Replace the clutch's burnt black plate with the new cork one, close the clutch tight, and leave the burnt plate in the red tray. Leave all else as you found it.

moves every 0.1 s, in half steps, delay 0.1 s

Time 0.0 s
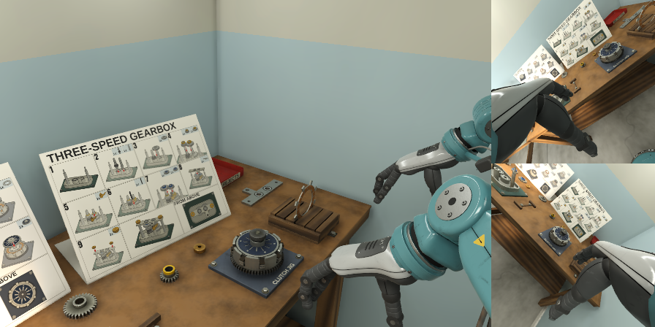C525 R581607421500600500414500552096t515488623i521606624m504606625e664535382 L535606350500600500586500448096t515512623i521394624m504394625e551557263

hold
R492490499500502500500t500506501i500494501m500494500 L491490500500504500500t500494501i500506501m500506500
R481476498500508500500t500511501i500489501m500488500 L480472502500512500500t500489501i500511501m500512500
R462458497500514500500t500511501i500488501m500488500 L461450505500520500500t500489501i500512501m500512500
R446440494500518500500t500512500i500488500m500488500 L446432505500528500500t500488500i500512500m500512500
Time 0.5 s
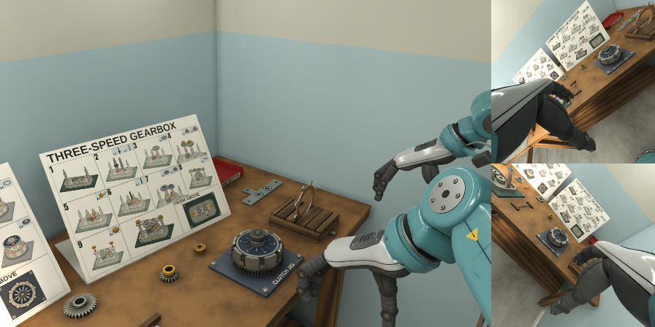C525 R577602421500600500417500556083t515498624i521595626m504596625e662537380 L531601351500600500581500442083t515502624i521405626m504404625e547557262

R437428494500522500500t500512500i500489500m500488500 L436418507500534500500t500488500i500511500m500512500
R433422495500524500500t500512500i500489500m500488500 L433412508500536500500t500488500i500511500m500512500e418484504
R431422494500524500500t500504500i500499500m500499500 L432410510500536500500t500497500i500500499m500501500e414478508
R431422494500524500500t500512500i500493500m500497500 L431412507498536499500t500491500i500504500m500502500e415472511
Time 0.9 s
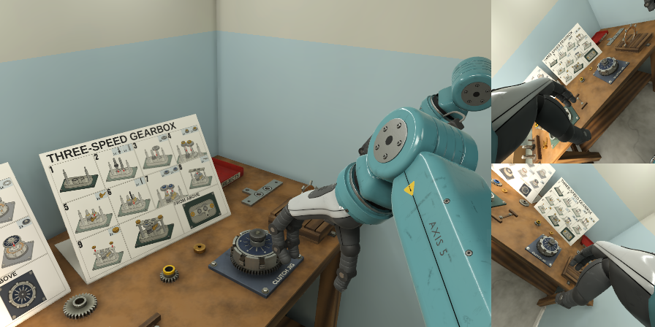C525 R563586420500600500428500569059t515510624i521583626m504584625e649546379 L517583352500600500564500423059t515490624i521416625m504416625e531554263

R433422493500526500500t500503500i500497500m500496500 L431412507500536500500t500499500m500503500e412462512
R433420493500526500500t500507500i500494500m500496500 L431410507500536500500t500496500i500506500e406452511
R431420494501524498500t501516498i500488499m500491499 L431410507500536500500t500501500i500501500m500501500
R431420494501524498500t500498500i500500499m500499500 L433412508499536497500t500489499i500506499m500503499
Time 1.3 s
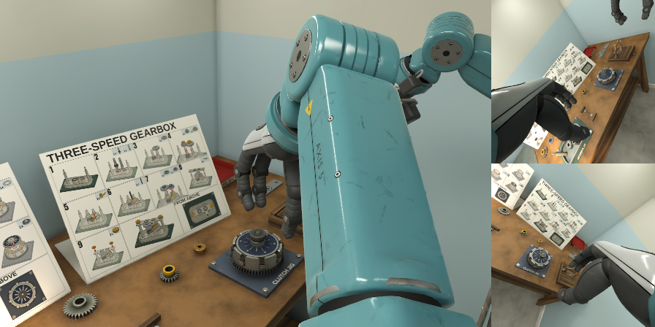C525 R549569418500600500442499581045t515518624i521577626m504580625e627553383 L502564354499600500542500409053t515487624i521420625m504418625e512545265

R431422494498524499500t500495500i500503500 L432412510499536497500t500498500i500501500m500502500e421436516
R433422493498524499500 L432410510500536500500t500492499i500506499m500504499e425430518
R440428493500522500500 L438418508500534500500t500504500i500498500m500501500
R448438495502520501500e400480500 L449432506501528498500
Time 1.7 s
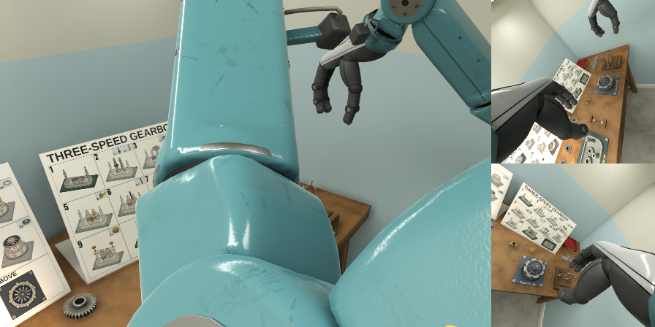C525 R535553417500600500456500590051t515514624i521580626m504580625e602551387 L488546355499600500517500401044t515481624i521424625m504421625e497532269

R453446497500516500500e392488449 L456440505501524498500i500497501
R451444496500518500500e376480414 L459442504500524500500
R442434492500520500500e370458413 L456442505500524500500
R440430493501522498500e384444436 L463454504500518500500
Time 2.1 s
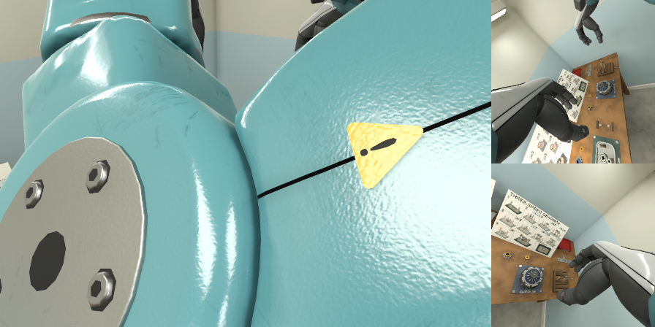C525 R524541416500600500469500595051t515514624i521580626m504580625e577545374 L479533356500600500499500400050t515486624i521421626m504421625e491521273

R446438494501520498500e409444458 L481478503
R464458497502512501500e444460478
R485480500502506501500
hold
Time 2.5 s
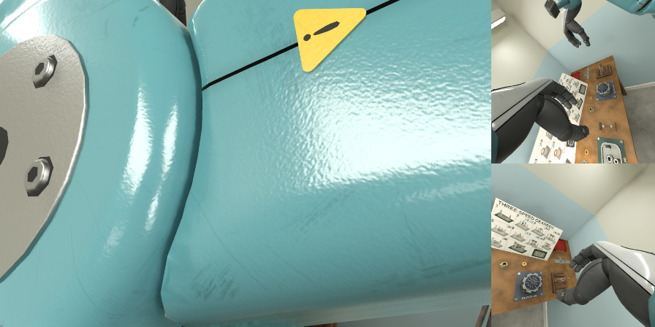C525 R516531415500600500479500598051t515514624i521580626m504580625e563537368 L477530357500600500495500400050t515486624i521421626m504421625e490519275

hold
hold
hold
hold
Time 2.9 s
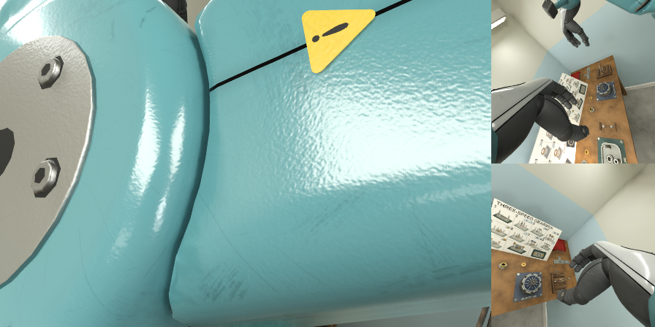C525 R516531415500600500479500598051t515514624i521580626m504580625e563537368 L477530357500600500495500400050t515486624i521421626m504421625e490519275

R500502500
R500508500 L500506500
R500514500e500514500 L500516500e499514497
R500522500e497524501 L500524500e498522499
R500530500e497532501 L500530500e498530499
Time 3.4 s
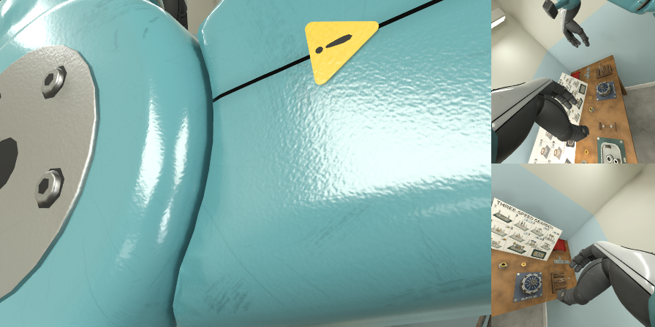C525 R516534415500600500479500598051t515514624i521580626m504580625e564540368 L477533357500600500495500400050t515486624i521421626m504421625e490522274

R500536500e498536499 L500534500e498534499
R500542500e500542500 L500542500e498542499
R500548500e501546498 L500548500e501546498
R500554500e504550495 L500554500e502548496
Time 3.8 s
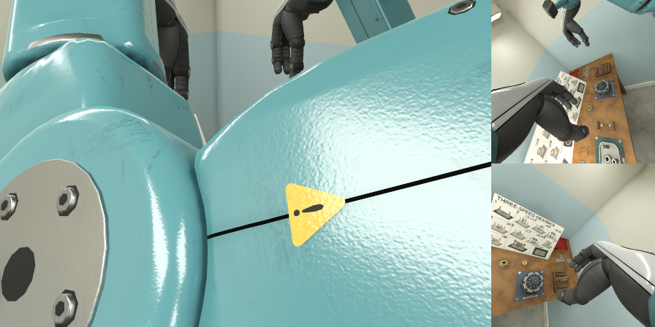C525 R516542415500600500479500598051t515514624i521580626m504580625e564548368 L477540357500600500495500400050t515486624i521421626m504421625e489530274

R500552500e504548495 L500552500e501548498
R500546500e501544498 L500546500e498544499
R500540500e498542499 L500540500e498542499
R500542500e498542499 L500542500e498542499
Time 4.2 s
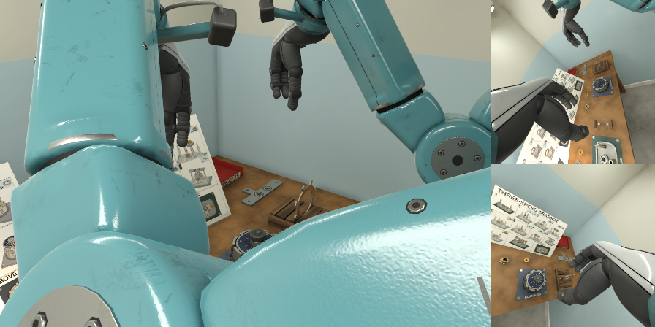C525 R516551415500600500479500598051t515514624i521580626m504580625e564556367 L477550357500600500495500400050t515486624i521421626m504421625e489537274

R500540500e497540501 L500540500e497542501
R500540500e498542499 L500542500e497542501
R500540500e496542500 L500540500e497542501
R500544500e496544498 L500544500e497544501
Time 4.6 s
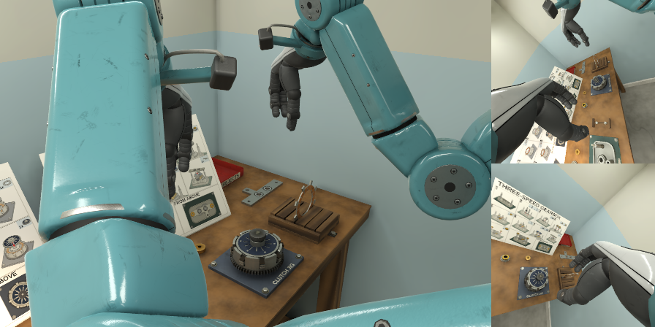C525 R516561415500600500479500598051t515514624i521580626m504580625e564567367 L477560357500600500495500400050t515486624i521421626m504421625e489548273

R500546500e498544499 L500546500e498544499
R498544499e498542499 L500544500e498544499
R498542499e496542498 L500540500e497542501
R500540500e494542498 L498540499e496542500
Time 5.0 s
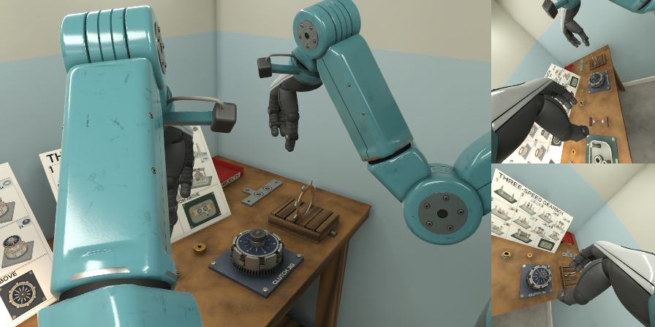C525 R516570415500600500479500598051t515514624i521580626m504580625e563576366 L477569357500600500495500400050t515486624i521421626m504421625e488558273

R500540500e494542499 L498540499e496542500
R500544500e496544498 L500544500e496544500
R500544500e496544498 L500544500e496546500
R502546501e496546498 L500546500e496546500
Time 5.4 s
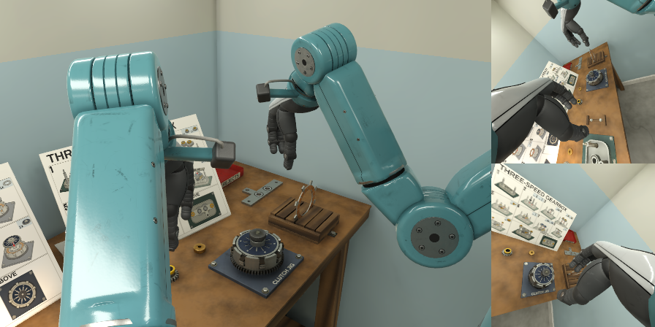C525 R516579415500600500479500598051t515514624i521580626m504580625e563585366 L477578357500600500495500400050t515486624i521421626m504421625e487567273

R499542502e494544499 L500544500e495546502
R500544500e494544498 L500544500e495546502
R500542500e494544498 L500542500e495544502
R500548500499500497500e496544498 L500542500e495544502
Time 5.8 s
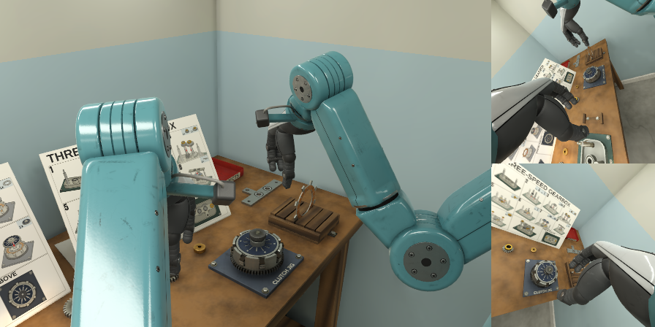C525 R516588415500600500479500598051t515514624i521580626m504580625e562595365 L477587357500600500495500400050t515486624i521421626m504421625e486577273

R497550501e497544501 L500544500e496544500
R497550503e497544501 L499542502e495544502
R497550503498500499500e497546501 L500540500e493544501
R497554501497500497500e497546501 L500542500e493544501
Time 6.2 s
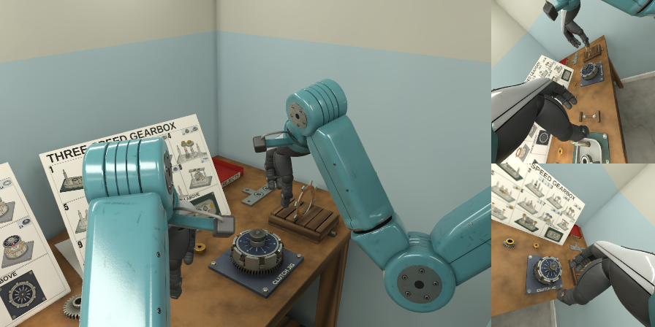C525 R515599415501600500479501598051t515514624i521580626m504580625e561605366 L477596357500600500496500400050t515486624i521421626m504421625e485586274

R497552501e497546501 L500542500e493544501
R495552502499500497500e497546501 L500542500e493544501
R495552502e497546503 L500540500e493544501
R497554503499500497500e497548503 L500540500e493544501
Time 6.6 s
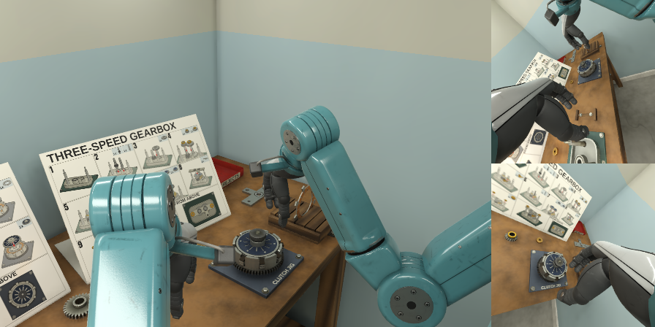C525 R515610416503600498479502598051t515514624i521580626m504580625e560614366 L477605357500600500495500400050t515486624i521421626m504421625e484596274

R497556503497500497500e497548503 L500542500e490544502
R497554503e495548502 L500542500e490544502
R497550503499500497500e494546504 L500538500e490544502
R497542501499500497500e491544505 L500530500e489540506
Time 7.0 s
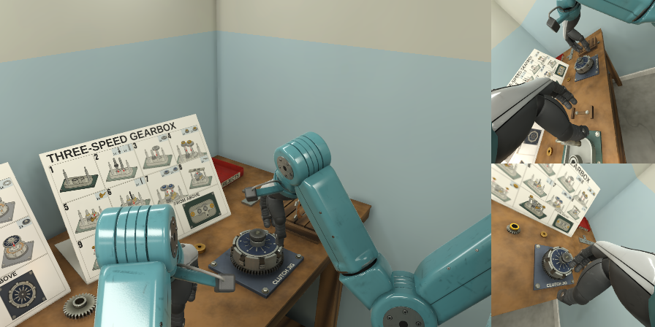C525 R514621416505600497479504598051t515514624i521580626m504580625e560624366 L477614357500600500495500400050t515486624i521421626m504421625e482605274

R497532501e491534505 L500522500e489530504
R497522501e497520503 L500514500e493518501
R500510500e500508500 Le496506498
L503502499
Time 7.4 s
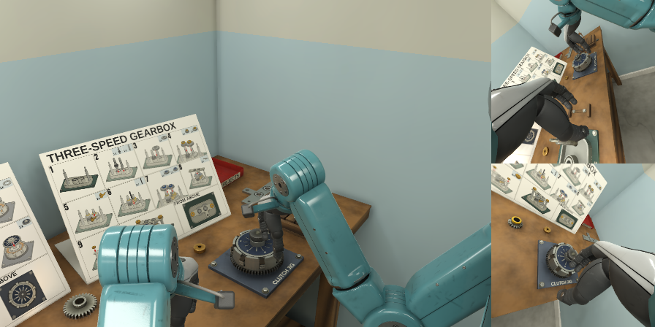C525 R513627416506600497479505598051t515514624i521580626m504580625e558629367 L477617357500600500495500400050t515486624i521421626m504421625e480609274

hold
hold
hold
hold
L500502500 B504496500
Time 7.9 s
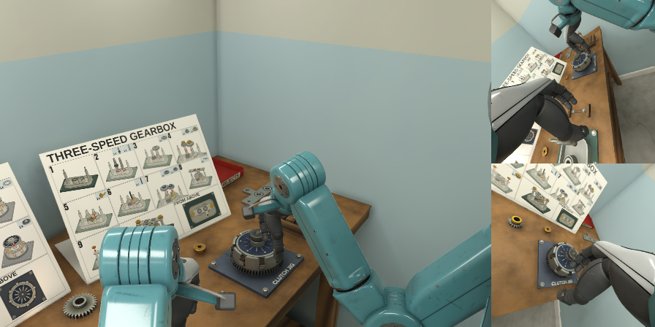C525 R514627416506600497479505598051t515514624i521580626m504580625e559629367 L477618357500600500495500400050t515486624i521421626m504421625e480609274

B513487501
R498504504498500499500 B524476503
B532467503
B535464503
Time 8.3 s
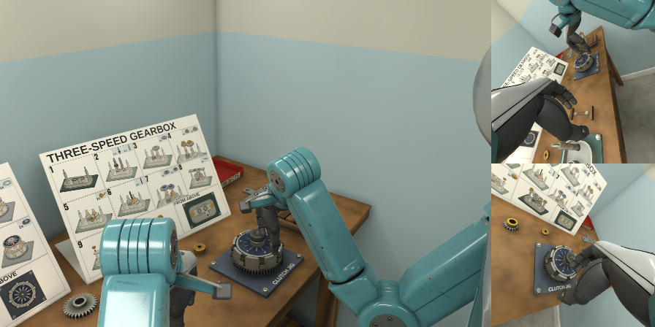C525 R511627425506600496479505598051t515514624i521580626m504580625e555629379 L474618366500600500496500400050t515486624i521421626m504421625e477609286

B533467503
B525475503
B514486502
hold
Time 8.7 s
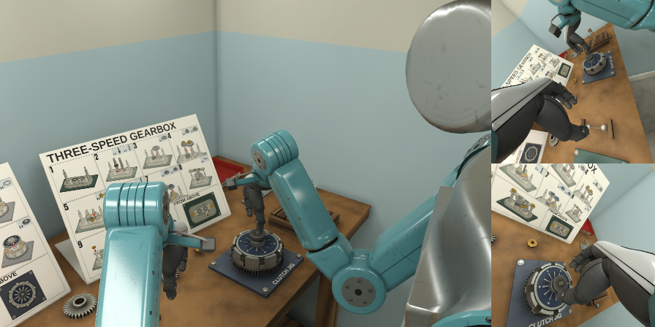C525 R505628444506600496478506597051t515514624i521580626m504580625e551629395 L469618383500600499497499400050t515486624i521421626m504421625e474609301

hold
hold
hold
hold
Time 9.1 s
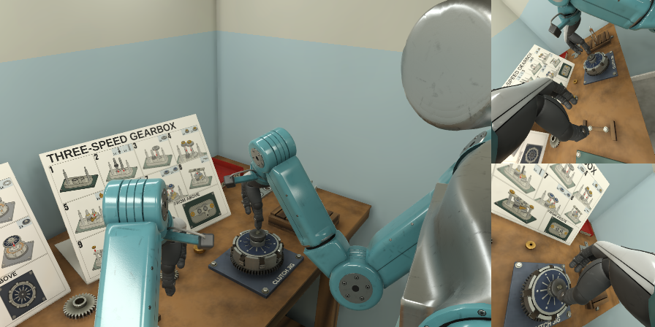C525 R505627443506600496478505597051t515514624i521580626m504580625e551629394 L470618383500600500497500400050t515486624i521421626m504421625e474609300

hold
hold
Rt500503500i500498500m500499500
Rt500508499i500495499m500497499
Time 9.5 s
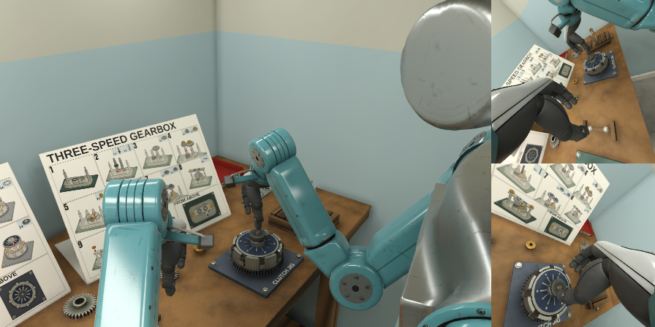C525 R505628443506600496478505597051t515514624i521580626m504580625e551629394 L470618383500600500497500400050t515486624i521421626m504421625e474609301

Rt500504500i500498500m500499500
Rt500499500m500499500
hold
Ri500501500
hold
R499498502505488504500e514510513
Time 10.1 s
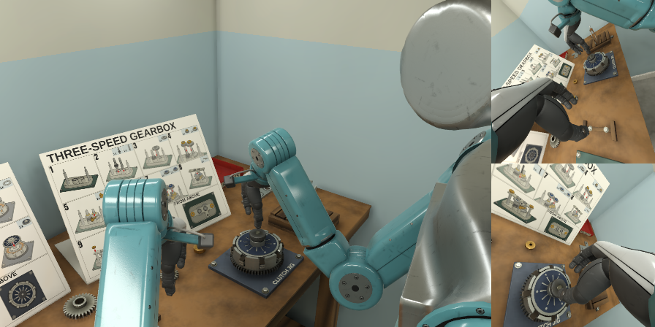C525 R505628443506600496478505597048t515516624i521578625m504578625e551629394 L470618383500600500497500400050t515486624i521421626m504421625e474609301

R499498508510468511500e542528539
R501496513517450516500e568538564
R502496516520442520500e587538579
R500496515520440520500e596530585
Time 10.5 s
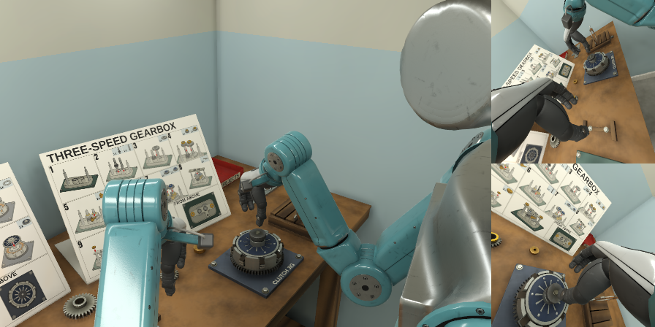C525 R505627446495600507450491586048t515515624i521578625m504578625e563636406 L470618383500600500497500400050t515486624i521421626m504421625e474609301

R501498513518442519500e600518589
R500498509513456515500e582506570
R500498504506478507500e544500538
R499500502501494503500
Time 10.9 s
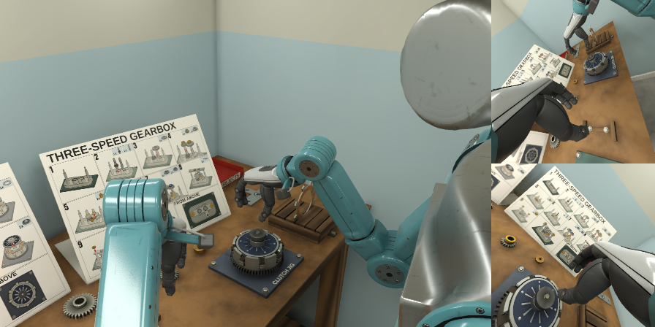C525 R504626448483598514428478566048t515515624i521578625m504578625e577638419 L470618383500600500497500400050t515486624i521421626m504421625e474609301

hold
hold
hold
Re517488536
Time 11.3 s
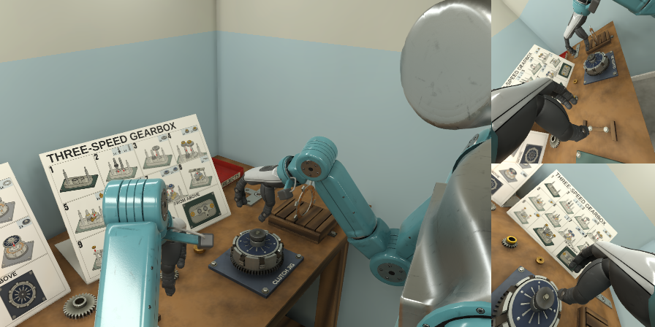C525 R504626448482597514428478565048t515515624i521578625m504578625e579638420 L470618383500600500497500400050t515486624i521421626m504421625e474609301

Re534474575
Re541460589
R500500500e538452585
Re534444581
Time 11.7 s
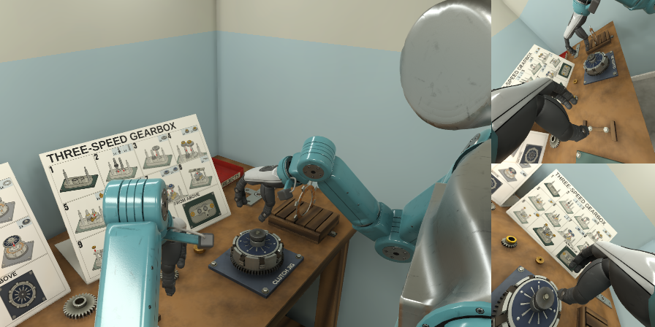C525 R504626448482597514428477565048t515515624i521578625m504578625e586630436 L470618383500600500497500400050t515486624i521421626m504421625e474609301

Re529440577
Re525436571
Re521432564
Re518428557
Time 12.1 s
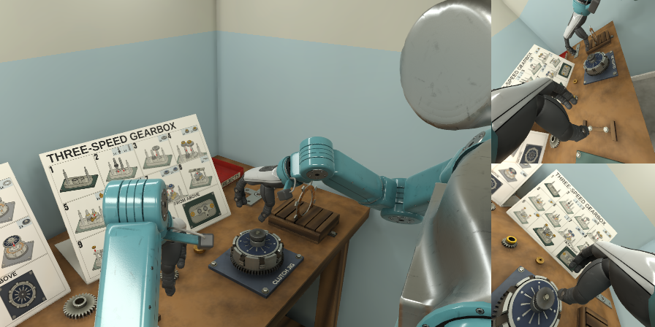C525 R504626448482597514428477565048t515515624i521578625m504578625e591617451 L469618383500600500497500400050t515486624i521421626m504421625e474609301

Re515428550
Re509430544
Re508432536
Re504432530
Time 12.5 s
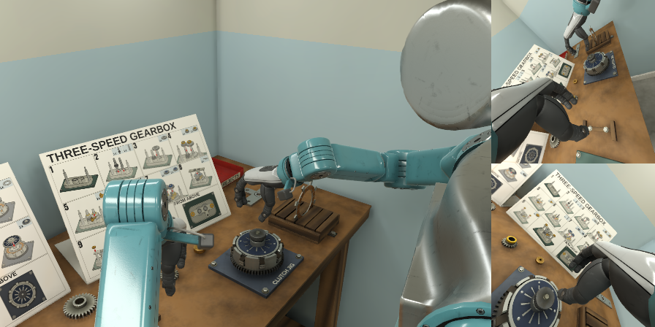C525 R504626448482597514428477565048t515515624i521578625m504578625e593602460 L469618383500600500497500400050t515486624i521421626m504421625e474609301

Re501434527
Re498436523
Re498440519
Re496442514
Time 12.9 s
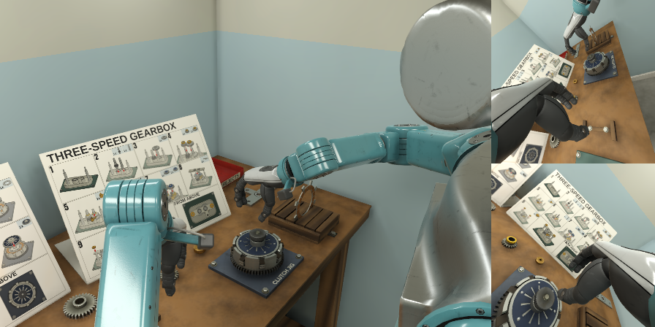C525 R504626448482597514428477565048t515515624i521578625m504578625e593589465 L469618383500600500497500400050t515486624i521421626m504421625e474609301

Re495444511
Re494446508
Re492444507
Re488444503
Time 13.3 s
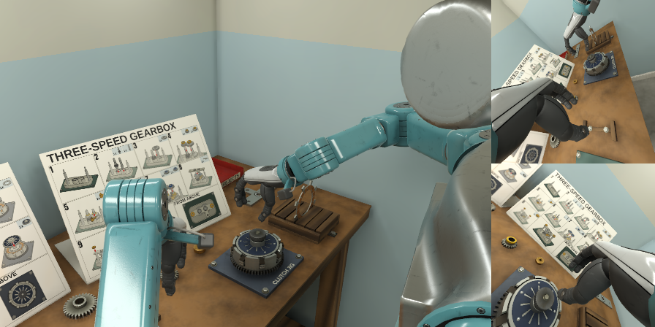C525 R504626448482597514428477565048t515515624i521578625m504578625e591577467 L470618383500600500497500400050t515486624i521421626m504421625e474609301

Re487444501
Re487444499
hold
hold
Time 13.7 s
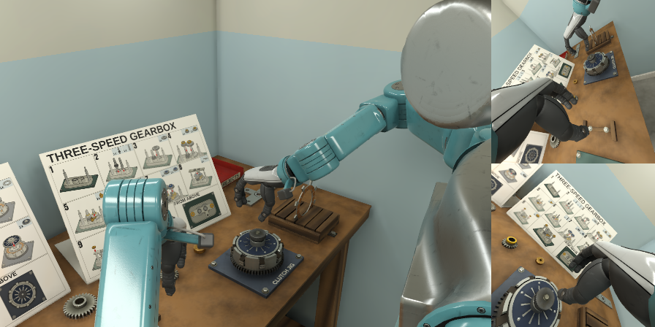C525 R504626448482597514428477565048t515515624i521578625m504578625e589567467 L470618383500600500497500400050t515486624i521421626m504421625e474609300

hold
R500500500
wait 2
R501502498498514499500
R502504496496532500500e460494495
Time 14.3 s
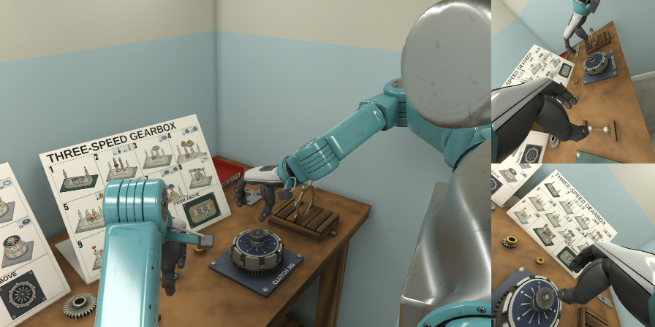C525 R504626448483598514430478568048t515515624i521578625m504578625e588567467 L470618383500600500497500400050t515486624i521421626m504421625e474609300

R501506492492550499500
R501506492490564498500
R502508490489570500500
R503510488489572500500e423512472
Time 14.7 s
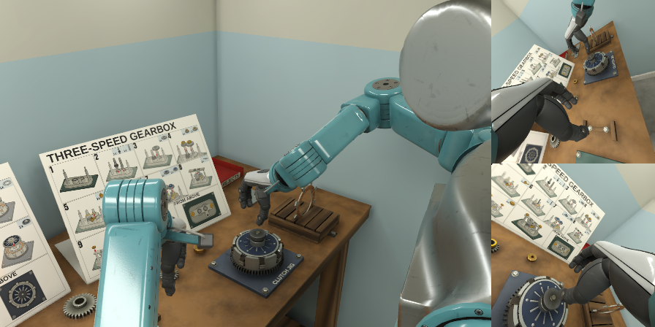C525 R505628446489599513464484592048t515515624i521578625m504578625e574568463 L469618383500600500497500400050t515486624i521421626m504421625e474610301

R503510488490572498500e426496469
R502508490490572498500e433478468
R504508491490572498500e440470467
R504506491489574500500e448464465
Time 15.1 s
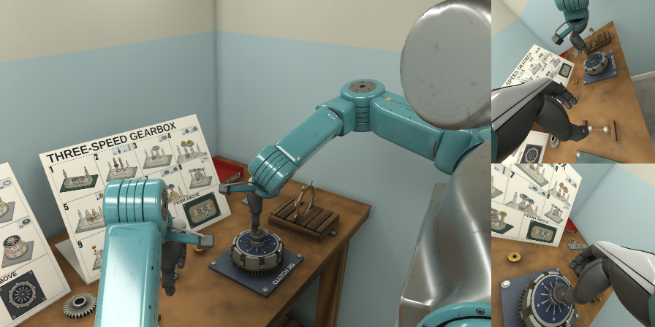C525 R506630444496600509516492598048t515515624i521578625m504578625e559565457 L469618383500600500497500400050t515486624i521421626m504421625e474609301

R504508491487572499500e456466467
R502508490487570499500e460466467
R503506493490560498500e467468470
R502504495494548499500e480480480
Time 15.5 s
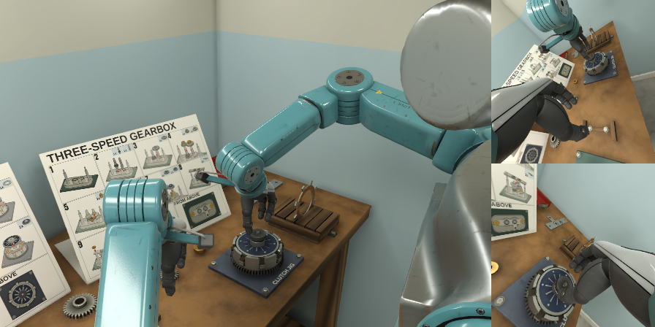C525 R507631442499600503557498582048t515515624i521578625m504578625e553560451 L470618383500600500497500400050t515486624i521421626m504421625e474609301

R502502496496530500500
R503502499498514499500
R501502498
hold
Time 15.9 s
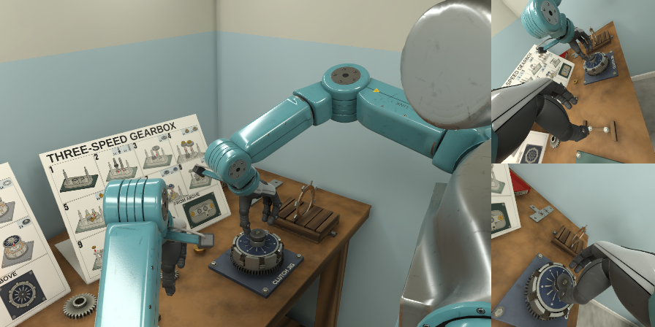C525 R507632441500600500572500570048t515515624i521578625m504578625e550558449 L470618383500600500497500400050t515486624i521421626m504421625e474609301

R500500500
hold
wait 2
R500510500t500502500i500499500
R500520500498502499500t500506500i500496500m500498500
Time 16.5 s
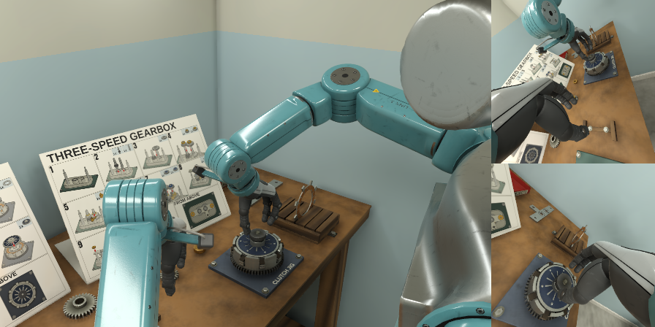C525 R507632441500600501571500570048t515515624i521578625m504578625e550558449 L469618383500600500497500400050t515486624i521421626m504421625e474609301

R500524500t500503500i500498500m500499500
R500520500t500499500i500499500
R500516500i500501500
R500510500
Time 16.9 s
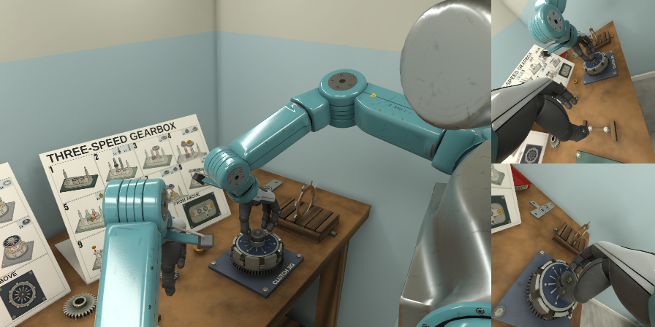C525 R507637442501600500572500569045t515517624i521576625m504577625e549561449 L469618383500600500497500400050t515486624i521421626m504421625e474609301

Ri500501500
hold
hold
R500500500499498502500t500506500i500494500m500495500
R500500500499496502500t500511500i500488500m500489500
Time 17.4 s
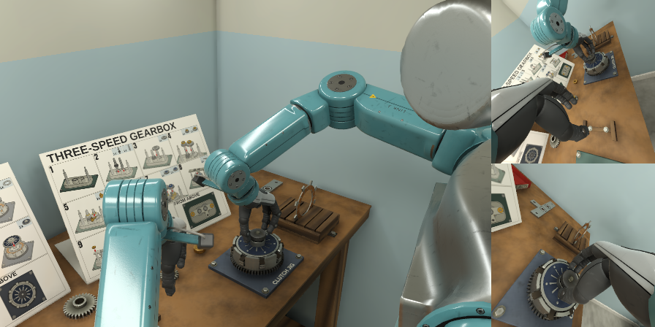C525 R507637441500600500572500570044t515517624i521576625m504577625e549561449 L469618383500600500497500400050t515486624i521421626m504421625e474609301

R500500500500492500500t500512500i500488500m500488500
R500500500500488500500t500511500i500488500m500488500
R500500500500472500500t500504499i500497499m500499499
R498500499500450500500t501514496i499492497m500497498e514484508
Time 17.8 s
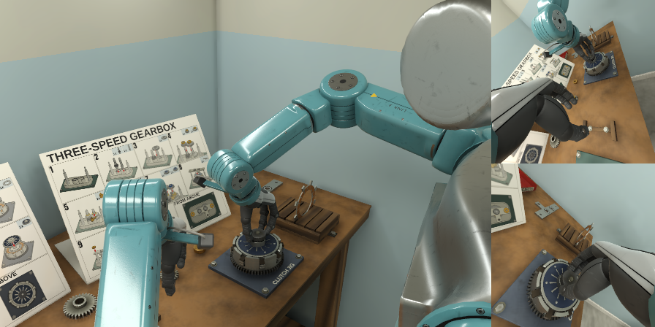C525 R507637442500600500563500577031t516522625i521567627m504568627e550561449 L470618383500600500497500400050t515486624i521421626m504421625e474609301

R498502499500424500500t501524492i499486494m500495496
R501500498502406501500t501526492i499484495m501492497e539472524
R503500499500396500500t501527492i500482495m501491497
R503500499500394500500t497526492
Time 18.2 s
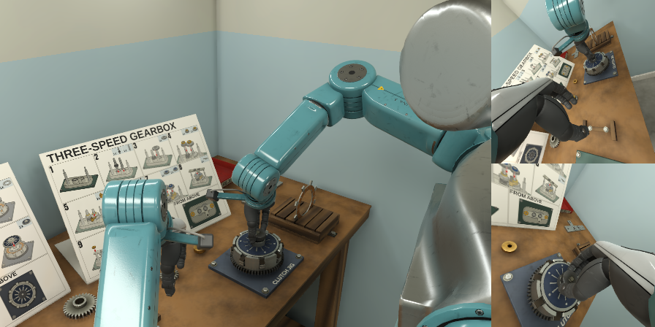C525 R506637441500600500505500600027t522525624i521566625m504568625e557556454 L469618383500600500497500400050t515486624i521421626m504421625e474610301

R504500500500394500500t493524492m501491497e584502547
R507500499500394500500t491523492i499485495e601524552
R511500500500394500500t488520493i498488496m501490497e614536549
R514500504501394498500t493520493i498486495m500489497e616528539
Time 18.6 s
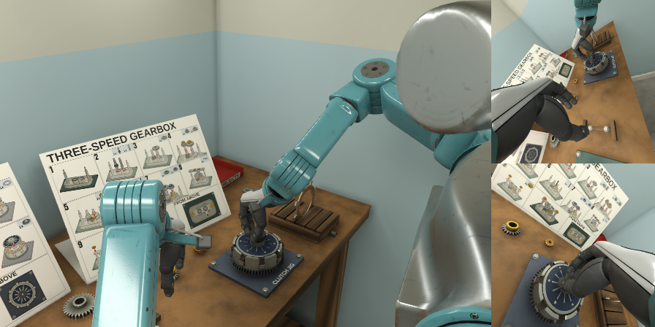C525 R505637440499600499434500575014t526535622i522560624m504568625e575559463 L469618383500600500497500400050t515486624i521421626m504421625e473610301

R516498507501396498500e608522527
R517500512500400500500e594514516 Le503498499
R516504514498414499500
R514502513500426500500t489504499i499487495m501490497
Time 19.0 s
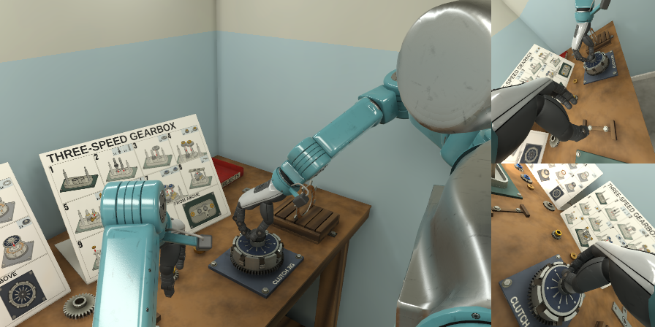C525 R506637439500600499401500513000t529549617i521559624m504565625e591562467 L469618383500600500497500400050t515486624i521421626m504421625e474609301

R513502515501434498500t489503500i500485495m501489497
R512502517501440498500e509492500
R511502518501444498500e510514502
R512502517499444497500t489500501i498484494m500490497e509528504
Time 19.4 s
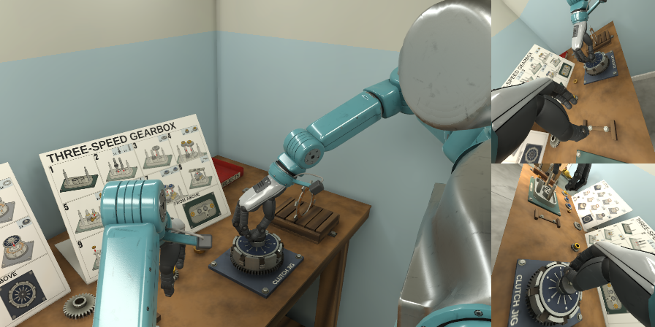C525 R506637439499600500404500473000t529554615i522559625m504562625e592559466 L469618383500600500497500400050t515486624i521421626m504421625e474609301

R511506514499442497500
R512508512499432497500t491496503i498484494m500491497
R512506512499420497500t492493504i499485495m501493497
R513506510499408497500t493489505i499486496m501495498
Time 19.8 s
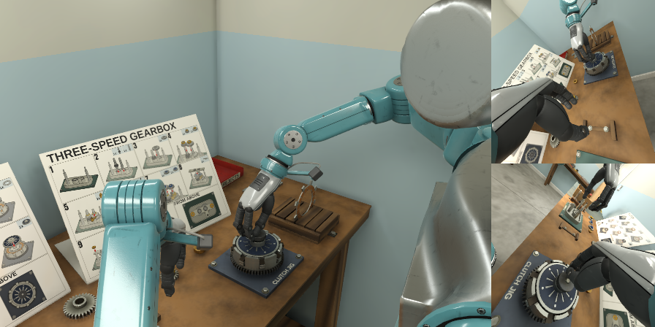C525 R506636440499600500432500427000t522555615i521563626m503560625e589567467 L469618383500600500497500400050t515486624i521421626m504421625e474609300

R514508508499400497500t494487506i499488496m501497498e429522488
R514508508501394498500t496485506i500489497m501498499e417516480
R513508510502392496500t497485507i500489497m500499500e406512471
R512510512502394496500t499486506e406510464
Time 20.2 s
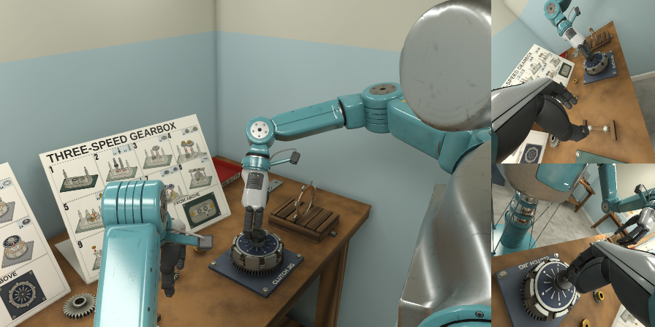C525 R506636440498600500499500400000t516550618i521565627m504559624e572571463 L469618383500600500497500400050t515486624i521421626m504421625e474609301

R511512514502394496500t499489505i500488497e411508458
R508512517503394497500e417508456
R505512518503394497500t501489504e428504455
R503514517503394497500t502488505i500489497m501500500e440500458
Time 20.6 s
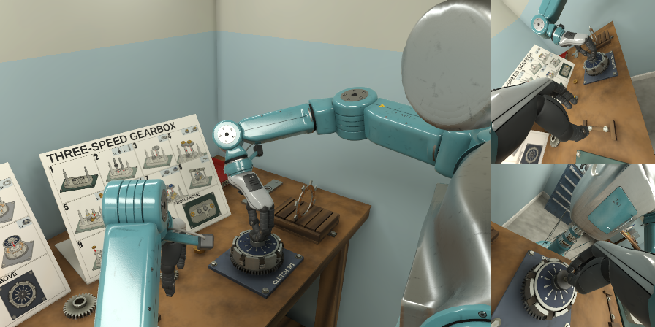C525 R507635439499600499569500427000t513549619i521566627m504559625e555571454 L470618382500600500497500400050t515486624i521421626m504421625e474609301

R501514518503394499500e455492464
R500514520503420499500t502488504i499489497
R500514520504462500500i500489497
R497514516t503490503i500488497
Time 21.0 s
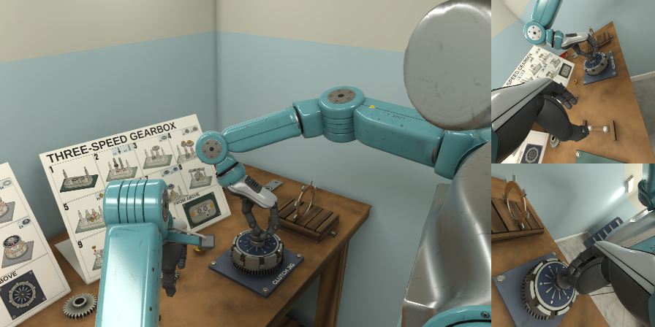C525 R508635440500600498597500474002t512546619i521566627m504560625e549569449 L470617382500600500497500400050t515486624i521421626m504421625e474609301

Rt503493503i500487497m500498499
R494514517503502499500t504494503m500497499
Rt504495503i499486496
Rt504496502
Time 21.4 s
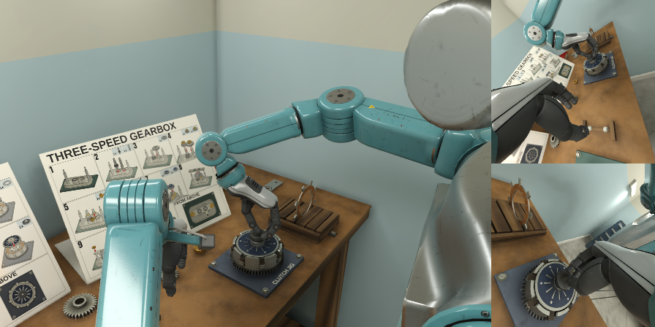C525 R508635440501600498597499475002t512546619i521566627m503560625e549569449 L470618382500600500497500400050t515486624i521421626m504421625e474609301

R496512514
R498504510t504489504i500493498m501503500
R499498508504504502500t504478505i500505499m500512500
R495492511502510501500t504472505i500512499m500516500
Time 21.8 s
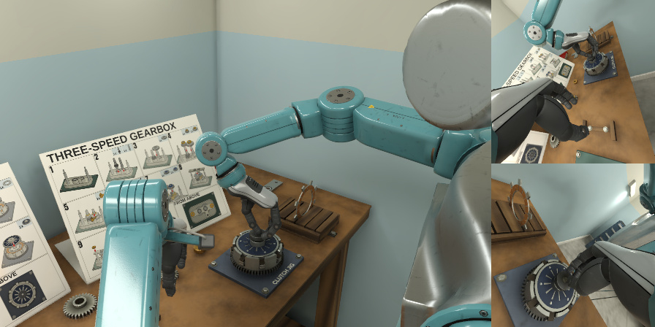C525 R508635440500600500597500474009t513539622i521564626m504563625e549569450 L470618383500600500497500400050t515486624i521421626m504421625e474609301

R494492508500524500500t503475503i500515499m500514500
R497494503500560500500t501481500i500510499
R500498500500592500500t500494500i500503500e536506527
R502500501500608500500t500499500
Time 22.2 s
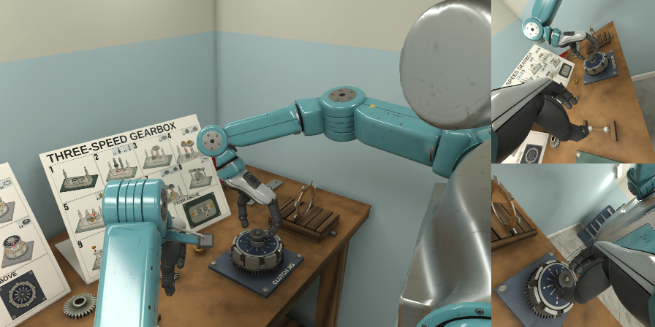C525 R507634441500600500580500440049t515514624i521578625m504577625e553570452 L469618383500600500497500400050t515486624i521421626m504421625e474610301

R502500501500610500500t500502500
R501500498498610499500t500502500e579498544
R501500498498610499500
R500498500500612500500
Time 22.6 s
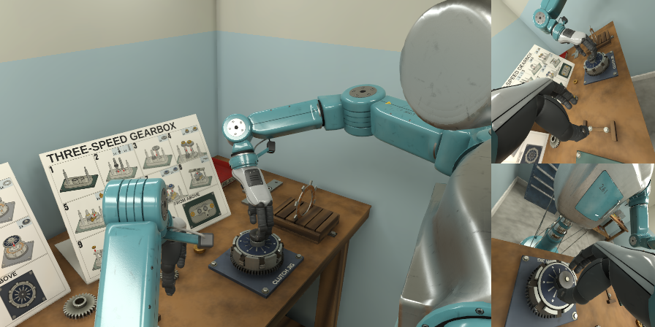C525 R507634441500600501512500401046t515516624i521577626m504577625e568570461 L469618383500600500497500400050t515486624i521421626m504421625e474609301

R500500500499612502500e603490533
R501500498499610502500
R501500498499606502500e587478515
R499498497499592502500e565470507
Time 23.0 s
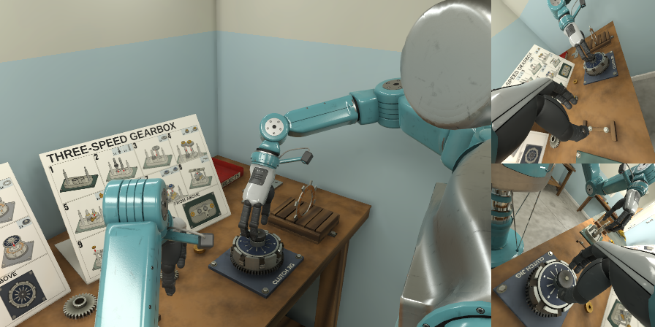C525 R508634441501600501438501422046t515516624i521577626m504577625e588567467 L470618383500600500497500400050t515486624i521421626m504421625e474609301

R499498497499578502500e541458501
R498500499498572499500
R501502498498568499500
R501504498498564499500e513494499 Le500500500
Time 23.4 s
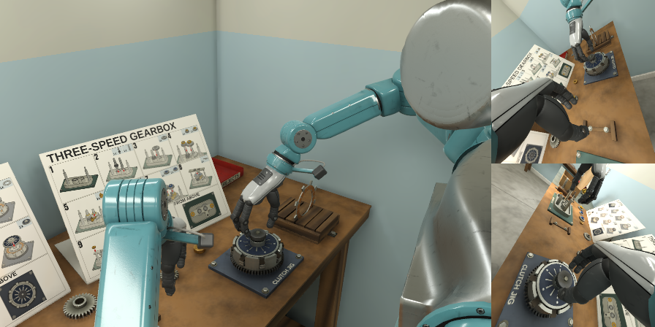C525 R508634441501600500406501465046t515516624i521577626m504577625e594559466 L469618383500600500497500400050t515486624i521421626m504421625e474609301

R499504497499560502500e514522504 Le500500500
R498506499500568500500e506544505
R497504501500580500500e496552505
R497504503502590501500
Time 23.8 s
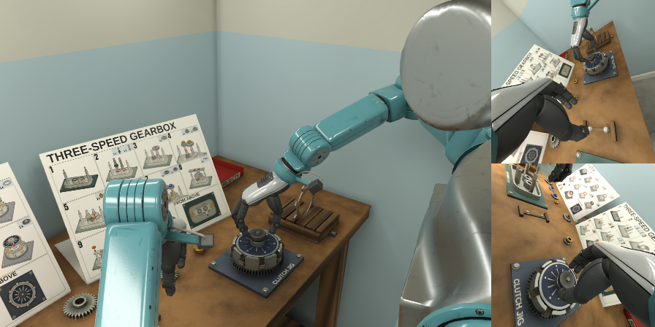C525 R508635440501600500401501513046t515516624i521577626m504577625e595566467 L470618383500600500497500400050t515486624i521421626m504421625e474610301

R496504505501600503500
R497506503501608503500
R497508501500610500500
R497508501500610500500e392506471
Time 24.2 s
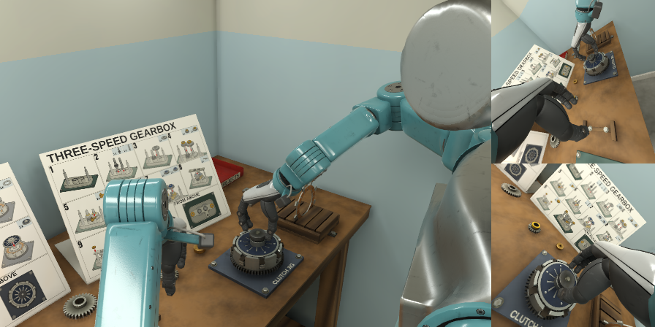C525 R507636441500600499436500577046t515516624i521577626m504577625e581571465 L469618383500600500497500400050t515486624i521421626m504421625e474610301

R497506501501612498500e397504467
R499504502501612498500e403508458
R501506498499610497500e412488456
R503506499499610497500e418460452
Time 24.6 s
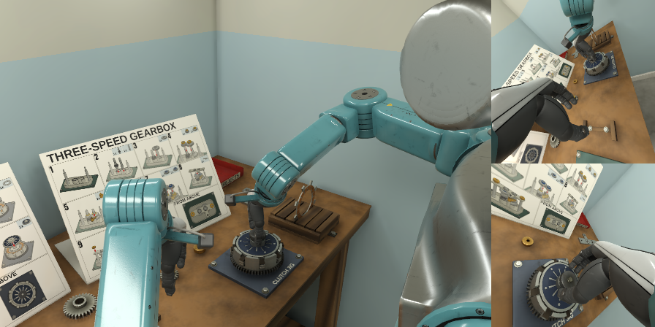C525 R507637441499600499511501599046t515516624i521577626m504577625e561571458 L469618383500600500497500400050t515486624i521421626m504421625e474609301

R501502503501610498500e426450449
R499500502503604499500e444462455
R499498502503566499500
R500500500500526500500
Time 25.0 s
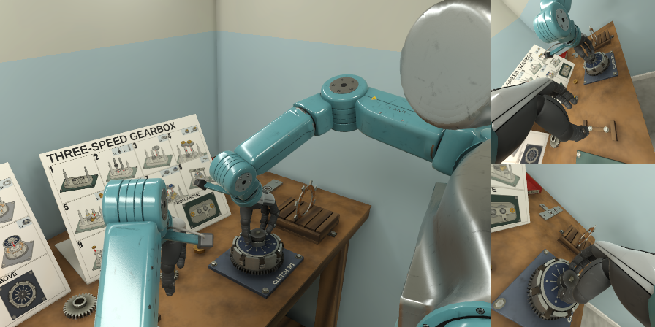C525 R507637441500600500571500571046t515516624i521577626m504577625e550563449 L469618383500600500497500400050t515486624i521421626m504421625e474609301

hold
R500500500
hold
R500500500500498500500t500505500i500494500m500495500
R500500500500496500500t500511500i500488500m500489500
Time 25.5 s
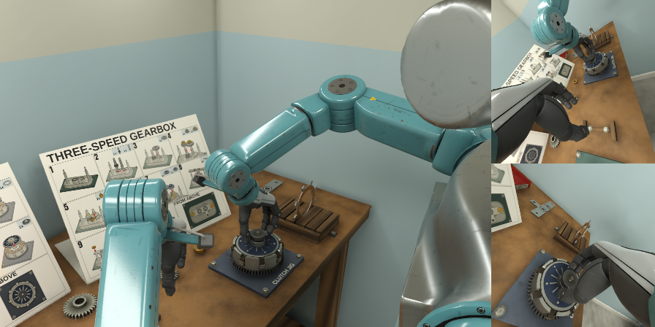C525 R507637441500600500572500569046t515516624i521577626m504577625e550564449 L469618383500600500497500400050t515486624i521421626m504421625e474609301

R500500500500496500500t500512500i500487500m500488500
R500500500500496500500t500511500i500488500m500488500
R500500500500492500500t500505498i500495498m500499499e502492501
R500502500500484500500t501520494i499487495m501496497e502490501
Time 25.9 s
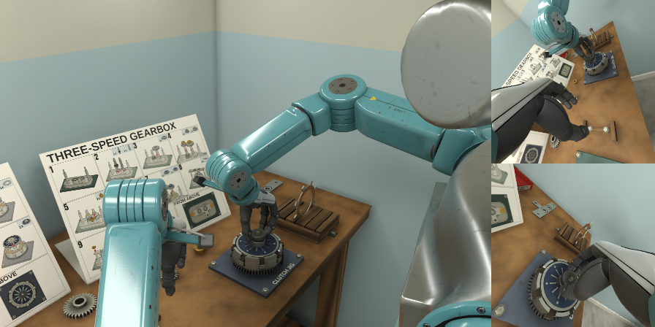C525 R507637442500600500570500571031t516522625i521568627m504568627e550563450 L470618383500600500497500400050t515486624i521421626m504421625e474609301

R498502499500474500500t502533488i499480492m501492496
R498500499500462500500t502536487i499477492m501490496
R501498498500452500500t501535487i499476492m501488496
R500500500500446500500i498476491m501487495
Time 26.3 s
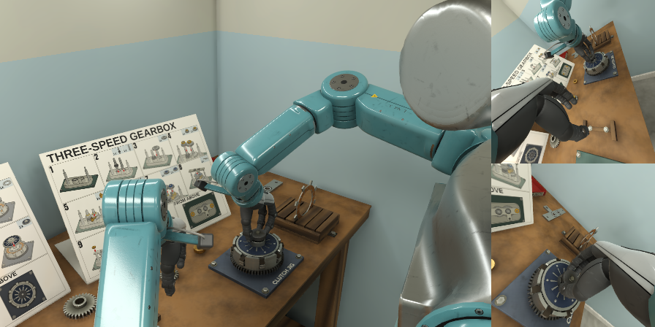C525 R507638441500600500553500585028t520525624i522567625m503569625e552561451 L469618383500600500497500400050t515486624i521421626m504421625e474610301

R500500500500442500500t496533487
R503500497500442500500i498478492e525478513
R506500496501454498500
R506500496501476498500
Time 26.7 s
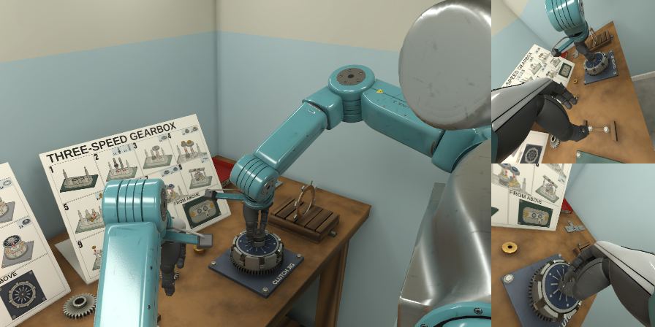C525 R506638441500600500516500599024t523527624i521564625m503568625e556557453 L469618383500600500497500400050t515486624i521421626m504421625e474609301

R505500498498492499500t491531487
hold
hold
R507498499500506500500t495523493i499485495m501490497
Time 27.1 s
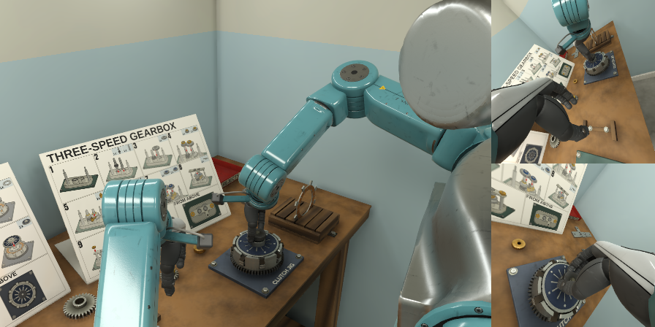C525 R506638441500600500509500600023t523528623i521564625m504568625e557557454 L469618383500600500497500400050t515486624i521421626m504421625e474609301

R509498500500516500500t497508498i500495499m500496499
R509500500498540499500t501499500i500501500m499500500
R509500500499566497500t501499500i500502500m500501500
R507500499499586497500t501499500i499502500m500502500
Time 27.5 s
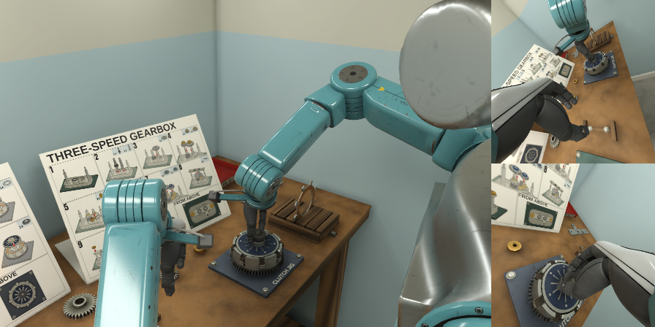C525 R506637442499600500528500596028t523524624i522566625m503569625e554560452 L469618383500600500497500400050t515486624i521421626m504421625e474609301

R504500500500590500500t500500499i499501499e470522480
R501500498500562500500t498496500i499506500m500505500
R501500498t495493500i500509500m500506500
Rt493494500i500509500m501504500
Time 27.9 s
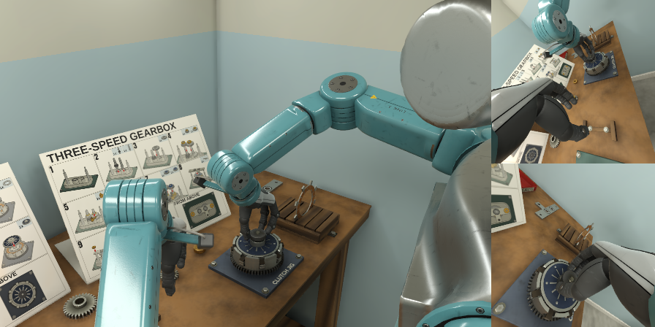C525 R507638441500600500571500570035t523522624i521571625m503573625e549563449 L469618383500600500497500400050t515486624i521421626m504421625e474609301

Rt494497500i500504500
hold
Rt498507500i500493500m500494500
Rt499512500i500488500m500489500
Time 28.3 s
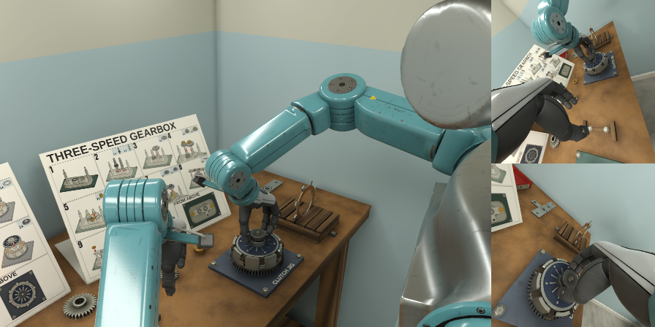C525 R507638441500600500571500570044t516517624i521577625m504576625e549563449 L469618383500600500497500400050t515486624i521421626m504421625e474609301

Rt499512500i500488500m500488500
Rt499498500i500488500m500489500
Rt501515496i499491497m500495497
Rt503533488i499482493m500491495
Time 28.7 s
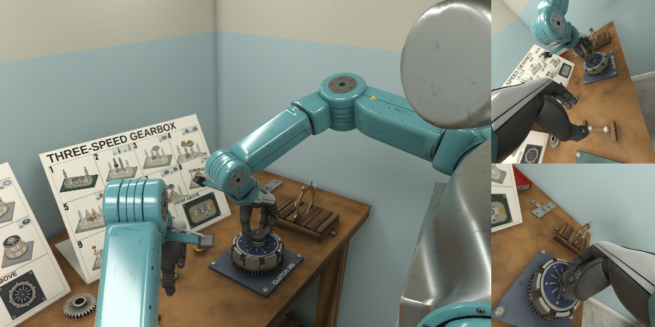C525 R507637442500600500571500570032t516520625i522567626m504567627e550563449 L470618383500600500497500400050t515486624i521421626m504421625e474609301

Rt505547479i499475488m501488493
Rt504544480
Rt503543480i497473489m501483493
Ri495475490m501481493
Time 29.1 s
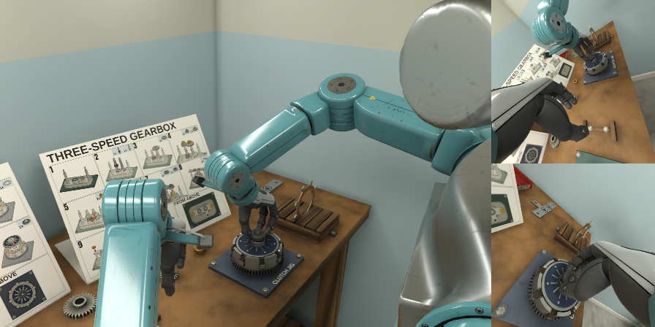C525 R507638441500600500571500570026t517526623i525565624m504569625e549563449 L469618383500600500497500400050t515486624i521421626m504421625e474609301

R503500497500496500500t503541481
R508498493498492499500
R508500493500482500500
R508500493499472497500
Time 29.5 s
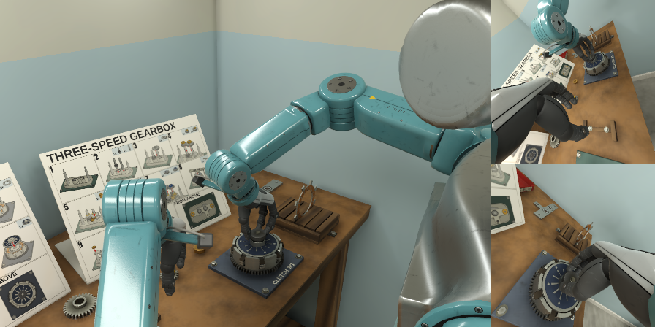C525 R506637442499600500568500573025t520526624i523564625m503569625e550562450 L469618383500600500497500400050t515486624i521421626m504421625e474609301

R508500493499462497500t499541481
R510500493498456499500
R509500495500452500500t494540481i497475489
R509500495500452500500
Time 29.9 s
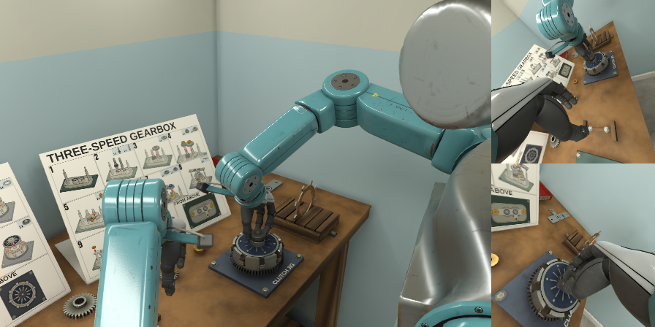C525 R507637442500600500546500589023t527528623i523565625m503566625e553561452 L469618383500600500497500400050t515486624i521421626m504421625e474609301

R509500495499464497500t489539481i497474489e516486509
R510500493499480497500
Rt494537482m501485494
hold
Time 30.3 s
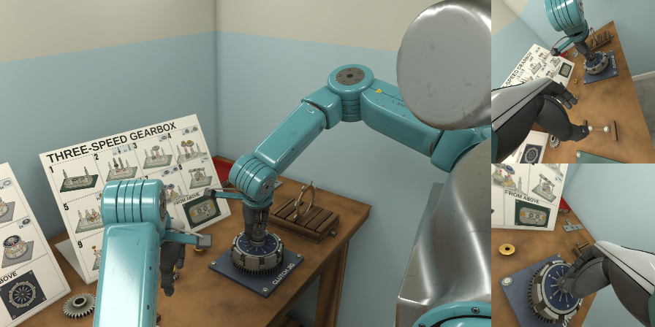C525 R506638442499600501527499596019t527531623i516565624m503566625e555559453 L469618383500600500497500400050t515486624i521421626m504421625e474610301

hold
R512500492499504497500t496526489i504479492m501489496 Lt500499500
R507498494497508497500t497509497i502493498m501496499 Lt500495500i500503500m500501500
R507498494498512499500t499499500i499500500m500501500 Lt500499500i500502499
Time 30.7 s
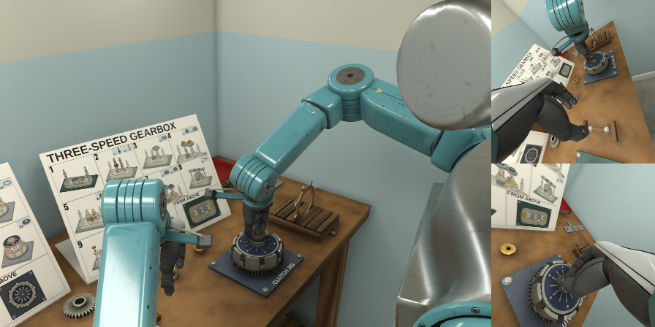C525 R506637442499600501528499596014t530536621i519564624m503566625e554559452 L469618383500600500497500400050t515485624i521421626m504421625e474610301

R506492492498510499500t498490502i497503500 L504498502t500495500i500504500
R504476491t497490503i498503500m500503500 L511500514500504500500t500501500i500499500
R504458495t497490503i498503500m500503500 L525502533500508500500i500499500
R508436510500494500500t496489502i499505500m500506500 L539506559500514500500
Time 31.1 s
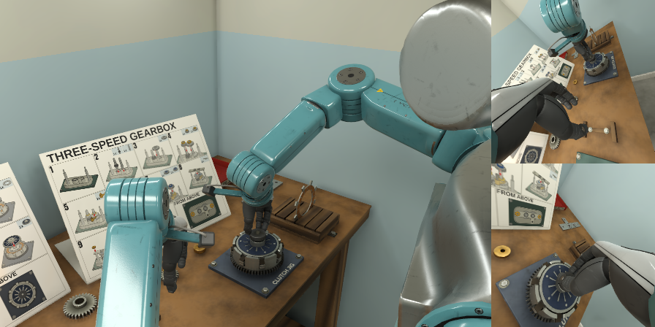C525 R507635442500600500533500594019t531534621i516568625m503568625e554558452 L470618384500600500496500400044t515482624i521424625m504422625e474609302

R515424531500490500500t492485502i501512501m500511500 L553508581500520500500e509480563
R533440563500482500500t490487502i504510501m501509500 L563510594500524500500e510470570
R547464589500474500500t490491501i503505500m501505500e599478543 L567508600502524501500
R557482602500470500500i504501500e616490544 L568510603502524501500
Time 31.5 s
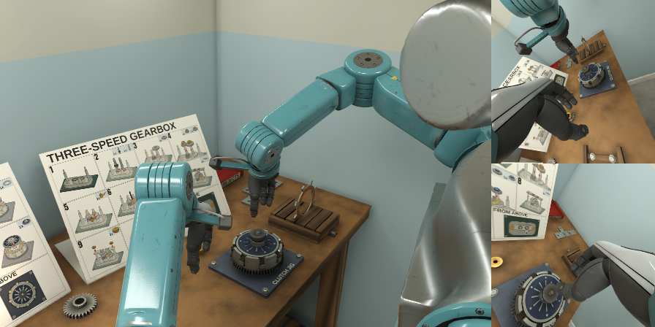C525 R512621450500600500524500597045t521518624i518578626m503578625e570550459 L482620402500600499481499402047t515484624i521422625m504422625e477604319

R558486605500470500500t496498500 L569510604502526501500e536466586
R560486606500472500500 L569516601502526501500e530444579
R556486604500472500500e618532520 L566524598501524498500e532432576
R547490589500476500500e600540512 L560534591501520498500e542438572
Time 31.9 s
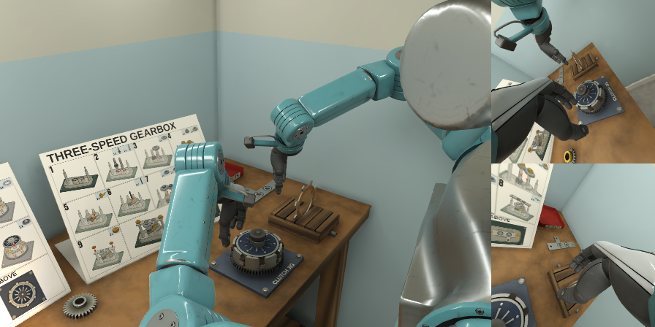C525 R522618470500600500505500600048t516516624i521578625m504578625e589551464 L495622421500600499465499406047t515484624i521422625m504422625e483597333

R539494570501480498500t499500500 L551542582502516501500e553452568
R521494540503488499500 L537536563502512501500e555466553
R509496515 L523524541503508499500e544476539
L512512521e524484520
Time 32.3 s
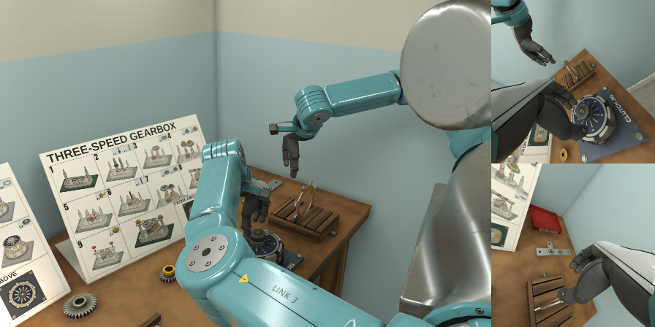C525 R530616485500600500490500600048t515515624i521578625m504578625e605558466 L506630439500600499453499412047t515484624i521422625m504422625e495585349

L505506509e507492508
Le499494502
hold
hold
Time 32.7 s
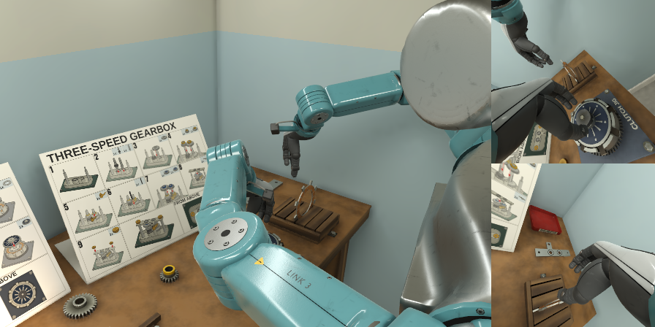C525 R530616485500600500491500600048t515515624i521578625m504578625e605557466 L508631441500600500452500412047t515484624i521422625m504422625e496584350

hold
hold
L500512500t500498500i500501500e497494501
L500522500499500502500t500493500i500504500m500502500
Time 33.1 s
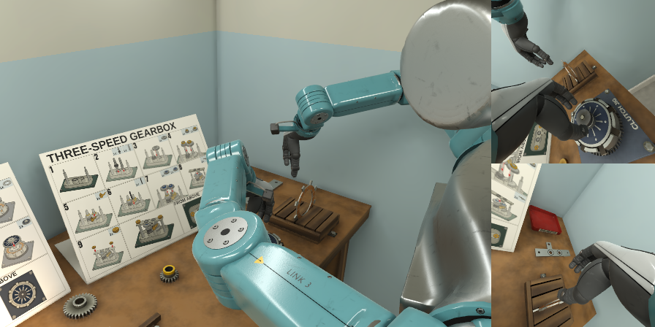C525 R530617485500600500491500600048t515515624i521578625m504578625e605557466 L508632441500600500452500412047t515484624i521422625m504422625e496583350

L500524500t500498500i500501500m500500501
L502522501t500501500m500501500
L500516500
L500510500
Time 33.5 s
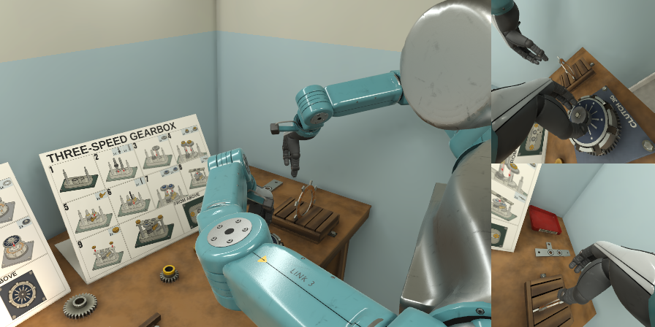C525 R530616485500600500491500600048t515515624i521578625m504578625e605557466 L508637441500600500452500412044t515482624i521424625m504423625e497585350

hold
L500502500
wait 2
Lt500495500i500505500m500505500
L500500500500498500500t500489500i500511500m500510500
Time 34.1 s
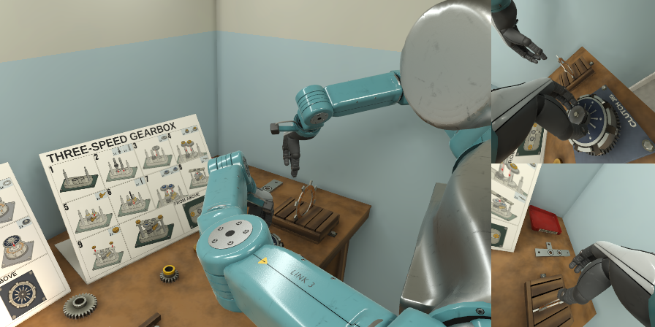C525 R530616485500600500491500600048t515515624i521578625m504578625e605557466 L508637441500600500452500412043t515482624i521424625m504424625e497585350

L500500500500496500500t500489500i500511500m500511500
L498500499500494500500t500496500i500511500m500511500e491492496
L500500500500486500500t501494499i500504499m500500499
L500502500500476500500t502480494i499512496m500503498
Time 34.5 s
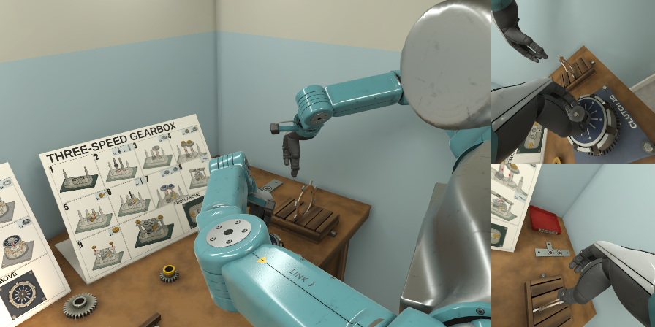C525 R530616485500600500491500600048t515515624i521578625m504578625e605557466 L508637441499600500457500410032t515479625i521432626m504433626e495584349

L498502499500462500500t504466488i499519493m500507496
L500500500500450500500t506463486i499522492m500510496
L499500502502442501500i499524492m500512496
L499500502503442499500t511465487e491494496
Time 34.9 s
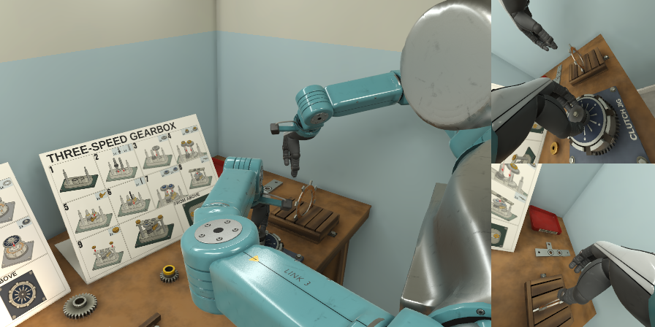C525 R530616485500600500491500600048t515515624i521578625m504578625e605557466 L508637441499600500488500401028t508475623i524432625m504432624e491582347

L499498502501460498500
L501498503t512465486i496524491
R500500500 L503500503500496500500
hold
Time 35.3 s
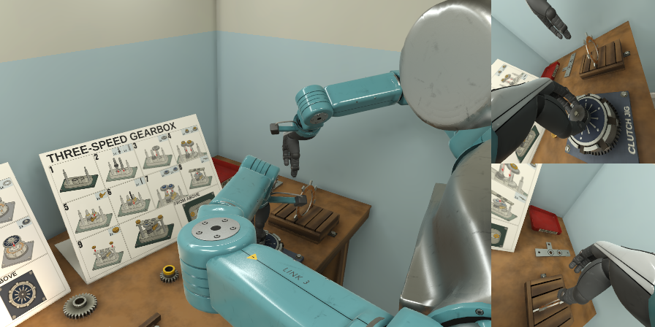C525 R530616485500600500491500600048t515515624i521578625m504578625e605558466 L507637441500600500506500400028t514476624i523432625m503434624e491582346

hold
hold
L504500502500470500500
L504500502500440500500e520512514
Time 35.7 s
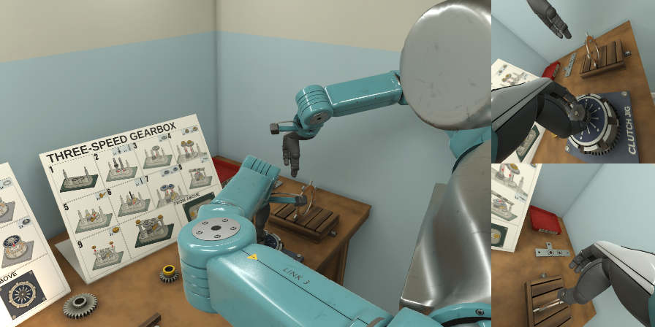C525 R530616485500600500491500600048t515515624i521578625m504578625e605558466 L507637441499600500513500401028t515476624i523431626m503435624e491581347

L505500504500426500500
L505500504501430498500m501507498
L505500504503456499500
L505500504500482500500
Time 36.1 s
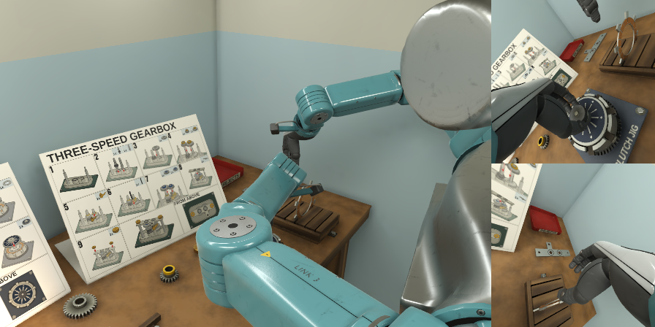C525 R530616485500600500491500600048t515515624i521578625m504578625e605557466 L507637441500600500555500416028t514476624i523432625m503434625e497583350

hold
L502500505500500500500
hold
hold
L502500505500502500500t504481495i498513496m501504498
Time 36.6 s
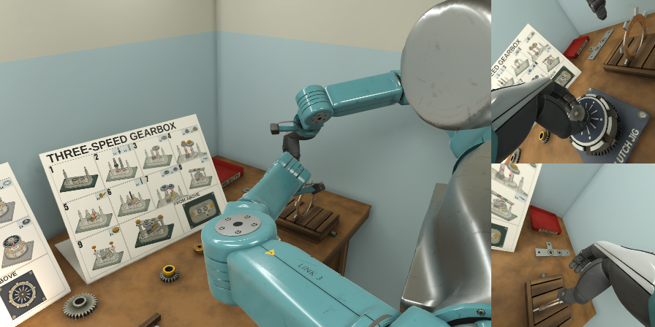C525 R530616485500600500491500600048t515515624i521578625m504578625e605557466 L507637441499600500556501417028t514476624i523432625m503435625e497583351

L503500503500506500500t499500500i500501500m500501500
L503500503501512498500t500501500i500499500m500499500
L503500503499520497500t500501500i500498500m500498500
L504500502498542499500t501500500i500497500m500497500
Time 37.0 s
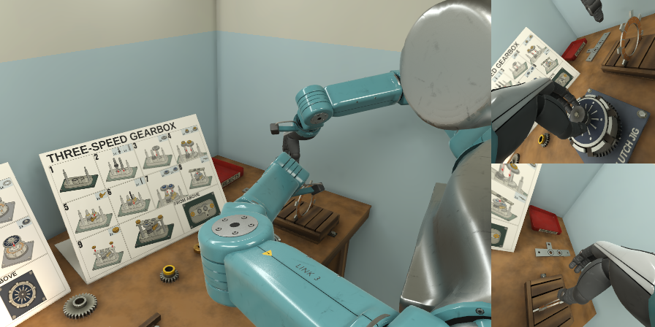C525 R530616485500600500491500600048t515515624i521578625m504578625e605557466 L507637441500600500549500413033t514480624i522431626m503433625e496583350

L503502499500564500500t501501500i500497500m500497500
L501502498500578500500t501505500i500493500m500492500
L498500499500582500500t500504500i499496500m501493500e483498488
L498500499500582500500t500502500m501495500
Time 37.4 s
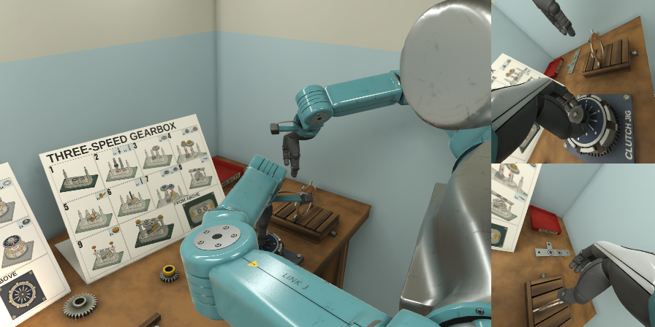C525 R530616485500600500491500600048t515515624i521578625m504578625e605557466 L508637441500600500500500400043t515483624i522425626m503426625e491584346

L498498499500582500500
L500500500500576500500
L502500501500548500500t500499500
hold
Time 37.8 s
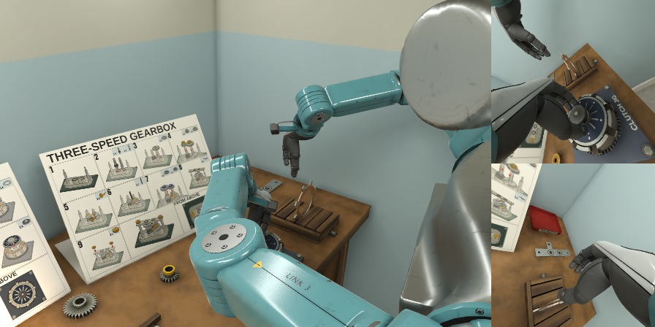C525 R530616485500600500491500600048t515515624i521578625m504578625e605557466 L508637441500600500453500412044t515483624i521425626m504424625e497586350

hold
hold
Lt500499500i500501500
Lt500493500i500507500m500506500
L500500500500498500500t500488500i500512500m500511500
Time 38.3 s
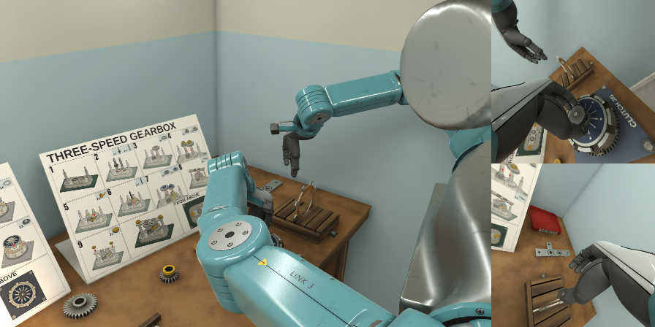C525 R530616485500600500491500600048t515515624i521578625m504578625e605557466 L508637441500600500452500412042t515482624i521425626m504424625e497585350

L498500499500496500500t500488500i500513500m500512500
L500500500500494500500t500501500i500503500m500511500
L500502500500490500500t503479494i499514495m500504498e488494492
L499502497500484500500t505459483i498526489m501509495
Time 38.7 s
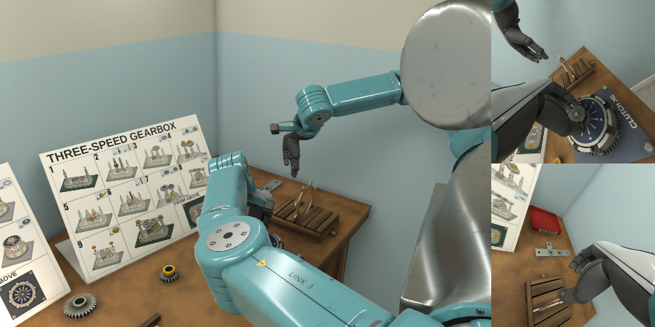C525 R530616485500600500491500600048t515515624i521578625m504578625e605557466 L508637441500600500455500411032t514480625i522432626m504433627e496585350

L499502497500472500500t508445470i498534483m501514492
L500500500500458500500t507453477i498531486m501513494
L501500503500442500500t507460483i499528489m500511495
L502500501500430500500t508463485i497526490
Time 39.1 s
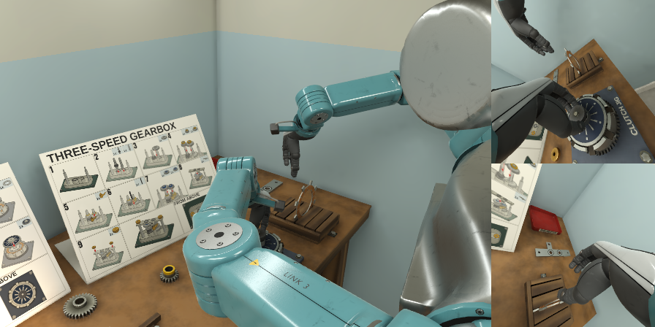C525 R530616485500600500491500600048t515515624i521578625m504578625e605558466 L507637441499600500477500403027t512475624i525432626m504433625e491583347

L504500502500424500500t510458481i494529488m501512496e504496502
L501500503500422500500t512454476i495532485m501513494
L501500503501420498500t512450472i496535483m501515494e532510521
L500500504502426501500t513450472
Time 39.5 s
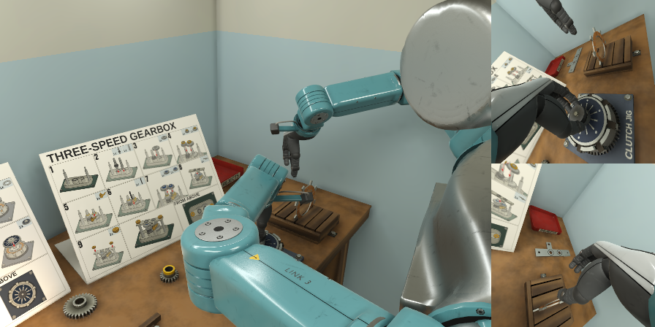C525 R530616485500600500491500600048t515515624i521578625m504578625e605557466 L507637441500600500531500405027t511475624i523432626m503434624e494583349

L500500504502452501500i498536483
hold
hold
hold
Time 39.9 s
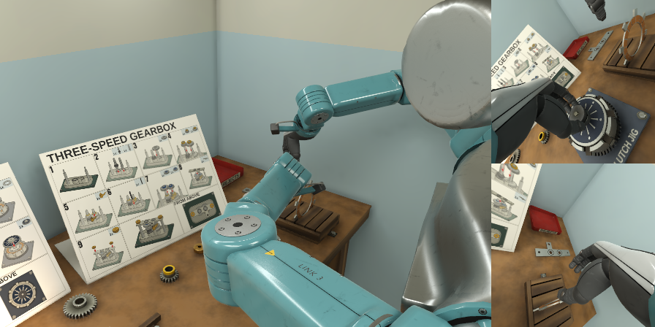C525 R530616485500600500491500600048t515515624i521578625m504578625e605557466 L507637441499600501556501417027t513475624i522432625m503435624e497583351

L500498504t506471490i498519493m501507497
L500498504498500499500t499500500i500501500m500500501
L500496504t500501500i500499500m500499500
L501492503t500501500i500498500m500498500
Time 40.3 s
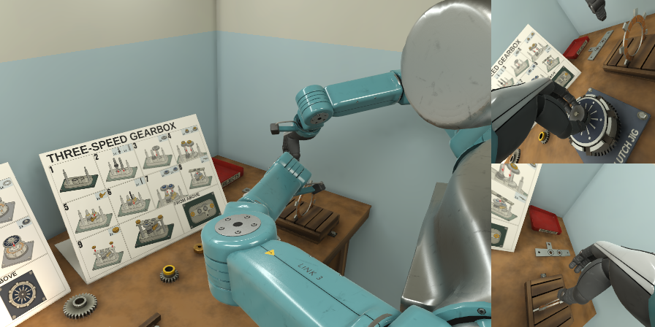C525 R530616485500600500491500600048t515515624i521578625m504578625e605557466 L507637441500600500556500417030t512478624i522432626m502434625e498583351

L502480501t500500499i500498500m500498499
R499500497 L501464498t500500499i500497500m500497500
R490504482500508500500 L490448482500508500500t501506499i500492500m501491500
R481508465500518500500 L476440461500518500500t502509500i500490500m501488501
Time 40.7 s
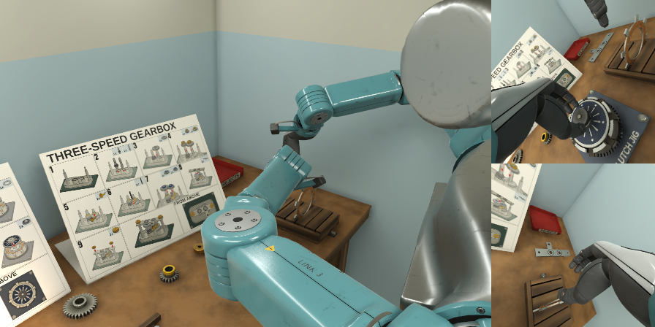C525 R530617484500600500491500600048t515515624i521578625m504578625e604557466 L508632441500600500556500417035t512479624i522429626m502431624e495580350

R467512441500530500500 L451450428500532500500t502507501i499493500m501491501
R458516424500538500500 L437466401500542500500t502503501
R451518414500542500500 L430478387498542499500t501500500m501499500
R451520410498544499500e382494475 L426484386498536499500t501499500
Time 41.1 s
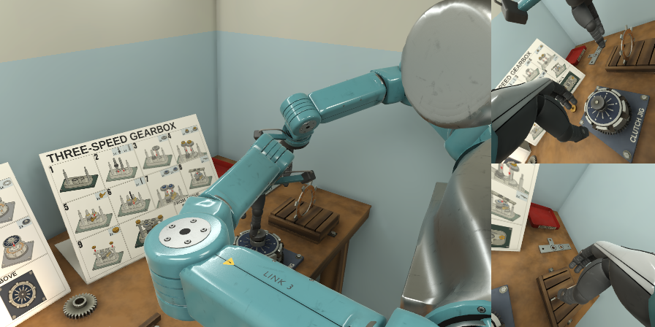C525 R523619472500600500514500599048t515515624i521578625m504578625e585555465 L497622425499600501534501406052t514487624i521420626m503421625e475578330

R453520411498546499500e381498466 L426486387498530499500
R453522411500548500500e387504458 L426488387499528497500
R455530416500552500500e391506449 L426488388499528497500
R459536425500552500500e404508446 L427488390498528499500
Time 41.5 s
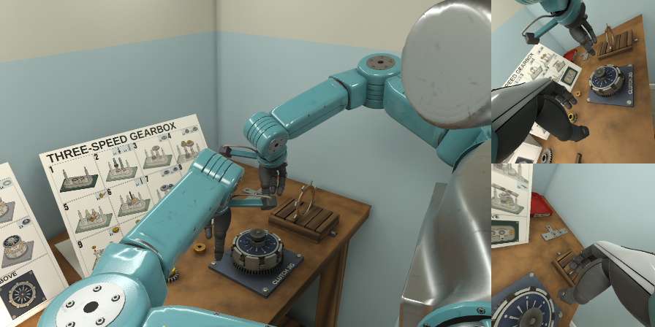C525 R513624453500600500546500589048t515515624i521578625m504578625e561555456 L482619402499600501513501401051t515486624i521420626m504421625e464578304

R471536443500544500500e429518457 L434490402498524499500
R482530463499534502500e453512468 L448492422498518499500
R490518482499520502500e476498480 L471496456498510499500
R496506494e488490488 L491498485
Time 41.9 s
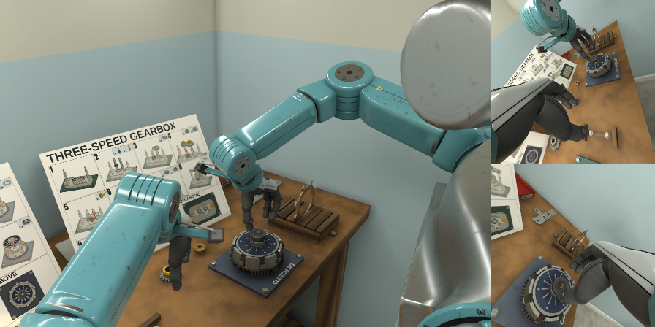C525 R507631442500600500570500571048t515515624i521578625m504578625e550557448 L470617383500600501498501400051t515486624i521420626m504421625e462577287

R500502500500502500500e495496496
hold
R500500500
hold
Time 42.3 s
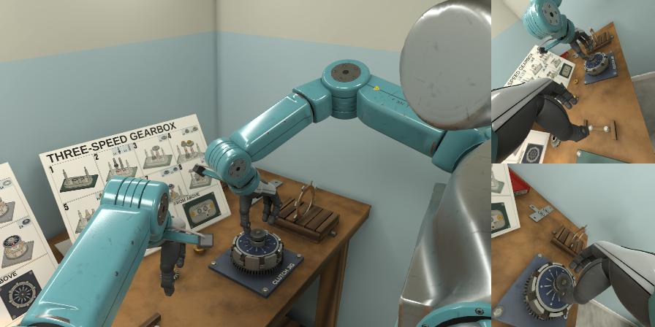C525 R507631441500600500572500570048t515515624i521578625m504578625e550556448 L469617382500600500497500400051t515486624i521420626m504421625e462578287

hold
hold
R500510500t500501500i500499500m500499500
R498520499
R498526499
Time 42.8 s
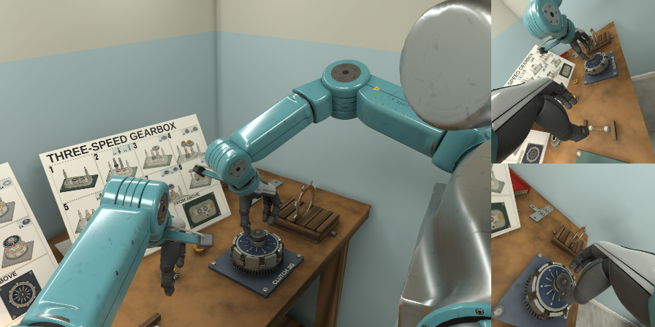C525 R507633441500600500571500570047t515515624i521578625m504578625e549557448 L469617382500600500497500400051t515486624i521420626m504421625e462578287

R500522500
R500516500
R500508500
R500504500
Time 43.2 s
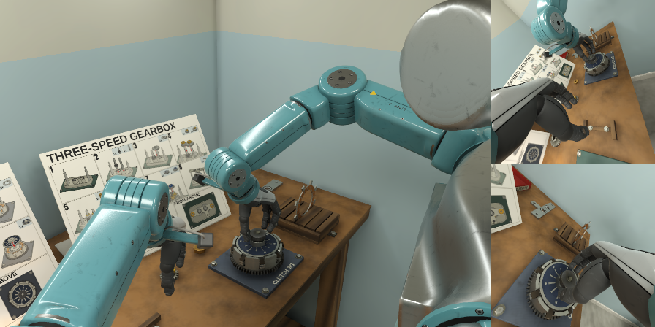C525 R507637441500600500571500570046t515516624i521577625m504577625e548559448 L469617382500600500497500400051t515486624i521420626m504421625e462578287

hold
hold
hold
R500500500500498500500t500505500i500494500m500494500
R500500500500496500500t500511500i500489500m500489500
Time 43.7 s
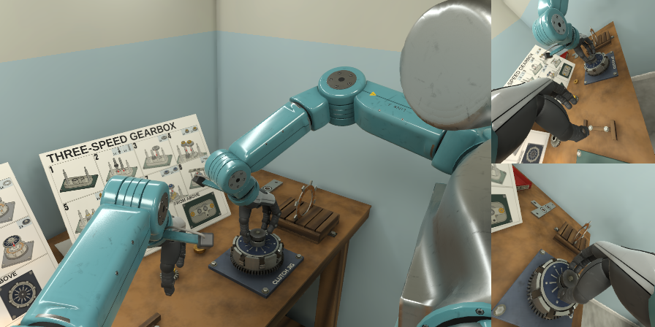C525 R507637441500600500571500570045t515517624i521576625m504576625e548559448 L469617382500600500497500400051t515486624i521420626m504421625e462578287

R500500500500494500500t500512500i500488500m500488500
R500500500500488500500t500511500i500487500m500488500
R500500500500472500500t500503499i500496499m500499499
R498500499500450500500t501514496i499491497m501497498
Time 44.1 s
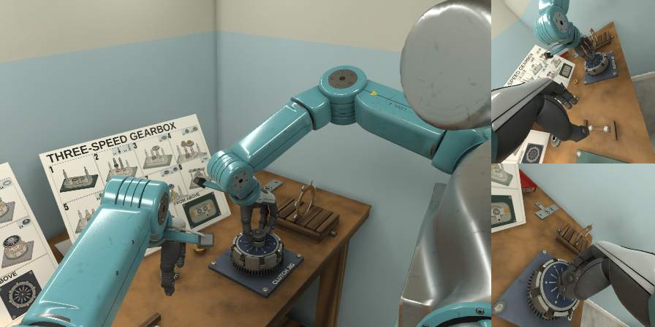C525 R507637441500600500563500578031t516522625i521568627m503568627e549559448 L469617382500600500497500400051t515486624i521420626m504421625e462578287

R498500499500424500500t501524492i499486494m501494496e526478516
R498500499500406500500t502526492i499484495m501492497
R500500500500396500500t501527492i499482495m501490497e556486536 L500500500
R500498500499394502500
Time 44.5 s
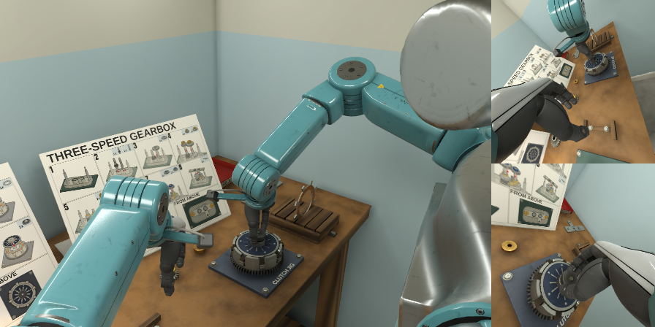C525 R507637441500600500505500600029t516524624i521568625m504568625e557555453 L469617382500600500497500400051t515486624i521420626m504421625e462577287

R500500500497394501500e587510550
R501500498498396499500e596526550
R502500501500396500500e608532547
R502500501500394500500e609530536
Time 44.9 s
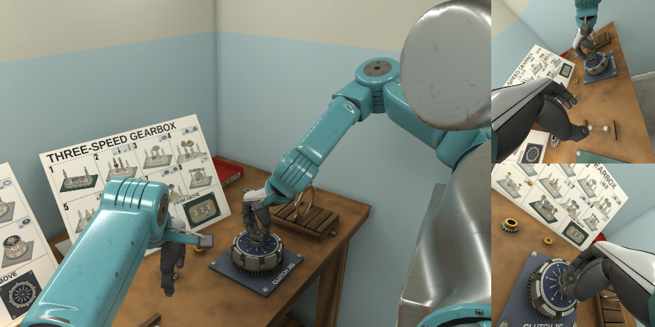C525 R507637441500600500434501575029t516523624i521567626m504568625e576559463 L469617382500600500497500400051t515486624i521420626m504421625e462578287

R502500501500394500500
R502500501499396502500
R503500503497410501500
R503500503498426499500
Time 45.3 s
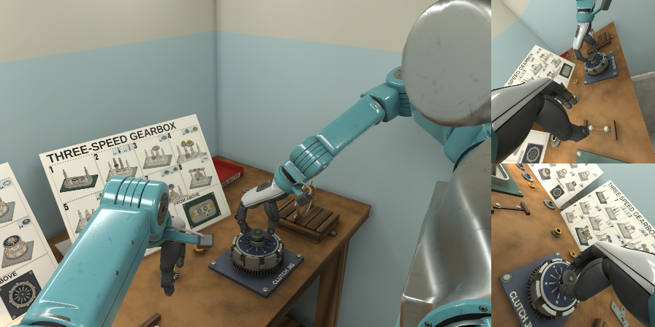C525 R507637440500600500401500512029t516524624i521568626m504568626e592560467 L469617382500600500497500400051t515486624i521420626m504421625e462577287

R501500503498436499500
R500500504500440500500e500492500
R500500504500444500500e501518503
R500500504500446500500e502542505
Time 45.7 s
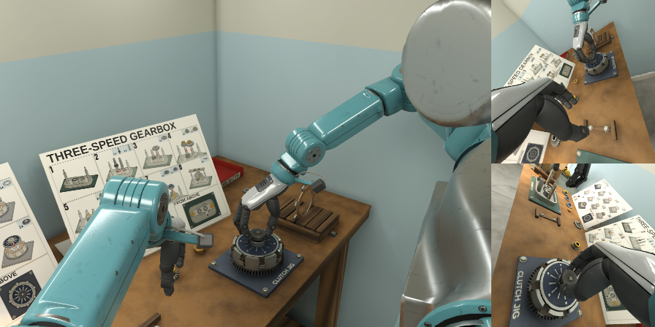C525 R507637440500600501405500468029t516524624i521568626m504568626e593559466 L469617382500600500497500400051t515486624i521420626m504421625e462577287

R500500504498444499500e498554505
R500500504498430499500e481556503
R500500504498414499500
R500500504498402499500
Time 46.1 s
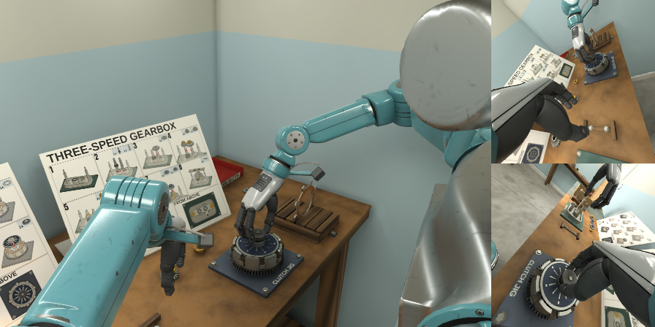C525 R508637440500600501432500426029t517524624i521568626m504568626e590569467 L469617382500600500497500400051t515486624i521420626m504421625e462578287

R498500504500396500500
R498500504500394500500
R498500504500394500500t499526492i499482494e398508469
R498500504499394497500
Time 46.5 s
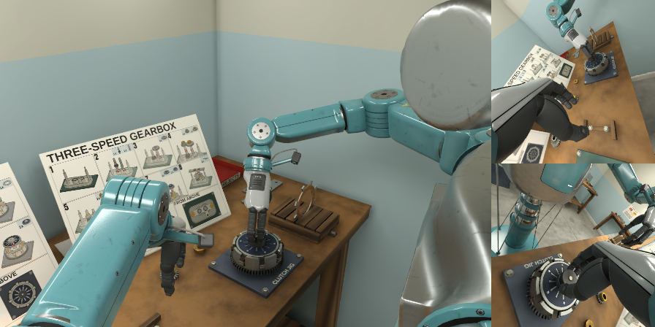C525 R508637441499600500501500400029t517524624i521568626m504568626e572574463 L469617382500600500497500400051t515486624i521420626m504421625e462578287

R497500503501394498500e404498455
R497500503501394498500e414492452
R497498503501394498500
R497498501501394498500
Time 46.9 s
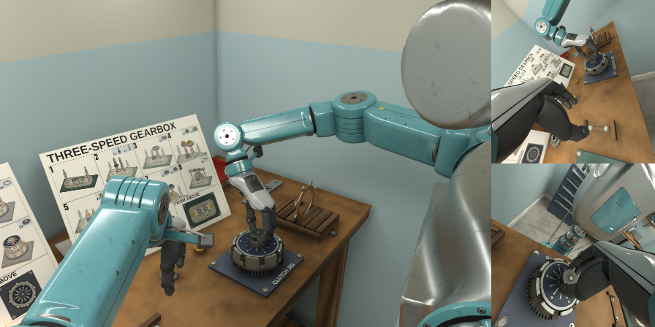C525 R508637441500600499570500429029t516524624i521568626m504569626e555573454 L469617382500600500497500400051t515486624i521420626m504421625e462578287

R496500500502394501500e454486466
R496498500502424501500
R498498499501464498500
hold
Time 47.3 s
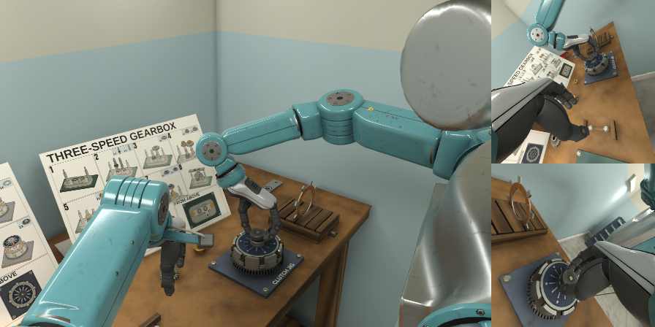C525 R508637441500600499597500475029t516524624i521568626m504569626e549571449 L469617382500600500497500400051t515486624i521420626m504421625e462578287

hold
hold
R498500499500504500500t499517496i500488497m500493498
R498500499500506500500t500504499i500497499m500498499
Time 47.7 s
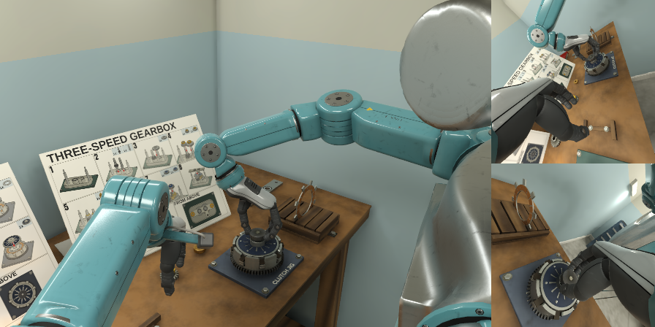C525 R507637441500600500597500474029t515524624i521568626m504569626e549571449 L469617382500600500497500400051t515486624i521420626m504421625e462578287

R498500499500506500500t500499500i500501500m500501500
R498500499500512500500t500499500i499502500m500501500
R500500500500530500500t500498500i499502500m500502500
R500500500500550500500t500498500i499502500m500502500
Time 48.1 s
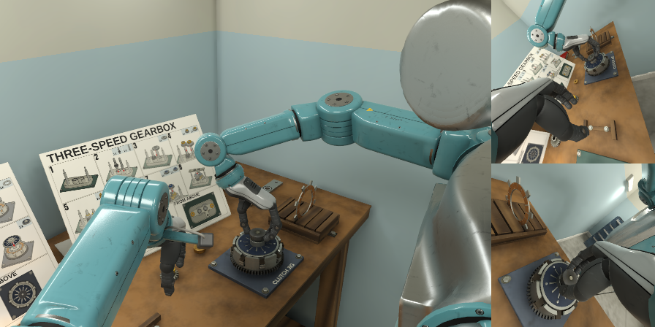C525 R507637441500600500593500463034t515522625i521572626m504571626e550572450 L469617382500600500497500400051t515486624i521420626m504421625e462578287

R500500500500574500500t500494500i500506500m500506500e528506521
R501500498500594500500t500495500i500505499m500504499
R503500499500604500500t500497500i500503499e563502541
R503500499500606500500
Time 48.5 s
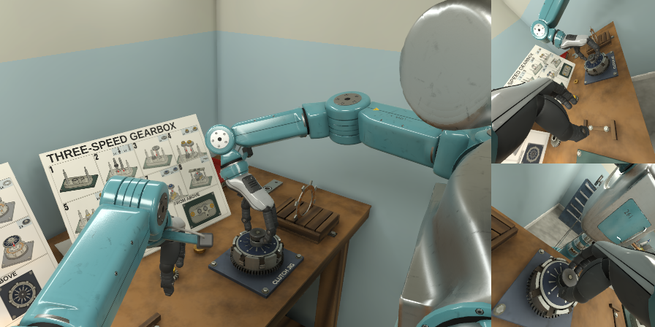C525 R507637441500600500554500416044t515517625i521577625m504576625e558573456 L469617382500600500497500400051t515486624i521420626m504421625e462578287

R500500500500606500500i500499500
R500500500500606500500e594490540
R501500498499606502500
R503498499499606502500
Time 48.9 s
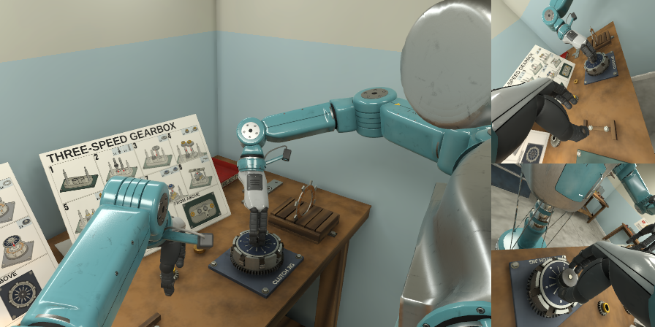C525 R507637441500600501480501402044t515517625i521576625m504576625e577571464 L469617382500600500497500400051t515486624i521420626m504421625e462578287

R503500499500606500500e592484520
R501500498500602500500e574472511
R499500497499588502500e549462504
R499498497499572502500
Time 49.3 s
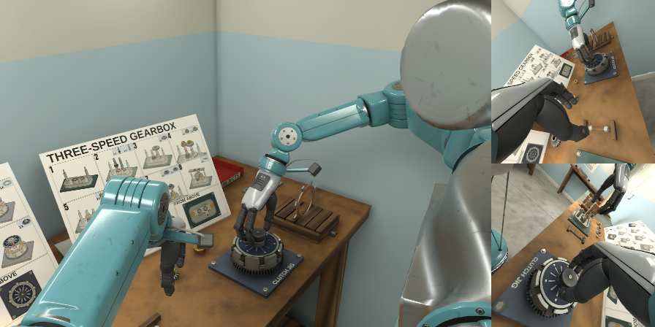C525 R507637441501600501421501439043t515517625i521576625m504576625e592566467 L469617382500600500497500400051t515486624i521420626m504421625e462578287

R501500498497564501500
R501500498497562501500e520494500
R499500497498564499500e514518502
R498500499500566500500e510534502
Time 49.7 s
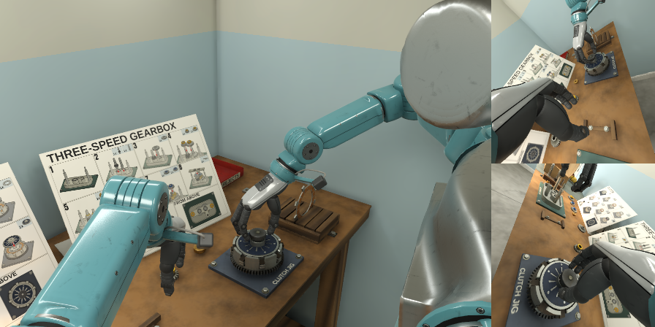C525 R508637440501600500402501480043t515517625i521576625m504576625e595564467 L469617382500600500497500400051t515486624i521420626m504421625e462578287

R497502503500570500500
R497498503502582501500
R497500501502594501500
R495498502501602503500
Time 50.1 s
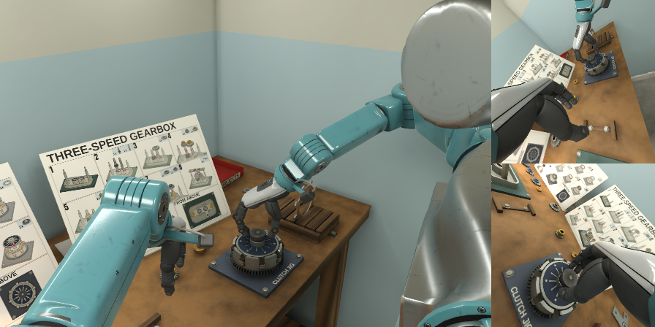C525 R507637441501600500407501537043t515517625i521576625m504576625e592570467 L469617382500600500497500400051t515486624i521420626m504421625e462577287

R497500503499604502500e413508485
R499500502500606500500
R499500502501608498500
R500500500501608498500e404516465
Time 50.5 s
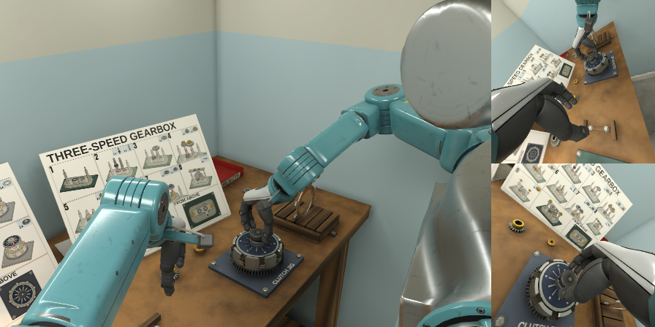C525 R507637441499600499458500591043t515517625i521576625m504576625e574572463 L469617382500600500497500400051t515486624i521420626m504421625e462578287

R500502500501606498500e410500462
R500502500501606498500e416472458
R500500500501606498500e424452455
R500498500501606498500e434446453
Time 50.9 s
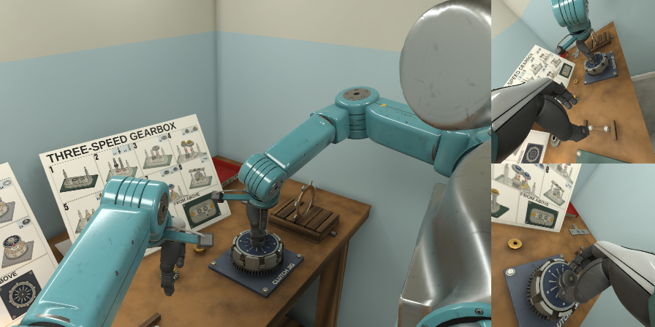C525 R507637441500600500533500594043t515517625i521576625m504576625e556568455 L469617382500600500497500400051t515486624i521420626m504421625e462578287

R500498500500596500500e449452457
R499498502500560500500e469466471
hold
hold
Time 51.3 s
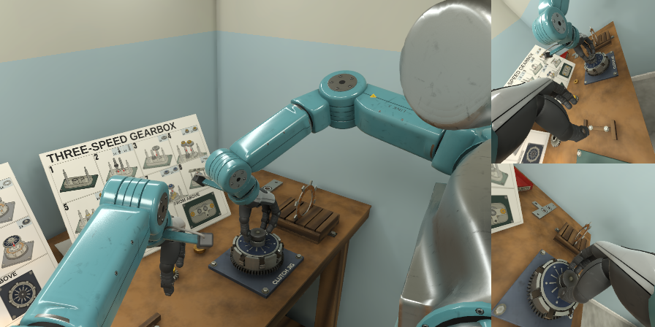C525 R507637441500600500572500570043t515517625i521576625m504576625e549561449 L469617382500600500497500400051t515486624i521420626m504421625e462578287

hold
R500500500500498500500t500504500i500497500m500497500
R500500500500496500500t500509500i500491500m500491500
R500500500500494500500t500512500i500488500m500488500
R500500500500488500500t500512500i500488500m500488500
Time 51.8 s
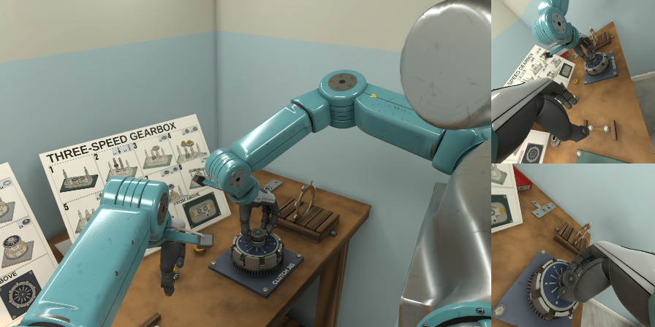C525 R507637441500600500570500571034t515522625i521571625m504571625e549561449 L469617382500600500497500400051t515486624i521420626m504421625e462578287

R501500498500470500500t500505498i500498499m501500499
R499500497500450500500t501515495i499493497m501498497
R498502499500424500500t502525492i499487495m501495496
R500500500500406500500t501526492i499484495m500492497e539474524
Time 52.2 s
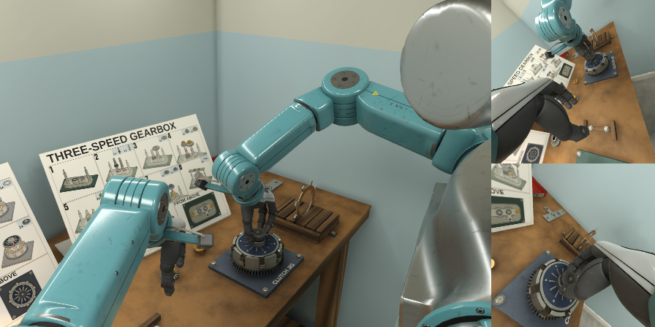C525 R507637441500600500549500587031t516524624i521569625m504570625e552559451 L469617382500600500497500400051t515486624i521420626m504421625e462578287

R502498501499396502500m500491497
R502498501500394500500
R502498501500394500500t501526492e581498543
R502498501500394500500m501492498e599520549
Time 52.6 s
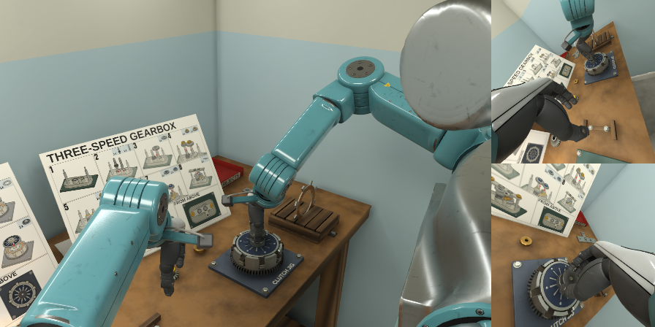C525 R507637441500600500476500597029t516524624i521568625m503569625e565556458 L469617382500600500497500400051t515486624i521420626m504421625e462578287

R502498501500394500500
R502498501499394502500e613530538
R501498503499394502500
R501500503500398500500
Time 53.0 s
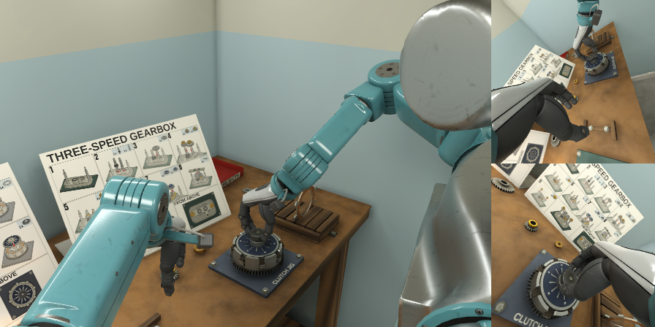C525 R507637440500600500415500553029t516525624i521568625m504569625e587561466 L469617382500600500497500400051t515486624i521420626m504421625e462578287

R501500503500412500500
R501500503497426501500
R500500504497434501500
R500498504500438500500t500525492
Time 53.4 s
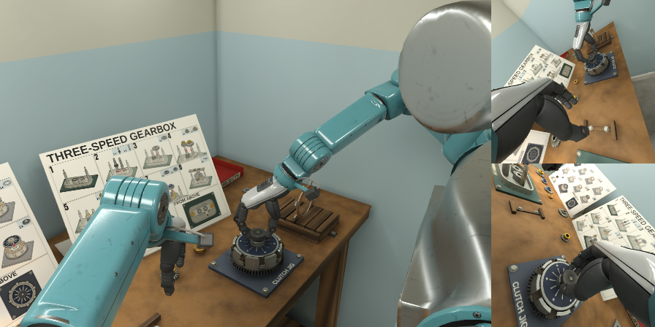C525 R507637440501600500400501501029t516525624i521568625m504569625e593559467 L469617382500600500497500400051t515486624i521420626m504421625e462578287

R498498504502442501500e499510502 Le502500501
R498500504500444500500e502538505
R498500504500444500500e498552505
R498500505500430500500e488558503
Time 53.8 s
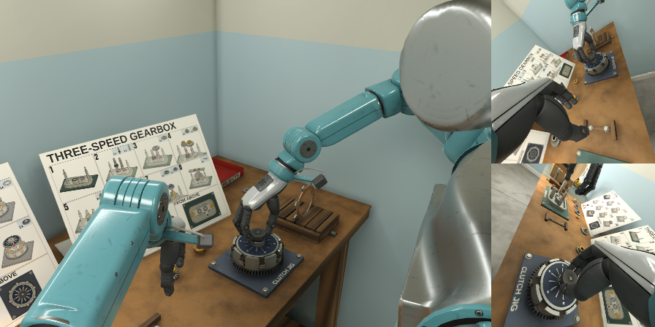C525 R508637440500600500411500454029t516525624i521568625m504569625e593564467 L469617382500600500497500400051t515486624i521420626m504421625e462578287

R498498504500414500500
R498498504498402499500
R498498504498396499500t498525492i499484495
R498498504499394502500e404516479
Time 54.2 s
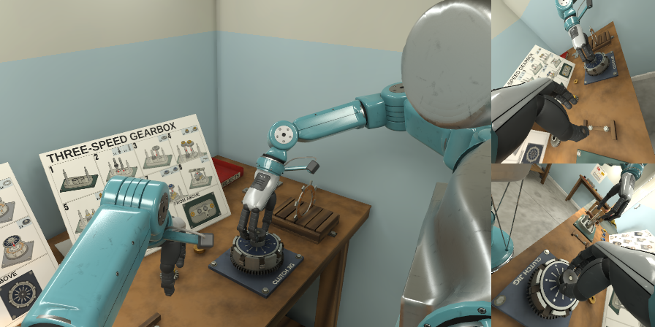C525 R508637441500600500455500411029t517525624i521569625m504569625e582572466 L469617382500600500497500400051t515486624i521420626m504421625e462578287

R497498503500392500500
R497498503500392500500
R497498503500392500500e408496456
R497498501501394498500
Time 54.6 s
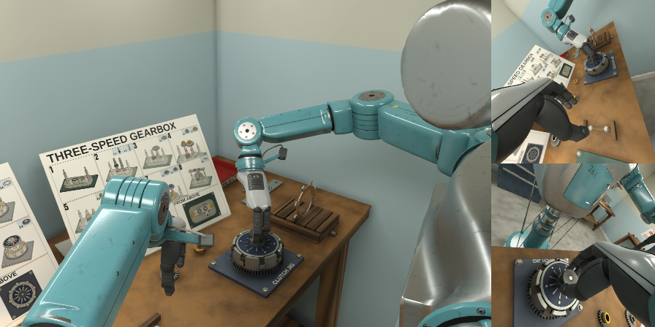C525 R508637441499600499529499404029t516525624i522569625m504570625e563573459 L469617382500600500497500400051t515486624i521420626m504421625e462578287

R496498500503394499500e423488452
R496498500503392499500
R496498498503394499500
R496498498501424498500
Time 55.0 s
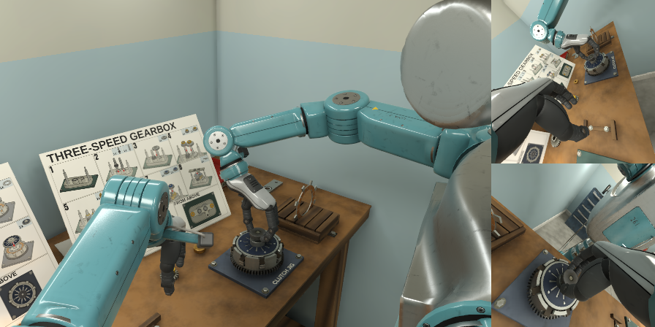C525 R508637442499600500588500452029t515525624i522569625m504570625e550572450 L469617382500600500497500400051t515486624i521420626m504421625e462578287

R498498499501464498500
hold
Rm501490496
hold
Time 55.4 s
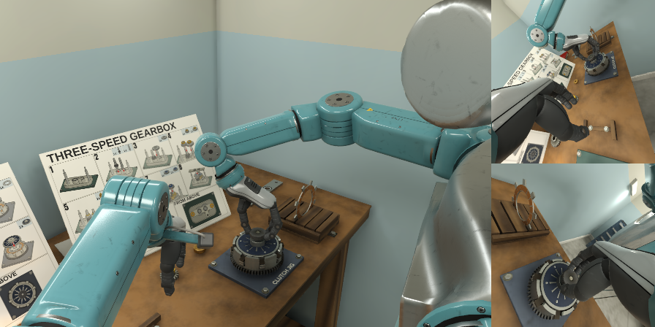C525 R507637442500600500597500475029t514525624i522569625m504570625e549572449 L469617382500600500497500400051t515486624i521420626m504421625e462578287

Rt500516496i499489497m501493498
R499498497500502500500t500504500i500497500m500498500
R499498497500504500500t500499500i500501500m500501500
R499500497500508500500t500499500i500501500m500501500e500494500
R500500500500516500500t500499500i500502500m500502500
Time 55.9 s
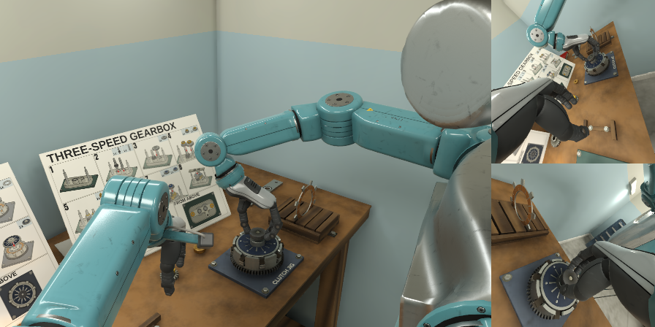C525 R507637441500600500596500472033t515523625i522571625m504571625e549571449 L469617382500600500497500400051t515486624i521420626m504421625e462578287

R500500500500534500500t500498500i500502500m500503500
R500500500500554500500t500494500i499505500m500505500
R500500500500580500500t500495500i499505500m500503500
R503500499500598500500t500497500i499503500e547504537
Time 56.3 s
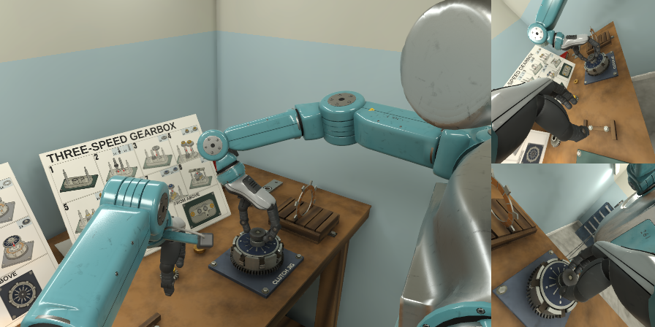C525 R507636441500600500579500439042t515519625i521575626m504576626e553573452 L469617382500600500497500400051t515486624i521420626m504421625e462578287

R503500499500604500500
R502498501500606500500i500499500
R500500500500606500500e590496543
R501500498500606500500
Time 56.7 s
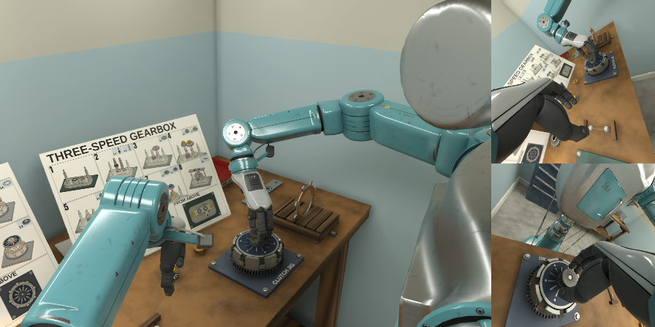C525 R507637441500600501514501401043t515518625i521576626m504576626e568573461 L469617382500600500497500400051t515486624i521420626m504421625e462578287

R501500498497606501500e597488533
R500500500499606502500
R500500500500606500500
R501498498500600500500e570468510
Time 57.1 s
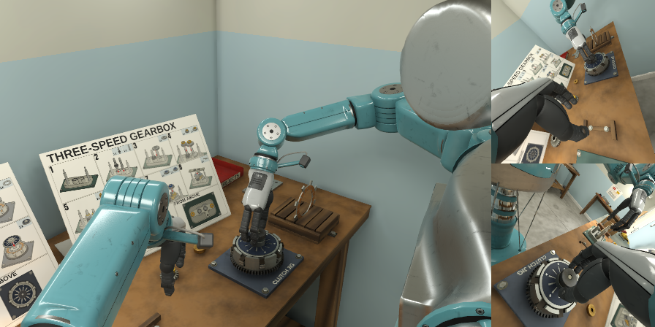C525 R507637441501600501441501419043t515518625i521575626m504576626e587570467 L469617382500600500497500400051t515486624i521420626m504421625e462578287

R501498498499584502500
R499500497499570502500e530464501
R499500497497564501500
R501500498498562499500e513496499
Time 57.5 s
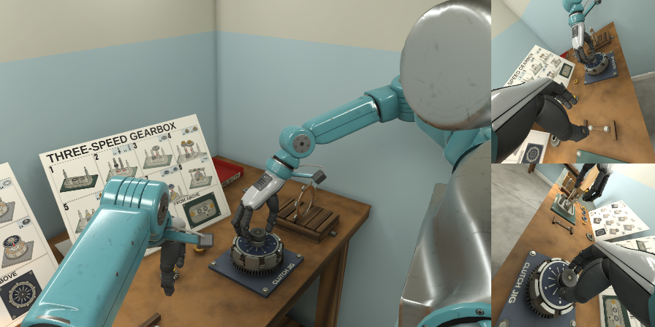C525 R507637441500600500408500461043t515518625i521575626m504576626e594562467 L469617382500600500497500400051t515486624i521420626m504421625e462578287

R501500498500564500500e514522502
R499502502500566500500e512534503
R497500503500572500500
R497498503500584500500
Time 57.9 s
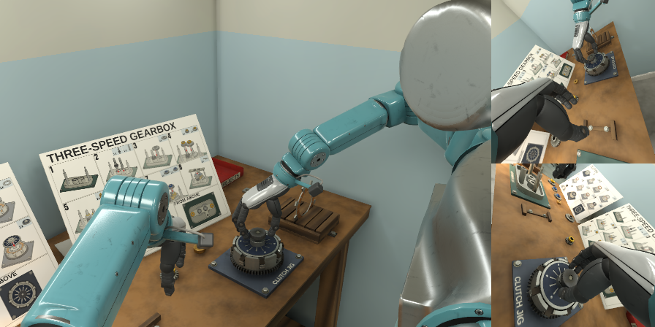C525 R508637441501600500400501508043t515518625i521575626m504576626e596567467 L469617382500600500497500400051t515486624i521420626m504421625e462578287

R496498500501596503500
R496498500501602503500
R497500501500606500500e410506486
R499500502500608500500
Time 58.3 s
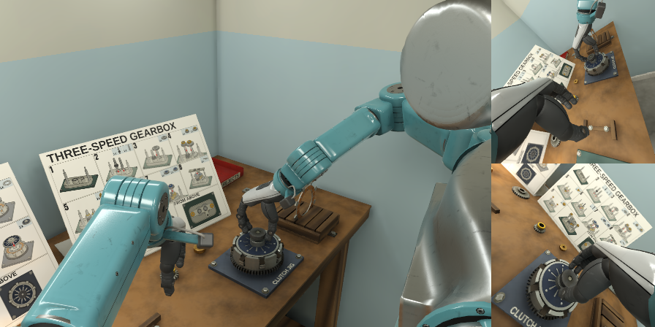C525 R507636441500600499430501571043t515518625i521575626m504576626e582570466 L469617382500600500497500400051t515486624i521420626m504421625e462578287

R499500502501608498500
R500500500501606498500e406516464
R500502500501606498500e411494460
R500502500501606498500e417466456
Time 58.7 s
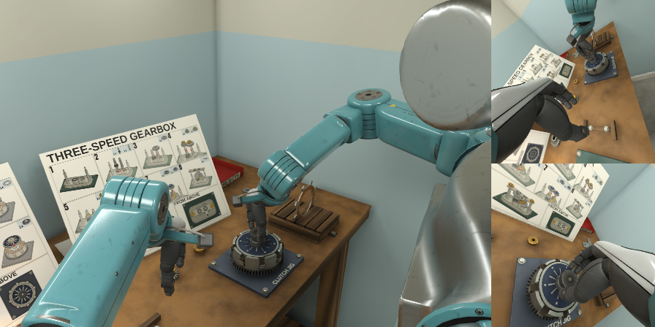C525 R507637441499600499499501600043t515518625i521575626m504576626e563572459 L469617382500600500497500400051t515486624i521420626m504421625e462578287

R500500500501606498500e425450453
R499498502501606498500e434446451
R499498502500590500500e456464462
R500498500500552500500
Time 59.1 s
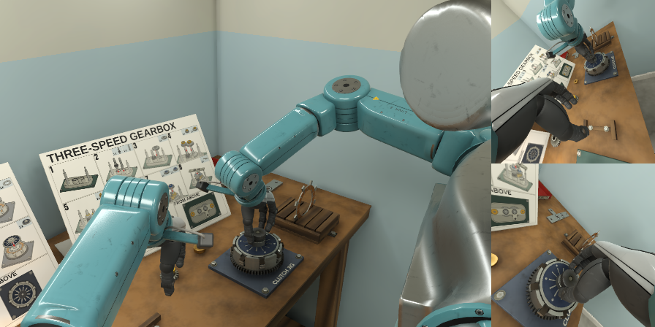C525 R507636441500600500566500575043t515518625i521575626m504576626e550563450 L469617382500600500497500400051t515486624i521420626m504421625e462578287

hold
R500500500
hold
hold
hold
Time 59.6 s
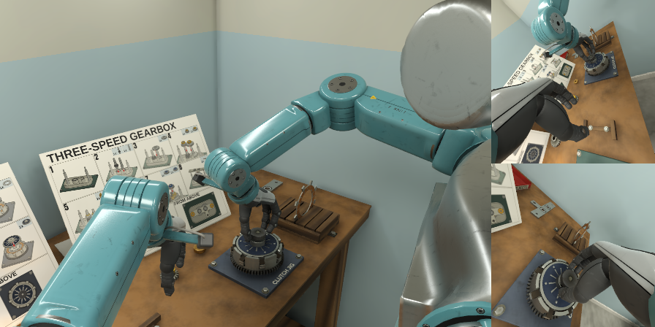C525 R507636441500600500572500570043t515518625i521575626m504576626e549563449 L469617382500600500497500400051t515486624i521420626m504421625e462578287

R500500500500498500500t501505500i500495500m500495500
R500500500500496500500t501511500i500489500m500489500
R500500500500494500500t500512500i500487500m500487500
R500500500500488500500t500512500i500493500m500488500
R500500500499470502500t500509498i500494498m501498498
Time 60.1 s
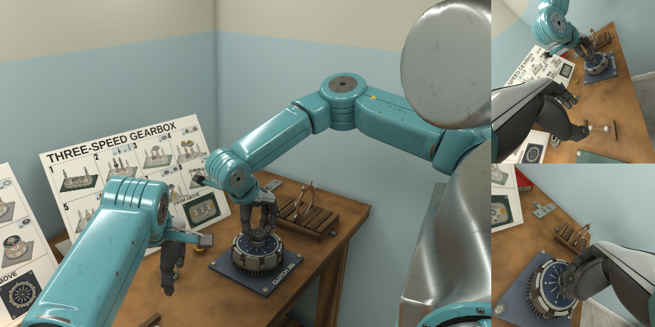C525 R507636441500600500569500572031t515523625i521569627m503569627e550562449 L469617382500600500497500400051t515486624i521420626m504421625e462578287

R498502499499450502500t501519494i499489496m501496496e514482508
R498502499500424500500t502528490i499483494m501493495
R500500500500406500500t502526491
R500500500500396500500t502527491i499481494m501489497e550476529
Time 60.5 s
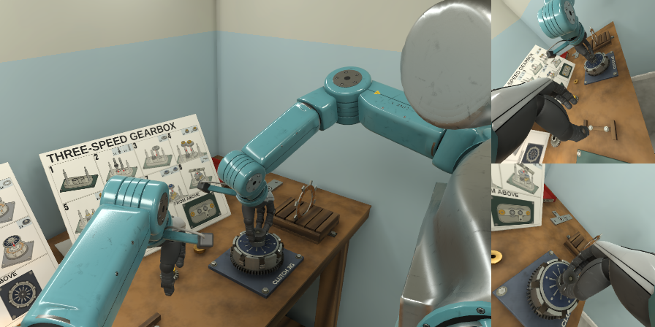C525 R507636441500600500533500595029t516525625i521568626m503569625e555558453 L469617382500600500497500400051t515486624i521420626m504421625e462578287

R500500500500394500500
R500500500500394500500
R502500501499396502500e596508545
R502500501499396502500e606526543
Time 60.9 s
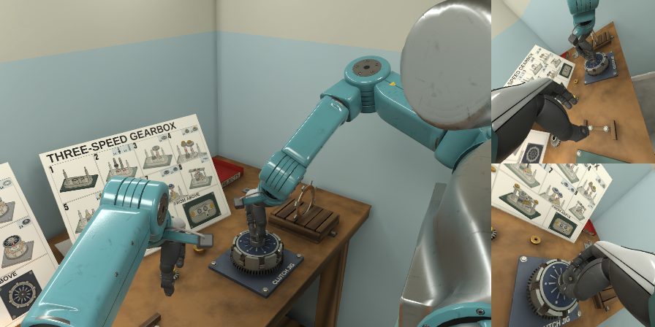C525 R507636441500600500458500591029t516524625i521568625m504568625e571556461 L469617382500600500497500400051t515486624i521420626m504421625e462578287

R502500501500394500500e609530536
R502500501500394500500e602530526
R501500503500396500500
R501500503497410501500
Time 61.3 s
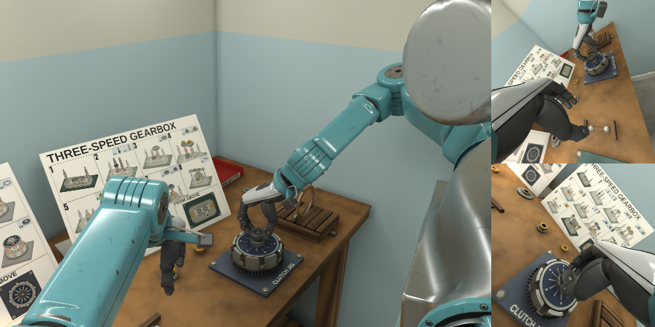C525 R507636440501600500407500536029t516524625i521568625m504568626e590561467 L469617382500600500497500400051t515486624i521420626m504421625e462578287

R501500503497426501500
R501500503498436499500
R501500503500440500500
R500500504500442500500e502514501
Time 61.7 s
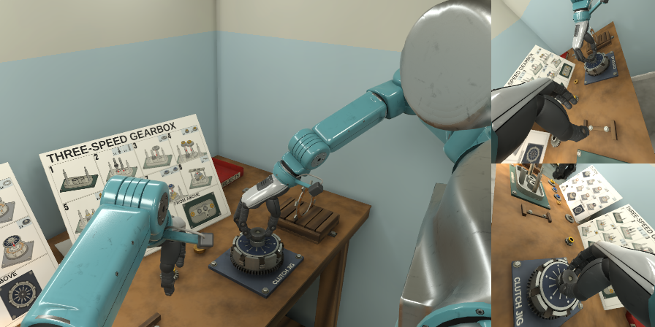C525 R507636440501600500401501483029t516524625i521568625m504568626e593558466 L469617382500600500497500400051t515486624i521420626m504421625e462578287

R500500504500444500500
R500500504500442500500
R498500504500430500500t499527491
R498500504498418499500
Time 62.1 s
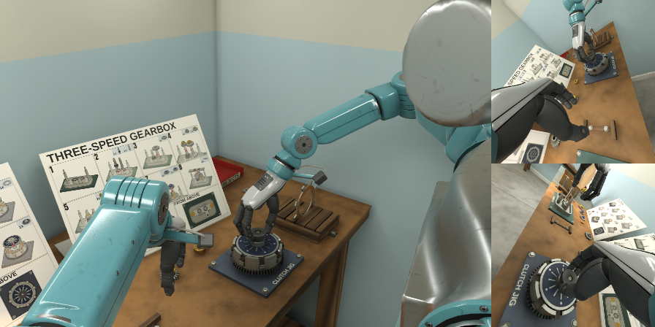C525 R508636441500600501417500444029t517524625i522568626m504568626e591565467 L469617382500600500497500400051t515486624i521420626m504421625e462578287

R498500504498408499500
R498500504500400500500e422522487
R498500504500394500500
R498500504500392500500e401510471
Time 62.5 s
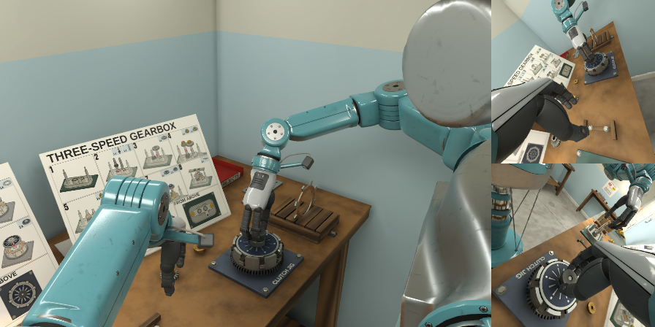C525 R508636441499600500470500404029t517525624i522568626m504568626e577570464 L469617382500600500497500400051t515486624i521420626m504421625e462578287

R498500504500392500500
R498500504501394498500
R497500503501394498500e412502452
R497500501501394498500
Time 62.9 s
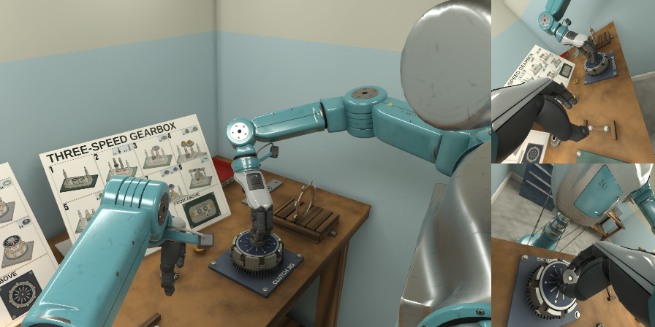C525 R508636441499600499545500411029t516525624i522568626m504569626e559571456 L469617382500600500497500400051t515486624i521420626m504421625e462578287

R497500501503392499500
R497500501503394499500e448488464
R497498501501420498500
R498498499501460498500
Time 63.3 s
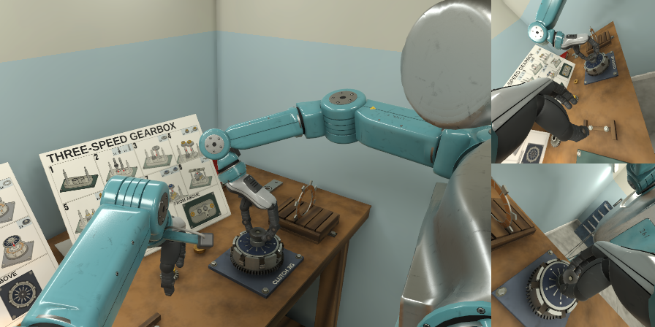C525 R508636441500600499594500465029t515525624i522568626m504569626e549570449 L469617382500600500497500400051t515486624i521420626m504421625e462578287

R498500499
hold
hold
R498500499502502501500t500519495i499487497m501492498
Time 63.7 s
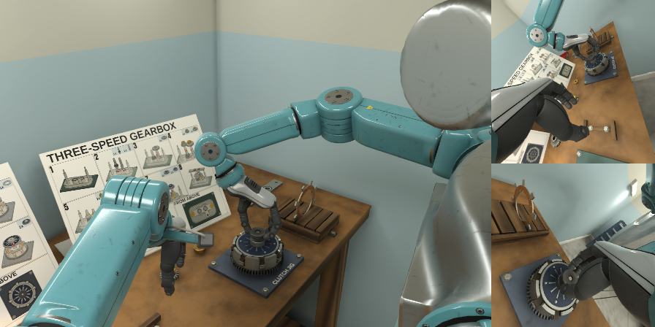C525 R507636441500600500597500475029t515525624i522568626m504569626e549570449 L469617382500600500497500400051t515486624i521420626m504421625e462578287

R498500499500504500500t500506499i500496499m500498499
R498500499500508500500t500499500i500501500m500501500
R500500500500512500500t500499500i500501500m500501500
R500500500500528500500t500498500i500501500m500501500
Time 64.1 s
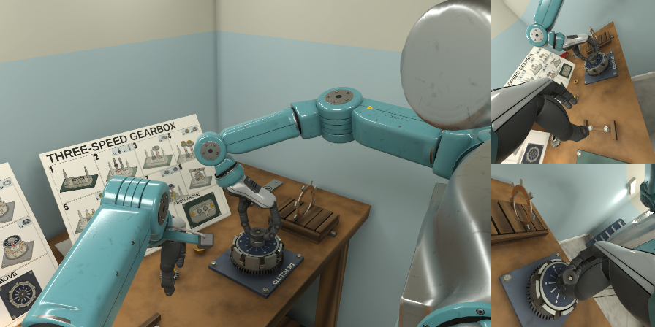C525 R507636441500600500596500471032t515523625i522570626m504571626e549570449 L469617382500600500497500400051t515486624i521420626m504421625e462578287

R500500500500550500500t500498500i500502500m500502500
R500500500500576500500t500494499i499505499m500506499e530506522
R501500498500596500500i499506499m500505499
R503500499500604500500t500497500i499504500
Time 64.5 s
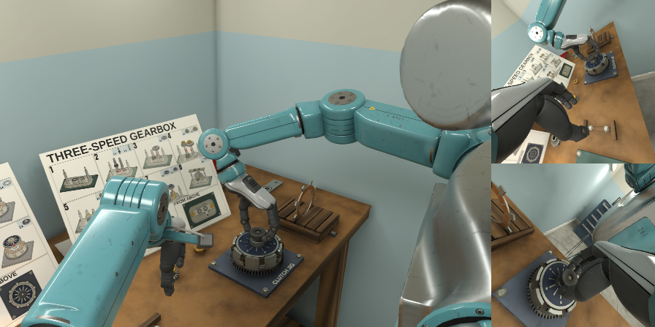C525 R507636441500600500575500434040t515520624i522574625m504574626e555571454 L469617382500600500497500400051t515486624i521420626m504421625e462578287

R503500499500606500500i500501500m501500500e576498545
R500500500500606500500
R500500500500606500500e592490539
R501500498499606502500i500499500
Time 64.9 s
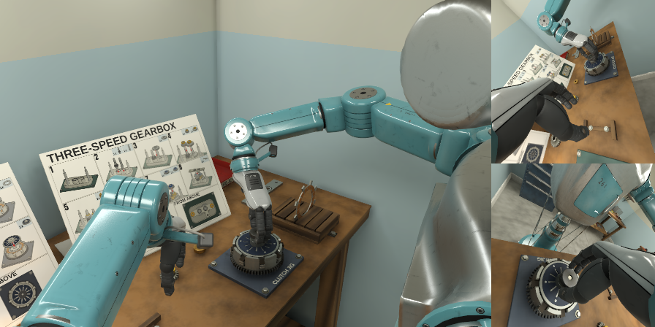C525 R507636441500600501509501400043t515518624i521576625m504576625e571571463 L469617382500600500497500400051t515486624i521420626m504421625e462578287

R501498498499606502500e595484528
R501500498499606502500
R500500500499602502500
R501500498499588502500e553466504
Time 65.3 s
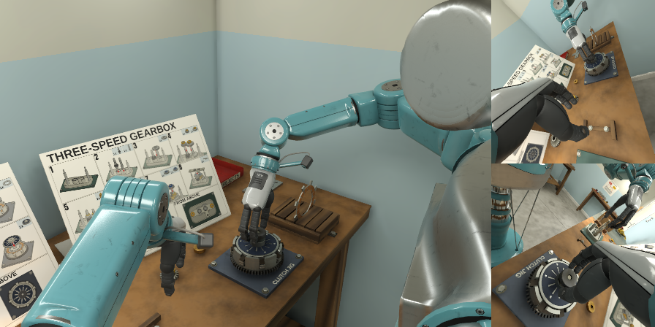C525 R507636441500600501437501422043t515518624i521575625m505576625e589567467 L469617382500600500497500400051t515486624i521420626m504421625e462578287

R499498497497572501500
R499498497498564499500
R501502498498562499500e515492500 Le500502500
R501500498500562500500e514518502
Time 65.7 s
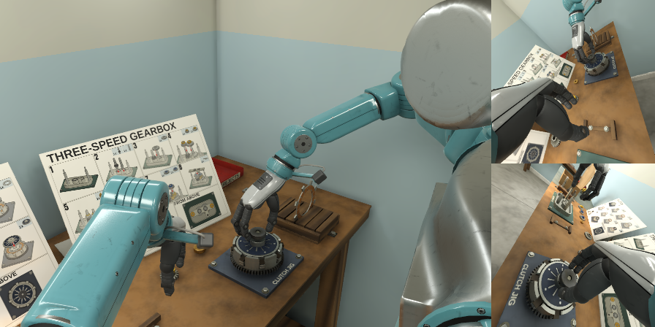C525 R507636441501600500407501464043t515518624i521575625m505576625e594561467 L469617382500600500497500400051t515486624i521420626m504421625e462578287

R500500500500564500500e514536504 Le500496500
R497500501500568500500e505544502
R497498503500582500500
R497502503502596501500
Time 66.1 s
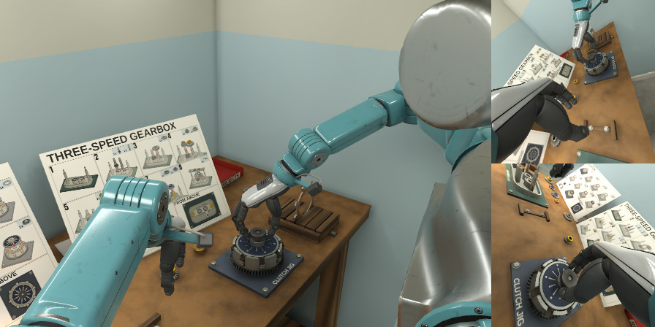C525 R508636441501600500401501511043t515518624i521575625m505576625e595569467 L469617382500600500497500400051t515486624i521420626m504421625e462577287

R495500502501604503500
R496498500501606503500e412512487
R497498501500606500500
R499500502501606498500e397500471
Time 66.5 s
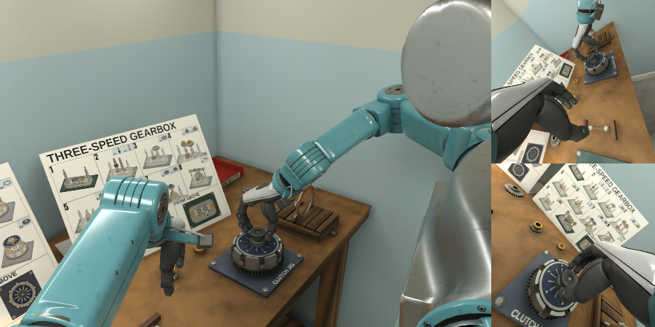C525 R507636441500600499434500575043t515518624i521575625m505576625e579572465 L469617382500600500497500400051t515486624i521420626m504421625e462578287

R499500502501608498500
R500500500501608498500e410494462
R501502498499606497500e415470455
R500500500501606498500e423448452
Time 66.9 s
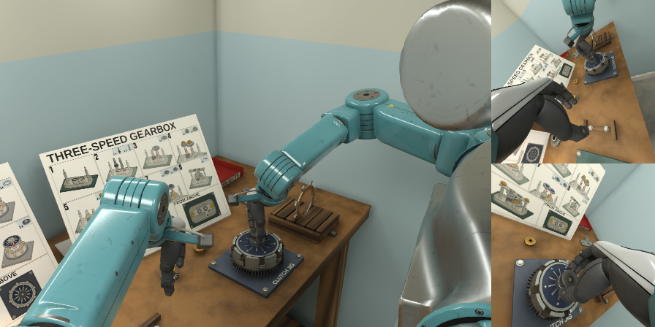C525 R507636441499600499505501600043t515518624i521575625m505576625e560570457 L469617382500600500497500400051t515486624i521420626m504421625e462578287

R501498503501606498500e431442449
R501498503501596498500e447458456
R499496502502560501500
hold
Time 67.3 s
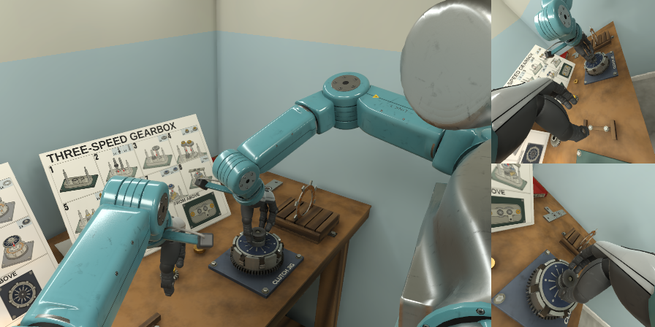C525 R507636441500600500569500573043t515518624i521575625m505576625e550561449 L469617382500600500497500400051t515486624i521420626m504421625e462578287

hold
hold
Rt500501500m500499500
R500502500498498499500t500506500i500494500m500494500
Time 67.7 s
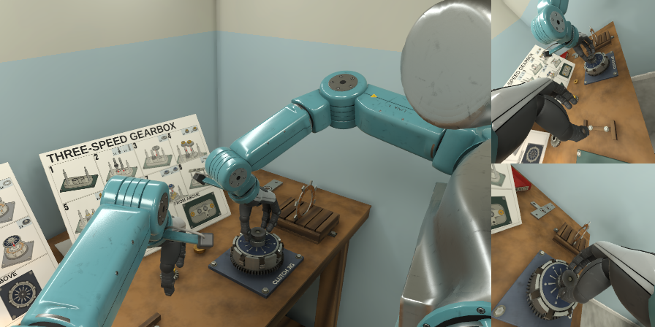C525 R507636441500600500571500570043t515518624i521575625m505575625e550562449 L469617382500600500497500400051t515486624i521420626m504421625e462578287

R500502500500496500500t500512500i500488500m500488500
R500500500500494500500t500512500i500488500m500488500
R500500500500488500500t500503500i500494500m500497500
R498500499500470500500t501510497i499496498m500498498
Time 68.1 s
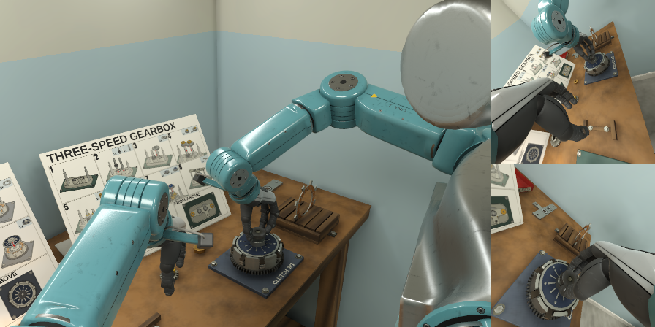C525 R507636441500600500568500573031t515522625i522568626m504569627e550561449 L469617382500600500497500400051t515486624i521420626m504421625e462578287

R498500499500450500500t501520493i499490496m500495496
R498500499500426500500t502527491i499485495m500492496e526476516
R500500500500406500500t501525492
R500498500500396500500t501523494m500491498e552472530
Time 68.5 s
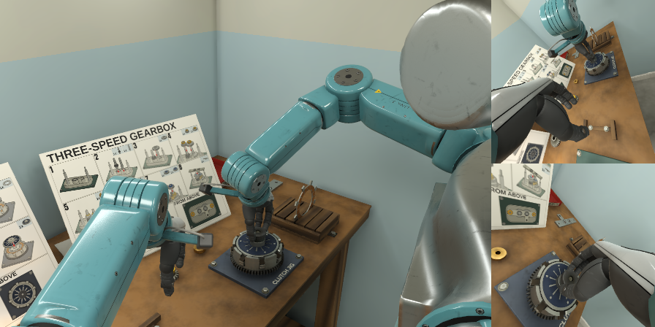C525 R507636441500600500524500597030t516524624i521568625m504569625e555558453 L469617382500600500497500400051t515486624i521420626m504421625e462578287

R500498500500394500500t501526492i499484495m501490497
R500498500500394500500
R502498501499394502500e598512546
R502498501499394502500e612532548
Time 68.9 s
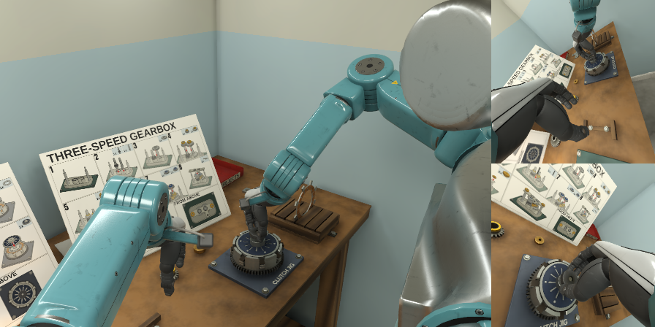C525 R507636441500600500458500591029t516524624i521568625m504569625e565555458 L469617382500600500497500400051t515486624i521420626m504421625e462578287

R502500501500394500500
R502498501500394500500e603528525
R504498502498396499500
R503500503499410502500
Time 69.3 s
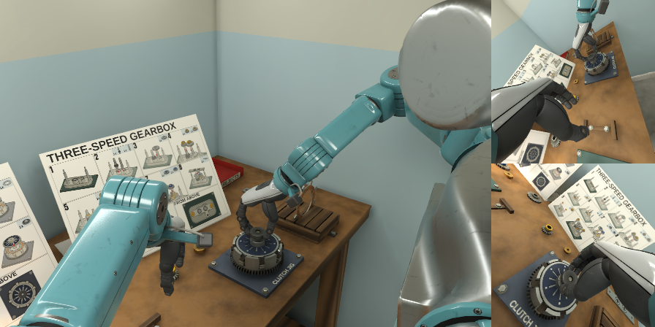C525 R507636440501600500404501528029t516524624i521568625m504569625e590561466 L469616382500600500497500400051t515486624i521420626m504421625e463577287

R501500503499426502500
R501500503498436499500t499525492
R500500504498440499500
R500498504500442500500t499523493i500485496e499514502
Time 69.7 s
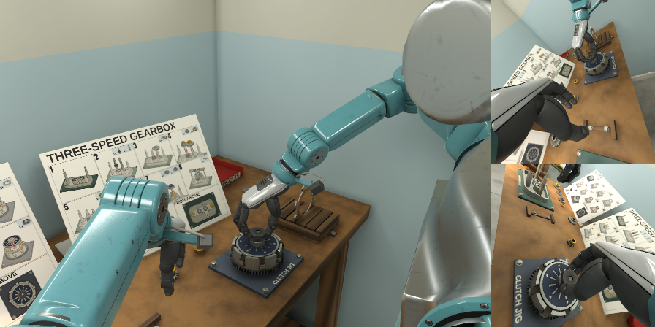C525 R508636440501600500402501478029t516525624i521568625m504569625e593558466 L469617382500600500497500400051t515486624i521420626m504421625e463577287

R498498504500442500500t499525492i500484495
R498500505498440499500
R500500504498432499500
R498498504499420502500
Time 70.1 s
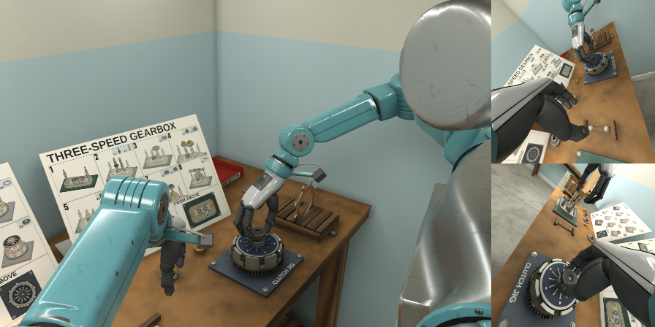C525 R508636441501600501422501438029t515525624i522568625m504569625e591565467 L469617382500600500497500400051t515486624i521420626m504421625e462578287

R498498504499408502500
R498498504498400499500e421520486
R497498503498394499500
R497498503500394500500
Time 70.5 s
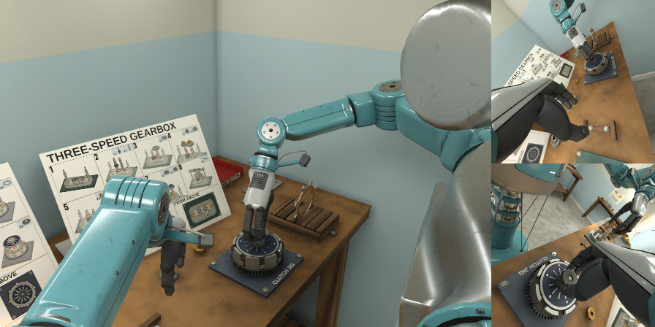C525 R508636441500600500480500402029t515525624i522568625m504570625e577570464 L469617382500600500497500400051t515486624i521420626m504421625e462578287

R497498503500394500500e403508463
R497498503501394498500
R497498501501392498500e412498452
R497498501500394500500
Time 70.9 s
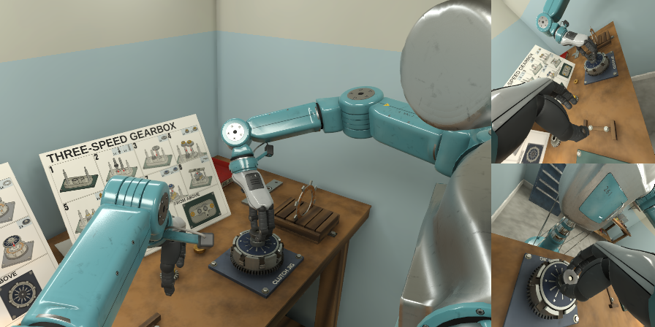C525 R508636441500600500554500416029t514525624i522568625m504570625e559571456 L469617382500600500497500400051t515486624i521420626m504421625e462578287

R496498500500394500500
R496498500503394499500e451488463
R496498498503420499500
R498498499501460498500
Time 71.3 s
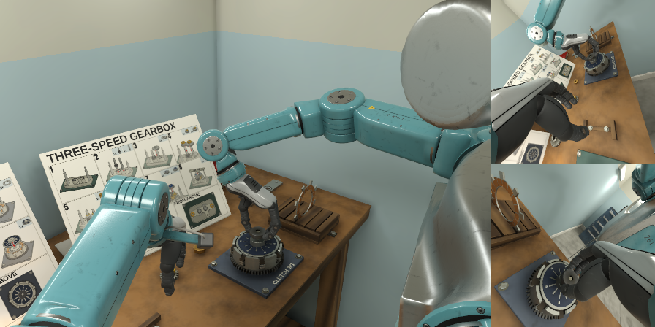C525 R507636442500600500595500470029t514525624i522568625m504570625e549569449 L469617382500600500497500400051t515486624i521420626m504421625e462578287

hold
Rt502525492i498484495m500489496
hold
Rt502518495i498489497m500492497
R499498497500502500500t500505499i500497499m501498499
R499498497500504500500t500499500i501500500m501501500
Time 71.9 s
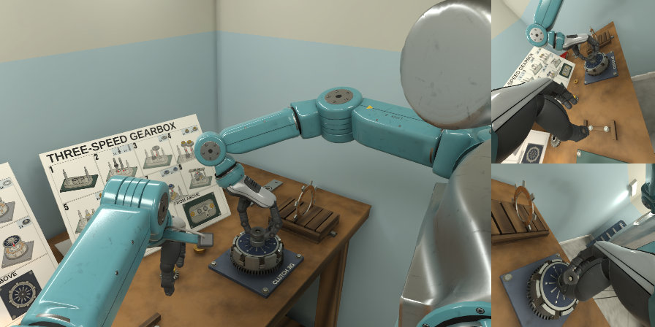C525 R507636442500600500597500475030t514525624i522568625m504570625e549569449 L469617382500600500497500400051t515486624i521420626m504421625e462578287

R499498497500508500500t500499500i501501500m500501500
R500500500500514500500t500498500i500501500m500502500
R500500500500532500500t500498500i500502500m500502500
R500500500500552500500t500494500i499505500m500505500
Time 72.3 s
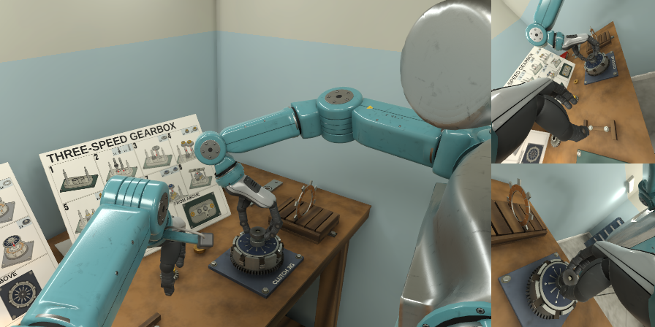C525 R507636441500600500594500467034t514522624i523571625m504572626e549570450 L469617382500600500497500400051t515486624i521420626m504421625e462578287

R500500500500578500500t501496500i499506500m500503500e533504524
R500500500500596500500i498504500
R503500499500604500500i499501500e566500543
R503500499500606500500
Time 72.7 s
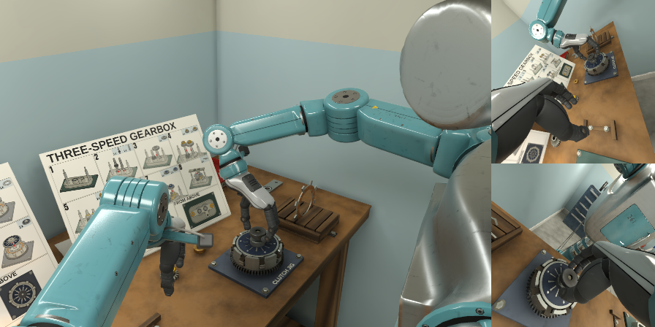C525 R507636441500600500560500420043t514518624i521576625m504576626e559571456 L469617382500600500497500400051t515486624i521420626m504421625e462578287

R503500499500606500500e588494544
R500500500500606500500
R500500500499606502500e594488534
R501500498499606502500
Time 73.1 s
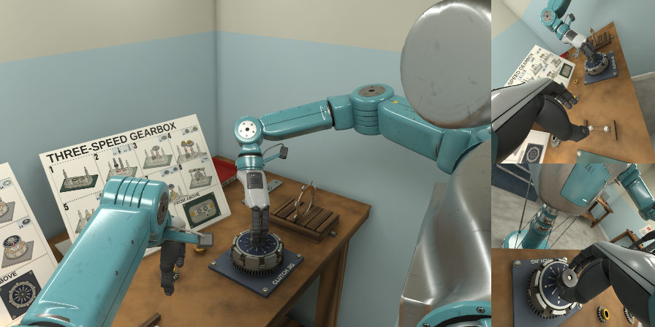C525 R507636441500600501488501401043t515518624i521576625m504576626e577570464 L469617382500600500497500400051t515486624i521420626m504421625e462578287

R501500498500606500500
R501498498500602500500e570472510
R501500498499586502500
R499500497499570502500
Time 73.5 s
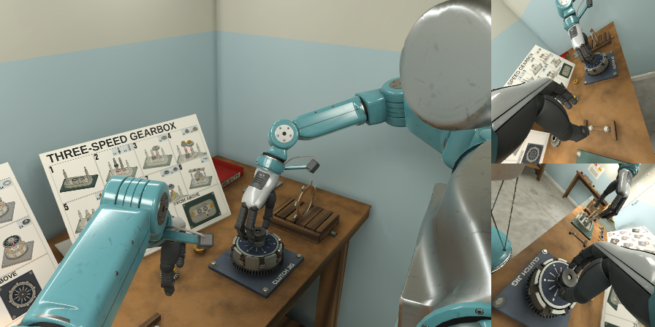C525 R508636441501600501424501435043t515518624i521576625m504576626e592564467 L469617382500600500497500400051t515486624i521420626m504421625e462578287

R498500499497564501500
R501500498498562499500e513486499 Le501500498
R501500498498562499500e513514501
R500500500500564500500e512534503
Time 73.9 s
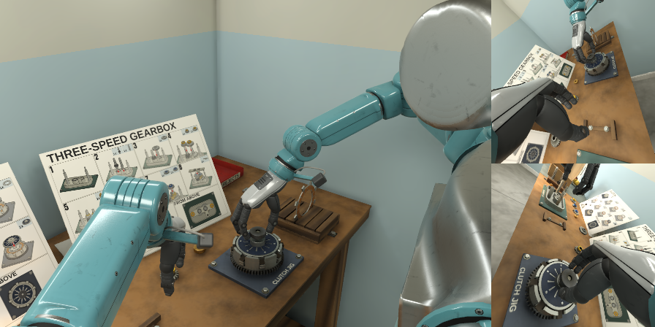C525 R508636440501600500403501476043t515518624i521576625m504576626e595562467 L469617382500600500497500400051t515486624i521420626m504421625e462578287

R497500501500570500500e503542503
R497498503502584501500
R497500503502596501500
R495498502501604503500
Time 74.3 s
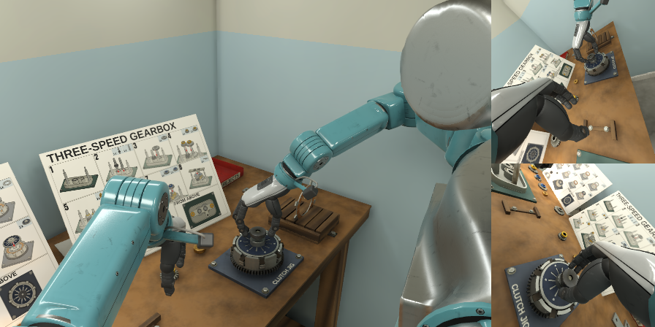C525 R508636441501600500405501530043t515518624i521576625m504576626e591569467 L469617382500600500497500400051t515486624i521420626m504421625e462578287

R497500501499606502500
R497500501500606500500e401506477
R499500502501608498500e396498468
R499500502501608498500
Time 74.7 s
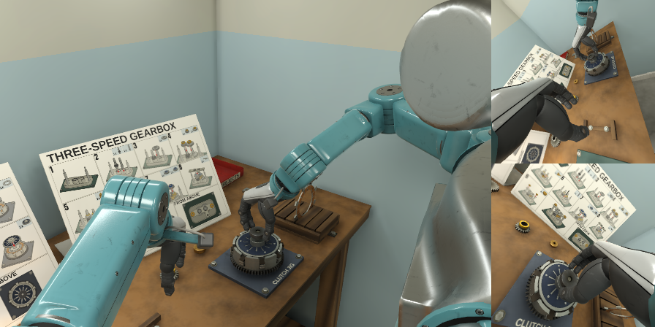C525 R507636441499600499451501587043t515518624i521576625m504576626e573571463 L469617382500600500497500400051t515486624i521420626m504421625e462578287

R500502500501606498500e411496460
R501502498501606498500e413468454
R500498500501606498500e423446452
R499498502501606498500e437454454
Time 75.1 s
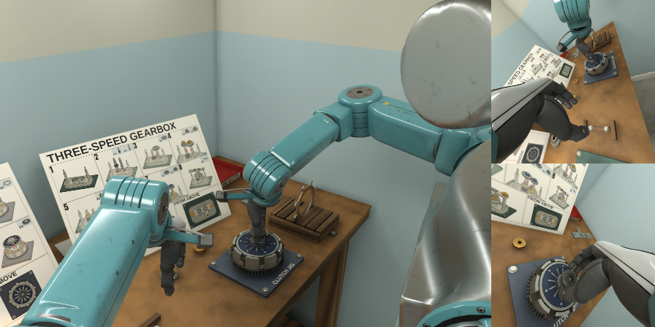C525 R507636441500600500526501597043t515518624i521576625m504576626e556566454 L469617382500600500497500400051t515486624i521420626m504421625e462578287

R499498502501594498500e454470462
R500498500500556500500
hold
hold
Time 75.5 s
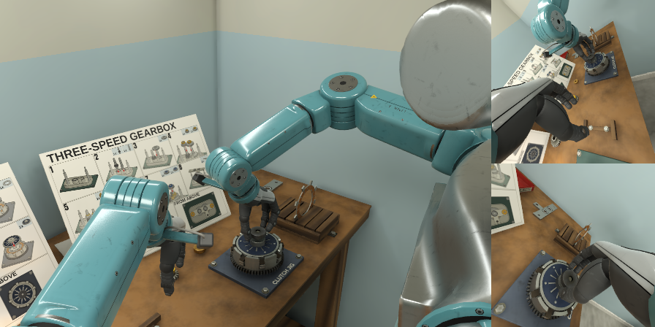C525 R507636441500600500572500570043t515518624i521576625m504576626e550562449 L469617382500600500497500400051t515486624i521420626m504421625e462578287

hold
R500502500500498500500t501501500i500499500m500498500
R500502500500496500500t501507500i500493500m500493500
R500500500500492500500t500512500i500488500m500487500
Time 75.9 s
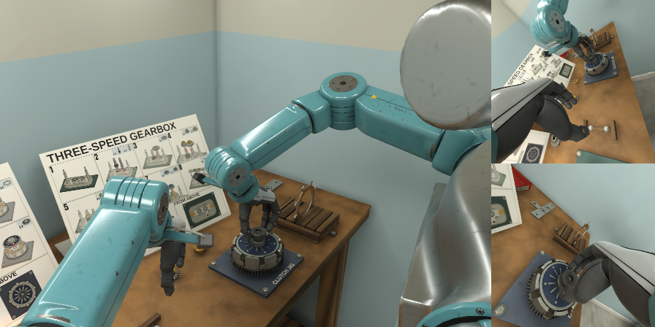C525 R507636441500600500571500570042t515518624i521575625m504575626e550562449 L469617382500600500497500400051t515486624i521420626m504421625e462578287

R500500500500488500500t500511500i500488500m500487500
R500500500500472500500t500499500i500496500m500499499
R498500499500450500500t501510497i499495498m500497497
R498502499500424500500t501520494i499490496m500495496e528474517
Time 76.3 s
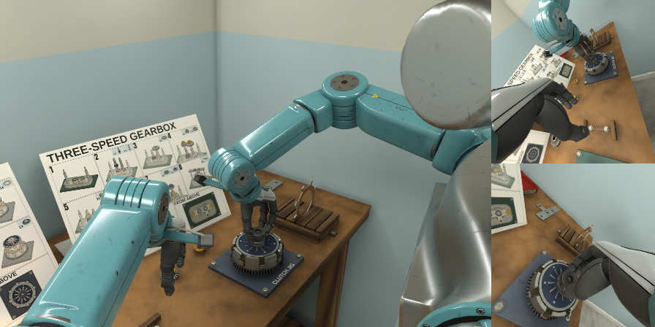C525 R507636441500600500560500580032t516522625i522568626m504569626e552561451 L469617382500600500497500400051t515486624i521420626m504421625e462578287

R498500499500404500500t502527492i499485495m501492497
R500498500500396500500t500518495i500490497m501494498
R500498500500394500500t500519495i500489497m501493498e567480537
R500500500500394500500t500522493i499487496m500492497
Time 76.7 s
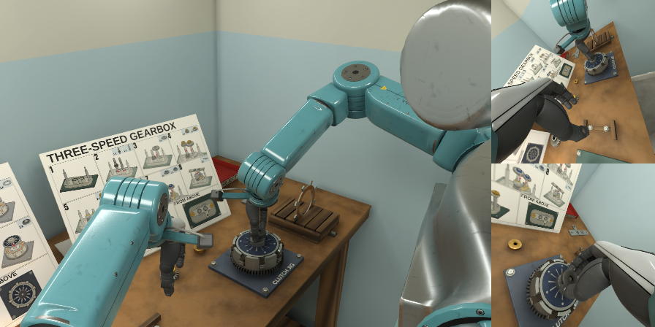C525 R507636441500600500495500600030t516524624i521568625m504569625e562556457 L469617382500600500497500400051t515486624i521420626m504421625e462578287

R500500500500394500500t501525492i499486496e596504545
R502500501499394502500e609528545
R502498501499394502500
R502498501500394500500e602530526
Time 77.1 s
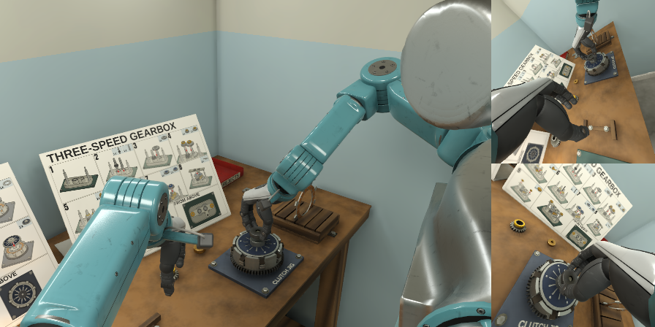C525 R507636440500600500427500568029t516524624i521568625m503569625e582559465 L469617382500600500497500400051t515486624i521420626m504421625e462578287

R501500503500396500500 Le500496500
R501500503497410501500e557502506
R501498503497426501500
R501500503498434499500t500523492m501491497
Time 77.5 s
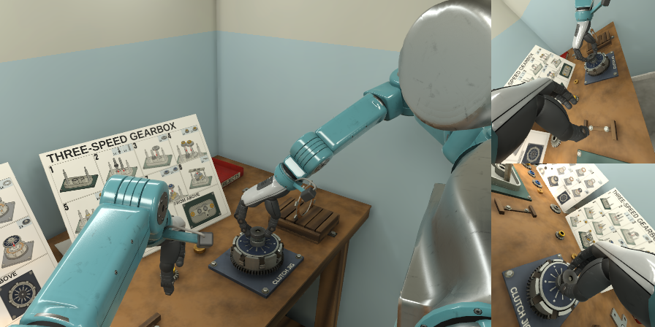C525 R508636440500600500400500505029t516525624i521568625m503569625e594560467 L469616382500600500497500400051t515486624i521420626m504421625e463577287

R498500505500438500500e502498501
R498500504502440501500e501520503
R498498504501442503500e500542504
R498498504500438500500e494552504
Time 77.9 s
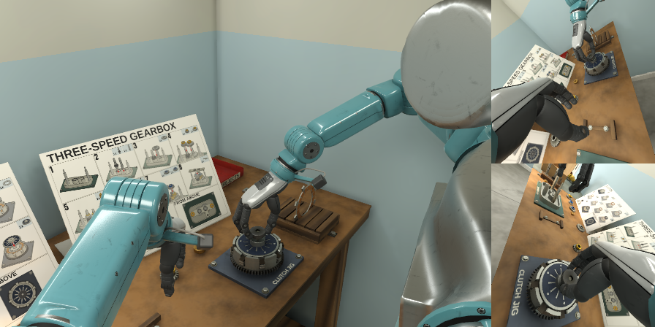C525 R508636440500600500408500462029t515525624i522568625m504569625e594563467 L469617382500600500497500400051t515486624i521420626m504421625e462577287

R498500504500424500500
R498498504500414500500
R499494502499438502500
R497492501500472500500
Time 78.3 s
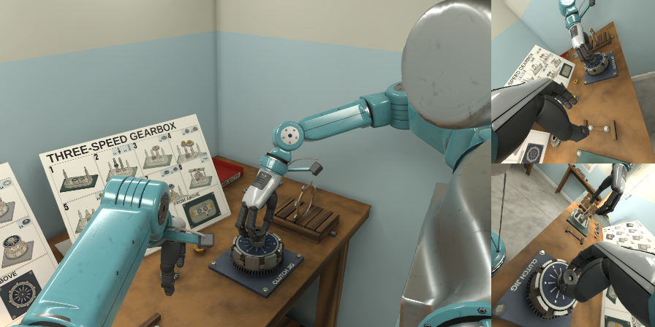C525 R508636441500600500440500420029t516525623i522569625m504569625e588571467 L469617382500600500497500400051t515486624i521420626m504421625e462577287

R497492501500494500500
hold
hold
hold
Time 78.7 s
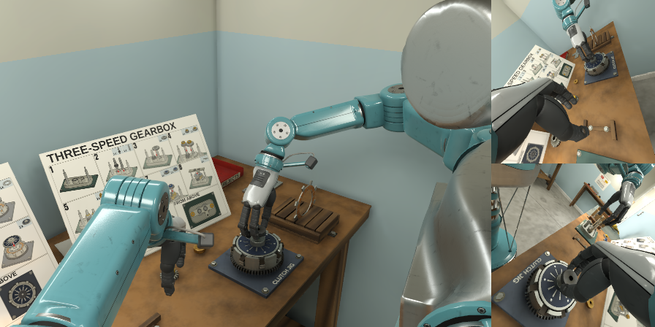C525 R508635441500600499445499417029t516525623i522568625m504569625e587571467 L469617382500600500497500400051t515486624i521420626m504421625e462577287

R501474503501516498500 L510504516t500498500i500502500
R507454508501538498500 L523506537500498500500t501491499i500506499m500503499
R538462524503568499500 L540510562t500497500i500502500m500501500
R572488539501592498500t500520495i499486496m501492498 L554512579500496500500t501489499i500507499m500504500
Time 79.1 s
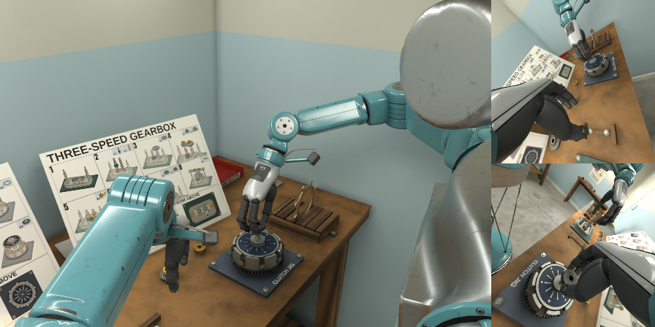C525 R509629442500600500430500428029t515525623i522568625m503570625e596567467 L472618387500600500498500400044t515482624i521424625m504422625e463578294

R589508547499604502500t501523493i499485495m501491497 L564514592500494500500t500503500i500498500m500500501
R589522547499604502500 L566514598500494500500
R583538544497602501500 L565516599500494500500e534498605
R578556542498598499500 L567516600
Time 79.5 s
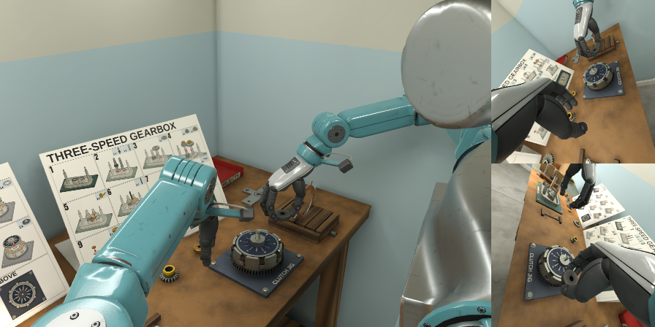C525 R527632451500600500400500493029t513524623i522568625m504570625e623570463 L486621407500600499501499400044t516482624i521423625m504423625e468579316

R552574530500578500500 L568516601502496501500
R524588515502554501500 L568520601502494501500
R506580507500530500500 L561528598
R501560503500514500500t504523493 L555536588
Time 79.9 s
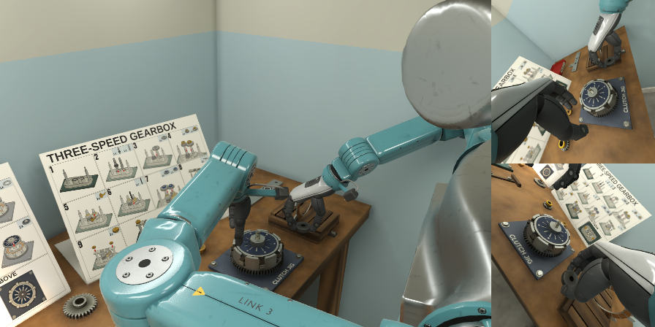C525 R536648456500600500409500542029t513525623i522568625m504570625e624574463 L500625428500600499505499400046t515483624i521423625m504423626e481580337

R500540500 L541534565
R498526499 L527526543
R498512499 L512516523
L504508511
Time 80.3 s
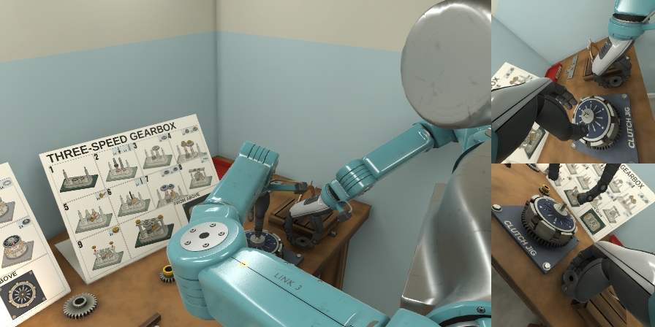C525 R536656456500600500411500545029t514524624i522568625m504570625e621575464 L508631440500600499505499400046t515483624i521423625m504423626e491583346

L500502504
hold
L500500500
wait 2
Rt502513497i499492498m501495499 L500520500e500502500
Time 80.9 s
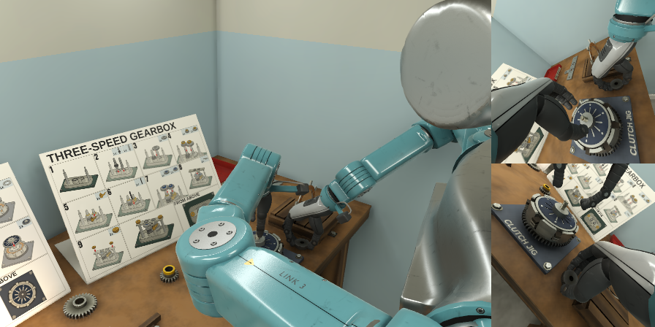C525 R536656456500600500411500545029t515524624i522568625m504570625e621575464 L508631441500600500505500400046t515483624i521423625m504423626e491583346

Rt500501500i500499500m500499500 L500538500
Rt500499500i500501500m500501500 L500540500500498500500
R500498500t500499500i500501500m500502500 L501532498
R500484500t500499500i500502500m500502500 L501524498
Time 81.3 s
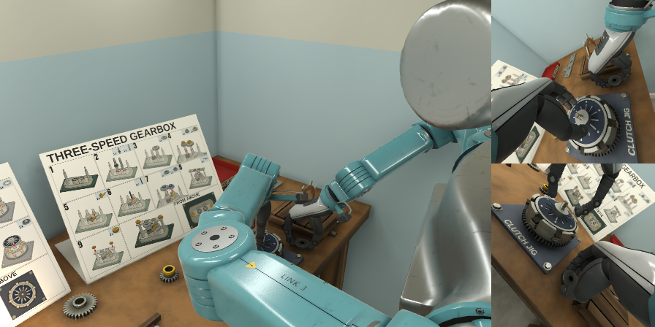C525 R536656456500600500411500545033t515522624i522569625m504571626e622575464 L508638441500600500506500400046t515484624i521423625m504423626e492586346

R500464500t500498500i500502500m500503500 L500516500
R500442500t500492500i500508500m500507500
R503428499t500487500i500514500m500512500
R506414496t500484500i499518500m500516499
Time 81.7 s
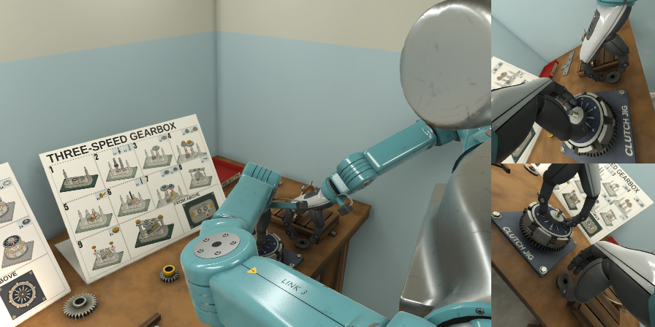C525 R536647457500600500411500545042t515518624i522575625m504576626e626573462 L508641441500600500506500400046t515484624i521423625m504423626e492587346

R507410494t500482500i499519500m500518499 L500500500
R508416493t500482500i499518500m500518500
R507430494t501482499i500516499m500517500
R505458498
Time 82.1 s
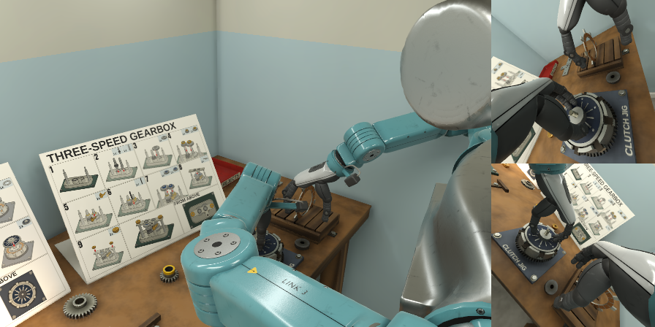C525 R538629455500600500411500545087t515496624i521599626m504598625e631572460 L508641441500600500506500400046t515484624i521423625m504423626e492587346

hold
R500498500
hold
hold
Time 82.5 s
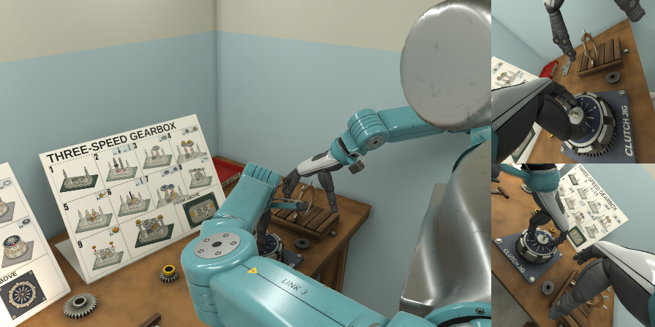C525 R538626455500600500411500545096t515488623i521605624m504606625e632571460 L508641441500600500506500400046t515484624i521423625m504423626e492587346

Lt500495500i500505500m500506499
Lt500489500i500511500m500512499
Lt500489500i500511500m500512500
Lt500490500i500511500m500511500
Lt500499500i500500499m500499500
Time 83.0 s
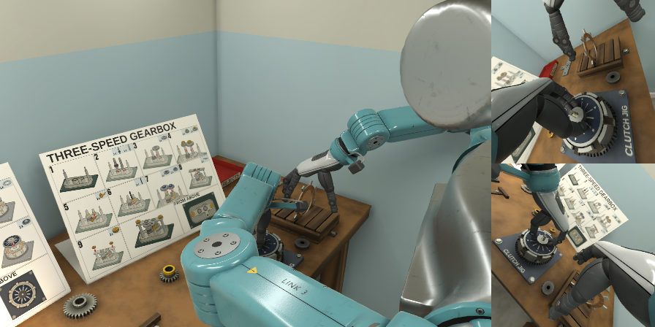C525 R538626455500600500411500545096t515488623i521605624m504606625e632571460 L508641441500600500506500400029t515476624i521432625m504433625e492587346

Lt501488497i500507498m500502498
Lt502475492i499514495m500505497
Lt503470489i499518494m500509496
L500492500
L499480502t502470489i500521493m501511496
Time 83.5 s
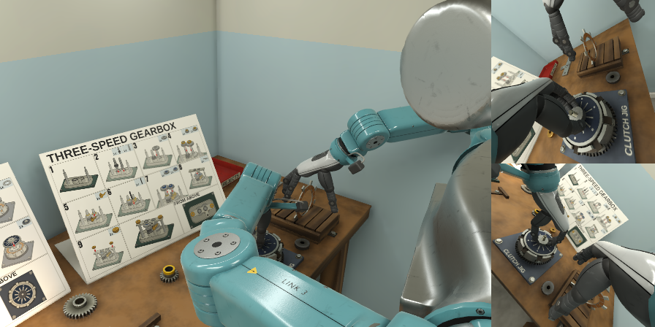C525 R538626455500600500411500545096t515488623i521605624m504606625e632571460 L508641441500600500506500400026t516473624i521432625m503433625e492587346

L499462502t501477493i500517495m501509497
L499442502
L491434487t502473491i498518495m500510497
L475438463500502500500t503469488i498520493m500511496
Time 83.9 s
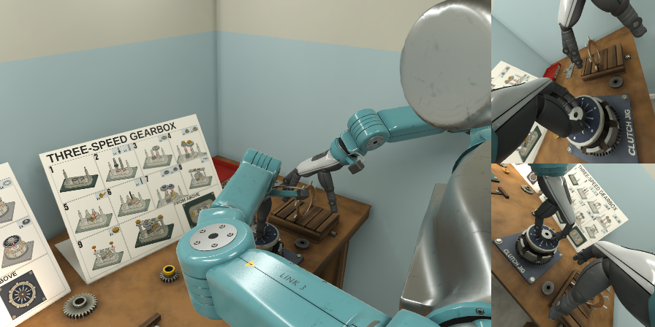C525 R538626455500600500411500545096t515488623i521605624m504606625e632571460 L507630440500600500506500400026t515474624i522433625m504433625e490582346

L459452435500504500500t503472490i498518494m501510496e434472442
L448468420t502477493i499515495m501508497e426472425
L443482413500504500500t503474491i499517494m501509496e430482416
L442486410t503471489i499519493m501511496e439496411
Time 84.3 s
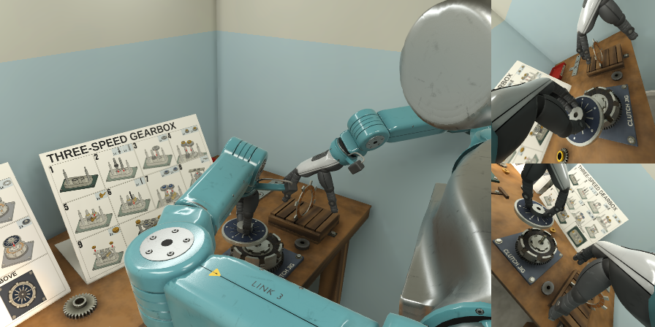C525 R538626455500600500411500545096t515488623i521605624m504606625e632572460 L497623425499600501504501400026t515474624i521433625m504433625e476578331

R489500495503500499500 L442486410498504499500t503470489i499520493e448496411
R470504484505502498500 L442488410498504499500e455496410
R446506474509504495500e413482533 L441488412498504499500e462494408
R422508463514506493500e371472538 L441488412498504499500e469496407
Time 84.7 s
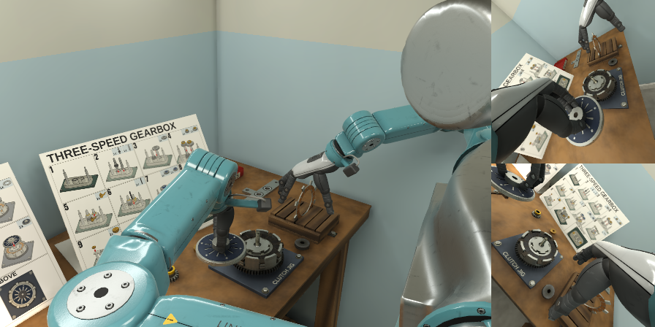C525 R532627452501600503411500546096t515488623i521605624m504606625e623570463 L485620406500600500501500400026t515474624i521433625m504433625e466577312

R408508456519508493500e339468531 L441486412500504500500e477496406
R402512449517508492500e325476513 L442486410500504500500e483496407
R409510454516508494500e340484496 L447488417498504499500e488494414
R423510461513506495500 L455490429
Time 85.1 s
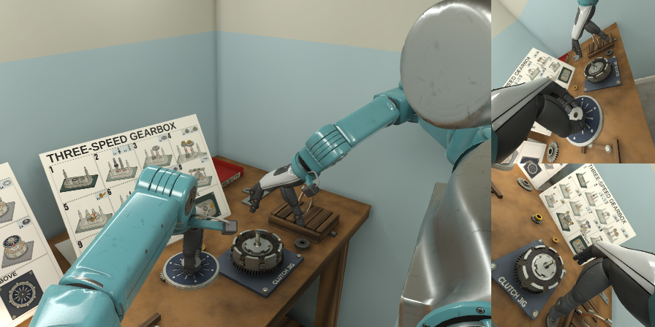C525 R513628443507599515414499551096t515488623i521605624m504606625e589565467 L474618388500600501498501400026t515474624i521433625m504433625e462576292

R449506473510504498500 L469490453
R477502487 L488494479500502500500
hold
R502500501
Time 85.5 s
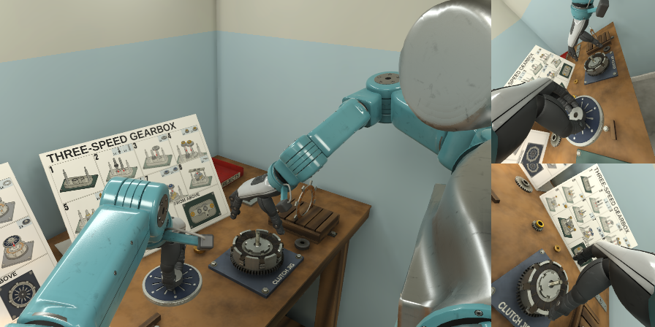C525 R507629440509598519415498553096t515488623i521605624m504606625e578564464 L470617382500600501497501400026t515474624i521433625m504433625e462576286

hold
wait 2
Ri500502499m500501500
Rt500494497i500509496m500505498
Rt499486492i500517490m500513493 Lt504469488m500511496
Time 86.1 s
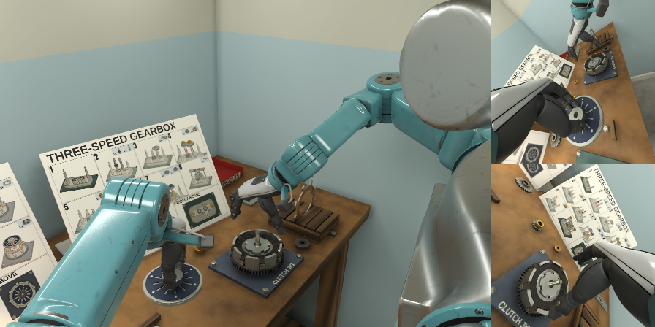C525 R507629440509598519415498553096t516487623i521605624m504606625e578564465 L470617382500600500497500400026t515474624i521433625m504433625e462576286

Rt499480487i500522485m500517489
Rt499482487i500519485m500518487
Rt500489491i500511489m500514489
Rt500495494
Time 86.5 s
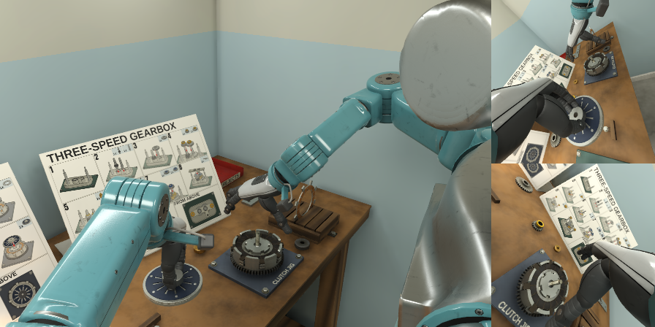C525 R507629440509598519415498553096t515467610i521626611m504625613e578564465 L470617382500600500497500400026t516474624i521433625m504433625e462576286

hold
hold
R500524500t500504505i500494505m501494505
R500548500
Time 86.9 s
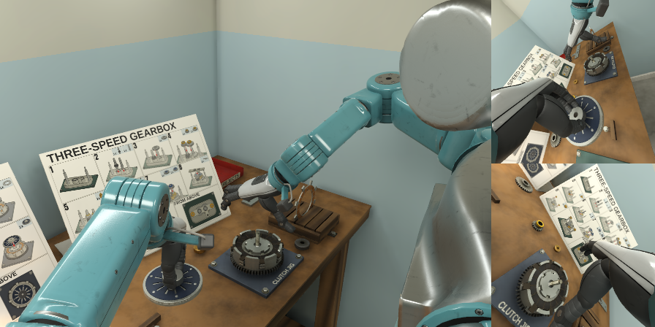C525 R507629440509598519415497553096t515464606i521630607m504631608e578565465 L470617382500600500497500400026t516474624i521433625m504433625e462576286

R500564500i500494505
R500564500500500500500t500503503i500496503m500496503e486528496
R501554498i500498501m500499501
R501540498t500508504i500493503m500496502
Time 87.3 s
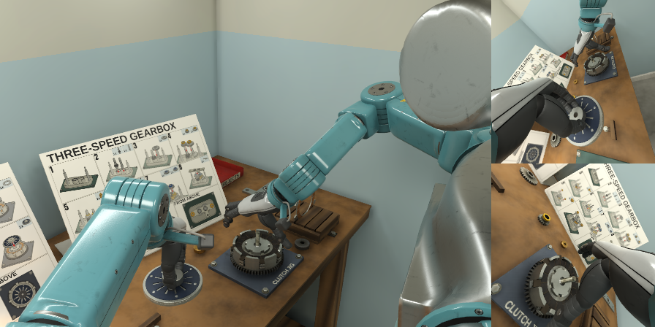C525 R507642440509598519415498553096t515469612i521623613m504624614e575571464 L470617382500600500497500400026t516474624i521433625m504433625e462576286

R502530501t500502500i500499500m500499500
R500520500500500500500t500506503i500495503m500496502
R500510500t500497499i500503499m500501500
Rt500501501i500501500m500499501
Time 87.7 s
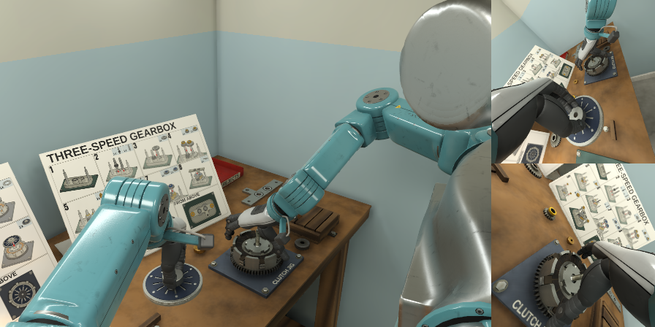C525 R507648440509598519415498553096t515474615i521619615m504621615e575574464 L470617382500600500497500400026t516474624i521433625m504433625e462576286

R500500500t500497498i500504498m500502499
Ri500502499
hold
Rt500505503i500495504m500494504
Rt500511507i500489508m500488508
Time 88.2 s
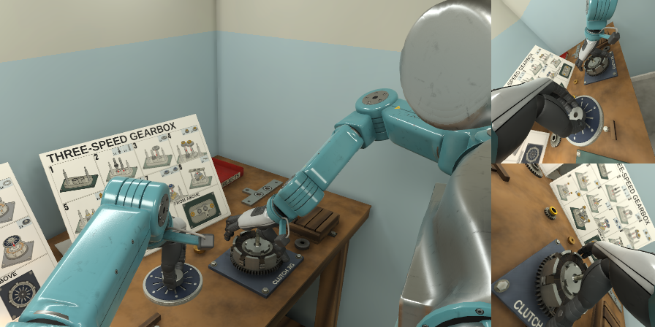C525 R507648440509598519415498553096t515471613i521622614m504623615e575574464 L470617382500600500497500400026t516474624i521433625m504433625e462576286

Ri500488508m500488508
Ri500493504m500495503
Rt501498498i500498500m500499499
Rt501499498i500498500m500498499
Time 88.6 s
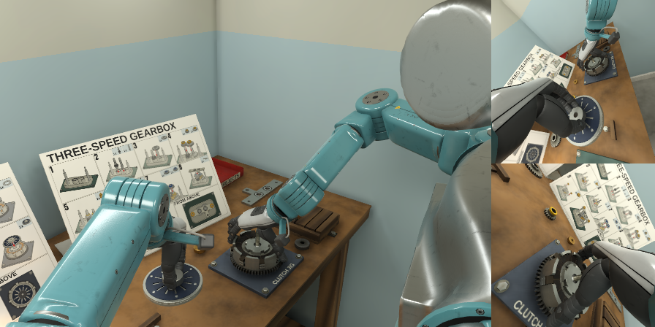C525 R507648440509598519415498553096t515477618i521612621m504615621e575574464 L470617382500600500497500400026t516474624i521433625m504433625e462576286

Rt500503500i500496501m500497500
Rt499506502i500496502m500497501
Rt499507503i500495502m500495502
Rt500506502i500495502m500494502
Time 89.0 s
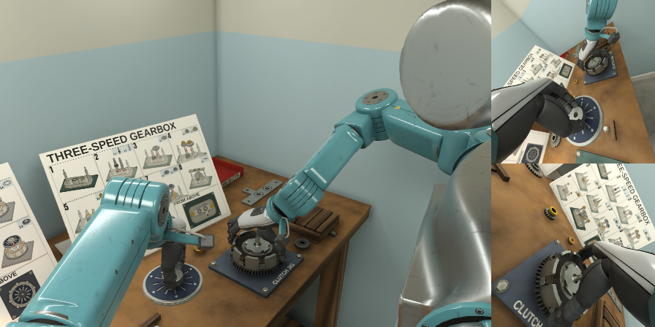C525 R507648440509598519415498553096t515479617i521611621m504615620e575574464 L470617382500600500497500400026t516474624i521433625m504433625e462576286

Ri500494503m500493503
Rt500505502
Rt499505502m500493502
Ri501502499
hold
Ri502502499
Ri502502499 Lt503470489
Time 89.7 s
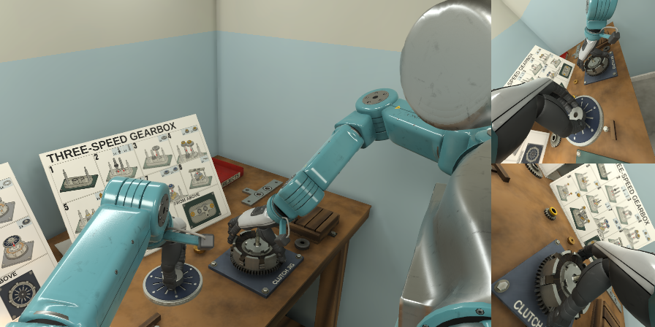C525 R507648440509598519415498553096t515481619i523614620m504615621e575574464 L470617382500600500497500400026t516474624i521433625m504433625e462576286

Rt499504501i502502499m500492502
Ri501502499
Ri499502498
hold
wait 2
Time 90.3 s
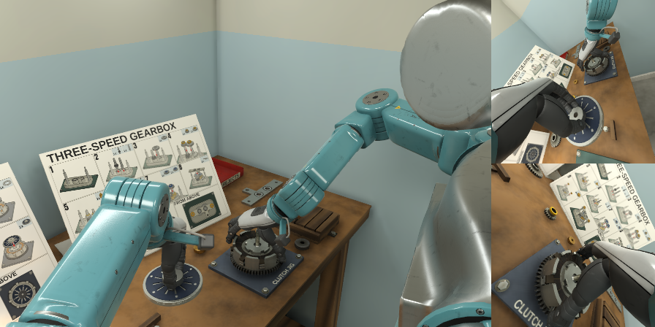C525 R507648440509598519415498553096t515480618i523617618m504615621e575574464 L470617382500600500497500400026t515474624i521433625m504433625e462576286

R499494502
R500486500
R500478500
R500470500
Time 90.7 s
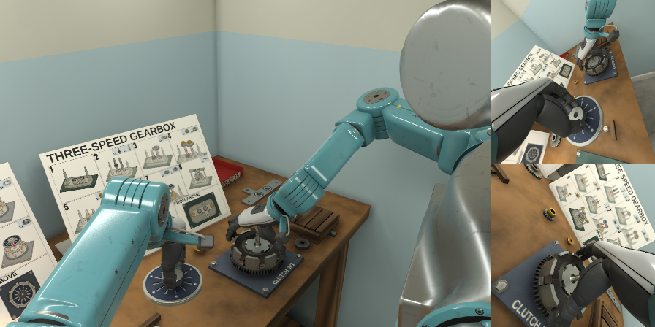C525 R507645440509598519415498552096t515480618i523617618m504614621e575573464 L470617382500600500497500400026t515474624i521433625m504433625e462576286

R500458500
R501444503e510466502
R501430513500498500500e522458505
R500424529500494500500e538462508
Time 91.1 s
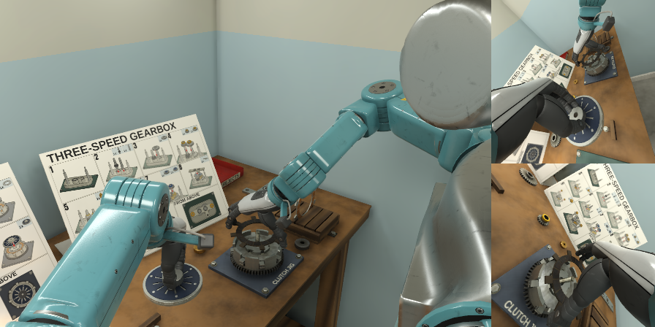C525 R507634441509598519415498552096t515480618i523617618m504614621e578566465 L470617382500600500497500400026t515474624i521433625m504433625e462576286

R500446559500488500500e557476510
R500472588500482500500
R503490605500478500500 L500500500
R503492609500476500500
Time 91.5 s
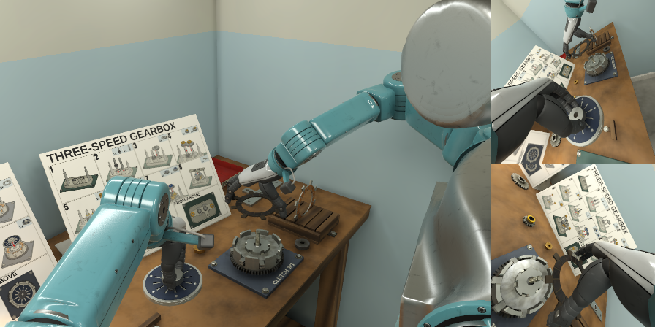C525 R507627457507598519409498542096t515480618i523617618m504614621e592564467 L470617382500600500497500400026t515474624i521433625m504433625e462576286

R504494607500476500500
R507496606500478500500
R514502605502478501500
R519508605502476501500
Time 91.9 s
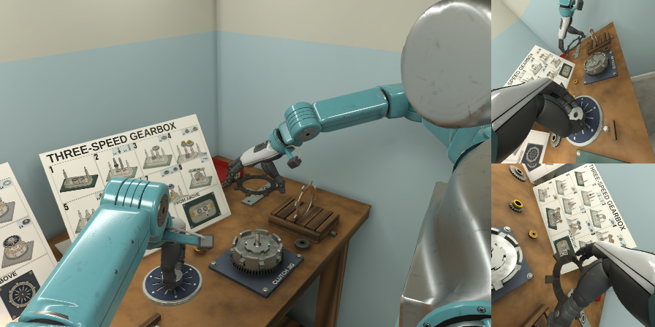C525 R508626480504598520404498526096t515480618i523617618m504614621e601565467 L470617382500600500497500400026t515474624i521433625m504433625e462576286

R524514603500476500500e518502499
R529518601500476500500
R533520598502474501500
R533526596502476501500
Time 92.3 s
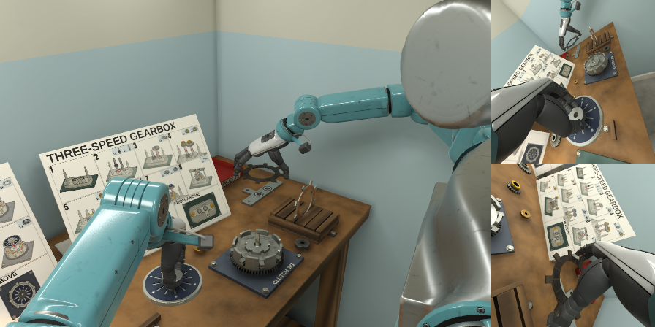C525 R514629501500598520400498509096t515480618i523617618m504614621e604567467 L470617382500600500497500400026t515474624i521433625m504433625e462576286

R529534592502478501500
R522540582503482499500
R513544563503488499500
R503542541
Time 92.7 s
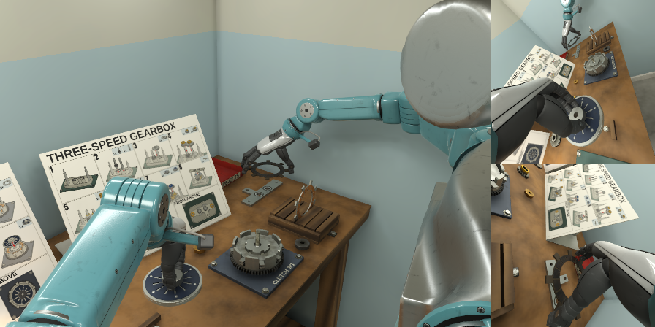C525 R518637518497598520400498496096t515480618i523617618m504614621e597574467 L470617382500600500497500400026t515474624i521433625m504433625e462576286

R500528520
R499510506
hold
hold
R500500500500498500500 B502498502
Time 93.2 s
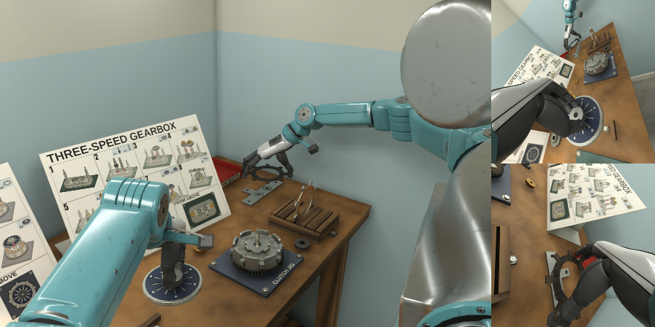C525 R518641520497598521400498496096t515480618i523617618m504614621e594577467 L470617382500600500497500400026t515474624i521433625m504433625e462576286

B510491506
B522482512
B533473518
B540467522
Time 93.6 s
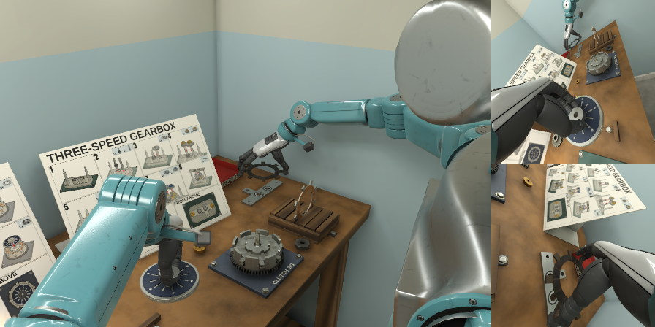C525 R511641526496598521400498492096t515480618i523617618m504614621e585577478 L466617386500600501499501400026t515474624i521433625m504433625e460576292

B544464525
B544464525
B541466523
B535471520
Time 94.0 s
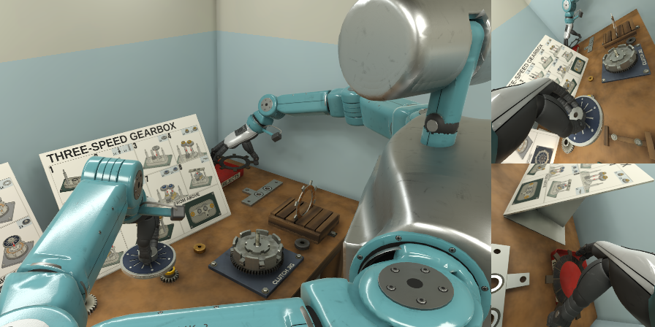C525 R487641544495598520401498485096t515480618i523617618m504614621e565577500 L453617401500600500507500400026t515474624i521433625m504433625e454576306

B526478515
Lt502470489m501511496 B515488509
hold
hold
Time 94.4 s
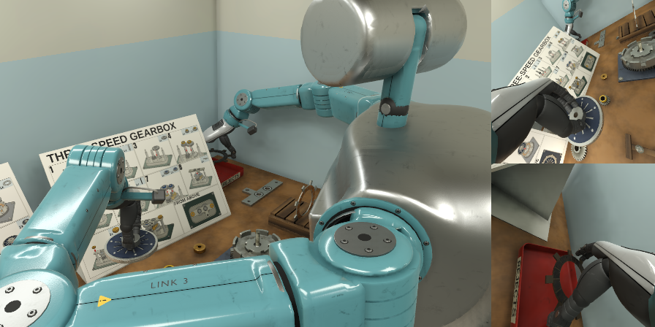C525 R474642552494598520402498481096t515480618i523617618m504614621e556577509 L445617408500600500511500401026t515474624i521433625m504433625e452576312

hold
hold
hold
hold
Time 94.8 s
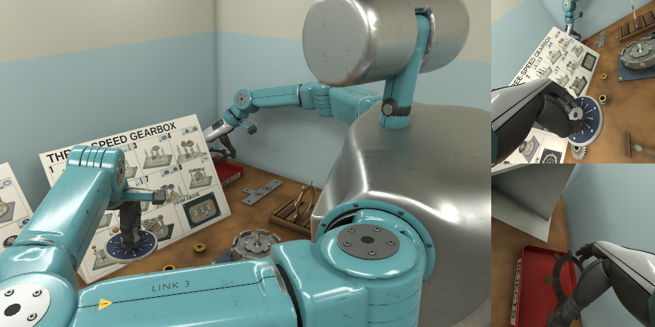C525 R475641551494598520402498481096t515480618i523617618m504614621e557577509 L446617408500600500511500401026t515474624i521433625m504433625e452576312

hold
R501518503500502500500
R500540504500504500500
R498552503500504500500
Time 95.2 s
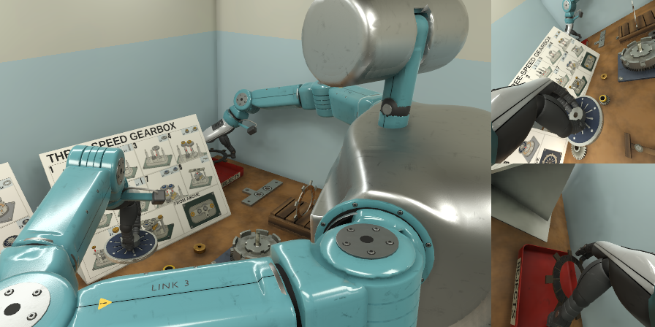C525 R475644552495598520402498482096t515480618i523617618m504614621e556579508 L446617407500600500511500401026t515474624i521433625m504433625e452576312

R501554503
R500548500500502500500
R500536500
R500524500
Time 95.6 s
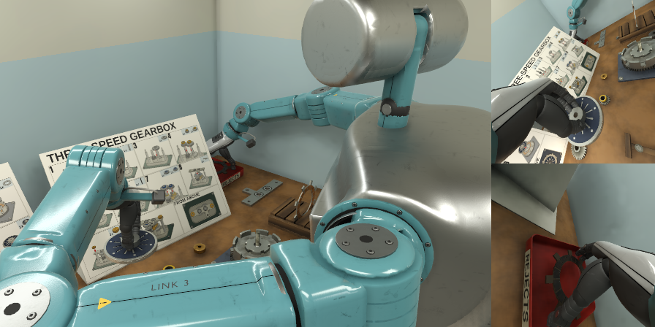C525 R475654552495598520401498484096t515480618i523617618m504614621e553584507 L446617408500600500511500401026t515474624i521433625m504433625e452576312

R502518501
hold
hold
hold
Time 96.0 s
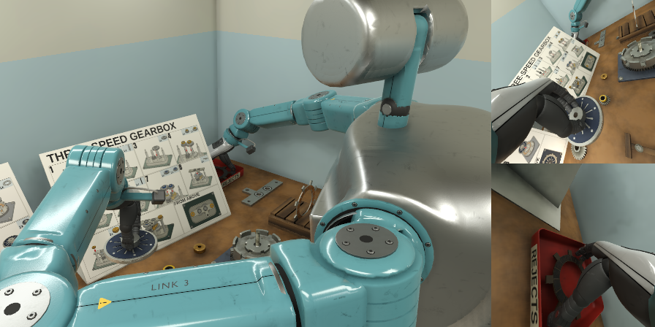C525 R475657552495598520401498484096t515480618i523617618m504614621e552586506 L446617408500600500511500401026t515474624i521433625m504433625e452576312

Rt500502501i500503499m500496501
R498498499t501500500i499500500m500500501
R500496500t500499499i500500499m500501499
R500494500t500498499i500500499m500502498
R500488500t499497499i501503498m500502498
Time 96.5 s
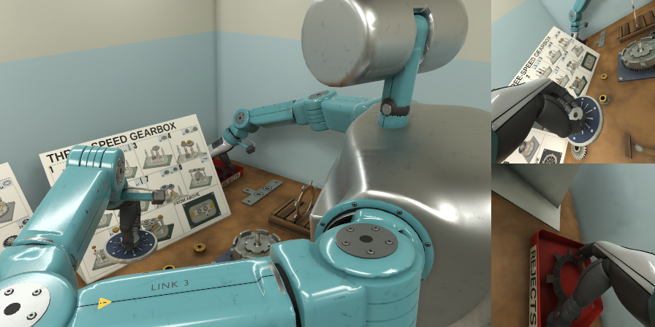C525 R475656552495598520401498484096t516479617i523618617m504616621e552585507 L446617408500600500511500401026t515474624i521433625m504433625e452576312

R500478500t500497498i500504497m500503498
R502462501t498496498m500506496
R502446501t498496498i499501499m500504496
R500434500t500497498i499500500e518462509
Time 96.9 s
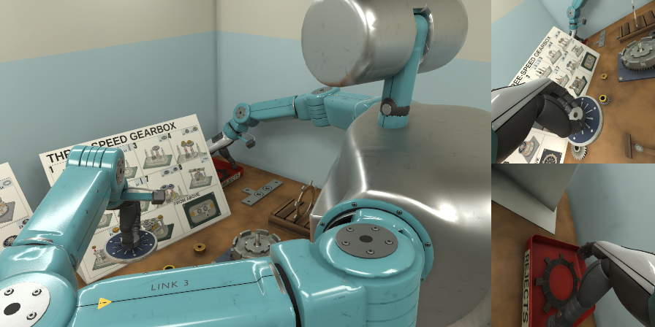C525 R475651552495598520401498484096t515475616i523621614m504620618e554583507 L446617408500600500511500401026t515474624i521433625m504433625e452576312

R500432500e516462508
R501456498i499500500e511474505
R502484501
hold
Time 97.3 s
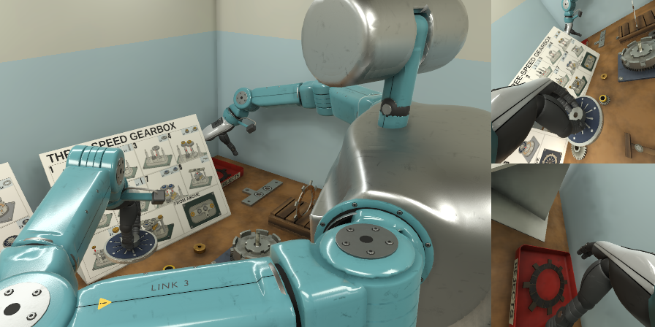C525 R475640552495598520401498484096t515473614i521621614m504622616e557576509 L446617407500600500511500401026t515474624i521433625m504433625e452576312

hold
hold
B497503498
B489510494
B478519488
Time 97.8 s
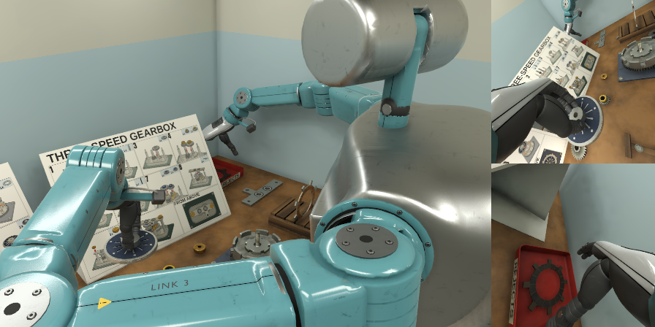C525 R476640552495598520401498485096t515473614i521621614m504622616e559576507 L446617407500600500510500401026t515474624i521433625m504433625e452576310

B468528482
R503494495 Lt504470489 B461534477
B458538475
B458539474
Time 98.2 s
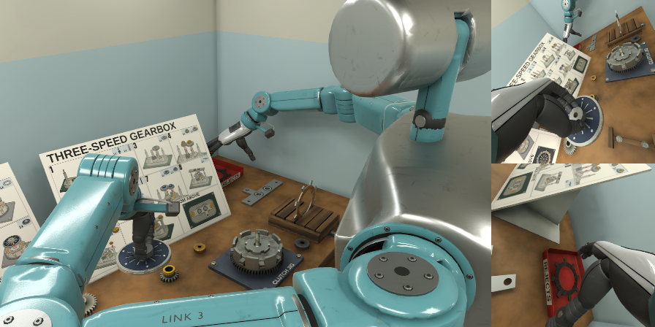C525 R492640541496598520401498489096t515473614i521621614m504622616e572576494 L455617398500600500505500400026t515474624i521433625m504433625e456576302

B460536476
B466530480
B475523485
R498504504500500500500 B485513491
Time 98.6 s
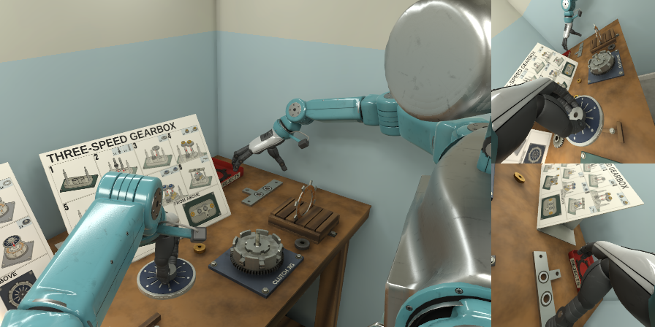C525 R516639522497598521400498497096t515473614i521621614m504622616e593576468 L469617383500600501498501400026t515474624i521433625m504433625e462576287

hold
hold
hold
hold
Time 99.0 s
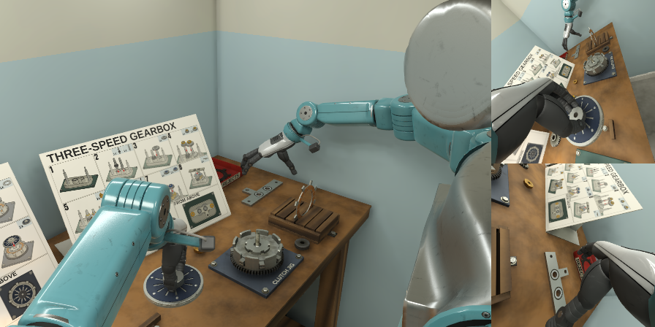C525 R519640521498598521400498498096t515473614i521621614m504622616e594576467 L470617382500600500497500400026t515474624i521433625m504433625e462576286

hold
hold
hold
hold
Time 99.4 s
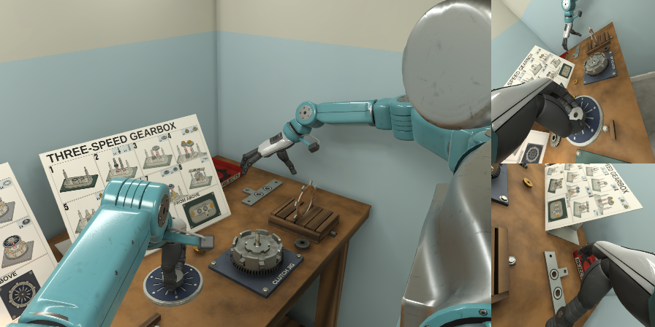C525 R519640521498598521400498498096t515473614i521621614m504622616e594576467 L470617382500600500497500400026t515474624i521433625m504433625e462576286

hold
hold
Re503512499
Re505522498
Re505526498
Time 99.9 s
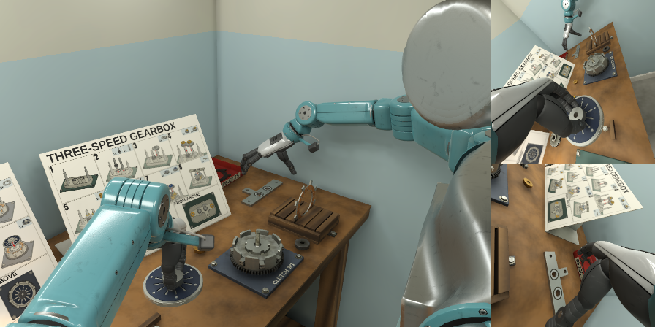C525 R519640521498598521400498498096t515473614i521621614m504622616e595578466 L470617382500600500497500400026t515474624i521433625m504433625e462576286

Re503524497
Re502524496
Re500524496
Re500526496
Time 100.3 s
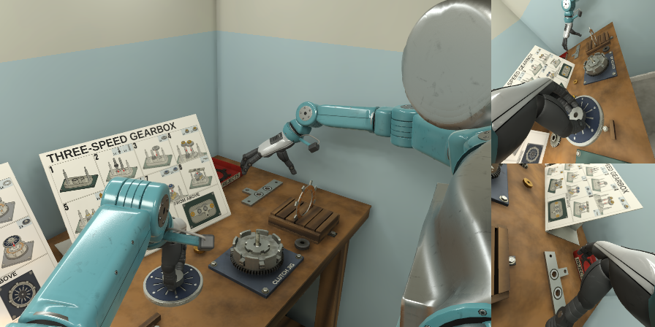C525 R519640521498598521400498498096t515473614i521621614m504622616e595583466 L470617382500600500497500400026t515474624i521433625m504433625e462576286

Re498526495
Re498526495
Re496526494
Re494528493
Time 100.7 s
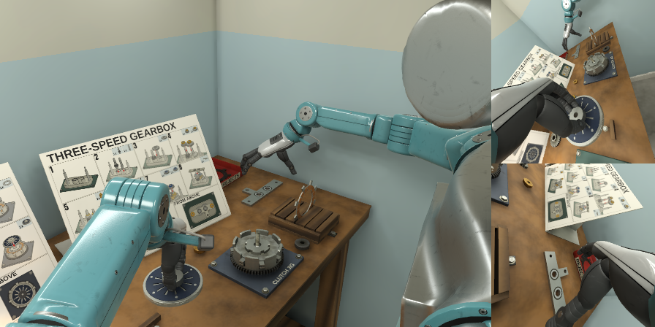C525 R519640521498598521400498498096t515473614i521621614m504622616e595589464 L470617382500600500497500400026t515474624i521433625m504433625e462576286

Re493526492
Re489528491
Re487528490
R503496499499512502500
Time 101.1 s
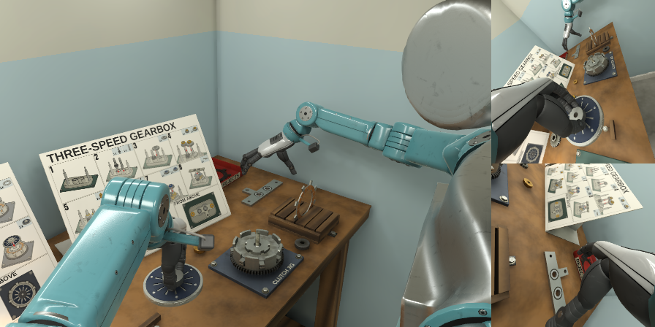C525 R519640521498598521400498498096t515473614i521621614m504622616e593595463 L470617382500600500497500400026t515474624i521433625m504433625e462576286

R504486500497532503500
R508476501495550506500e532508501
R508472501492560507500e533504500
R508472501492566507500
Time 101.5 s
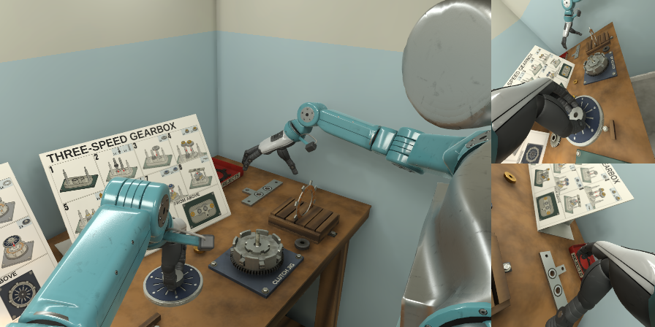C525 R520636521500598518403495524096t515473614i521621614m504622616e599596462 L470617382500600500497500400026t515474624i521433625m504433625e462576286

R510470502492568507500
R511472500491568509500
R512472499491568509500
R513472490491568511500
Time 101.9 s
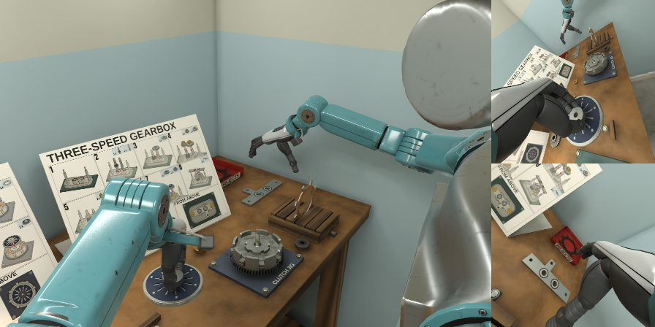C525 R522631521502599512426493567096t515473614i521621614m504622616e601595462 L470617382500600500497500400026t515474624i521433625m504433625e462576286

R513472480492568512500
R519476467494568513500
R522478455497568516500
R525480443498568519500
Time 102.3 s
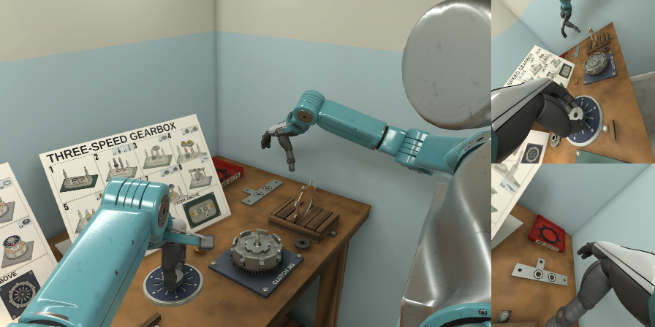C525 R526625515497600508467492594096t515473614i521621614m504622616e602597462 L470617382500600500497500400026t515474624i521433625m504433625e462576286

R529482436498566519500e510504498
R535486428496564523500e517504497
R545492424496562529500
R557502418497556536500
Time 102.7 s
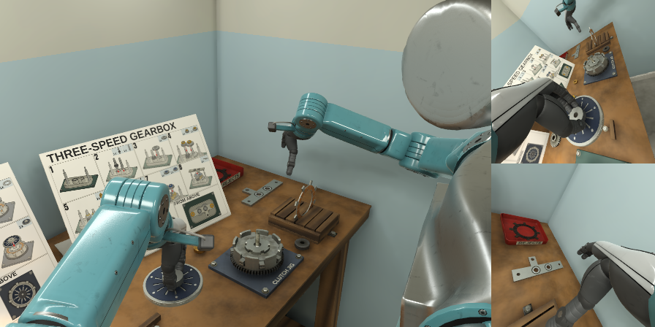C525 R532621502485598511515491599096t515473614i521621614m504622616e606599461 L470617382500600500497500400026t515474624i521433625m504433625e462576286

R565512418499548541500
R566522420502540545500e586524469
R562528429503534547500e589528459
R552534442505530553500
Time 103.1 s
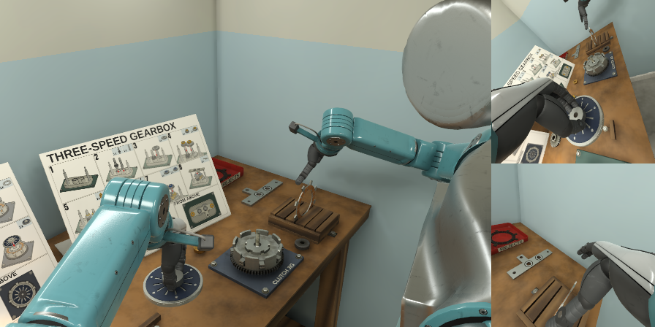C525 R544623486460589521548501588096t515473614i521621614m504622616e623604455 L470617382500600500497500400026t515474624i521433625m504433625e462576286

R534542463509526559500
R522550481514522561500
R511554494516520562500
R507550499517516560500e540586367
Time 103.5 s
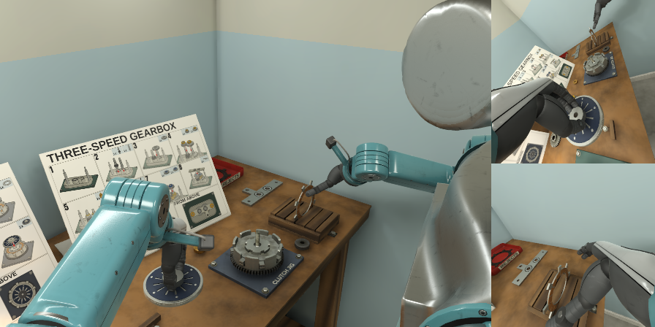C525 R550631480432563537559518579096t515473614i521621614m504622616e639616437 L470617382500600500497500400026t515474624i521433625m504433625e462576286

R504544500516514551500e514590357
R504532500512510536500e496572378
R501518498507506519500e488542424
R500508500503504508500e489522460
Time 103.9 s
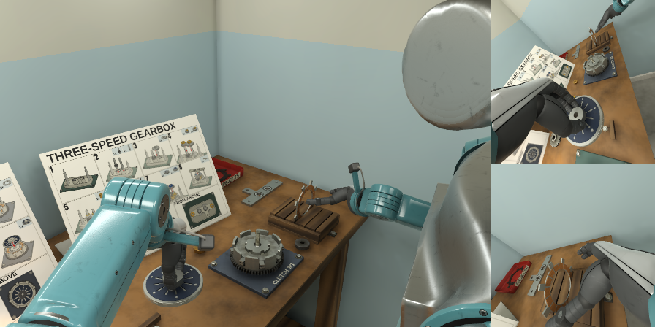C525 R550638480419535548558529576096t515473614i521621614m504622616e640630413 L470617381500600500497500400026t515474624i521433625m504433625e462576286

Re491514476
R500502500e491512481
Re490512483
hold
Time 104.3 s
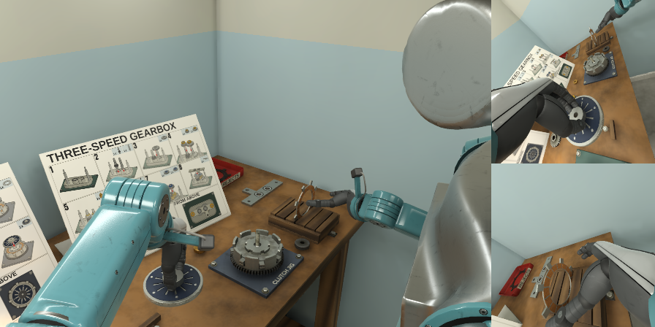C525 R550639480419533549558530576096t515473614i521621614m504622616e638633408 L470617382500600500497500400026t515474624i521433625m504433625e462576286

hold
R483506510502500501500t500498499i500501499m500501499
R466512518
R461514520501500498500
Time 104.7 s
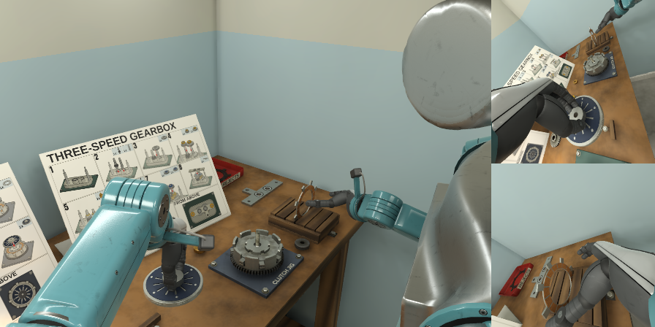C525 R548640481419532549558530576096t515472613i521621614m504622615e634635409 L470617382500600500497500400026t515474624i521433625m504433625e462576286

R468512517501500498500
R476508514
R483506508
R491504505
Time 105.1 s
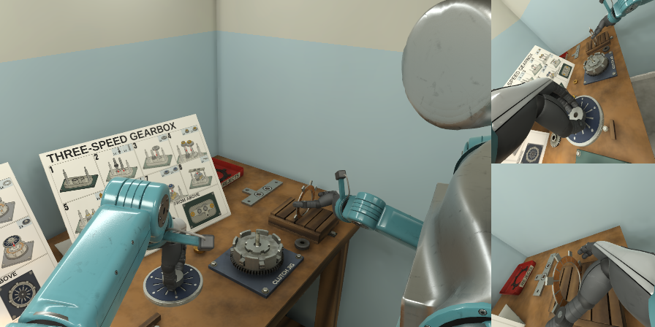C525 R541642485420533550558529576096t515471613i521622613m504623615e628637411 L470617382500600500497500400026t515474624i521433625m504433625e462576286

hold
hold
hold
Rt500505503i500496503m500495504
Rt500512507i500490507m500489508
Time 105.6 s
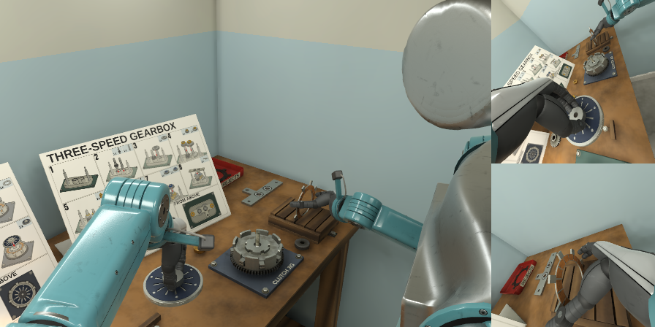C525 R541642485420533549558529576096t515471613i521622613m504622615e627637412 L470617382500600500497500400026t515474624i521433625m504433625e462576286

Rt500512507i500489508m500488508
Ri500491506m500495503
Rt500499500m500500499
Rt500495497i500499500m500496501
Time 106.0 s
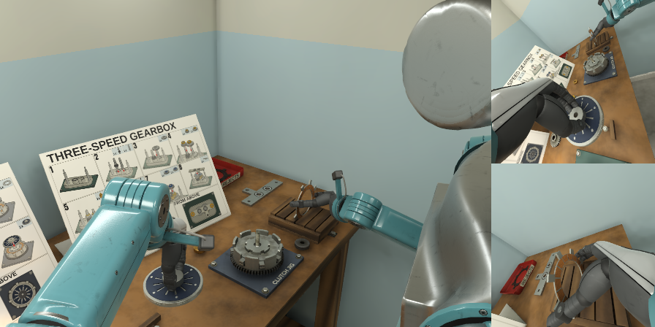C525 R541642485420533549558529576096t515479618i521611621m504616621e627637412 L470617382500600500497500400026t515474624i521433625m504433625e462576286

Rt500498498i500499500m500494502
Rt500504500i500497500m500493502
Rt500506502m500496501
Rt500508503i500495502m500494502
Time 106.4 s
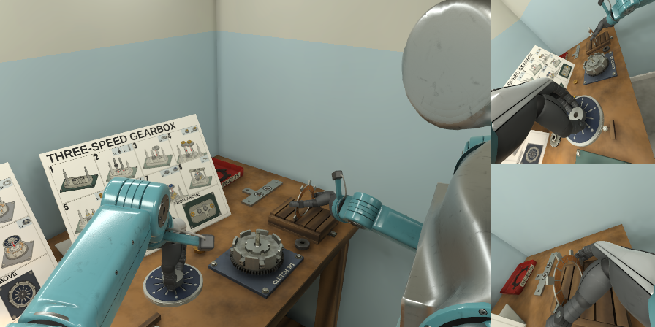C525 R541642485420533549558529576096t515477617i521608622m504613622e627637412 L470617382500600500497500400026t515474624i521433625m504433625e462576286

Rt499505502i500496502m500492503
hold
Ri500498501m501490502
Ri500498501
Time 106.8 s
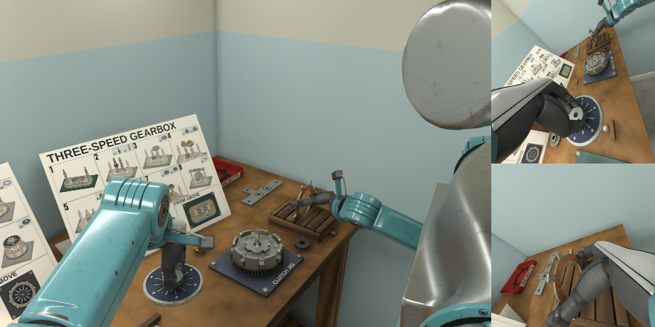C525 R541642485419533549558529576096t516480618i521603624m504613622e627637412 L470617382500600500497500400026t515474624i521433625m504433625e462576286

Ri501506498m501491502
Ri502506498
hold
Ri501506498
Ri500506497m500491502
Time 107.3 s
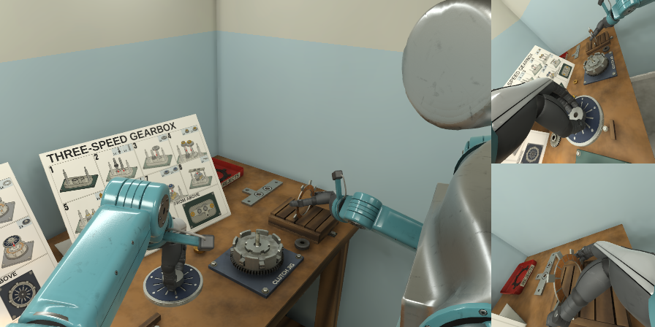C525 R541642485419533549558529576096t516480618i523610622m504613622e627637412 L470617382500600500497500400026t515474624i521433625m504433625e462576286

Ri500506497
Ri500506497
hold
hold
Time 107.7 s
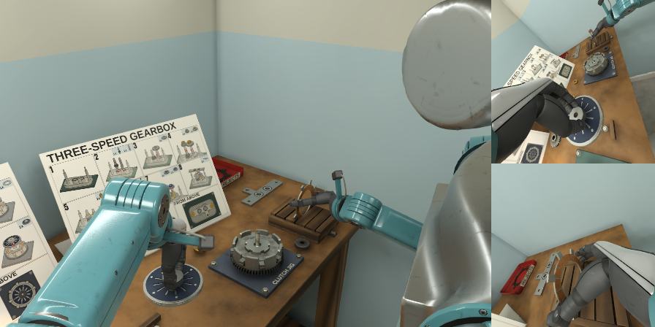C525 R541642485419533549558529576096t516480618i523618618m504613623e627637412 L470617382500600500497500400026t515474624i521433625m504433625e462576286

R500490500
R500478500
R500460500e498494519
R499450497502498496500e500490529
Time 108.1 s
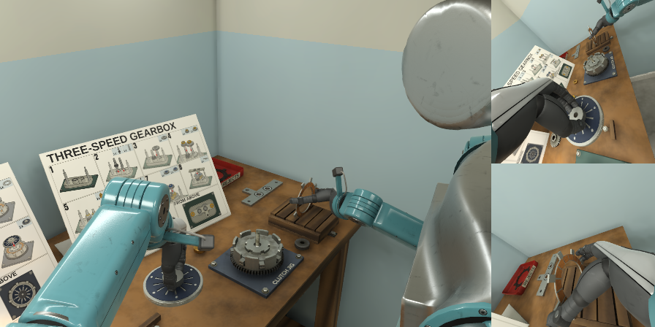C525 R541638485419533549558529576096t515480618i523618618m504613623e627637413 L470617382500600500497500400026t515474624i521433625m504433625e462576286

R493448492505488485500 Lt502470489
R484456486510476472500
R478470481512468464500i501506497
R477480479513466462500
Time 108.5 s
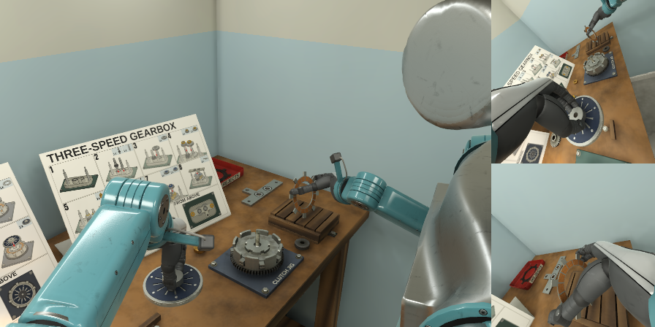C525 R538629482420544540550514585096t515483619i523620617m504605624e629632423 L470617382500600500497500400026t515474624i521433625m504433625e462576286

R477484479513466462500i501505497e512456560
R477484479513466462500i500502498e507452562
R477484479512466464500i500502498e501452562
R477484479512466464500i500502498
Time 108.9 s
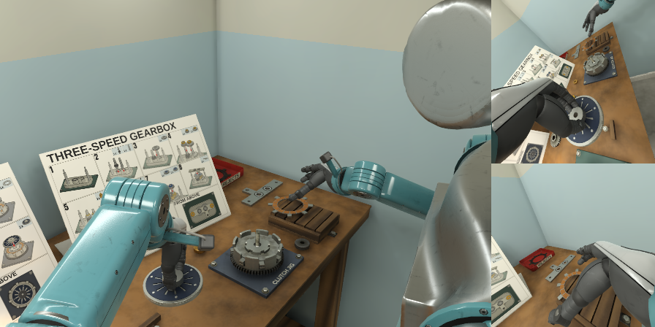C525 R533627477426562526529495595096t515483619i524622616m504605624e630622436 L470617382500600500497500400026t515474624i521433625m504433625e462576286

R475482478513466462500i500502498
R473484477513468462500
R472488474513468462500
R473490472513466462500i500503499
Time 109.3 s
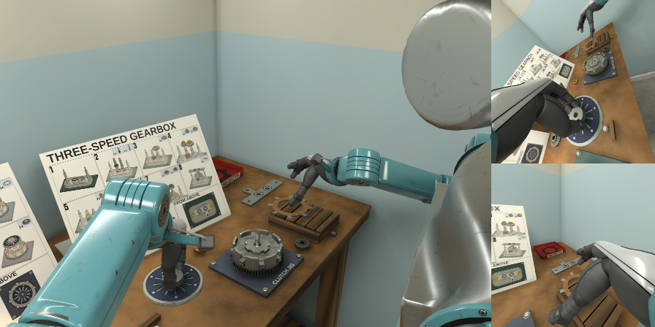C525 R528624472441579517503481598096t515483619i523621617m504605624e626614447 L470617382500600500497500400026t515474624i521433625m504433625e462576286

R474492471513466462500
R471496467512466464500
R468500464512466464500i500504497
R467504461513466462500i500503498
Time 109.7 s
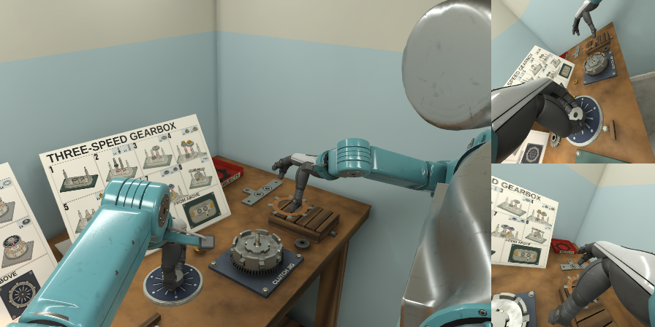C525 R523624465461591513473475593096t515483619i523624615m504605624e616610453 L470617382500600500497500400026t515474624i521433625m504433625e462576286

R466508458513468462500i500502499
R466512454513468462500
R465516451512466464500
R464516449512466464500
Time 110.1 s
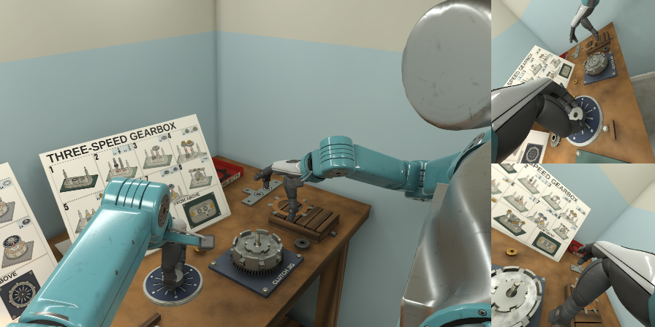C525 R517627455484597516445478580096t515483619i524626614m504605624e601612454 L470617382500600500497500400026t515474624i521433625m504433625e462576286

R464518449513466462500i500501500
R464518449513468462500
R466520450513468462500i500501499e423494490
R467522452512468464500i500502498
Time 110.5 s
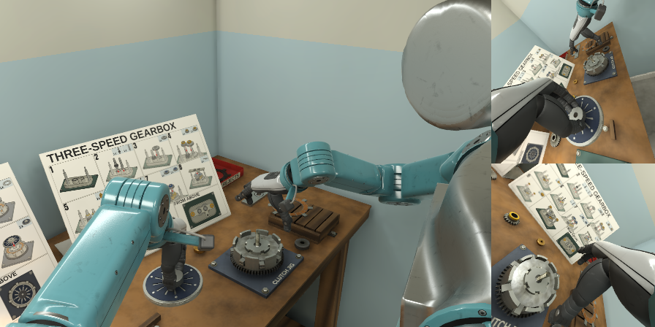C525 R510631445507597524423490563096t515483619i523625614m504605624e585612453 L470617382500600500497500400026t515474624i521433625m504433625e462576286

R476530465508476473500i500502498
R486534478503486484500i500502498
R493526490501494494500
Ri500502498
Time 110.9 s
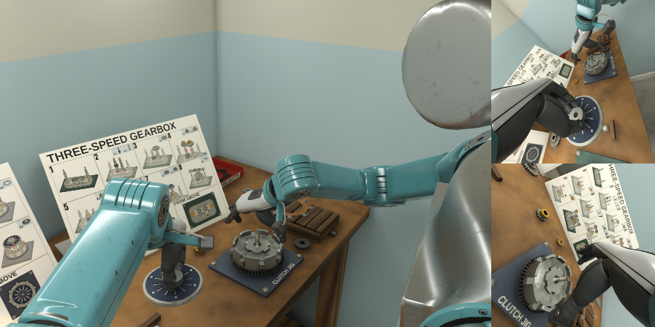C525 R507636440517594529415499553096t515483619i523624615m504605624e578613450 L470617382500600500497500400026t515474624i521433625m504433625e462576286

R500504500
Ri500502498
R500500500500500500500
Ri501502498
hold
Ri500502499
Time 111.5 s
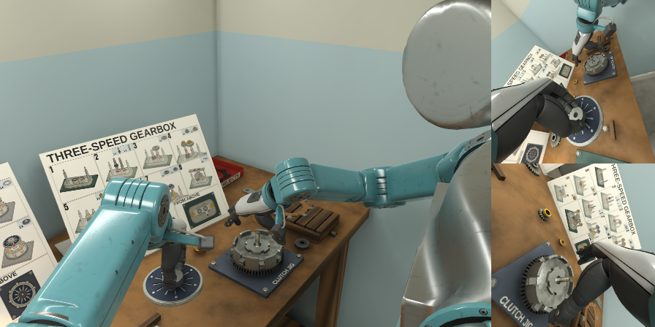C525 R507637440517594529415499553096t515483619i524621617m504605624e578613450 L470617382500600500497500400026t515474624i521433625m504433625e462576286

hold
Lt504470489m501512495
Ri500502499
R506494511498492499500t501495498i498492503m500511495
R518484534494478499500t501491496i498500498m500517491
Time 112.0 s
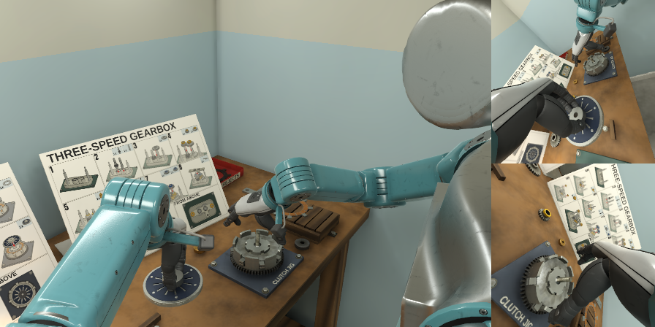C525 R507637440517594529415499552096t515483619i523623615m504605624e579613451 L470617382500600500497500400026t516474624i521433625m504433625e462576286

R529476557489462500500t501489495i499504496m500516491
R539474574485450500500t499492495i500506494
R543480581482444501500t500495497i500501498
R544490583482444501500
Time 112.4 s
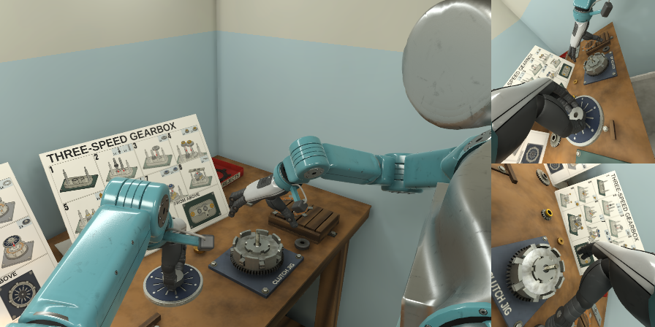C525 R513632452510596525403503525096t515472614i522624613m504622615e601602460 L470617382500600500497500400026t516474624i521433625m504434625e462576286

R542500582482444501500m500501500
R542506582482444501500
R542510582482444501500
R540512582484444502500
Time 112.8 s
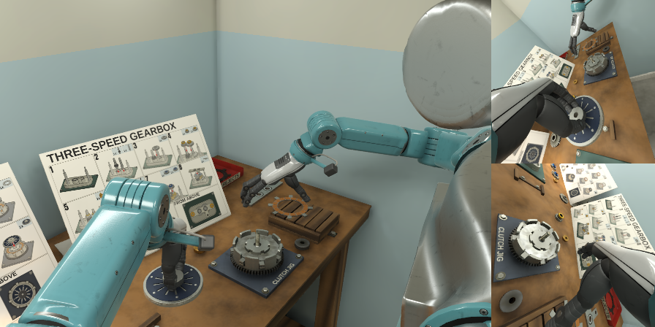C525 R522633469502599515401504484096t516471613i521622614m504623615e616591462 L470617382500600500497500400026t516474624i521433625m504434625e462576286

R541514580484442502500
R539512579484442502500
R533510568485450500500
R525510551489462500500
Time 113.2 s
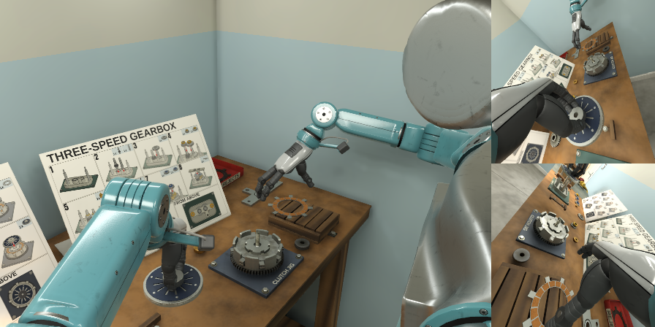C525 R530635486496600503415498447096t516471613i521622614m504623615e607593463 L470617382500600500497500400026t516474624i521433625m504434625e462576286

R517508530494474499500
R509504515498486499500
hold
hold
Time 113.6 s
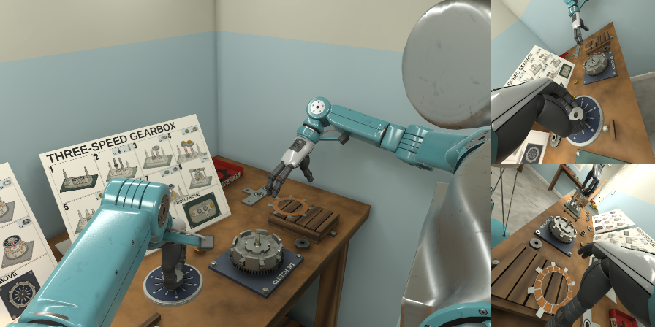C525 R533636492496600497425495434096t516471613i521622614m504623615e601594463 L470617382500600500497500400026t516474624i521433625m504434625e462576286

R500500500501500498500
hold
hold
hold
R502528496
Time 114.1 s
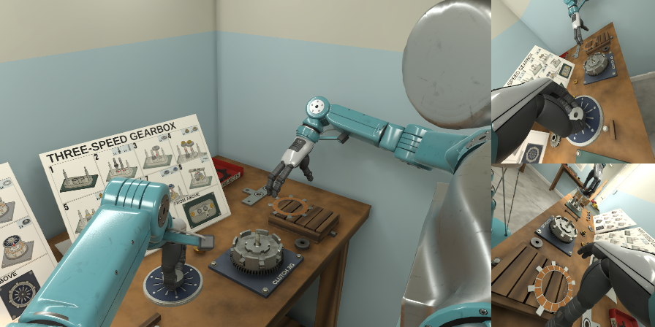C525 R533636492497600498425496434096t516471613i521622614m504623615e600593463 L470617382500600500497500400026t516474624i521433625m504434625e462576286

R504556495500498500500
R504566495
R501556498
R501540498
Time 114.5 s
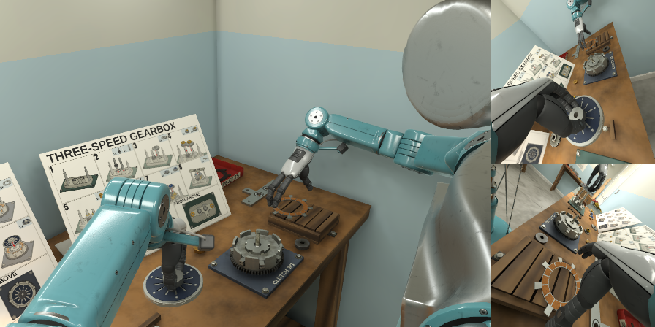C525 R533647491497600497426496433096t516471613i521622614m504623615e600598462 L470617382500600500497500400026t516474624i521433625m504434625e462576286

R501528498
R503514499
hold
hold
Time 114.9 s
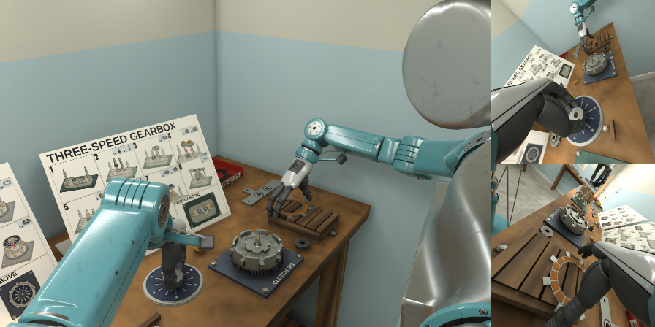C525 R534652491497600498426496433096t516471613i521622614m504623615e600599461 L470617382500600500497500400026t516474624i521433625m504434625e462576286

hold
Rt500503502i500496503m500496503
Rt500507504i500490506m500491506
Rt500512507i500488508m500487508
Ri500494504m500494504
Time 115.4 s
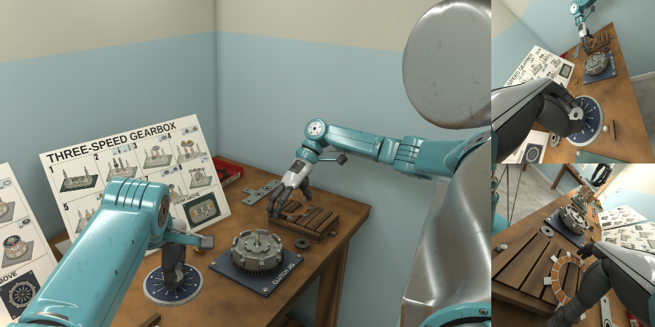C525 R534652491497600498426496433096t515475616i521616618m504618619e600599461 L470617382500600500497500400026t516474624i521433625m504434625e462576286

Rt500505503i500495503m500499500
Rt500497498i500499500m500498500
Rt499498498i500497501m500495501
Rt499502500i500496501m500494502
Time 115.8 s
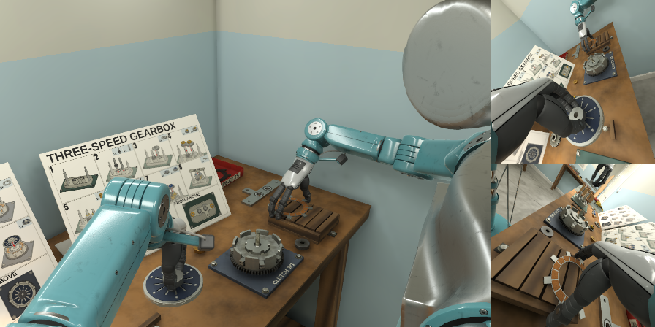C525 R534652491497600498426496433096t516477618i521611621m504616620e600599461 L470617382500600500497500400026t516474624i521433625m504434625e462576286

Rt500505501m500496501
Rt500508503i500494502m500493502
hold
Ri500494503m500492503
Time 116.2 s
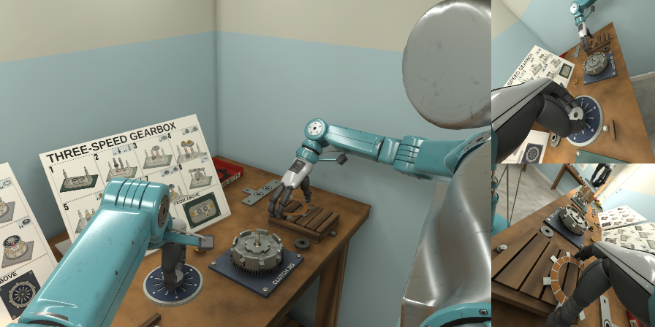C525 R534652491497600498426496433096t515479618i521609622m504614621e600599461 L470617382500600500497500400026t516474624i521433625m504434625e462576286

Rt500506502
hold
Ri501502499
Rt499505501i502502499m501491502
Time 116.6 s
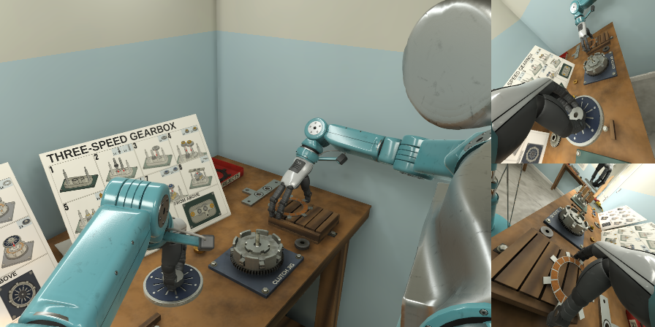C525 R534651491497600498426496433096t516481619i522610622m504615622e600599461 L470617382500600500497500400026t516474624i521433625m504434625e462576286

Ri502502499 Lt502470489
Rt499504501i502502499
R498502499i502502499
Ri500502499
Ri499502498
hold
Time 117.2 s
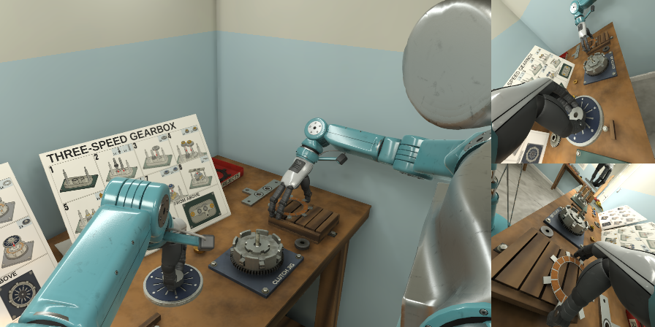C525 R534651491497600498426496433096t516481618i524613621m504615622e600599461 L470617382500600500497500400026t515474624i521433625m504433625e462576286

hold
hold
R498496499
R498486499
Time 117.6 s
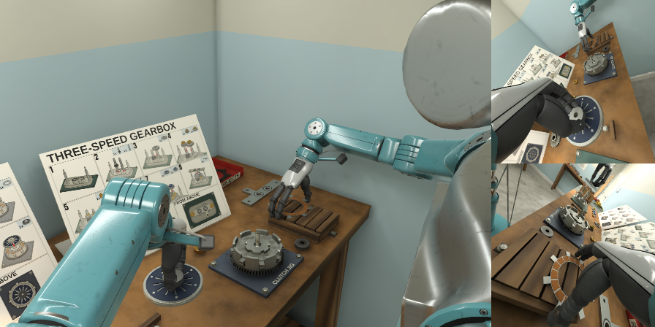C525 R534651491497600498426496433096t516481618i523614619m504615622e600599461 L470617382500600500497500400026t515474624i521433625m504433625e462576286

R500474500
R500464500
R500454500498500499500
R500448500
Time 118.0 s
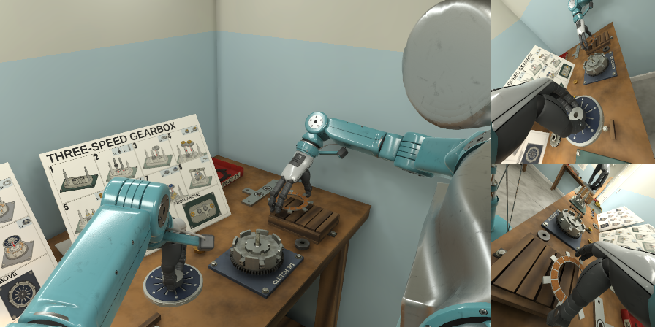C525 R533644491497600497426496433096t516481619i523614619m504615622e600597462 L470617382500600500497500400026t515474624i521433625m504433625e462576286

R500464500
hold
hold
hold
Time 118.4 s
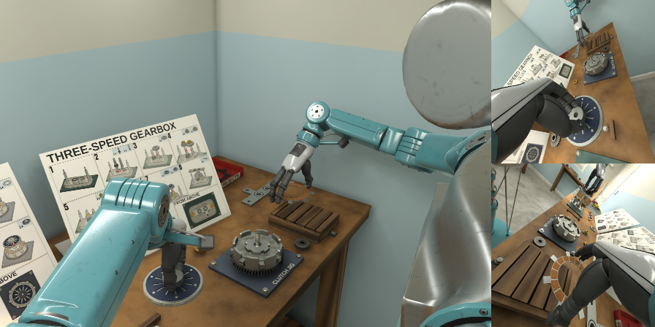C525 R533640491497600497426496433096t516481619i523614619m504615622e601595463 L470617382500600500497500400026t515474624i521433625m504433625e462576286

hold
R490486483500504500500
R480472462502508501500e528490502
R471462443502514501500e536486503
R464460429500520500500
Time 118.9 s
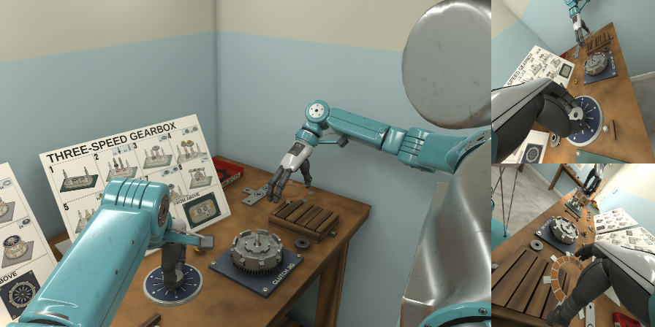C525 R531636486497600498423497436096t516481619i523614619m504615622e605594463 L470617382500600500497500400026t515474624i521433625m504433625e462576286

R458470418499522502500
R456480412499524502500
R455492410499526502500
R456498408499526502500
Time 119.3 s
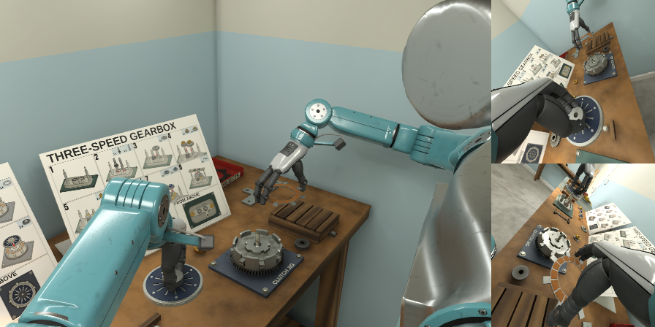C525 R522630469497600499414497450096t516481619i523614619m504615622e610593462 L470617382500600500497500400026t515474624i521433625m504433625e462576286

R456500408499526502500
R458500409499526502500
R459504411499526502500
R462510419501524503500
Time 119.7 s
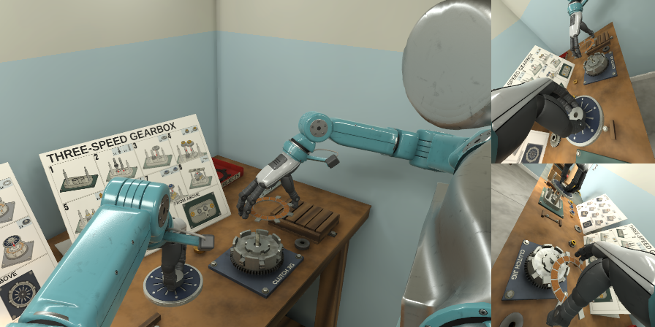C525 R513631449496600500406496467096t516481619i523614619m504615622e606597462 L470617382500600500497500400026t515474624i521433625m504433625e462576286

R474524447500516500500
R487534475
R497526492
R501512498499500502500
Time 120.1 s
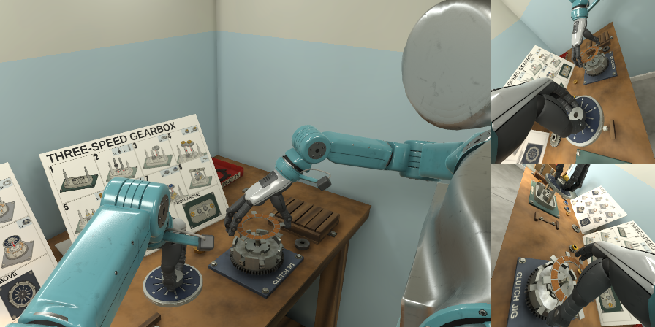C525 R508636440496600501403496476096t516481619i523614619m504615622e602602460 L470617382500600500497500400026t515474624i521433625m504433625e462576286

R500504500
hold
hold
hold
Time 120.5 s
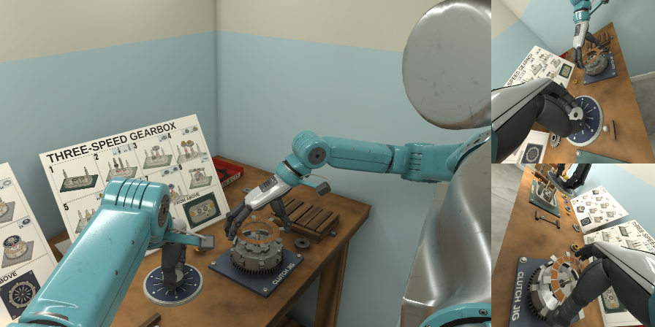C525 R508637440495600501403495476096t516481619i523614619m504615622e603602460 L470617382500600500497500400026t515474624i521433625m504433625e462576286

hold
R500510500
R500518500501502498500
R503526499
R502526501
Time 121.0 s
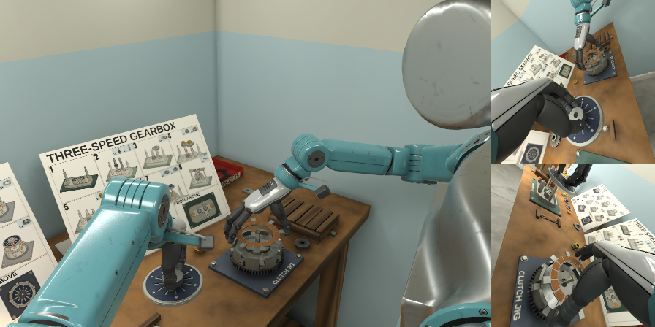C525 R508639440496600501403496477096t516481619i523614619m504615622e603603459 L470617382500600500497500400026t515474624i521433625m504433625e462576286

R500524500
R500518500
R500516500
R500512500
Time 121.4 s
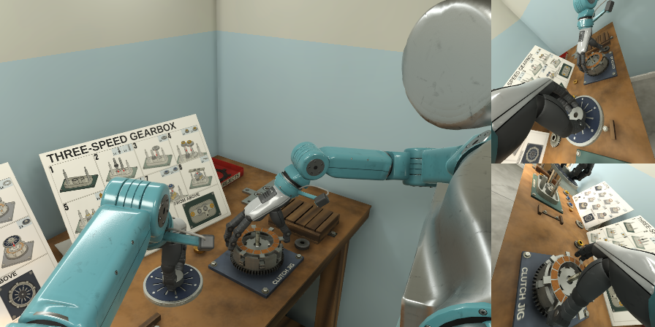C525 R508644440496600501403496477096t516481619i523614619m504615622e604604458 L470617382500600500497500400026t515474624i521433625m504433625e462576286

R500512500
R500512500
R500510500
R500508500
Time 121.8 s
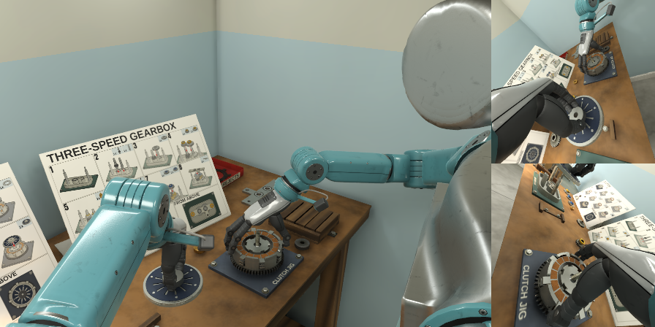C525 R508647440496600501403496477096t516481619i523614619m504615622e604605458 L470617382500600500497500400026t515474624i521433625m504433625e462576286

hold
hold
hold
Rt499502501i500503499m500495501
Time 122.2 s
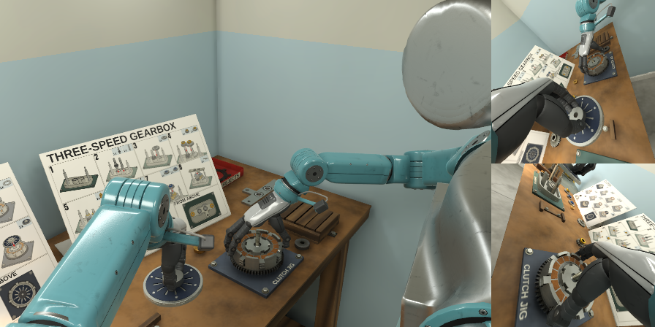C525 R508647440496600501403496477096t516481619i523614619m504615622e604606458 L470617382500600500497500400026t515474624i521433625m504433625e462576286

Rt500501500i500499500m500500501
R500498500t500499499i500501499m500501499
R500494500t500498499i500501499m500501499
R500486500t500497499i500503498m500502498
R500478500t501497499i500504498m500503498
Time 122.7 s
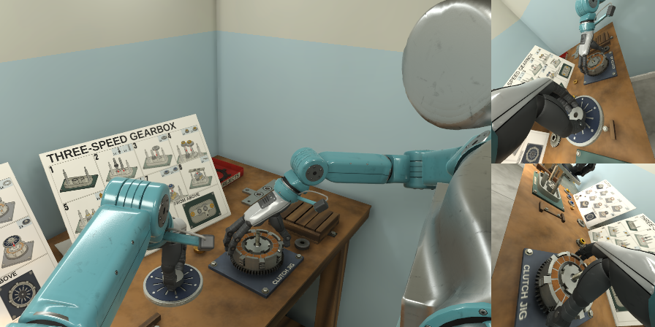C525 R508646440496600501403496477096t516479618i523616618m504617621e604605458 L470617382500600500497500400026t515474624i521433625m504433625e462576286

R500464500t499494496i499506495m500508493
R500452500t498494496i499505496m500506494
R500444500m500503496
R500442500t500497498i499502499
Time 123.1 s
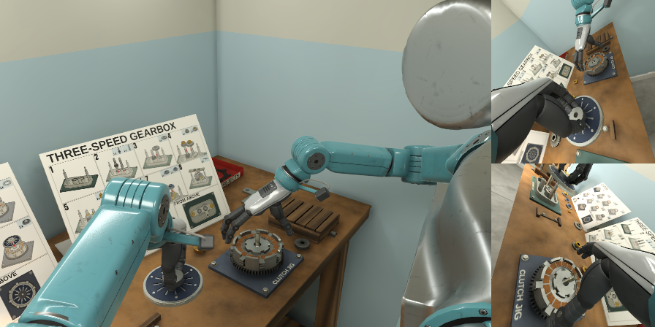C525 R508637440496600501403496477096t515473614i522621614m504624615e603602460 L470617382500600500497500400026t515474624i521433625m504433625e462576286

R500462500
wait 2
R500500500
hold
R509500504500508500500t500504503i500495504m500494504
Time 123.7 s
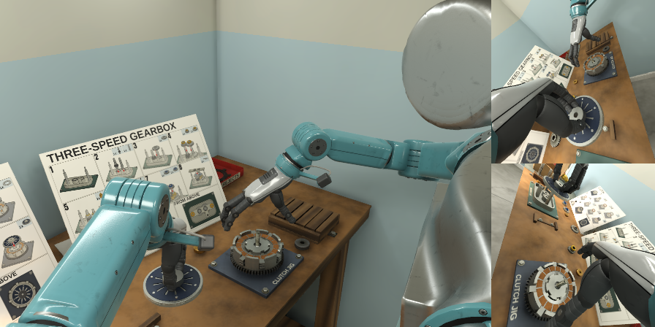C525 R508632440496600501403496477096t516471613i522622613m504623615e602600460 L470617382500600500497500400026t515474624i521433625m504433625e462576286

R526498516500524500500t500509506i500489508m500488508
R541498525499538497500t500510506i500488508m500488508 L506500507
R550498529499548497500t500508505i500487508m500488507 L516502523
R553498533499552497500t500505503i500487506m500488504 L529506544500498500500
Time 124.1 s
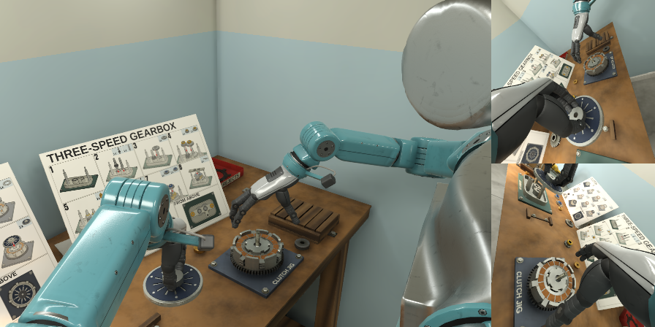C525 R514632443497600501400497496096t515479618i521612621m504612622e610597461 L470617383500600500497500400026t515474624i521433625m504433625e462576288

R553498533499552497500t500504502i500488504m500488502 L542510563500496500500
R557502534496552498500t500506503i500489502m500489501 L550510575500494500500
R561512536496552498500t500510504i500490500m500488500 L555512584
R559534535499540497500t500511503i500490499m500488500 L557512587500496500500e522500593
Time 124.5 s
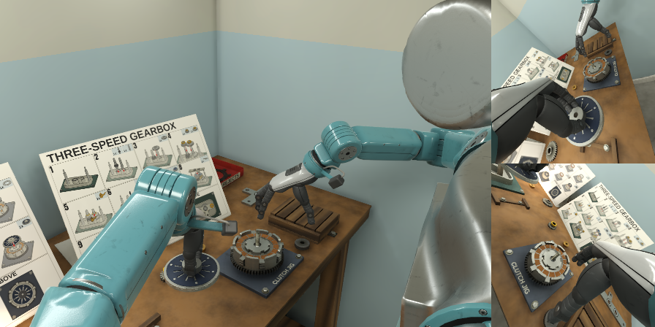C525 R526632450499600501406498534096t515485622i521597626m504598625e622589461 L479619396500600500500500400026t515474624i521433625m504433625e464577304

R549560528499520497500t500512502i500490500m500488500 L557514587500494500500e529498592
R537566521t500509500i500488500m500488500 L557512587e536500591
R523552512500498500500t500511500i500489500m500494500 L557512587502496501500e543504589
R513534506t500511500i500496500m500495500 L557514587502496501500e548506587
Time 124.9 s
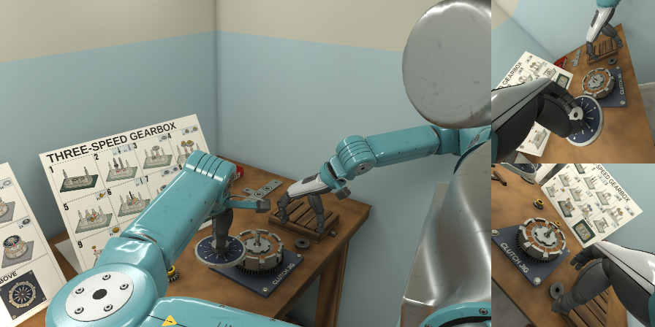C525 R535643456500600500411500546069t515499624i521583626m504583625e628583460 L491622415500600500503500400026t515474624i521433625m504433625e471577323

R505518502500498500500t500512500i500497500m500496500 L556516586502496501500e556506584
Rt500511500 L553518583e561506580
Rt500502500i500495500m500498500 L550518575502498501500
Rt500501500i500499500 L539518559
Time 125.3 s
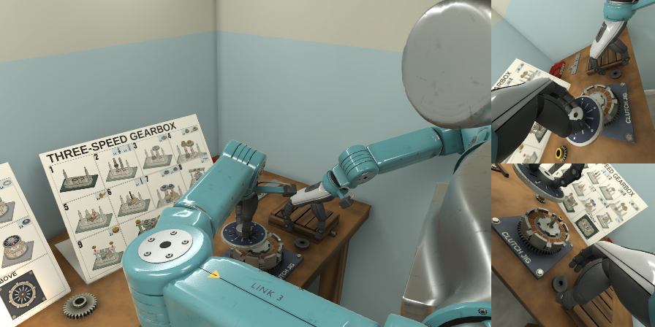C525 R536646456500600500411500545052t515512624i521579626m504579625e629583460 L503626432500600500505500400026t515474624i521433625m504433625e484579340

R500500500 L527514543
Rt500505500i500498500m500498500 L515508526
Rt500502500i500501500m499500500 L508502512
Rt500502500i500499500m500499500 L502500505
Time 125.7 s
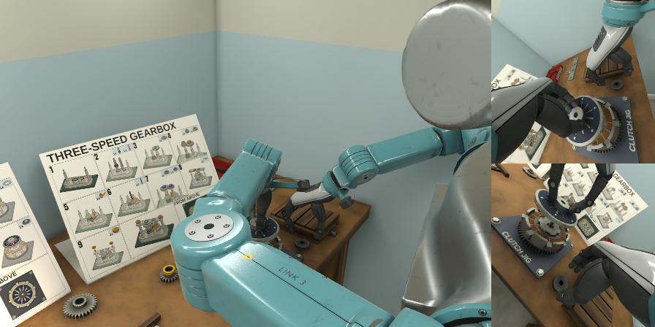C525 R536646456500600500411500545049t515513625i521577626m504578625e629582460 L508629440500600500506500400026t515474624i521433625m504433625e490580346

Rt500501500i500502500m500501500
Ri500501500
hold
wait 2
R500508500t500503500i500498500m500499500 L500504500498500499500
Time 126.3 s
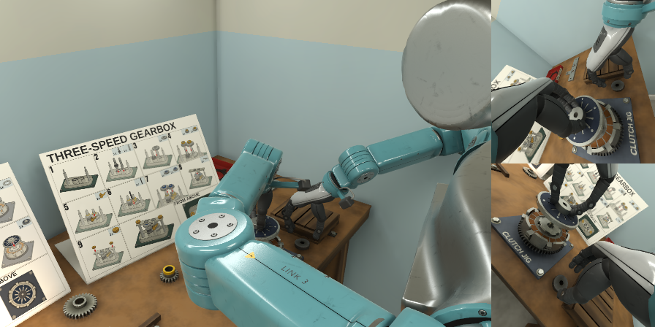C525 R536646456500600500411500545048t516515625i521578626m504578625e629582460 L508629441500600500505500400026t515474624i521433625m504433625e491580346

R501516503t500501500i500499500 L500508500
R501524503 L500514500
R500530500 L500518500
R501530498 L500524500
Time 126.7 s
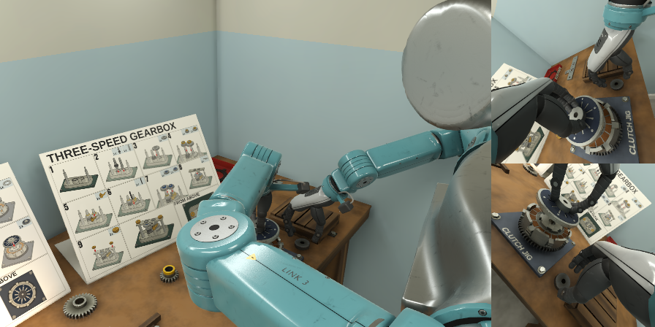C525 R536651457500600500411500545046t516516625i521577626m504577625e628585459 L508632441500600500506500400026t515474624i521433625m504433625e491582346

R500526500 L500528500
R500518500 L500530500
R500512500 L500530500
R500508500 L500522500
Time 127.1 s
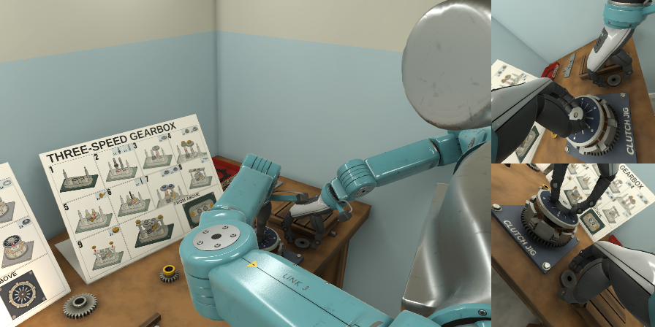C525 R536655457500600500411500545046t516516625i521577626m504577625e628588459 L508638441500600500505500400026t515474624i521433625m504433625e492585346

L501516498
L500508500
L500504500
L502502501
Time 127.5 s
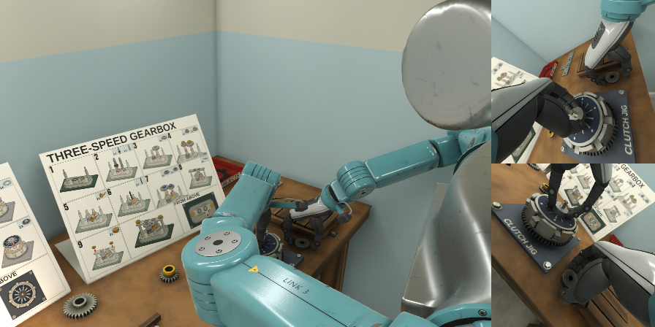C525 R536656457500600500411500545046t516516625i521577626m504577625e628588459 L508641441500600500505500400026t515474624i521433625m504433625e493586346

hold
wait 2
Rt499506500i500494500m500494500 L500500500t501484496i499511497m501506498
Rt499511500i500488500m500489500 Lt499500500i500501500m500501500
Rt500512500i500487500m500488500 Lt500501500i500499500m500499500
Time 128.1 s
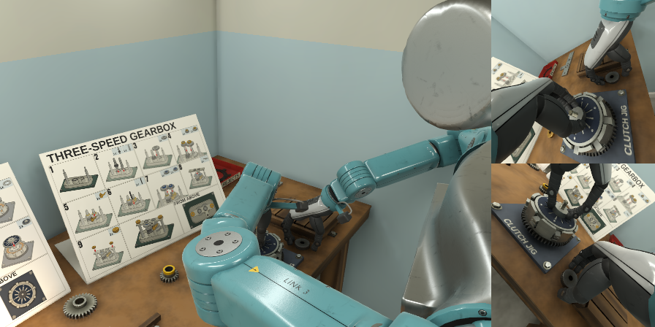C525 R536656457500600500411500545041t515518625i521574626m504575625e628588459 L508641441500600500505500400027t515475624i521433625m504433625e493587346

Rt500512500i500487500m500488500 Lt500501500i500498500m500498500
Rt501505499i500497499m500500499 Lt500501500i500498500m500497500
Rt502516496i499492497m500498498 Lt500502500i500497500m500497500
Rt503527491i499487494m500495496 Lt500508499i500491500m500492500
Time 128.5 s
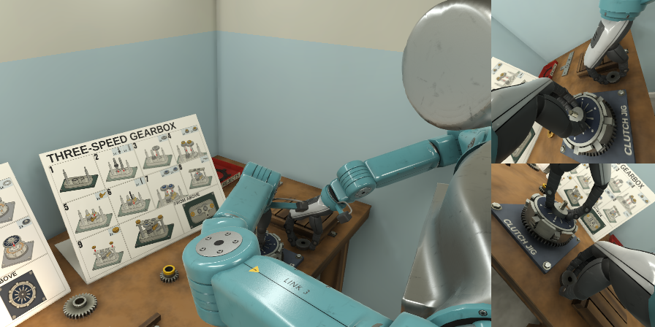C525 R536656457500600500411500545032t515522626i522568626m504569626e628588459 L508641441500600500505500400032t515477625i521431625m504431625e493587346

Rt503527491i499484494m500492497 Lt500512500i500487500m500487500
Rt502528491i499480494m501489497
Rt502526492
hold
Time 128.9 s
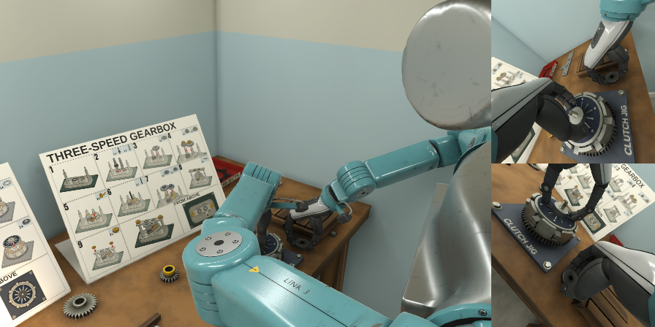C525 R536656457500600500411500545029t515525624i522569625m503569625e628588459 L508641441500600500505500400053t515487624i521419625m504419625e493587346

Rt502527491
hold
hold
hold
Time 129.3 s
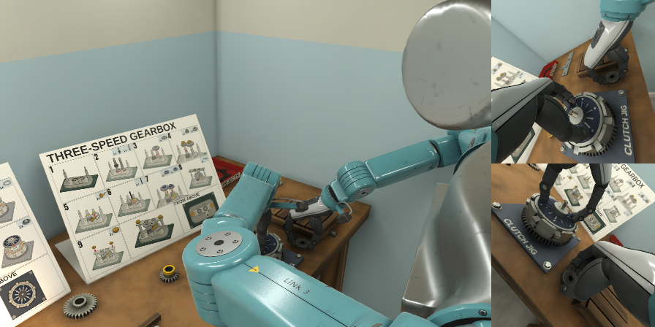C525 R536656457500600500411500545029t515524624i522568626m504569626e628588459 L508641441500600500505500400057t515489625i521418625m504417625e493587346

hold
L500490500
L500474500
R500490500 L495452491e482468492
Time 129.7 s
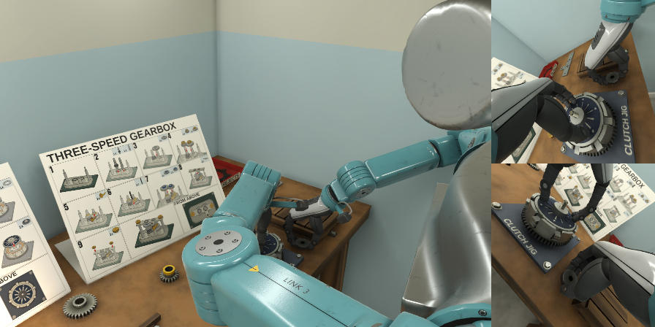C525 R536656457500600500411500545029t515524624i522568626m504569626e628588459 L508638441500600500505500400057t515489625i521418625m504417625e492585346

R500474500 L486432478
R500450500500484500500 L467434452500502500500
R501428498500460500500 L445454418500504500500
R498422499500440500500 L433474400500504500500
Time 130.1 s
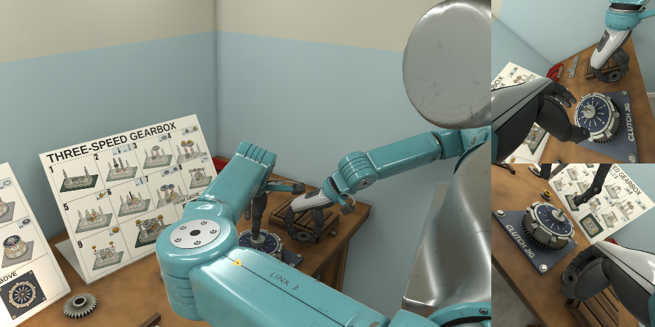C525 R537647457500600500406500533029t514524624i522568626m504569626e629579460 L502626431500600500504500400057t515489625i521417625m504417625e481579337

R495432498500428500500 L437482402498504499500e431492405
R491442496500422500500 L443484411498504499500e445490412
R483456494500416500500 L442484410498504499500e451490408
R475472487498408499500t504527491 L434484403498504499500e456494397
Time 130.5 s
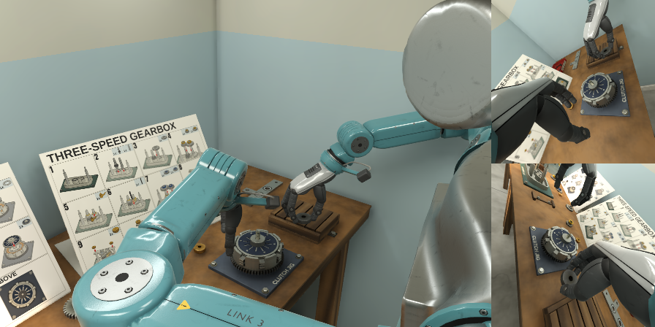C525 R535634456500600501402501479029t514524624i522568626m504569626e629577460 L489622412499600500502500400057t515489625i521417625m504417625e469578317

R471482482498402499500e423592511 L429482394499506497500e464494390
R467484481500396500500 L426480390e473492385
R466484478500394500500 L432480397498504499500
R466486478500394500500 L442484410498504499500
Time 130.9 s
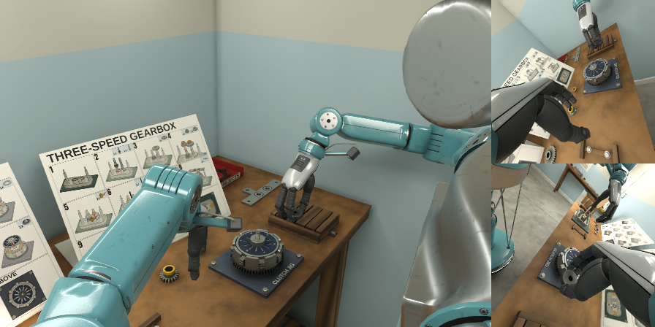C525 R528631452500600500441500419029t515524624i522568626m504569626e609594462 L475618390500600500498500400057t515489625i521417625m504417625e463576294

R466488483501394498500 L461490441
R465492480501394498500e366492495 L482496472
R463496479503394499500e379458496
R462500481503394499500e388438491
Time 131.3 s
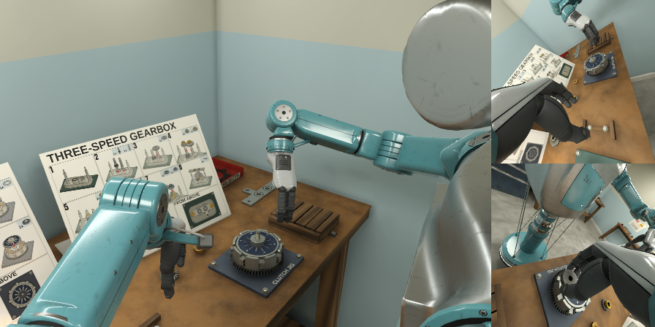C525 R521629448500600499513500401029t515524624i522568626m504569626e582594461 L470617382501600500497500400057t515489625i521417625m504417625e462576286

R461504480502394501500e393432480
R461506480502396501500e399432472
R462506481502398501500e408430465
R464508482500400500500e417434461
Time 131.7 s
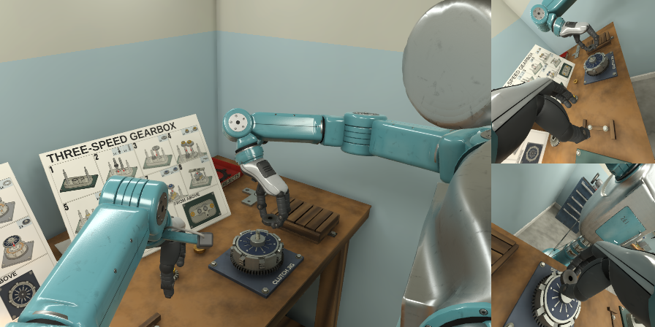C525 R513630444500600500578500437029t515524624i522568626m504569626e560580456 L470617382500600500497500400057t515489625i521417625m504417625e462576286

R470506484500416500500e436450462
R477504488500438500500e460470471
R487502494500462500500e477482483
R495502498500480500500e486490492
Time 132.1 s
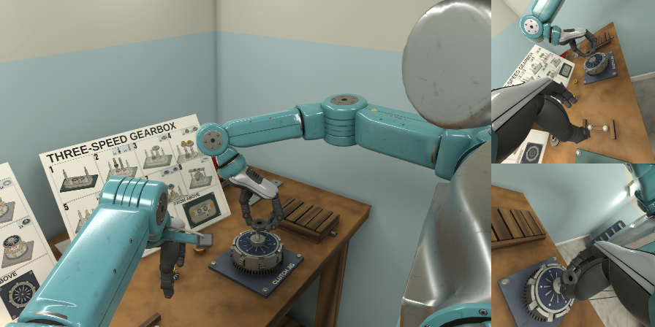C525 R508631441500600500598500480029t515524624i522568626m504569626e550572449 L470617382500600500497500400057t515489625i521417625m504417625e462576286

hold
Re496488498 L500500500
R500500500502500501500
Re499486497
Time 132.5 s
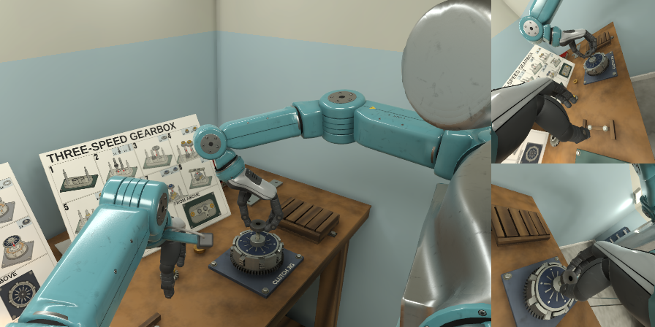C525 R508631441500600500599500483029t515524624i522568626m504569626e550570449 L470617382500600500497500400057t515489625i521417625m504417625e462576286

hold
hold
hold
hold
R503506499
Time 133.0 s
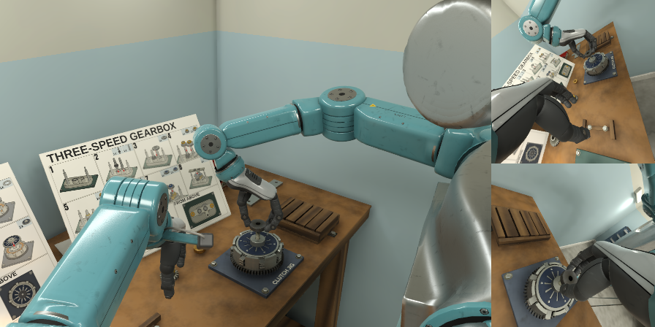C525 R507631441500600501599500483029t515524624i522568626m504569626e549569449 L470617382501600500497500400057t515489625i521417625m504417625e462576286

R503512499498500499500
R502514501
R500512500
R500510500
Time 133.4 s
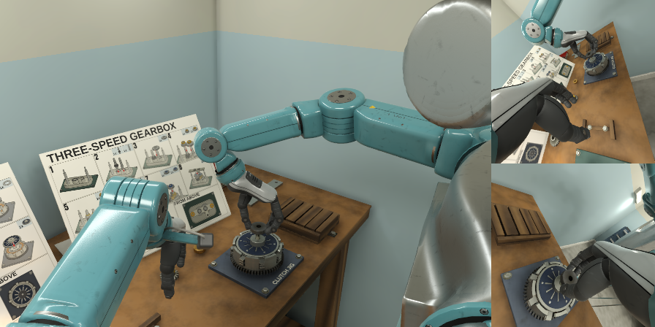C525 R508633441500600500599500483029t515524624i522568626m504568626e549570449 L470617382501600500497500400057t515489625i521417625m504417625e462576286

R500512500
R500510500
R500508500
R500504500
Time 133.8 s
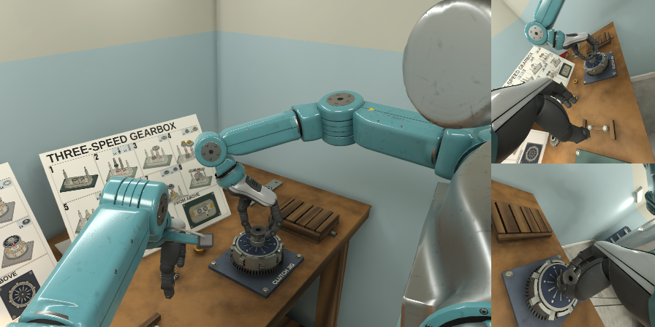C525 R508635441500600500599500483029t515524624i522567626m504568626e549571448 L470617382500600500497500400057t515489625i521417625m504417625e462576286

R501502498
hold
hold
R500500500500508500500
R500500500500518500500
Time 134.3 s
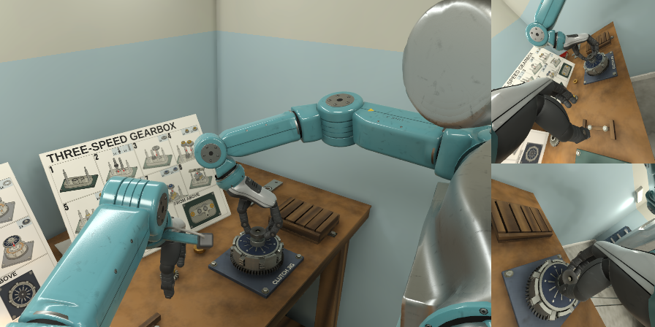C525 R508636441500600500598500483029t516524624i522567626m504568626e549572448 L470617382500600500497500400057t515489625i521417625m504417625e462576286

R501500498500534500500
R501500498500550500500e513502510
R501500498500574500500
R501500498500594500500
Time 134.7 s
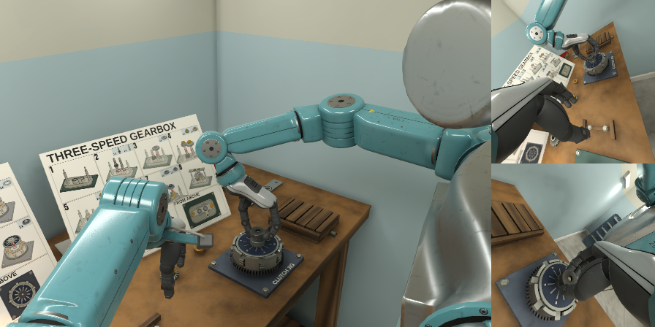C525 R508636441500600500589500455029t516523624i522567626m504568626e552573451 L470617382501600500497500400057t515489625i521417625m504417625e462576286

R501500498499606502500e558506541
R501500498500608500500
R500500500500608500500e581498545
R500500500500608500500
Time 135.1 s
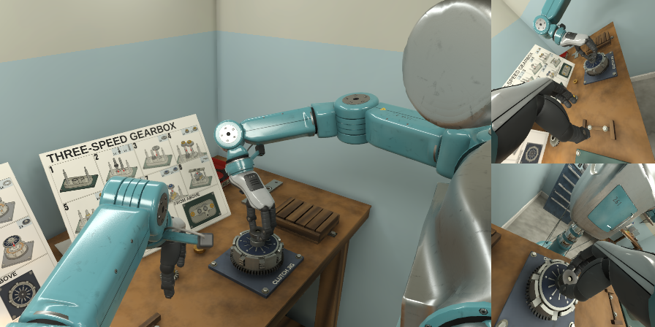C525 R508636441500600500534500406029t516523624i522567626m504568626e566574459 L470617382501600500497500400057t515489625i521417625m504417625e462576286

R500500500500608500500
R500500500500608500500e599488529
R500500500500608500500
R499502502500606500500e579472514
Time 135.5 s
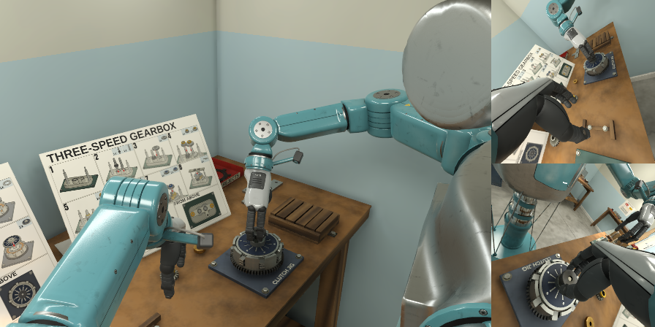C525 R508636440500600500458500409029t515524624i522567626m504568626e586572466 L470617382501600500497500400057t515489625i521417625m504417625e462576286

R499502502500594500500
R499500502502580501500e540468503
R499502502502570501500
R500502500500568500500e520488500
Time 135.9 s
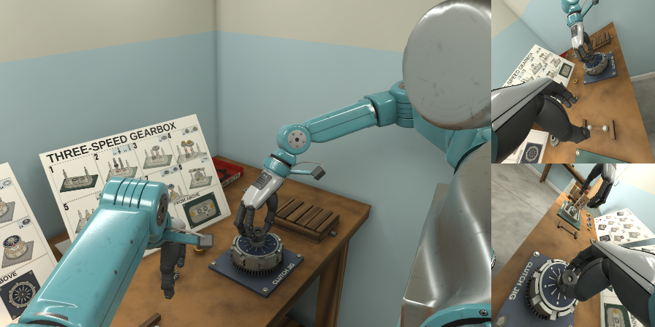C525 R507636440500600500412500453029t515524624i522567626m504568626e595565467 L470617382501600500497500400057t515489625i521417625m504417625e462576286

R500502500498568499500e517514501
R500502500500568500500
R502502501501576498500
R499500502501588498500m501489496
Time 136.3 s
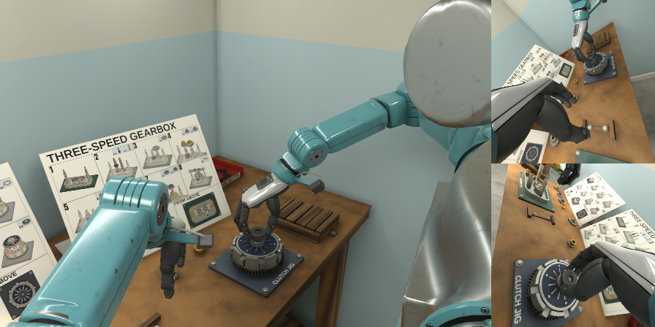C525 R507636440500600500400500500029t515524624i522567626m504568626e596568467 L470617382501600500497500400057t515489625i521417625m504417625e462576286

R499502502501598498500
R501500503500604500500
R501500503500608500500e412506487
R501500503501610498500
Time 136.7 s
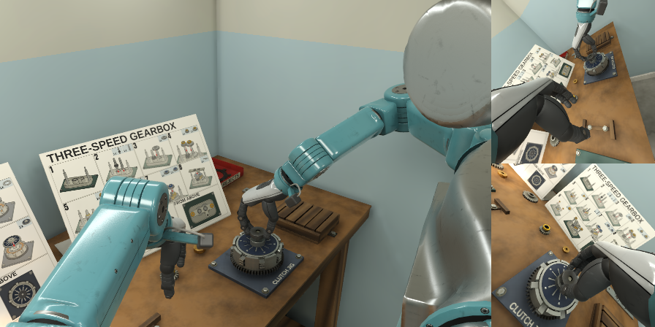C525 R507636441499600499423500564029t515524624i522567626m505568626e583571465 L470617382500600500497500400057t515489625i521417625m504417625e462576286

R501500503502610496500
R501500503501610498500e406516465
R502500501501608498500e412494461
R502502501501608498500e417466456
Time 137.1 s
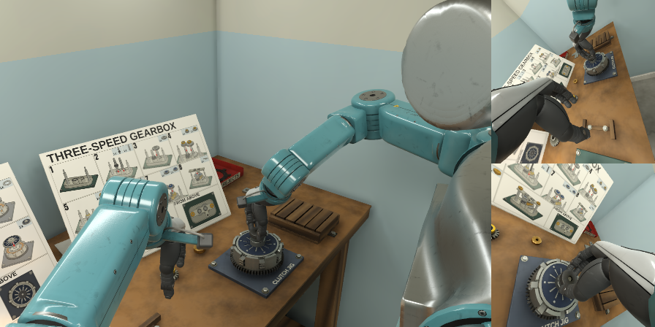C525 R507636441500600499492501600029t516524624i522567626m505568625e564573458 L470617382500600500497500400057t515489625i521417625m504417625e462576286

R502500501501608498500e426448454
R503500499501608498500e436444452
R503500499500588500500e454460462
R502500501500548500500
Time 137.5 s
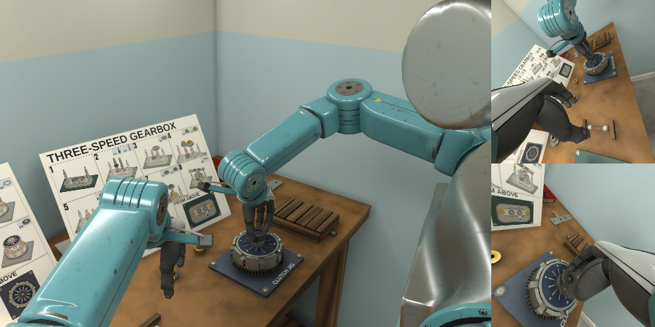C525 R507636441501600500564500577029t516524624i522567626m505568625e550563449 L469617382500600500497500400057t515489625i521417625m504417625e462576286

hold
hold
R501500498
Rt502523494i498485495m500492497
Rt501509499i499494499m500497499
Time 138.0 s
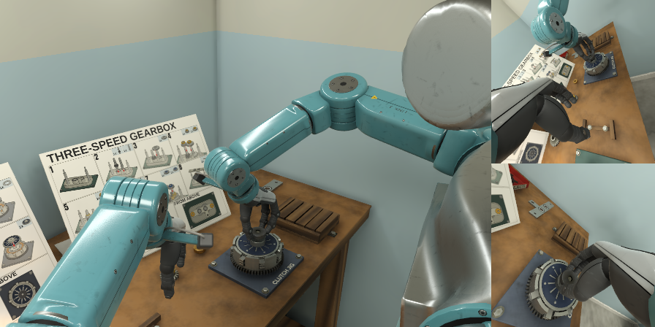C525 R507636441501600500573500569029t516523625i522567626m505568625e550562448 L470617382500600500497500400057t515489625i521417625m504417625e462576286

R501500498499496502500t500499500i500501500m500501500
R501500498499494502500t500499500
R498500499500490500500t500499500i500502500m500502500
R498500499500472500500t500498500i500502500m500502500e504488502
R498500499500452500500t500495500i500505500m500505500
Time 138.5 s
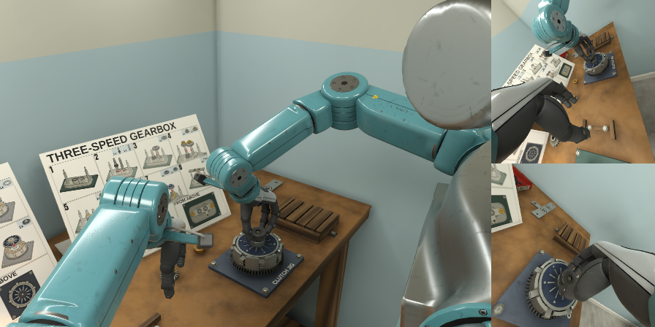C525 R507636441500600500568500573034t516521625i522570626m505570626e550561449 L470617382500600500497500400057t515489625i521417625m504417625e462576286

R500500500500426500500t499495499i499507499m500507499
R500500500500406500500t499497499i499505499m500504499e540474524
R501500498500394500500t499500500m500502500
R501500498499392502500i499500500e565478536
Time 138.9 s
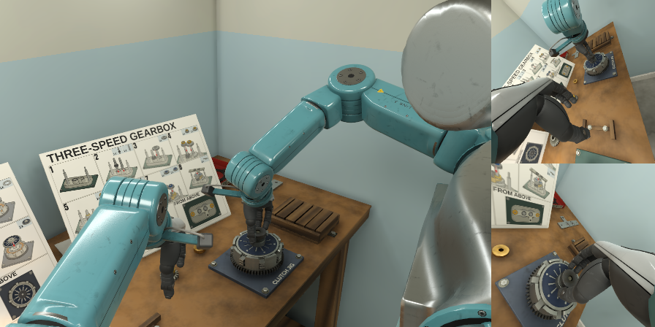C525 R507636441500600500518500598045t515517624i522576625m505576625e558557454 L470617382501600500497500400057t515489625i521417625m504417625e462576286

R501500498499392502500
R500500500500394500500e592508544
R501498498500394500500e607528546
R503500499500392500500
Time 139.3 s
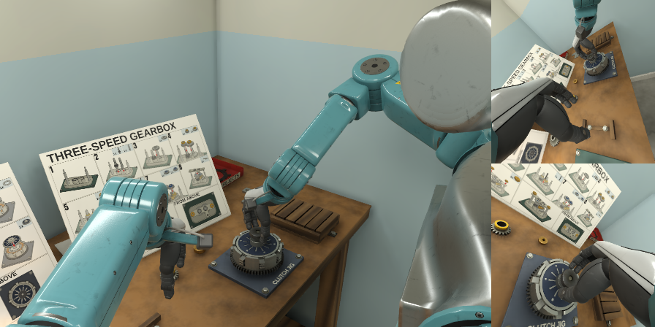C525 R507636440500600500443500582044t515518625i521576625m505576625e576557462 L469617382501600500497500400057t515489625i521417625m504417625e462576286

R502502501500394500500e602534526
R501500503497398501500
R503500503497412501500
R501500503499426502500
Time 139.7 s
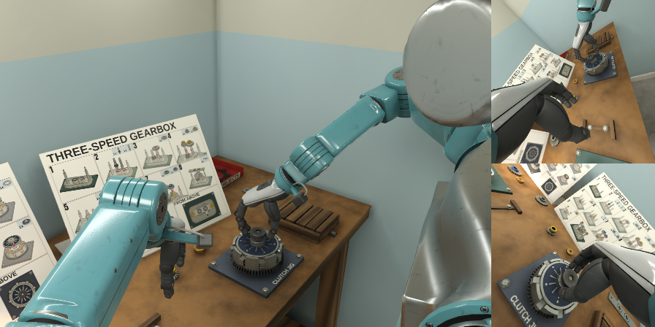C525 R508636440501600500402501521044t515518625i521576625m505576625e593561466 L470617382500600500497500400057t515489625i521417625m504417625e462576286

R497500503500436500500e503476497 Le498500499
R498500504500440500500
R498500504500442500500e496510500
R499500502500442500500
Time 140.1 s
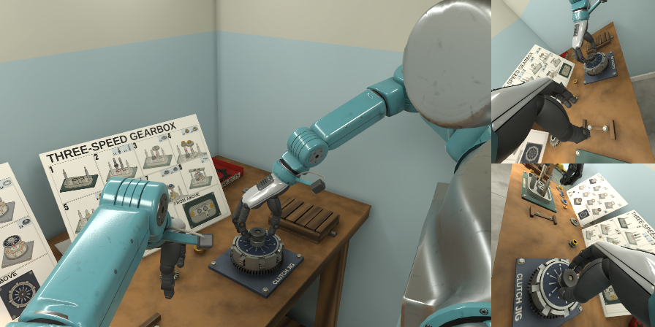C525 R508636440501600500403501475044t515518625i521576625m505576625e593559466 L469617382501600500497500400057t515489625i521417625m504417625e462576286

R502502501500442500500
R500498500500434500500
R501500498500420500500
R501500498499406502500
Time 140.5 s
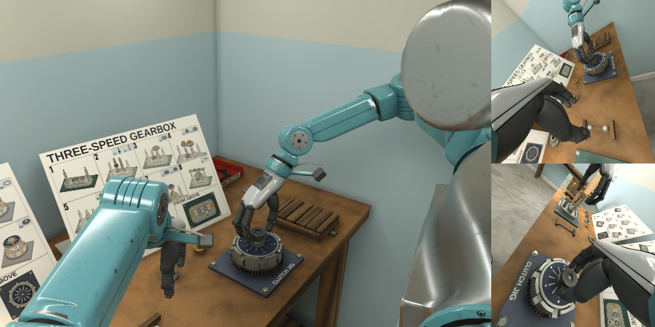C525 R508636441501600501424501435044t515518625i521576625m505576625e590566466 L470617382500600500497500400057t515489625i521417625m504417625e462576286

R500500500497398501500e427524487
R500500500500394500500
R500500500500392500500
R500502500500390500500e401508462
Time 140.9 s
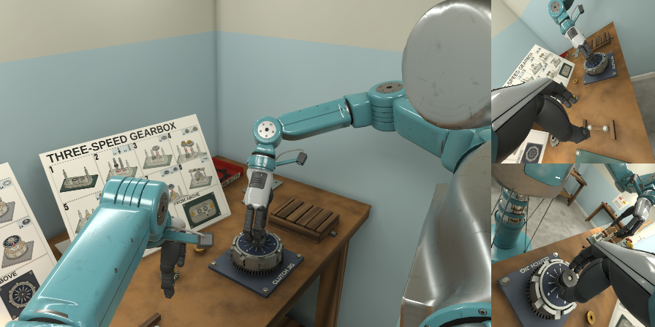C525 R508636441500600500487500401044t515518625i521576625m505576625e573571462 L470617382500600500497500400057t515489625i521417625m504417625e462576286

R499502502502390501500
R499500502504390502500
R501500503503392499500e425496453
R499500502503392499500
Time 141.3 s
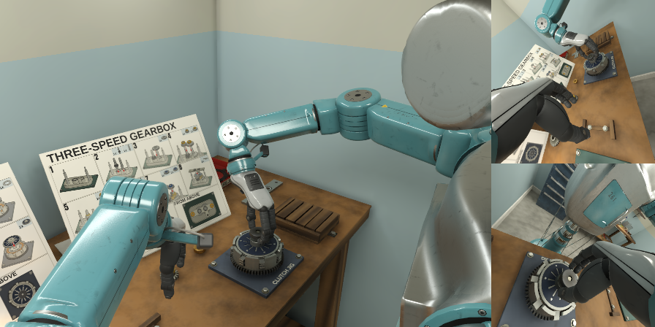C525 R508636441499600499561499421044t515518625i521576625m505576625e555571453 L470617382500600500497500400057t515489625i521417625m504417625e462576286

R498500504504390500500
R498500504504404502500e471482476
R499498502502444501500
hold
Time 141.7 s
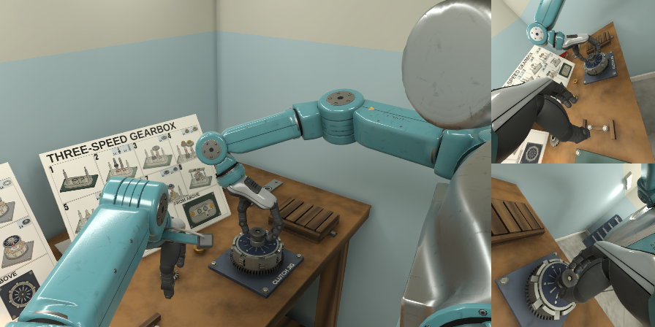C525 R508636441500600499598500479044t515518625i521576625m505576625e549569448 L470617382500600500497500400057t515489625i521417625m504417625e462576286

hold
R499502502500500500500
hold
R500500500
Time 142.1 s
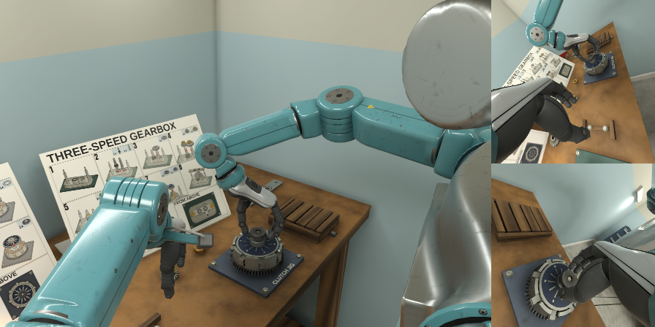C525 R508636441500600499599500483044t515518625i521576625m505576625e548569448 L470617382500600500497500400057t515489625i521417625m504417625e462576286

Rt500502500i500499500m500499500
Rt500507500i500494500m500493500
R500500500500504500500t500513500i500488500m500488500
R500500500500506500500t500512500i500488500m500488500
R500500500500508500500t500502499i500491500
R500502500500524500500t501512496i500495498m500497498
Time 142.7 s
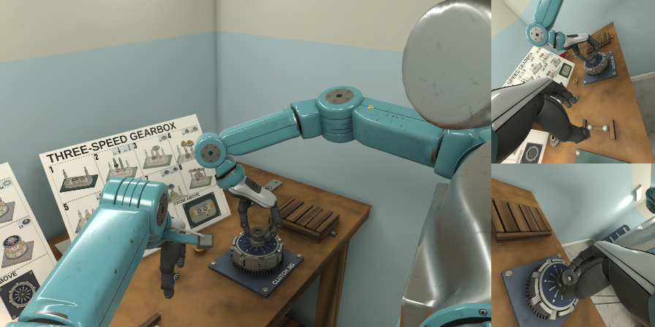C525 R508636441500600499598500480031t515522626i521569626m504569627e549569448 L470617382500600500497500400057t515489625i521417625m504417625e462576286

R500502500500544500500t502523493i499490496m500495496
R500502500500568500500t503530491i499486495m500493496
R500500500500592500500t503528491e536506527
R501500498500604500500i499484495m500490497
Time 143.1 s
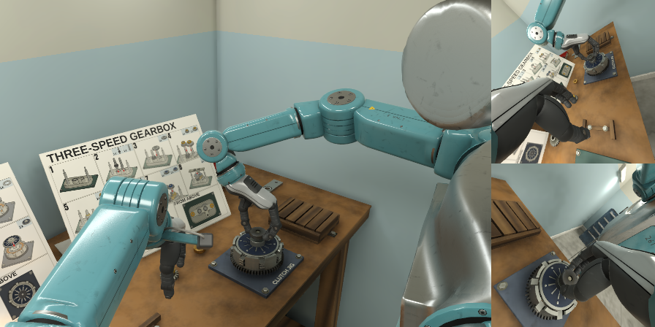C525 R508636441500600500584500445030t514524624i521569625m504569625e553571452 L469617382501600500497500400057t515489625i521417625m504417625e462576286

R501500498500608500500
R501500498500608500500e580498547
R501500498500608500500
R501500498500608500500e597488539
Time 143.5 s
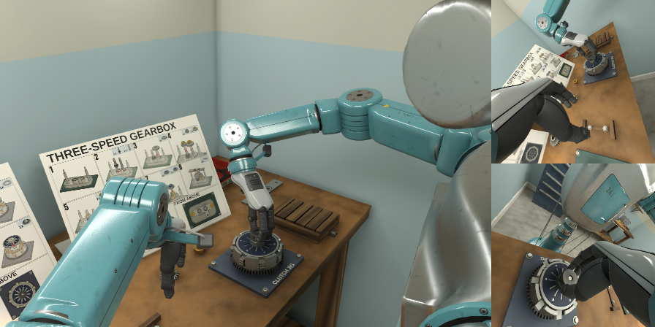C525 R508636441500600501521501402029t514524624i521569625m504569625e569571461 L470617382501600500497500400057t515489625i521417625m504417625e462576286

R500500500500608500500
R500500500500608500500
R500500500499608502500e583474515
R500500500499596502500
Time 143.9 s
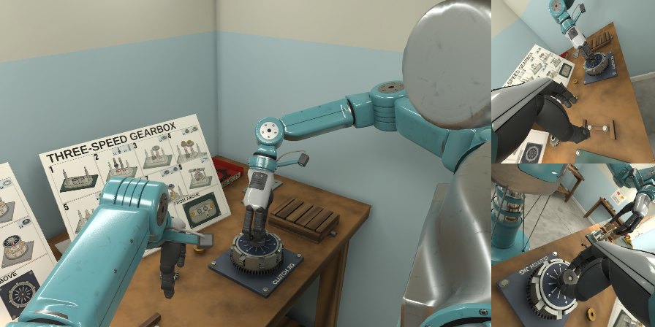C525 R508636441501600501446501416029t514525624i521569625m504569625e588567466 L470617382501600500497500400057t515489625i521417625m504417625e462576286

R500500500500578500500
R499500502500568500500
R499500502500564500500
R500500500500562500500e513494499
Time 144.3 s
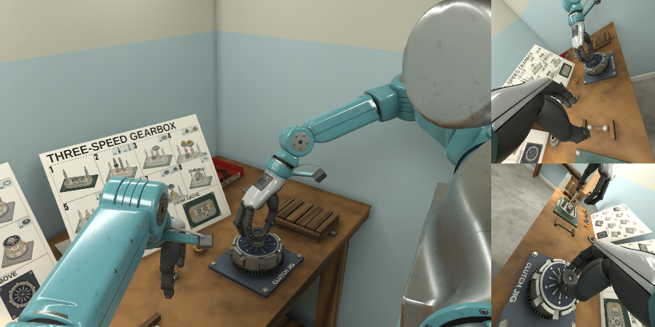C525 R508636440500600500409500458029t514525624i521569625m504569625e594561466 L469617382501600500497500400057t515489625i521417625m504417625e462576286

R500502500501560498500e510516502
R500502500500562500500e512534503
R500502500501574498500e497544503
R499500502500590500500t505526492i499483495
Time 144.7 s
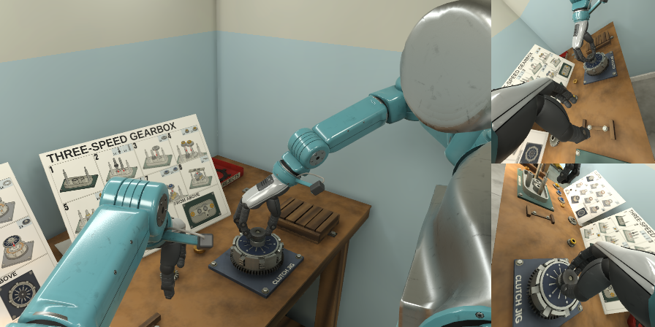C525 R508636440500600500400500501029t514525624i521569625m504570626e596567467 L469617382500600500497500400057t515489625i521417625m504417625e462575286

R499500502500602500500
R499500502500610500500
R499500502501612498500
R499500502501610498500e394506472 L500500500
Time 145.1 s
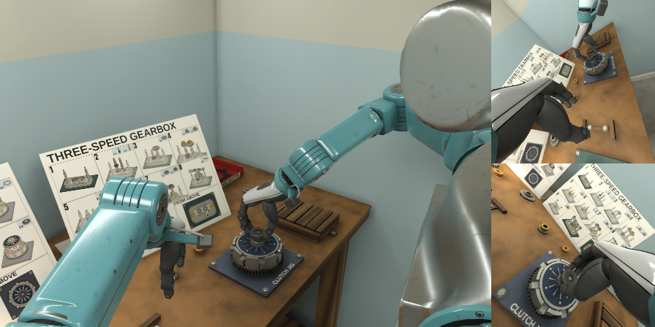C525 R507636440499600499426500567029t515525624i521569625m504569625e582571465 L470617382500600500497500400057t515489625i521417625m504417625e462576286

R499500502501610498500e398500468
R499500502501610498500e405504462
R500502500501608498500e413488459
R502502501501608498500e421462456
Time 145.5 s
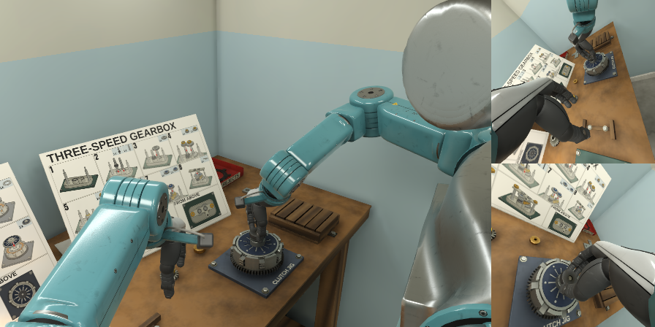C525 R507636441500600499496501600029t516524624i521569625m504569625e562571458 L470617382500600500497500400057t515489625i521417625m504417625e462576286

R502500501501608498500e429452453
R502500501500608500500e442456454
R502500501500582500500e459468464
R502500501500540500500t501527492
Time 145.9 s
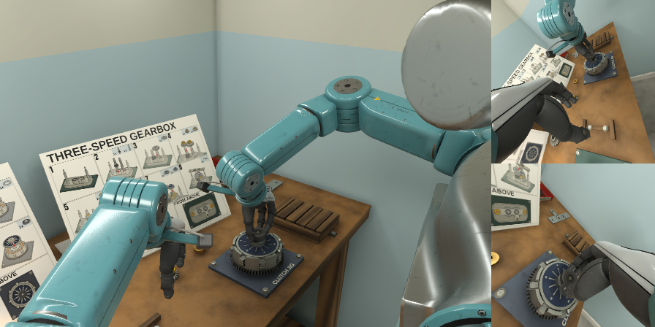C525 R507636441500600500566500575029t516524624i521569625m504569625e550562449 L469617382500600500497500400057t515489625i521417625m504417625e462576286

hold
hold
R500500500500496500500t501519495i500488497m501493498
Rt500506499i500497499m500498499
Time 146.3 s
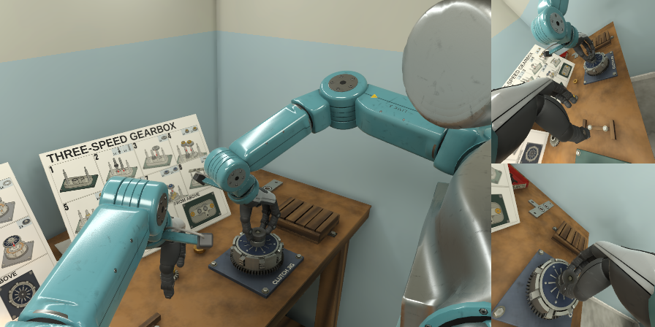C525 R507636441500600500573500568030t516524625i521569625m504568625e550561448 L469617382501600500497500400057t515489625i521417625m504417625e462576286

R500500500500494500500t500499500i500501500m500501500
R500500500500488500500t500499500i500502500m500501500
R500500500500470500500t500499500i500502500m500502500
R500500500500448500500t500498500i500502500m500503500
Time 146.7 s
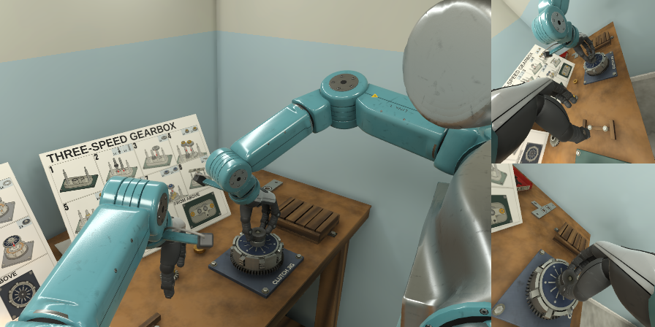C525 R507636441500600500568500574034t516522625i521571625m504570625e550561449 L470617382501600500497500400057t515489625i521417625m504417625e462576286

R501500498500424500500t500494500i500505500m500506500
R501500498500404500500t499495499m500505500e540472524
R500500500500394500500t499497500i500503500
R500498500499392502500t499500500
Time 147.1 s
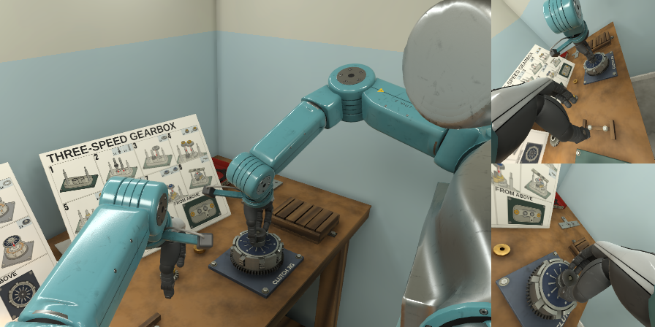C525 R507637441500600500515500599044t516517624i521575625m504576626e558556454 L470617382501600500497500400057t515489625i521417625m504417625e462576286

R501500498497392501500
R502500496498392499500e594510544
R501500498500394500500t500501500e604528542
R500500500499394502500e610536538
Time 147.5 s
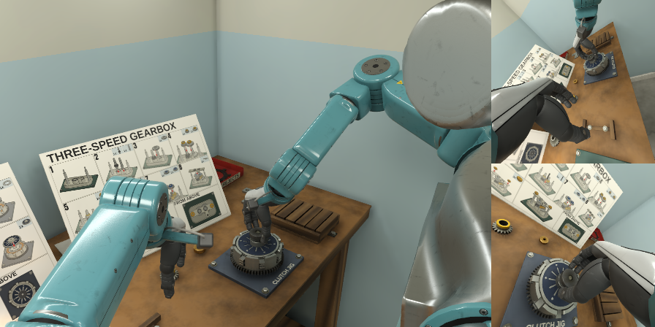C525 R507637440501600499441501581044t515517625i521576625m504576626e577558463 L470617382501600500497500400057t515489625i521417625m504417625e462575286

R502500501499394502500
R502502501500398500500
R498496504499412502500
R501500503499430502500
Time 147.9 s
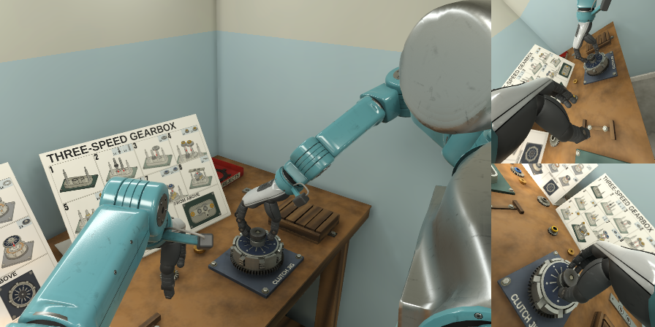C525 R508637440501600500402501519043t515518625i521576625m504576626e593560466 L469617382500600500497500400057t515489625i521417625m504417625e462576286

R501500503500438500500
R499500502500440500500
R497498501500442500500e497508501 Le502500501
R499500502500444500500
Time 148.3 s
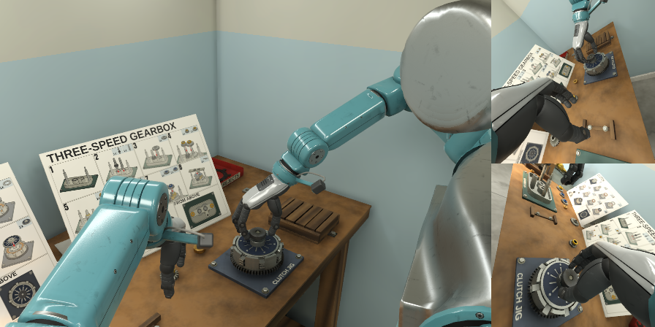C525 R508637440500600500403500474043t515518625i521576625m504576626e593558466 L469617382501600500497500400057t515489625i521417625m504417625e462576286

R502502501500444500500
R502502501500438500500
R500500500500422500500
R501498498499408502500
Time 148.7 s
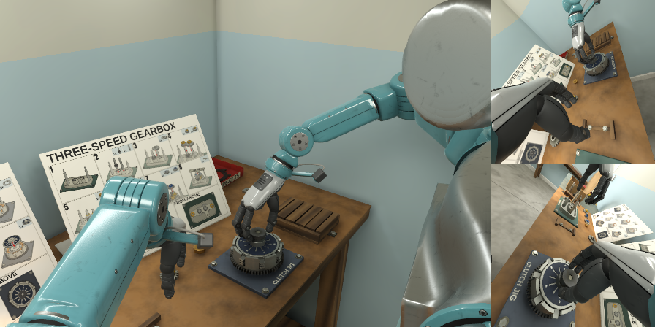C525 R508637441501600500423501436043t515518625i521576625m504576626e590566466 L470617382500600500497500400057t515489625i521417625m504417625e462576286

R501500498499398502500e424524488
R500500500500394500500
R497500501500392500500
R499502502500390500500e401510462
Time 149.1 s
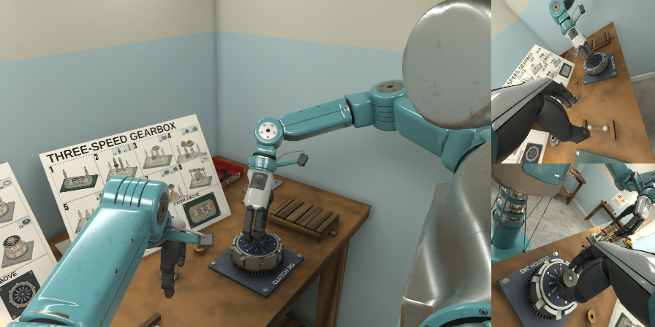C525 R508636441500600500485500401043t515518625i521576625m504576625e573571462 L470617382500600500497500400057t515489625i521417625m504417625e462576286

R500500500502390501500
R500498500503392499500
R501502503503392499500e425498453
R498502504503390499500
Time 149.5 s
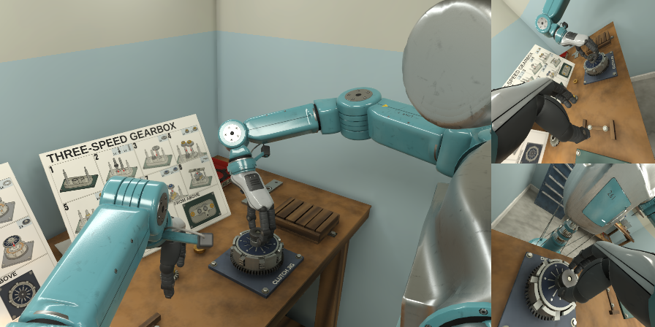C525 R508636441500600498559499419043t515518625i521576625m504576625e556572453 L470617382500600500497500400057t515489625i521417625m504417625e462576286

R498500504504390502500
R499500502504400502500e469482475
R499500502502440501500
R499498502503478499500
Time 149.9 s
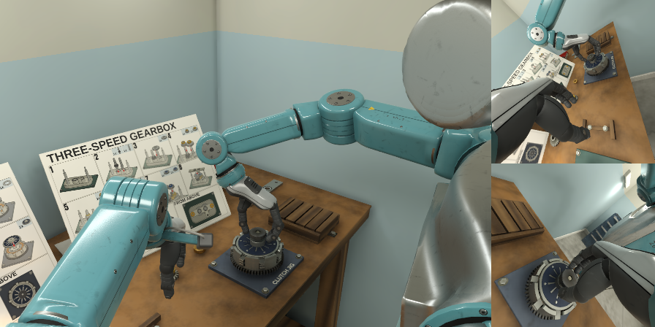C525 R508636441500600499598500479043t515518625i521576625m504576625e548569448 L470617382500600500497500400057t515489625i521417625m504417625e462576286

hold
hold
Rt500501500m501499500
R500500500500502500500t500507500i500494500m501493500
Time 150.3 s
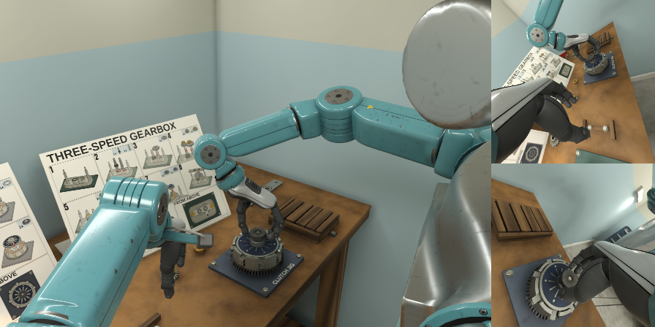C525 R508636441500600500599500483043t515518625i521576625m504576626e548569448 L470617382500600500497500400057t515489625i521417625m504417625e462576286

R500500500500504500500t500512500i500488500m500488500
R500502500500508500500t500512500i500488500m500488500
R502502501500512500500t500501500i500491500
R500502500500528500500t501511497i499495498m500498498
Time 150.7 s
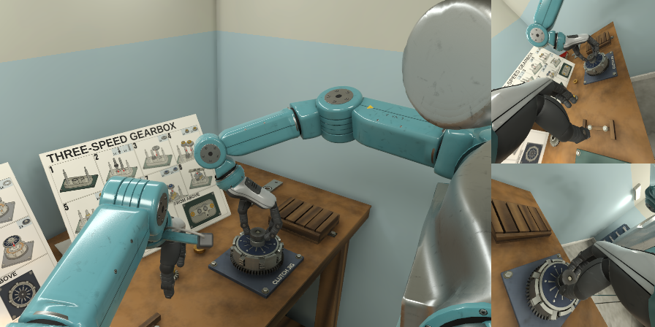C525 R508636441500600500598500478032t515521626i521568626m504568627e549569448 L470617382500600500497500400057t515489625i521417625m504417625e462576286

R500502500500550500500t502522493i499490496m500496496
R500502500499578502500t503530490i499486495m500493496e527508523
R501502498499598502500t503528491i499485495
R501500498500606500500i499483495m501490497
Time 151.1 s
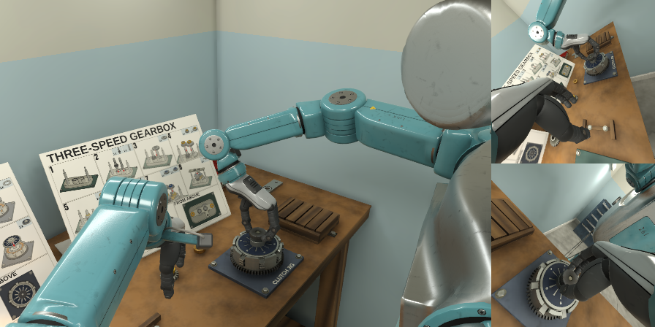C525 R508637441500600500574501433030t515524624i521569625m504569625e554571452 L469617382501600500497500400057t515489625i521417625m504417625e462576286

R501500498498608499500e568500544
R501500498498608499500
R501500498500608500500
R501500498500608500500e597490537
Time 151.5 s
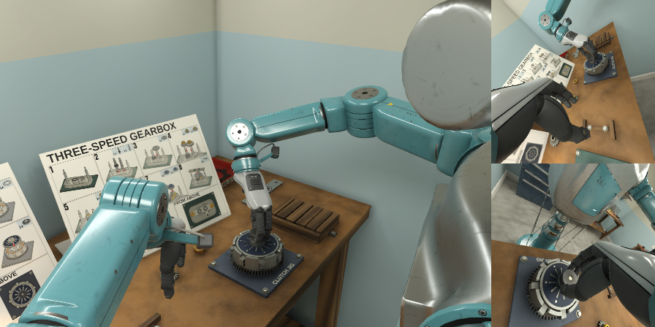C525 R508637441500600500506500400030t515524624i521568625m505569625e570571461 L470617382501600500497500400057t515489625i521417625m504417625e462576286

R500500500500608500500
R500500500500608500500e591480521
R500500500500606500500
R500500500500590500500e558470506
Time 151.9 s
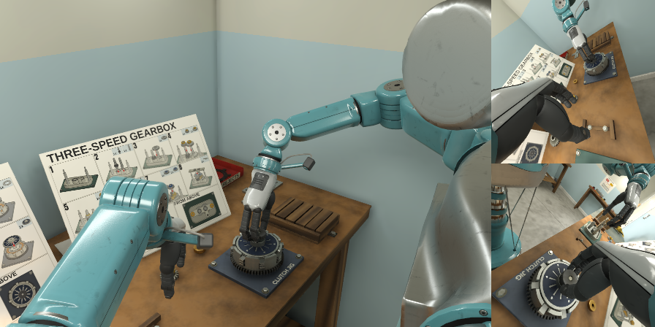C525 R508637440501600500434501425030t514524624i521568625m505569625e589567466 L470617382501600500497500400057t515489625i521417625m504417625e462576286

R499500502499572502500
R499500502500564500500
R500500500501562498500e512480499
R500502500501562498500e515500500
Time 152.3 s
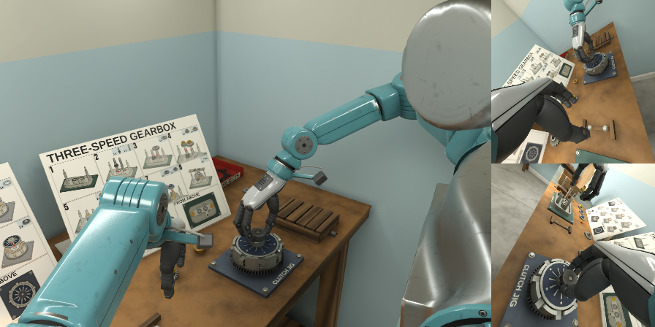C525 R508637440501600500406500465030t514524624i521568625m505569625e594561466 L470617382501600500497500400057t515489625i521417625m504417625e462576286

R500502500500562500500e516524503
R500502500500564500500e505532502
R499502502501576498500
R499500502501590498500
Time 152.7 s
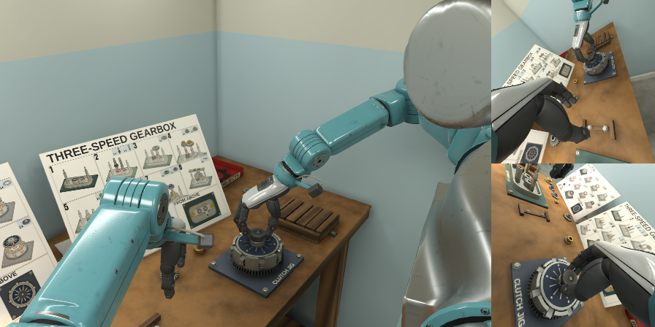C525 R507637440501600499401501512030t514524624i521568625m505569625e595567467 L470617382501600500497500400057t515489625i521417625m504417625e462576286

R499500502500600500500
R499502502500606500500
R499502502501608498500e403512481
R501500503501610498500
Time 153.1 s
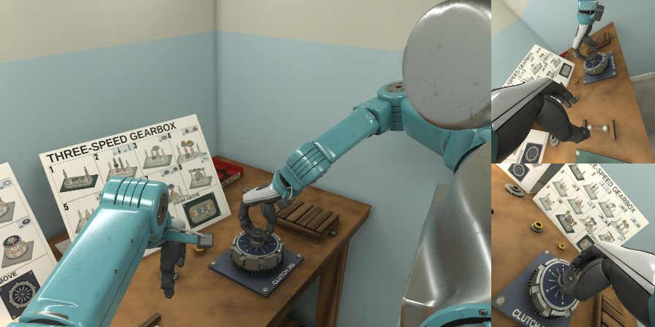C525 R507637440500600499435501576030t515524624i521568625m505569625e581570465 L470617382500600500497500400057t515489625i521417625m504417625e462576286

R501500503501610498500e403512467
R501500503501610498500
R502502501501608498500e417496461
R502502501501608498500e421466456
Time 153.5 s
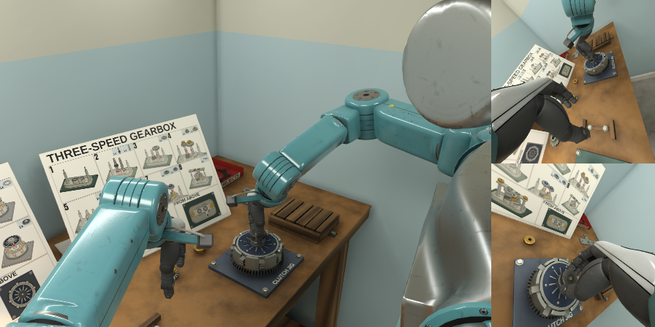C525 R507637441500600499498501600030t515524624i521569625m505569625e566572459 L469617382500600500497500400057t515489625i521417625m504417625e462576286

R502500501501608498500e429448453
R504500502501606498500e440450453
R502500501502578501500
R503500499500536500500
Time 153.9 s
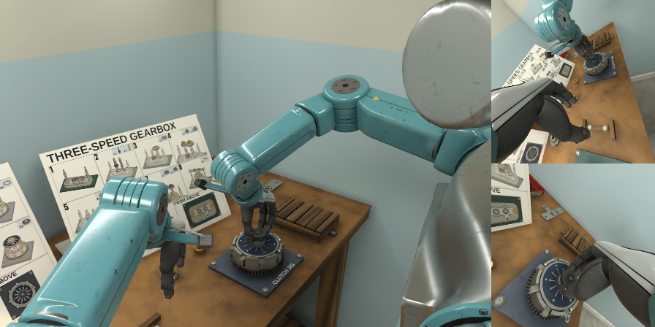C525 R507637441500600500571500571030t515524624i521568625m505569625e550563449 L469617382501600500497500400057t515489625i521417625m504417625e462576286

R503500499
hold
hold
R501500498500496500500t502518495i500489497m500494498
R501500498500494500500t500504499i500497499m500498499
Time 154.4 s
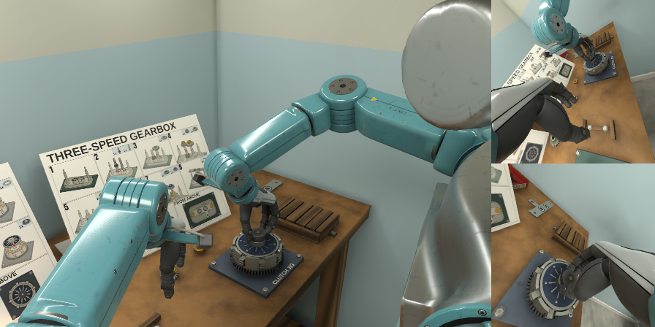C525 R507637441500600500573500568030t515524624i521568625m505569625e550564449 L469617382501600500497500400057t515489625i521417625m504417625e462576286

R501500498500492500500t500499500i500501500m500501500
R500500500499488502500t499499500i499501500m500501500
R500500500499470502500t499499500i500502500m500502500
R500500500500450500500t499498500i500502500m500503500e516478509
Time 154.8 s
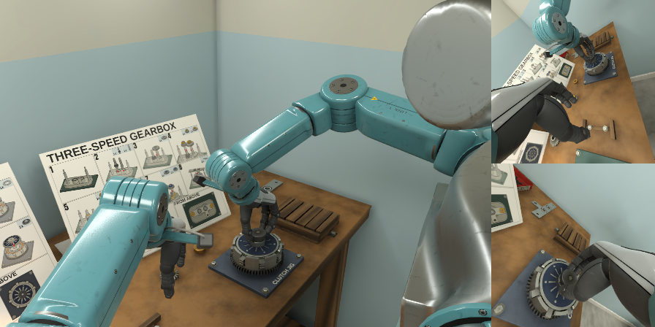C525 R507637441500600500568500574034t516522625i521571625m504570625e551563450 L470617382501600500497500400057t515489625i521417625m504417625e462576286

R500500500500424500500t499495500i500505500m500506500
R500500500500404500500m500504500
R501500498500394500500t500497500e555478533
R501500498500392500500i500501500
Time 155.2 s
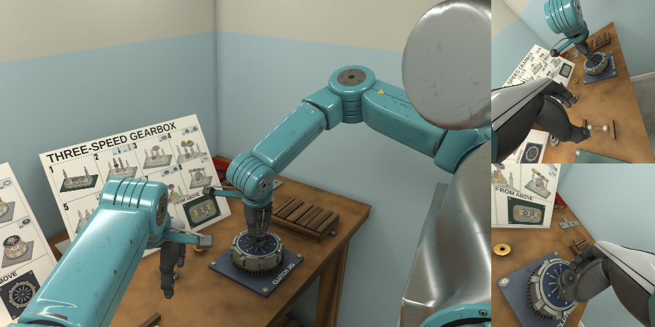C525 R507637441500600500516500599043t515517625i521575626m504575625e559558454 L470617382501600500497500400057t515489625i521417625m504417625e462576286

R501500498500392500500t500501500
R501500498500392500500
R501500498497392501500e605520540
R500500500497394501500e611530537
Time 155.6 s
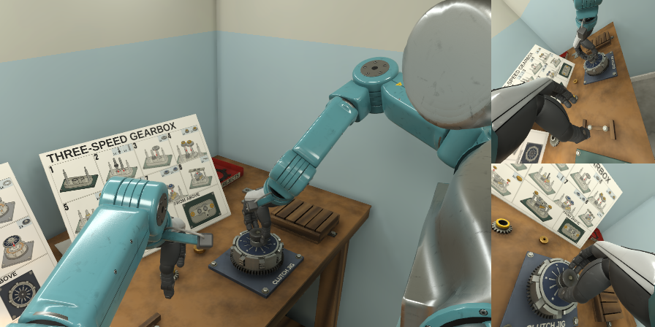C525 R507637440501600500441500581043t515518625i521576626m504575625e577558463 L470617382501600500497500400057t515489625i521417625m504417625e462576286

R502500501499394502500e602530526
R502500501500398500500 Le498498499
R501500503500412500500e550500505
R498496504499428502500
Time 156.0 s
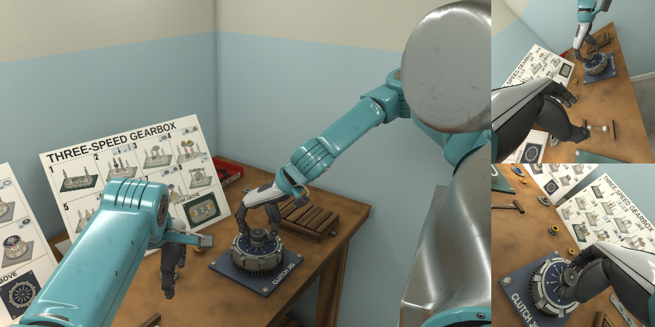C525 R508637440501600500402501519043t515518625i521576626m504575625e593560466 L469617382501600500497500400057t515489625i521417625m504417625e462575286

R502502501497436501500
R498500504500440500500
R497498503502442501500e497514501
R499498502500442500500
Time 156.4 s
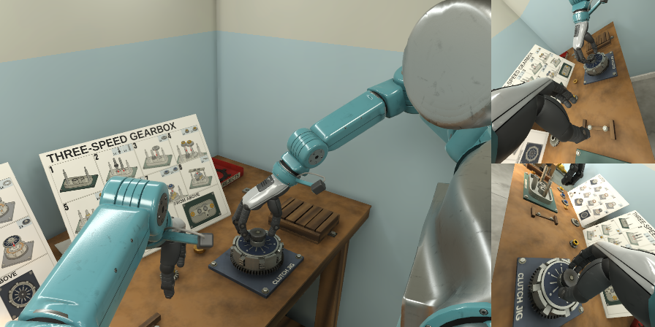C525 R508637441501600500404501474043t515518625i521576626m504575625e593560466 L469617382501600500497500400057t515489625i521417625m504417625e462576286

R502502501500442500500
R500500500500432500500
R501500498500418500500
R501500498497406501500
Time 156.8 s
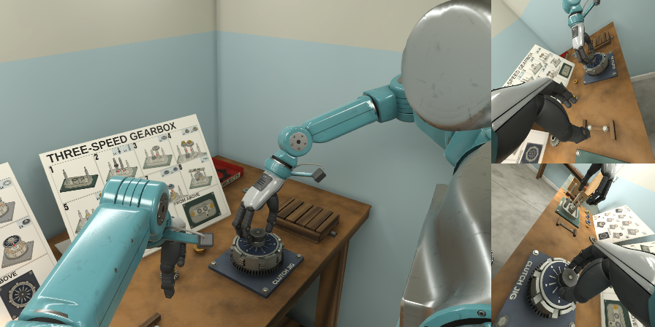C525 R508637441501600501420501440043t515518625i521576626m504575625e592565466 L470617382500600500497500400057t515489625i521417625m504417625e462576286

R500500500499398502500e425522486
R500500500499392502500
R500500500500390500500e400510468
R500502500501392498500
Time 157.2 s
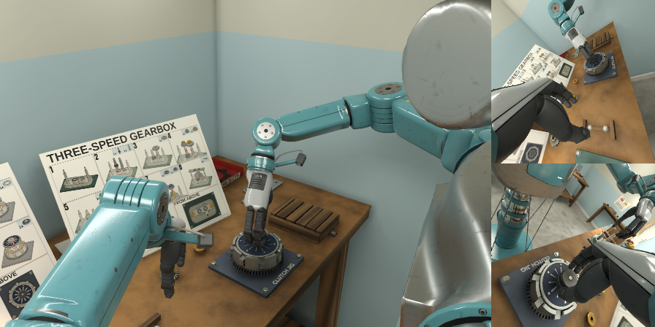C525 R508637441500600499490499401043t515518625i521576626m504575625e572571462 L470617382500600500497500400057t515489625i521417625m504417625e462576286

R499500502502392501500
R501500503502390501500e418498454
R501500503503390499500
R498500504504392500500
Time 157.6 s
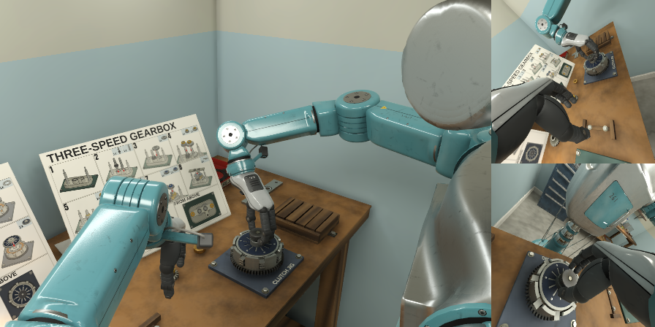C525 R508637441500600498563499422043t515518625i521576626m504575625e555572453 L470617382500600500497500400057t515489625i521417625m504417625e462576286

R499502502504392502500e454486466
R499500502502408501500
R499498502503448499500
R501500503503482499500
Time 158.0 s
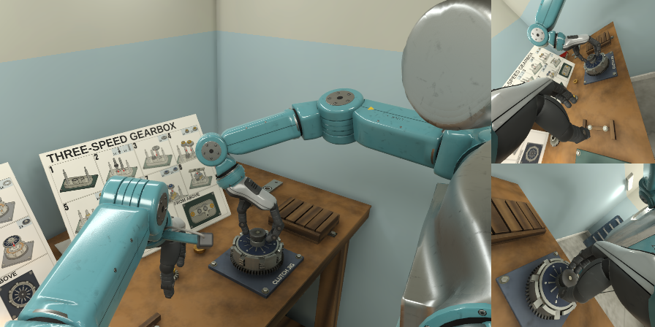C525 R508637441500600499598500480043t515518625i521576626m504575625e548570448 L470617382500600500497500400057t515489625i521417625m504417625e462576286

hold
R500500500
Rt500502500i500498500m500498500
R500500500500502500500t500508500i500492500m500493500
R500500500500504500500t500512500i500488500m500488500
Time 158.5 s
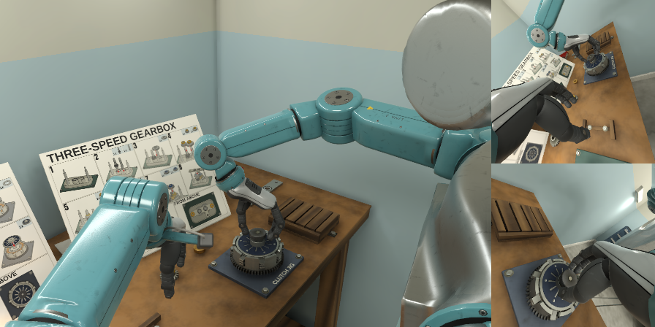C525 R508637441500600500599500483041t515519625i521575626m504575625e548570448 L470617382500600500497500400057t515489625i521417625m504417625e462576286

R500502500500506500500t500512500i500487500m500488500
R500502500500510500500t500504499i500498499m500500499
R500502500500526500500t501514496i499493497m500499498
R500502500500546500500t503524492i499488495m500496496
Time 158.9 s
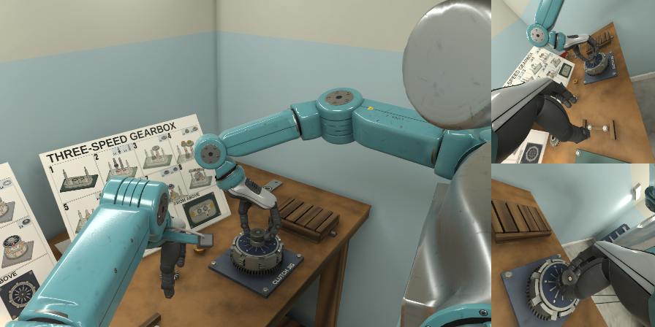C525 R508636441500600500597500477032t514521625i522569626m504569626e549570448 L470617382500600500497500400057t515489625i521417625m504417625e462576286

R501502498499572502500t504528491i499484495m500492497e524504520
R503500499499594502500i499483495m500491497
R501500498500604500500i499483495
R501500498498606499500e566502543
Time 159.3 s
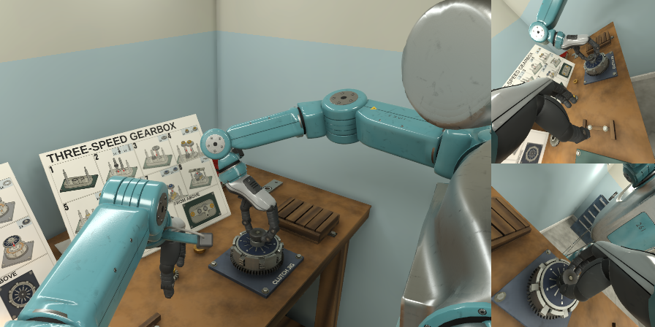C525 R508637441500600500570500429030t515524624i521568625m504569625e556572454 L470617382500600500497500400057t515489625i521417625m504417625e462576286

R501500498498608499500t502521494i499486496m500493498
R501500498500608500500t501519495i499488497m500494499
R501500498500608500500e597490539
R499500497500608500500
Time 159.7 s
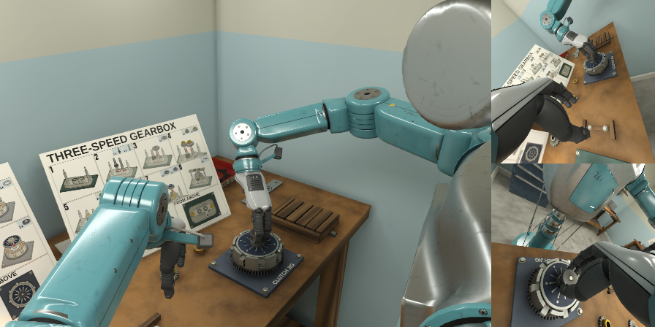C525 R508637441500600500500500400030t515524624i521569625m504569625e574571463 L470617382501600500497500400057t515489625i521417625m504417625e462576286

R498500499500610500500t502520495i499487497m501493498
R498500499499608502500t503523493i499485496m501492497e581474514
R497500501499594502500t503525492i499484495m500491497
R499500502500578500500t503526492i499483495
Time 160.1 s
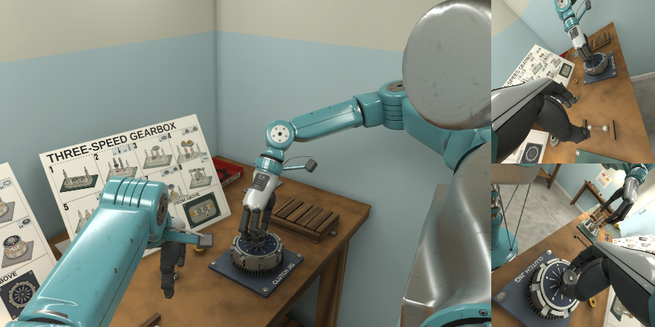C525 R508637440500600500430500428030t515524624i521569625m504569625e591566466 L470617382501600500497500400057t515489625i521417625m504417625e462575286

R499500502500568500500
R499500502500564500500
R500500500500560500500e515494500
R500502500498560499500e516522503
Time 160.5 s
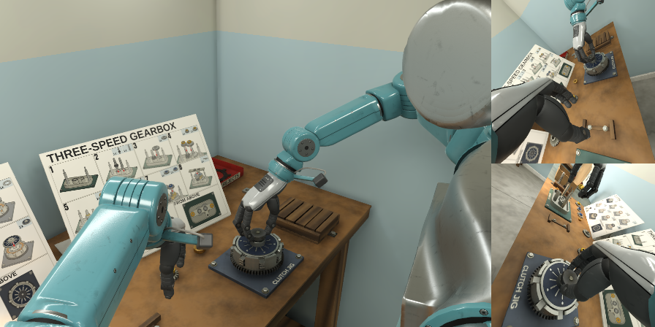C525 R508637440500600500405500469030t515524624i521569625m503569625e595562466 L469617382501600500497500400057t515489625i521417625m504417625e462575286

R499502502498562499500e507536503
R499502502501576498500e497546503
R498500504501592498500
R500500504500606500500
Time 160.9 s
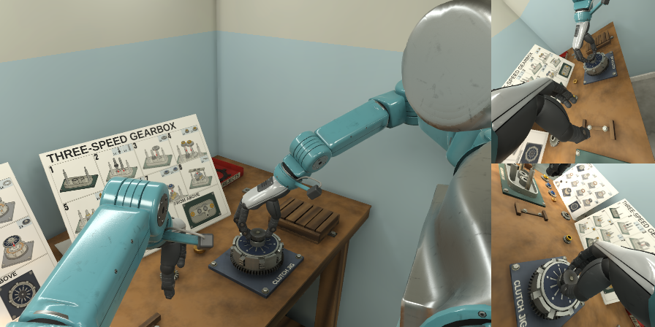C525 R507637440501600499402501518029t514525624i521569625m503570625e594569467 L469617382501600500497500400057t515489625i521417625m504417625e462576286

R500500504503610499500
R501500503503610499500e404510483
R501502503501610498500e396502473
R501500503501610498500t502525492
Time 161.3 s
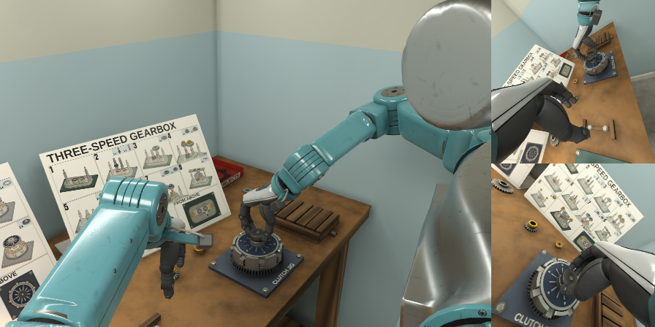C525 R507637440500600499442500582030t515524624i521569625m503569625e576572463 L469617382501600500497500400057t515489625i521417625m504417625e462576286

R501500503501610498500t501519495i500487497m501493498e409506464
R502502501501608498500t501521494i500485496m501492497e413486459
R504502502501608498500t502524493i499484495m501491497e421460456
R504500502501608498500t502526492i499483495e431448454
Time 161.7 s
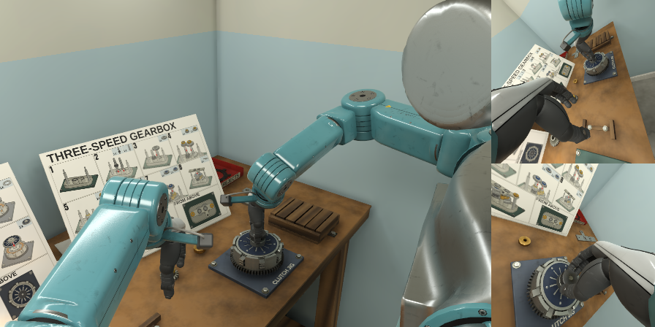C525 R507637441500600499517500599030t515524624i522569625m504569625e558569455 L469617382501600500497500400057t515489625i521417625m504417625e462576286

R504500502500608500500e440454453
R503500499500578500500
R503500499500536500500e486490487
hold
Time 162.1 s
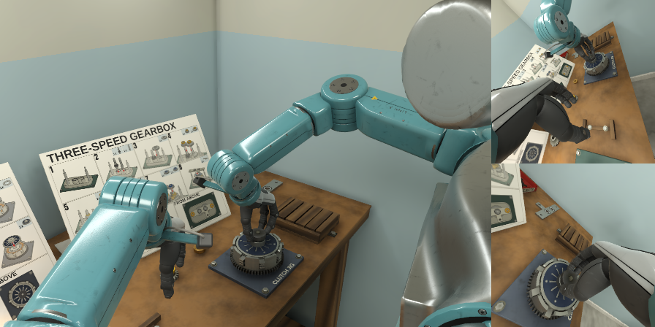C525 R507637441500600500571500571029t515524624i522568625m504569625e550563449 L469617382501600500497500400057t515489625i521417625m504417625e462575286

hold
R503500499500496500500t501524493i498485496
R503500499500494500500t500511498i499493499m500496499
R501500498498492499500t500499500i501500500m500501500
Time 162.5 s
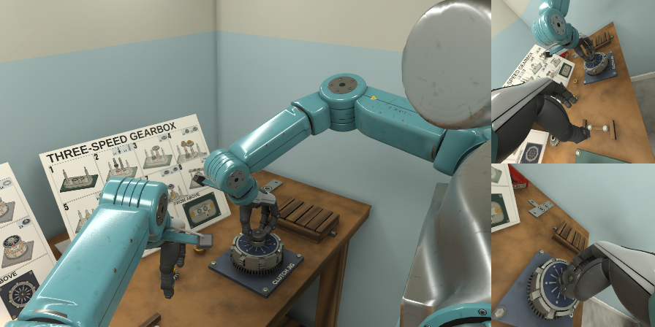C525 R507637441500600500573500569030t515524624i522568625m504569625e549563448 L469617382501600500497500400057t515489625i521417625m504417625e462576286

R501500498498486499500t500499500i501501500
R501500498499468502500t500499500i500502500m500502500
R500500500499448502500t499499500i500502500m500502500
R500500500500424500500t499497500i500503500m500504500
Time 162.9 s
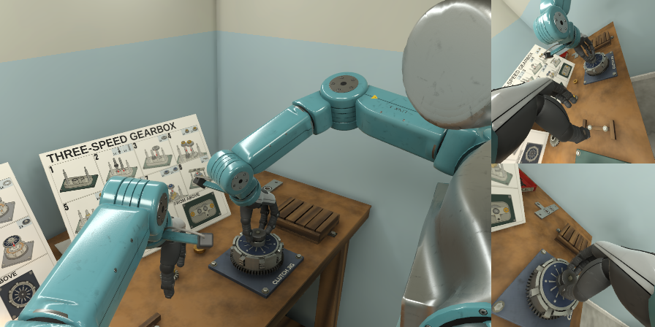C525 R507637441500600500561500579035t516521625i522571626m504571625e552561450 L470617382501600500497500400057t515489625i521417625m504417625e462576286

R500502500500404500500t499495500i499505500m500504500e540472524
R501500498500394500500t499496500
R501500498500392500500t500499500m500502500
R499500497497392501500
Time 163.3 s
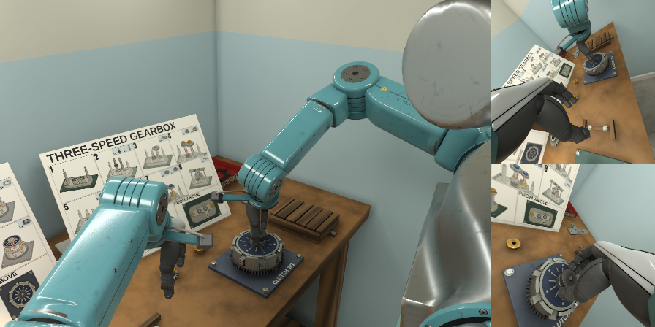C525 R507637441500600500496500600043t515517625i522576626m504575625e562556456 L470617382501600500497500400057t515489625i521417625m504417625e462576286

R501500498497392501500e598506546
R501500498500392500500e606526543
R502500501500392500500
R502498501499394502500e603526524
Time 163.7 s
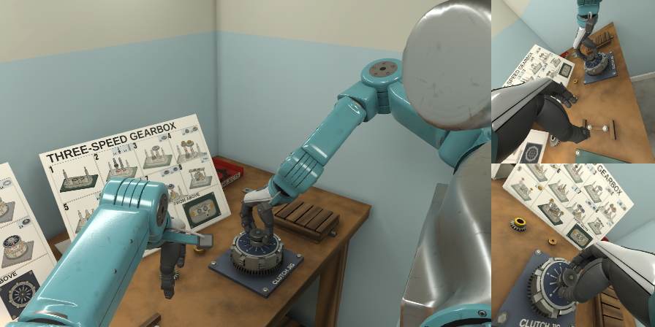C525 R507637440501600500427501568043t515518625i521576626m504576625e582559464 L469617382501600500497500400057t515489625i521417625m504417625e462575286

R502502501499398502500
R501502503499414502500
R498500504499430502500
R499500502498438499500
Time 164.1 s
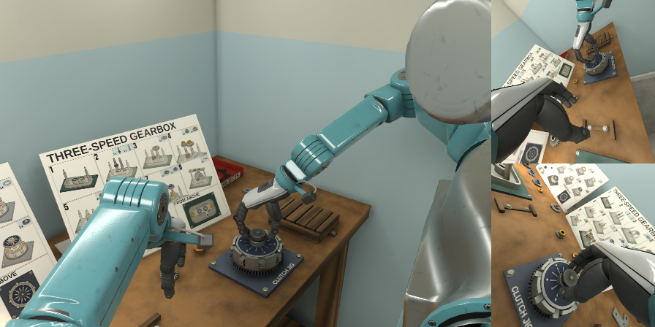C525 R508637440500600500400500506043t515518625i521576626m504576625e594560466 L470617382501600500497500400057t515489625i521417625m504417625e463575286

R499498502500442500500
R498498504500444500500e497508501
R501500503500444500500
R502502501500444500500
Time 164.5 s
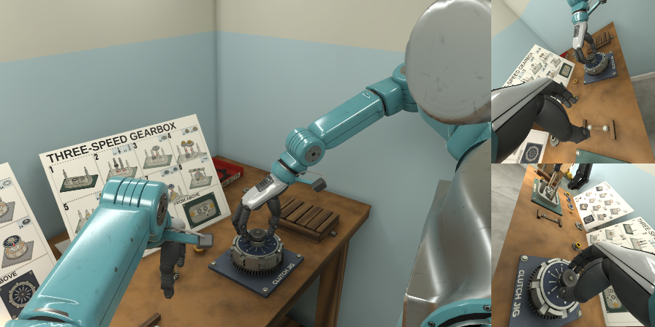C525 R508637441501600500406500466043t515518625i521576626m504576625e593561466 L470617382501600500497500400057t515489625i521417625m504417625e462576286

R500498500500436500500
R501500498500420500500
R501500498499408502500
R500502500499400502500
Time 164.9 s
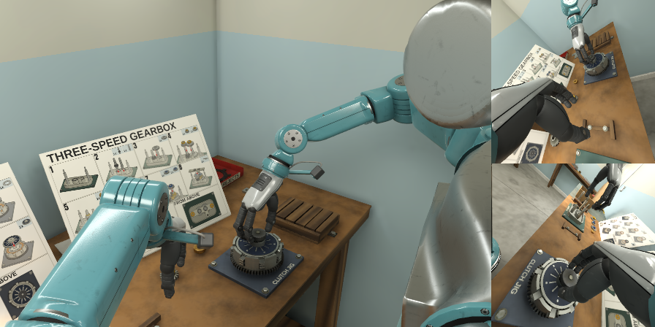C525 R508637441500600500435500424043t515518625i521576626m504576625e587568466 L470617382500600500497500400057t515489625i521417625m504417625e462575286

R500500500500394500500e411518480
R500500500500390500500
R498500499500390500500e401504462
R499502502502392501500
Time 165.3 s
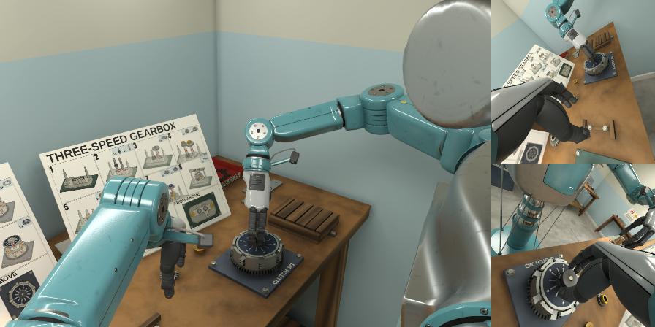C525 R508637441500600499505499400043t515518625i521576626m504576625e568571460 L469617382500600500497500400057t515489625i521417625m504417625e462576286

R499500502503392499500
R501500503503390499500e425498453
R499500502504390500500
R498500504504390502500e453486463
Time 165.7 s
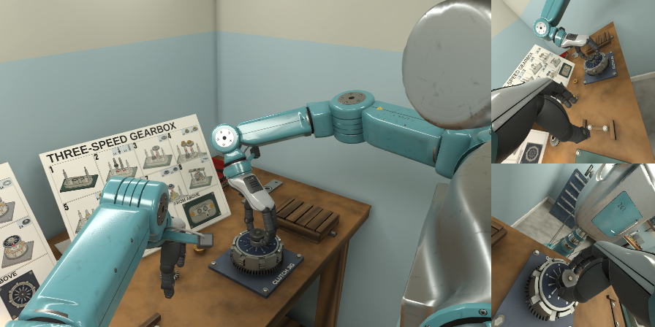C525 R508637441500600498574499433043t515518625i521576626m504576625e553572451 L470617382500600500497500400057t515489625i521417625m504417625e462576286

R499500502502402501500
R499498502503440499500
R499500502503478499500
hold
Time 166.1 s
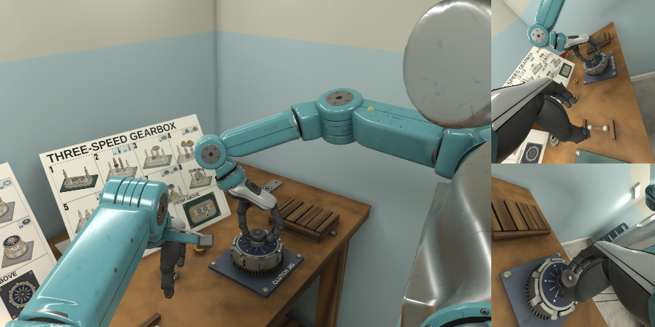C525 R508637441500600500598500483043t515518625i521576626m504576625e548570448 L470617382500600500497500400057t515489625i521417625m504417625e462575286

hold
Rt500502500i500498500m500499500
R500500500500502500500t500508500i500492500m500494500
R500500500500504500500t500513500i500487500m500488500
R500502500500506500500t500513500i500486500m500488500
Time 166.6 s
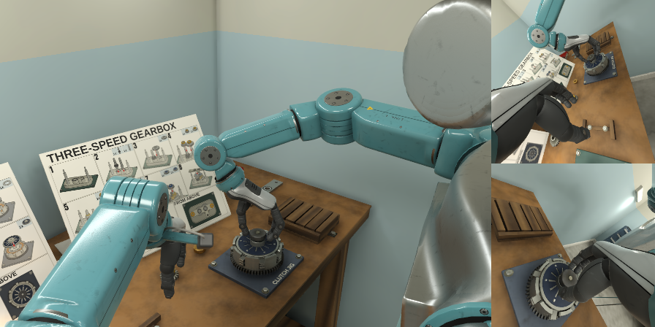C525 R507637441500600500598500482036t515521625i521572626m504572625e548570448 L470617382500600500497500400057t515489625i521417625m504417625e462575286

R502502501500512500500t500502499i500497499m500495500
R502502501499530502500t501516495i499490496m500498498
R500502500500550500500t503530489i498482493m500494496e515504511
R500502500500576500500t505540484i498476491m500490495
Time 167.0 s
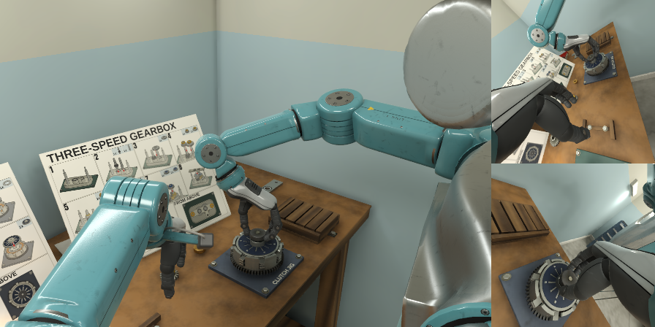C525 R508637441500600500594500467031t514522625i522568626m504568626e550571449 L470617382500600500497500400057t515489625i521417625m504417625e462576286

R501500498500596500500t505538485e539506531
R501500498500606500500t505534487i499477492
R499500497500608500500t504530490i500479494m501490497e570500544
R499500497500608500500t503526492i500482495m501492498
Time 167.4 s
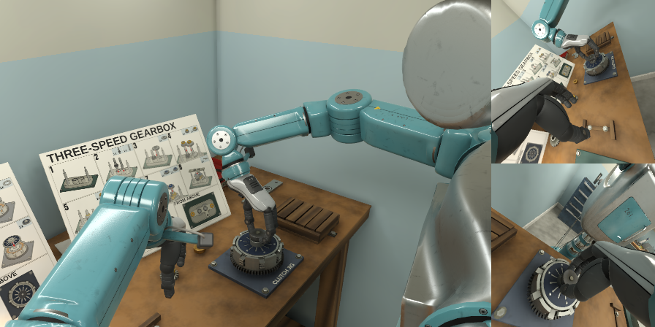C525 R508637441500600500552500415029t515524624i521568625m504569625e561572457 L470617382500600500497500400057t515489625i521417625m504417625e462576286

R501500498499606502500m501492497e592492544
R501500498499606502500i498482494
R500500500500608500500
R498500499500608500500t504530489i498480493m500490496e591478521
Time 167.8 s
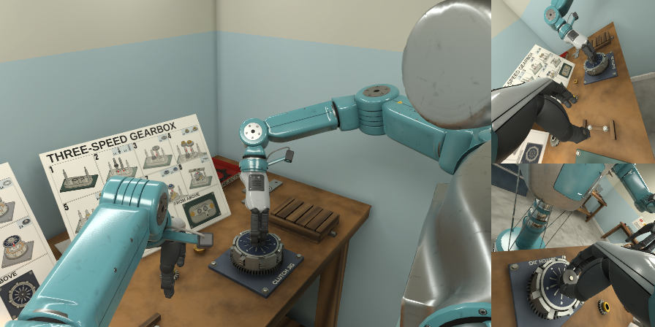C525 R508637441500600500477501403029t515524624i522568626m505569625e580570465 L470617382500600500497500400057t515489625i521417625m504417625e462576286

R497500501500606500500t505534488i498478492m500489496
R499500502499590502500t505537486i498476491m500488496
R499500502499574502500
R499500502500566500500e516464498
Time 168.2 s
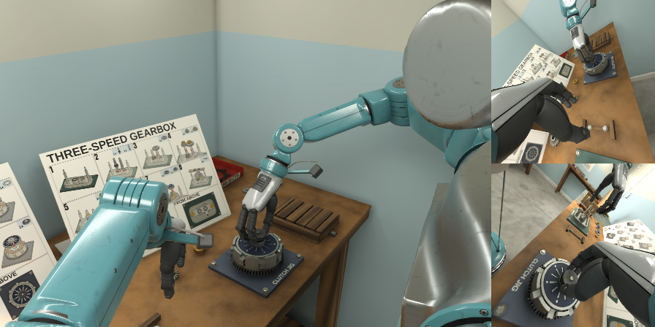C525 R508637440500600500420500440029t515525624i521568626m504569625e593565466 L470617382501600500497500400057t515489625i521417625m504417625e462576286

R499500502501562498500e508468497
R499500502500560500500e513494499
R499502502500560500500e516522503
R499502502500564500500e507538503
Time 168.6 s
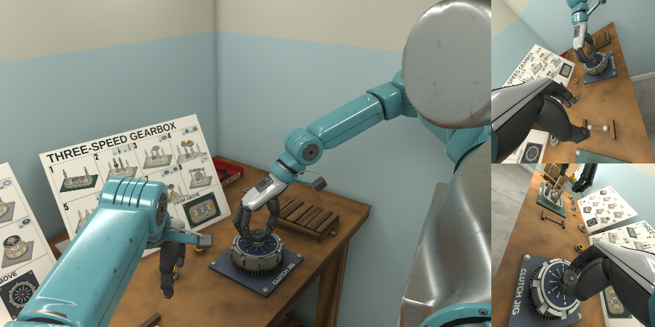C525 R508637440500600500402500480029t515525624i520568626m504569625e595563466 L469617382501600500497500400057t515489625i521417625m504417625e462575286

R499502502501578498500e498548504
R500500504501596498500
R500500504500606500500
R500500504502608501500e419510490
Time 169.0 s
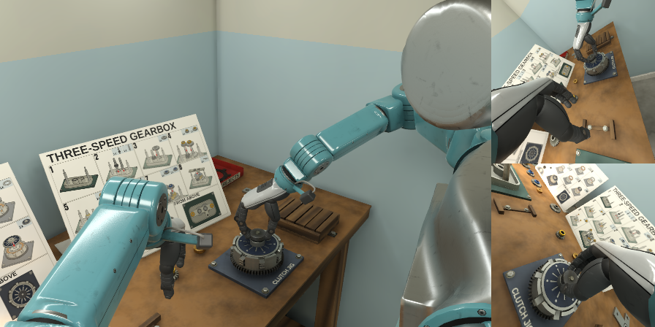C525 R507637440500600499404501529029t515525624i520568626m504569625e593569467 L469617382501600500497500400057t515489625i521417625m504417625e462576286

R500502504501610498500
R501500503502610496500e396506473
R503500503501610498500e403504467
R504500502501608498500
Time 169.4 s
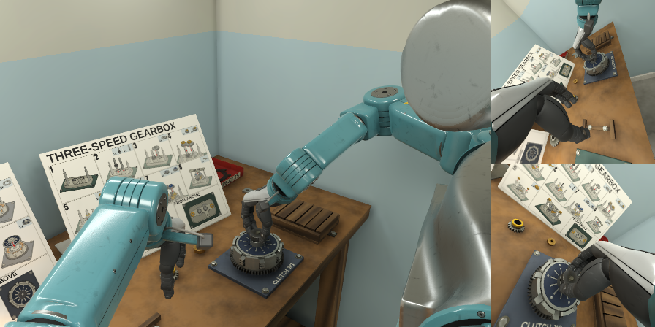C525 R507637441500600499461501592029t516525625i520568626m504569625e570572461 L469617382500600500497500400057t515489625i521417625m504417625e462576286

R504502502501608498500e416492458
R504502500501606498500e423462457
R504500500501596498500e436452458
R504500500499582497500e449458462
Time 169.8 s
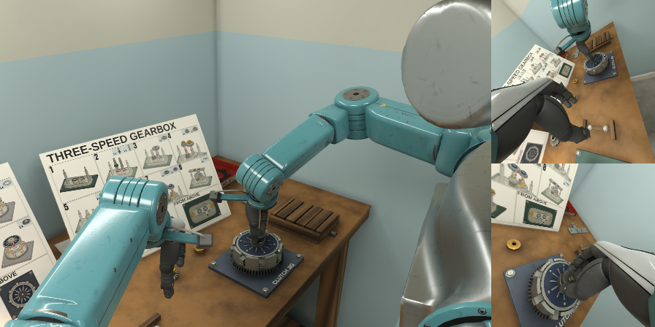C525 R507637441499600500535500594029t516525625i521568626m504569625e555567453 L469617382501600500497500400057t515489625i521417625m504417625e462576286

R504500500498566499500t503536486e465470471
R505500498500550500500e480486482
R503500497498530499500
hold
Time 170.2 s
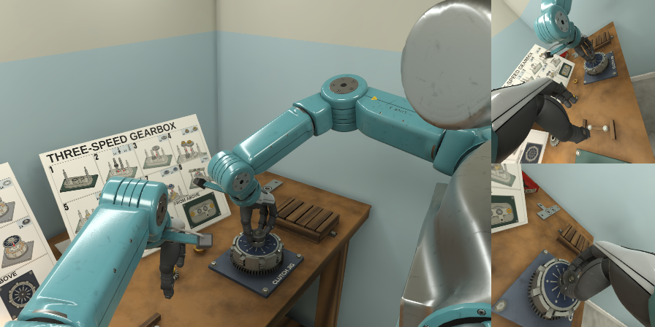C525 R507637441500600501571500570029t514525624i521567625m504570625e550563449 L469617382501600500497500400057t515489625i521417625m504417625e462575286

hold
R506500496500512500500e495494496
R506500496500522500500e491488491
R506502492497524497500e475454469
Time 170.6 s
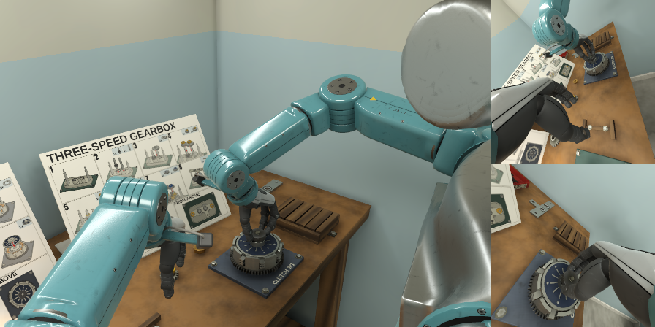C525 R507637442500600501576500565029t513525624i521567625m504570625e549562448 L469617382501600500497500400057t515489625i521417625m504417625e462576286

R505502494496528498500e465422447
R506500496498534499500e466426443
R504500495499534502500t507536486m500486495e477456454
R504500495
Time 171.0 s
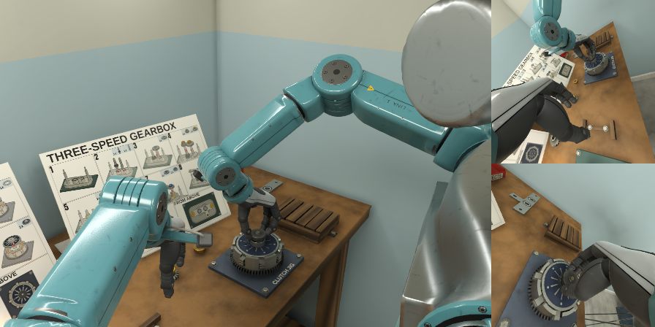C525 R507637442500600501588500548029t513525624i521567625m504570625e542550437 L469617382501600500497500400057t515489625i521417625m504417625e462575286

hold
R504500495498502499500
hold
Rt507532489i499480493m500489496
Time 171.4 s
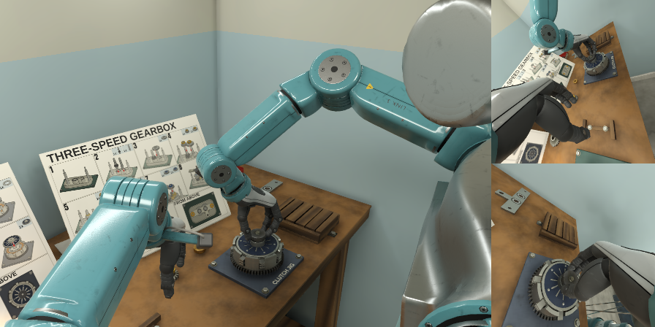C525 R507637442500600501590500543029t513525624i521567625m504570625e542549437 L469617382501600500497500400057t515489625i521417625m504417625e462575286

Rt503514497i500491498m500495499
R502498495t500499500i500501500m500501500
R502496495
R502494496t500499500i499502500m500502500
R501482498t499499500i499502500m500503500
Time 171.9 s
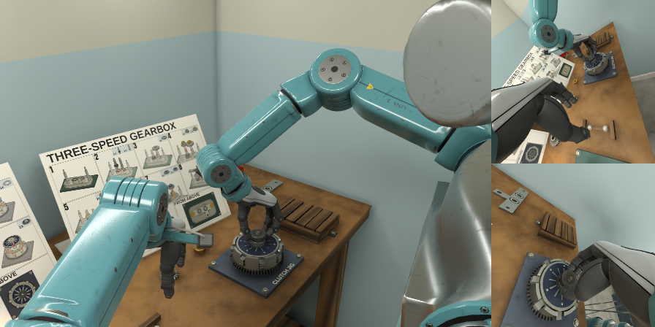C525 R507637441500600500590500543034t513521625i521570626m504571626e542549437 L470617382500600500497500400057t515489625i521417625m504417625e462575286

R500466500t500497500i500504500m500505500
R501448503500490500500t501491499i500510499m500509500e519476511
R503438503500480500500t502488499i500513499m500513499e529472518
R504442506500470500500t502485500i500516500m500516500
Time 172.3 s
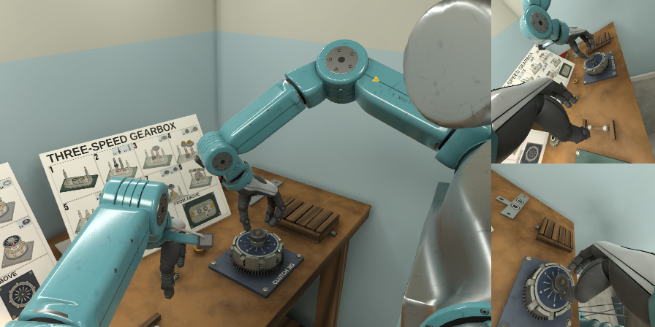C525 R508627441500600500587500549050t514514624i521579625m504580626e546544439 L470617382501600500497500400057t515489625i521417625m504417625e462576286

R506452507500464500500i500511500m500511500
R506462507500462500500i500506500m500504500
R503466508500462500500t500498500
R505466509498462499500
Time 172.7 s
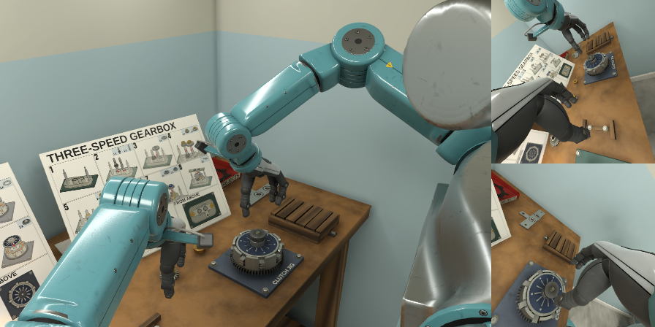C525 R509618443500600500571500570071t515504625i521589625m504590625e552537440 L470617382501600500497500400057t515489625i521417625m504417625e462576286

R506466507498462499500
R505476504500474500500
hold
hold
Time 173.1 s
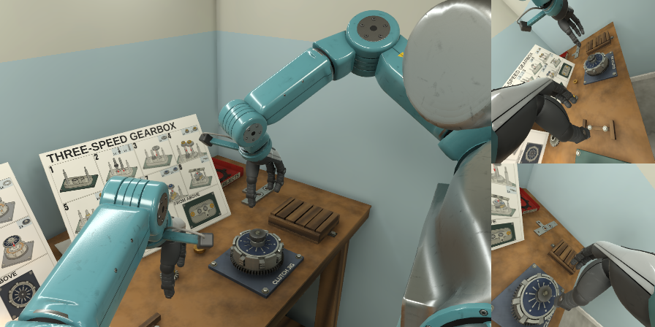C525 R510613444500600500557500582071t515504625i521589625m504589625e556533442 L470617382500600500497500400057t515489625i521417625m504417625e462576286

hold
hold
R500500500
hold
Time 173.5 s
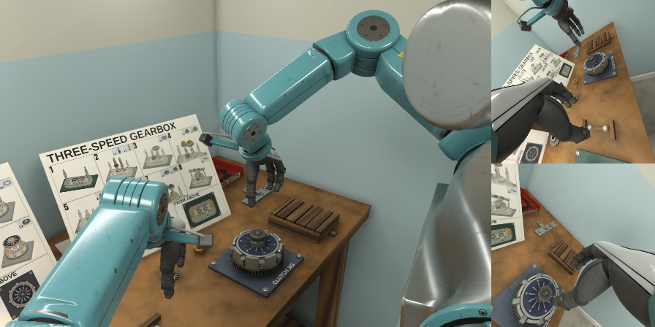C525 R510613444500600500557500582071t515504625i521589625m504589625e556533442 L470617382500600500497500400057t515489625i521417625m504417625e462576286

hold
hold
hold
hold
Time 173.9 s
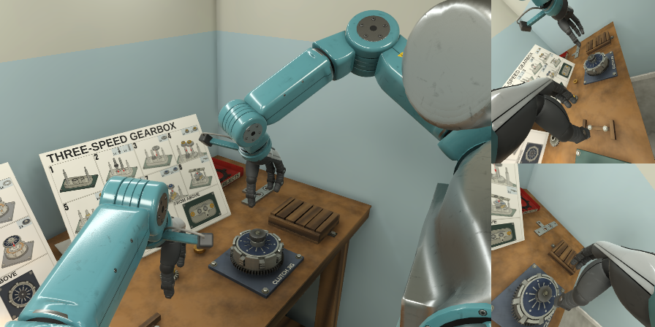C525 R510613444500600500557500582071t515504625i521589625m504589625e556533442 L470617382500600500497500400057t515489625i521417625m504417625e462576286

done
